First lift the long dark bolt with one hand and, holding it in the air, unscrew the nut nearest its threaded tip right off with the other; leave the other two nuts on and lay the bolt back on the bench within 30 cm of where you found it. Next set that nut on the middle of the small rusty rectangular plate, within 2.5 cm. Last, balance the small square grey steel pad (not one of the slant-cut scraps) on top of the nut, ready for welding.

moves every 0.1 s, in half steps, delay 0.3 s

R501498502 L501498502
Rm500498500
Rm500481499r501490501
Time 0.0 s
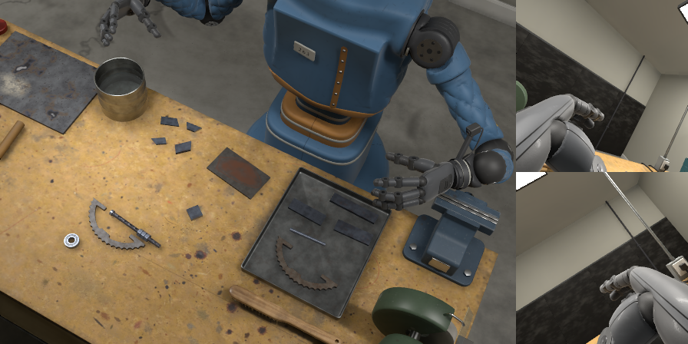C558 R443794526537511408416462462096t517487622i529606624m506607625r482607621e487857611 L582778421408522532538535586096t517513622i529394624m506393625r482393621e668834469

Rm500456486r504458495
Ri500499500m500446464r505437468
Rm500460458r503450449
Rm500483470r501479455
hold
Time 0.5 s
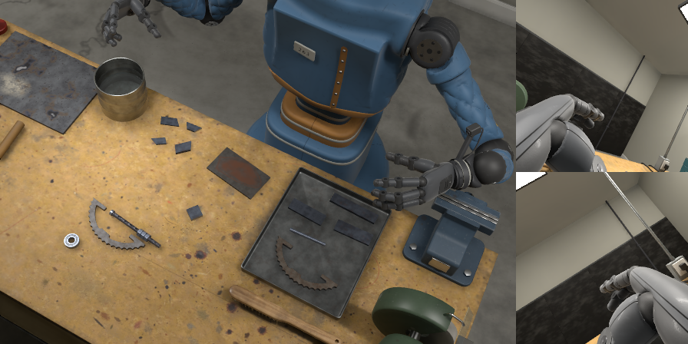C558 R443794525537511408416462462085t517487622i529606624m506572617r485576620e487857611 L582778421408522532538535586096t517513622i529394624m506393625r482393621e668834469

Rm500499494r500500492
Rm500500496
Rm500500497r500500499 Le516486502
Le541464506
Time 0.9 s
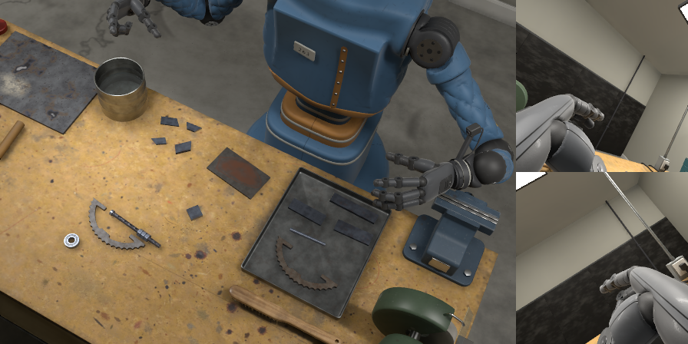C558 R443794526537511408416462462071t517487622i529605624m506544579r487540568e487857611 L582778421408522532538535586096t517513622i529394624m506393625r482393621e668834469

Le554448509
Le553444510
Le547442509
Le543440510
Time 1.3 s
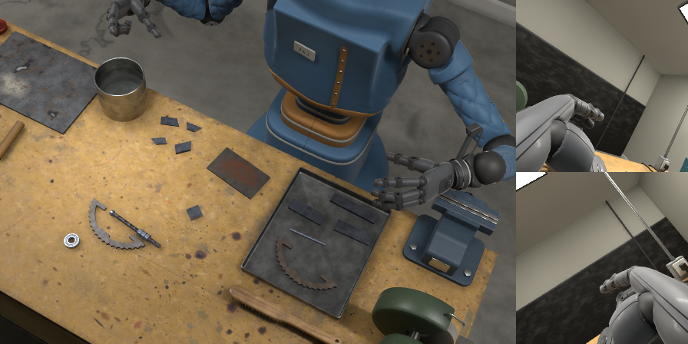C558 R443794526537511408416462462071t517487622i529605624m506544575r487540567e487857611 L582778421408522532538535586096t517513622i529394624m506393625r482393621e672830470

Le534442508
Le529446507
Le522448504
Le517458503
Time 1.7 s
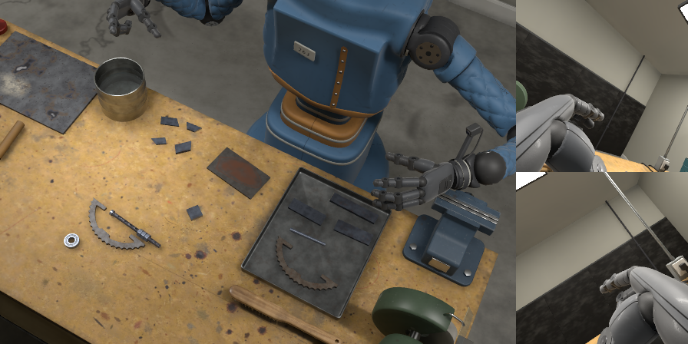C558 R443794526537511408416462462071t517487622i529605624m506544575r487540567e487857611 L582778421408522532538535586096t517513622i529394623m506393625r482393621e683817472

hold
hold
hold
R502494492503500501500t500503501i499492502 Lt500498501i500502501m500503500r500503500
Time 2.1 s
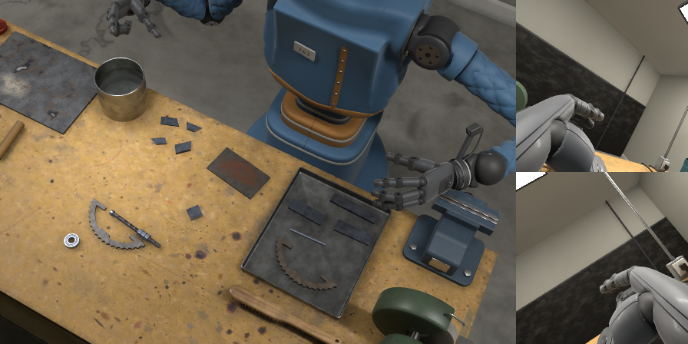C558 R443794526537511408416462462071t517487622i529605624m506544575r487540567e487857611 L582778421408522532538535586096t517513622i529394623m506393625r482393621e689806474

R501490477507500503500t500508502i499487502 Lt500492502i499508501m500508500r501508500
R503486452511502505500t500512501i499485498 Lt500489501i499511501m500512500r501512500
R504482427516504506500t500511501i499489495 Lt500489501i499512500m500512500r501512500
R504476413520504508500t500510497i499490489 Lt500491500m500506500r501506500
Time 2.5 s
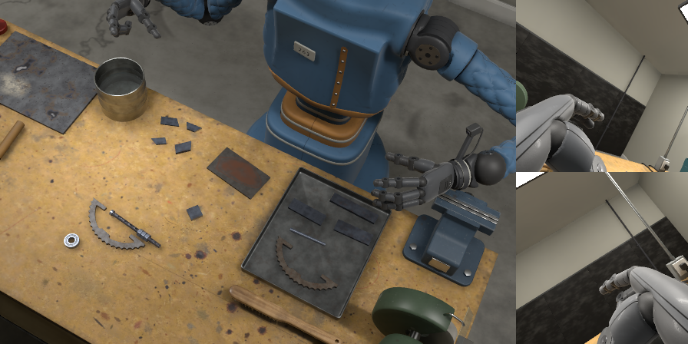C558 R443794524537513408416462461067t517489622i528600625m506544575r487540567e486857611 L582778421408522532538535586096t517511622i529396624m506395625r482395621e689806474

R505474405523504509500t500511491i499489487e396442450 Lt500490501i500505501m500503500r501506500
R506472402523504509500t500513485i499490490e397432437 Lt500499500i500502500m500502500r500502500
R506472402523504509500t500511487i499490495e402422431 Lt500499500m500501500r500503500
R505474405523504509500t500510492i499491498e415420427 Lt500486500i499508500m500504500r500502500
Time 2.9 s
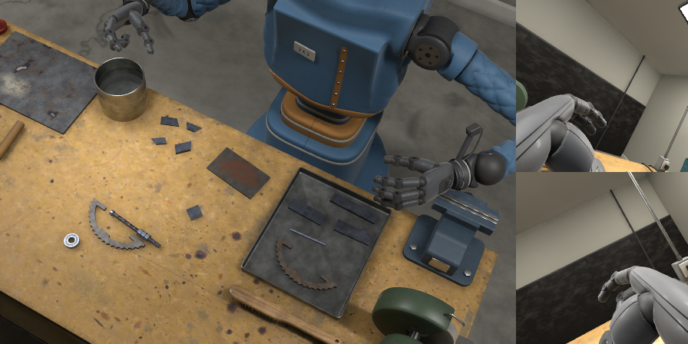C558 R444790507534527410417463458042t517504622i527582617m506544575r487540567e470850607 L582778421408522532538535586073t517498624i528409625m506407625r483408621e689806474

R504476410523504509500t500509497i499494499e432424418 Lt500500499i500501500m500502500
R505476415521504510500t500505499i500497500e450434408 Lt500496500i500504500m500503500
R505476415520504508500e465444395 Lt500506500i500497500
R504476410522504507500t500501500e481450383 Lm500501500
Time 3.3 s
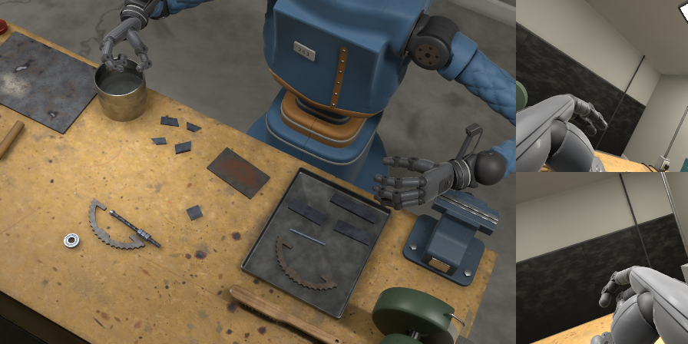C558 R445786485530544415419465453021t517519608i526569609m506544575r487540567e450834593 L582778421408522532538535586060t517489624i527415625m506410625r484411621e689806474

R505474405523504509500t500502500e494448374
R509472400523502509500e507444372
R510472397523502509500i500497499m500500499r500500499e520440376
R510474397524504510500t500501500i500499500r500500499e528436382
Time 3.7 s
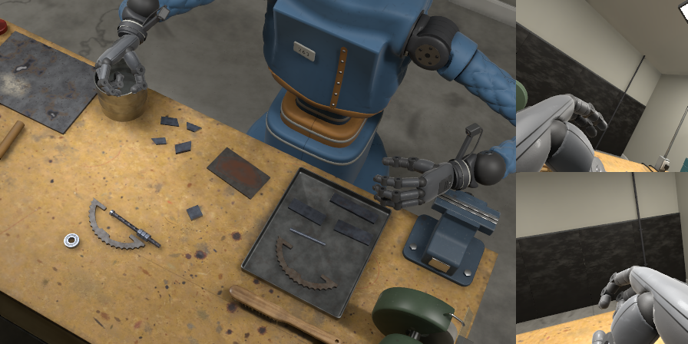C558 R445782466524559423419469450016t517523607i526567609m506544575r487540567e441821571 L582778421408522532538535586065t517493624i527413625m506412625r484412621e689806474

R509476400524504510500r500500501e535432392
R510490408524502510500i500501500r500500501e539438408
R508512427524502510500i500501500m500500501e539456430
R505542446523504509500 L502496506
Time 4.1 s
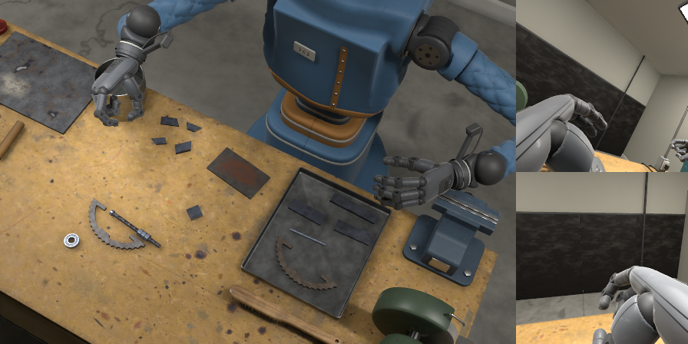C558 R446777444518573435420472447013t517525607i526566609m506544574r487540566e445808545 L582778421408522532538535586066t517494624i527412625m506412625r484412621e689806474

R502572464523504509500
R503590479523502509500
R502598484523502509500e507512493
R500598486524504510500e510510490
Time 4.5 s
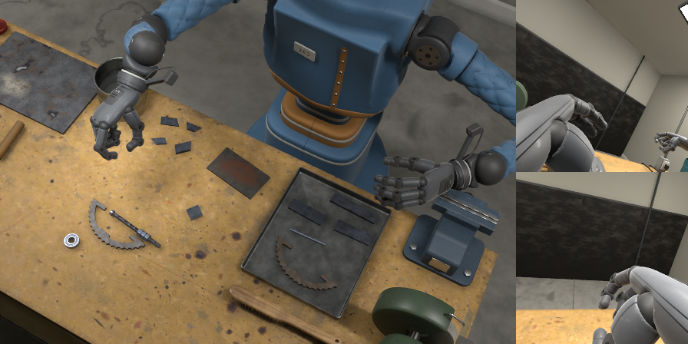C558 R447784429511585449420477444014t517525607i526567609m506544575r487540567e452798530 L582778421408522532538535586066t517494624i527412625m506412625r484412621e689806474

R498598487524504510500e513506487
R501598487523504509500e516504484
R498596487523504509500e518500480
R499588488522502507500e522498475
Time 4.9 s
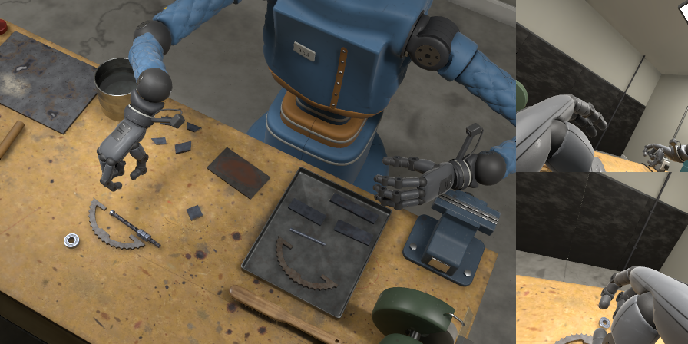C558 R447806426503594465420481442014t517525607i526567609m506544575r487540567e454800528 L582778421408522532538535586066t517494624i527412625m506412625r484412621e689806474

R500572490516502506500e524502474
R500552493513502505500e523498480
R501536497509502503500e516494484
R500518500e509494489
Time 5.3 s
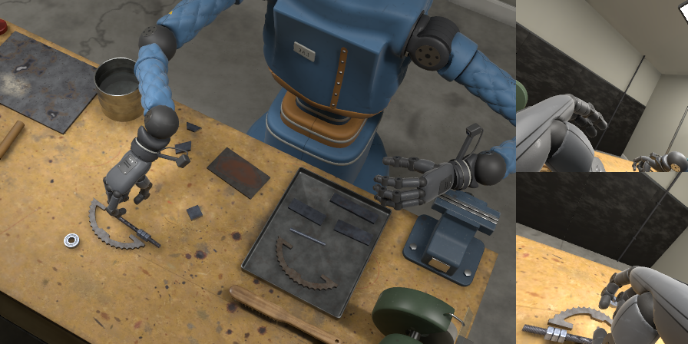C558 R446827423497598482420487441014t517525607i526567609m506544575r487540567e458801524 L582778421408522532538535586066t517494624i527412625m506412625r484412621e689806474

R499504503501500502500
hold
hold
hold
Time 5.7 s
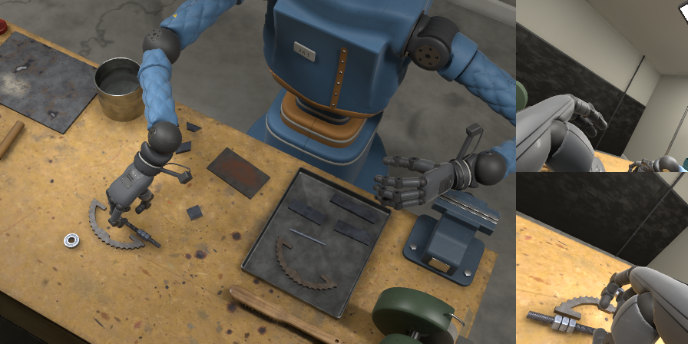C558 R446834422495599487420488442014t517525607i526567609m506544575r487540567e460800522 L582778421408522532538535586066t517494624i527412625m506412625r484412621e689806474

hold
hold
R501496504 L502494506
R499496506 L501494509
R499496506
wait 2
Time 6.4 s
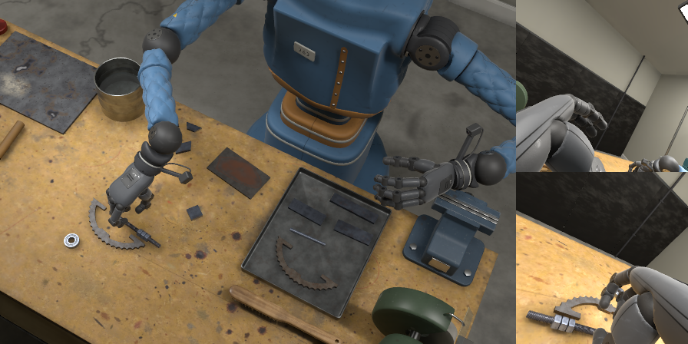C558 R446834422494599487420488441014t517525607i526567609m506544575r487540567e460800522 L582778421408522532538535586066t517494624i527412625m506412625r484412621e689805474

R497508499505500497500
R495520496509498496500
R494536495514498493500
R493548493518498490500
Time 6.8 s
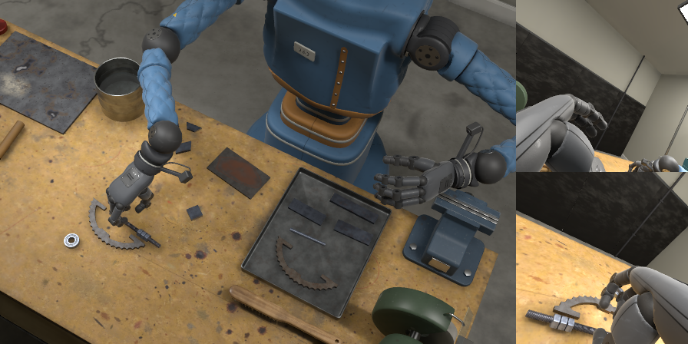C558 R446834422494599488420488441014t517525607i526567609m506544575r487540567e460800522 L582778421408522532538535586066t517494624i527412625m506412625r484412621e689805474

R492544496513498494500
R497530502
R499520506
R498510504
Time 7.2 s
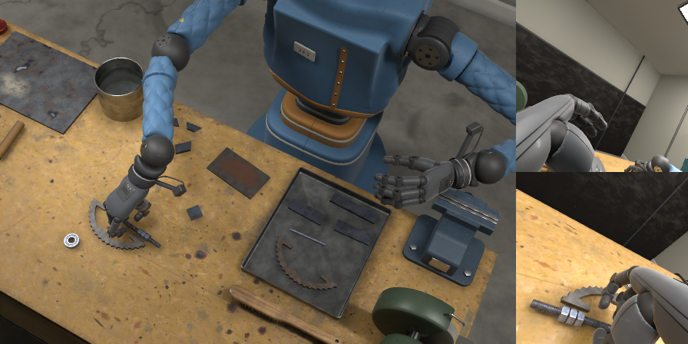C558 R445843421500600499420500440014t517525607i526567609m506544575r487540567e466799517 L582778421408522532538535586066t517494624i527412625m506412625r484412621e689805474

hold
R501506504
Ri500501501
Rt500500501
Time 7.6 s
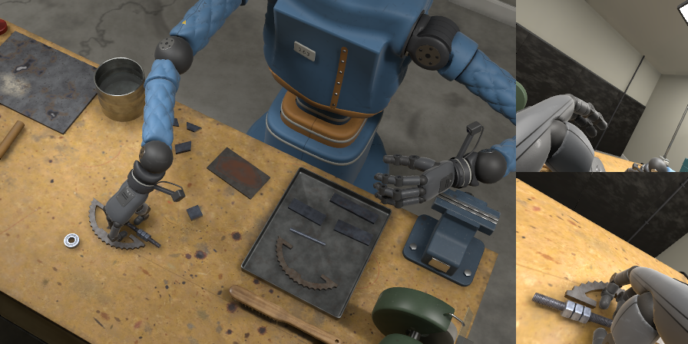C558 R445847421500600500421500439013t517525607i526566608m506544575r487540567e468801515 L582778422408522532538535586066t517494624i527412625m506412625r484412621e689805474

R501504504t500502501i500498501
R501498504t500504501i500496501
R501492504t500505500
Ri500495500
Ri500495500 L502496506
Rt500502500i500495500
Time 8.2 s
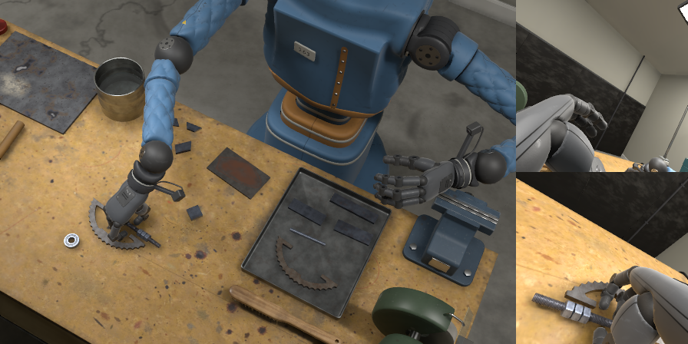C558 R445846421500600500420500439011t517527608i526565609m506544575r487540567e468801515 L582778421408522532538535586066t517494624i527412625m506412625r484412621e689805474

Rt500502500i500495500
Rt500502500i500495500
Rt500503500i500495500
Rt500504500i500495500
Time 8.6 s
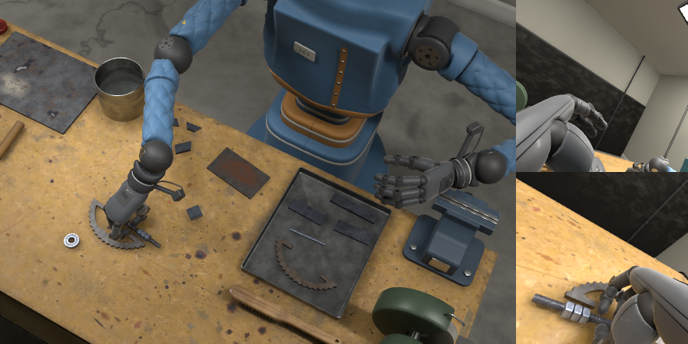C558 R445846421500600500421500439004t517531607i525559609m506544575r487540567e468800515 L582778421408522532538535586066t517494624i527412625m506412625r484412621e689805475

R501496504t501504498i500496497m500500499r500500499
R501494504t502512494i499489492m500500497r500500497 L496492508
R499490503t503519489i499483486 L490486510
R498480504t504520488i499482485m500500497r500500497 L477476516
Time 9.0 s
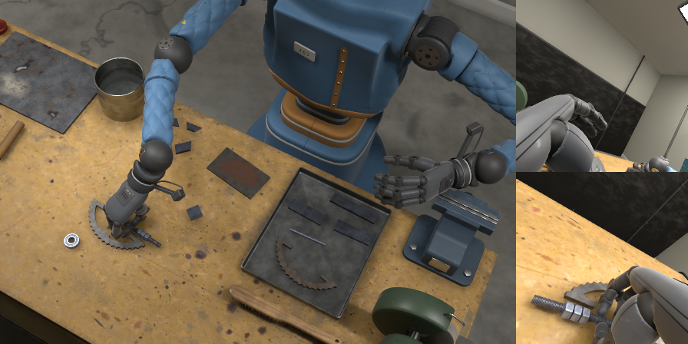C558 R445846421500600500420500439000t517533608i525554610m506544575r487540567e468800515 L582778421408522532538535586066t517494624i527412625m506412625r484412621e689805475

R501474504t504521489i498481486m500500497r500500497 L467470520502498499500
R502468506m500500497r500500497 L467466520
R503462508497500499500m500500497r500500497 L469466521502498499500
R503456508496500498500t508519489m500500497r500500497 L467466520502498499500e475502471
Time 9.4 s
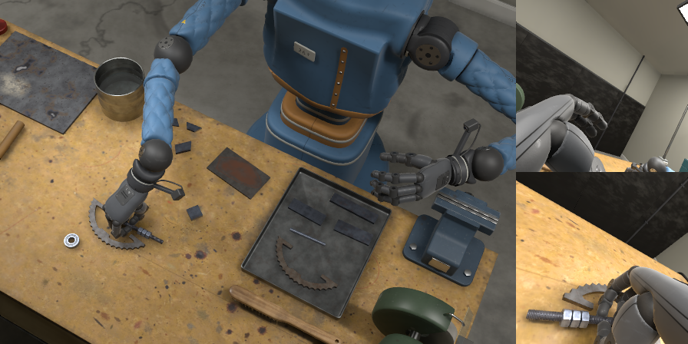C558 R445844421500600500420500439000t515536606i524552608m506544572r487540564e468799515 L579775423408522532538535586066t517494624i527412625m506412625r484412621e689802473

R507438510494500495500 L458460524502498499500e463518460
R509414513490500492500i499481485m500500497r500501497 L449452528504496499500e451520449
R512402518487500492500 L443446529e439514442
R517398522487500492500m500500497 L441444528503496501500
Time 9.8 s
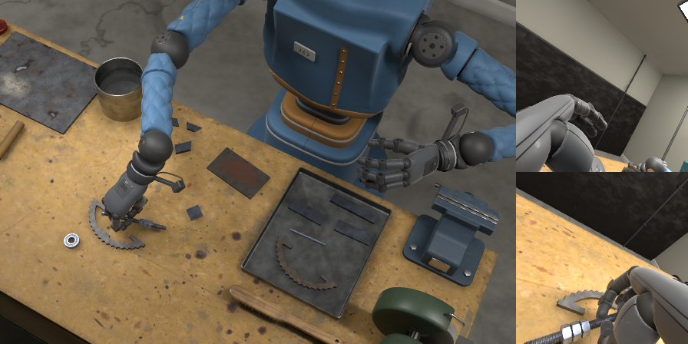C558 R445837421501600499420500439000t513537606i524552608m506544568r487540560e466796516 L571768426408522531537533587066t517494624i527412625m506412625r484412621e687795469

R525398526489498491500m500501498r500501499 L443444529503496501500
R531404532488498489500e482480517 L443444529504496499500
R537408537486500490500 L443444529
R540410541487500492500 L443446529502498499500
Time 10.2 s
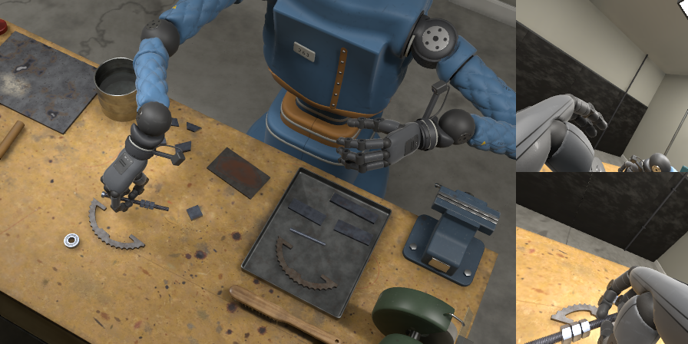C558 R448817424506599490421499439000t513537606i524551609m506544565r487541557e460790521 L559758432407522530535530588066t517494624i527412625m506412625r484412621e675798458

R542408541489498491500 L443448529502496499500
R544410540489498491500t510519489r500501500 L440452529504496499500
R544410540489500491500 L437456528
R544412540489500491500 L434462528503498501500
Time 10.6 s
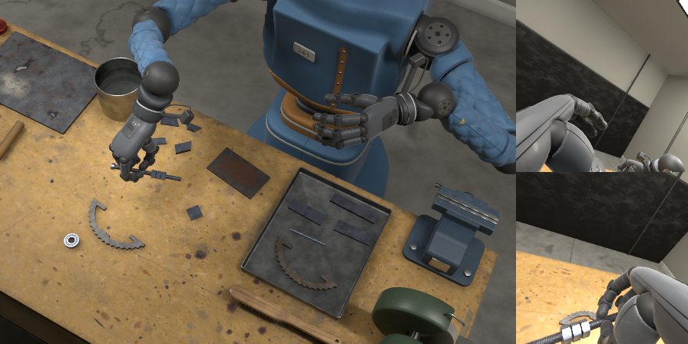C558 R456797431513597480421498439000t513537606i524551609m506545564r487542557e455785526 L546747437407522528534528590066t517494624i527412625m506412625r484412621e658796447

R542410541489500491500e504474502 L433466529503496498500e421466486
R542410541488500489500 L431470530503496498500e422464492
R544412540487498492500e503462505 L434472528e426470497
R543414538487498492500e500444517 L439476524503498501500e432476500
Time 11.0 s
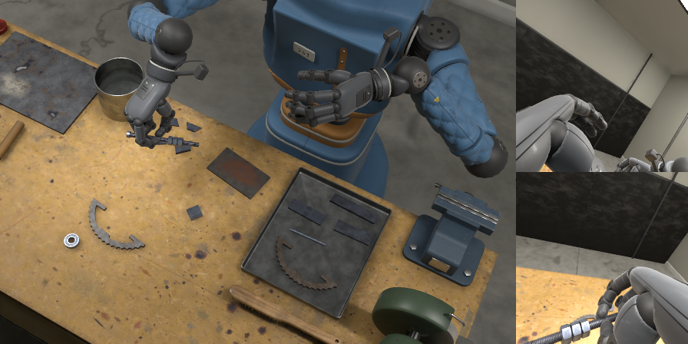C558 R465780438518594473421498439000t513537606i524551609m506545564r486543556e453779529 L534738442406522527533526591066t517494624i527412625m506412625r484412621e639789440

R538422535490500492500e500440522 L450478519503498501500
R530434530493500493500e505454514 L461482517502498499500
R523454520494498495500t511519489i499481484e504474507 L475488512502498499500
R515472512e503482505 L486492507
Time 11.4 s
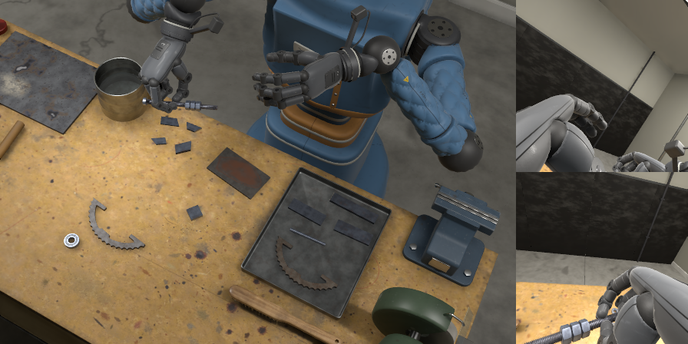C558 R475759447525589463421497438000t513537606i524551609m506545564r486543557e453770531 L517732448406523526531523592066t517494624i527412625m506412625r484412621e623781440

R507484507499500498500e501492504 L493494504
Re499498503
R501498502
hold
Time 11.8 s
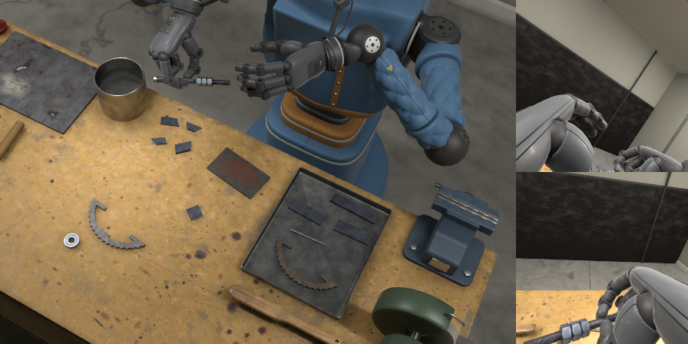C558 R480749451529587459421497438000t513537606i524551609m506545564r486543557e454762534 L511730451406523525530521593066t517494624i527412625m506412625r484412621e616777440

hold
hold
hold
R503498501t512519488 L503498501
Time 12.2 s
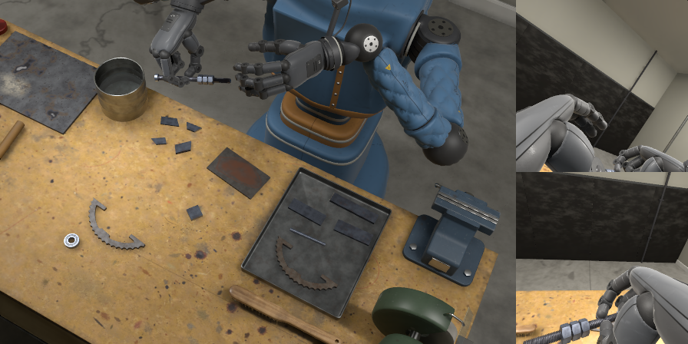C558 R481748452529586459421497438000t513537606i524551609m506545564r486543557e454761534 L510729451406523525530522593066t517494624i527412625m506412625r484412621e616777440

hold
L503498501
hold
R502496503
L499498503499500503500
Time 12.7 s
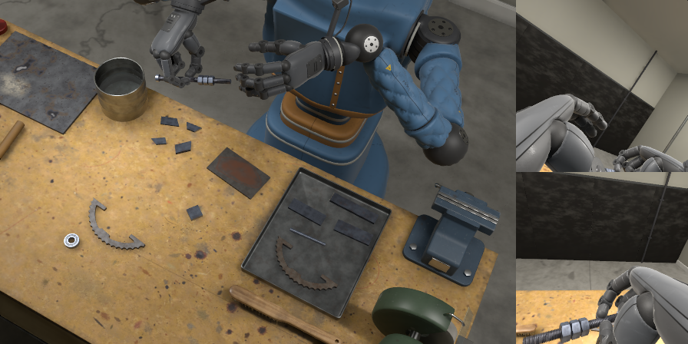C558 R481748451529586459421497438000t514537606i524551609m506545564r486543557e454761534 L511729451406523525530522593066t517494624i527412625m506412625r484412621e616777440

L496502505501498504500
L491508508501498509500
L481516511503498515500
L468522514503498515500
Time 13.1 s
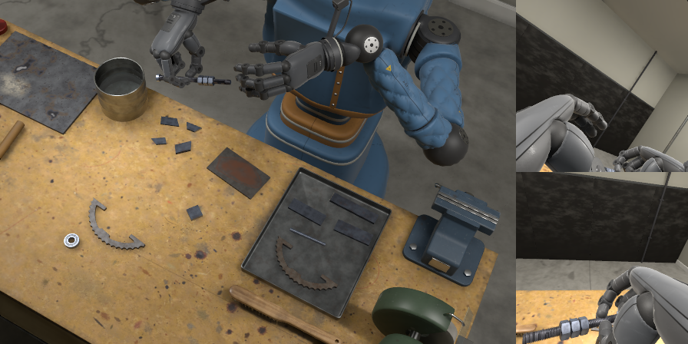C558 R481748451529586459421497438000t514537606i524552609m506545564r486543557e454761534 L510729450406522525530522593066t517494624i527412625m506412625r484412621e616778440

L455520519501498512500
L449514520500498507500
L451510516
L466504518e470500509
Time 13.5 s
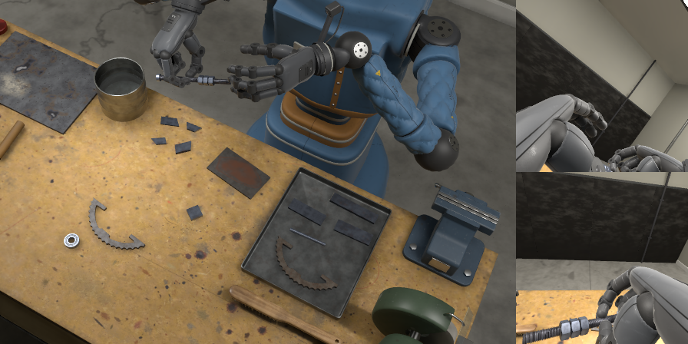C558 R481748451529586459421497438000t514537606i524552609m506545564r486543557e454761534 L506733452404513523526523594066t517494624i527412625m506412625r484412621e612784440

L490496531e482492505
L506504534e494502502
Rt512520488i499480483 L512536514e512532497
L513566491e527558494
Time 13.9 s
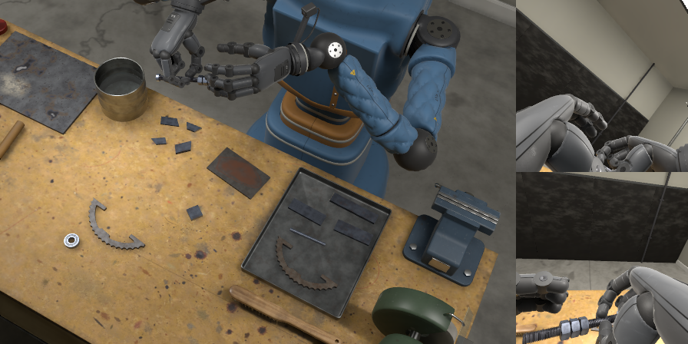C558 R481748451529586459421497438000t514537606i524552609m506545564r486543557e454761534 L496736456403510523525523594066t517494624i527412625m506412625r484412621e602786442

L513584479e533570495
L509564477r500502500e529554497
L498510475e513512498
L489454481t500500499i500503500e492470498
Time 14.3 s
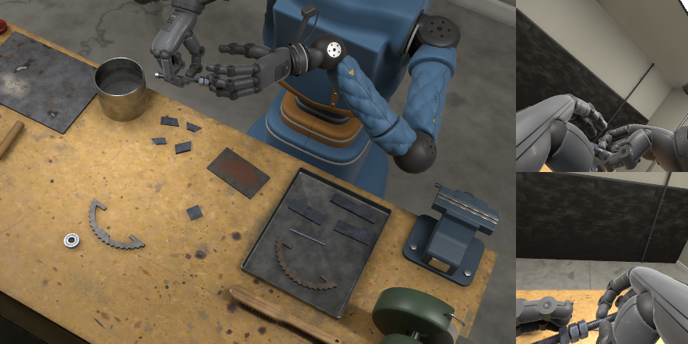C558 R481749452529586459421497438000t514537607i524551609m506545564r486543557e454761534 L497743458403510522524524594066t517494624i527412625m506411625r484410621e604791442

L488414503e477440501
L492414524e470436506
L504444541
L510490537
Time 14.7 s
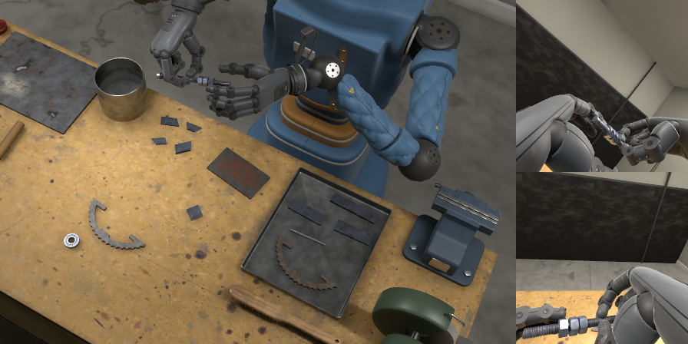C558 R481748451529586459421497438000t515536607i524552609m506545564r486543557e454761534 L497747453403510523525524594066t517494624i527412625m506412625r484412621e606794442

L512536514
L513570491e527558494
R503492501497500499500t512521486i499480482 L511588478e537568494
L509564477
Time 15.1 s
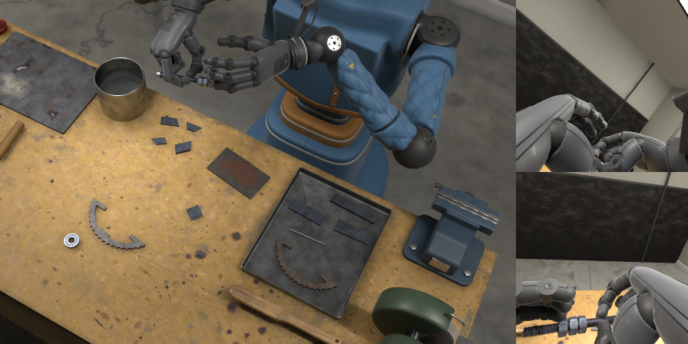C558 R481748452529586459421497438000t515536607i524551609m506545564r486543556e454761534 L496736460403510523524523594066t517494623i527412625m506412625r484412621e602785443

L496512473m500504500
L488458479m500501500
L488416503i500503500e475438502
L495412528e472432505
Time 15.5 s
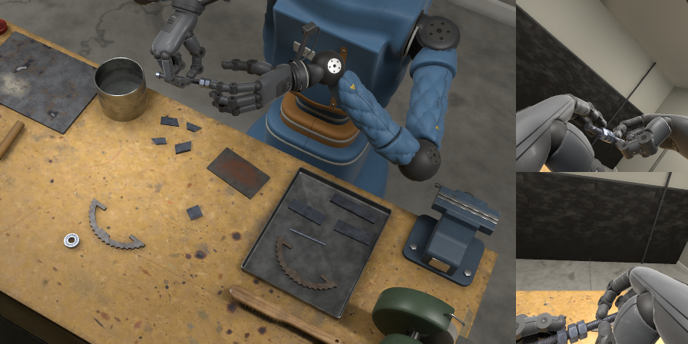C558 R481749451529586459422496438000t514536608i524551609m506545564r486543556e454761534 L498750456403510522524524594067t517494623i528409625m506411625r484412621e608797442

L504444541i500501500
R501498502 L509490538i500499500
L512536514
L513570491
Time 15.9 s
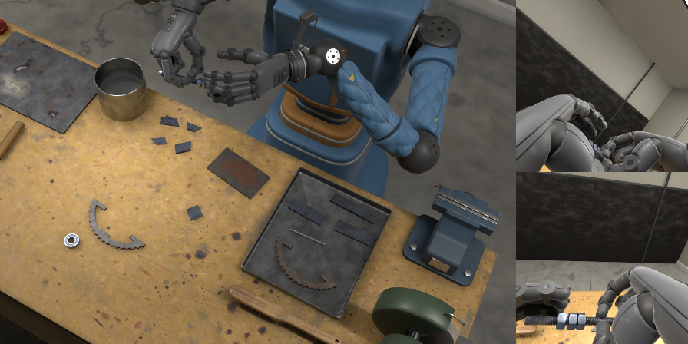C558 R481748451529586458421497438000t517535608i524552609m506545564r486543557e454761534 L496737455403510523525523594065t517494623i527413625m506412625r484411621e604786442

L512590475e537570494
L509562474e534550496
L498508472e515510497
L490456478e492470498
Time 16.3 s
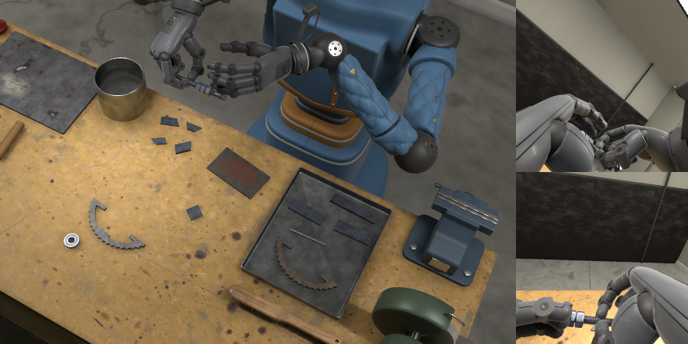C558 R481749451529586458421497438000t519535608i524552610m506545564r486543556e454762534 L497743459403511522524524594065t517494623i527412625m506412625r484413621e604791442

L488416501e475440502
L494412526e468434507
L500442543e476458507
Rt503522487i499479481 L508492536r500499500e488496503
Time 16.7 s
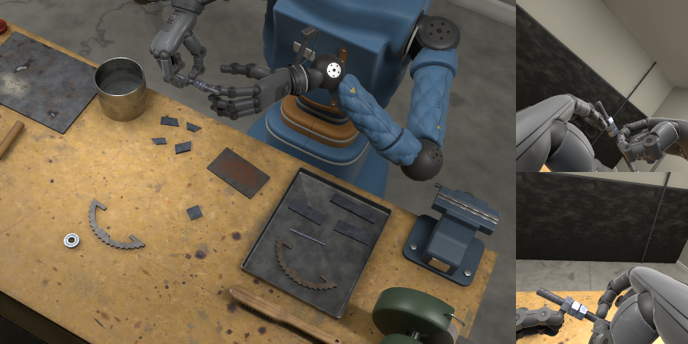C558 R481748451529586458421497439000t522535608i524552610m506545564r486543556e454761534 L497747453403510523525523594064t517494623i527415625m506412625r484412621e607794441

L512538511e508534497
L513568491e529558493
L514580481e534566494
L510560479e529552497
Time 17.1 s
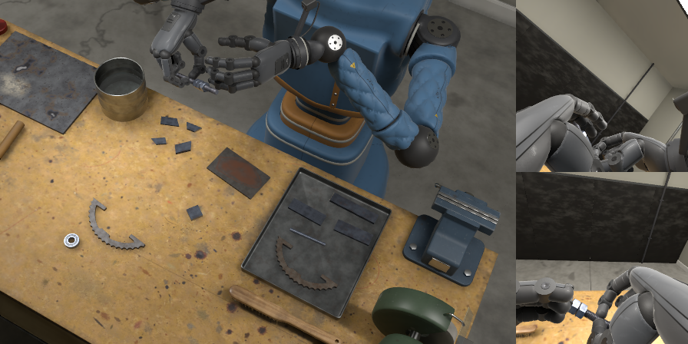C558 R481748451529586458421497438000t522535608i524552610m506545564r486543556e454761534 L497736459403511523524523594065t517494623i527412625m506412625r484412621e603784442

L498510472
L488454479
L488416503
L491412518e470436506
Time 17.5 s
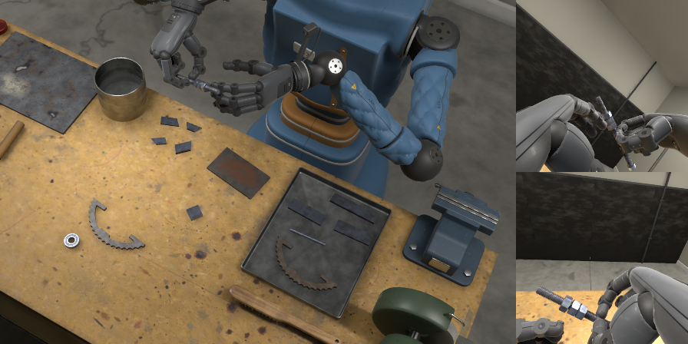C558 R481749451529586458421497438000t522535608i524552610m506545564r486543556e454762534 L499751456403510523524523594065t517494623i527412625m506412625r484412621e609796441

L496448515500500500500e488458503
Lm500498500e498488501
L503498501
Rt502522487
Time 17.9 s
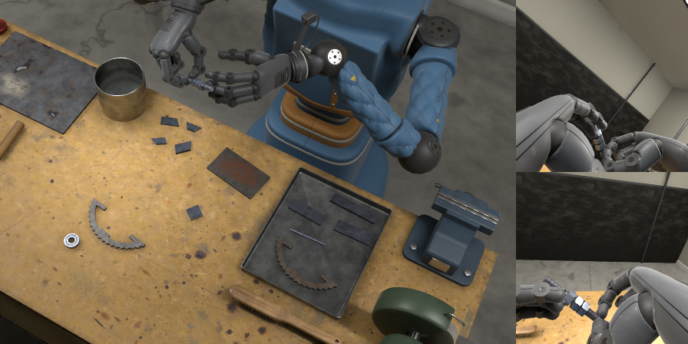C558 R481748451529586458421497439000t523534608i524552610m506545564r486543556e454761534 L496737455403510523525523594065t517494623i527412625m506413624r484412621e604786442

hold
L504498507r500498500
L508502512
L511504517
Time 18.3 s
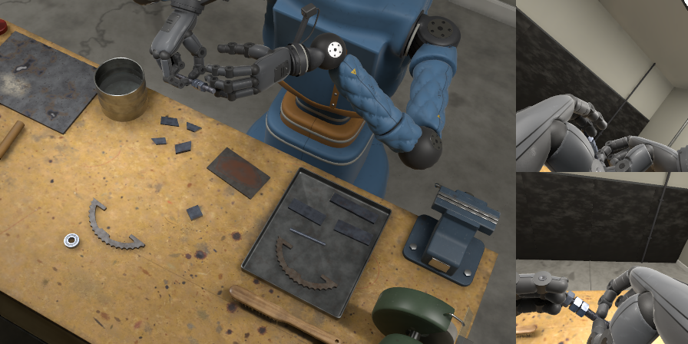C558 R481748451529586458421497439000t522534608i524552609m506545564r486543556e454761534 L496736455403511523524523594066t517494623i527412625m506411624r484413621e604784442

L512506521r500498500
R502496503 L513506523
L516506523r500501500
L517506522r500501500
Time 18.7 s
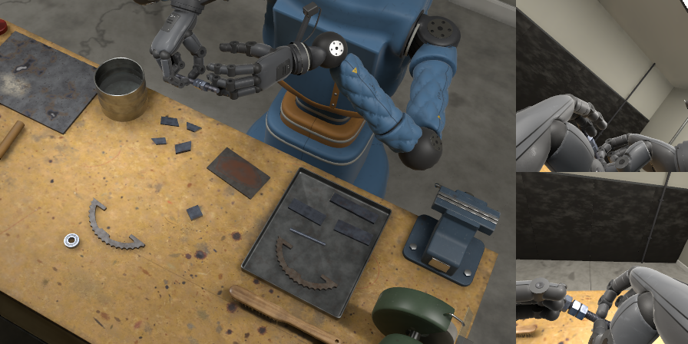C558 R481748451529586458421497438000t521535608i524552609m506545564r486543556e454761534 L497737457403510523524523594066t517494623i527412625m506411624r484412621e605785442

L519506521
L526504514
Rt503521487i499480482 L535500505
L545496499e540502492
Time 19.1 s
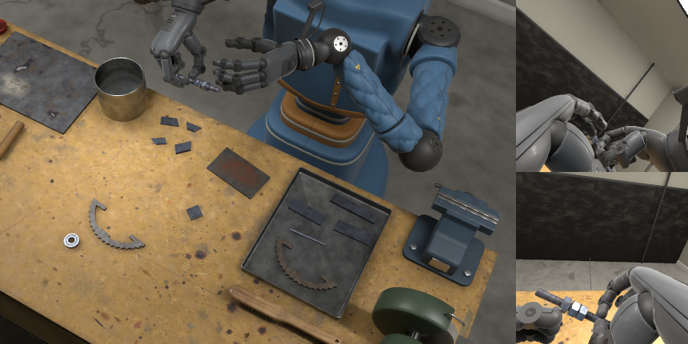C558 R481748451529586458421497438000t521535608i524552609m506545564r486543556e454761534 L500739461403510523524523594066t517494623i527412625m506411624r484412621e605786442

L545494496
L535492498
L521494498
hold
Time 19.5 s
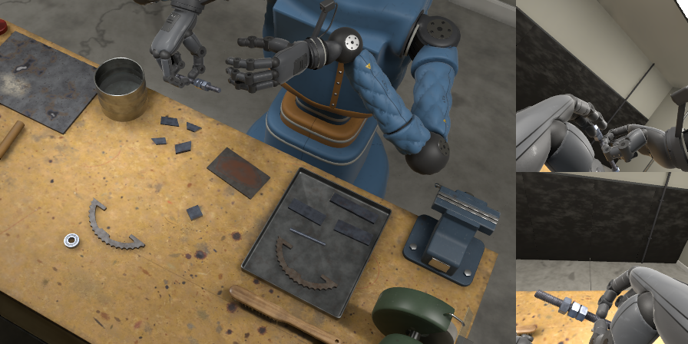C558 R481748451529586458421497438000t520535608i524552609m506545564r486543556e454761534 L507739462403510523524523594066t517494623i527412625m506411624r484412621e611787440

hold
Rt503521488
hold
L501496502500502500500
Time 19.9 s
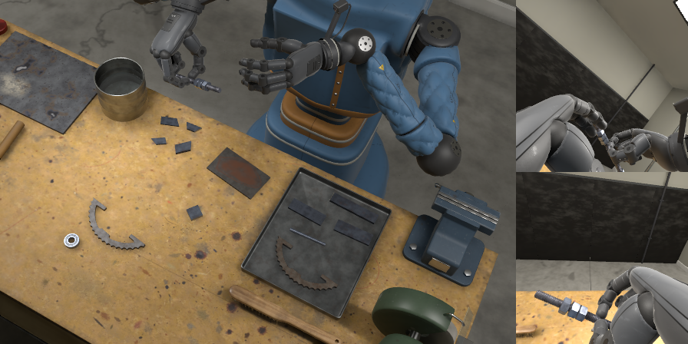C558 R481748451529586458421497438000t520535608i524552609m506545564r486543556e454761534 L512739462403510523525523594066t517494623i527412625m506411624r484412621e615787440

L501494497501506497500
L501488487503510493500
L501478480505518489500
L501472473507524486500
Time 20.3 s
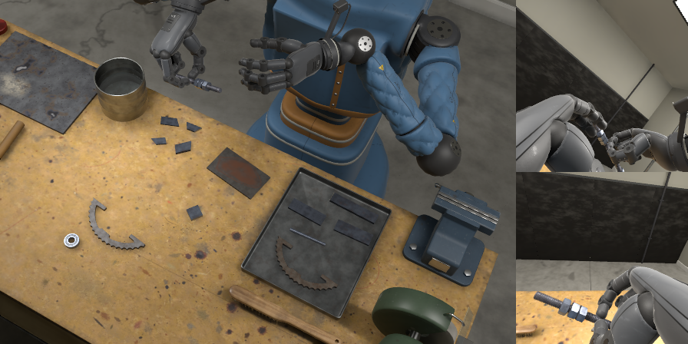C558 R481748451529586458421497438000t520535608i524552609m506545564r486543556e454761534 L512739462403510523525523594066t517494623i527412625m506411624r484412621e615787440

L499470470508528483500
Rt502521487 L499468467508530483500
L499466467509530484500
L495470467509528484500
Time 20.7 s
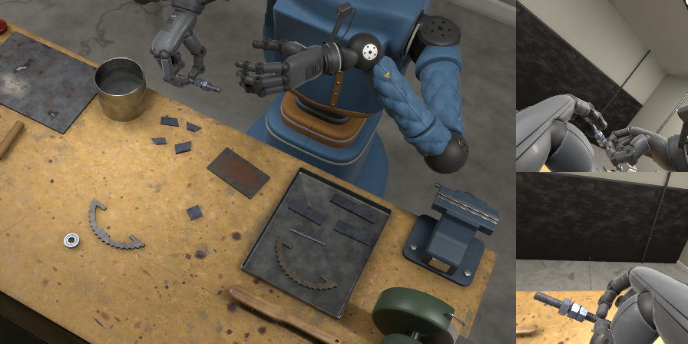C558 R481748451529586458421497438000t520535608i524552609m506545564r486543556e454761534 L512735458408517536539517591066t517494623i527412625m506411624r484412621e619783440

L485476464507522486500
L473482460503516491500
L460490455502508496500
L449500464
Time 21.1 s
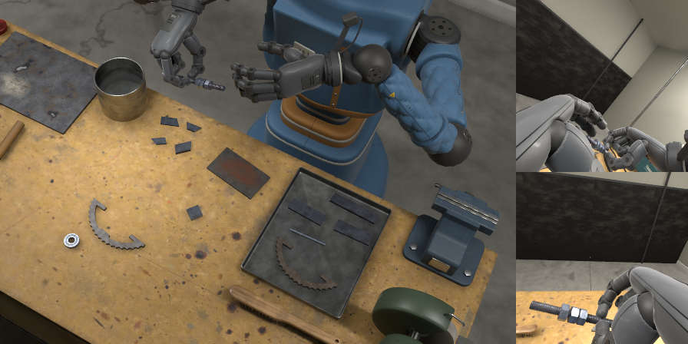C558 R481748451529586458421497438000t517535607i524552609m506545564r486543556e454761534 L511729450421525556559505580066t517494623i527412625m506411624r484412621e617777440

L445512497e459496511
L446520524e467502508
L453520537e473506506
L468516541
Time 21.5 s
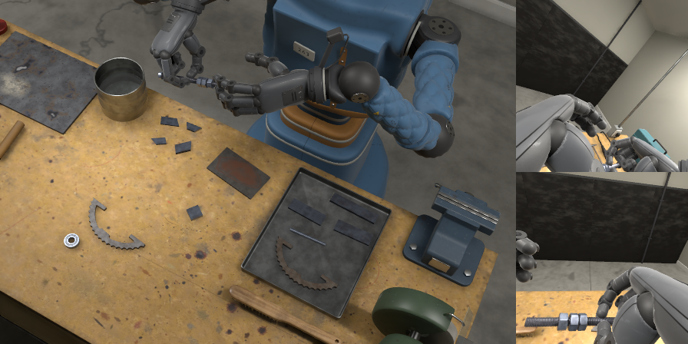C558 R481748451529586458421497438000t516536607i524552609m506545564r486543556e454761534 L503727441427527563566500575066t517494623i527412625m506411624r484412621e606773443

L500502543
L525504536
L531530513
L526558492
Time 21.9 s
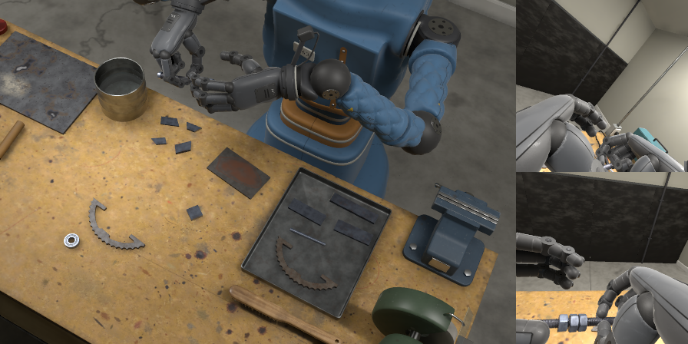C558 R481749451529586458421497438000t516536607i524552609m506545564r486543556e454761534 L492732447427527563565500576066t517494623i527412625m506411624r484412621e601773444

L524574482
L514560481
L486514476
L470478477
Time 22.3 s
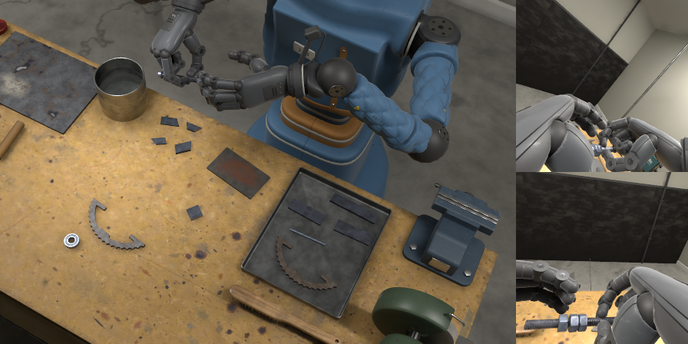C558 R481748452529586458421497438000t516536607i524552609m506545564r486543556e454761534 L497739451426527562565501576066t517494623i527412625m506411624r484412621e607779442

L479480490
hold
hold
L504496502
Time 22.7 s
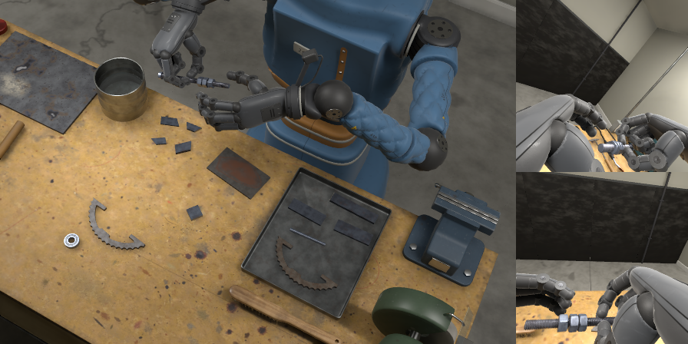C558 R481748451529586458421497438000t516536607i524552609m506545564r486543556e454761534 L495744445427527563565501576066t517494623i527412625m506411624r484412621e606783441

hold
hold
L501496502
Rt508520488
L502496503
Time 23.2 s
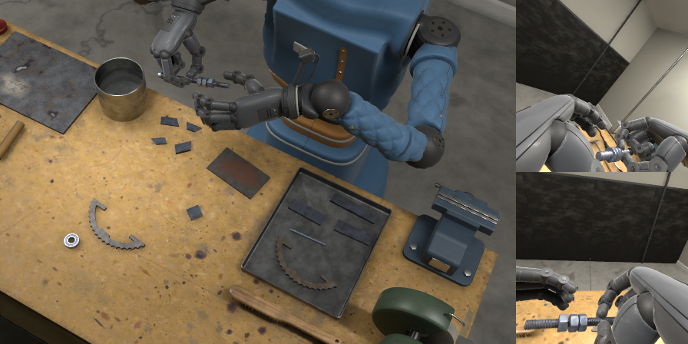C558 R481748451529586458421497438000t516536607i524552609m506545564r486543556e454761534 L495744445427527563565501576066t517494623i527412625m506411624r484412621e605783442

hold
hold
L502488511496492505500
L502480518495486511500
L505478521496482512500
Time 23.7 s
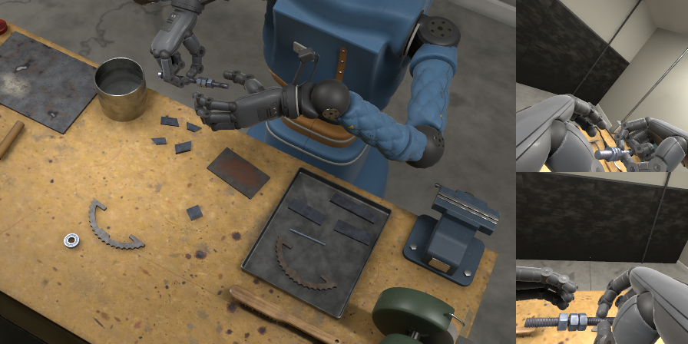C558 R481748451529586458421497438000t516536607i524552609m506545564r486543556e454761534 L495744445427527563565501576066t517494623i527412625m506411624r484412621e605783442

L503480519496482512500
L502478521495482513500e504496499
L500480522495482513500e500496500
L502478521497482514500
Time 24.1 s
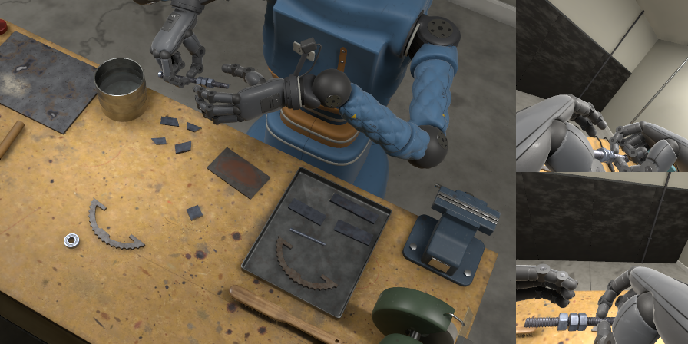C558 R481748451529586458421497438000t516536607i524552609m506545564r486543556e454761534 L495741447420524555558506581066t517494623i527412625m506411624r484412621e607782441

L503480522496484512500
L511486534497490507500
L518498541499496503500
L518526524
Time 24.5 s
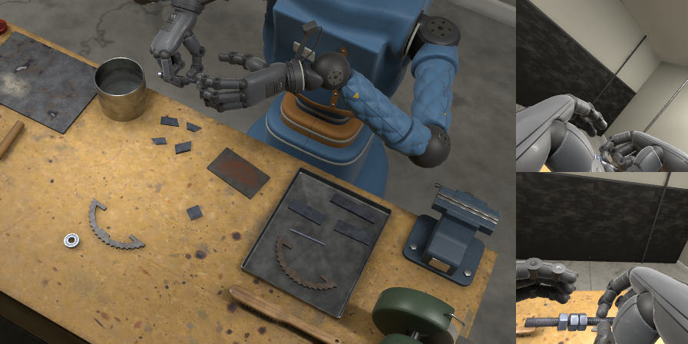C558 R481748451529586458421497438000t516536607i524552609m506545564r486543556e454762534 L494736450411517542545514588066t517494623i527412625m506411624r484412621e608781441

L514554500e524544493
L513574487e532556493
L512572482m500501500e529556497
L496528473m500502500e512522499
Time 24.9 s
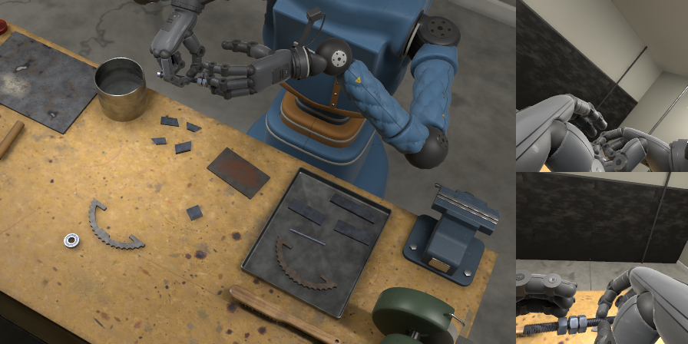C558 R481748452529586458421497438000t515536607i524552609m506545564r486543556e454761534 L497737457408514538540517590066t517494623i527412625m506411624r484411621e608784441

L484478470
L487470480
hold
hold
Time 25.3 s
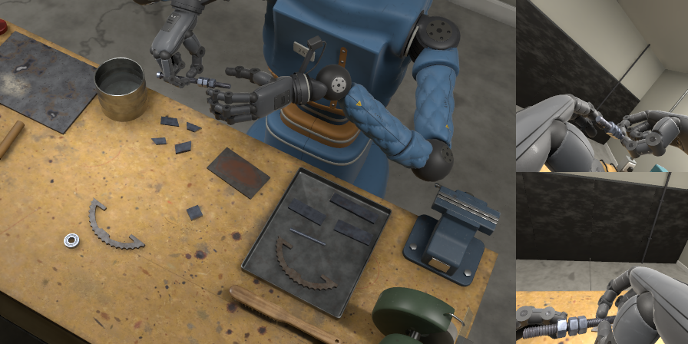C558 R481748451529586458421497438000t515536607i524552609m506545564r486543556e454761534 L498750452409514538540517590066t517494623i527411625m506412624r484412621e613793440

hold
L498456518498492508500
L498422536497486514500
L505440550
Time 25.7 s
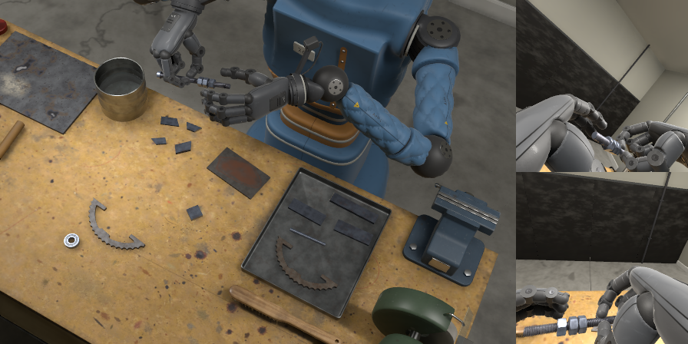C558 R481748451529586458421497438000t515536607i524552609m506545564r486543556e454761534 L496746449409514538540517590066t517494623i527412625m506412624r484412621e611790440

L513484547499496503500e489494502
L515526522e511520498
Rt510521487 L512556499e521546495
L510576486e527564496
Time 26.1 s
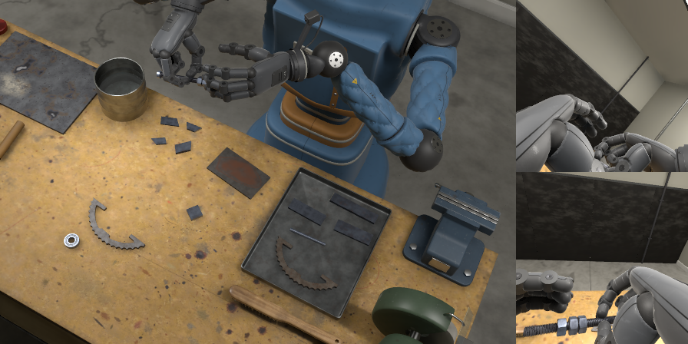C558 R481748452529586458421497438000t515536607i524552609m506545564r486543556e454761534 L496736456406509532533520592066t517494623i527412625m506412624r484412621e606786442

L508574480e528560498
L498526472
L487470470i500502500
L486422490
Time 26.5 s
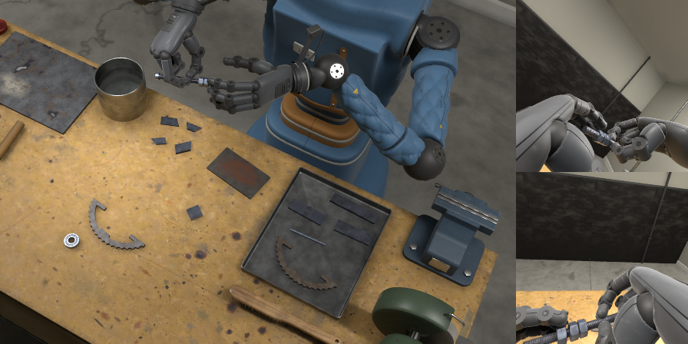C558 R481749451529586458421497438000t514536607i524551609m506545564r486543556e454762534 L498749455405509531532520592067t517494623i527411625m506411624r484412621e609794441

L492408517e473432504
L503436539e482450505
L513480544
L514526524
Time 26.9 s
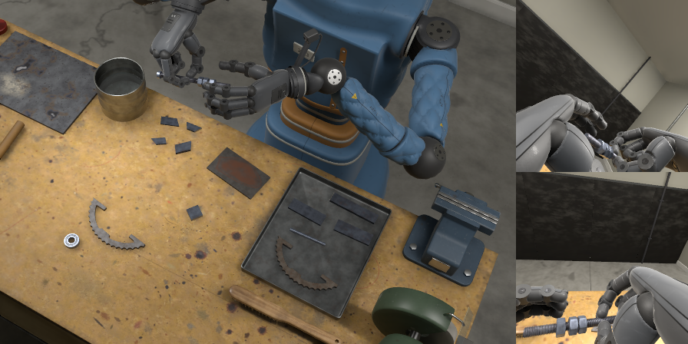C558 R481748451529586458421497438000t515536607i524552609m506545564r486543556e454761534 L496741451406509532533520592066t517494623i527412625m506412624r484412621e608792441

L512558499
L512578485
L509572482e530556499
L498526472
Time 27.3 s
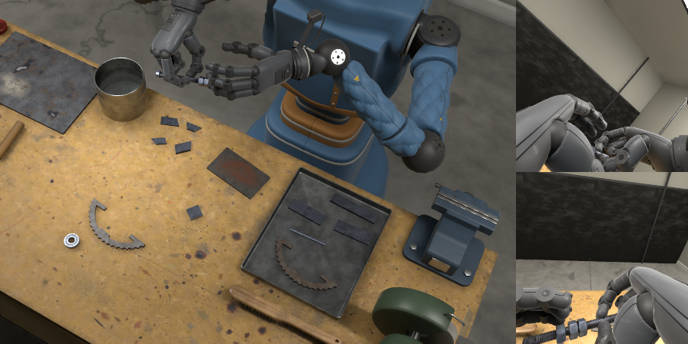C558 R481749452529586458421497438000t515536607i524552609m506545564r486543556e454761534 L498740457405509531532520592065t517494623i527412625m506412624r484410621e607787441

L487470470
L486424490
L492408517e472430502
L504434538
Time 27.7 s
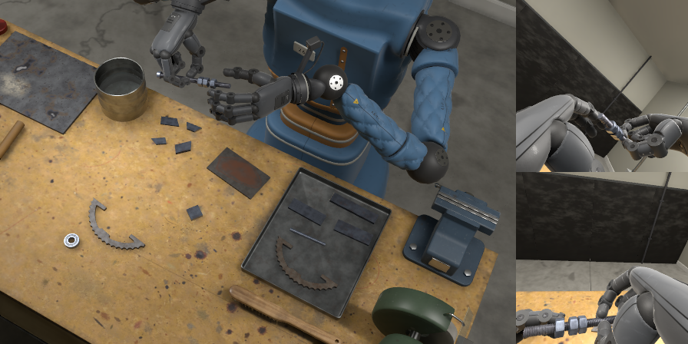C558 R481748451529586458421497438000t515536607i524552609m506545564r486543556e454761534 L498750452406509532533520592066t517494623i527412625m506412624r484412621e612797441

L512480543
L514526524
L513558501
L510576486e529560497
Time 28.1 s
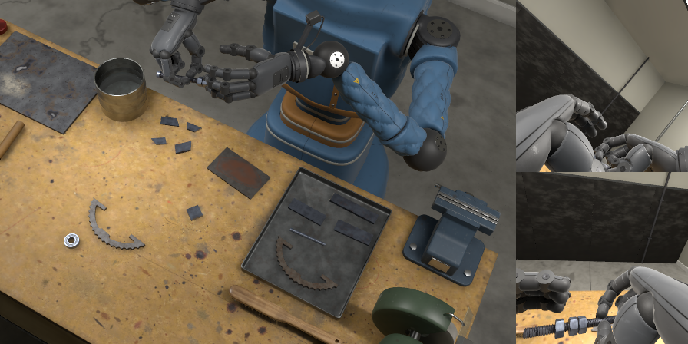C558 R481748451529586458421497438000t515536607i524552609m506545564r486543556e454762534 L497736456406509532533520592066t517494623i527412625m506412624r484412621e607785441

L508572480e530556499
L498526472e514522500
L488480467e497484499
L489470481
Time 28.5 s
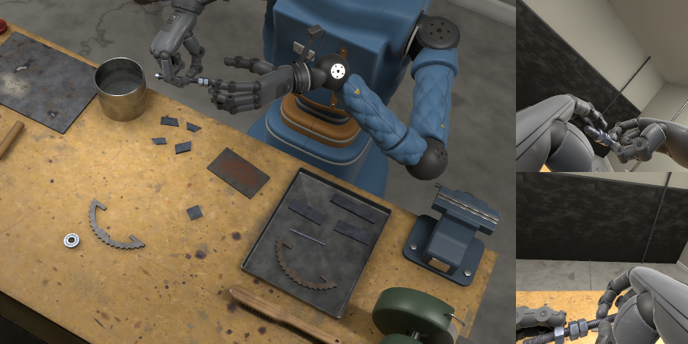C558 R481748451529586458421497438000t514536607i524552609m506545564r486543556e454762534 L499749455405509531533520592066t517494623i527411625m506411624r484412621e610793441

L497486495
hold
Rt511521487i499480482
L502490503
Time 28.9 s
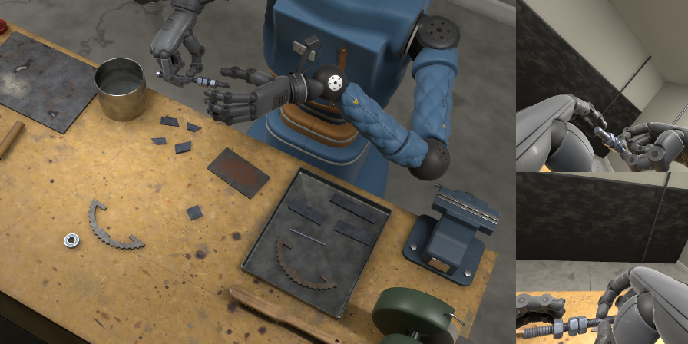C558 R481748451529586458421497438000t515536607i524552609m506545564r486543556e454761534 L497748450406509532533520592066t517494623i527412625m506412624r484412621e611794441

L498454516499498503500
L497420528499496503500
L505438543e481456503
L513482544
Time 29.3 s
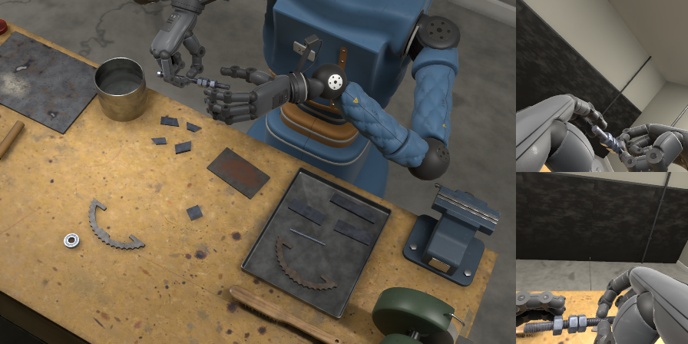C558 R481748451529586458421497438000t516536607i524552609m506545564r486543556e454761534 L497746450405509531533520592066t517494623i527412625m506412624r484412621e611793441

L514528524
L511558502
L508578487r500503500
L507572481r500503500e529558500
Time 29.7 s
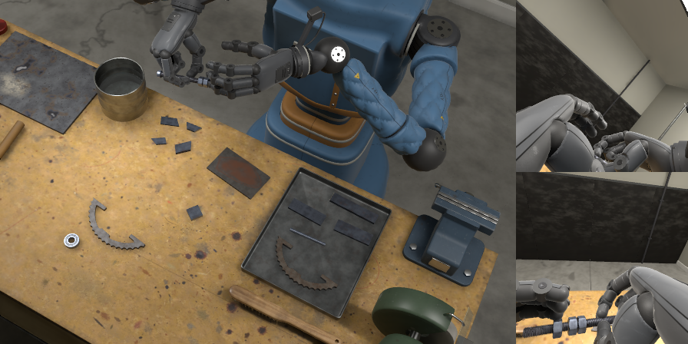C558 R481748452529586458421497438000t516536607i524552609m506545564r486543556e454761534 L497736457405508530531521593066t517494623i527412625m506412624r484410621e607785441

L498526472r500501500e516518499
L488470467e498478497
L487424487498500501500i500502500r500499500e480444499
L492408517i500501500e473432504
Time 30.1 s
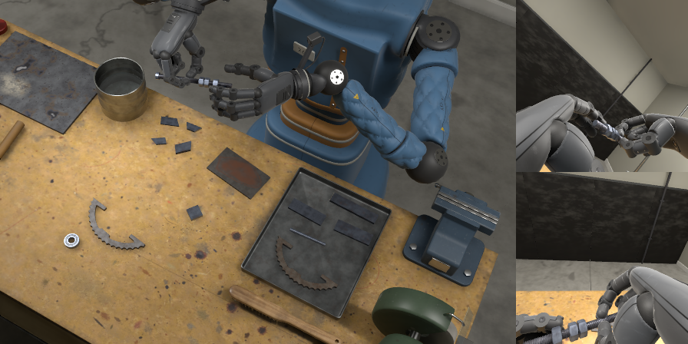C558 R481748451529586458422496438000t515536607i524552609m506545564r486543556e454762534 L499752454405508530531521593066t517494623i527410624m506412624r484412621e611797441

L505434540
L514480546i500499500
L514526524
L510558500r500502500
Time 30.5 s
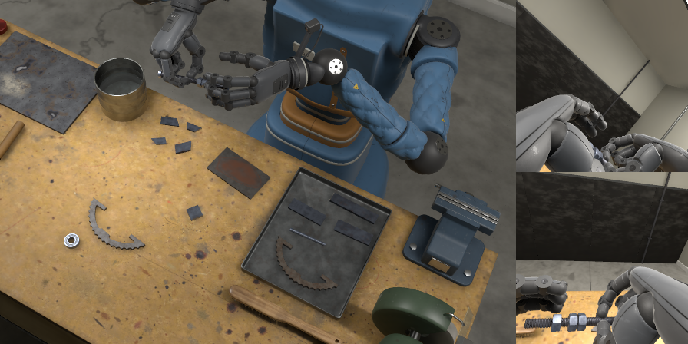C558 R481748451529586458421497438000t516536607i524552609m506545564r486543556e454761534 L496737454405507530531522593065t517494623i527413625m506412624r484412621e608787441

L510578486e529562497
L508574480r500503500e530556499
L498526472r500501500
L486472468i500503500
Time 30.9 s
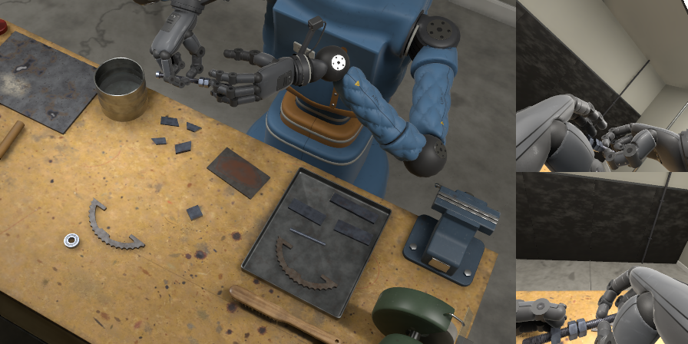C558 R481749451529586459422497438000t515536607i524552609m506545564r486543556e454762534 L499744457405507530531522593067t517494623i527412625m506410625r484411621e609790441

L486422490
L493406519e475430502
L504436538
L513482544
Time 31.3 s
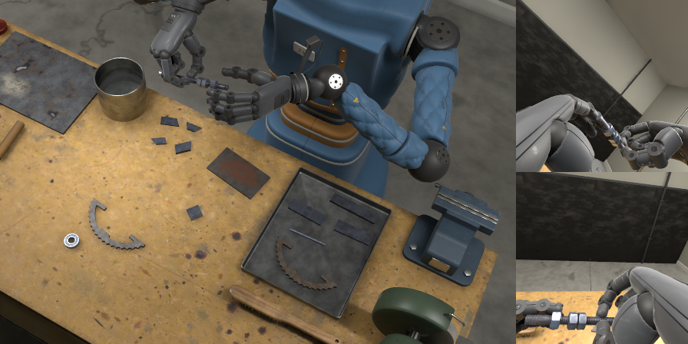C558 R481748451529586458421497438000t517535607i524552609m506545564r486543556e454761534 L497747450405507530531521593066t517494623i527412624m506412624r484412621e612795441

L514526524
L511558502
L510578486e529560497
L508574480
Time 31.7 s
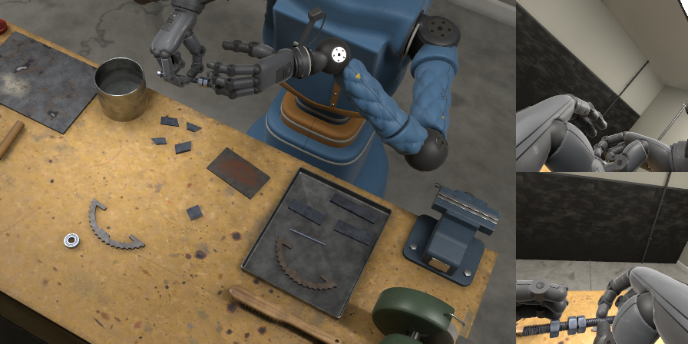C558 R481748452529586458421497438000t516535607i524552609m506545564r486543556e454761534 L498736457405508530531522593065t517494623i527412624m506412624r484410621e608785441

L498526472
L486472468
L487422487e484440498
L495406518
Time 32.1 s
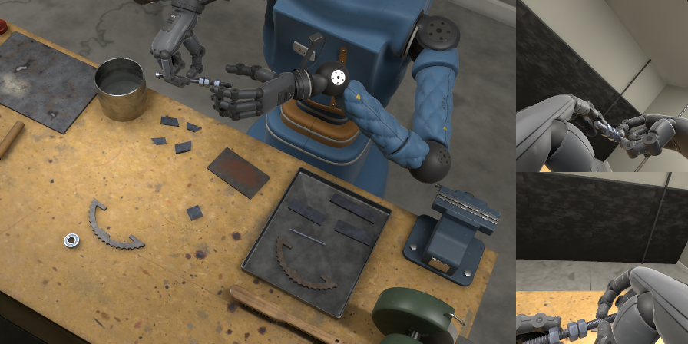C558 R481748451529586458422496438000t516536607i524552609m506545564r486543556e454761534 L499752454405508530531521593066t517494623i527411624m506412624r484412621e613796441

L505436540
L513482544
L514526524
L511558502e519546497
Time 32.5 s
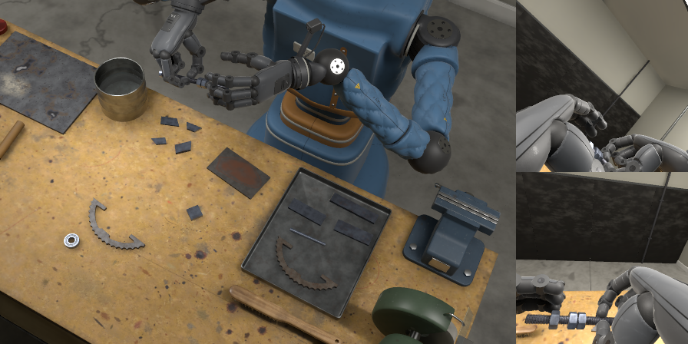C558 R481748451529586458421497438000t517535607i524552609m506545564r486543556e454761534 L497737453405507530531522593066t517494623i527412624m506412624r484412621e610786441

Rt512522486 L508578487e528558495
L507572481
L497528471
L488470467
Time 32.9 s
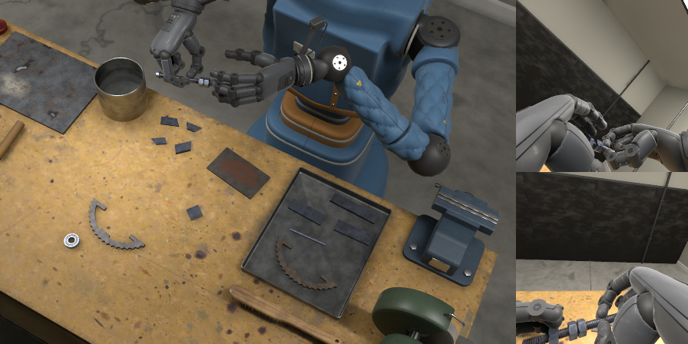C558 R481749451529586459422497438000t515536607i524552609m506545564r486543556e454761534 L499744457405507530531522593067t517494623i527412624m506410625r484411621e610789441

L488422489
L493406514e476430504
Rt507521488 L499434520i500502501
L502476511
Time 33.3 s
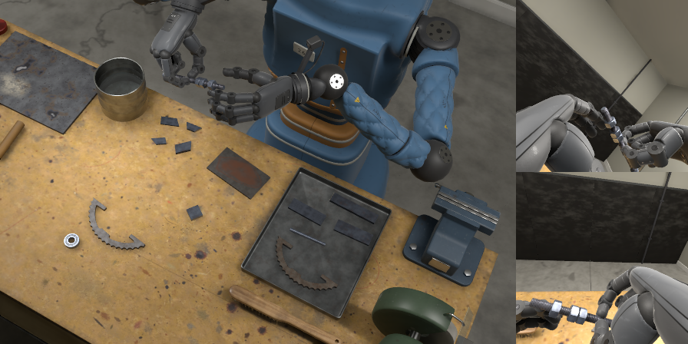C558 R481748451529586458421497438000t520535607i524552609m506545564r486543556e454761534 L498747450405508530531521593066t517494623i527412624m506412624r484412621e613794440

Li500500501
L501496502i500499500
L503496505
L506502515
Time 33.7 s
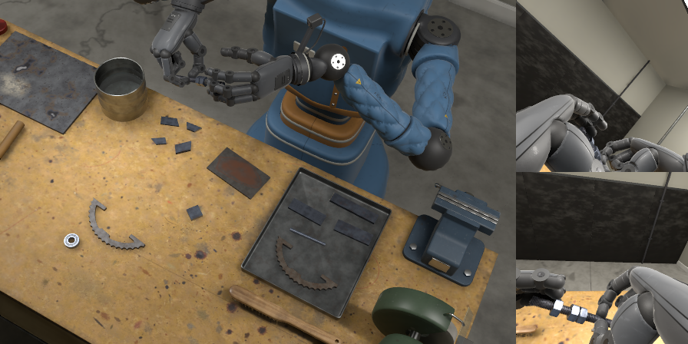C558 R481748452529586458422497438000t520535607i524552609m506545564r486543556e454761534 L497736453405508530531521593065t517494623i527413625m506411625r484411621e609784441

L510510525r500501501
L511516527m500502500
L510520522
Rt508522487 L509532513500500500500r500504500
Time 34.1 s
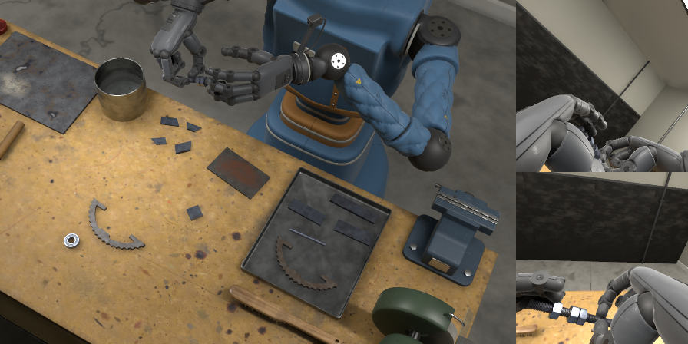C558 R481748452529586458422497438000t520535608i524552609m506545564r486543556e454761534 L497737454405507530531521593066t517494623i527412625m506411624r484410621e609784441

L507544503m500503500
L505550494r500504500e518536498
Rt511522486i499480483 L504546488r500501500
L496520473m500504500r500499500
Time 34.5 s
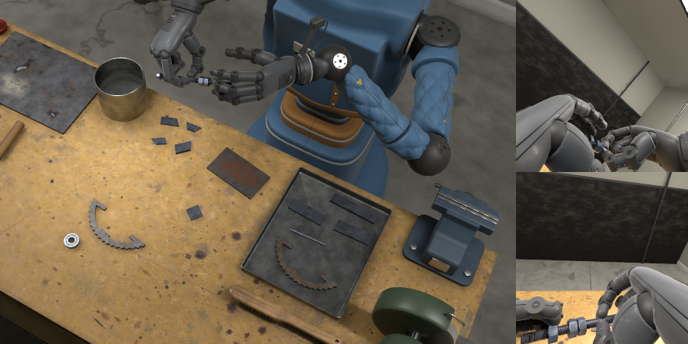C558 R481749452529586459422497438000t516535608i524552609m506545564r486543556e453762534 L499742457405507529530522593066t517494623i527412625m506411625r484411621e610788441

L489494462i500503500m500501500
L491486472m500499500
hold
hold
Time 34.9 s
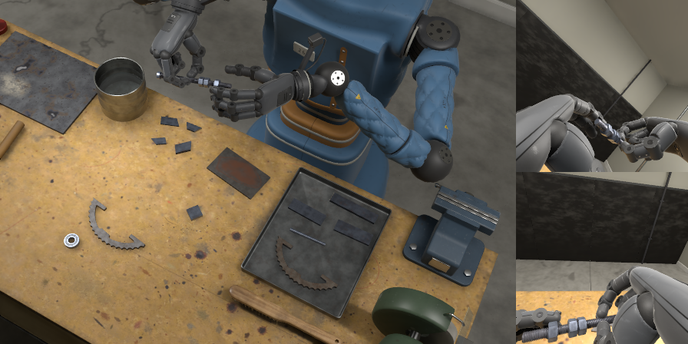C558 R481748451529586458421496438000t517535608i524552609m506545564r486543556e454762534 L499749452405507530531522593065t517494623i527411625m506414625r484413621e613794440

Lm500499500
L501492502
L498474497501502497500
L493452493502504496500e493454500
L491442494502506496500e494444502
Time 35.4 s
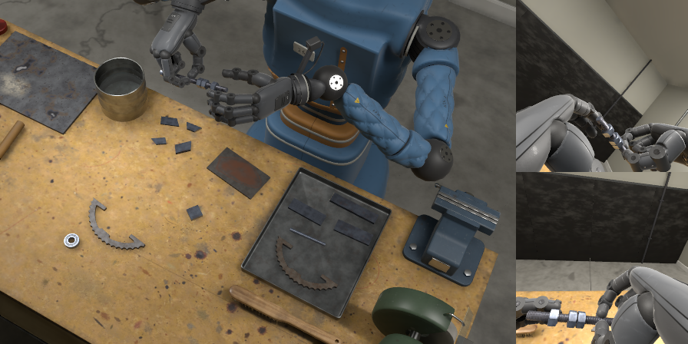C558 R481748451529586458421497438000t518535608i524552609m506545564r486543556e454761534 L498748450405507530531521593065t517494623i527412625m506413625r484412621e613793440

L494444502501506497500
L509462535
L522486565
L523520548e508514497
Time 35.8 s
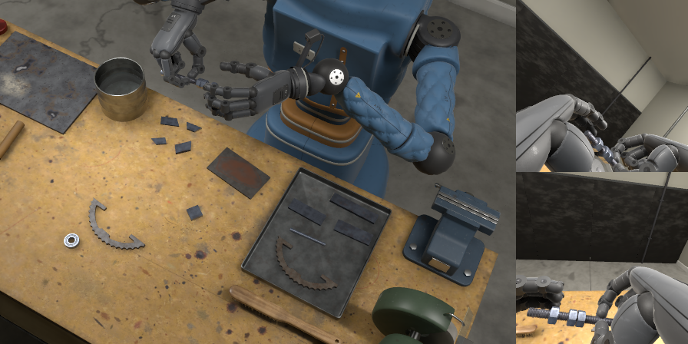C558 R481748451529586458421497438000t519535608i524552609m506545564r486543556e454761534 L496740448406509533534519592065t517494623i527412625m506412625r484412621e612785440

L515550514
L509568489
L507560481502502499500r500504500
L490528456m500503500r500501500
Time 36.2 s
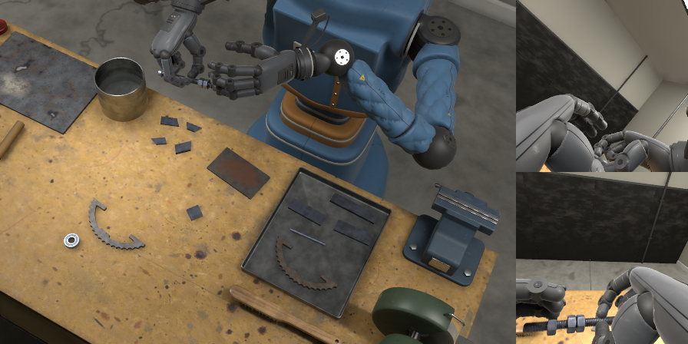C558 R481749452529586459421497438000t518535608i524552609m506545564r486543556e454762534 L499736457406510534535520592065t517494623i527412625m506412625r484410621e612782440

L476486436i500501500e496482501
L480442463e485450503
L491418508e477440506
L508436555e482456505
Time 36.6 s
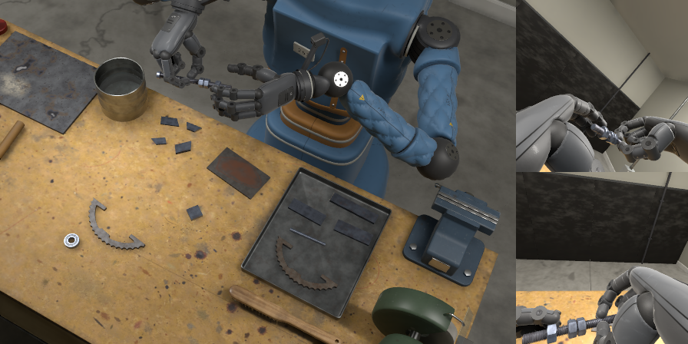C558 R481748451529586458421496438000t517535608i524552609m506545564r486543556e454762534 L499749451407510534535519592066t517494623i527411625m506412625r484412621e615791440

L523474574
L523518548
L515550512500500500500
L509570489
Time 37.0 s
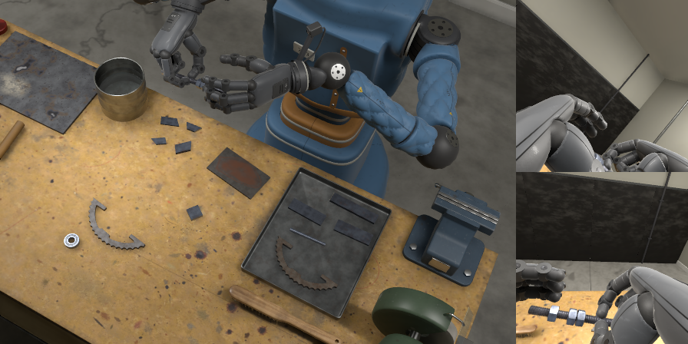C558 R481748452529586458421497438000t519535608i524552609m506545564r486543556e454761534 L497736451407510534536519591065t517494623i527412625m506412625r484412621e612780441

L507560481r500504500e522546497
L491526458r500501500e513516498
L477484438e500484500
L479442461
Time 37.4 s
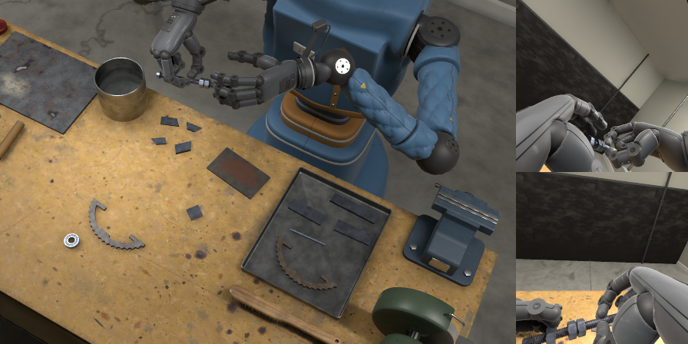C558 R481749451529586459422497438000t516535608i524552609m506545564r486543556e454762534 L500744456406510534535519592067t517494623i527412625m506409625r484411621e614787440

L490418507
L510436554
L524476575e497484502
L524518549e511512498
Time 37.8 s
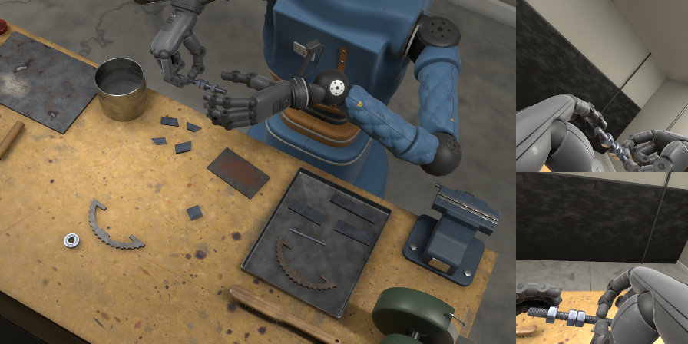C558 R481748451529586458421497438000t519535608i524552609m506545564r486543556e454761534 L496743446407510534536519591066t517494623i527412625m506412625r484412621e614785440

L515550512
L508572487
L505562479r500504500
Rt510523484 L490526456r500501500e511518498
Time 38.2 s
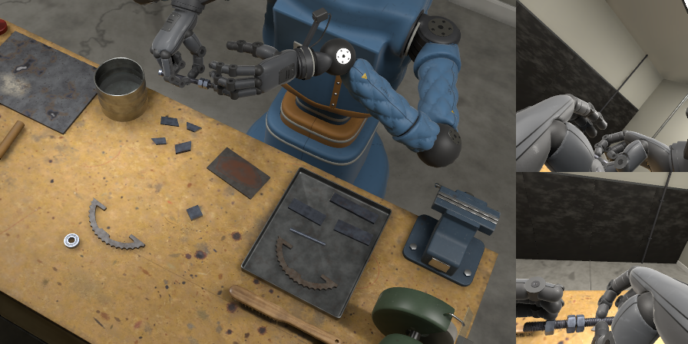C558 R481749452529586459422497438000t517535609i524552610m506545564r486543556e454762534 L500737457406510534535520591065t517494623i527412625m506412625r483409621e613780440

L477484438e496482501
L480442463r500499500e485454503
L491418508
L510436554
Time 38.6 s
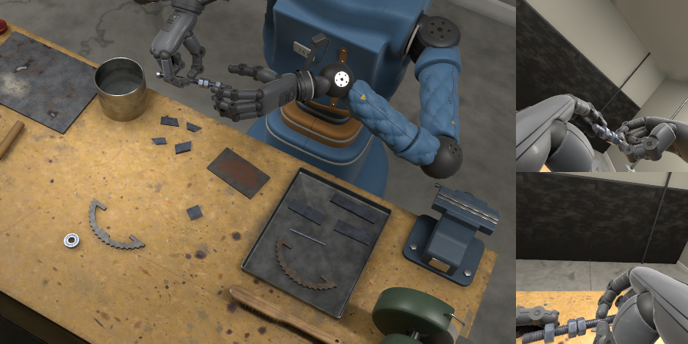C558 R481748451529586458421496438000t517535608i524552609m506545564r486543556e454762534 L500748451407510534535519592066t517494623i527411625m506412625r484413621e617789440

L523476574
L523520548e508516497
L514550510e518536495
L509566489r500503500e521550495
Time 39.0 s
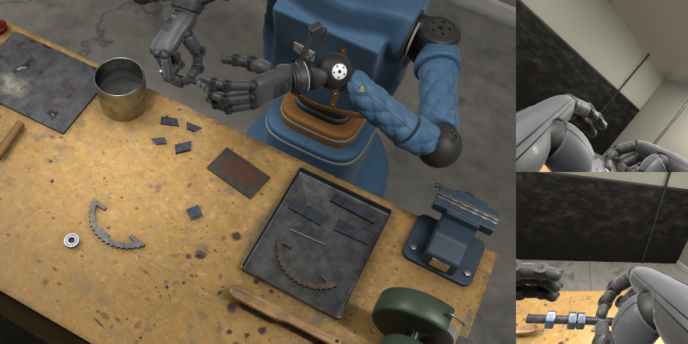C558 R481748451529586458421497438000t518535608i524552609m506545564r486543556e454761534 L497736451407510534536519591066t517494623i527412625m506412625r484412621e613779440

L508558483e519548497
L491526458r500501500e509522499
L478490435e496492501
L482482452e493486500
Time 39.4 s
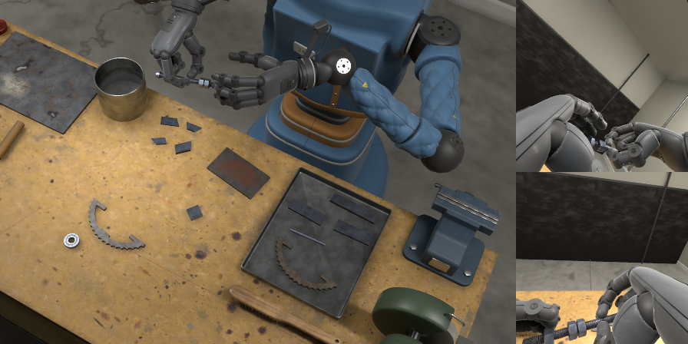C558 R481749451529586459422497438000t515535608i524552609m506545564r486543556e454761534 L501744455406510534535519592066t517494623i527412625m506410625r484411621e616785440

hold
hold
hold
L500458510499500503500
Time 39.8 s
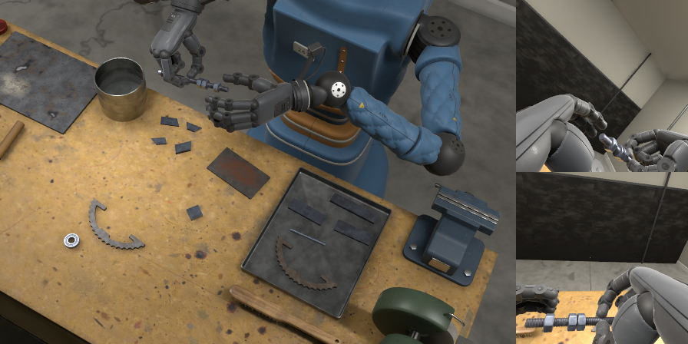C558 R481748451529586458421497438000t517535608i524552609m506545564r486543556e454761534 L497747445407510534536519591066t517494623i527412625m506412625r484412621e617786440

L497426521502502506500
L510440554e486468505
L524480575e497488502
L525520551e506518498
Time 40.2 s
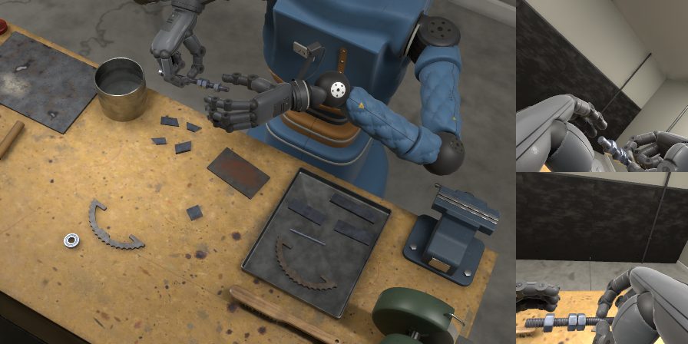C558 R481748451529586458421497438000t517535608i524552609m506545564r486543556e454761534 L497744445407509534535519592066t517494623i527412625m506412625r484412621e616785440

L515552512e514544495
L508566490e521552495
L504560481
L490524456
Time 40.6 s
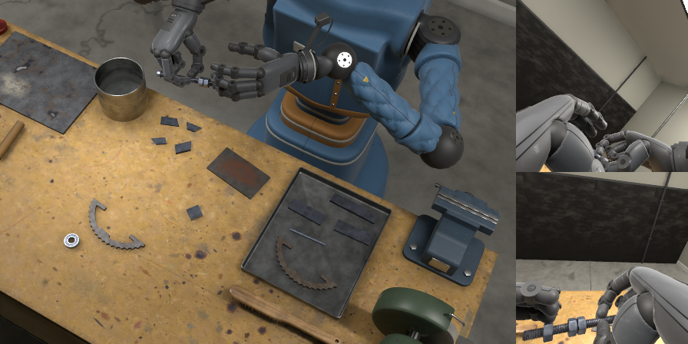C558 R481748452529586458421497438000t516535608i524552609m506545564r486543556e454761534 L500738457406508535535520591065t517494623i527412625m506412625r484410621e615782440

L474482433
L477440460e482450502
L493420507e482436505
L514436556e491456504
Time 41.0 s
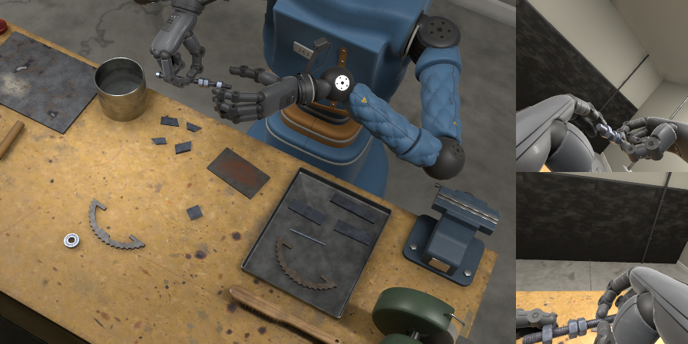C558 R481748451529586458421497438000t516536608i524552609m506545564r486543556e454761534 L500749451407508535536519591066t517494623i527412625m506412625r484412621e618790439

L527474579
L524520549
L514550510
L508566490
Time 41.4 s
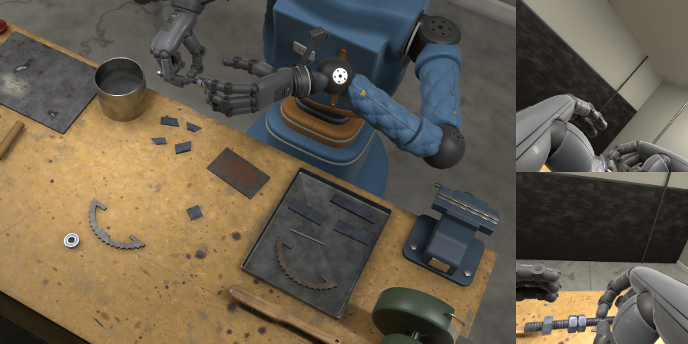C558 R481748451529586458421497438000t517536608i524552609m506545564r486543556e454761534 L498736450407508535536519591066t517494623i527412625m506412625r484412621e615779440

L503558483e518544498
L490524456e507512500
L477482434e496480501
L477442460e482452502
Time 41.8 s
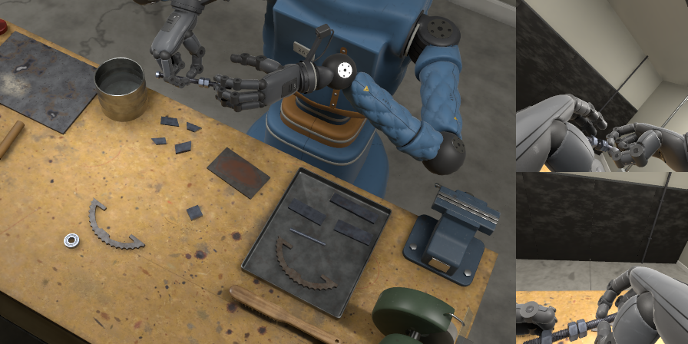C558 R481749451529586459421497438000t515536608i524552609m506545564r486543556e454762534 L501745455406508535535519592066t517494623i527412625m506410625r484412621e617787440

L493418507e477440506
L512436557e486460505
L527474579e497486502
L524520549e506518498
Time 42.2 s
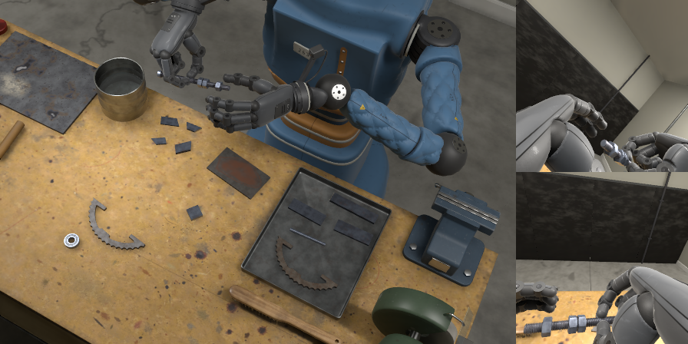C558 R481748451529586458421497438000t516536608i524552609m506545564r486543556e454761534 L498746445407508535536519591066t517494623i527412625m506412625r484412621e617784440

L514550510e514542495
L508568490e517554496
L505560482e519548497
Rt512522484i499481483 L490524456e506518498
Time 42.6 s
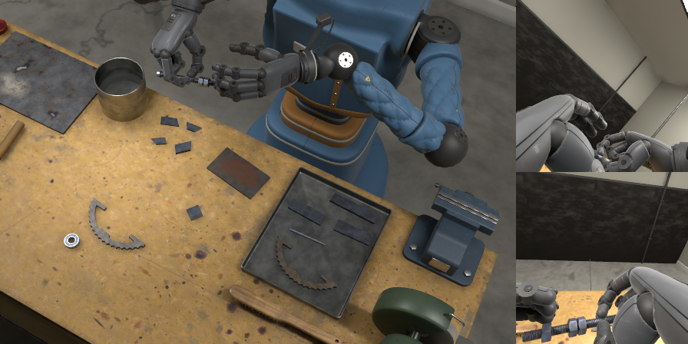C558 R481748452529586458421497438000t516536608i524552609m506545564r486543556e454761534 L501738456406508535535520591065t517494623i527412625m506412625r484411621e617780440

L474482433e491484501
L477440460e481452503
L493418507e480440506
L512438557e486460505
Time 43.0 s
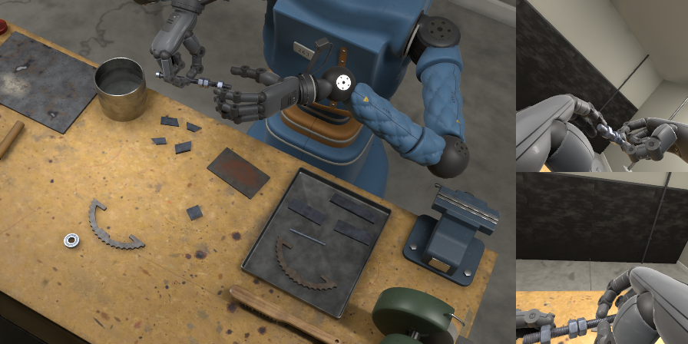C558 R481748451529586458421497438000t516536608i524552609m506545564r486543556e454762534 L501749450407508535536519591066t517494623i527412625m506412625r484412621e620788439

L527474579e498488501
L522520550e505520497
L513548513e514540495
L509566492e517552496
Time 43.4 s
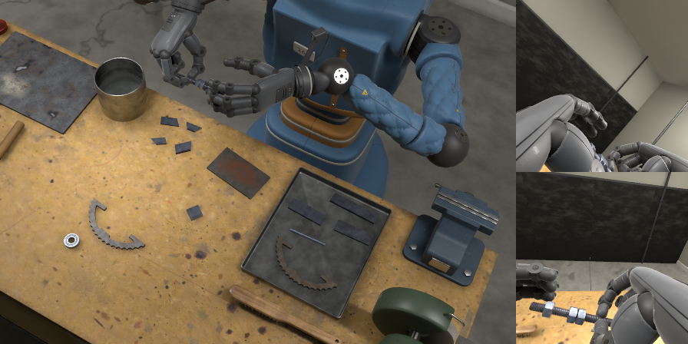C558 R481748451529586458421497438000t520535608i524552609m506545564r486543556e454761534 L499736450407508535536519591066t517494623i527412625m506412625r484412621e617778440

L505560482r500503500e519548497
L488526457r500501500e504520499
L474484433r500499500e491486501
L477440460r500499500e481454503
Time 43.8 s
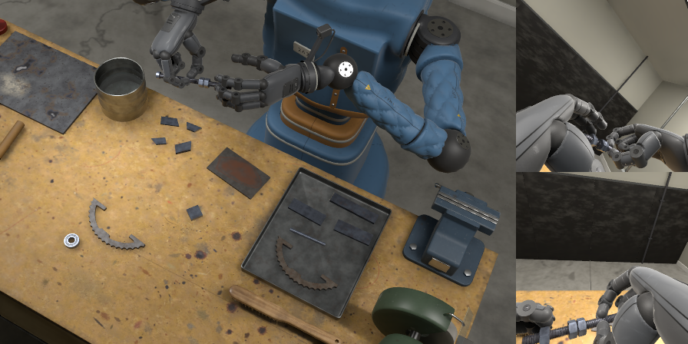C558 R481749451529586459422497438000t516535608i524552609m506545564r486543556e454762534 L502745455406508534535519592067t517494623i527412625m506410625r484412621e619784439

Rt507522485i499480484 L491418501e480438506
L498440516
L503478508
hold
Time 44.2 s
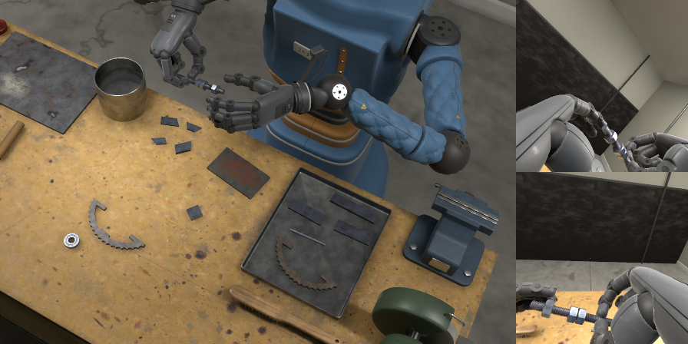C558 R481748451529586458421497438000t520535608i524553609m506545564r486543556e454761534 L498744444407507535536519591066t517494623i527412625m506412625r484412621e619782440

hold
hold
hold
L514488541501504494500
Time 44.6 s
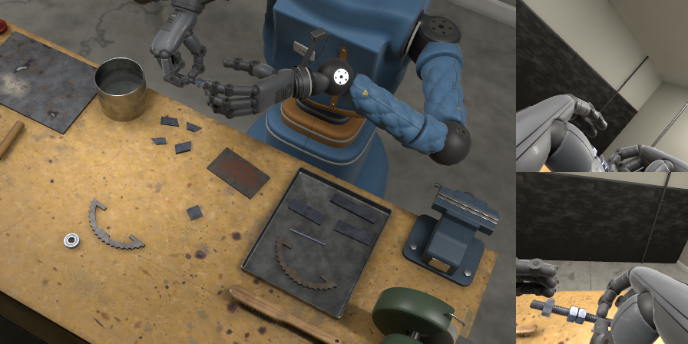C558 R481748451529586458421497438000t520535608i524552609m506545564r486543556e454761534 L498737446407508535536519591066t517494623i527412625m506412625r484412621e617777440

L523484574499506488500
L522510553499504491500
L516546513e518526495
L512566489r500504500
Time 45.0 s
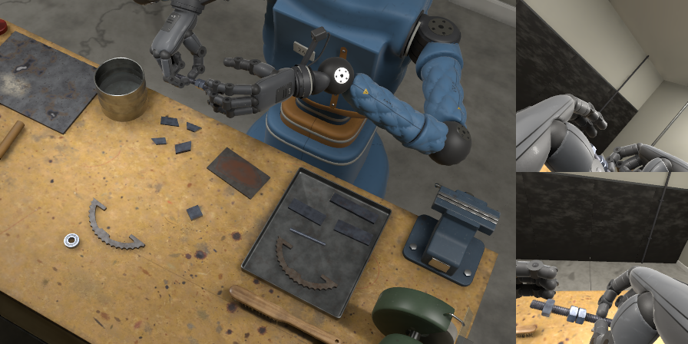C558 R481749451529586458421497438000t520535608i524552609m506545564r486543556e454761534 L499736449407509536537518591066t517494623i527412625m506412625r484412621e618776440

L507560481
L488526457r500501500
L472484437r500499500e487484502
L474442462r500499500e480452506
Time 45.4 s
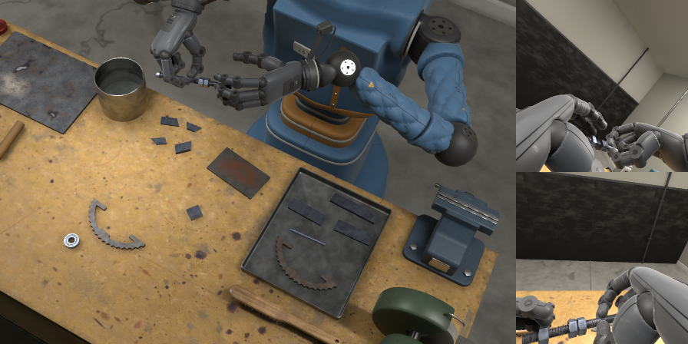C558 R481749451529586459422497438000t516535608i524552609m506545564r486543556e454762534 L502744454408513537539517590067t517494623i527412625m506410625r484412621e621779440

L488418508e478442510
L510434554e488458508
L527472576e499486503
L527520547e509518496
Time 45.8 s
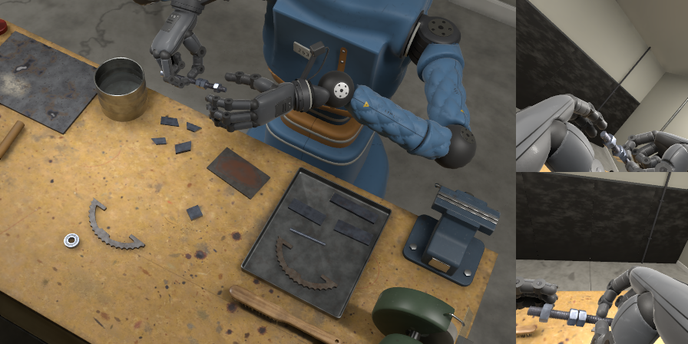C558 R481748451529586458421497438000t519535608i524552609m506545564r486543556e454761534 L498743444408513538540517590066t517494623i527412625m506412625r484412621e620777440

L518550512e519538492
L510566490r500503500
L507558481r500503500
L488524457r500501500
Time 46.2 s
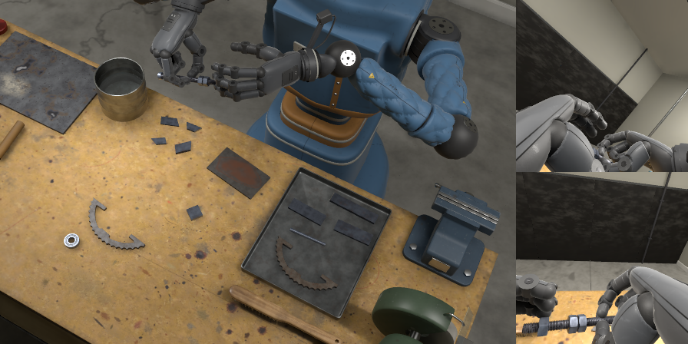C558 R481748452529586458422497438000t517535608i524552609m506545564r486543556e454761534 L501736456408513537539517590065t517494623i527412625m506412625r483409621e620773441

L473484439
L474442462e478452507
L488420508e478440510
L511434555e491456508
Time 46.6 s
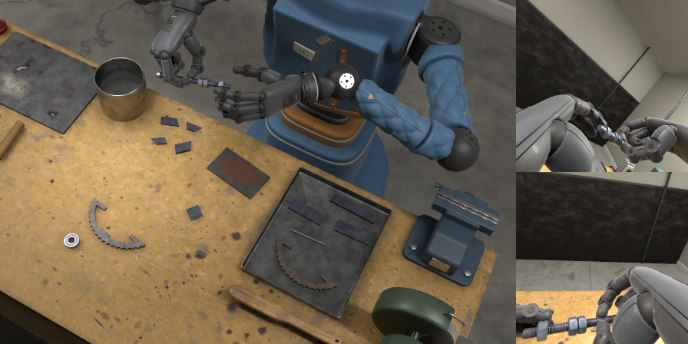C558 R481748451529586458421496438000t517535607i524552609m506545564r486543556e454762534 L501748450408513538539517590066t517494623i527411625m506412625r484412621e622781439

L527476576e504486502
L525518548e514516495
L517548510
L510564490
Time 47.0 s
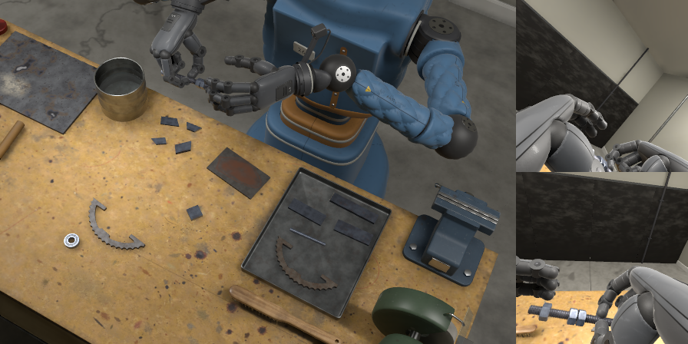C558 R481748451529586458421497438000t519535608i524552609m506545564r486543556e454761534 L499735450408513538540517590066t517494623i527412625m506412625r484412621e619771441

L508558483
L491526458
L472486437e485482503
L473442463
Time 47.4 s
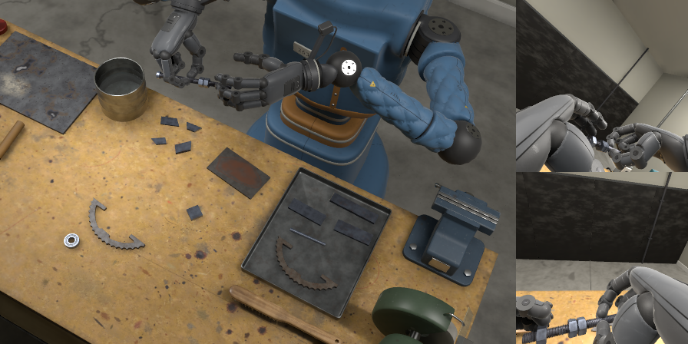C558 R481749451529586459422497438000t516535608i524552609m506545564r486543556e454762534 L503744454408513537539517590067t517494623i527412625m506410625r484412621e623777440

L488418508
L511436555
L527474576e507484503
L525518548e515510497
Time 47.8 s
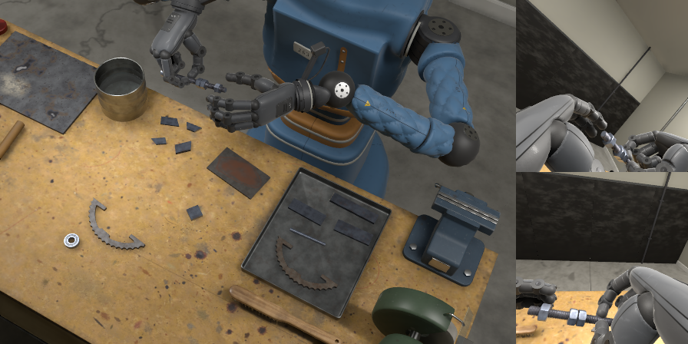C558 R481748451529586458421497438000t519535608i524552609m506545564r486543556e454761534 L498743444408513538540517590066t517494623i527412625m506412625r484412621e621775440

L517548510
L512564489
L508558483
L490524456e503516498
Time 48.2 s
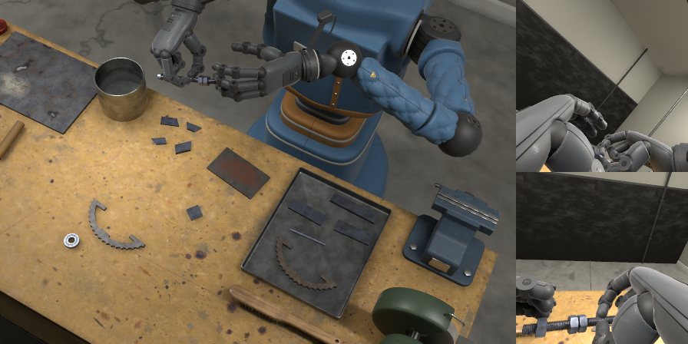C558 R481748452529586458422497438000t517535607i524552609m506545564r486543556e454761534 L502736456408513537539517590065t517494623i527412625m506412625r484410621e621771441

L472484437e487484502
L474442462e478454507
L488420508
L511436555
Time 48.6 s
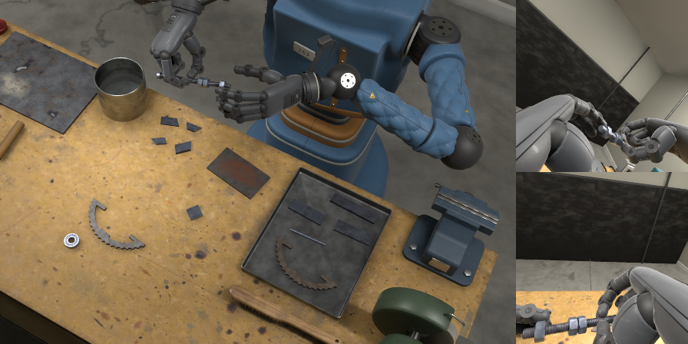C558 R481748451529586458421496438000t518535607i524552609m506545564r486543556e454761534 L502748450408513538539517590066t517494623i527412625m506412625r484412621e624779440

L526474577
L525518548e512512497
L517550510e519534492
L512566489e520548491
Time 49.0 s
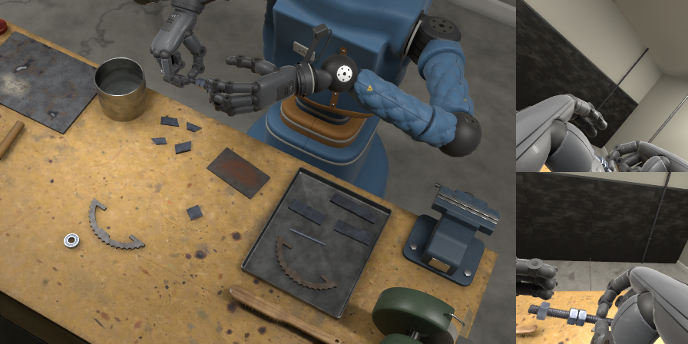C558 R481748452529586458421497438000t519535608i524552609m506545564r486543556e454761534 L499735450408513538540517590066t517494623i527412625m506412625r484412621e621769441

L508558483
L489524459
L473492436
L479484451
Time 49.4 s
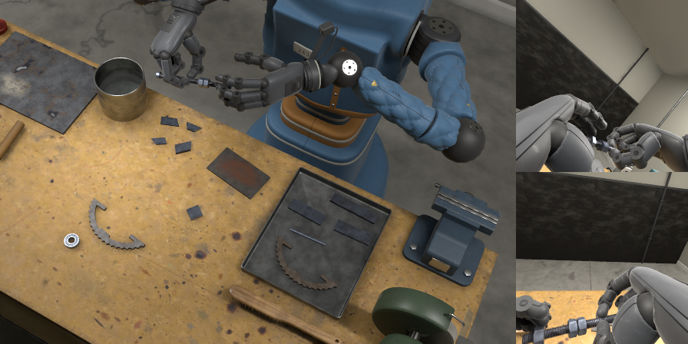C558 R481749451529586459422497438000t517535608i524552609m506545564r486543556e454762534 L503742454408513537539517590066t517494623i527412625m506411625r484411621e624775440

hold
L503494501
hold
Rt506522485i499481485 L499490503
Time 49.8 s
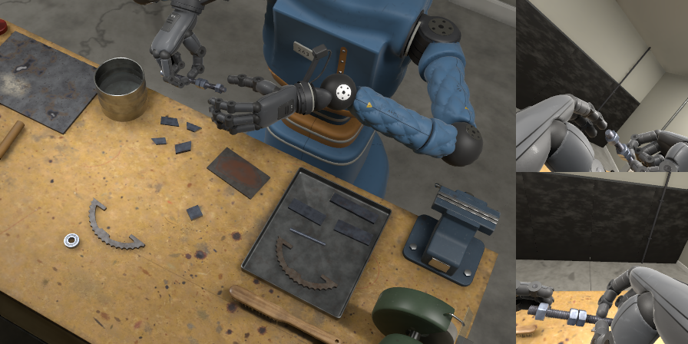C558 R481748451529586458421497438000t519535608i524552609m506545564r486543556e454761534 L499746443408513538540517590066t517494623i527412625m506412625r484412621e623777440

L495456511e487464506
L495424525
L512436557
L527476579
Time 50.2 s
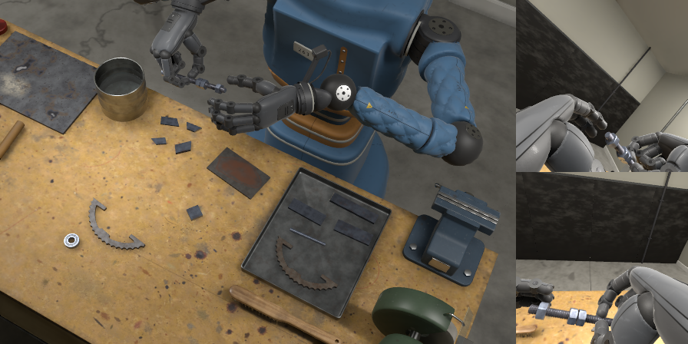C558 R481748451529586458421497438000t519535608i524552609m506545564r486543556e454761534 L499745443408513538540517590066t517494623i527412625m506412625r484412621e623776440

L528520551e517514496
L518552512r500501500
L512566489
L507558481
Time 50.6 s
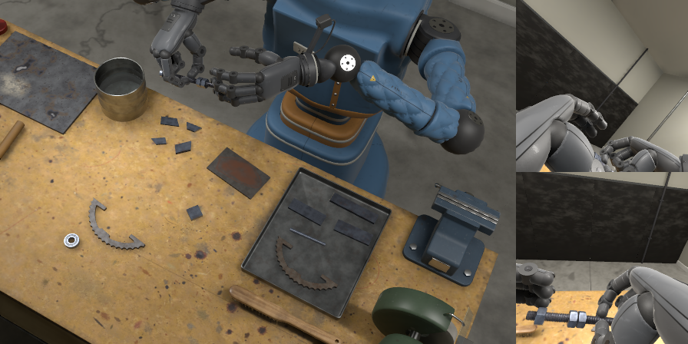C558 R481748452529586458421497438000t518535608i524552609m506545564r486543556e454761534 L501734454408513538539517590066t517494623i527412625m506412625r484411621e622768442

L489524455
L471484433e485480503
L473442460
L488416508
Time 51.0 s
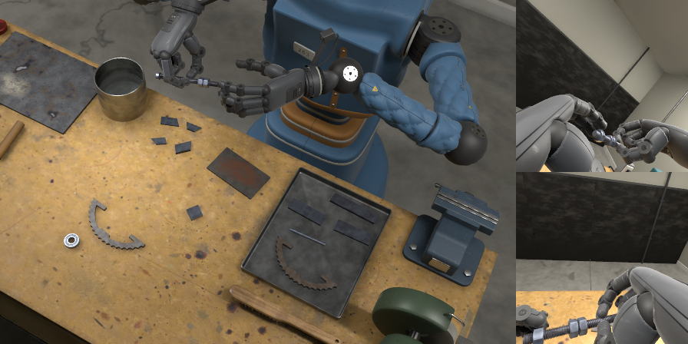C558 R481749451529586459421497438000t516536607i524552609m506545564r486543556e454762534 L504745453408513537539517590066t517494623i527412625m506411625r484412621e626777440

L510434558
L528474580e508482504
L526520550
L517550510
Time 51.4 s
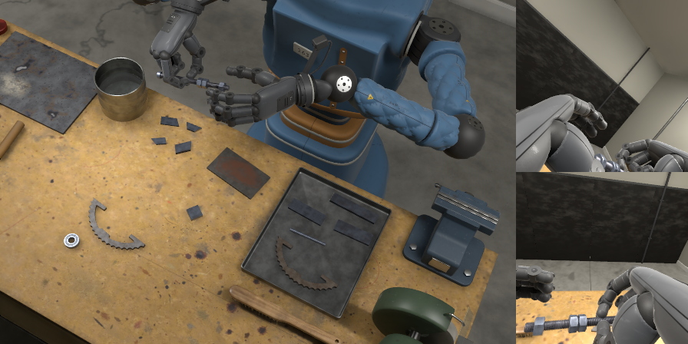C558 R481748451529586458421497438000t517536607i524552609m506545564r486543556e454761534 L499737445408513538540517590066t517494623i527412625m506412625r484412621e622769441

L512566489
L508556483
L489524455e503514498
L470484434
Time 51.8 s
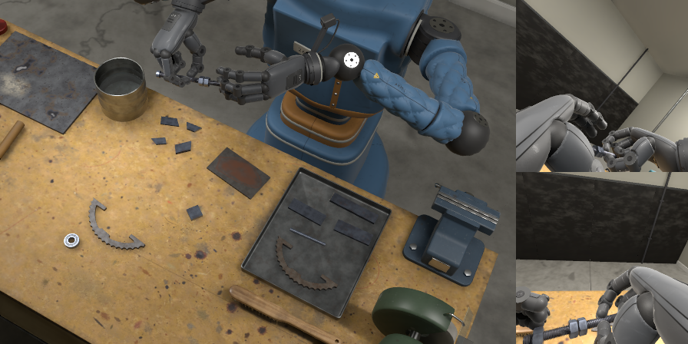C558 R481748452529586458421497438000t516536607i524552609m506545564r486543556e454762534 L503740455408513537539517590066t517494623i527412625m506412625r484411621e625771441

L473440460
L487420506
L512436557e491456511
L528474580e511480505
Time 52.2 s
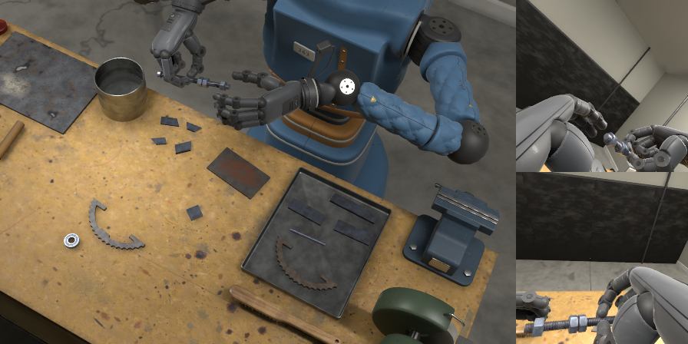C558 R481748451529586458421497438000t516536607i524552609m506545564r486543556e454761534 L501746445408513538540517590066t517494623i527412625m506412625r484412621e625774440

L528518551
L517552510
L512566489
L507558481
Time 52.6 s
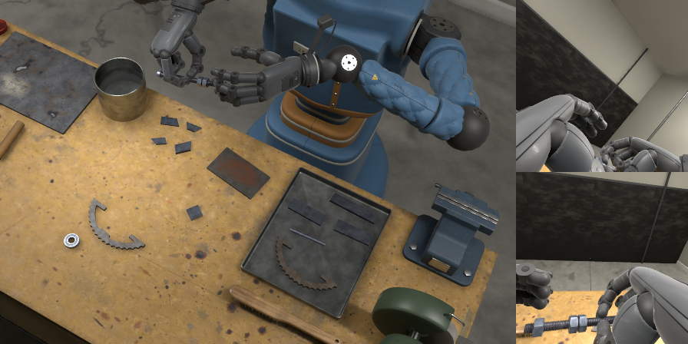C558 R481748452529586458421497438000t516536607i524552609m506545564r486543556e454761534 L502734454408513538540517590066t517494623i527412625m506412625r484412621e624765442

L489524455e501514497
L470484434e483476504
L473440460
L488418508
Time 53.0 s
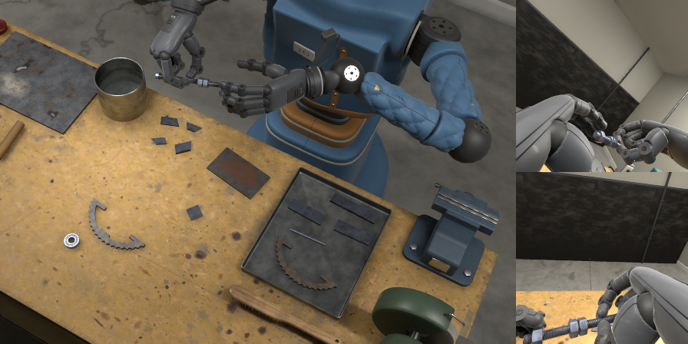C558 R481749451529586458421497438000t516536607i524552609m506545564r486543556e454761534 L504747452408513537539517590066t517494623i527412625m506412625r484412621e627775440

L512436557
L528474580e508484504
L528518551
L518550512
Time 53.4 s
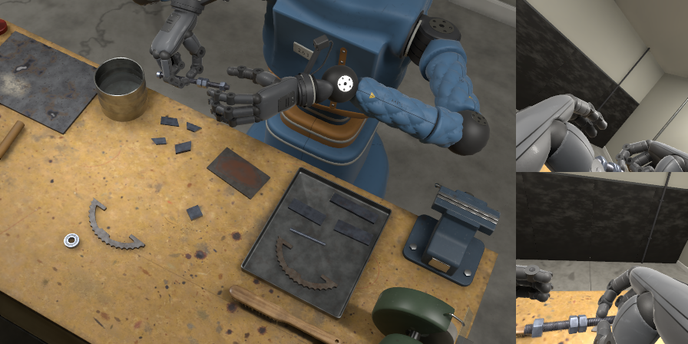C558 R481748451529586458421497438000t516536607i524552609m506545564r486543556e454761534 L499737445408513538540517590066t517494623i527412625m506412625r484412621e624767442

L510566490
L507556481
Rt511522484 L489524455e501516497
L471484433e483480504
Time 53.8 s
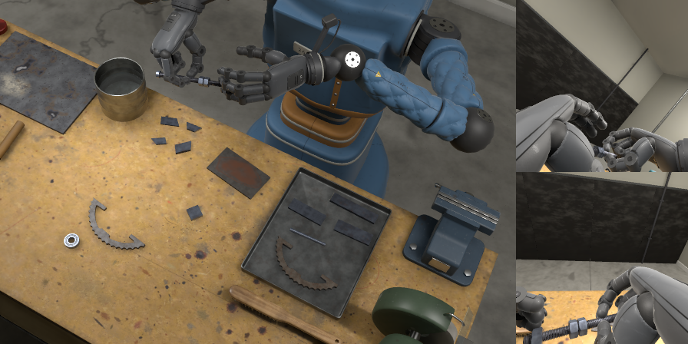C558 R481748452529586458421497438000t516536607i524552609m506545564r486543556e454762534 L504740455408513537539517590066t517494623i527412625m506412625r484411621e626769442

L473442460e475454510
L484420501e476442514
L496440515
L500476510
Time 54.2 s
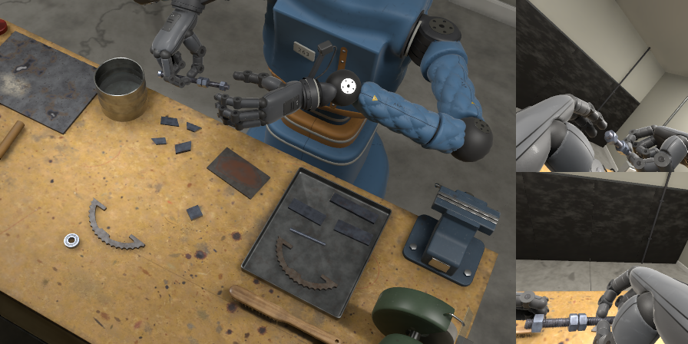C558 R481748451529586458421497438000t517536607i524552609m506545564r486543556e454761534 L501745445408513538540517590066t517494623i527412625m506412625r484412621e627772441

hold
hold
L516494545
L528496580
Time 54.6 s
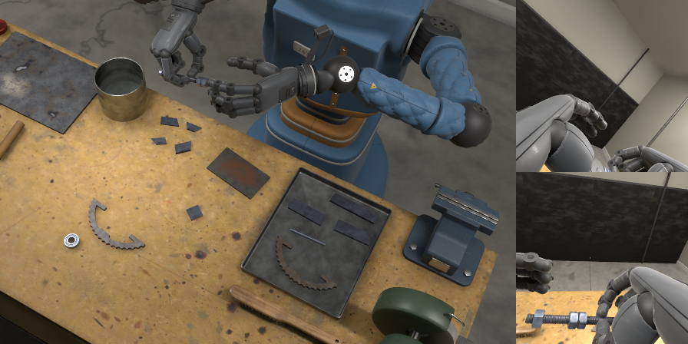C558 R481748452529586458421497438000t518536607i524552609m506545564r486543556e454761534 L499735445408513538540517590066t517494623i527412625m506412625r484412621e624764443

L527518557e512512497
L516548513
L510566490
L507558481
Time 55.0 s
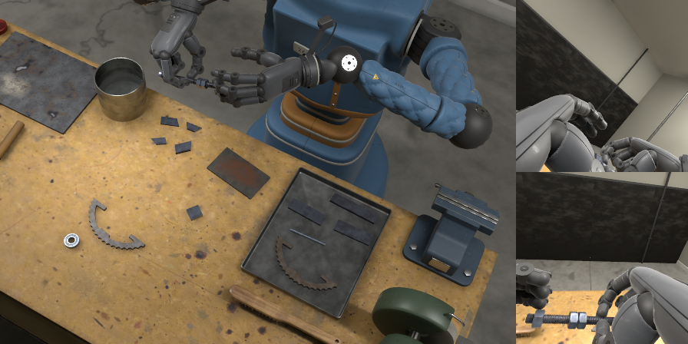C558 R481748451529586458421497438000t517536607i524552609m506545564r486543556e454761534 L502734453408513538539517590066t517494623i527412625m506412625r484411621e625764443

L489524455
L471484433e483480504
L473442460
L487418509
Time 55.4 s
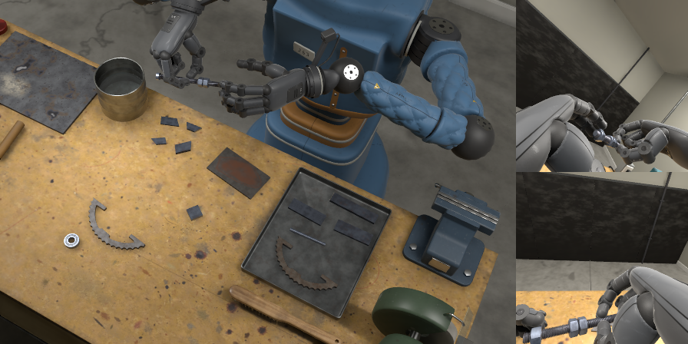C558 R481749451529586459422497438000t516536607i524552609m506545564r486543556e454762534 L504746453408513538539517590066t517494623i527411625m506411625r484412621e628773441

L510436558e492456513
L528474580
L529518550
L517552510
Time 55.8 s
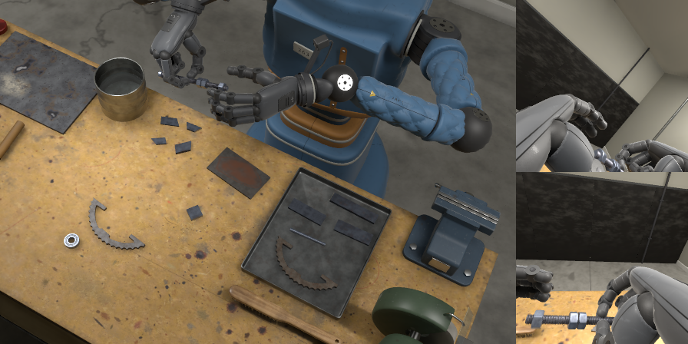C558 R481748451529586458421497438000t518536607i524552609m506545564r486543556e454761534 L499737445408513538540517590066t517494623i527412625m506412625r484412621e624765443

L509566489
L507558481e513540491
L490524456e501512497
L471484433e481482503
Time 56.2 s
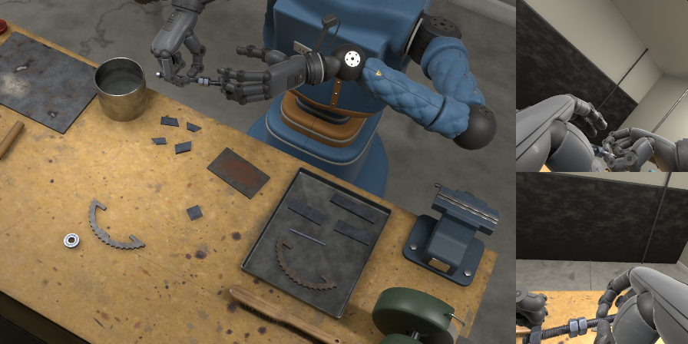C558 R481748452529586458422497438000t516536607i524552609m506545564r486543556e454761534 L504740455408513537539517590066t517494623i527412625m506412625r484411621e627767442

L472442459
L488418508
L512434557e495456513
L528474580e508480504
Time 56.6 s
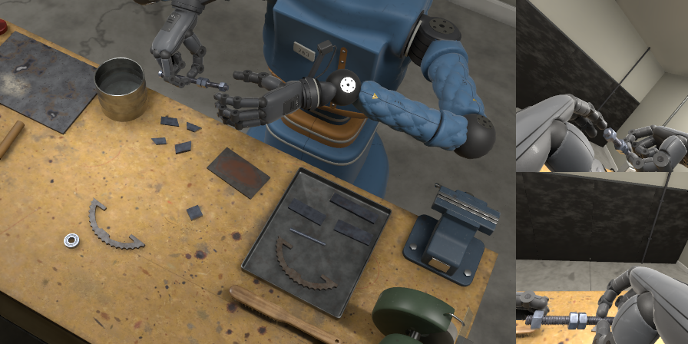C558 R481748451529586458421497438000t517536607i524552609m506545564r486543556e454761534 L502746447408513538540517590066t517494623i527412625m506412625r484412621e627770441

L528518551
L518550512
L510566490
L506558484
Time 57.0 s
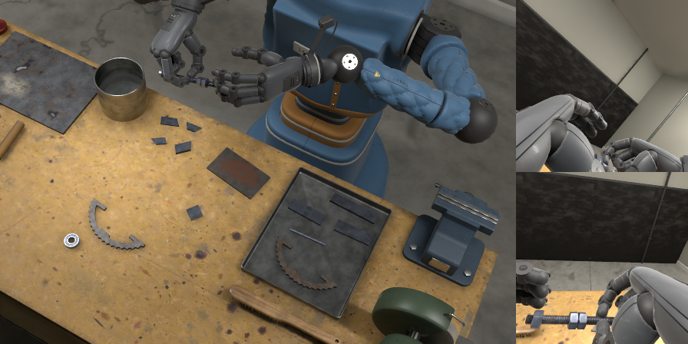C558 R481748452529586458421497438000t517536607i524552609m506545564r486543556e454761534 L502734453408513538539517590066t517494623i527412625m506412625r484411621e627761444

L489524455e499518496
L471484433e483480504
L473442460e475450512
L487418506e480440516
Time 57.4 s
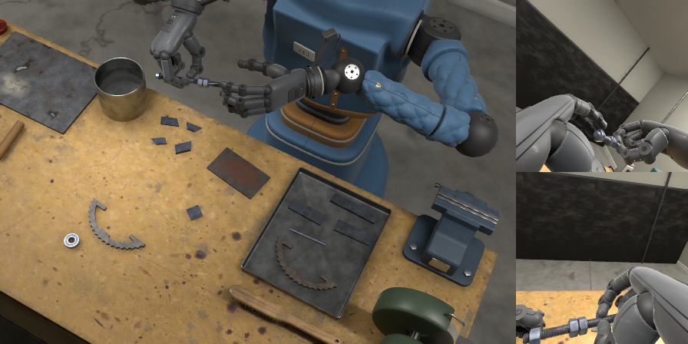C558 R481749451529586459422497438000t516536607i524552609m506545564r486543556e454762534 L505746452408513538539517590066t517494623i527411625m506411625r484412621e629771441

L510434558e496454515
L528476580
L528518551
L518550509
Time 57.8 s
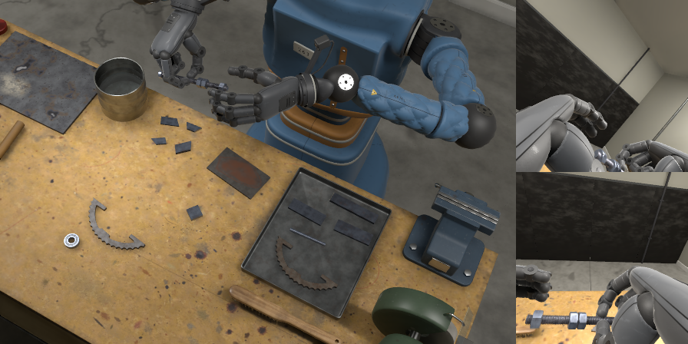C558 R481748451529586458421497438000t517536607i524552609m506545564r486543556e454761534 L500737445408513538540517590066t517494623i527412625m506412625r484412621e626762443

L512566489
L507558481
L487524456e499516496
L470484434e483480504
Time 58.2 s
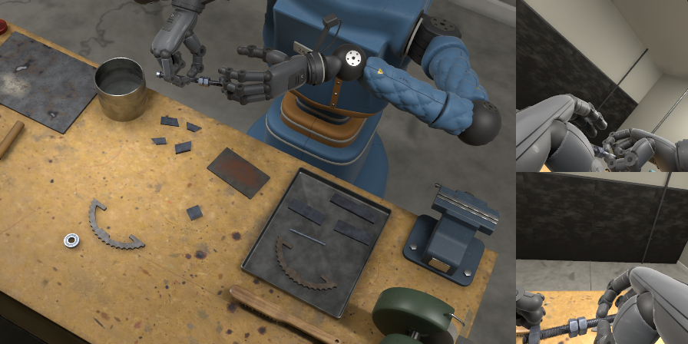C558 R481748452529586458422497438000t516536607i524552609m506545564r486543556e454761534 L504739455408513537539517590066t517494623i527412625m506412625r484411621e629764443

L473442460e475450512
Re501504497 L488418508e482438520
L512436557e496456515
L528474580e509484506
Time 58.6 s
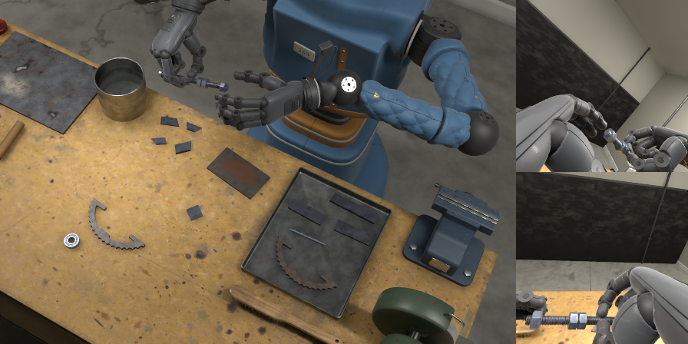C558 R481748451529586458421497438000t517536607i524552609m506545564r486543556e454761534 L502745445408513538540517590066t517494623i527412625m506412625r484412621e628768442

L528518551
L517550510
L509568489
L507558481
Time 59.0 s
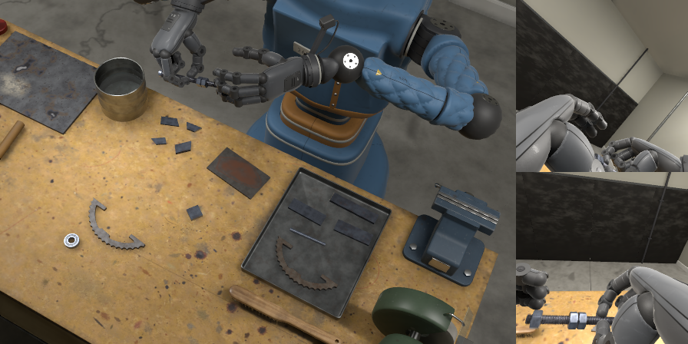C558 R481748452529586458421497438000t517536607i524552609m506545564r486543556e454761534 L503734453408513538539517590066t517494623i527412625m506412625r484411621e628758445

L490522456e495514496
L473488431e482486502
L478482450e483482504
hold
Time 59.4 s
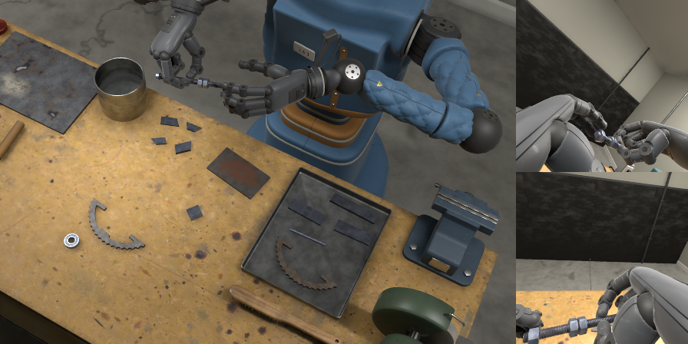C558 R481749451529586459421497438000t516536607i524552609m506545564r486543556e454761534 L505746452408513538539517590066t517494623i527411625m506411625r484412621e631768442

hold
hold
hold
hold
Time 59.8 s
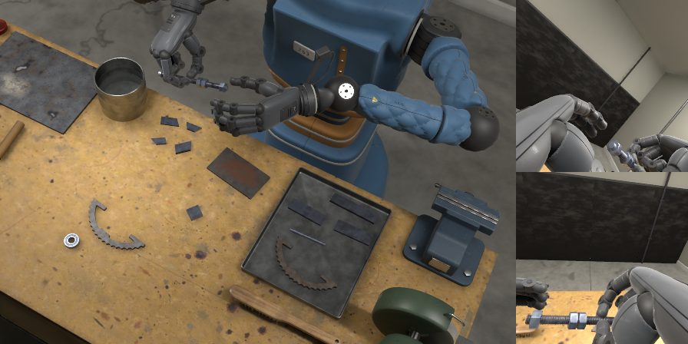C558 R481748451529586458421497438000t517536607i524552609m506545564r486543556e454761535 L501745442408513538540517590066t517494623i527412625m506412625r484412621e629766442

L499498503
hold
hold
L501498502
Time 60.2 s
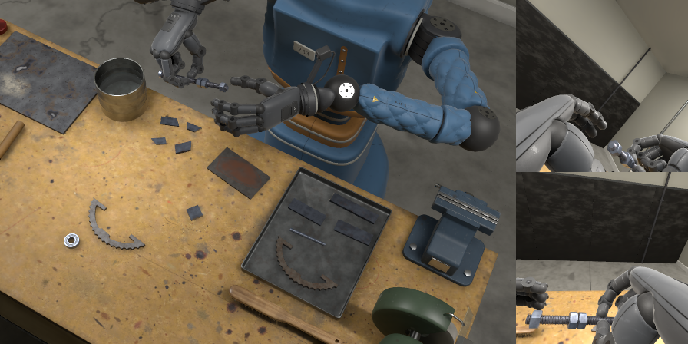C558 R481748451529586458421497438000t517536607i524552609m506545564r486543556e454761535 L501745442408513538539517590066t517494623i527412625m506412625r484412621e629766442

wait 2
L495458513
L490424528
L507436560e493458514
L527476579500500500500e513486505
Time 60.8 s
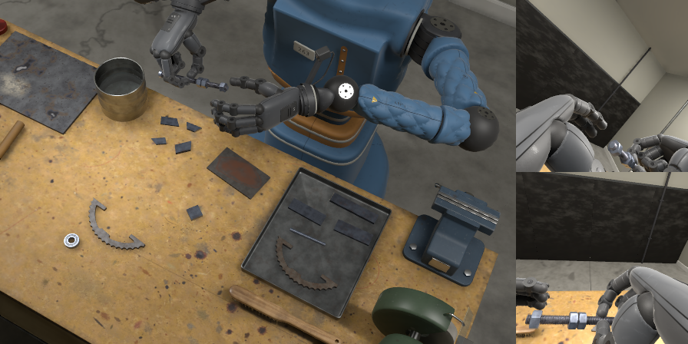C558 R481748451529586458421497438000t517536607i524552609m506545564r486543556e454761535 L501745442408513538539517590066t517494623i527412625m506412625r484412621e628766442

L528520551e514520493
Re502502496 L518548512e513542487
L510566490e510554483
L507558481e510550486
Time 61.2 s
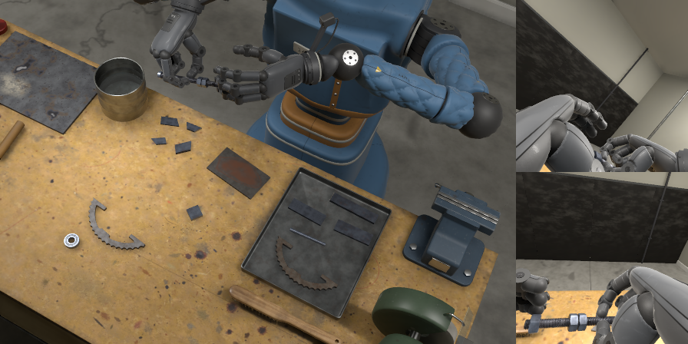C558 R481748452529586458421497438000t517536607i524552609m506545564r486543556e454761534 L503735454408513538539517590066t517494623i527412625m506412625r484411621e628758445

L487526456e498520494
L468486432e481482503
L472442459e477448513
L488416508e483436521
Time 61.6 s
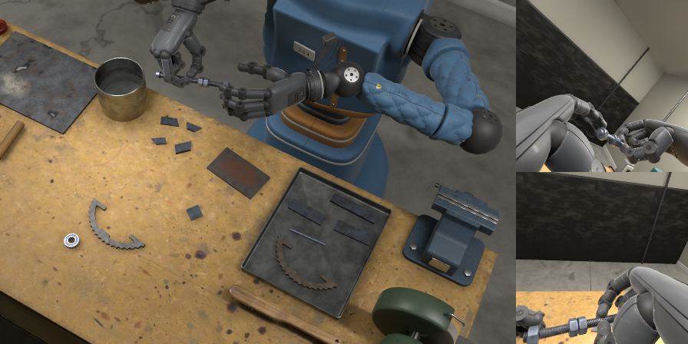C558 R481748451529586458422496438000t516536607i524552609m506545564r486543556e454761534 L504747451408512538540517590066t517494623i527411625m506412625r484412621e631768442

L513432559e500460514
L529476579e513488505
L526522550e515516494
L517550510
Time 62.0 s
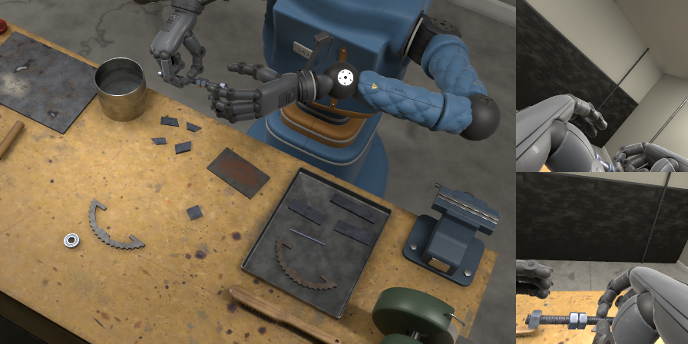C558 R481748451529586458421497438000t517536607i524552609m506545564r486543556e454761534 L500735446408512538540517590066t517494623i527412625m506412625r484412621e627759445

L512562492
L508558483
L487526456e493522493
L468484432e478484503
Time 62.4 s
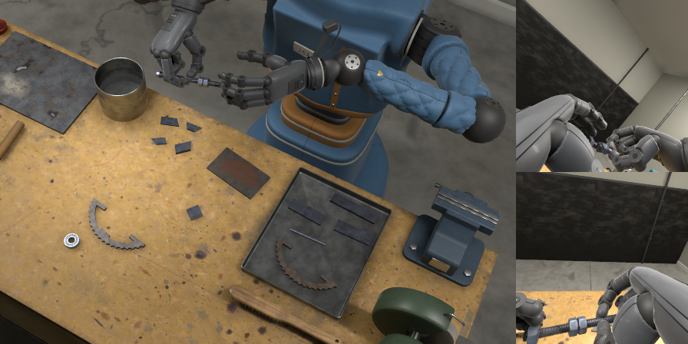C558 R481748451529586459422497438000t516536607i524552609m506545564r486543556e454761534 L504742454408513538539517590066t517494623i527412625m506411625r484411621e630761444

Re502500496 L473440460e477448516
L488418508e484434523
L512434557e497456517
L529476579e513488505
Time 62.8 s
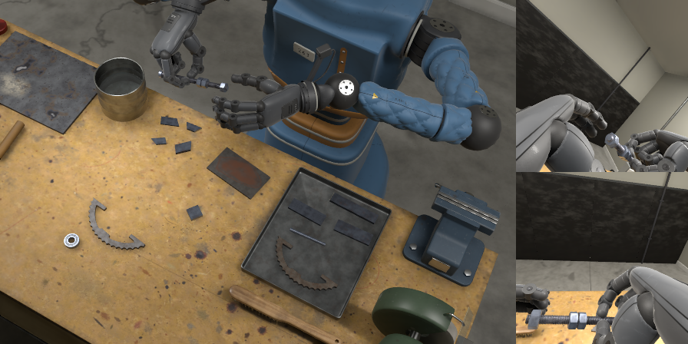C558 R481748451529586458421497438000t517536607i524552609m506545564r486543556e454762534 L500745443408513538540517590066t517494623i527412625m506412625r484412621e629765443

L528518551e517518493
L517550510e513542484
Re502504496 L510564490e509552482
L507558481e509550484
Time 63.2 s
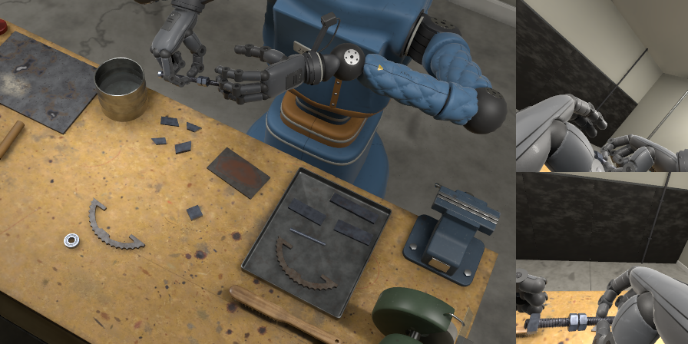C558 R481748452529586458421497438000t517536607i524552609m506545564r486543556e454761534 L503735454408513538540517590066t517494623i527412625m506412625r484411621e629756446

L487524456e493520493
L471484433e478484503
L472444459e474452515
L488416508e482434524
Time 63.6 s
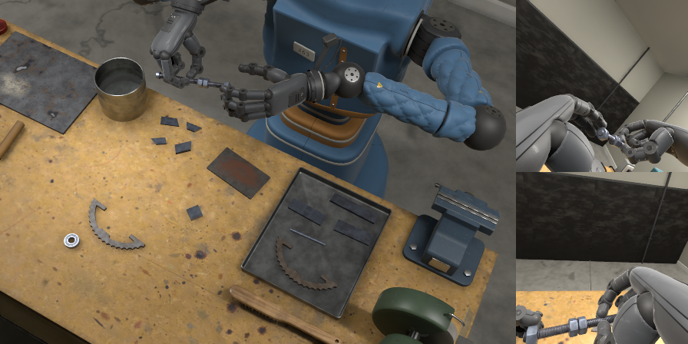C558 R481748451529586458421497438000t516536607i524552609m506545564r486543556e454762534 L505747451408513538540517590066t517494623i527411625m506412625r484412621e632765443

L514434560e501454519
L528478580e516488506
L526518550e512520492
L517550510e512544482
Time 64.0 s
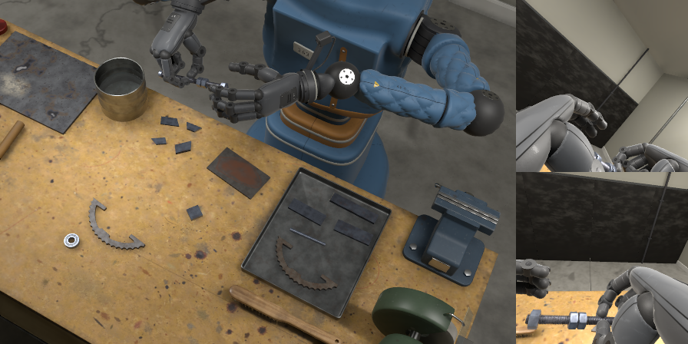C558 R481748451529586458421497438000t517536607i524552609m506545564r486543556e454761534 L500735446408513538540517590066t517494623i527412625m506412625r484412621e628756446

L510564490e510552479
L506558484e509548484
L488524457e494522492
L471484433e477484501
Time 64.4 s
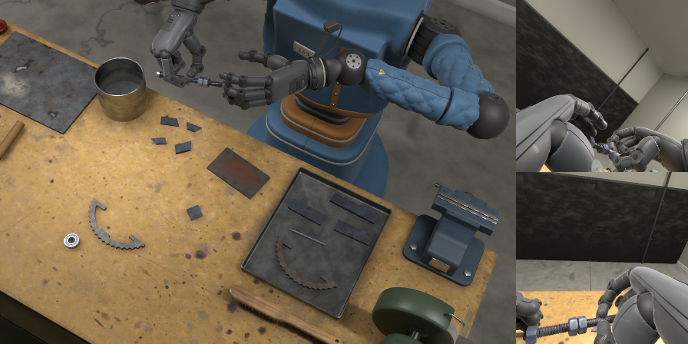C558 R481748452529586458422497438000t516536607i524552609m506545564r486543556e454762534 L505740454408513537539517590066t517494623i527412625m506412625r484411621e631759445

L471446457e475448517
L486416500e484432526
L498438518e486454519
L501476509e495486506
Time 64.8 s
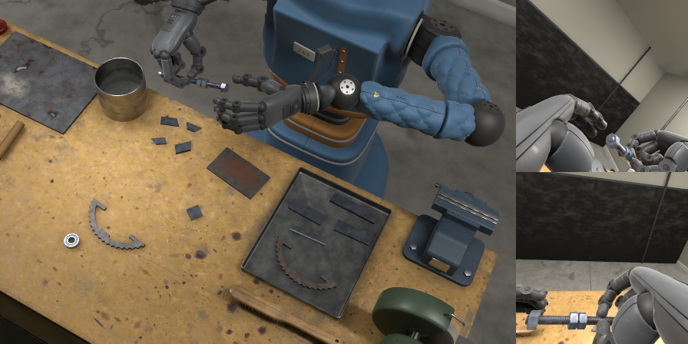C558 R481749451529586458421497438000t517536607i524552609m506545564r486543556e454762534 L501745442408513538540516590066t517494623i527412625m506412625r484412621e630763443

L502496499e494502499
Le496504498
hold
L503496512
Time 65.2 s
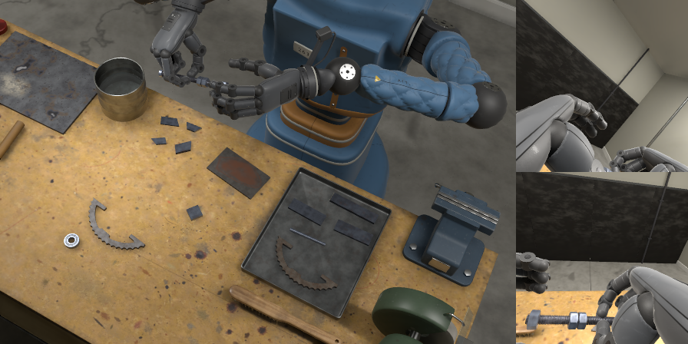C558 R481748451529586458421497438000t517536607i524552609m506545564r486543556e454761534 L500735444408513538540517590066t517494623i527412625m506412625r484412621e628753447

L513496544e506498501
L525498572
L524520554
L516550513
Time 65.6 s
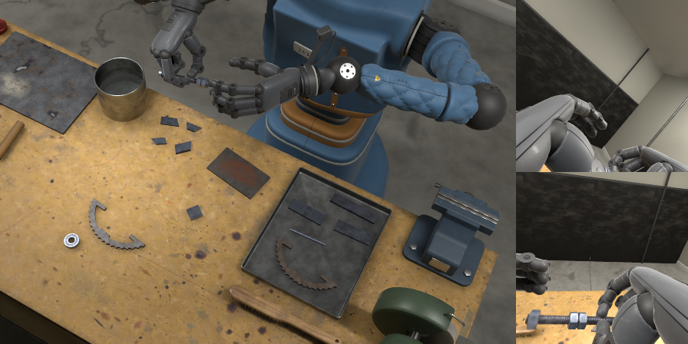C558 R481748451529586458421497438000t517536607i524552609m506545564r486543556e454761534 L500735446408513538540517590066t517494623i527412625m506412625r484412621e628753447

L510566490
L507558481
L487524456
L470484434
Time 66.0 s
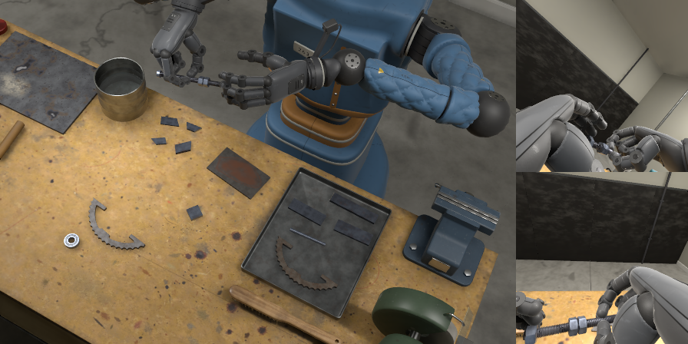C558 R481749451529586458422497438000t516536607i524552609m506545564r486543556e454762534 L504742454408513537539517590066t517494623i527412625m506411625r484412621e631758445

L472442459
L488418508
L512434557
L529474579
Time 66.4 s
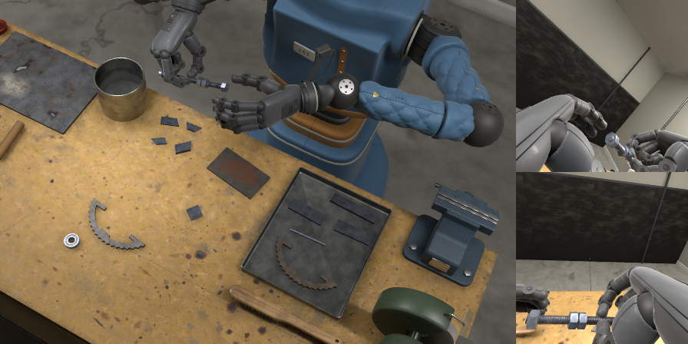C558 R481748451529586458421497438000t517536607i524552609m506545564r486543556e454761534 L501745443408513538540517590066t517494623i527412625m506412625r484412621e630763443

L528518551
L517550510e510536486
L510566490e512546482
L508558483
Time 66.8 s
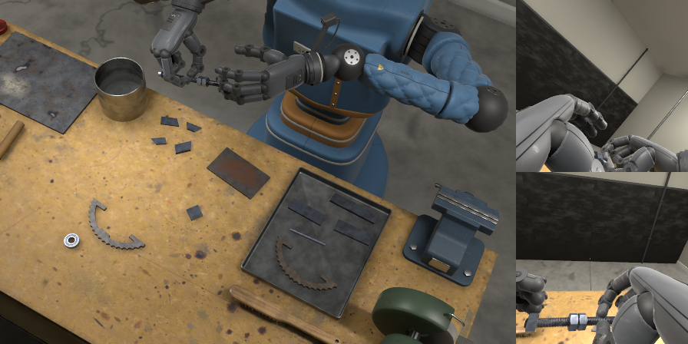C558 R481748452529586458421497438000t517536607i524552609m506545564r486543556e454761534 L503735454408513538540517590066t517494623i527412625m506412625r484411621e630755446

L489526455
L471482433
L471442461e475448517
L487418509e482428527
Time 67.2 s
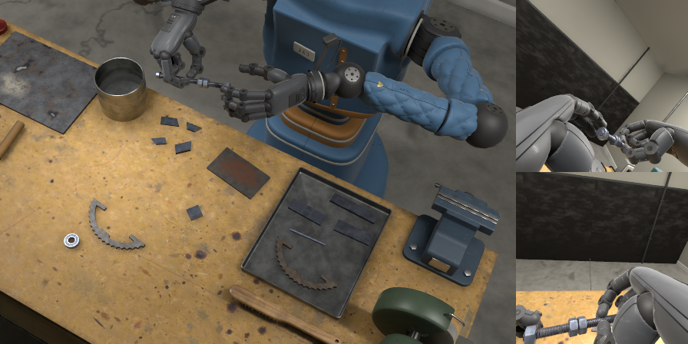C558 R481749451529586458421497438000t516536607i524552609m506545564r486543556e454762534 L505748451408513538540517590066t517494623i527411625m506412625r484412621e632764443

L512436557e502452521
L529476579e514486507
L526520550
L518548512
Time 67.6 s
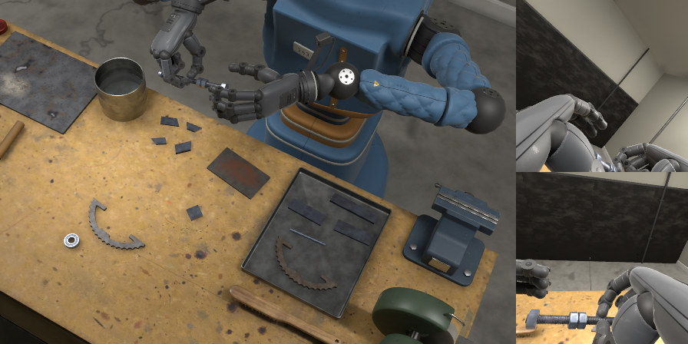C558 R481748451529586458421497438000t517536607i524552609m506545564r486543556e454761534 L500735446408512538540517590066t517494623i527412625m506412625r484412621e629755446

L510564490
L507558481
L489524455e493518493
Re502502496 L470484434e477480506
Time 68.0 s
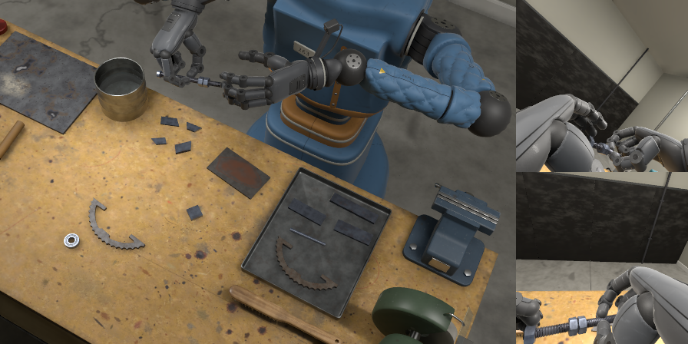C558 R481749451529586459422497438000t516536607i524552609m506545564r486543556e454761534 L505742453408513538539517590066t517494623i527412625m506411625r484411621e632757445

L471442461e474446518
L488418508
L511436555
L529474579e513486508
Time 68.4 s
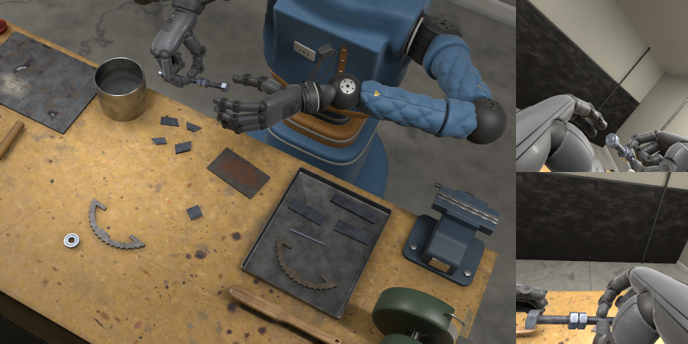C558 R481748451529586458421497438000t517536607i524552609m506545564r486543556e454761534 L501744443408513538540517590066t517494623i527412625m506412625r484412621e631761444

L528520551e517518493
L518550512e512542482
L510564490e510558476
Re504502495 L507558481e501564477
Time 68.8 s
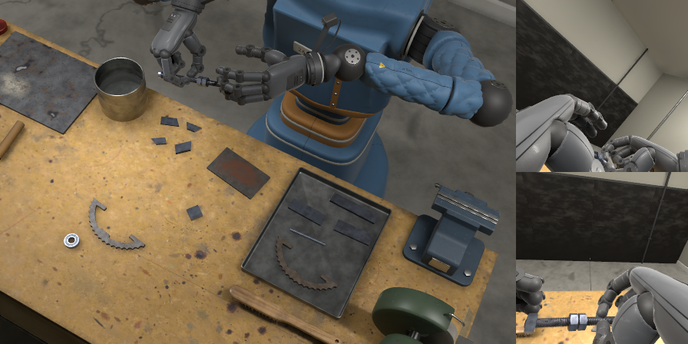C558 R481748452529586458421497438000t517536607i524552609m506545564r486543556e454762534 L504735454408513538540517590066t517494623i527412625m506412625r484411621e631752448

L489524455
L470484434
L470446460
L487418506
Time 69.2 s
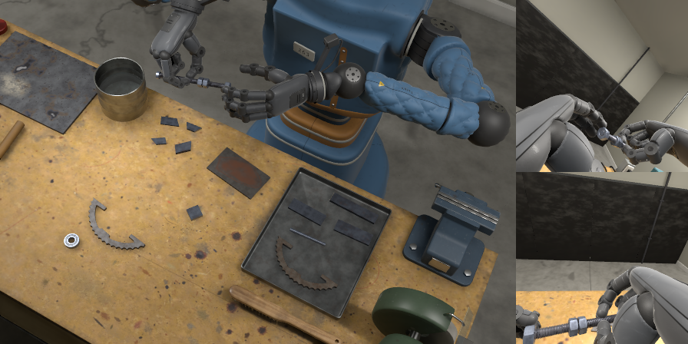C558 R481748451529586458421497438000t516536607i524552609m506545564r486543556e454762533 L505747450408513538540517590066t517494623i527411625m506412625r484412621e633763444

L512434557e502452521
Re501496502 L531474581e514482510
L528518551e515516494
L518548512e509538484
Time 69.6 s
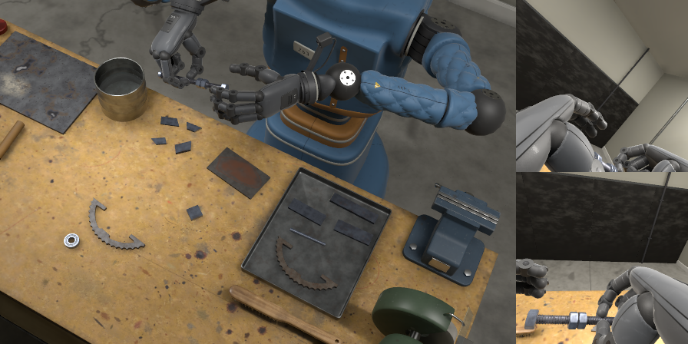C558 R481749451529586458421497438000t517536607i524552609m506545564r486543556e454762533 L500737444408512538540517590066t517494623i527412625m506412625r484412621e629756446

L510566490
L507558481
L489526455
Re501502497 L470490431e477488501
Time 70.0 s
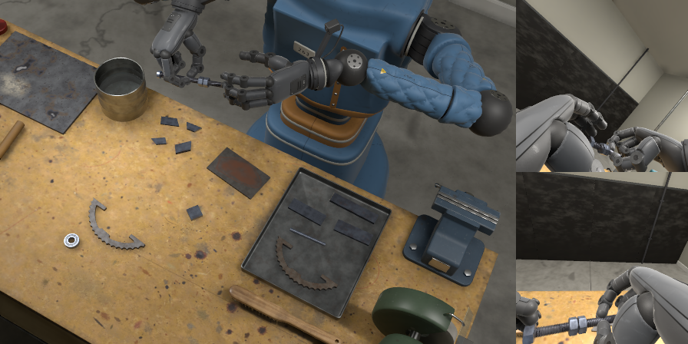C558 R481748451529586459422497438000t516536607i524552609m506545564r486543556e454761534 L505741453408513538539517590066t517494623i527412625m506411625r484412621e632757446

L476482451
L494490485
L503494501
hold
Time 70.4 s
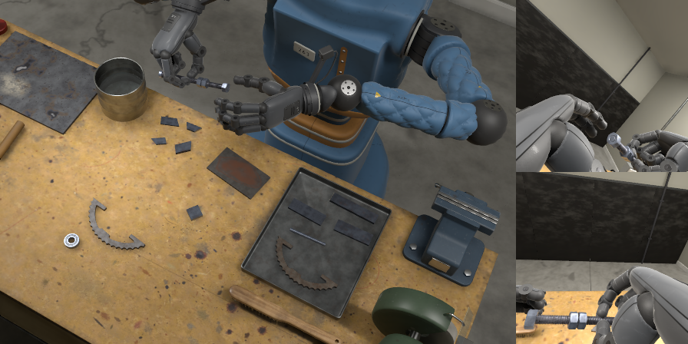C558 R481748451529586458421497438000t517536607i524552609m506545564r486543556e454761534 L502746442408513538540517590066t517494623i527412625m506412625r484412621e631762444

L501492504
L498458518
L497426538
L512434567e502454521
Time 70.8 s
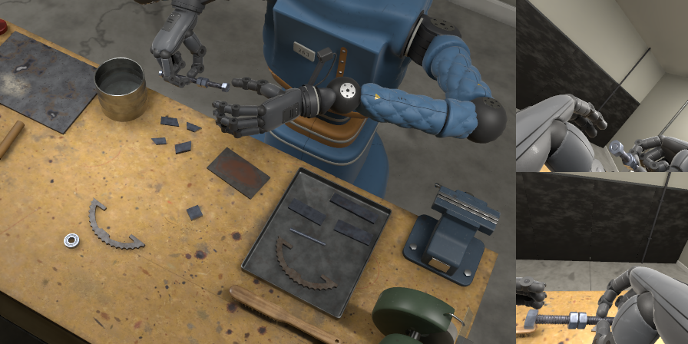C558 R481748451529586458421497438000t517536607i524552609m506545564r486543556e454761534 L502745441408513538540517590066t517494623i527412625m506412625r484412621e631761444

L527472579e511482509
L525518548e517516493
L516554509
L511574488e504572471
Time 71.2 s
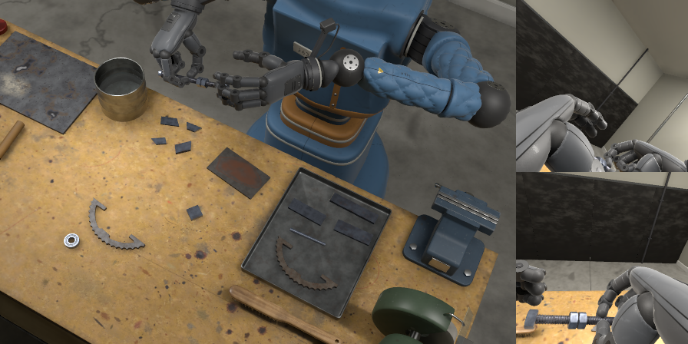C558 R481748452529586458421497438000t517536607i524552609m506545564r486543556e454761534 L503734452408513538540517590066t517494623i527412625m506412625r484412621e630752448

L508564480e506574474
L490526456e492532488
L471480440e475484502
L474438465e472448516
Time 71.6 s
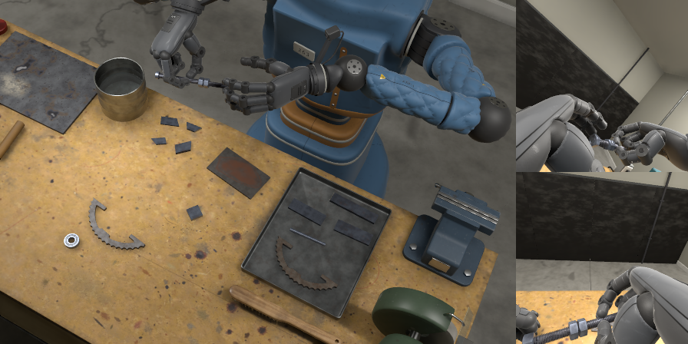C558 R481749451529586459422497438000t516536607i524552609m506545564r486543556e454761534 L506746453408513538539517590066t517494623i527412625m506411625r484412621e633761444

L488416508e482434524
L510434554e499452520
L527470576e511482509
L525518548e510518493
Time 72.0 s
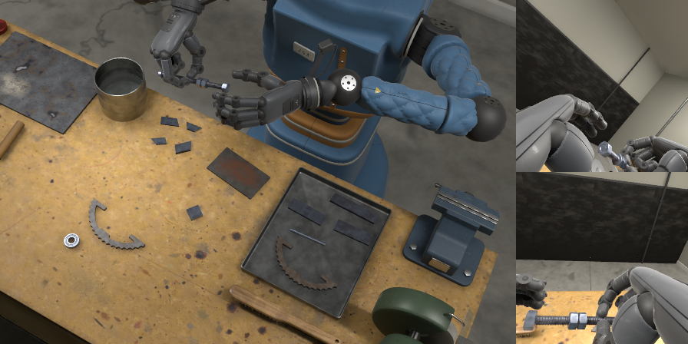C558 R481749451529586458421497438000t517536607i524552609m506545564r486543556e454761534 L501740444408512538540517590066t517494623i527412625m506412625r484412621e630760444

L516552509e509544482
L511572488e509558477
L509566482e509556482
L490526456e494522492
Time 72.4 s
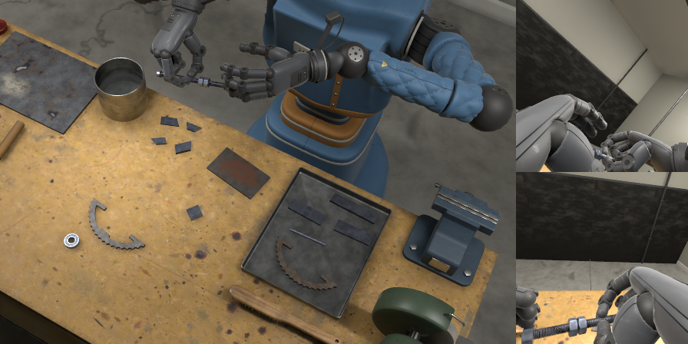C558 R481748452529586458421497438000t516536607i524552609m506545564r486543556e454761534 L505735455408513538539517590066t517494623i527412625m506412625r484411621e632755447

Re501502497 L470482438e478482503
L474438465e475448517
L490418510e484434526
L511432555e500450522
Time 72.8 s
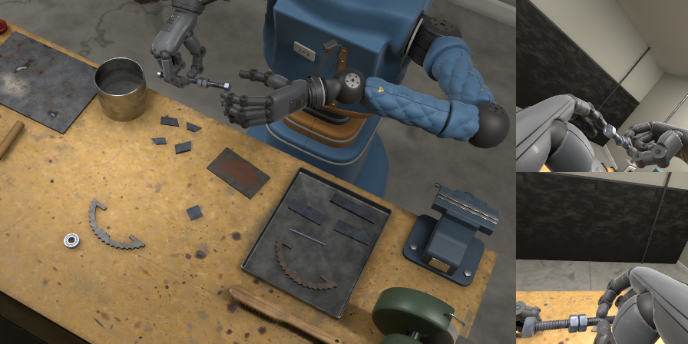C558 R481748451529586458421496438000t517536607i524552609m506545564r486543556e454761534 L504747447408512538540517590066t517494623i527412625m506412625r484412621e633764443

L526468577e511482509
L525516548e514518493
L517556508e511546480
L511574488e506564474
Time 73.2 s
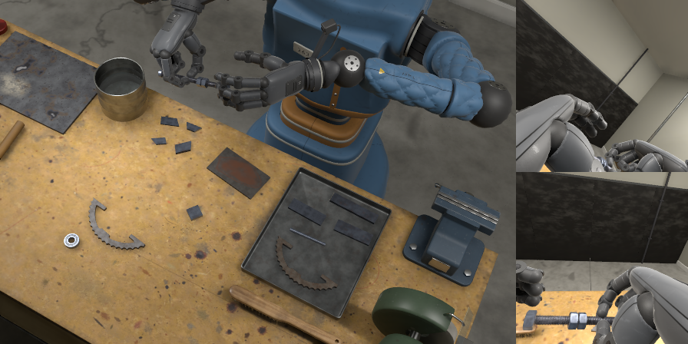C558 R481748452529586458421497438000t517536607i524552609m506545564r486543556e454761534 L503734451408513538540517590066t517494623i527412625m506412625r484412621e631752448

L508564480e500570476
L490526456
L472482437
L474436465
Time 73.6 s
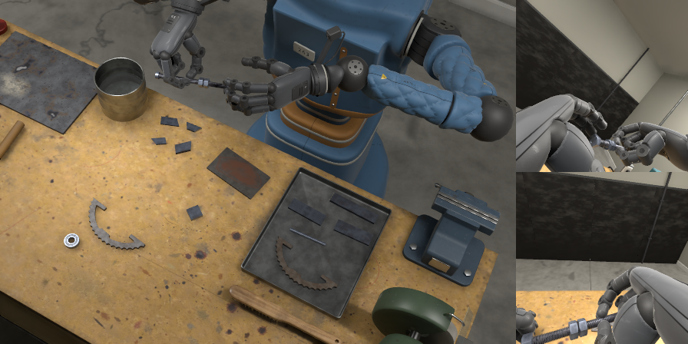C558 R481748451529586459422497438000t516536607i524552609m506545564r486543556e454761534 L507745453408513538539517590066t517494623i527412625m506411625r484412621e634760445

L488416511e482434524
L509432557e502450521
L526470577e511480509
L524520546e514518493
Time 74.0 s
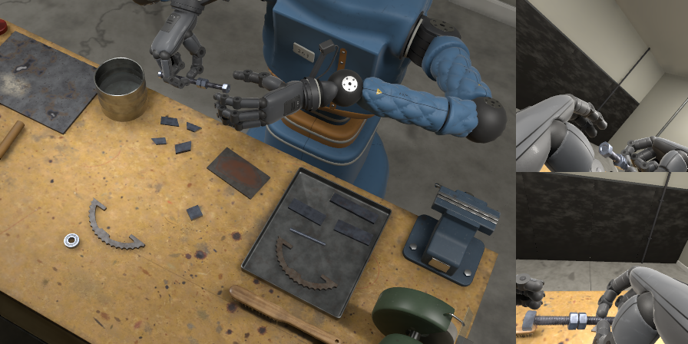C558 R481748451529586458421497438000t517536607i524552609m506545564r486543556e454761534 L502740444408513538540517590066t517494623i527412625m506412625r484412621e631760444

L517554508e512544482
L513574487e509560477
L508564480e509556482
L488526457e494520492
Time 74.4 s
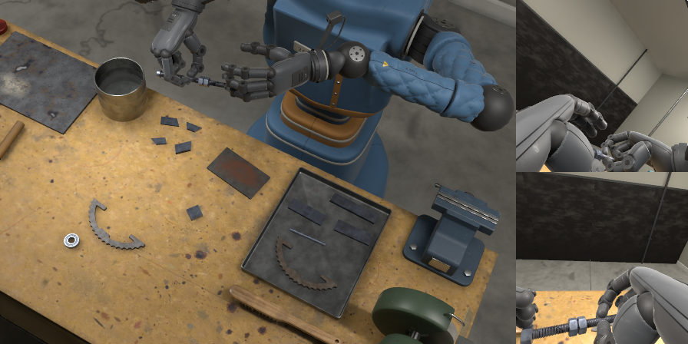C558 R481748452529586458421497438000t516536607i524552609m506545564r486543556e454761534 L506737455408513538539517590066t517494623i527412625m506412625r484411621e632755447

L472488437e476488500
L479478454e479486502
Le491494501
L503496501
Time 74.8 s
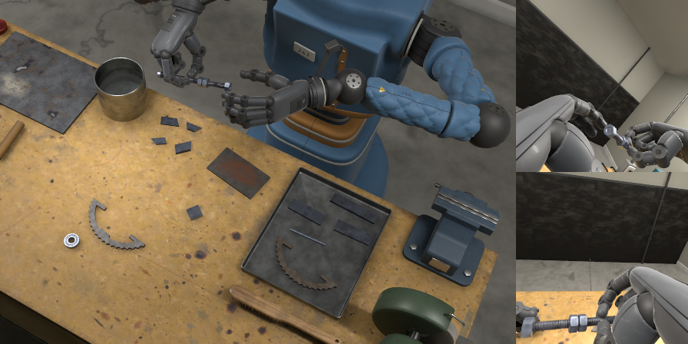C558 R481748451529586458421496438000t517536607i524552609m506545564r486543556e454761534 L505747447408512538540517590066t517494623i527412625m506412625r484412621e634764443

hold
L499492503
L493458512
L493424529e483444521
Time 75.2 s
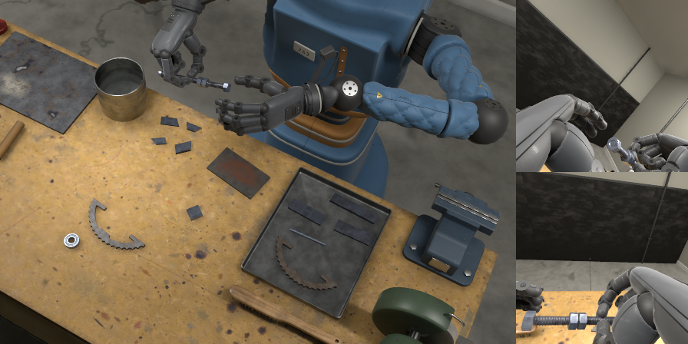C558 R481748451529586458421497438000t517536607i524552609m506545564r486543556e454761534 L503745443408513538540517590066t517494623i527412625m506412625r484412621e632762444

L507434560e500450522
L525472580e510480510
L526518550e514518493
L518554509e509544482
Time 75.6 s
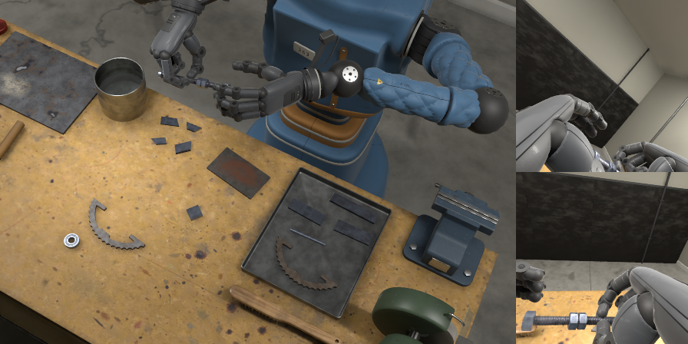C558 R481748451529586458421497438000t517536607i524552609m506545564r486543556e454761534 L502735447408513538540517590066t517494623i527412625m506412625r484412621e630755446

L511574488e509564474
L507566481e505572475
L489526455e488538486
L471480435e476492500
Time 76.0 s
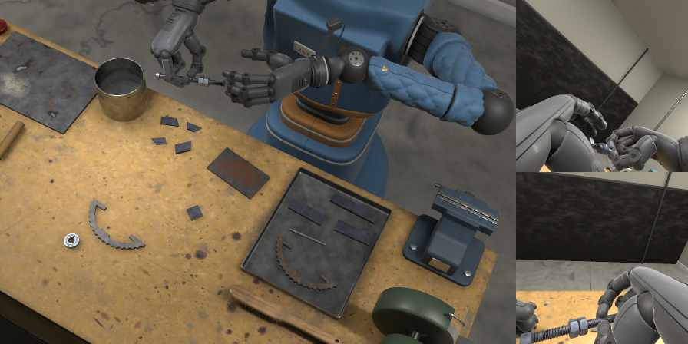C558 R481749451529586458422497438000t515536607i524552609m506545564r486543556e454761534 L506741454408513538539517590066t517494623i527412625m506411625r484411621e633756446

L473438463e474450515
L487418509e480434523
L512432557e501454519
L528472577e513484508
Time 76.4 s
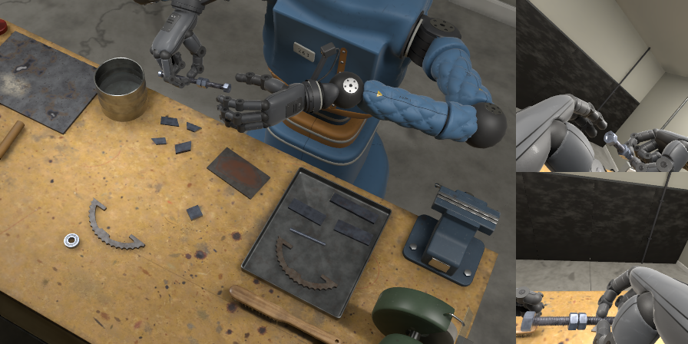C558 R481748451529586458421497438000t517536607i524552609m506545564r486543556e454761534 L503744444408513538540517590066t517494623i527412625m506412625r484412621e632764443

L525518548e513516494
L517554510e510542483
L512572489e511558478
L507566478e509556482
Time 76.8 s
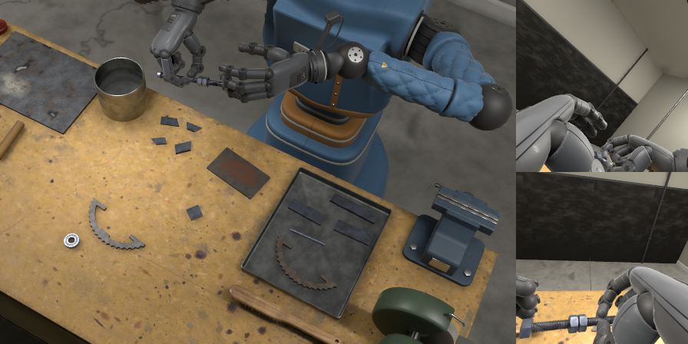C558 R481748452529586458421497438000t516536607i524552609m506545564r486543556e454761534 L505734455408513538540517590066t517494623i527412625m506412625r484411621e632754447

L489526455e494522492
L472480437e477484501
L473436463e475446517
L487418509e484432526
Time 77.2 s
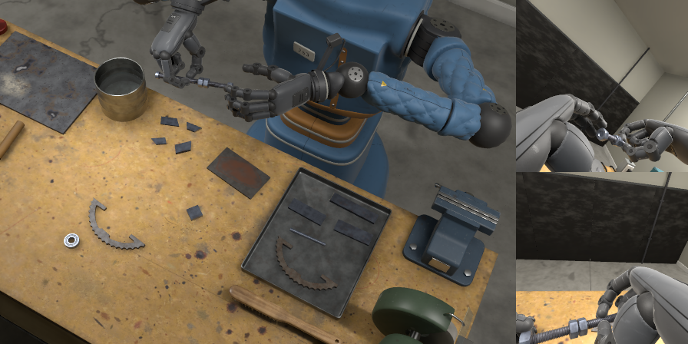C558 R481749451529586458421497438000t516536607i524552609m506545564r486543556e454761534 L507748451408513538540517590066t517494623i527411625m506412625r484412621e634764443

L511434555e499454520
L526472577e513484508
L526516550e513516494
L518554512e509544482
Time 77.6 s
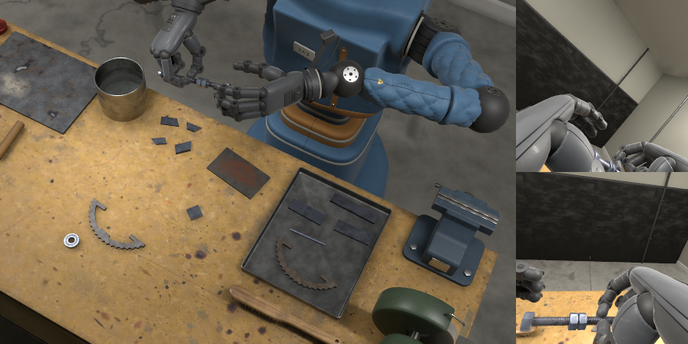C558 R481748451529586458421497438000t517536607i524552609m506545564r486543556e454761534 L502735447408513538540517590066t517494623i527412625m506412625r484412621e631755446

L511574488e509564474
L508564480e501568477
L490526456
L471482435
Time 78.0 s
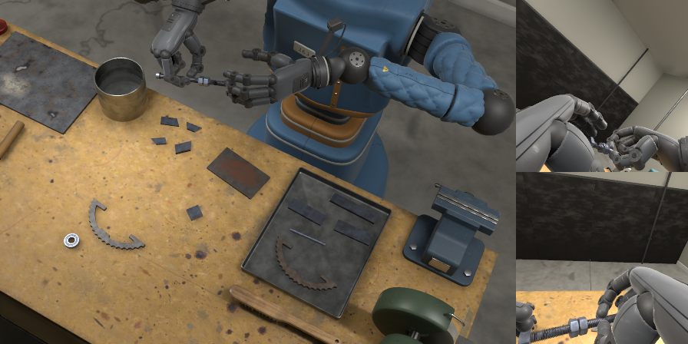C558 R481748451529586458421497438000t515536607i524552609m506545564r486543556e454761534 L507741454408513538539517590066t517494623i527412625m506411625r484411621e634757446

L473438463
L487416509e481436522
L511432555e497448521
L527470579e514480510
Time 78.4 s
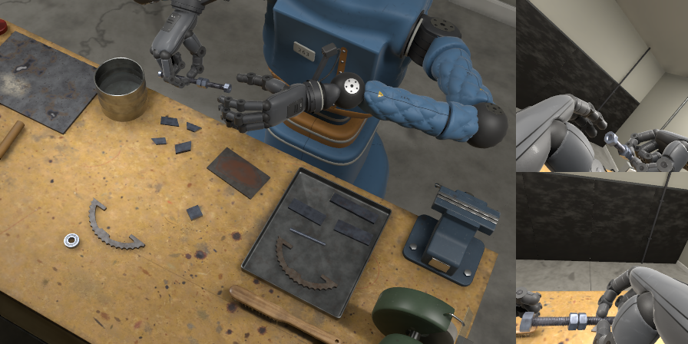C558 R481748451529586458421497438000t517536607i524552609m506545564r486543556e454761534 L503744444408513538540517590066t517494623i527412625m506412625r484412621e632764443

L526518550e517518493
L517554510e510542483
L511572488e511558478
L508564480e508554483
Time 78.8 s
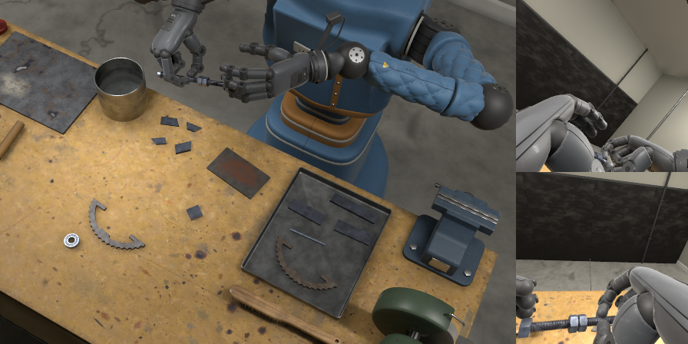C558 R481748452529586458421497438000t516536607i524552609m506545564r486543556e454761534 L506734455408513538540517590066t517494623i527412625m506412625r484411621e632754447

L489528455e494522492
L471488435e476492500
L477478455e479486502
L493490486e493494500
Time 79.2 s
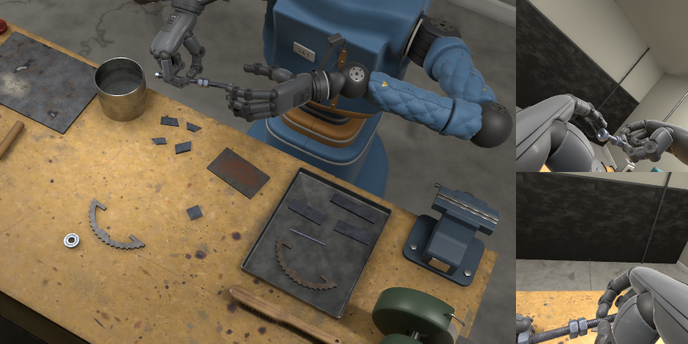C558 R481749451529586458421497438000t516536607i524552609m506545564r486543556e454762534 L507748451408513538540517590066t517494623i527411625m506412625r484412621e635764443

Le497498499
hold
L501492504
L495460511
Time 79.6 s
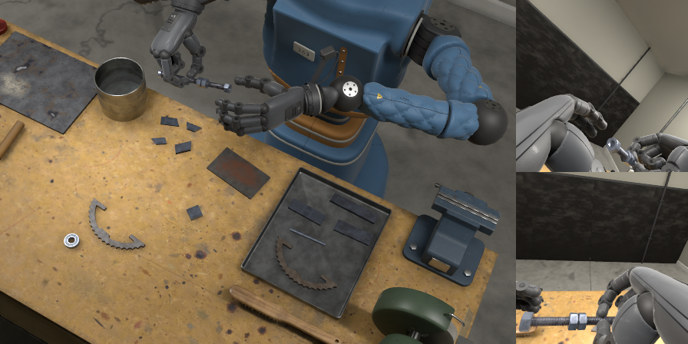C558 R481748451529586458421497438000t517536607i524552609m506545564r486543556e454761534 L503745443408513538540517590066t517494623i527412625m506412625r484412621e632762444

L495426525501500502500e487446521
L509436559e496454519
L525472580e513484508
L526518550e517518493
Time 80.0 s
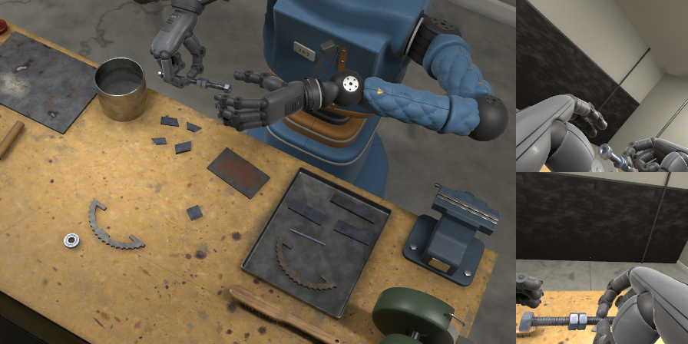C558 R481749451529586458421497438000t517536607i524552609m506545564r486543556e454761534 L502739444408512538540517590066t517494623i527412625m506412625r484412621e631759445

L518554509
L511574488
L507564481e501568477
L488526457
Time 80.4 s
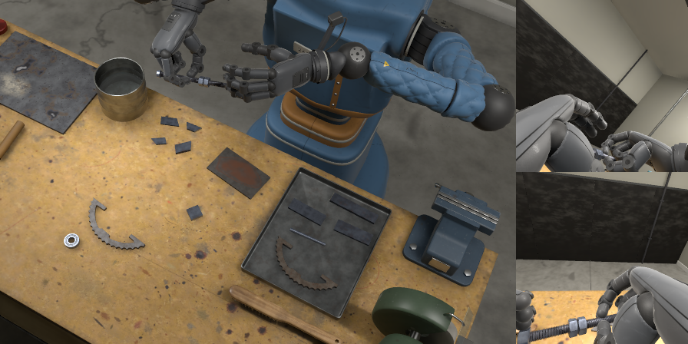C558 R481748452529586458422497438000t516536607i524552609m506545564r486543556e454761534 L506737455408512538539517590066t517494623i527412625m506412625r484411621e633754447

L471482435
L473440460
L488416508e484434523
L512430557e502448521
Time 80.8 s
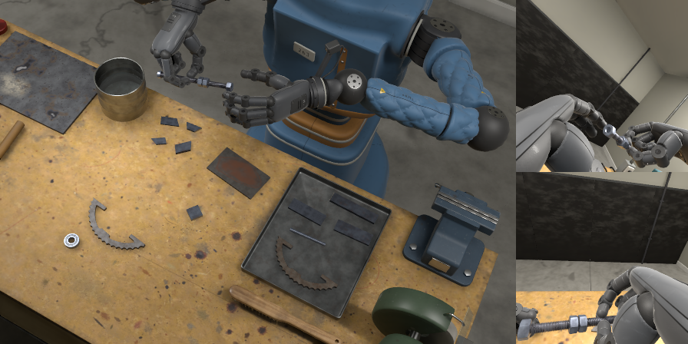C558 R481748451529586458421496438000t517536607i524552609m506545564r486543556e454761534 L505747447408512538540516590066t517494623i527412625m506412625r484412621e634766443

L527470579e511480509
L526518550
L516556509
L510572486
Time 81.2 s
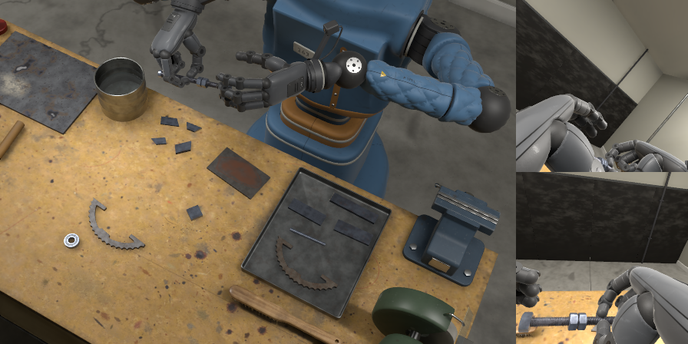C558 R481748452529586458421497438000t517536607i524552609m506545564r486543556e454761534 L504734451408512538540517590066t517494623i527412625m506412625r484412621e631755446

L507564481
L489526459e496518493
L472482437e479476505
L473438460e474442518
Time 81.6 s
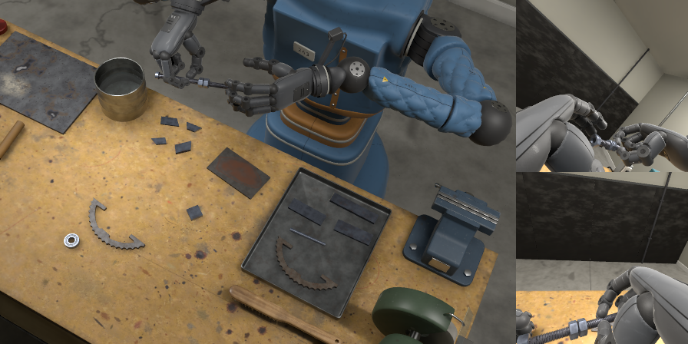C558 R481749451529586459421497438000t515536607i524552609m506545564r486543556e454761534 L507746453408512538539517590066t517494623i527412625m506411625r484412621e634763444

L488416508
L511434555
L527468579
L526516550e513516494
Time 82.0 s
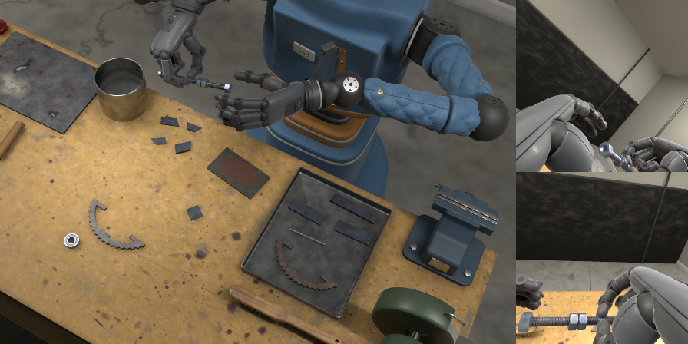C558 R481749451529586458421497438000t517536607i524552609m506545564r486543556e454761534 L503740444408512538540516590066t517494623i527412625m506412625r484412621e632759445

L517554510e513540484
L512574489e510556479
L507566481e503564479
L489524455e488538486
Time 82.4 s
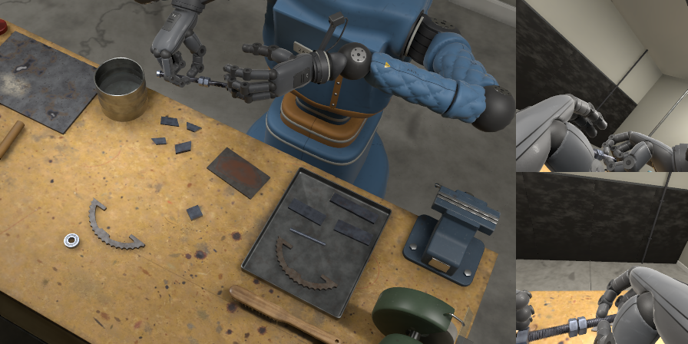C558 R481748452529586458422497438000t516536607i524552609m506545564r486543556e454761534 L507737455408512538539517590066t517494623i527412625m506412625r484411621e633755447

L472488434
L477480452
L493488486
L501494502498500501500
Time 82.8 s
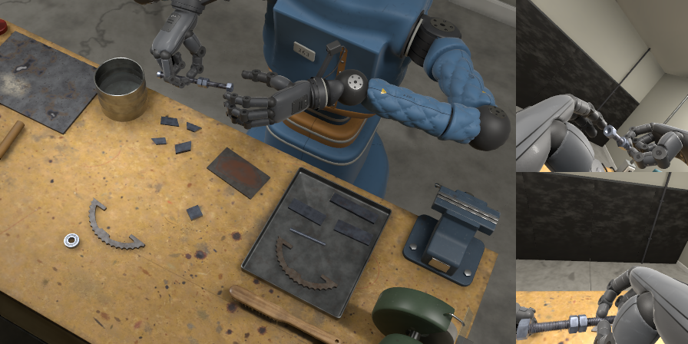C558 R481748451529586458421497438000t517536607i524552609m506545564r486543556e454761534 L506747446408512538540516590066t517494623i527412625m506412625r484412621e634766443

hold
hold
L496456512
L495420528
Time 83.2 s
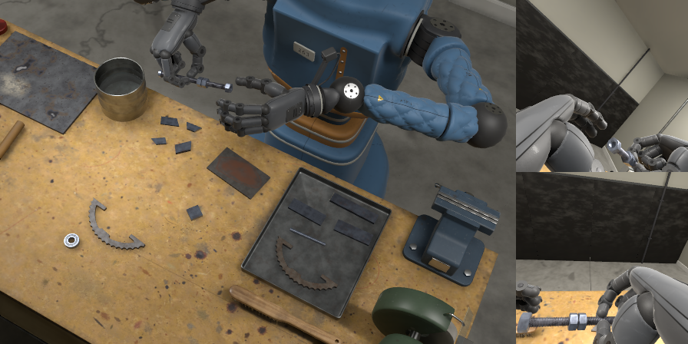C558 R481748451529586458421497438000t517536607i524552609m506545564r486543556e454761534 L503745442408512539540517590066t517494623i527412625m506412625r484412621e632764443

L508432562e497446521
L525472580
L526518550
L518556509
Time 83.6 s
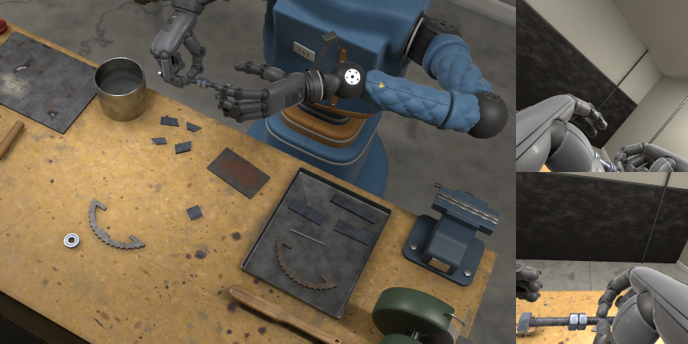C558 R481748451529586458421497438000t517536607i524552609m506545564r486543556e454761534 L503735446408512538540517590066t517494623i527412625m506412625r484412621e631758445

L511574488
L507564481e507548486
L487526456
L472488434
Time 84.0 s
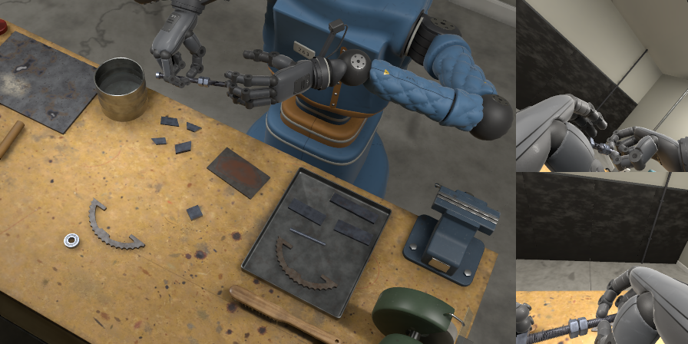C558 R481749451529586459421497438000t515536607i524552609m506545564r486543556e454761534 L507742454408512538539517590066t517494623i527412625m506411625r484411621e634759445

L477482452
L493490483
hold
hold
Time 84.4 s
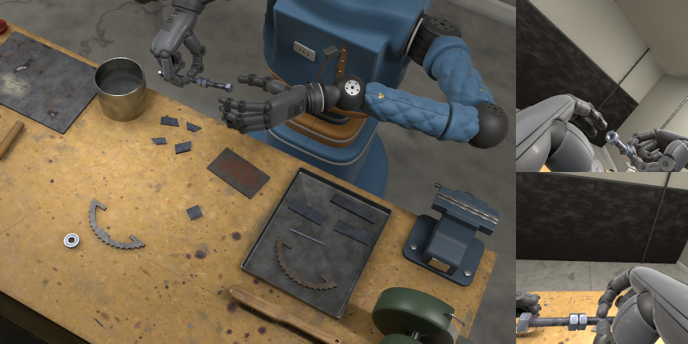C558 R481748451529586458421497438000t517536607i524552609m506545564r486543556e454761534 L504746443408512538540517590066t517494623i527412625m506412625r484412621e633764443

L496456512
L494422526e487436523
L509432559e500446522
L527472579e513484508
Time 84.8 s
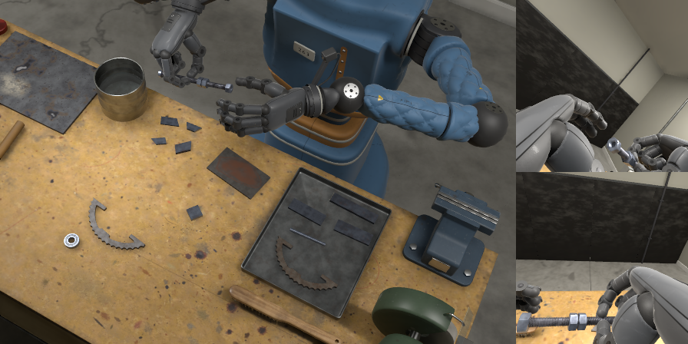C558 R481748451529586458421497438000t517536607i524552609m506545564r486543556e454761534 L503745442408512538540517590066t517494623i527412625m506412625r484412621e632763443

L526518550e514520493
L517556510e508544483
L511574488e511558478
L507564481e507566478
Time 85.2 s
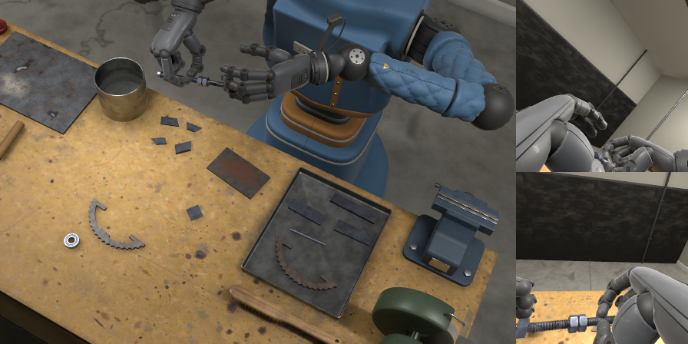C558 R481748452529586458421497438000t516536607i524552609m506545564r486543556e454761534 L506734455408512538540518590066t517494623i527412625m506412625r484411621e633754447

L487528456e490542485
L471486433
L477478452
hold
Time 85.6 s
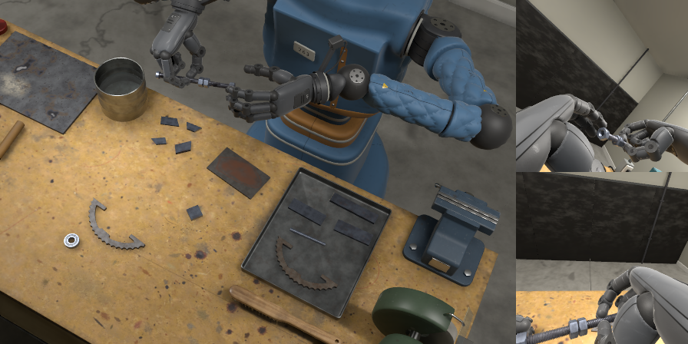C558 R481748451529586458421496438000t516536607i524552609m506545564r486543556e454761534 L507748451408512538540517590066t517494623i527411625m506412625r484412621e635765443

hold
hold
L496456512
L496420527
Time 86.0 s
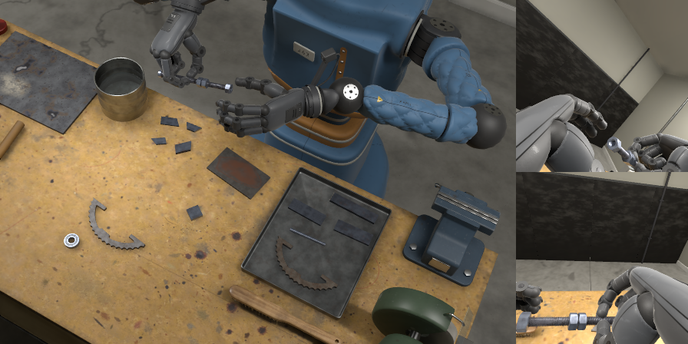C558 R481748451529586458421497438000t517536607i524552609m506545564r486543556e454761534 L503746442409512539540517590066t517494623i527412625m506412625r484412621e632764443

L510430561e499448520
L527472579e511480509
L526518550e514514495
L517556508
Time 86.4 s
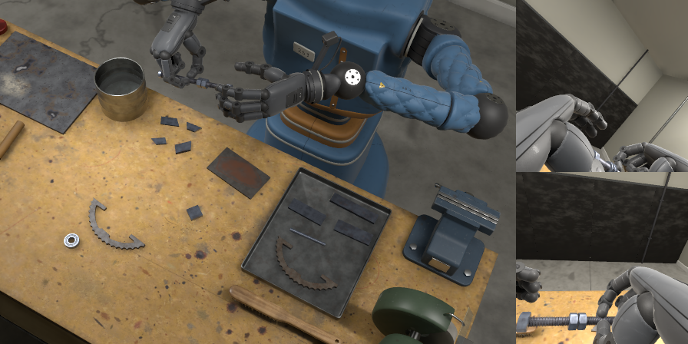C558 R481748451529586458421497438000t517536607i524552609m506545564r486543556e454761534 L503735446408512538540517590066t517494623i527412625m506412625r484412621e631758445

L510574486
L507564481
L488526457e496518493
L471488435
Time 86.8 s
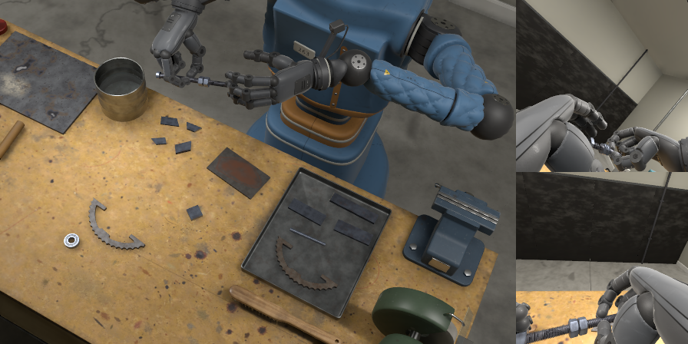C558 R481749451529586458421497438000t515536607i524552609m506545564r486543556e454761534 L507742454408512538539517590066t517494623i527412625m506411625r484411621e634759445

L477478452
L494488485
hold
hold
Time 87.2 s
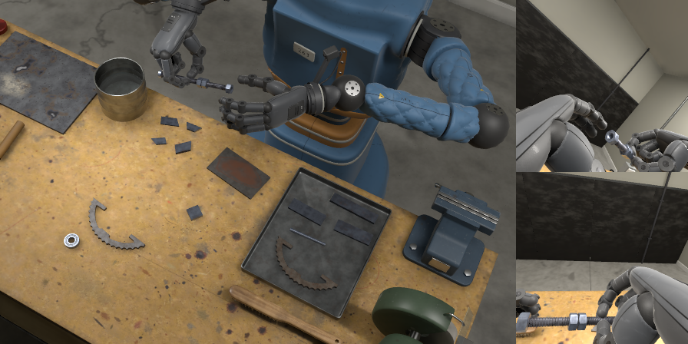C558 R481748451529586458421497438000t517536607i524552609m506545564r486543556e454761534 L504746443408512538540517590066t517494623i527412625m506412625r484412621e633764443

L500478507496500491500t500496500i500502500m500503500r500503500
L501462512488500486500t500490500i499508500m500508500r501509500
L505466514463506503500t500488500i499512500m500512500r501512500e499492503
L503490505439512520500t500495500i499510500m500505500r500505500
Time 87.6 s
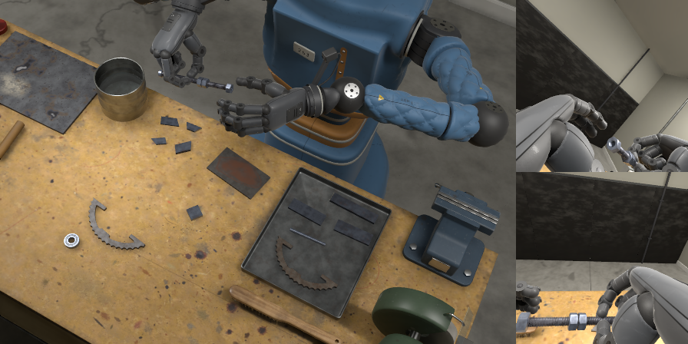C558 R481748451529586458421497438000t517536607i524552609m506545564r486543556e454761534 L504746442409513539540517590065t517494623i527412625m506412625r484412621e632763443

L502502499425516532500t500497500m500505500r500505500
L501500502418518536500t500501500i500501500m500501500
L503500505414518537500t500492499i500504499m500504499
L504500507414518537500t500498500i500501500m500502500
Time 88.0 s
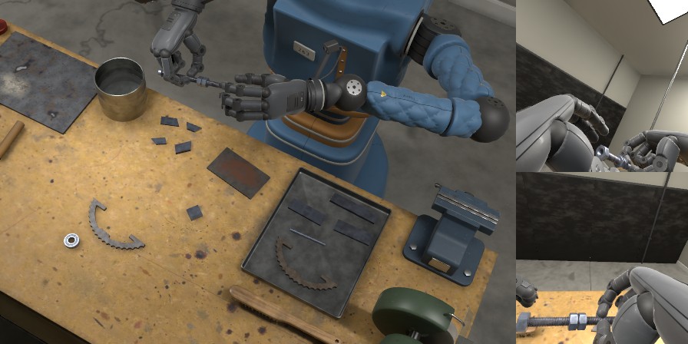C558 R481748451529586458421497438000t517536607i524552609m506545564r486543556e454761534 L504740444410521538543548577045t517484623i526424625m506422625r485422621e632761444

L502502503415520538500t500495500i500503500m500502500
L501504502417520537500t500502500i500498500m500500501
L501504502442514525500t500502500
L502500503475506510500i500498500m500499500
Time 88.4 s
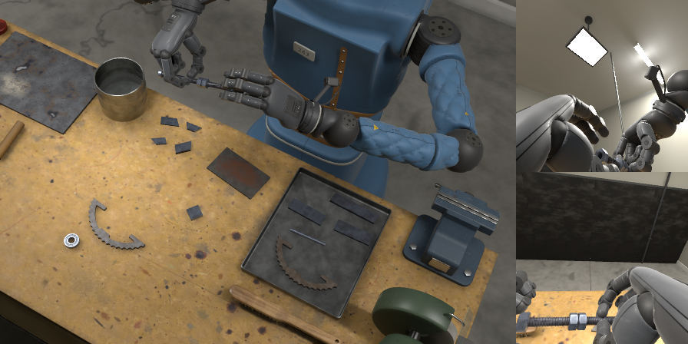C558 R481748451529586458421497438000t517536607i524552609m506545564r486543556e454761534 L504740445409521537533589532037t517480623i526427624m506425624r485425621e625782439

hold
hold
L498498501t500499501i500501500m500502500r500501500
L496498501t500496501i500505500m500505500r500505500
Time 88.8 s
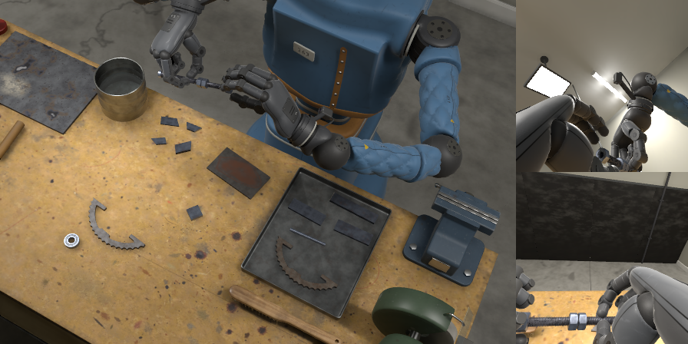C558 R481748451529586458421497438000t517536607i524552609m506545564r486543556e454761534 L504741444410520537517598488040t517481623i526425624m506425625r485425621e616788440

L498498501t500495500m500505500
Lt500495500i500505500m500505500r500505500
Lt500495500i500505500m500505500r500505500
Lt500496500i500504500m500505500r500505500
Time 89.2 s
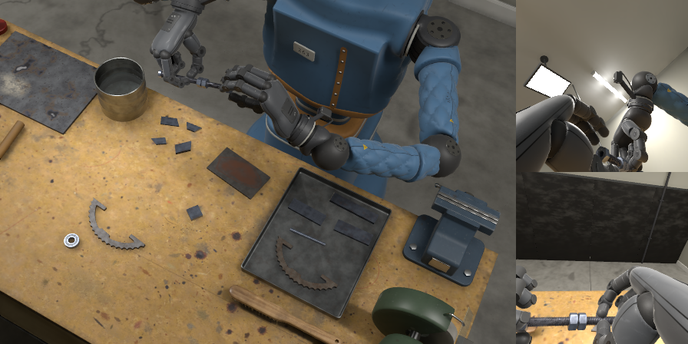C558 R481748451529586458421497438000t517536607i524552609m506545564r486543556e454761534 L503742444410520538517598488035t517479624i526428625m506428625r485428621e615788440

Lt500495500i500505500m500505500r500505500
Lt500495500i500505500m500505500r500505500
Lt500495500i500505500m500506500r500505500
Lt500495500i500505500m500506500r500505500
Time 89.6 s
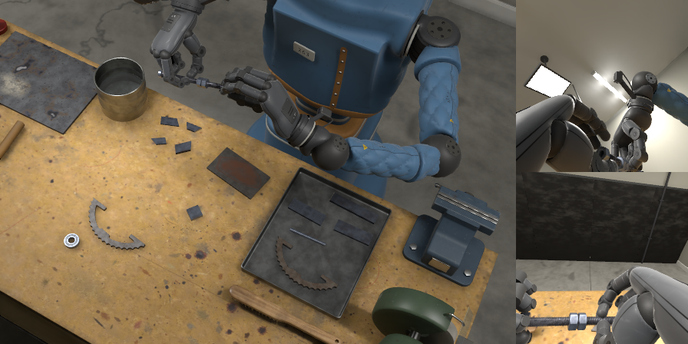C558 R481748451529586458421497438000t517536607i524552609m506545564r486543556e454761534 L503742444410520538517598489024t517474624i525433625m506434625r486434621e615788440

Lt500495500i500505500m500506500r500505500
Lt500500499i500505500m500500499r500505500
Lt500500499i500505500r500505500
Li500505500m500500499r500505500
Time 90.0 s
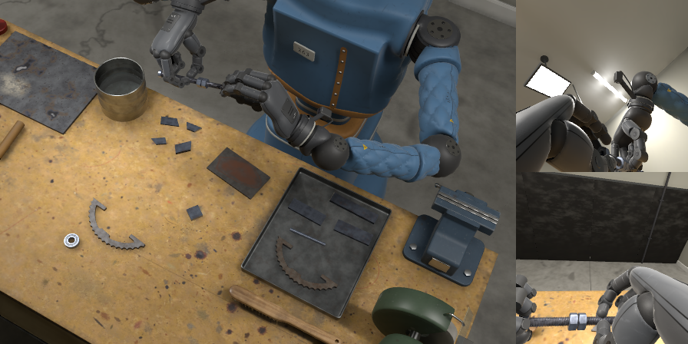C558 R481748451529586458421497438000t517536607i524552609m506545564r486543556e454761534 L503742444410520538517598489013t517469624i525439625m506440625r486440621e615788440

L501496502506500498500i499505500r500504500
L501494502539492483500t500496499i500501499r500502500
L501494502575484468500t500491498i500502498m500502499
L502494503591480463500m500503499
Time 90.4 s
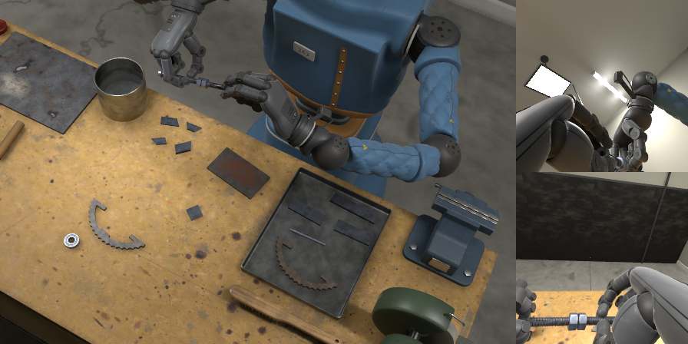C558 R481748451529586458421497438000t517536607i524552609m506545564r486543556e454761534 L503742444410520538517598489011t517470623i524445625m506439625r487446621e615788440

L502494503594478460500t501492498i500503499
L501496502593478459500t501492498i500504499m500504499
L500498500590480461500m500505498
L499498498576482466500t501491498i500505498
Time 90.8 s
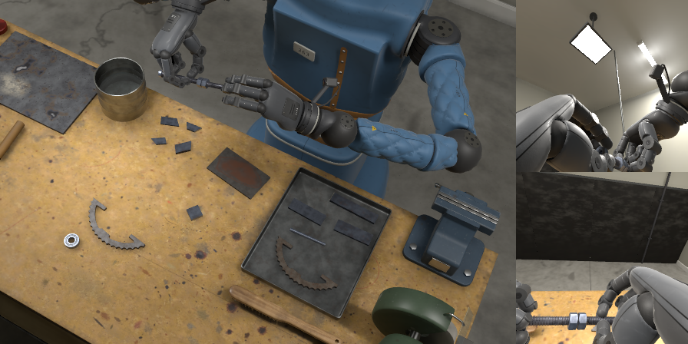C558 R481748451529586458421497438000t517536607i524552609m506545564r486543556e454761534 L503741444410520539537582544008t517467623i524445624m506439625r487448621e625782439

L502498499561484473500
L501496502555486475500e501408545
L500496500554488476500
L501494502553488478500t501492498i500503499e485464520
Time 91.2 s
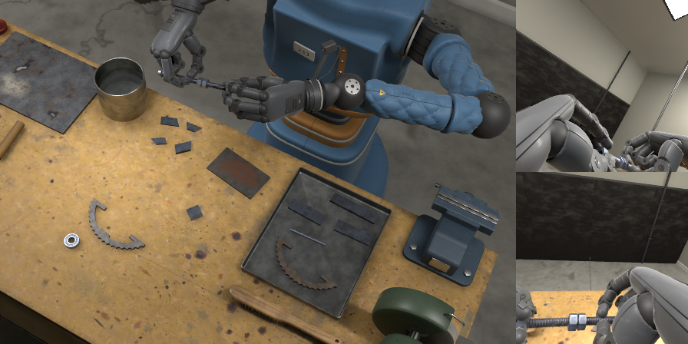C558 R481748451529586458421497438000t517536607i524552609m506545564r486543556e454761534 L503741443410520538543528586007t517467623i524446624m506439625r487448621e632758445

L501498502555488477500t501491497i500504499e474508494
L500500500557488473500
L501500502571484469500m500506498
L502498503585482464500
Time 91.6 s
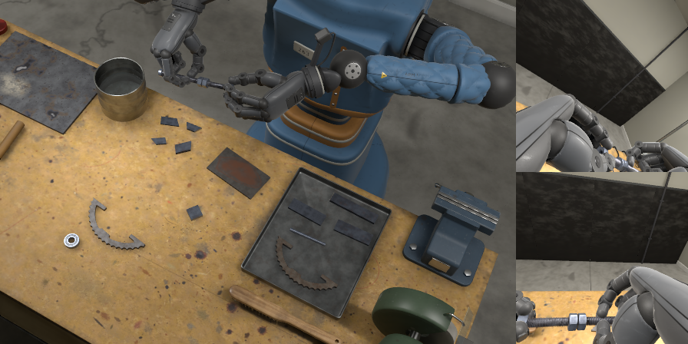C558 R481748452529586458421497438000t517536607i524552609m506545564r486543556e454761534 L503741443409520538535484592007t517467623i524446624m506439625r487448621e632744453

L502498503592480462500
L502500503594480460500
L502502503592480462500
L502500503586482463500
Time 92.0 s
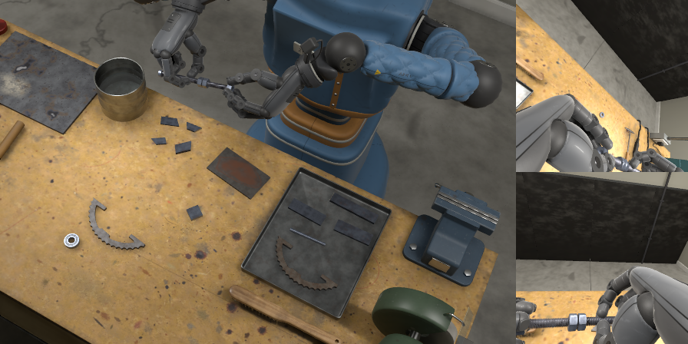C558 R481748452529586458421497438000t517536607i524552609m506545564r486543556e454761534 L503741442410520538513430570007t517466623i524446624m506439625r487448621e623743453

L503498505556488476500
L503498505
L504498502502500499500t500493498i500503499m500505498
Lt500495499i500502499
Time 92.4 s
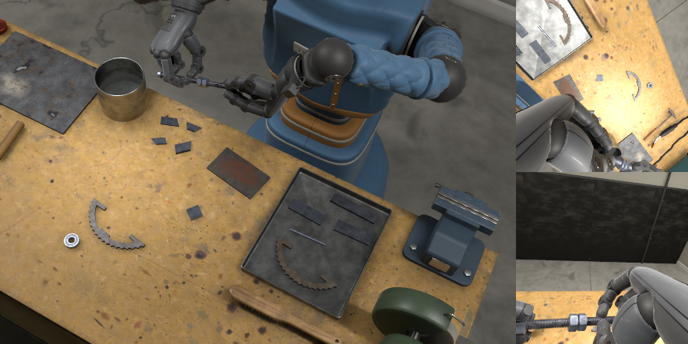C558 R481748451529586458421497438000t517536607i524552609m506545564r486543556e454761534 L503742442410520538485402516007t517466623i524446624m506440625r487448621e606743456

hold
hold
L504498502t500493498m500504498
Lt500496499i500501500m500502499
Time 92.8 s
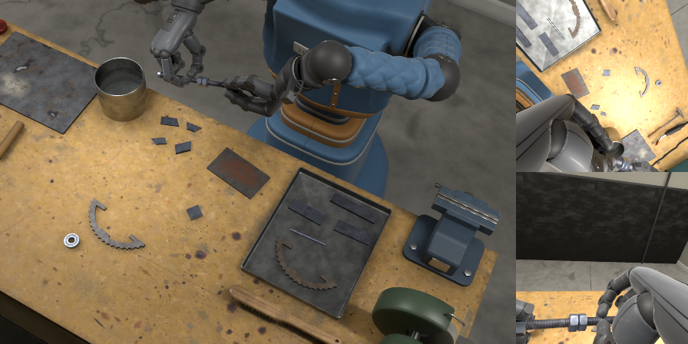C558 R481748452529586458421497438000t517536607i524552609m506545564r486543556e454761534 L503741443410520538481402507008t517467623i524446624m506440625r487448621e603743456

Lt500499500i500501500m500501500
Lt500501500i500499500m500499500r500499500
Lt500502500i500498500m500499500r500498500
Lt500502500i500497500m500498500r500497500
Lt500503500i500497500m500497500r500497500
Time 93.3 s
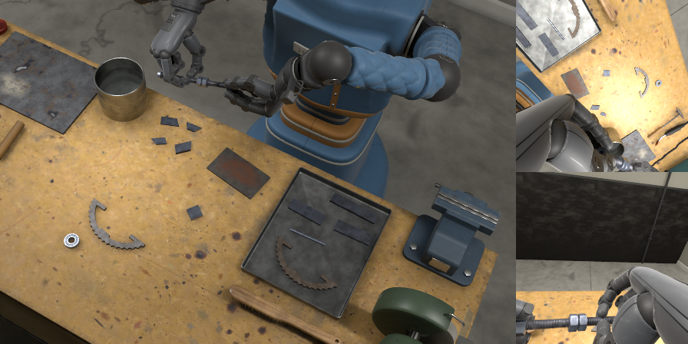C558 R481748451529586458421497438000t517536607i524552609m506545564r486543556e454761534 L503742442410520538481402508009t517468624i524446625m506439625r487448621e604743456

Lt500507500i501488500m500493500r499489500
Lt500508500i502483500m500492500r499484500
Lt500505500i501488500
Li500496500
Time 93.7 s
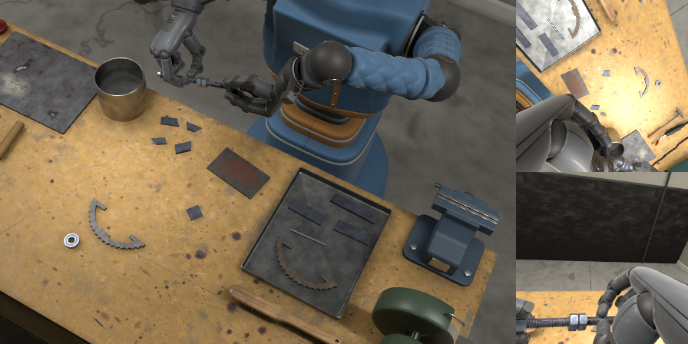C558 R481748451529586458421497438000t517536607i524552609m506545564r486543556e454761534 L503742443410520538481402508014t517470624i524442625m506437625r487445621e604743456

hold
Lm500500499
hold
hold
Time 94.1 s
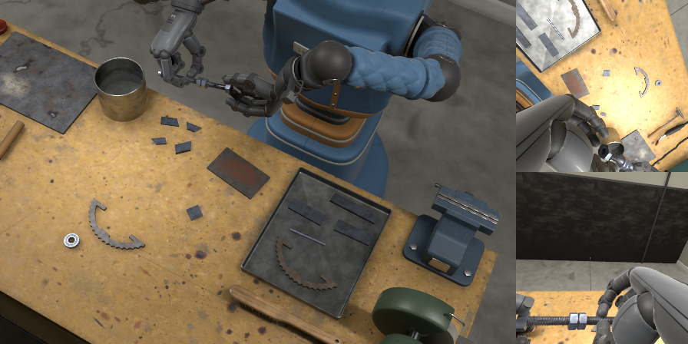C558 R481748451529586458421497438000t517536607i524552609m506545564r486543556e454761534 L503742443410520538481402508032t517477624i526428625m506429625r485429621e604743456

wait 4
L504498502
hold
hold
hold
R511496505 L511498505t500504500i500496500m500496500r500496500
R519496507 L520498508e519496497
R534496511e505490497 L534496511
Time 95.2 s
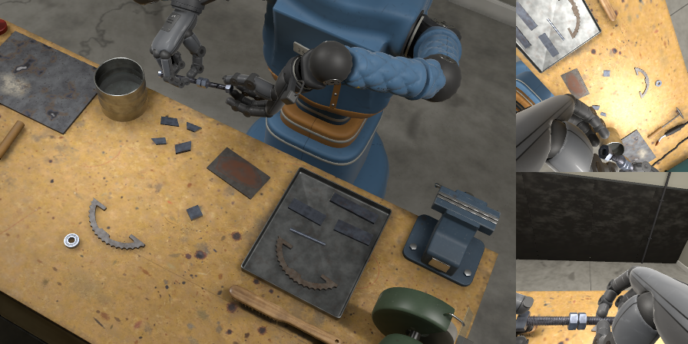C558 R481748451529586458421497438000t517536607i524552609m506545564r486543556e454761534 L503742442410520538481402508032t517477624i526429625m506429624r485429621e604743456

R542496515e507480503 L543496514
R545496516e508476504 L546498515
R543496514e507476507 L543498514
R534498511e507484503 L534498511
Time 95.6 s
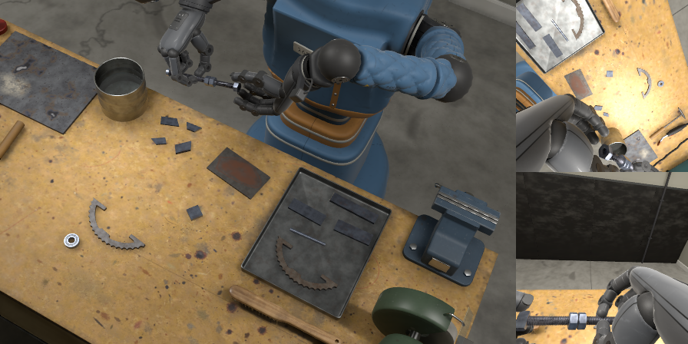C558 R486748453529586458421497438000t517536607i524552609m506545564r486543556e454760534 L508742444410520538481402508039t517481624i526425625m506426624r485425621e609742455

R523496509 L523496509
L512498507
hold
hold
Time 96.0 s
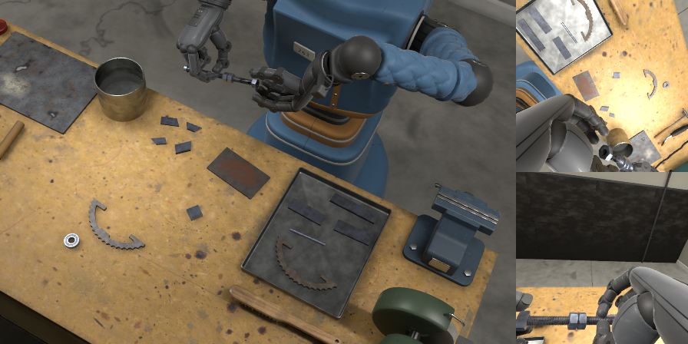C558 R494748455529586458421497439000t517536607i524552609m506545564r486543556e455755536 L516742446410520538481402508039t517481624i526425625m506425624r485425621e619743453

R502496503
hold
hold
hold
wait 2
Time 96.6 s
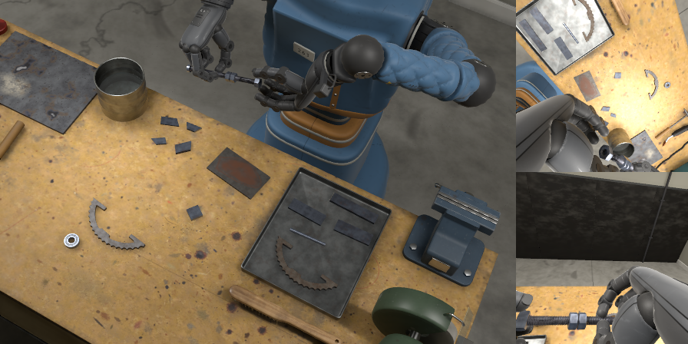C558 R495748455529586458421497438000t517536607i524552609m506545564r486543556e456755536 L517742446410520538481402508039t517481624i526425625m506425624r485425621e620743453

L504496502
L506496501494504502500
L506494501461510517500
L504494502425518532500
R502494503 L505492504409520540500e567508496
L502494503407520541500e564514495
L502496503407522541500
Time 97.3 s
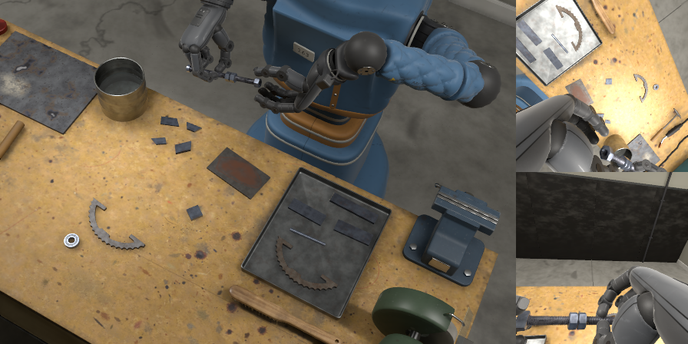C558 R494748455529586458421497438000t517536607i524552609m506545564r486543556e456755536 L517741446410521539490405528040t517481624i526425625m506425624r485425621e623743453

L501498502408522538500
R501498502 L501496502410520539500e542532491
L502494506412520541500
L502496511413520540500e519562475
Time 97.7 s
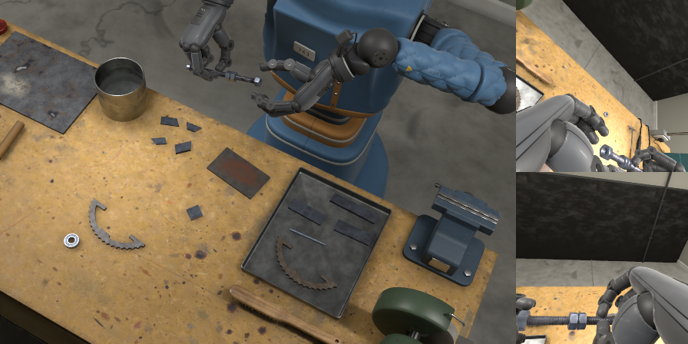C558 R495748456529586458421497438000t517536607i524552609m506545564r486543556e456754536 L518741446410521539524448582040t517481624i526425625m506425624r485425621e638746452

L503498508414520537500e505584465
L502498503413520540500
L501498502412520541500
L501498502409522540500
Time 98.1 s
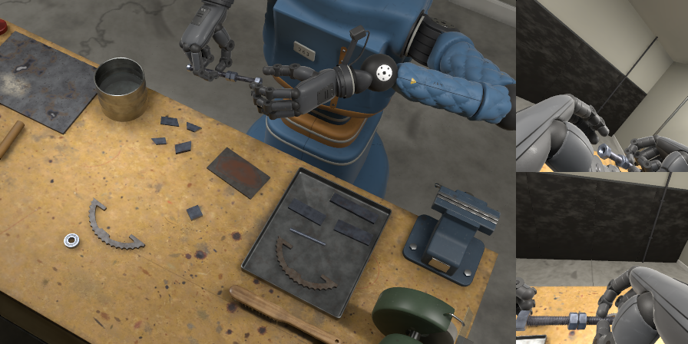C558 R495748456529586458421497438000t517536607i524552609m506545564r486543556e456754536 L518740448410521539543519588040t517481624i526425625m506425624r485425621e645756449

L501498502407522541500
L502500499408522543500
L500502500408522543500
L501500502408522543500
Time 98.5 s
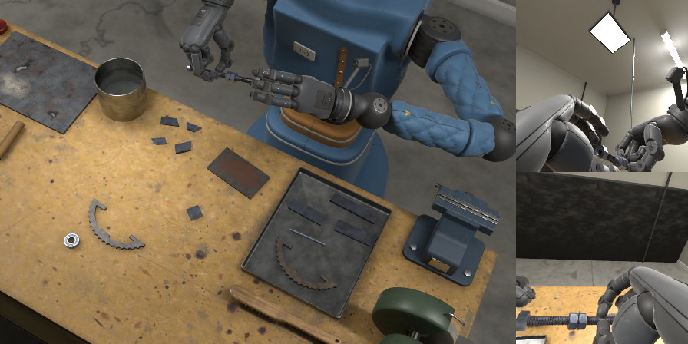C558 R495748455529586458421497438000t517536607i524552609m506545564r486543556e456754536 L518741448411522539539580545040t517481624i526425625m506425624r485425621e643775442

L499500503409522540500
L499500503409522540500
L502500503407522541500
Rt510522485i499480484 L502500503406522540500
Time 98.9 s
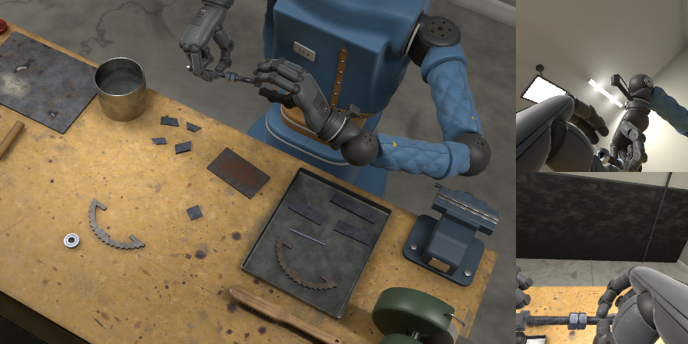C558 R495748455529586458421497438000t517536607i524552609m506545564r486543556e456754536 L518741448410521538511596475040t517481624i526425625m506425624r485425621e631786439

L502498503406522540500
L499498503406522540500
L501500502408522538500
L501498502408522538500
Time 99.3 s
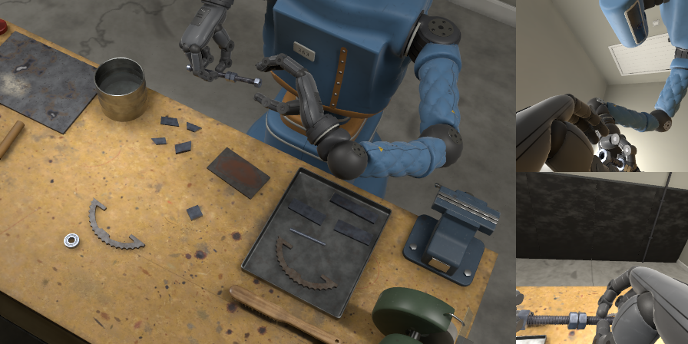C558 R495748455529586458421497438000t518536607i524552609m506545564r486543556e456754536 L518742447410520538478555419040t517481624i526425625m506425624r485425621e614779440

L501498502406522540500
L502496503406522540500
L502496503408520538500
L504496502434514528500
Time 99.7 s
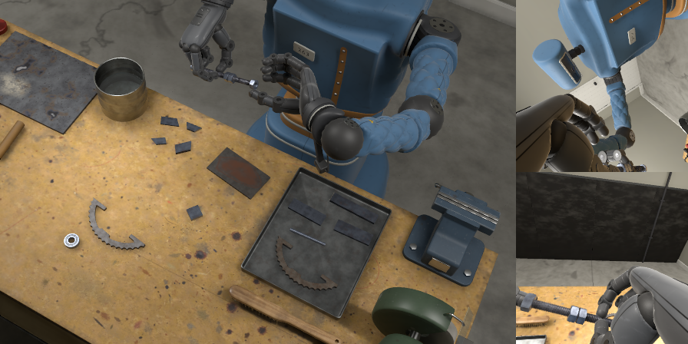C558 R495748456529586458421497438000t520535607i524552609m506545564r486543556e456754536 L517742447410520539457481411040t517482624i526425625m506425624r485425621e600764447

L504496502472506512500
Lt498499499
hold
hold
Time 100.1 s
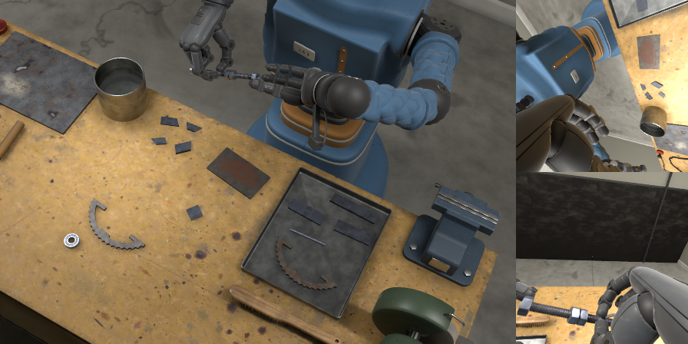C558 R495748456529586458422497438000t520535607i524552609m506545564r486543556e456754536 L518742447410521539458431441040t518482624i526425625m506425624r485425621e601755450

hold
Lt499498500
L503498505
hold
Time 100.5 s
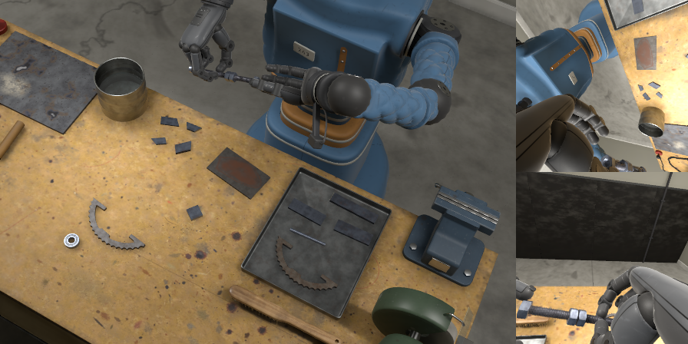C558 R494748456529586458422497438000t519535608i524552609m506545564r486543556e456755536 L517742446410521539459429443041t516483623i526425625m506425624r485425621e601754450

Lt500498500
hold
Rt507522485 Lt501497500
L498498501500502500500t501499500i500504500m500503500r500504500
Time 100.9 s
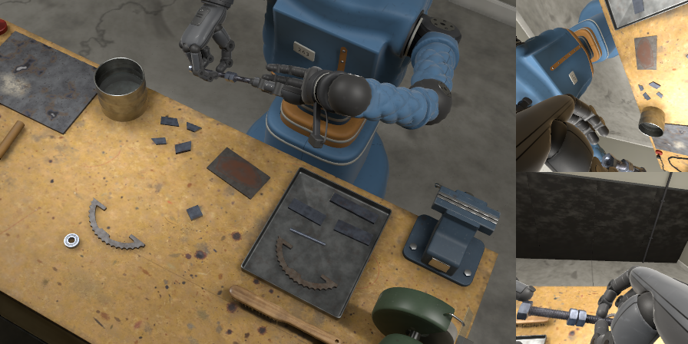C558 R495748456529586458422497438000t519535608i524552609m506545564r486543556e456755536 L518742447410521538459429443041t516482623i526425625m506425624r485425621e602755450

L494494495499508496500t501500500i500505500m500504500r500505500
L492494496498512494500i500505500m500504500r500505500
L496496501498508494500i500505500m500504500r500505500e449470542
Li500505500m500504500r500505500
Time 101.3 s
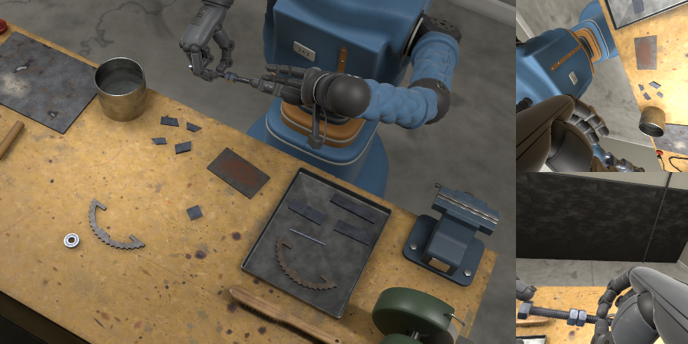C558 R495748455529586458421497438000t519535608i524552609m506545564r486543556e456754536 L517742446411521540458429444038t516482623i526427625m506427624r485427621e601754450

Li500505500m500504500r500505500
Li500505500m500504500r500505500
Li500505500m500504500r500505500
Li500505500m500504500r500505500
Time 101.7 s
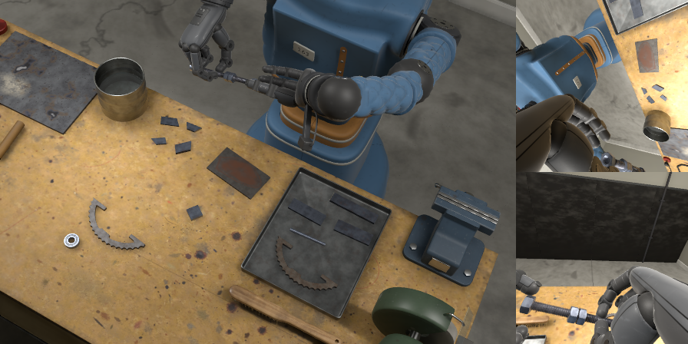C558 R494748456529586458421497438000t519535608i524552609m506545564r486543556e456754536 L516741445414525544453430446033t517482623i525433625m506432624r486434621e592749457

Li500505500m500504500r500505500
Li500505500m500504500r500505500
Li500505500m500504500r500505500
Li499505500m500504500r500506500
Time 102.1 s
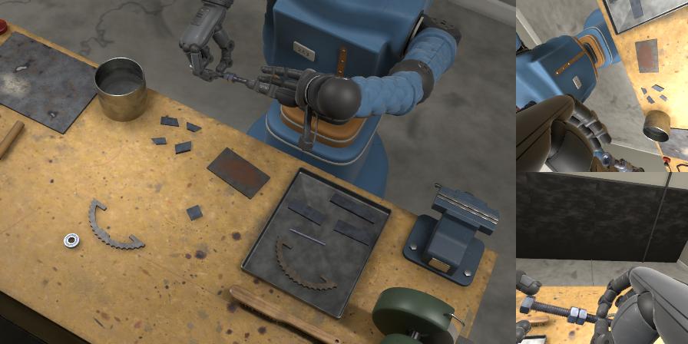C558 R494748456529586458421497438000t519535608i524552609m506545564r486543556e456754536 L516741445414525544453430446027t517482623i525440625m506437624r486440621e592749457

Li499506500m500505500
Lm500505500
Lm500505500
Rt506522485 Lt500495500m500499500r500501500
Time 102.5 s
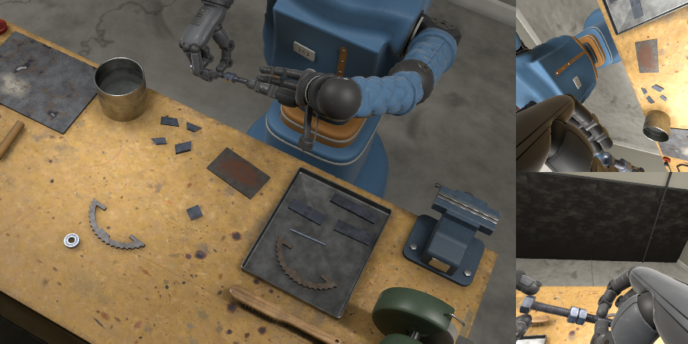C558 R495748456529586458421497438000t519535608i524552609m506545564r486543556e456754536 L516741445414525544453430446022t517482623i524446625m506442624r487446621e592749457

Lt500490499i500503498m500500499
Lt500493500i500500499m500502500
Lt500495500i500503499m500502500r500504500
Lt501493499i499507498
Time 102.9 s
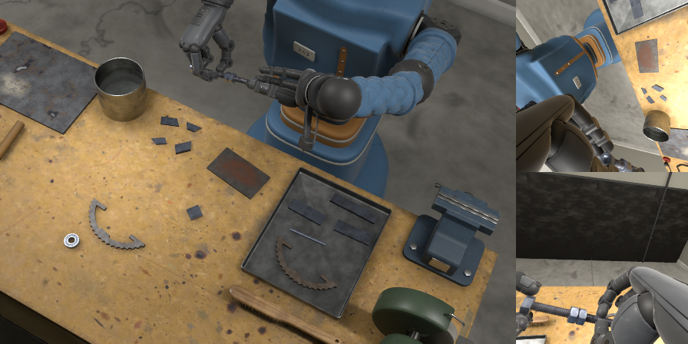C558 R495748456529586458421497438000t519535608i524552609m506545564r486543556e456754536 L516741445414525544453430446017t517481623i524449625m506446624r487448621e592749457

Lt501489498i499510497m500502499
Li499509497
L503498505503500501500t502487498i499510496m500504499
L504502509512494497500
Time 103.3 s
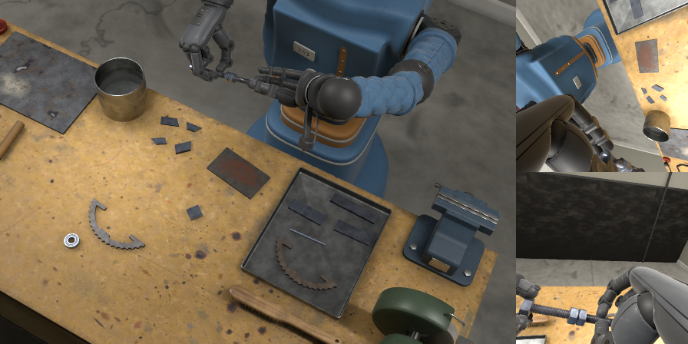C558 R494748456529586458421497438000t519535607i524552609m506545564r486543556e456754536 L516741445414525544453430446013t516477623i524449625m506447624r487452621e592749457

L507506514523488491500m500503499
L511506517529486490500
L511504517532486490500
L510504518532486490500
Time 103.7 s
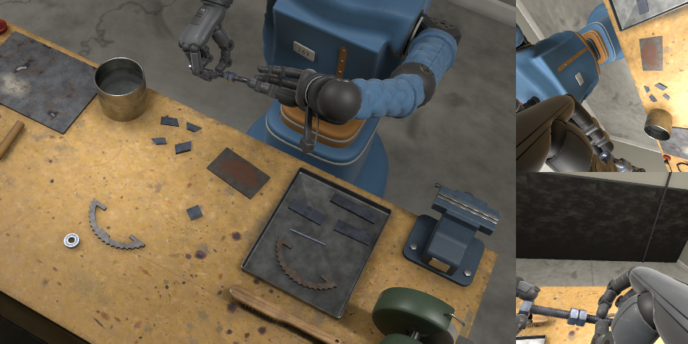C558 R494748456529586458421497438000t519535607i524552609m506545564r486543556e456754536 L516741446413524543453435440011t516477624i524450625m506449624r487452621e593750456

L508504516532486490500
L505500511537488487500
L503496508544490482500e503520493
L502496506547490480500
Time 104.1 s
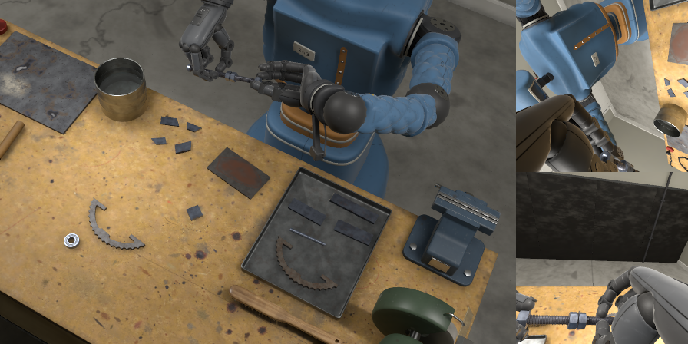C558 R495748456529586458422497438000t518535607i524552609m506545564r486543556e456755536 L518743448410521538457455422011t516477624i524450625m506449624r487452621e601757449

L502496506545490481500
L502496503545490481500
L502494503548490482500
L502494506548490482500
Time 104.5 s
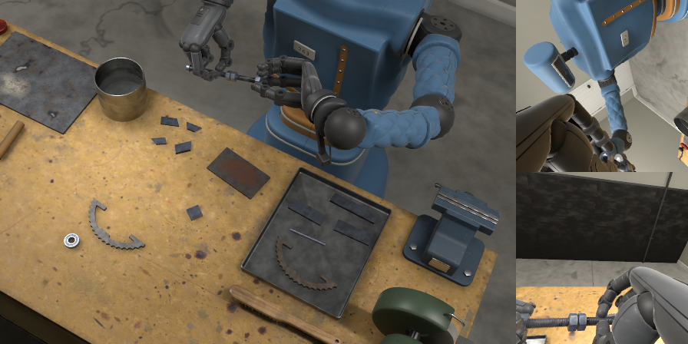C558 R495748456529586458422496438000t517535607i524552609m506545564r486543556e456754536 L518742449409521537461489409011t516477624i524450625m506449624r487452621e605762446

L503494505545490481500t504487497m500502499
L502494503545490481500
L501494504546490483500
L501494502546490483500
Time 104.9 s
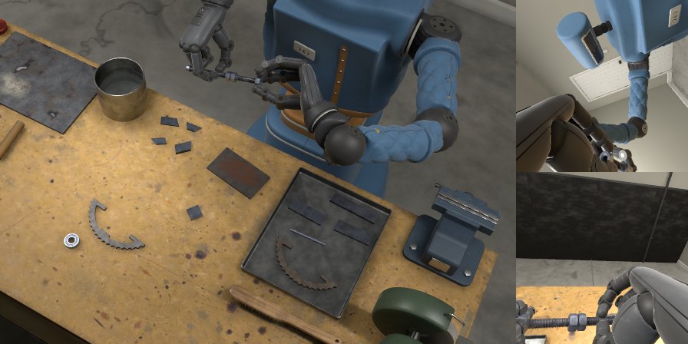C558 R495748456529586458422497438000t517535607i524552609m506545564r486543556e456754536 L518742450409521537469527409011t516477624i524450625m506449624r487452621e609769443

L501494502547490480500
L501494502547490480500t501488498e534524494
L501494502546488483500t500488498m500505498
L500494500546488483500
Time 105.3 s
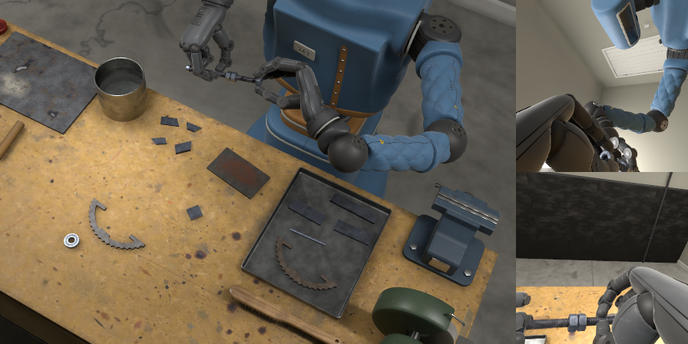C558 R495748456529586458422497438000t517535607i524552609m506545564r486543556e456754536 L518741449409521537483561423010t518476623i524450625m506449624r487452621e615776441

L501494502545490481500
L501496502545490481500t500492499i500504499
L500496500544490482500
L500498500527494489500
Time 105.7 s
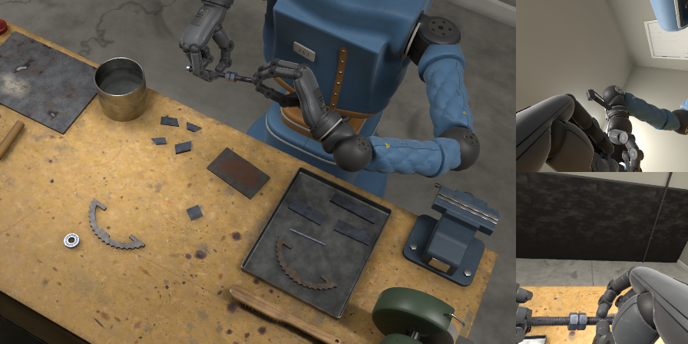C558 R495748455529586458421497438000t517535607i524552609m506545564r486543556e456755536 L518740449409521537499586449007t518474624i523453624m506448625r487452621e623780440

Lt499492498
hold
hold
L501496504500500500500
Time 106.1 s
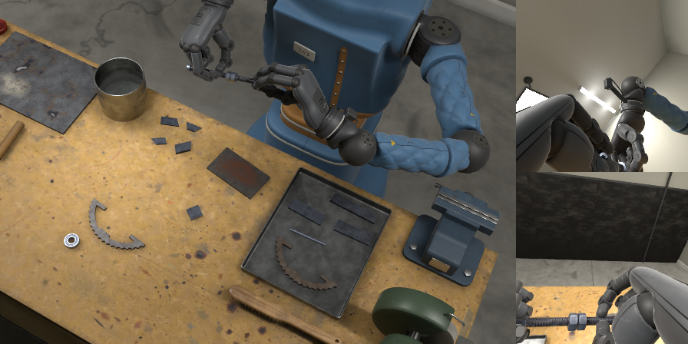C558 R495748456529586458421497438000t517535607i524552609m506545564r486543556e456755536 L518740449410521537511595472008t518475624i523453624m506448625r487452621e629783439

L501496504504498499500t500491498i500502499
L499496503519494492500
L500496500536492485500
L500496500545490481500
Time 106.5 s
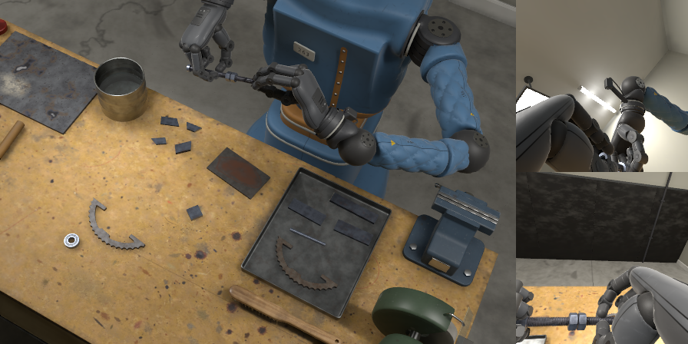C558 R495748455529586458421497438000t517535607i524552609m506545564r486543556e456755536 L518740449409521537511596473008t517475624i523453624m506448625r487452621e629783439

L500498500547490480500
L500496500547490480500t500491498i500503499m500506497
L499496498547488480500t500490498
L499498498545488481500t500489498i500504499m500507497
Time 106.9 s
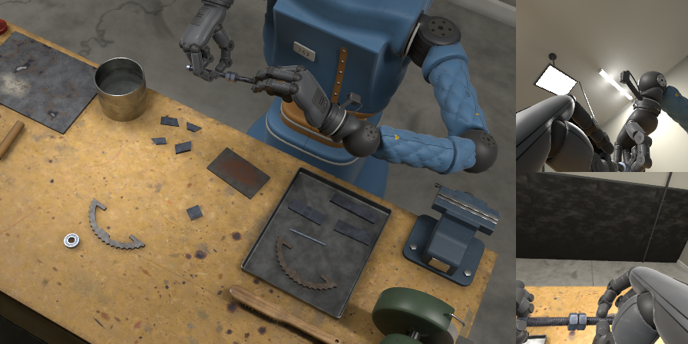C558 R495748455529586458421497438000t517535607i524552609m506545564r486543556e456755536 L517739448409521537521598496008t517475624i524453624m506448625r487452621e633783440

L500500500545490481500t500488497m500507496
L500498500547490480500
L500498500547488480500
L500498500545488481500
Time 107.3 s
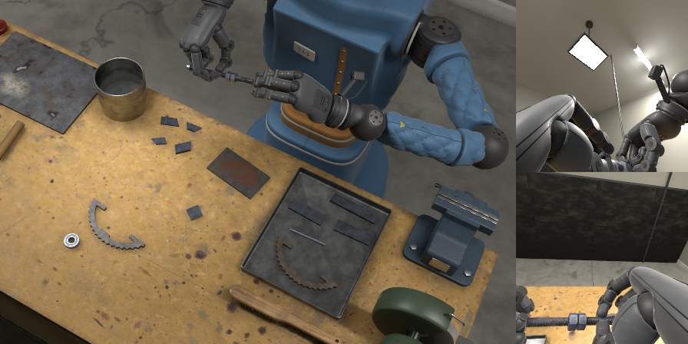C558 R495748456529586458421497438000t517535607i524552609m506545564r486543556e456755536 L517739447409521537535586537008t517474624i523453624m506448625r487452621e639780441

L500500500545490481500
L500500500545490481500
L500500500545488481500t500492499i500501500
L500500500547488480500
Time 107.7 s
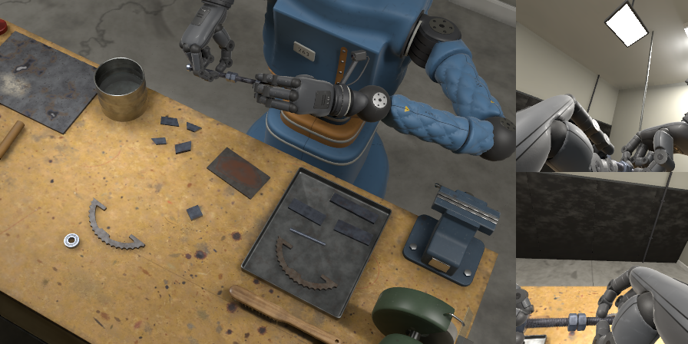C558 R495748455529586458421497438000t517535607i524552609m506545564r486543556e456755536 L517740446409521537541562567007t517474623i523454624m506448625r487452621e642774442

L501502502547490480500i500502499
L501500502545490481500t500491498m500507497
L501500502544490480500
L501500502546490479500e487466509
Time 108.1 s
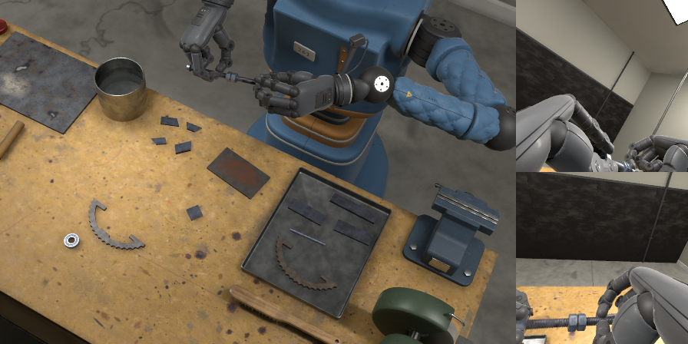C558 R495748455529586458421497438000t517535607i524552609m506545564r486543556e456755536 L517740446409520537541527587008t517475624i523453624m506448625r487452621e642767444

L501500502547490480500
L502500503545488481500t500491498m500508496
L501502502545488481500t500490498
L501500502545490481500
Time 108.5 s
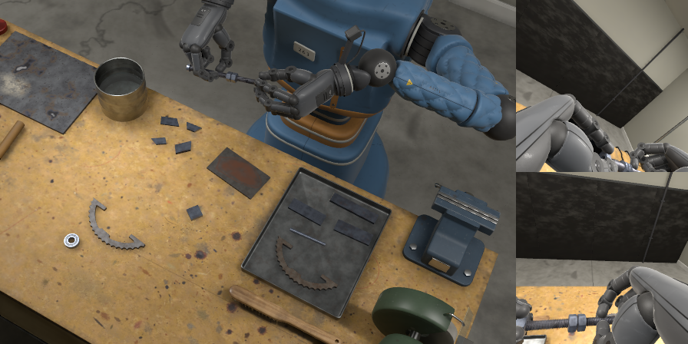C558 R495748455529586458421497438000t517535607i524552609m506545564r486543556e456754536 L517741445410521537536489593008t517474624i524452624m506447625r487452621e641760446

L502502503547490480500t500489497i500504499m500509495e477480506
L503502505547490480500
L502500503545490481500
Rt508522485i499481485 L501498504545490481500
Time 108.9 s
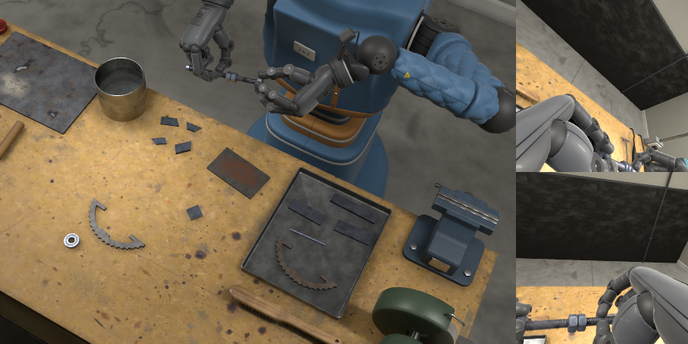C558 R495748455529586458421497438000t517535607i524552609m506545564r486543556e456754536 L517742445409520537524453585008t517474624i524452624m506447625r487452621e637756447

L502500506545490481500
L503502505545490481500
L505500504543490481500
L510498500527494489500
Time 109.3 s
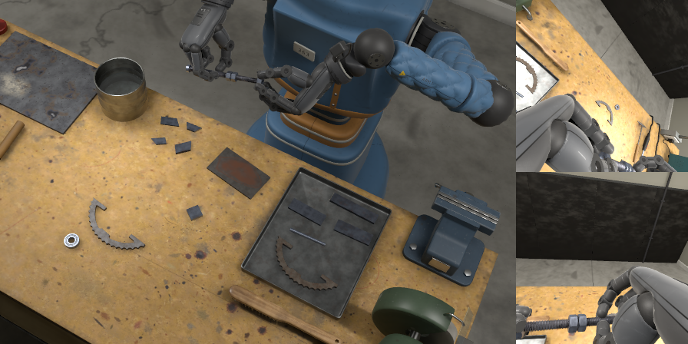C558 R495748456529586458421497438000t517535607i524552609m506545564r486543556e456755536 L517743446409520537509423564007t517474623i523453624m506448625r487452621e632752448

L513496498509498496500
L512496497
hold
hold
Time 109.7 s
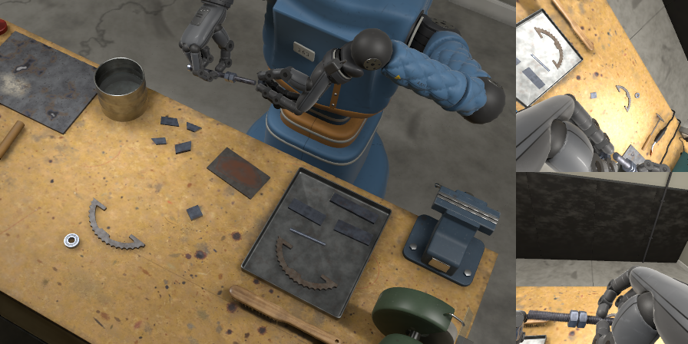C558 R494748455529586458421497438000t517535607i524552609m506545564r486543556e456755536 L519743446409520537497409542007t517474623i523453624m506448625r487452621e627750449

hold
hold
hold
L500496500
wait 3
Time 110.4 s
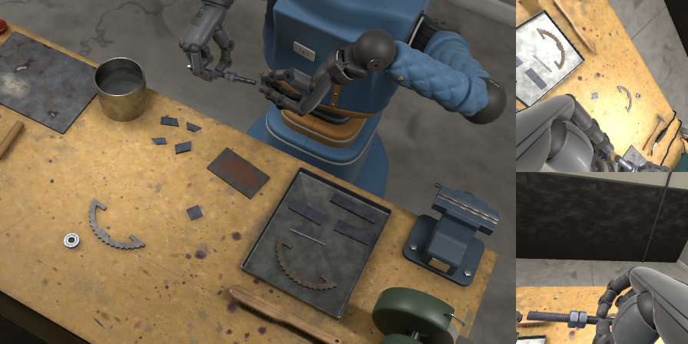C558 R495748455529586458421497438000t517535607i524552609m506545564r486543556e456755536 L519743445410521537497409542007t517474623i523453624m506448625r487452621e627750448

R497504499 L507496500
R489514495503502501500 L515496497e510500500
R480528489 L524498493
R472542483506502501500 L529502493496502498500
R459560475508502502500 L519522497487508492500
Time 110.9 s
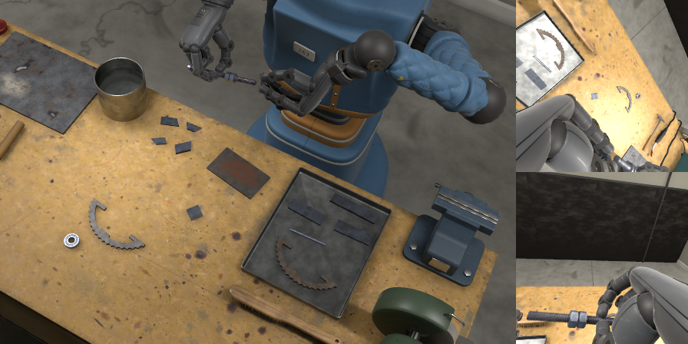C558 R494749455529586458421497438000t517535607i524552609m506545564r486543556e456755536 L520742445410521537497409542007t517474623i523453624m506448625r487452621e628750448

R450570469508502502500 L503546505478514486500
R446578467508502502500 L491560511473516482500
R444578468508504502500 L487564513472516483500
R444578468508504502500 L489564512472516483500e486504497
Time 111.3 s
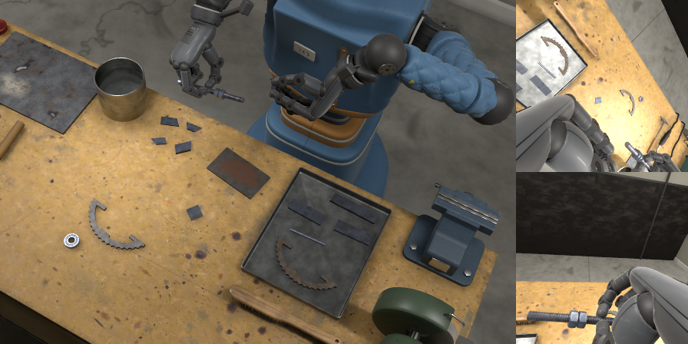C558 R489756452528588461421498439000t517535607i524552609m506545564r486543556e453760536 L524744443410523538496411544007t517474623i523453624m506448625r487452621e631751448

R446580467509504503500 L489562512473516482500
R446580467509504503500 L488562515473516482500
R445580465508502502500 L488564515473516482500
R446580464507502503500 L487566513473516482500
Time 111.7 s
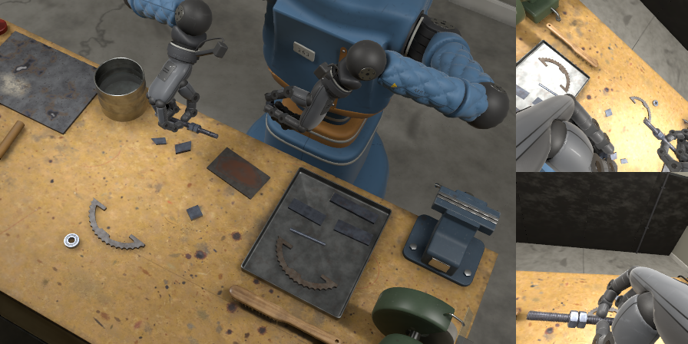C558 R476777443526591468419502441000t518536607i524552609m506545564r486543556e450769535 L523760445421544542491424564007t517474623i523453624m506448625r487452621e629753447

R448580465508504504500 L487566513473516482500
R453582469509504503500 L487564513473516482500e476502500
R458586473508504502500 L486562515473516485500e470500501
R467590479508504502500 L484562516473516485500e465502502
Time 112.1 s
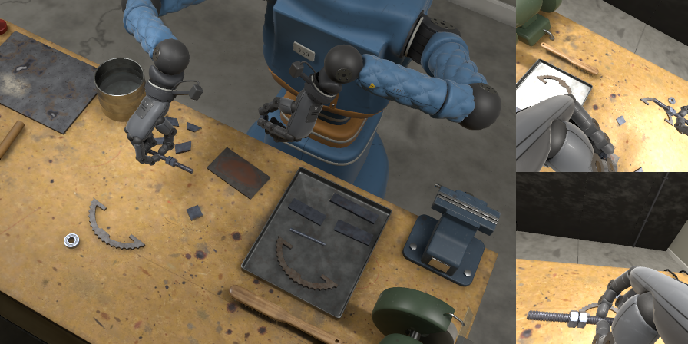C558 R463795435523594474418505443000t518536607i524552609m506545564r486543556e450777533 L520775447433563540491440579007t517474623i523453624m506448625r487452621e625753447

R474594484508502504500 L482564517473516482500
R478598486508502504500 L482562517473516482500
R481594486508504502500 L481562518473516482500
R486584490507504500500 L481564518473516482500
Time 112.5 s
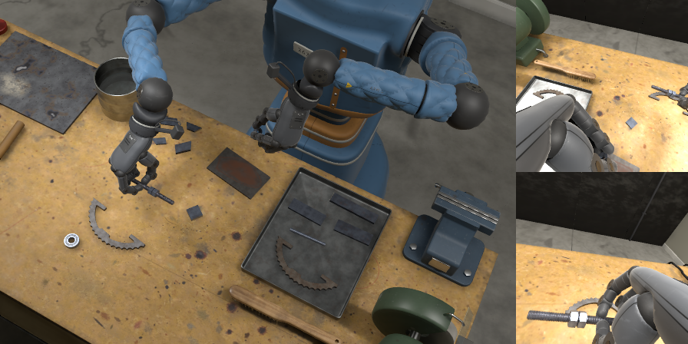C558 R453815429521596481416508446000t518536607i524552609m506545564r486543556e452785529 L517791450447578533495458591007t517474623i523453624m506448625r487452621e619753447

R491568494504502502500 L481564518473516482500
R494546499 L481564518474518484500e445510511
R500528500 L481564518474518484500e441508516
R501514502 L482564517473516485500
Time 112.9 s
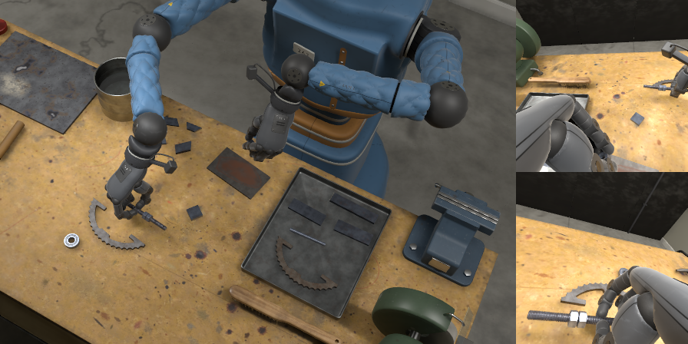C558 R449837426520597487415510448000t518536607i524552609m506545564r486543556e456793525 L513806453462590521502478598007t517474623i523453624m506448625r487452621e608754448

R502508503 L482564517473514485500
R501502502 L483554514478512486500
L486542512482512488500
R502496503 L494528509487508492500
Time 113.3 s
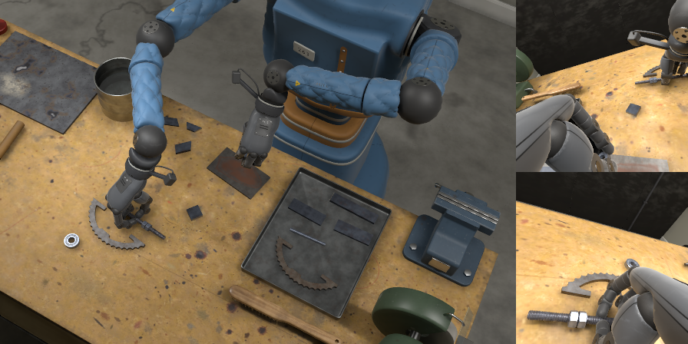C558 R448845425519597487415509448000t518536607i524552609m506545564r486543556e457796524 L509821456477597506514497599007t517474623i523453624m506448625r487452621e596756452

L497516507492504496500
L499506503
hold
hold
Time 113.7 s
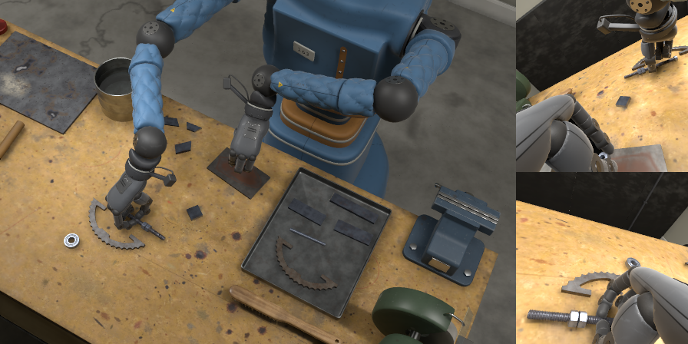C558 R448846425519597487415509448000t518536607i524552609m506545564r486543556e457797524 L506831458486599494522509597007t517474623i523453624m506448625r487452621e586759455

hold
R503498501t503512494i499489493
Rt500501500i500499500
R504500502t500499500i500501500
Rt500498500i500501500
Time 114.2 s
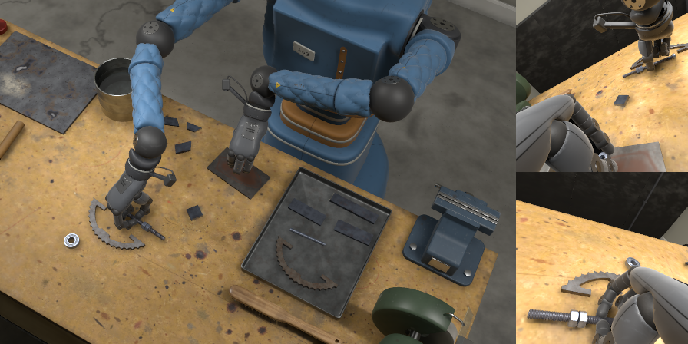C558 R448846425519597487415509448000t518535607i524552609m506545564r486543556e457797524 L506832458487599493523510597007t517474623i523453624m506448625r487452621e585760455

R502502503i500502499 L503500501501500497500
R502498503t501497500i500502500 L503506501504500492500
R502490503t501492500i501510499m500499504r500498504 L503512501507500486500e489504505
R501476502t501486500i502517499m500498507r500497506 L504518502509500482500
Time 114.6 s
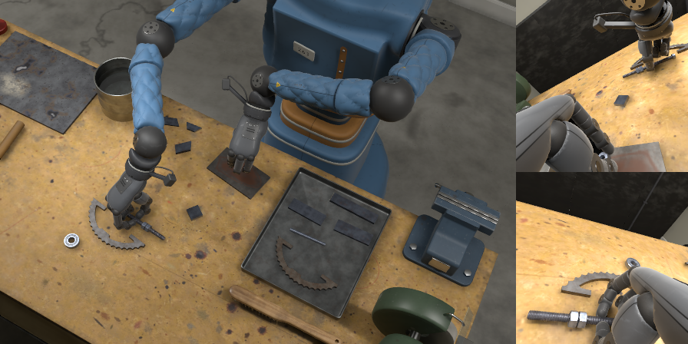C558 R448846425519597487415509448000t517534607i525554609m506545564r486543556e457797524 L506832458486599493523510597007t517474623i523453624m506448625r487452621e585760455

R501456502498500501500t500486501i502518500m500498507r500498507 L504520502507500486500
R501436504495500503500t499490500m500500506r500499506 L503520501504500492500
R498420508488500508500t499496500m500501504 L503518501
R495406511479500512500r500500502 L504514502
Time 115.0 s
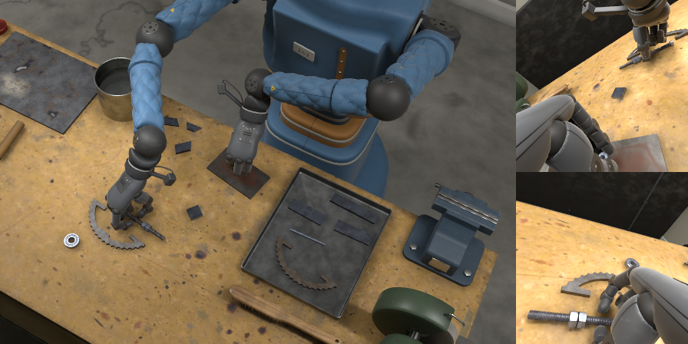C558 R447844425519597487415509448012t518525607i526564608m506544568r487541560e457796524 L506835458496600498524503597007t517474623i523453624m506448625r487452621e583761456

R486400515475500512500m500500502 L503506501
R479402519475500512500 L503502501
R471406522476500514500
R466412525477500513500
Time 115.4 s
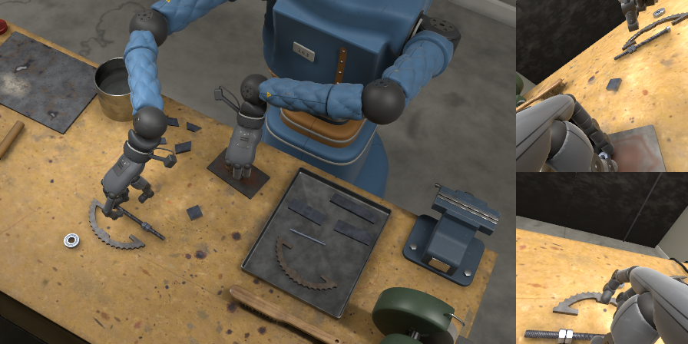C558 R446828426513597478415500448027t517516608i527576609m506544574r487540566e452790529 L506840458500600500524500597007t517474623i523453624m506448625r487452621e581764456

R468424524479500512500
R475438520482500510500
R485456513489500505500
R491474508493500504500
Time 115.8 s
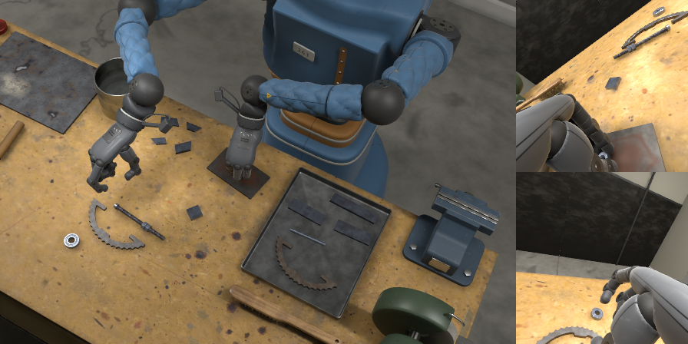C558 R439808430504592460415482450027t517516608i527576609m506544575r487540566e445784538 L506841458500600500524500597007t517474623i523453624m506448625r487452621e581764456

R498488504497500502500
hold
hold
R504496502
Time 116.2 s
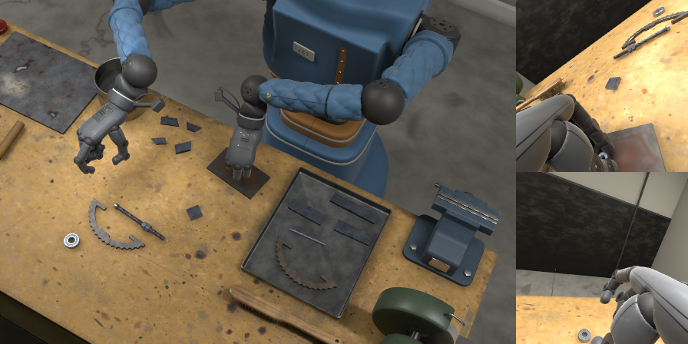C558 R435798433499588452417473452027t517516608i527576609m506544575r487540566e443783544 L506841458500600500524500597007t517474623i523453624m506448625r487452621e581764456

hold
hold
R503496501
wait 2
L504498499t500491498i500502499m500506497
L503500501t500497500i500501500m500502499
Lt500501500i500499500m500499500r500499500
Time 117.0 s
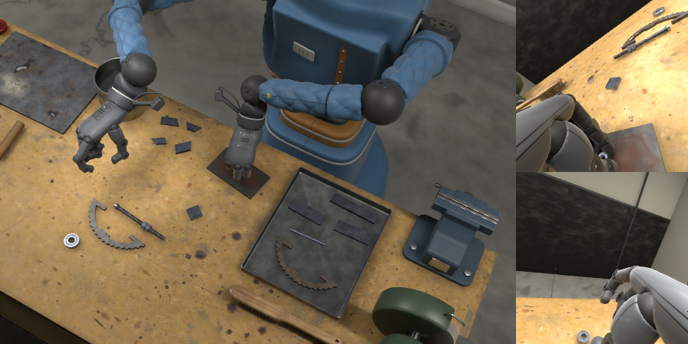C558 R434798433499587451417472452027t517516608i527576609m506544575r487540566e442783544 L506841458500600500524500597007t517474623i523453624m506448625r487452621e581764456

L503496501t500501500i500499500m500499500r500498500
L503484501t500502500i500498500m500498500r500497500
L503468501t500502500i500497500m500498500r500497500
L504450502t500505499i501492500m500493499r499493500
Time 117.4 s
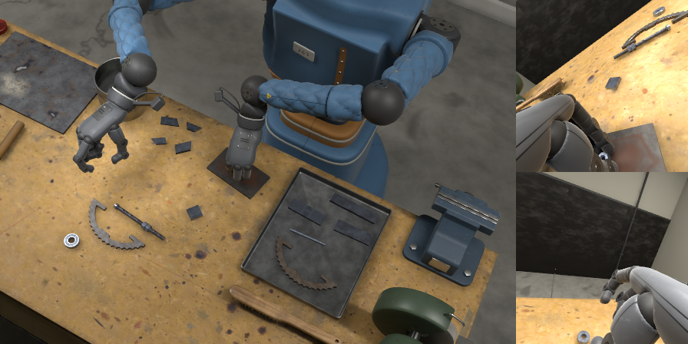C558 R434798433499587451417472452027t517516608i527576609m506544575r487540566e443783544 L507841458500600500524500597010t517476624i524452624m506447625r487452621e581764456

L504442502t500508500i502482501m500487499r499487500e512472504
L503452501t500512500i502479501m500483500r498478500e506478505
L503468501t500511500i502479500m500482500r498477500e506488501
L501484502t500506500i501486500e501496502
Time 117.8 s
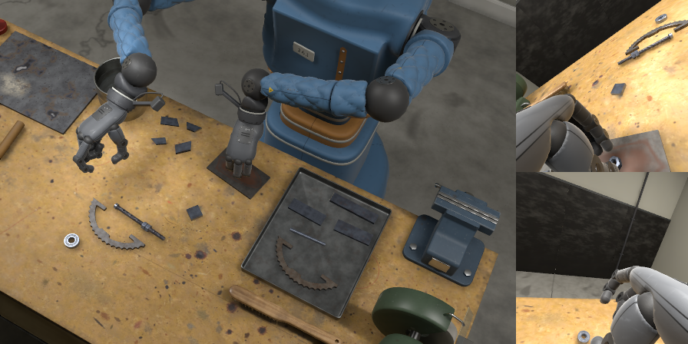C558 R434798433499587451417472452027t517516608i527576609m506544575r487540566e442783544 L507833458500600500524500597019t517480623i524446624m506441624r487446621e583761456

Lt500501500
L503498501t500497500
Lt500496500
Lt500496500
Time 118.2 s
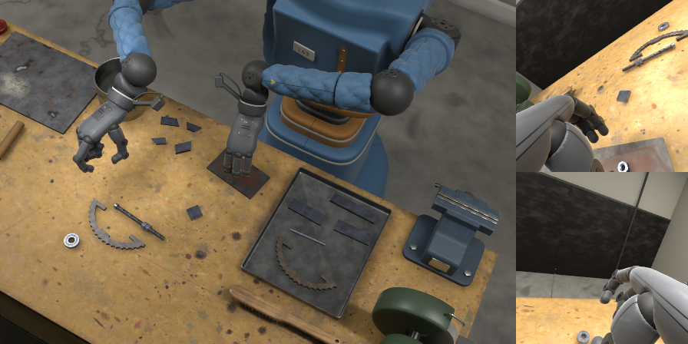C558 R434798433499587451417472452027t517516608i527576609m506544575r487540566e443782544 L507828458500600500524500597052t516491623i526422624m506422624r485422621e584757457

hold
Lt500499500i500499500m500501500
Lt500506501i501492502m500510497r501506498
Lt500516501i502483502m500528479r502522488
Lt500523499i502481500m500532461r503537465
Lt501520497i502484497m500520463r502531457
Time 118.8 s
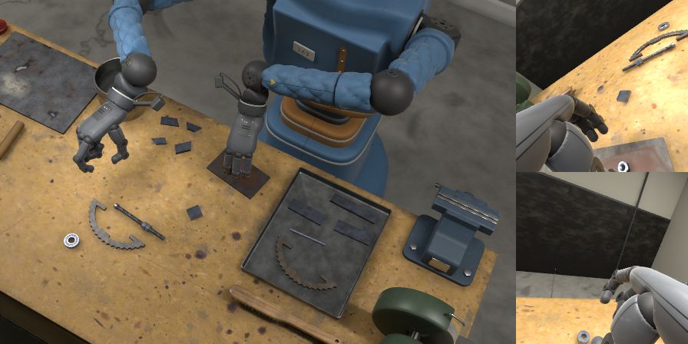C558 R434798433499587451417472452027t517516608i527576609m506544575r487540566e443782544 L507828458500600500524500597049t517486624i527420625m506422624r485421621e584757457

Lm500508477r500514462
Lt500505499m500501489
Lm500501494
Lm500500496r500500497
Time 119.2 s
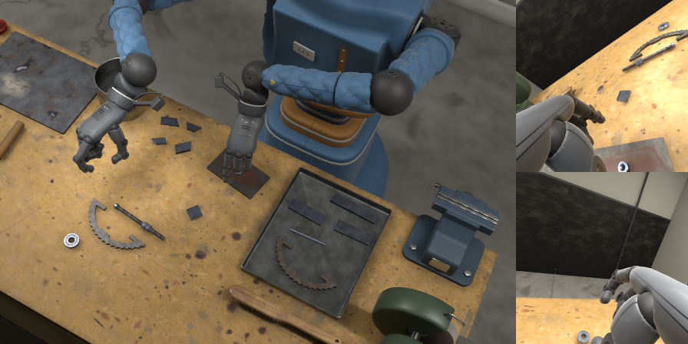C558 R434798433499587451417472452027t517516608i527576609m506544575r487540566e443782544 L507828458500600500524500597067t517510623i529398625m506455584r487460581e584757457

hold
L502496499498502501500t500494502i500505501
L499494496498504504500t500488502i499511501
L496488491495510506500t500486502i499511501
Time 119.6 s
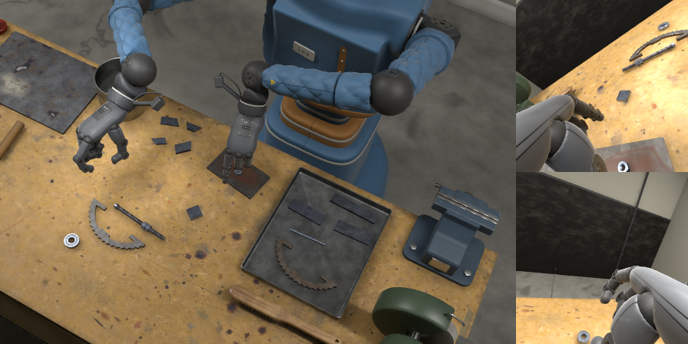C558 R434798433499587451417472452027t517516608i527576609m506544575r487540566e443782544 L507828458500600500524500597071t517513622i529395624m506456575r487460567e584757457

L492482484492516510500t500489499i499511496
L487478477489520512500t500491493i499511491
L485476471487522516500t500490488i499512486
L484480470485526517500t500489485i499510488
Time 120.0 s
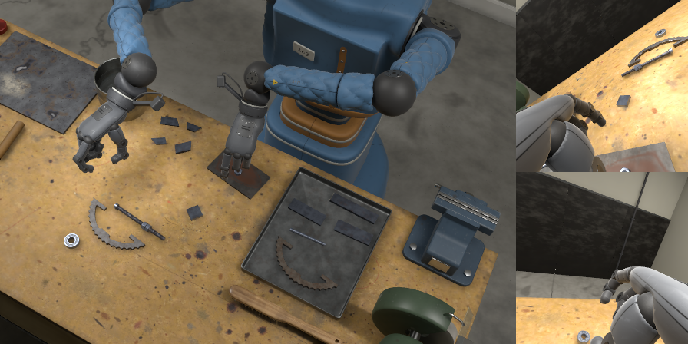C558 R434798433499587451417472452027t517516608i527576609m506544575r487540566e443782544 L505826456496600497529504596052t517500624i528407625m506456575r487460566e586757457

L483484468486528515500t500494491i500503493
L482490466487530509500t500497495i500502498e520508487
L480496463488530503500t500499499i500501499
L477502462488532501500t500497500i500504499m500500498r500499499
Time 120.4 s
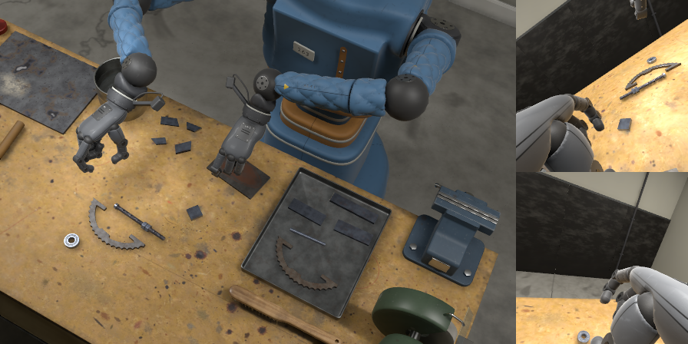C558 R434798433499587451417472452027t517516608i527576609m506544575r487540566e443782544 L501822449484598488545518588030t517486610i527423610m506456575r487460566e591756454

L476510461490532500500t500499500i500501500m500500499r500499500
L476512461492532498500m500500501r500500501
L476520461497530495500t500500499m500500501e494522495
Re503510493 L477528462500530490500i500499500
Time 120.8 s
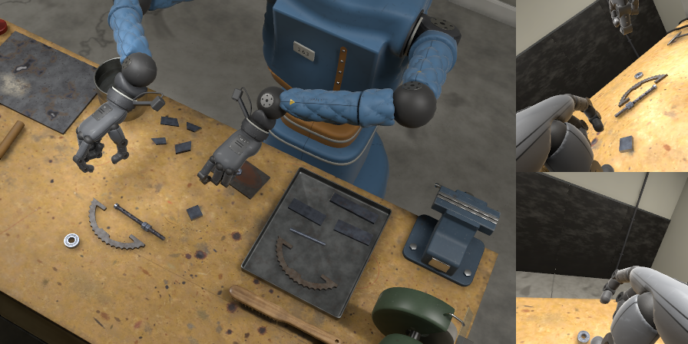C558 R434798433499587451417472452027t517516608i527576609m506544575r487540566e443782544 L495823441479596484564526573026t517483608i527425608m506456574r487460566e595758451

L478532464503530486500
L480534467504526488500
L482524474503522491500
L488518482500516493500
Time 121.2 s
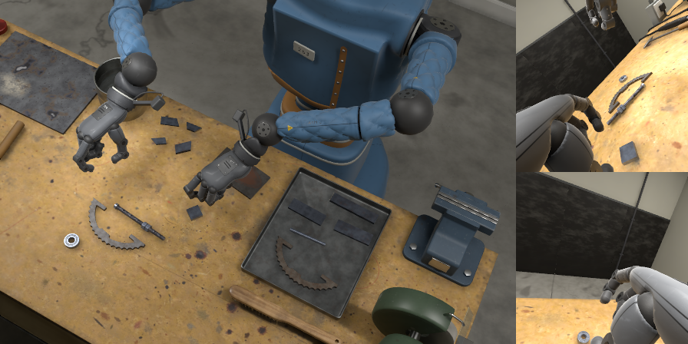C558 R434798433499587451417472452027t517516608i527576609m506544575r487540566e443783544 L490828432482598487580522555027t517483608i527424609m506456575r487460567e595763449

L493512490499510496500
L499506496501506497500
hold
hold
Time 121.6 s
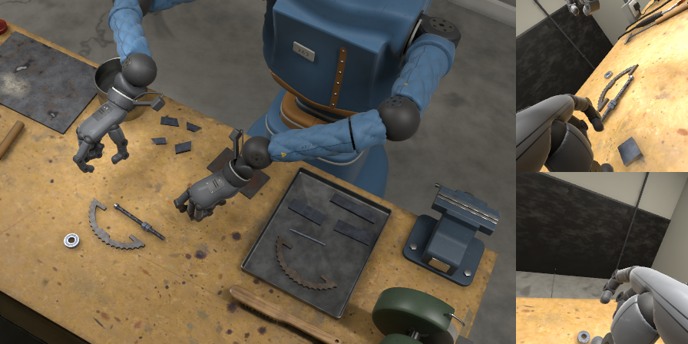C558 R434798433499587451417472452027t517516608i527576609m506544575r487540566e443783544 L486834427487599492589515543027t517483608i527424609m506456575r487460567e590769450

hold
L498506504502500496500
L492518510506500491500
L487532516510500486500
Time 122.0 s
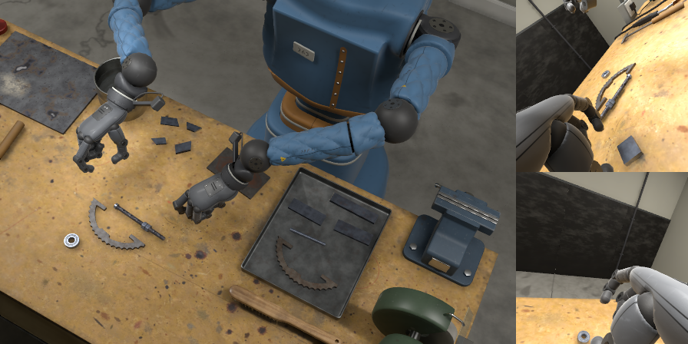C558 R434798433499587451417472452027t517516608i527576609m506544575r487540566e443783544 L486835426488599492590514542027t517483608i527424609m506456575r487460567e589771450

L485540517510500483500
L490538514507500488500
L498528508e478520510
L502516503
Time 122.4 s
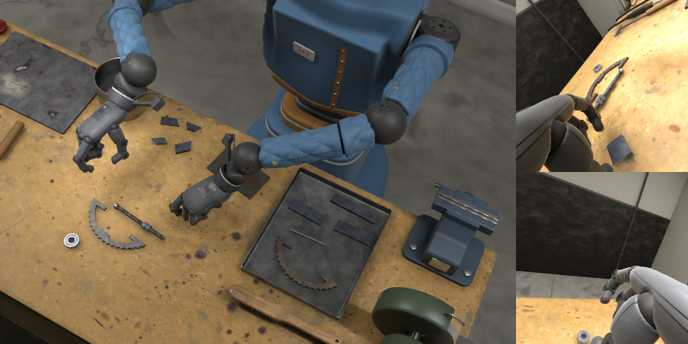C558 R434798433499587451417472452027t517516608i527576609m506544575r487540566e443783544 L484840428496600498591504542027t517483608i527424609m506456575r487460567e585775451

L504508502
hold
L506502501
hold
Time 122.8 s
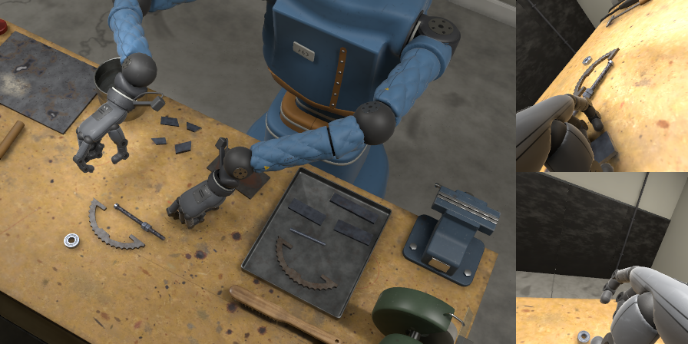C558 R435798433499587451417472452027t517516608i527576609m506544575r487540566e443783544 L482846430500600500591501542027t517483608i527424609m506456575r487460567e580779454

hold
hold
L504500502t500501501
Li500500501
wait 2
Lt500495500i500505500
hold
Li500505500
Lt500497500i500505500
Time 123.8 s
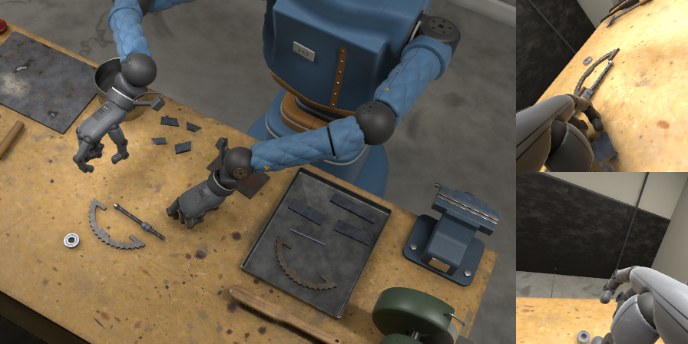C558 R434798433499587451417472452027t517516608i527576609m506544575r487540566e443783544 L482846430499600500591501542027t517483608i527424609m506456575r487460567e580779453

Li500505500
Lt500498500i500505500
Lt500497500i500505500
Lt500501500i500501500
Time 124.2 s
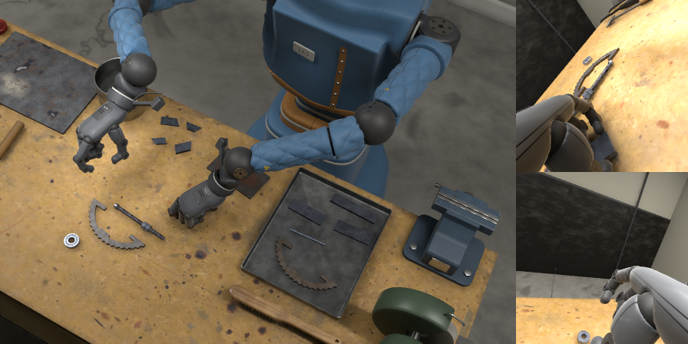C558 R434798433499587451417472452027t517516608i527576609m506544575r487540566e443783544 L482846430499600500591501542019t517479607i526430609m506456575r487460567e580779453

Lt500498499i500502499m500500498r500500498
Lt500497499m500500497r500500497
L506498501t501496499i500503499m500500497r500500497
L506496501i500504499m500500497r500500497
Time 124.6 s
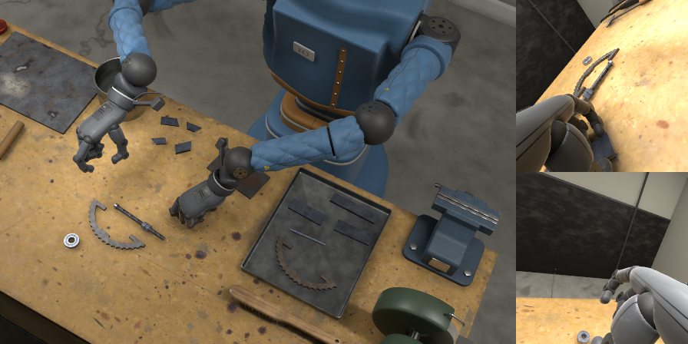C558 R434798433499587451417472452027t517516608i527576609m506544575r487540566e443783544 L482846430499600500591501542016t517478608i526434609m506456575r487460567e580779454

L504490502m500500497r500500497
L504482502
L508472504t500498499m500500497r500500497
L512464511498500504500
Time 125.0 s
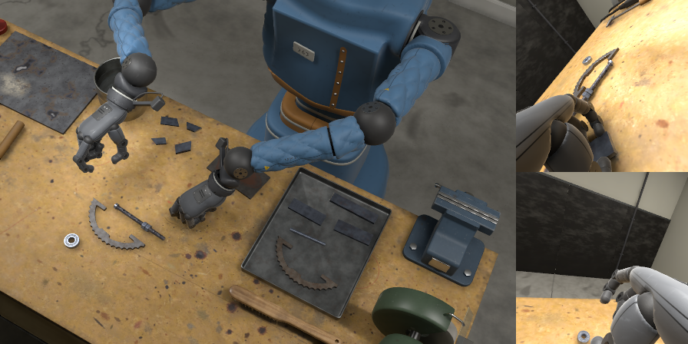C558 R434798433499587451417472452027t517516608i527576609m506544575r487540566e443783544 L483846430500600500591501542014t517476607i526434609m506456571r487460563e580779453

L525456522492500510500m500500497r500499498
L540450534488500518500e559452477
L552448545489500522500e574456474
L561458558492500517500m500499499r500499499
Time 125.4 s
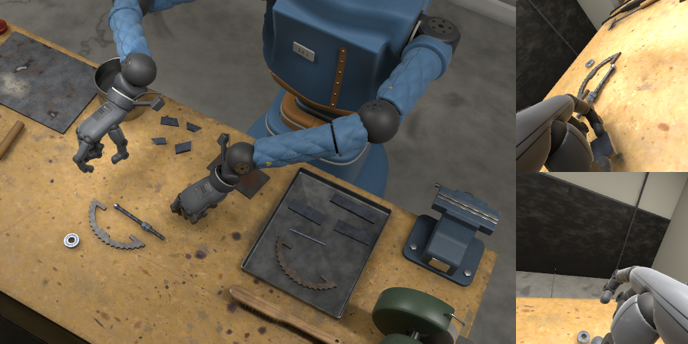C558 R434798433499587451417472452027t517516608i527576609m506544575r487540566e443783544 L484842431499600499591502542014t517475607i526434609m506456568r487460560e582775453

L567472566
L567494566504502495500
L561512558508500487500e527486496
L549526547512500482500e507486503
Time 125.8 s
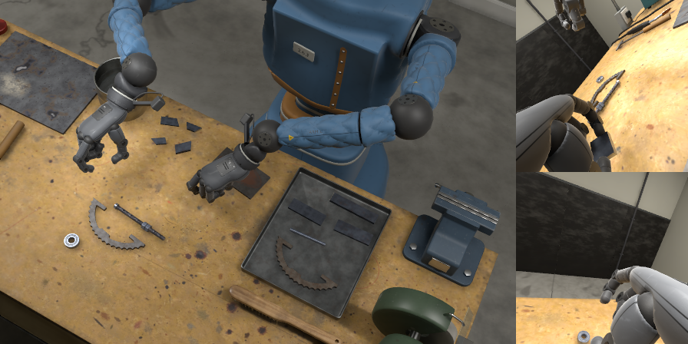C558 R435797433499587451417472452027t517516608i527576609m506544575r487540566e443783544 L493832440485598490589518542014t517475607i526434609m506456566r487459559e597764448

L536528536513500479500e493494504
L526522524509500484500
L515510514506500491500
L507508507
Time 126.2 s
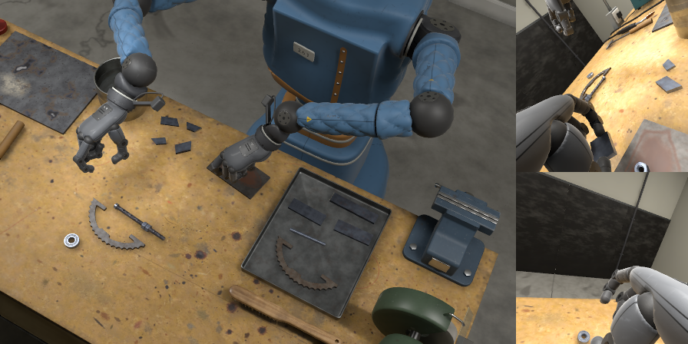C558 R435798433499587451417472452027t517516608i527576609m506544575r487540566e442784544 L505833451490599494590512542014t517475607i526434609m506455565r487458558e604760447

L502500503
hold
hold
L501500504
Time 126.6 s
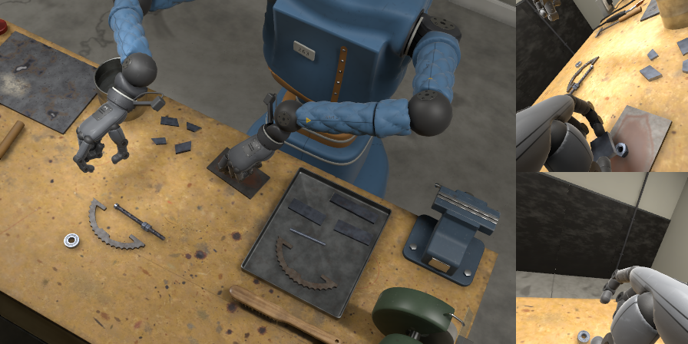C558 R435798433499587451417472452027t517516608i527576609m506544575r487540566e443783544 L510837455499600500591500542014t517475607i526434609m506455565r487458558e603760447

L498506508
L497512514
L496516515
L498516511
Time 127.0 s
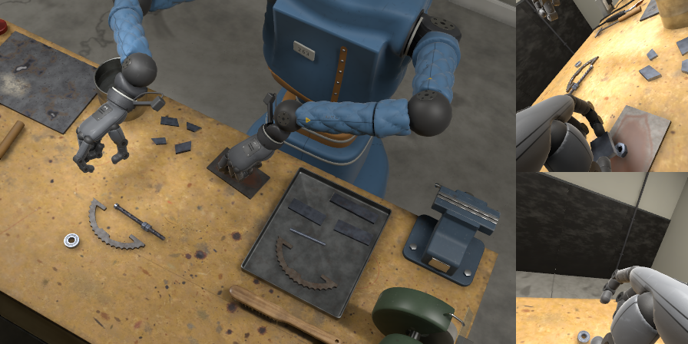C558 R435798433499587451417472452027t517516608i527576609m506544575r487540566e443783544 L509837456499600500591500542014t517475607i526434609m506455565r487458558e603760447

L502512506
L504506502
L503502501
hold
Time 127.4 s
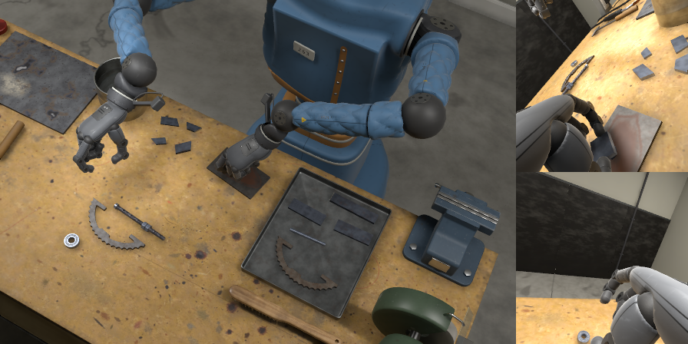C558 R434798433499587451417472452027t517516608i527576609m506544575r487540566e443783544 L508841458500600500591500542014t517475607i526434609m506455565r487458558e601763447

hold
hold
L501500502t501499500i500503499
Lt499500500i500501500
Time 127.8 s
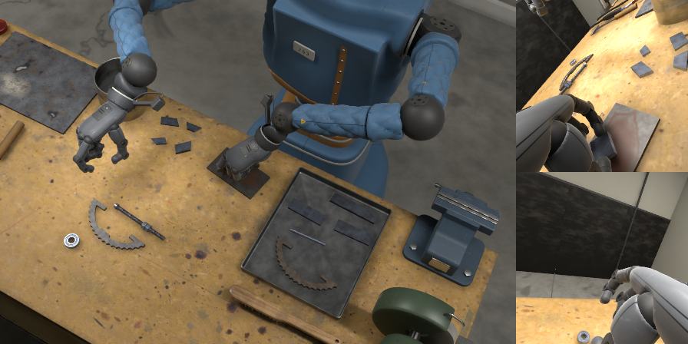C558 R434798433499587451417472452027t517516608i527576609m506544575r487540566e443783544 L508842458500600500591500542014t517475607i526434609m506455565r487458558e601764447

Lt500501500i500499500
Lt500502500i500498500
Lt500503500i500498500
Lt500503500i500497500
L504492502t500508501i501492500m500501504r500501503
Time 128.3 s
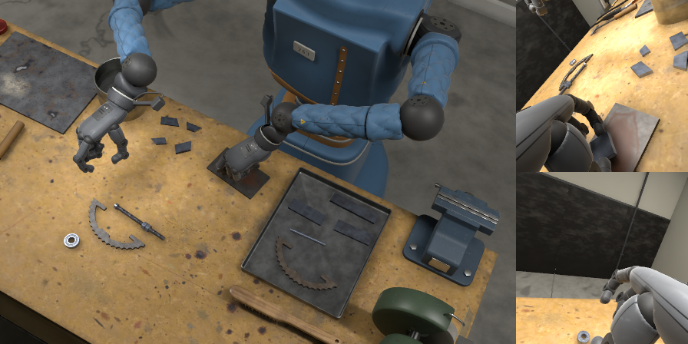C558 R434798433499587451417472452027t517516608i527576609m506544575r487540566e443783544 L508843458499600500591500542016t517476608i526432609m506455565r487458558e600764447

L504484502t500512506i501487505m500500506r500501505
L503470501t501509505i501490505m500500506r500501506
L503458501498500501500m500500505r500501505e507472507
L510438500493500507500m500501504
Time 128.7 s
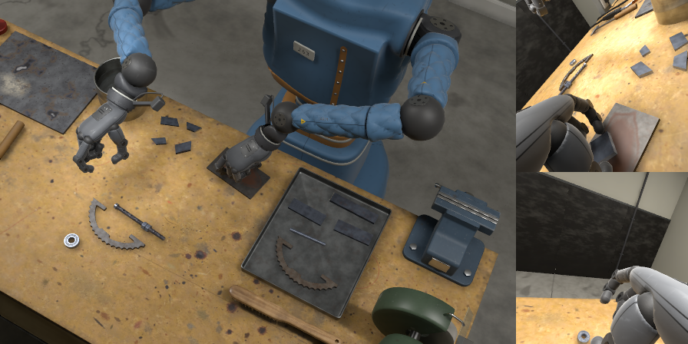C558 R434798433499587451417472452027t517516608i527576609m506544575r487540566e443783544 L508842458499600500591500542025t517483609i526426610m506456568r487459560e601764447

L516424502487500516500r500500502
L525414498484500523500
L535414495484500526500e568476497
L549422491482500527500e582484495
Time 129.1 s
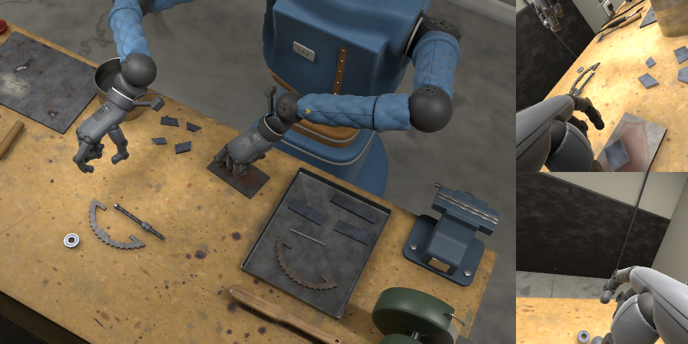C558 R434798433499587451417473452027t517516608i527576609m506544575r487540566e443783544 L509831458495600496590506542036t517490613i527418614m506456574r487460566e603758448

L557430488484500526500e590496494
L557444488486500522500e584504496
L548458489488500515500
L532470493492500510500
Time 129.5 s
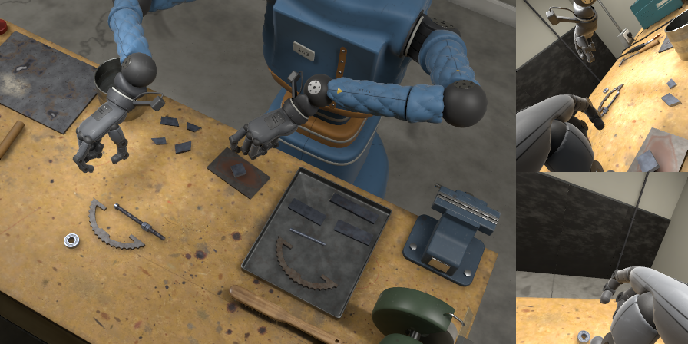C558 R434797433499587451417472452027t517516608i527576609m506544575r487540566e443783544 L517814456476596483587529540036t518489613i527418614m506457575r487460566e619752448

L518482498495500506500
L510492500
hold
L501498502
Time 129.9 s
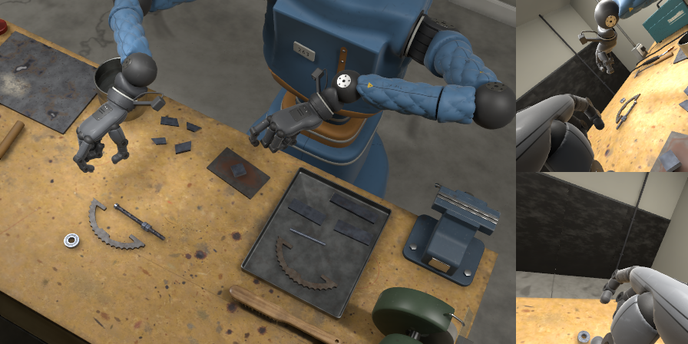C558 R435797433499587451417472452027t517516608i527576609m506544575r487540566e443783544 L525806454466591476583541537036t518489613i527418614m506457575r487460566e634753448

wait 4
L499498503
hold
hold
hold
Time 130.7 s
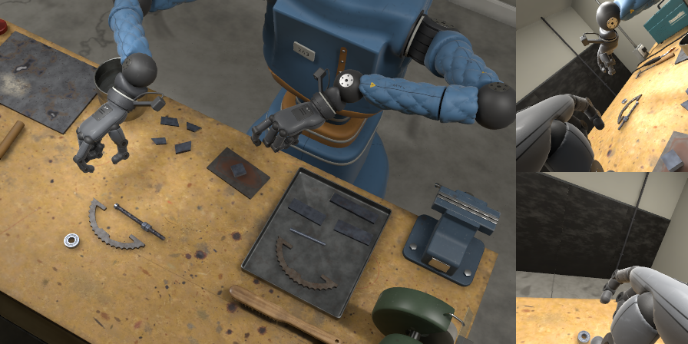C558 R435798433499587451417472452027t517516608i527576609m506544575r487540566e443783544 L526805453465591476583542537036t518489613i527418614m506457575r487460566e635753448

hold
hold
hold
hold
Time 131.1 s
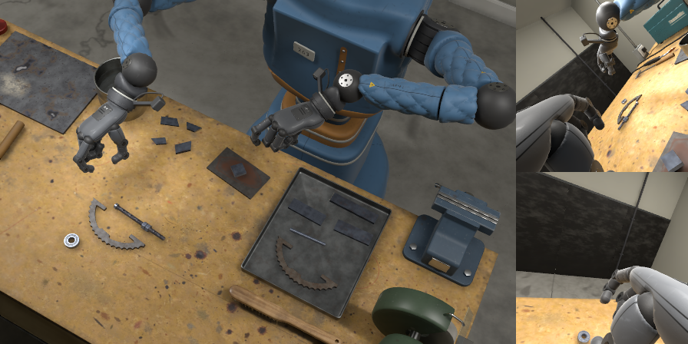C558 R435798433499587451417472452027t517516608i527576609m506544575r487540566e443783544 L526805454465591476583542537036t518489613i527418614m506457575r487460566e635753448

hold
hold
hold
hold
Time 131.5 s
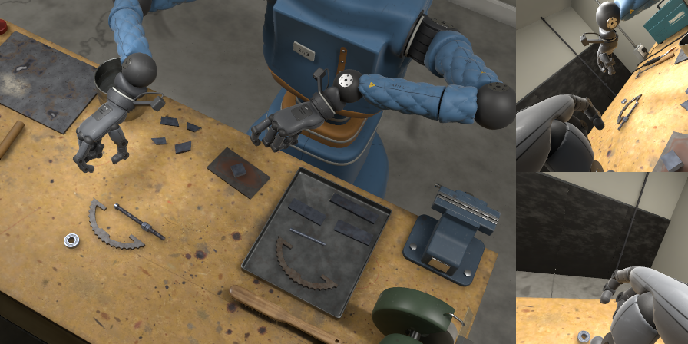C558 R435798433499587451417472452027t517516608i527576609m506544575r487540566e443783544 L526805454465591476583542537036t518489613i527418614m506457575r487460566e635753448

done
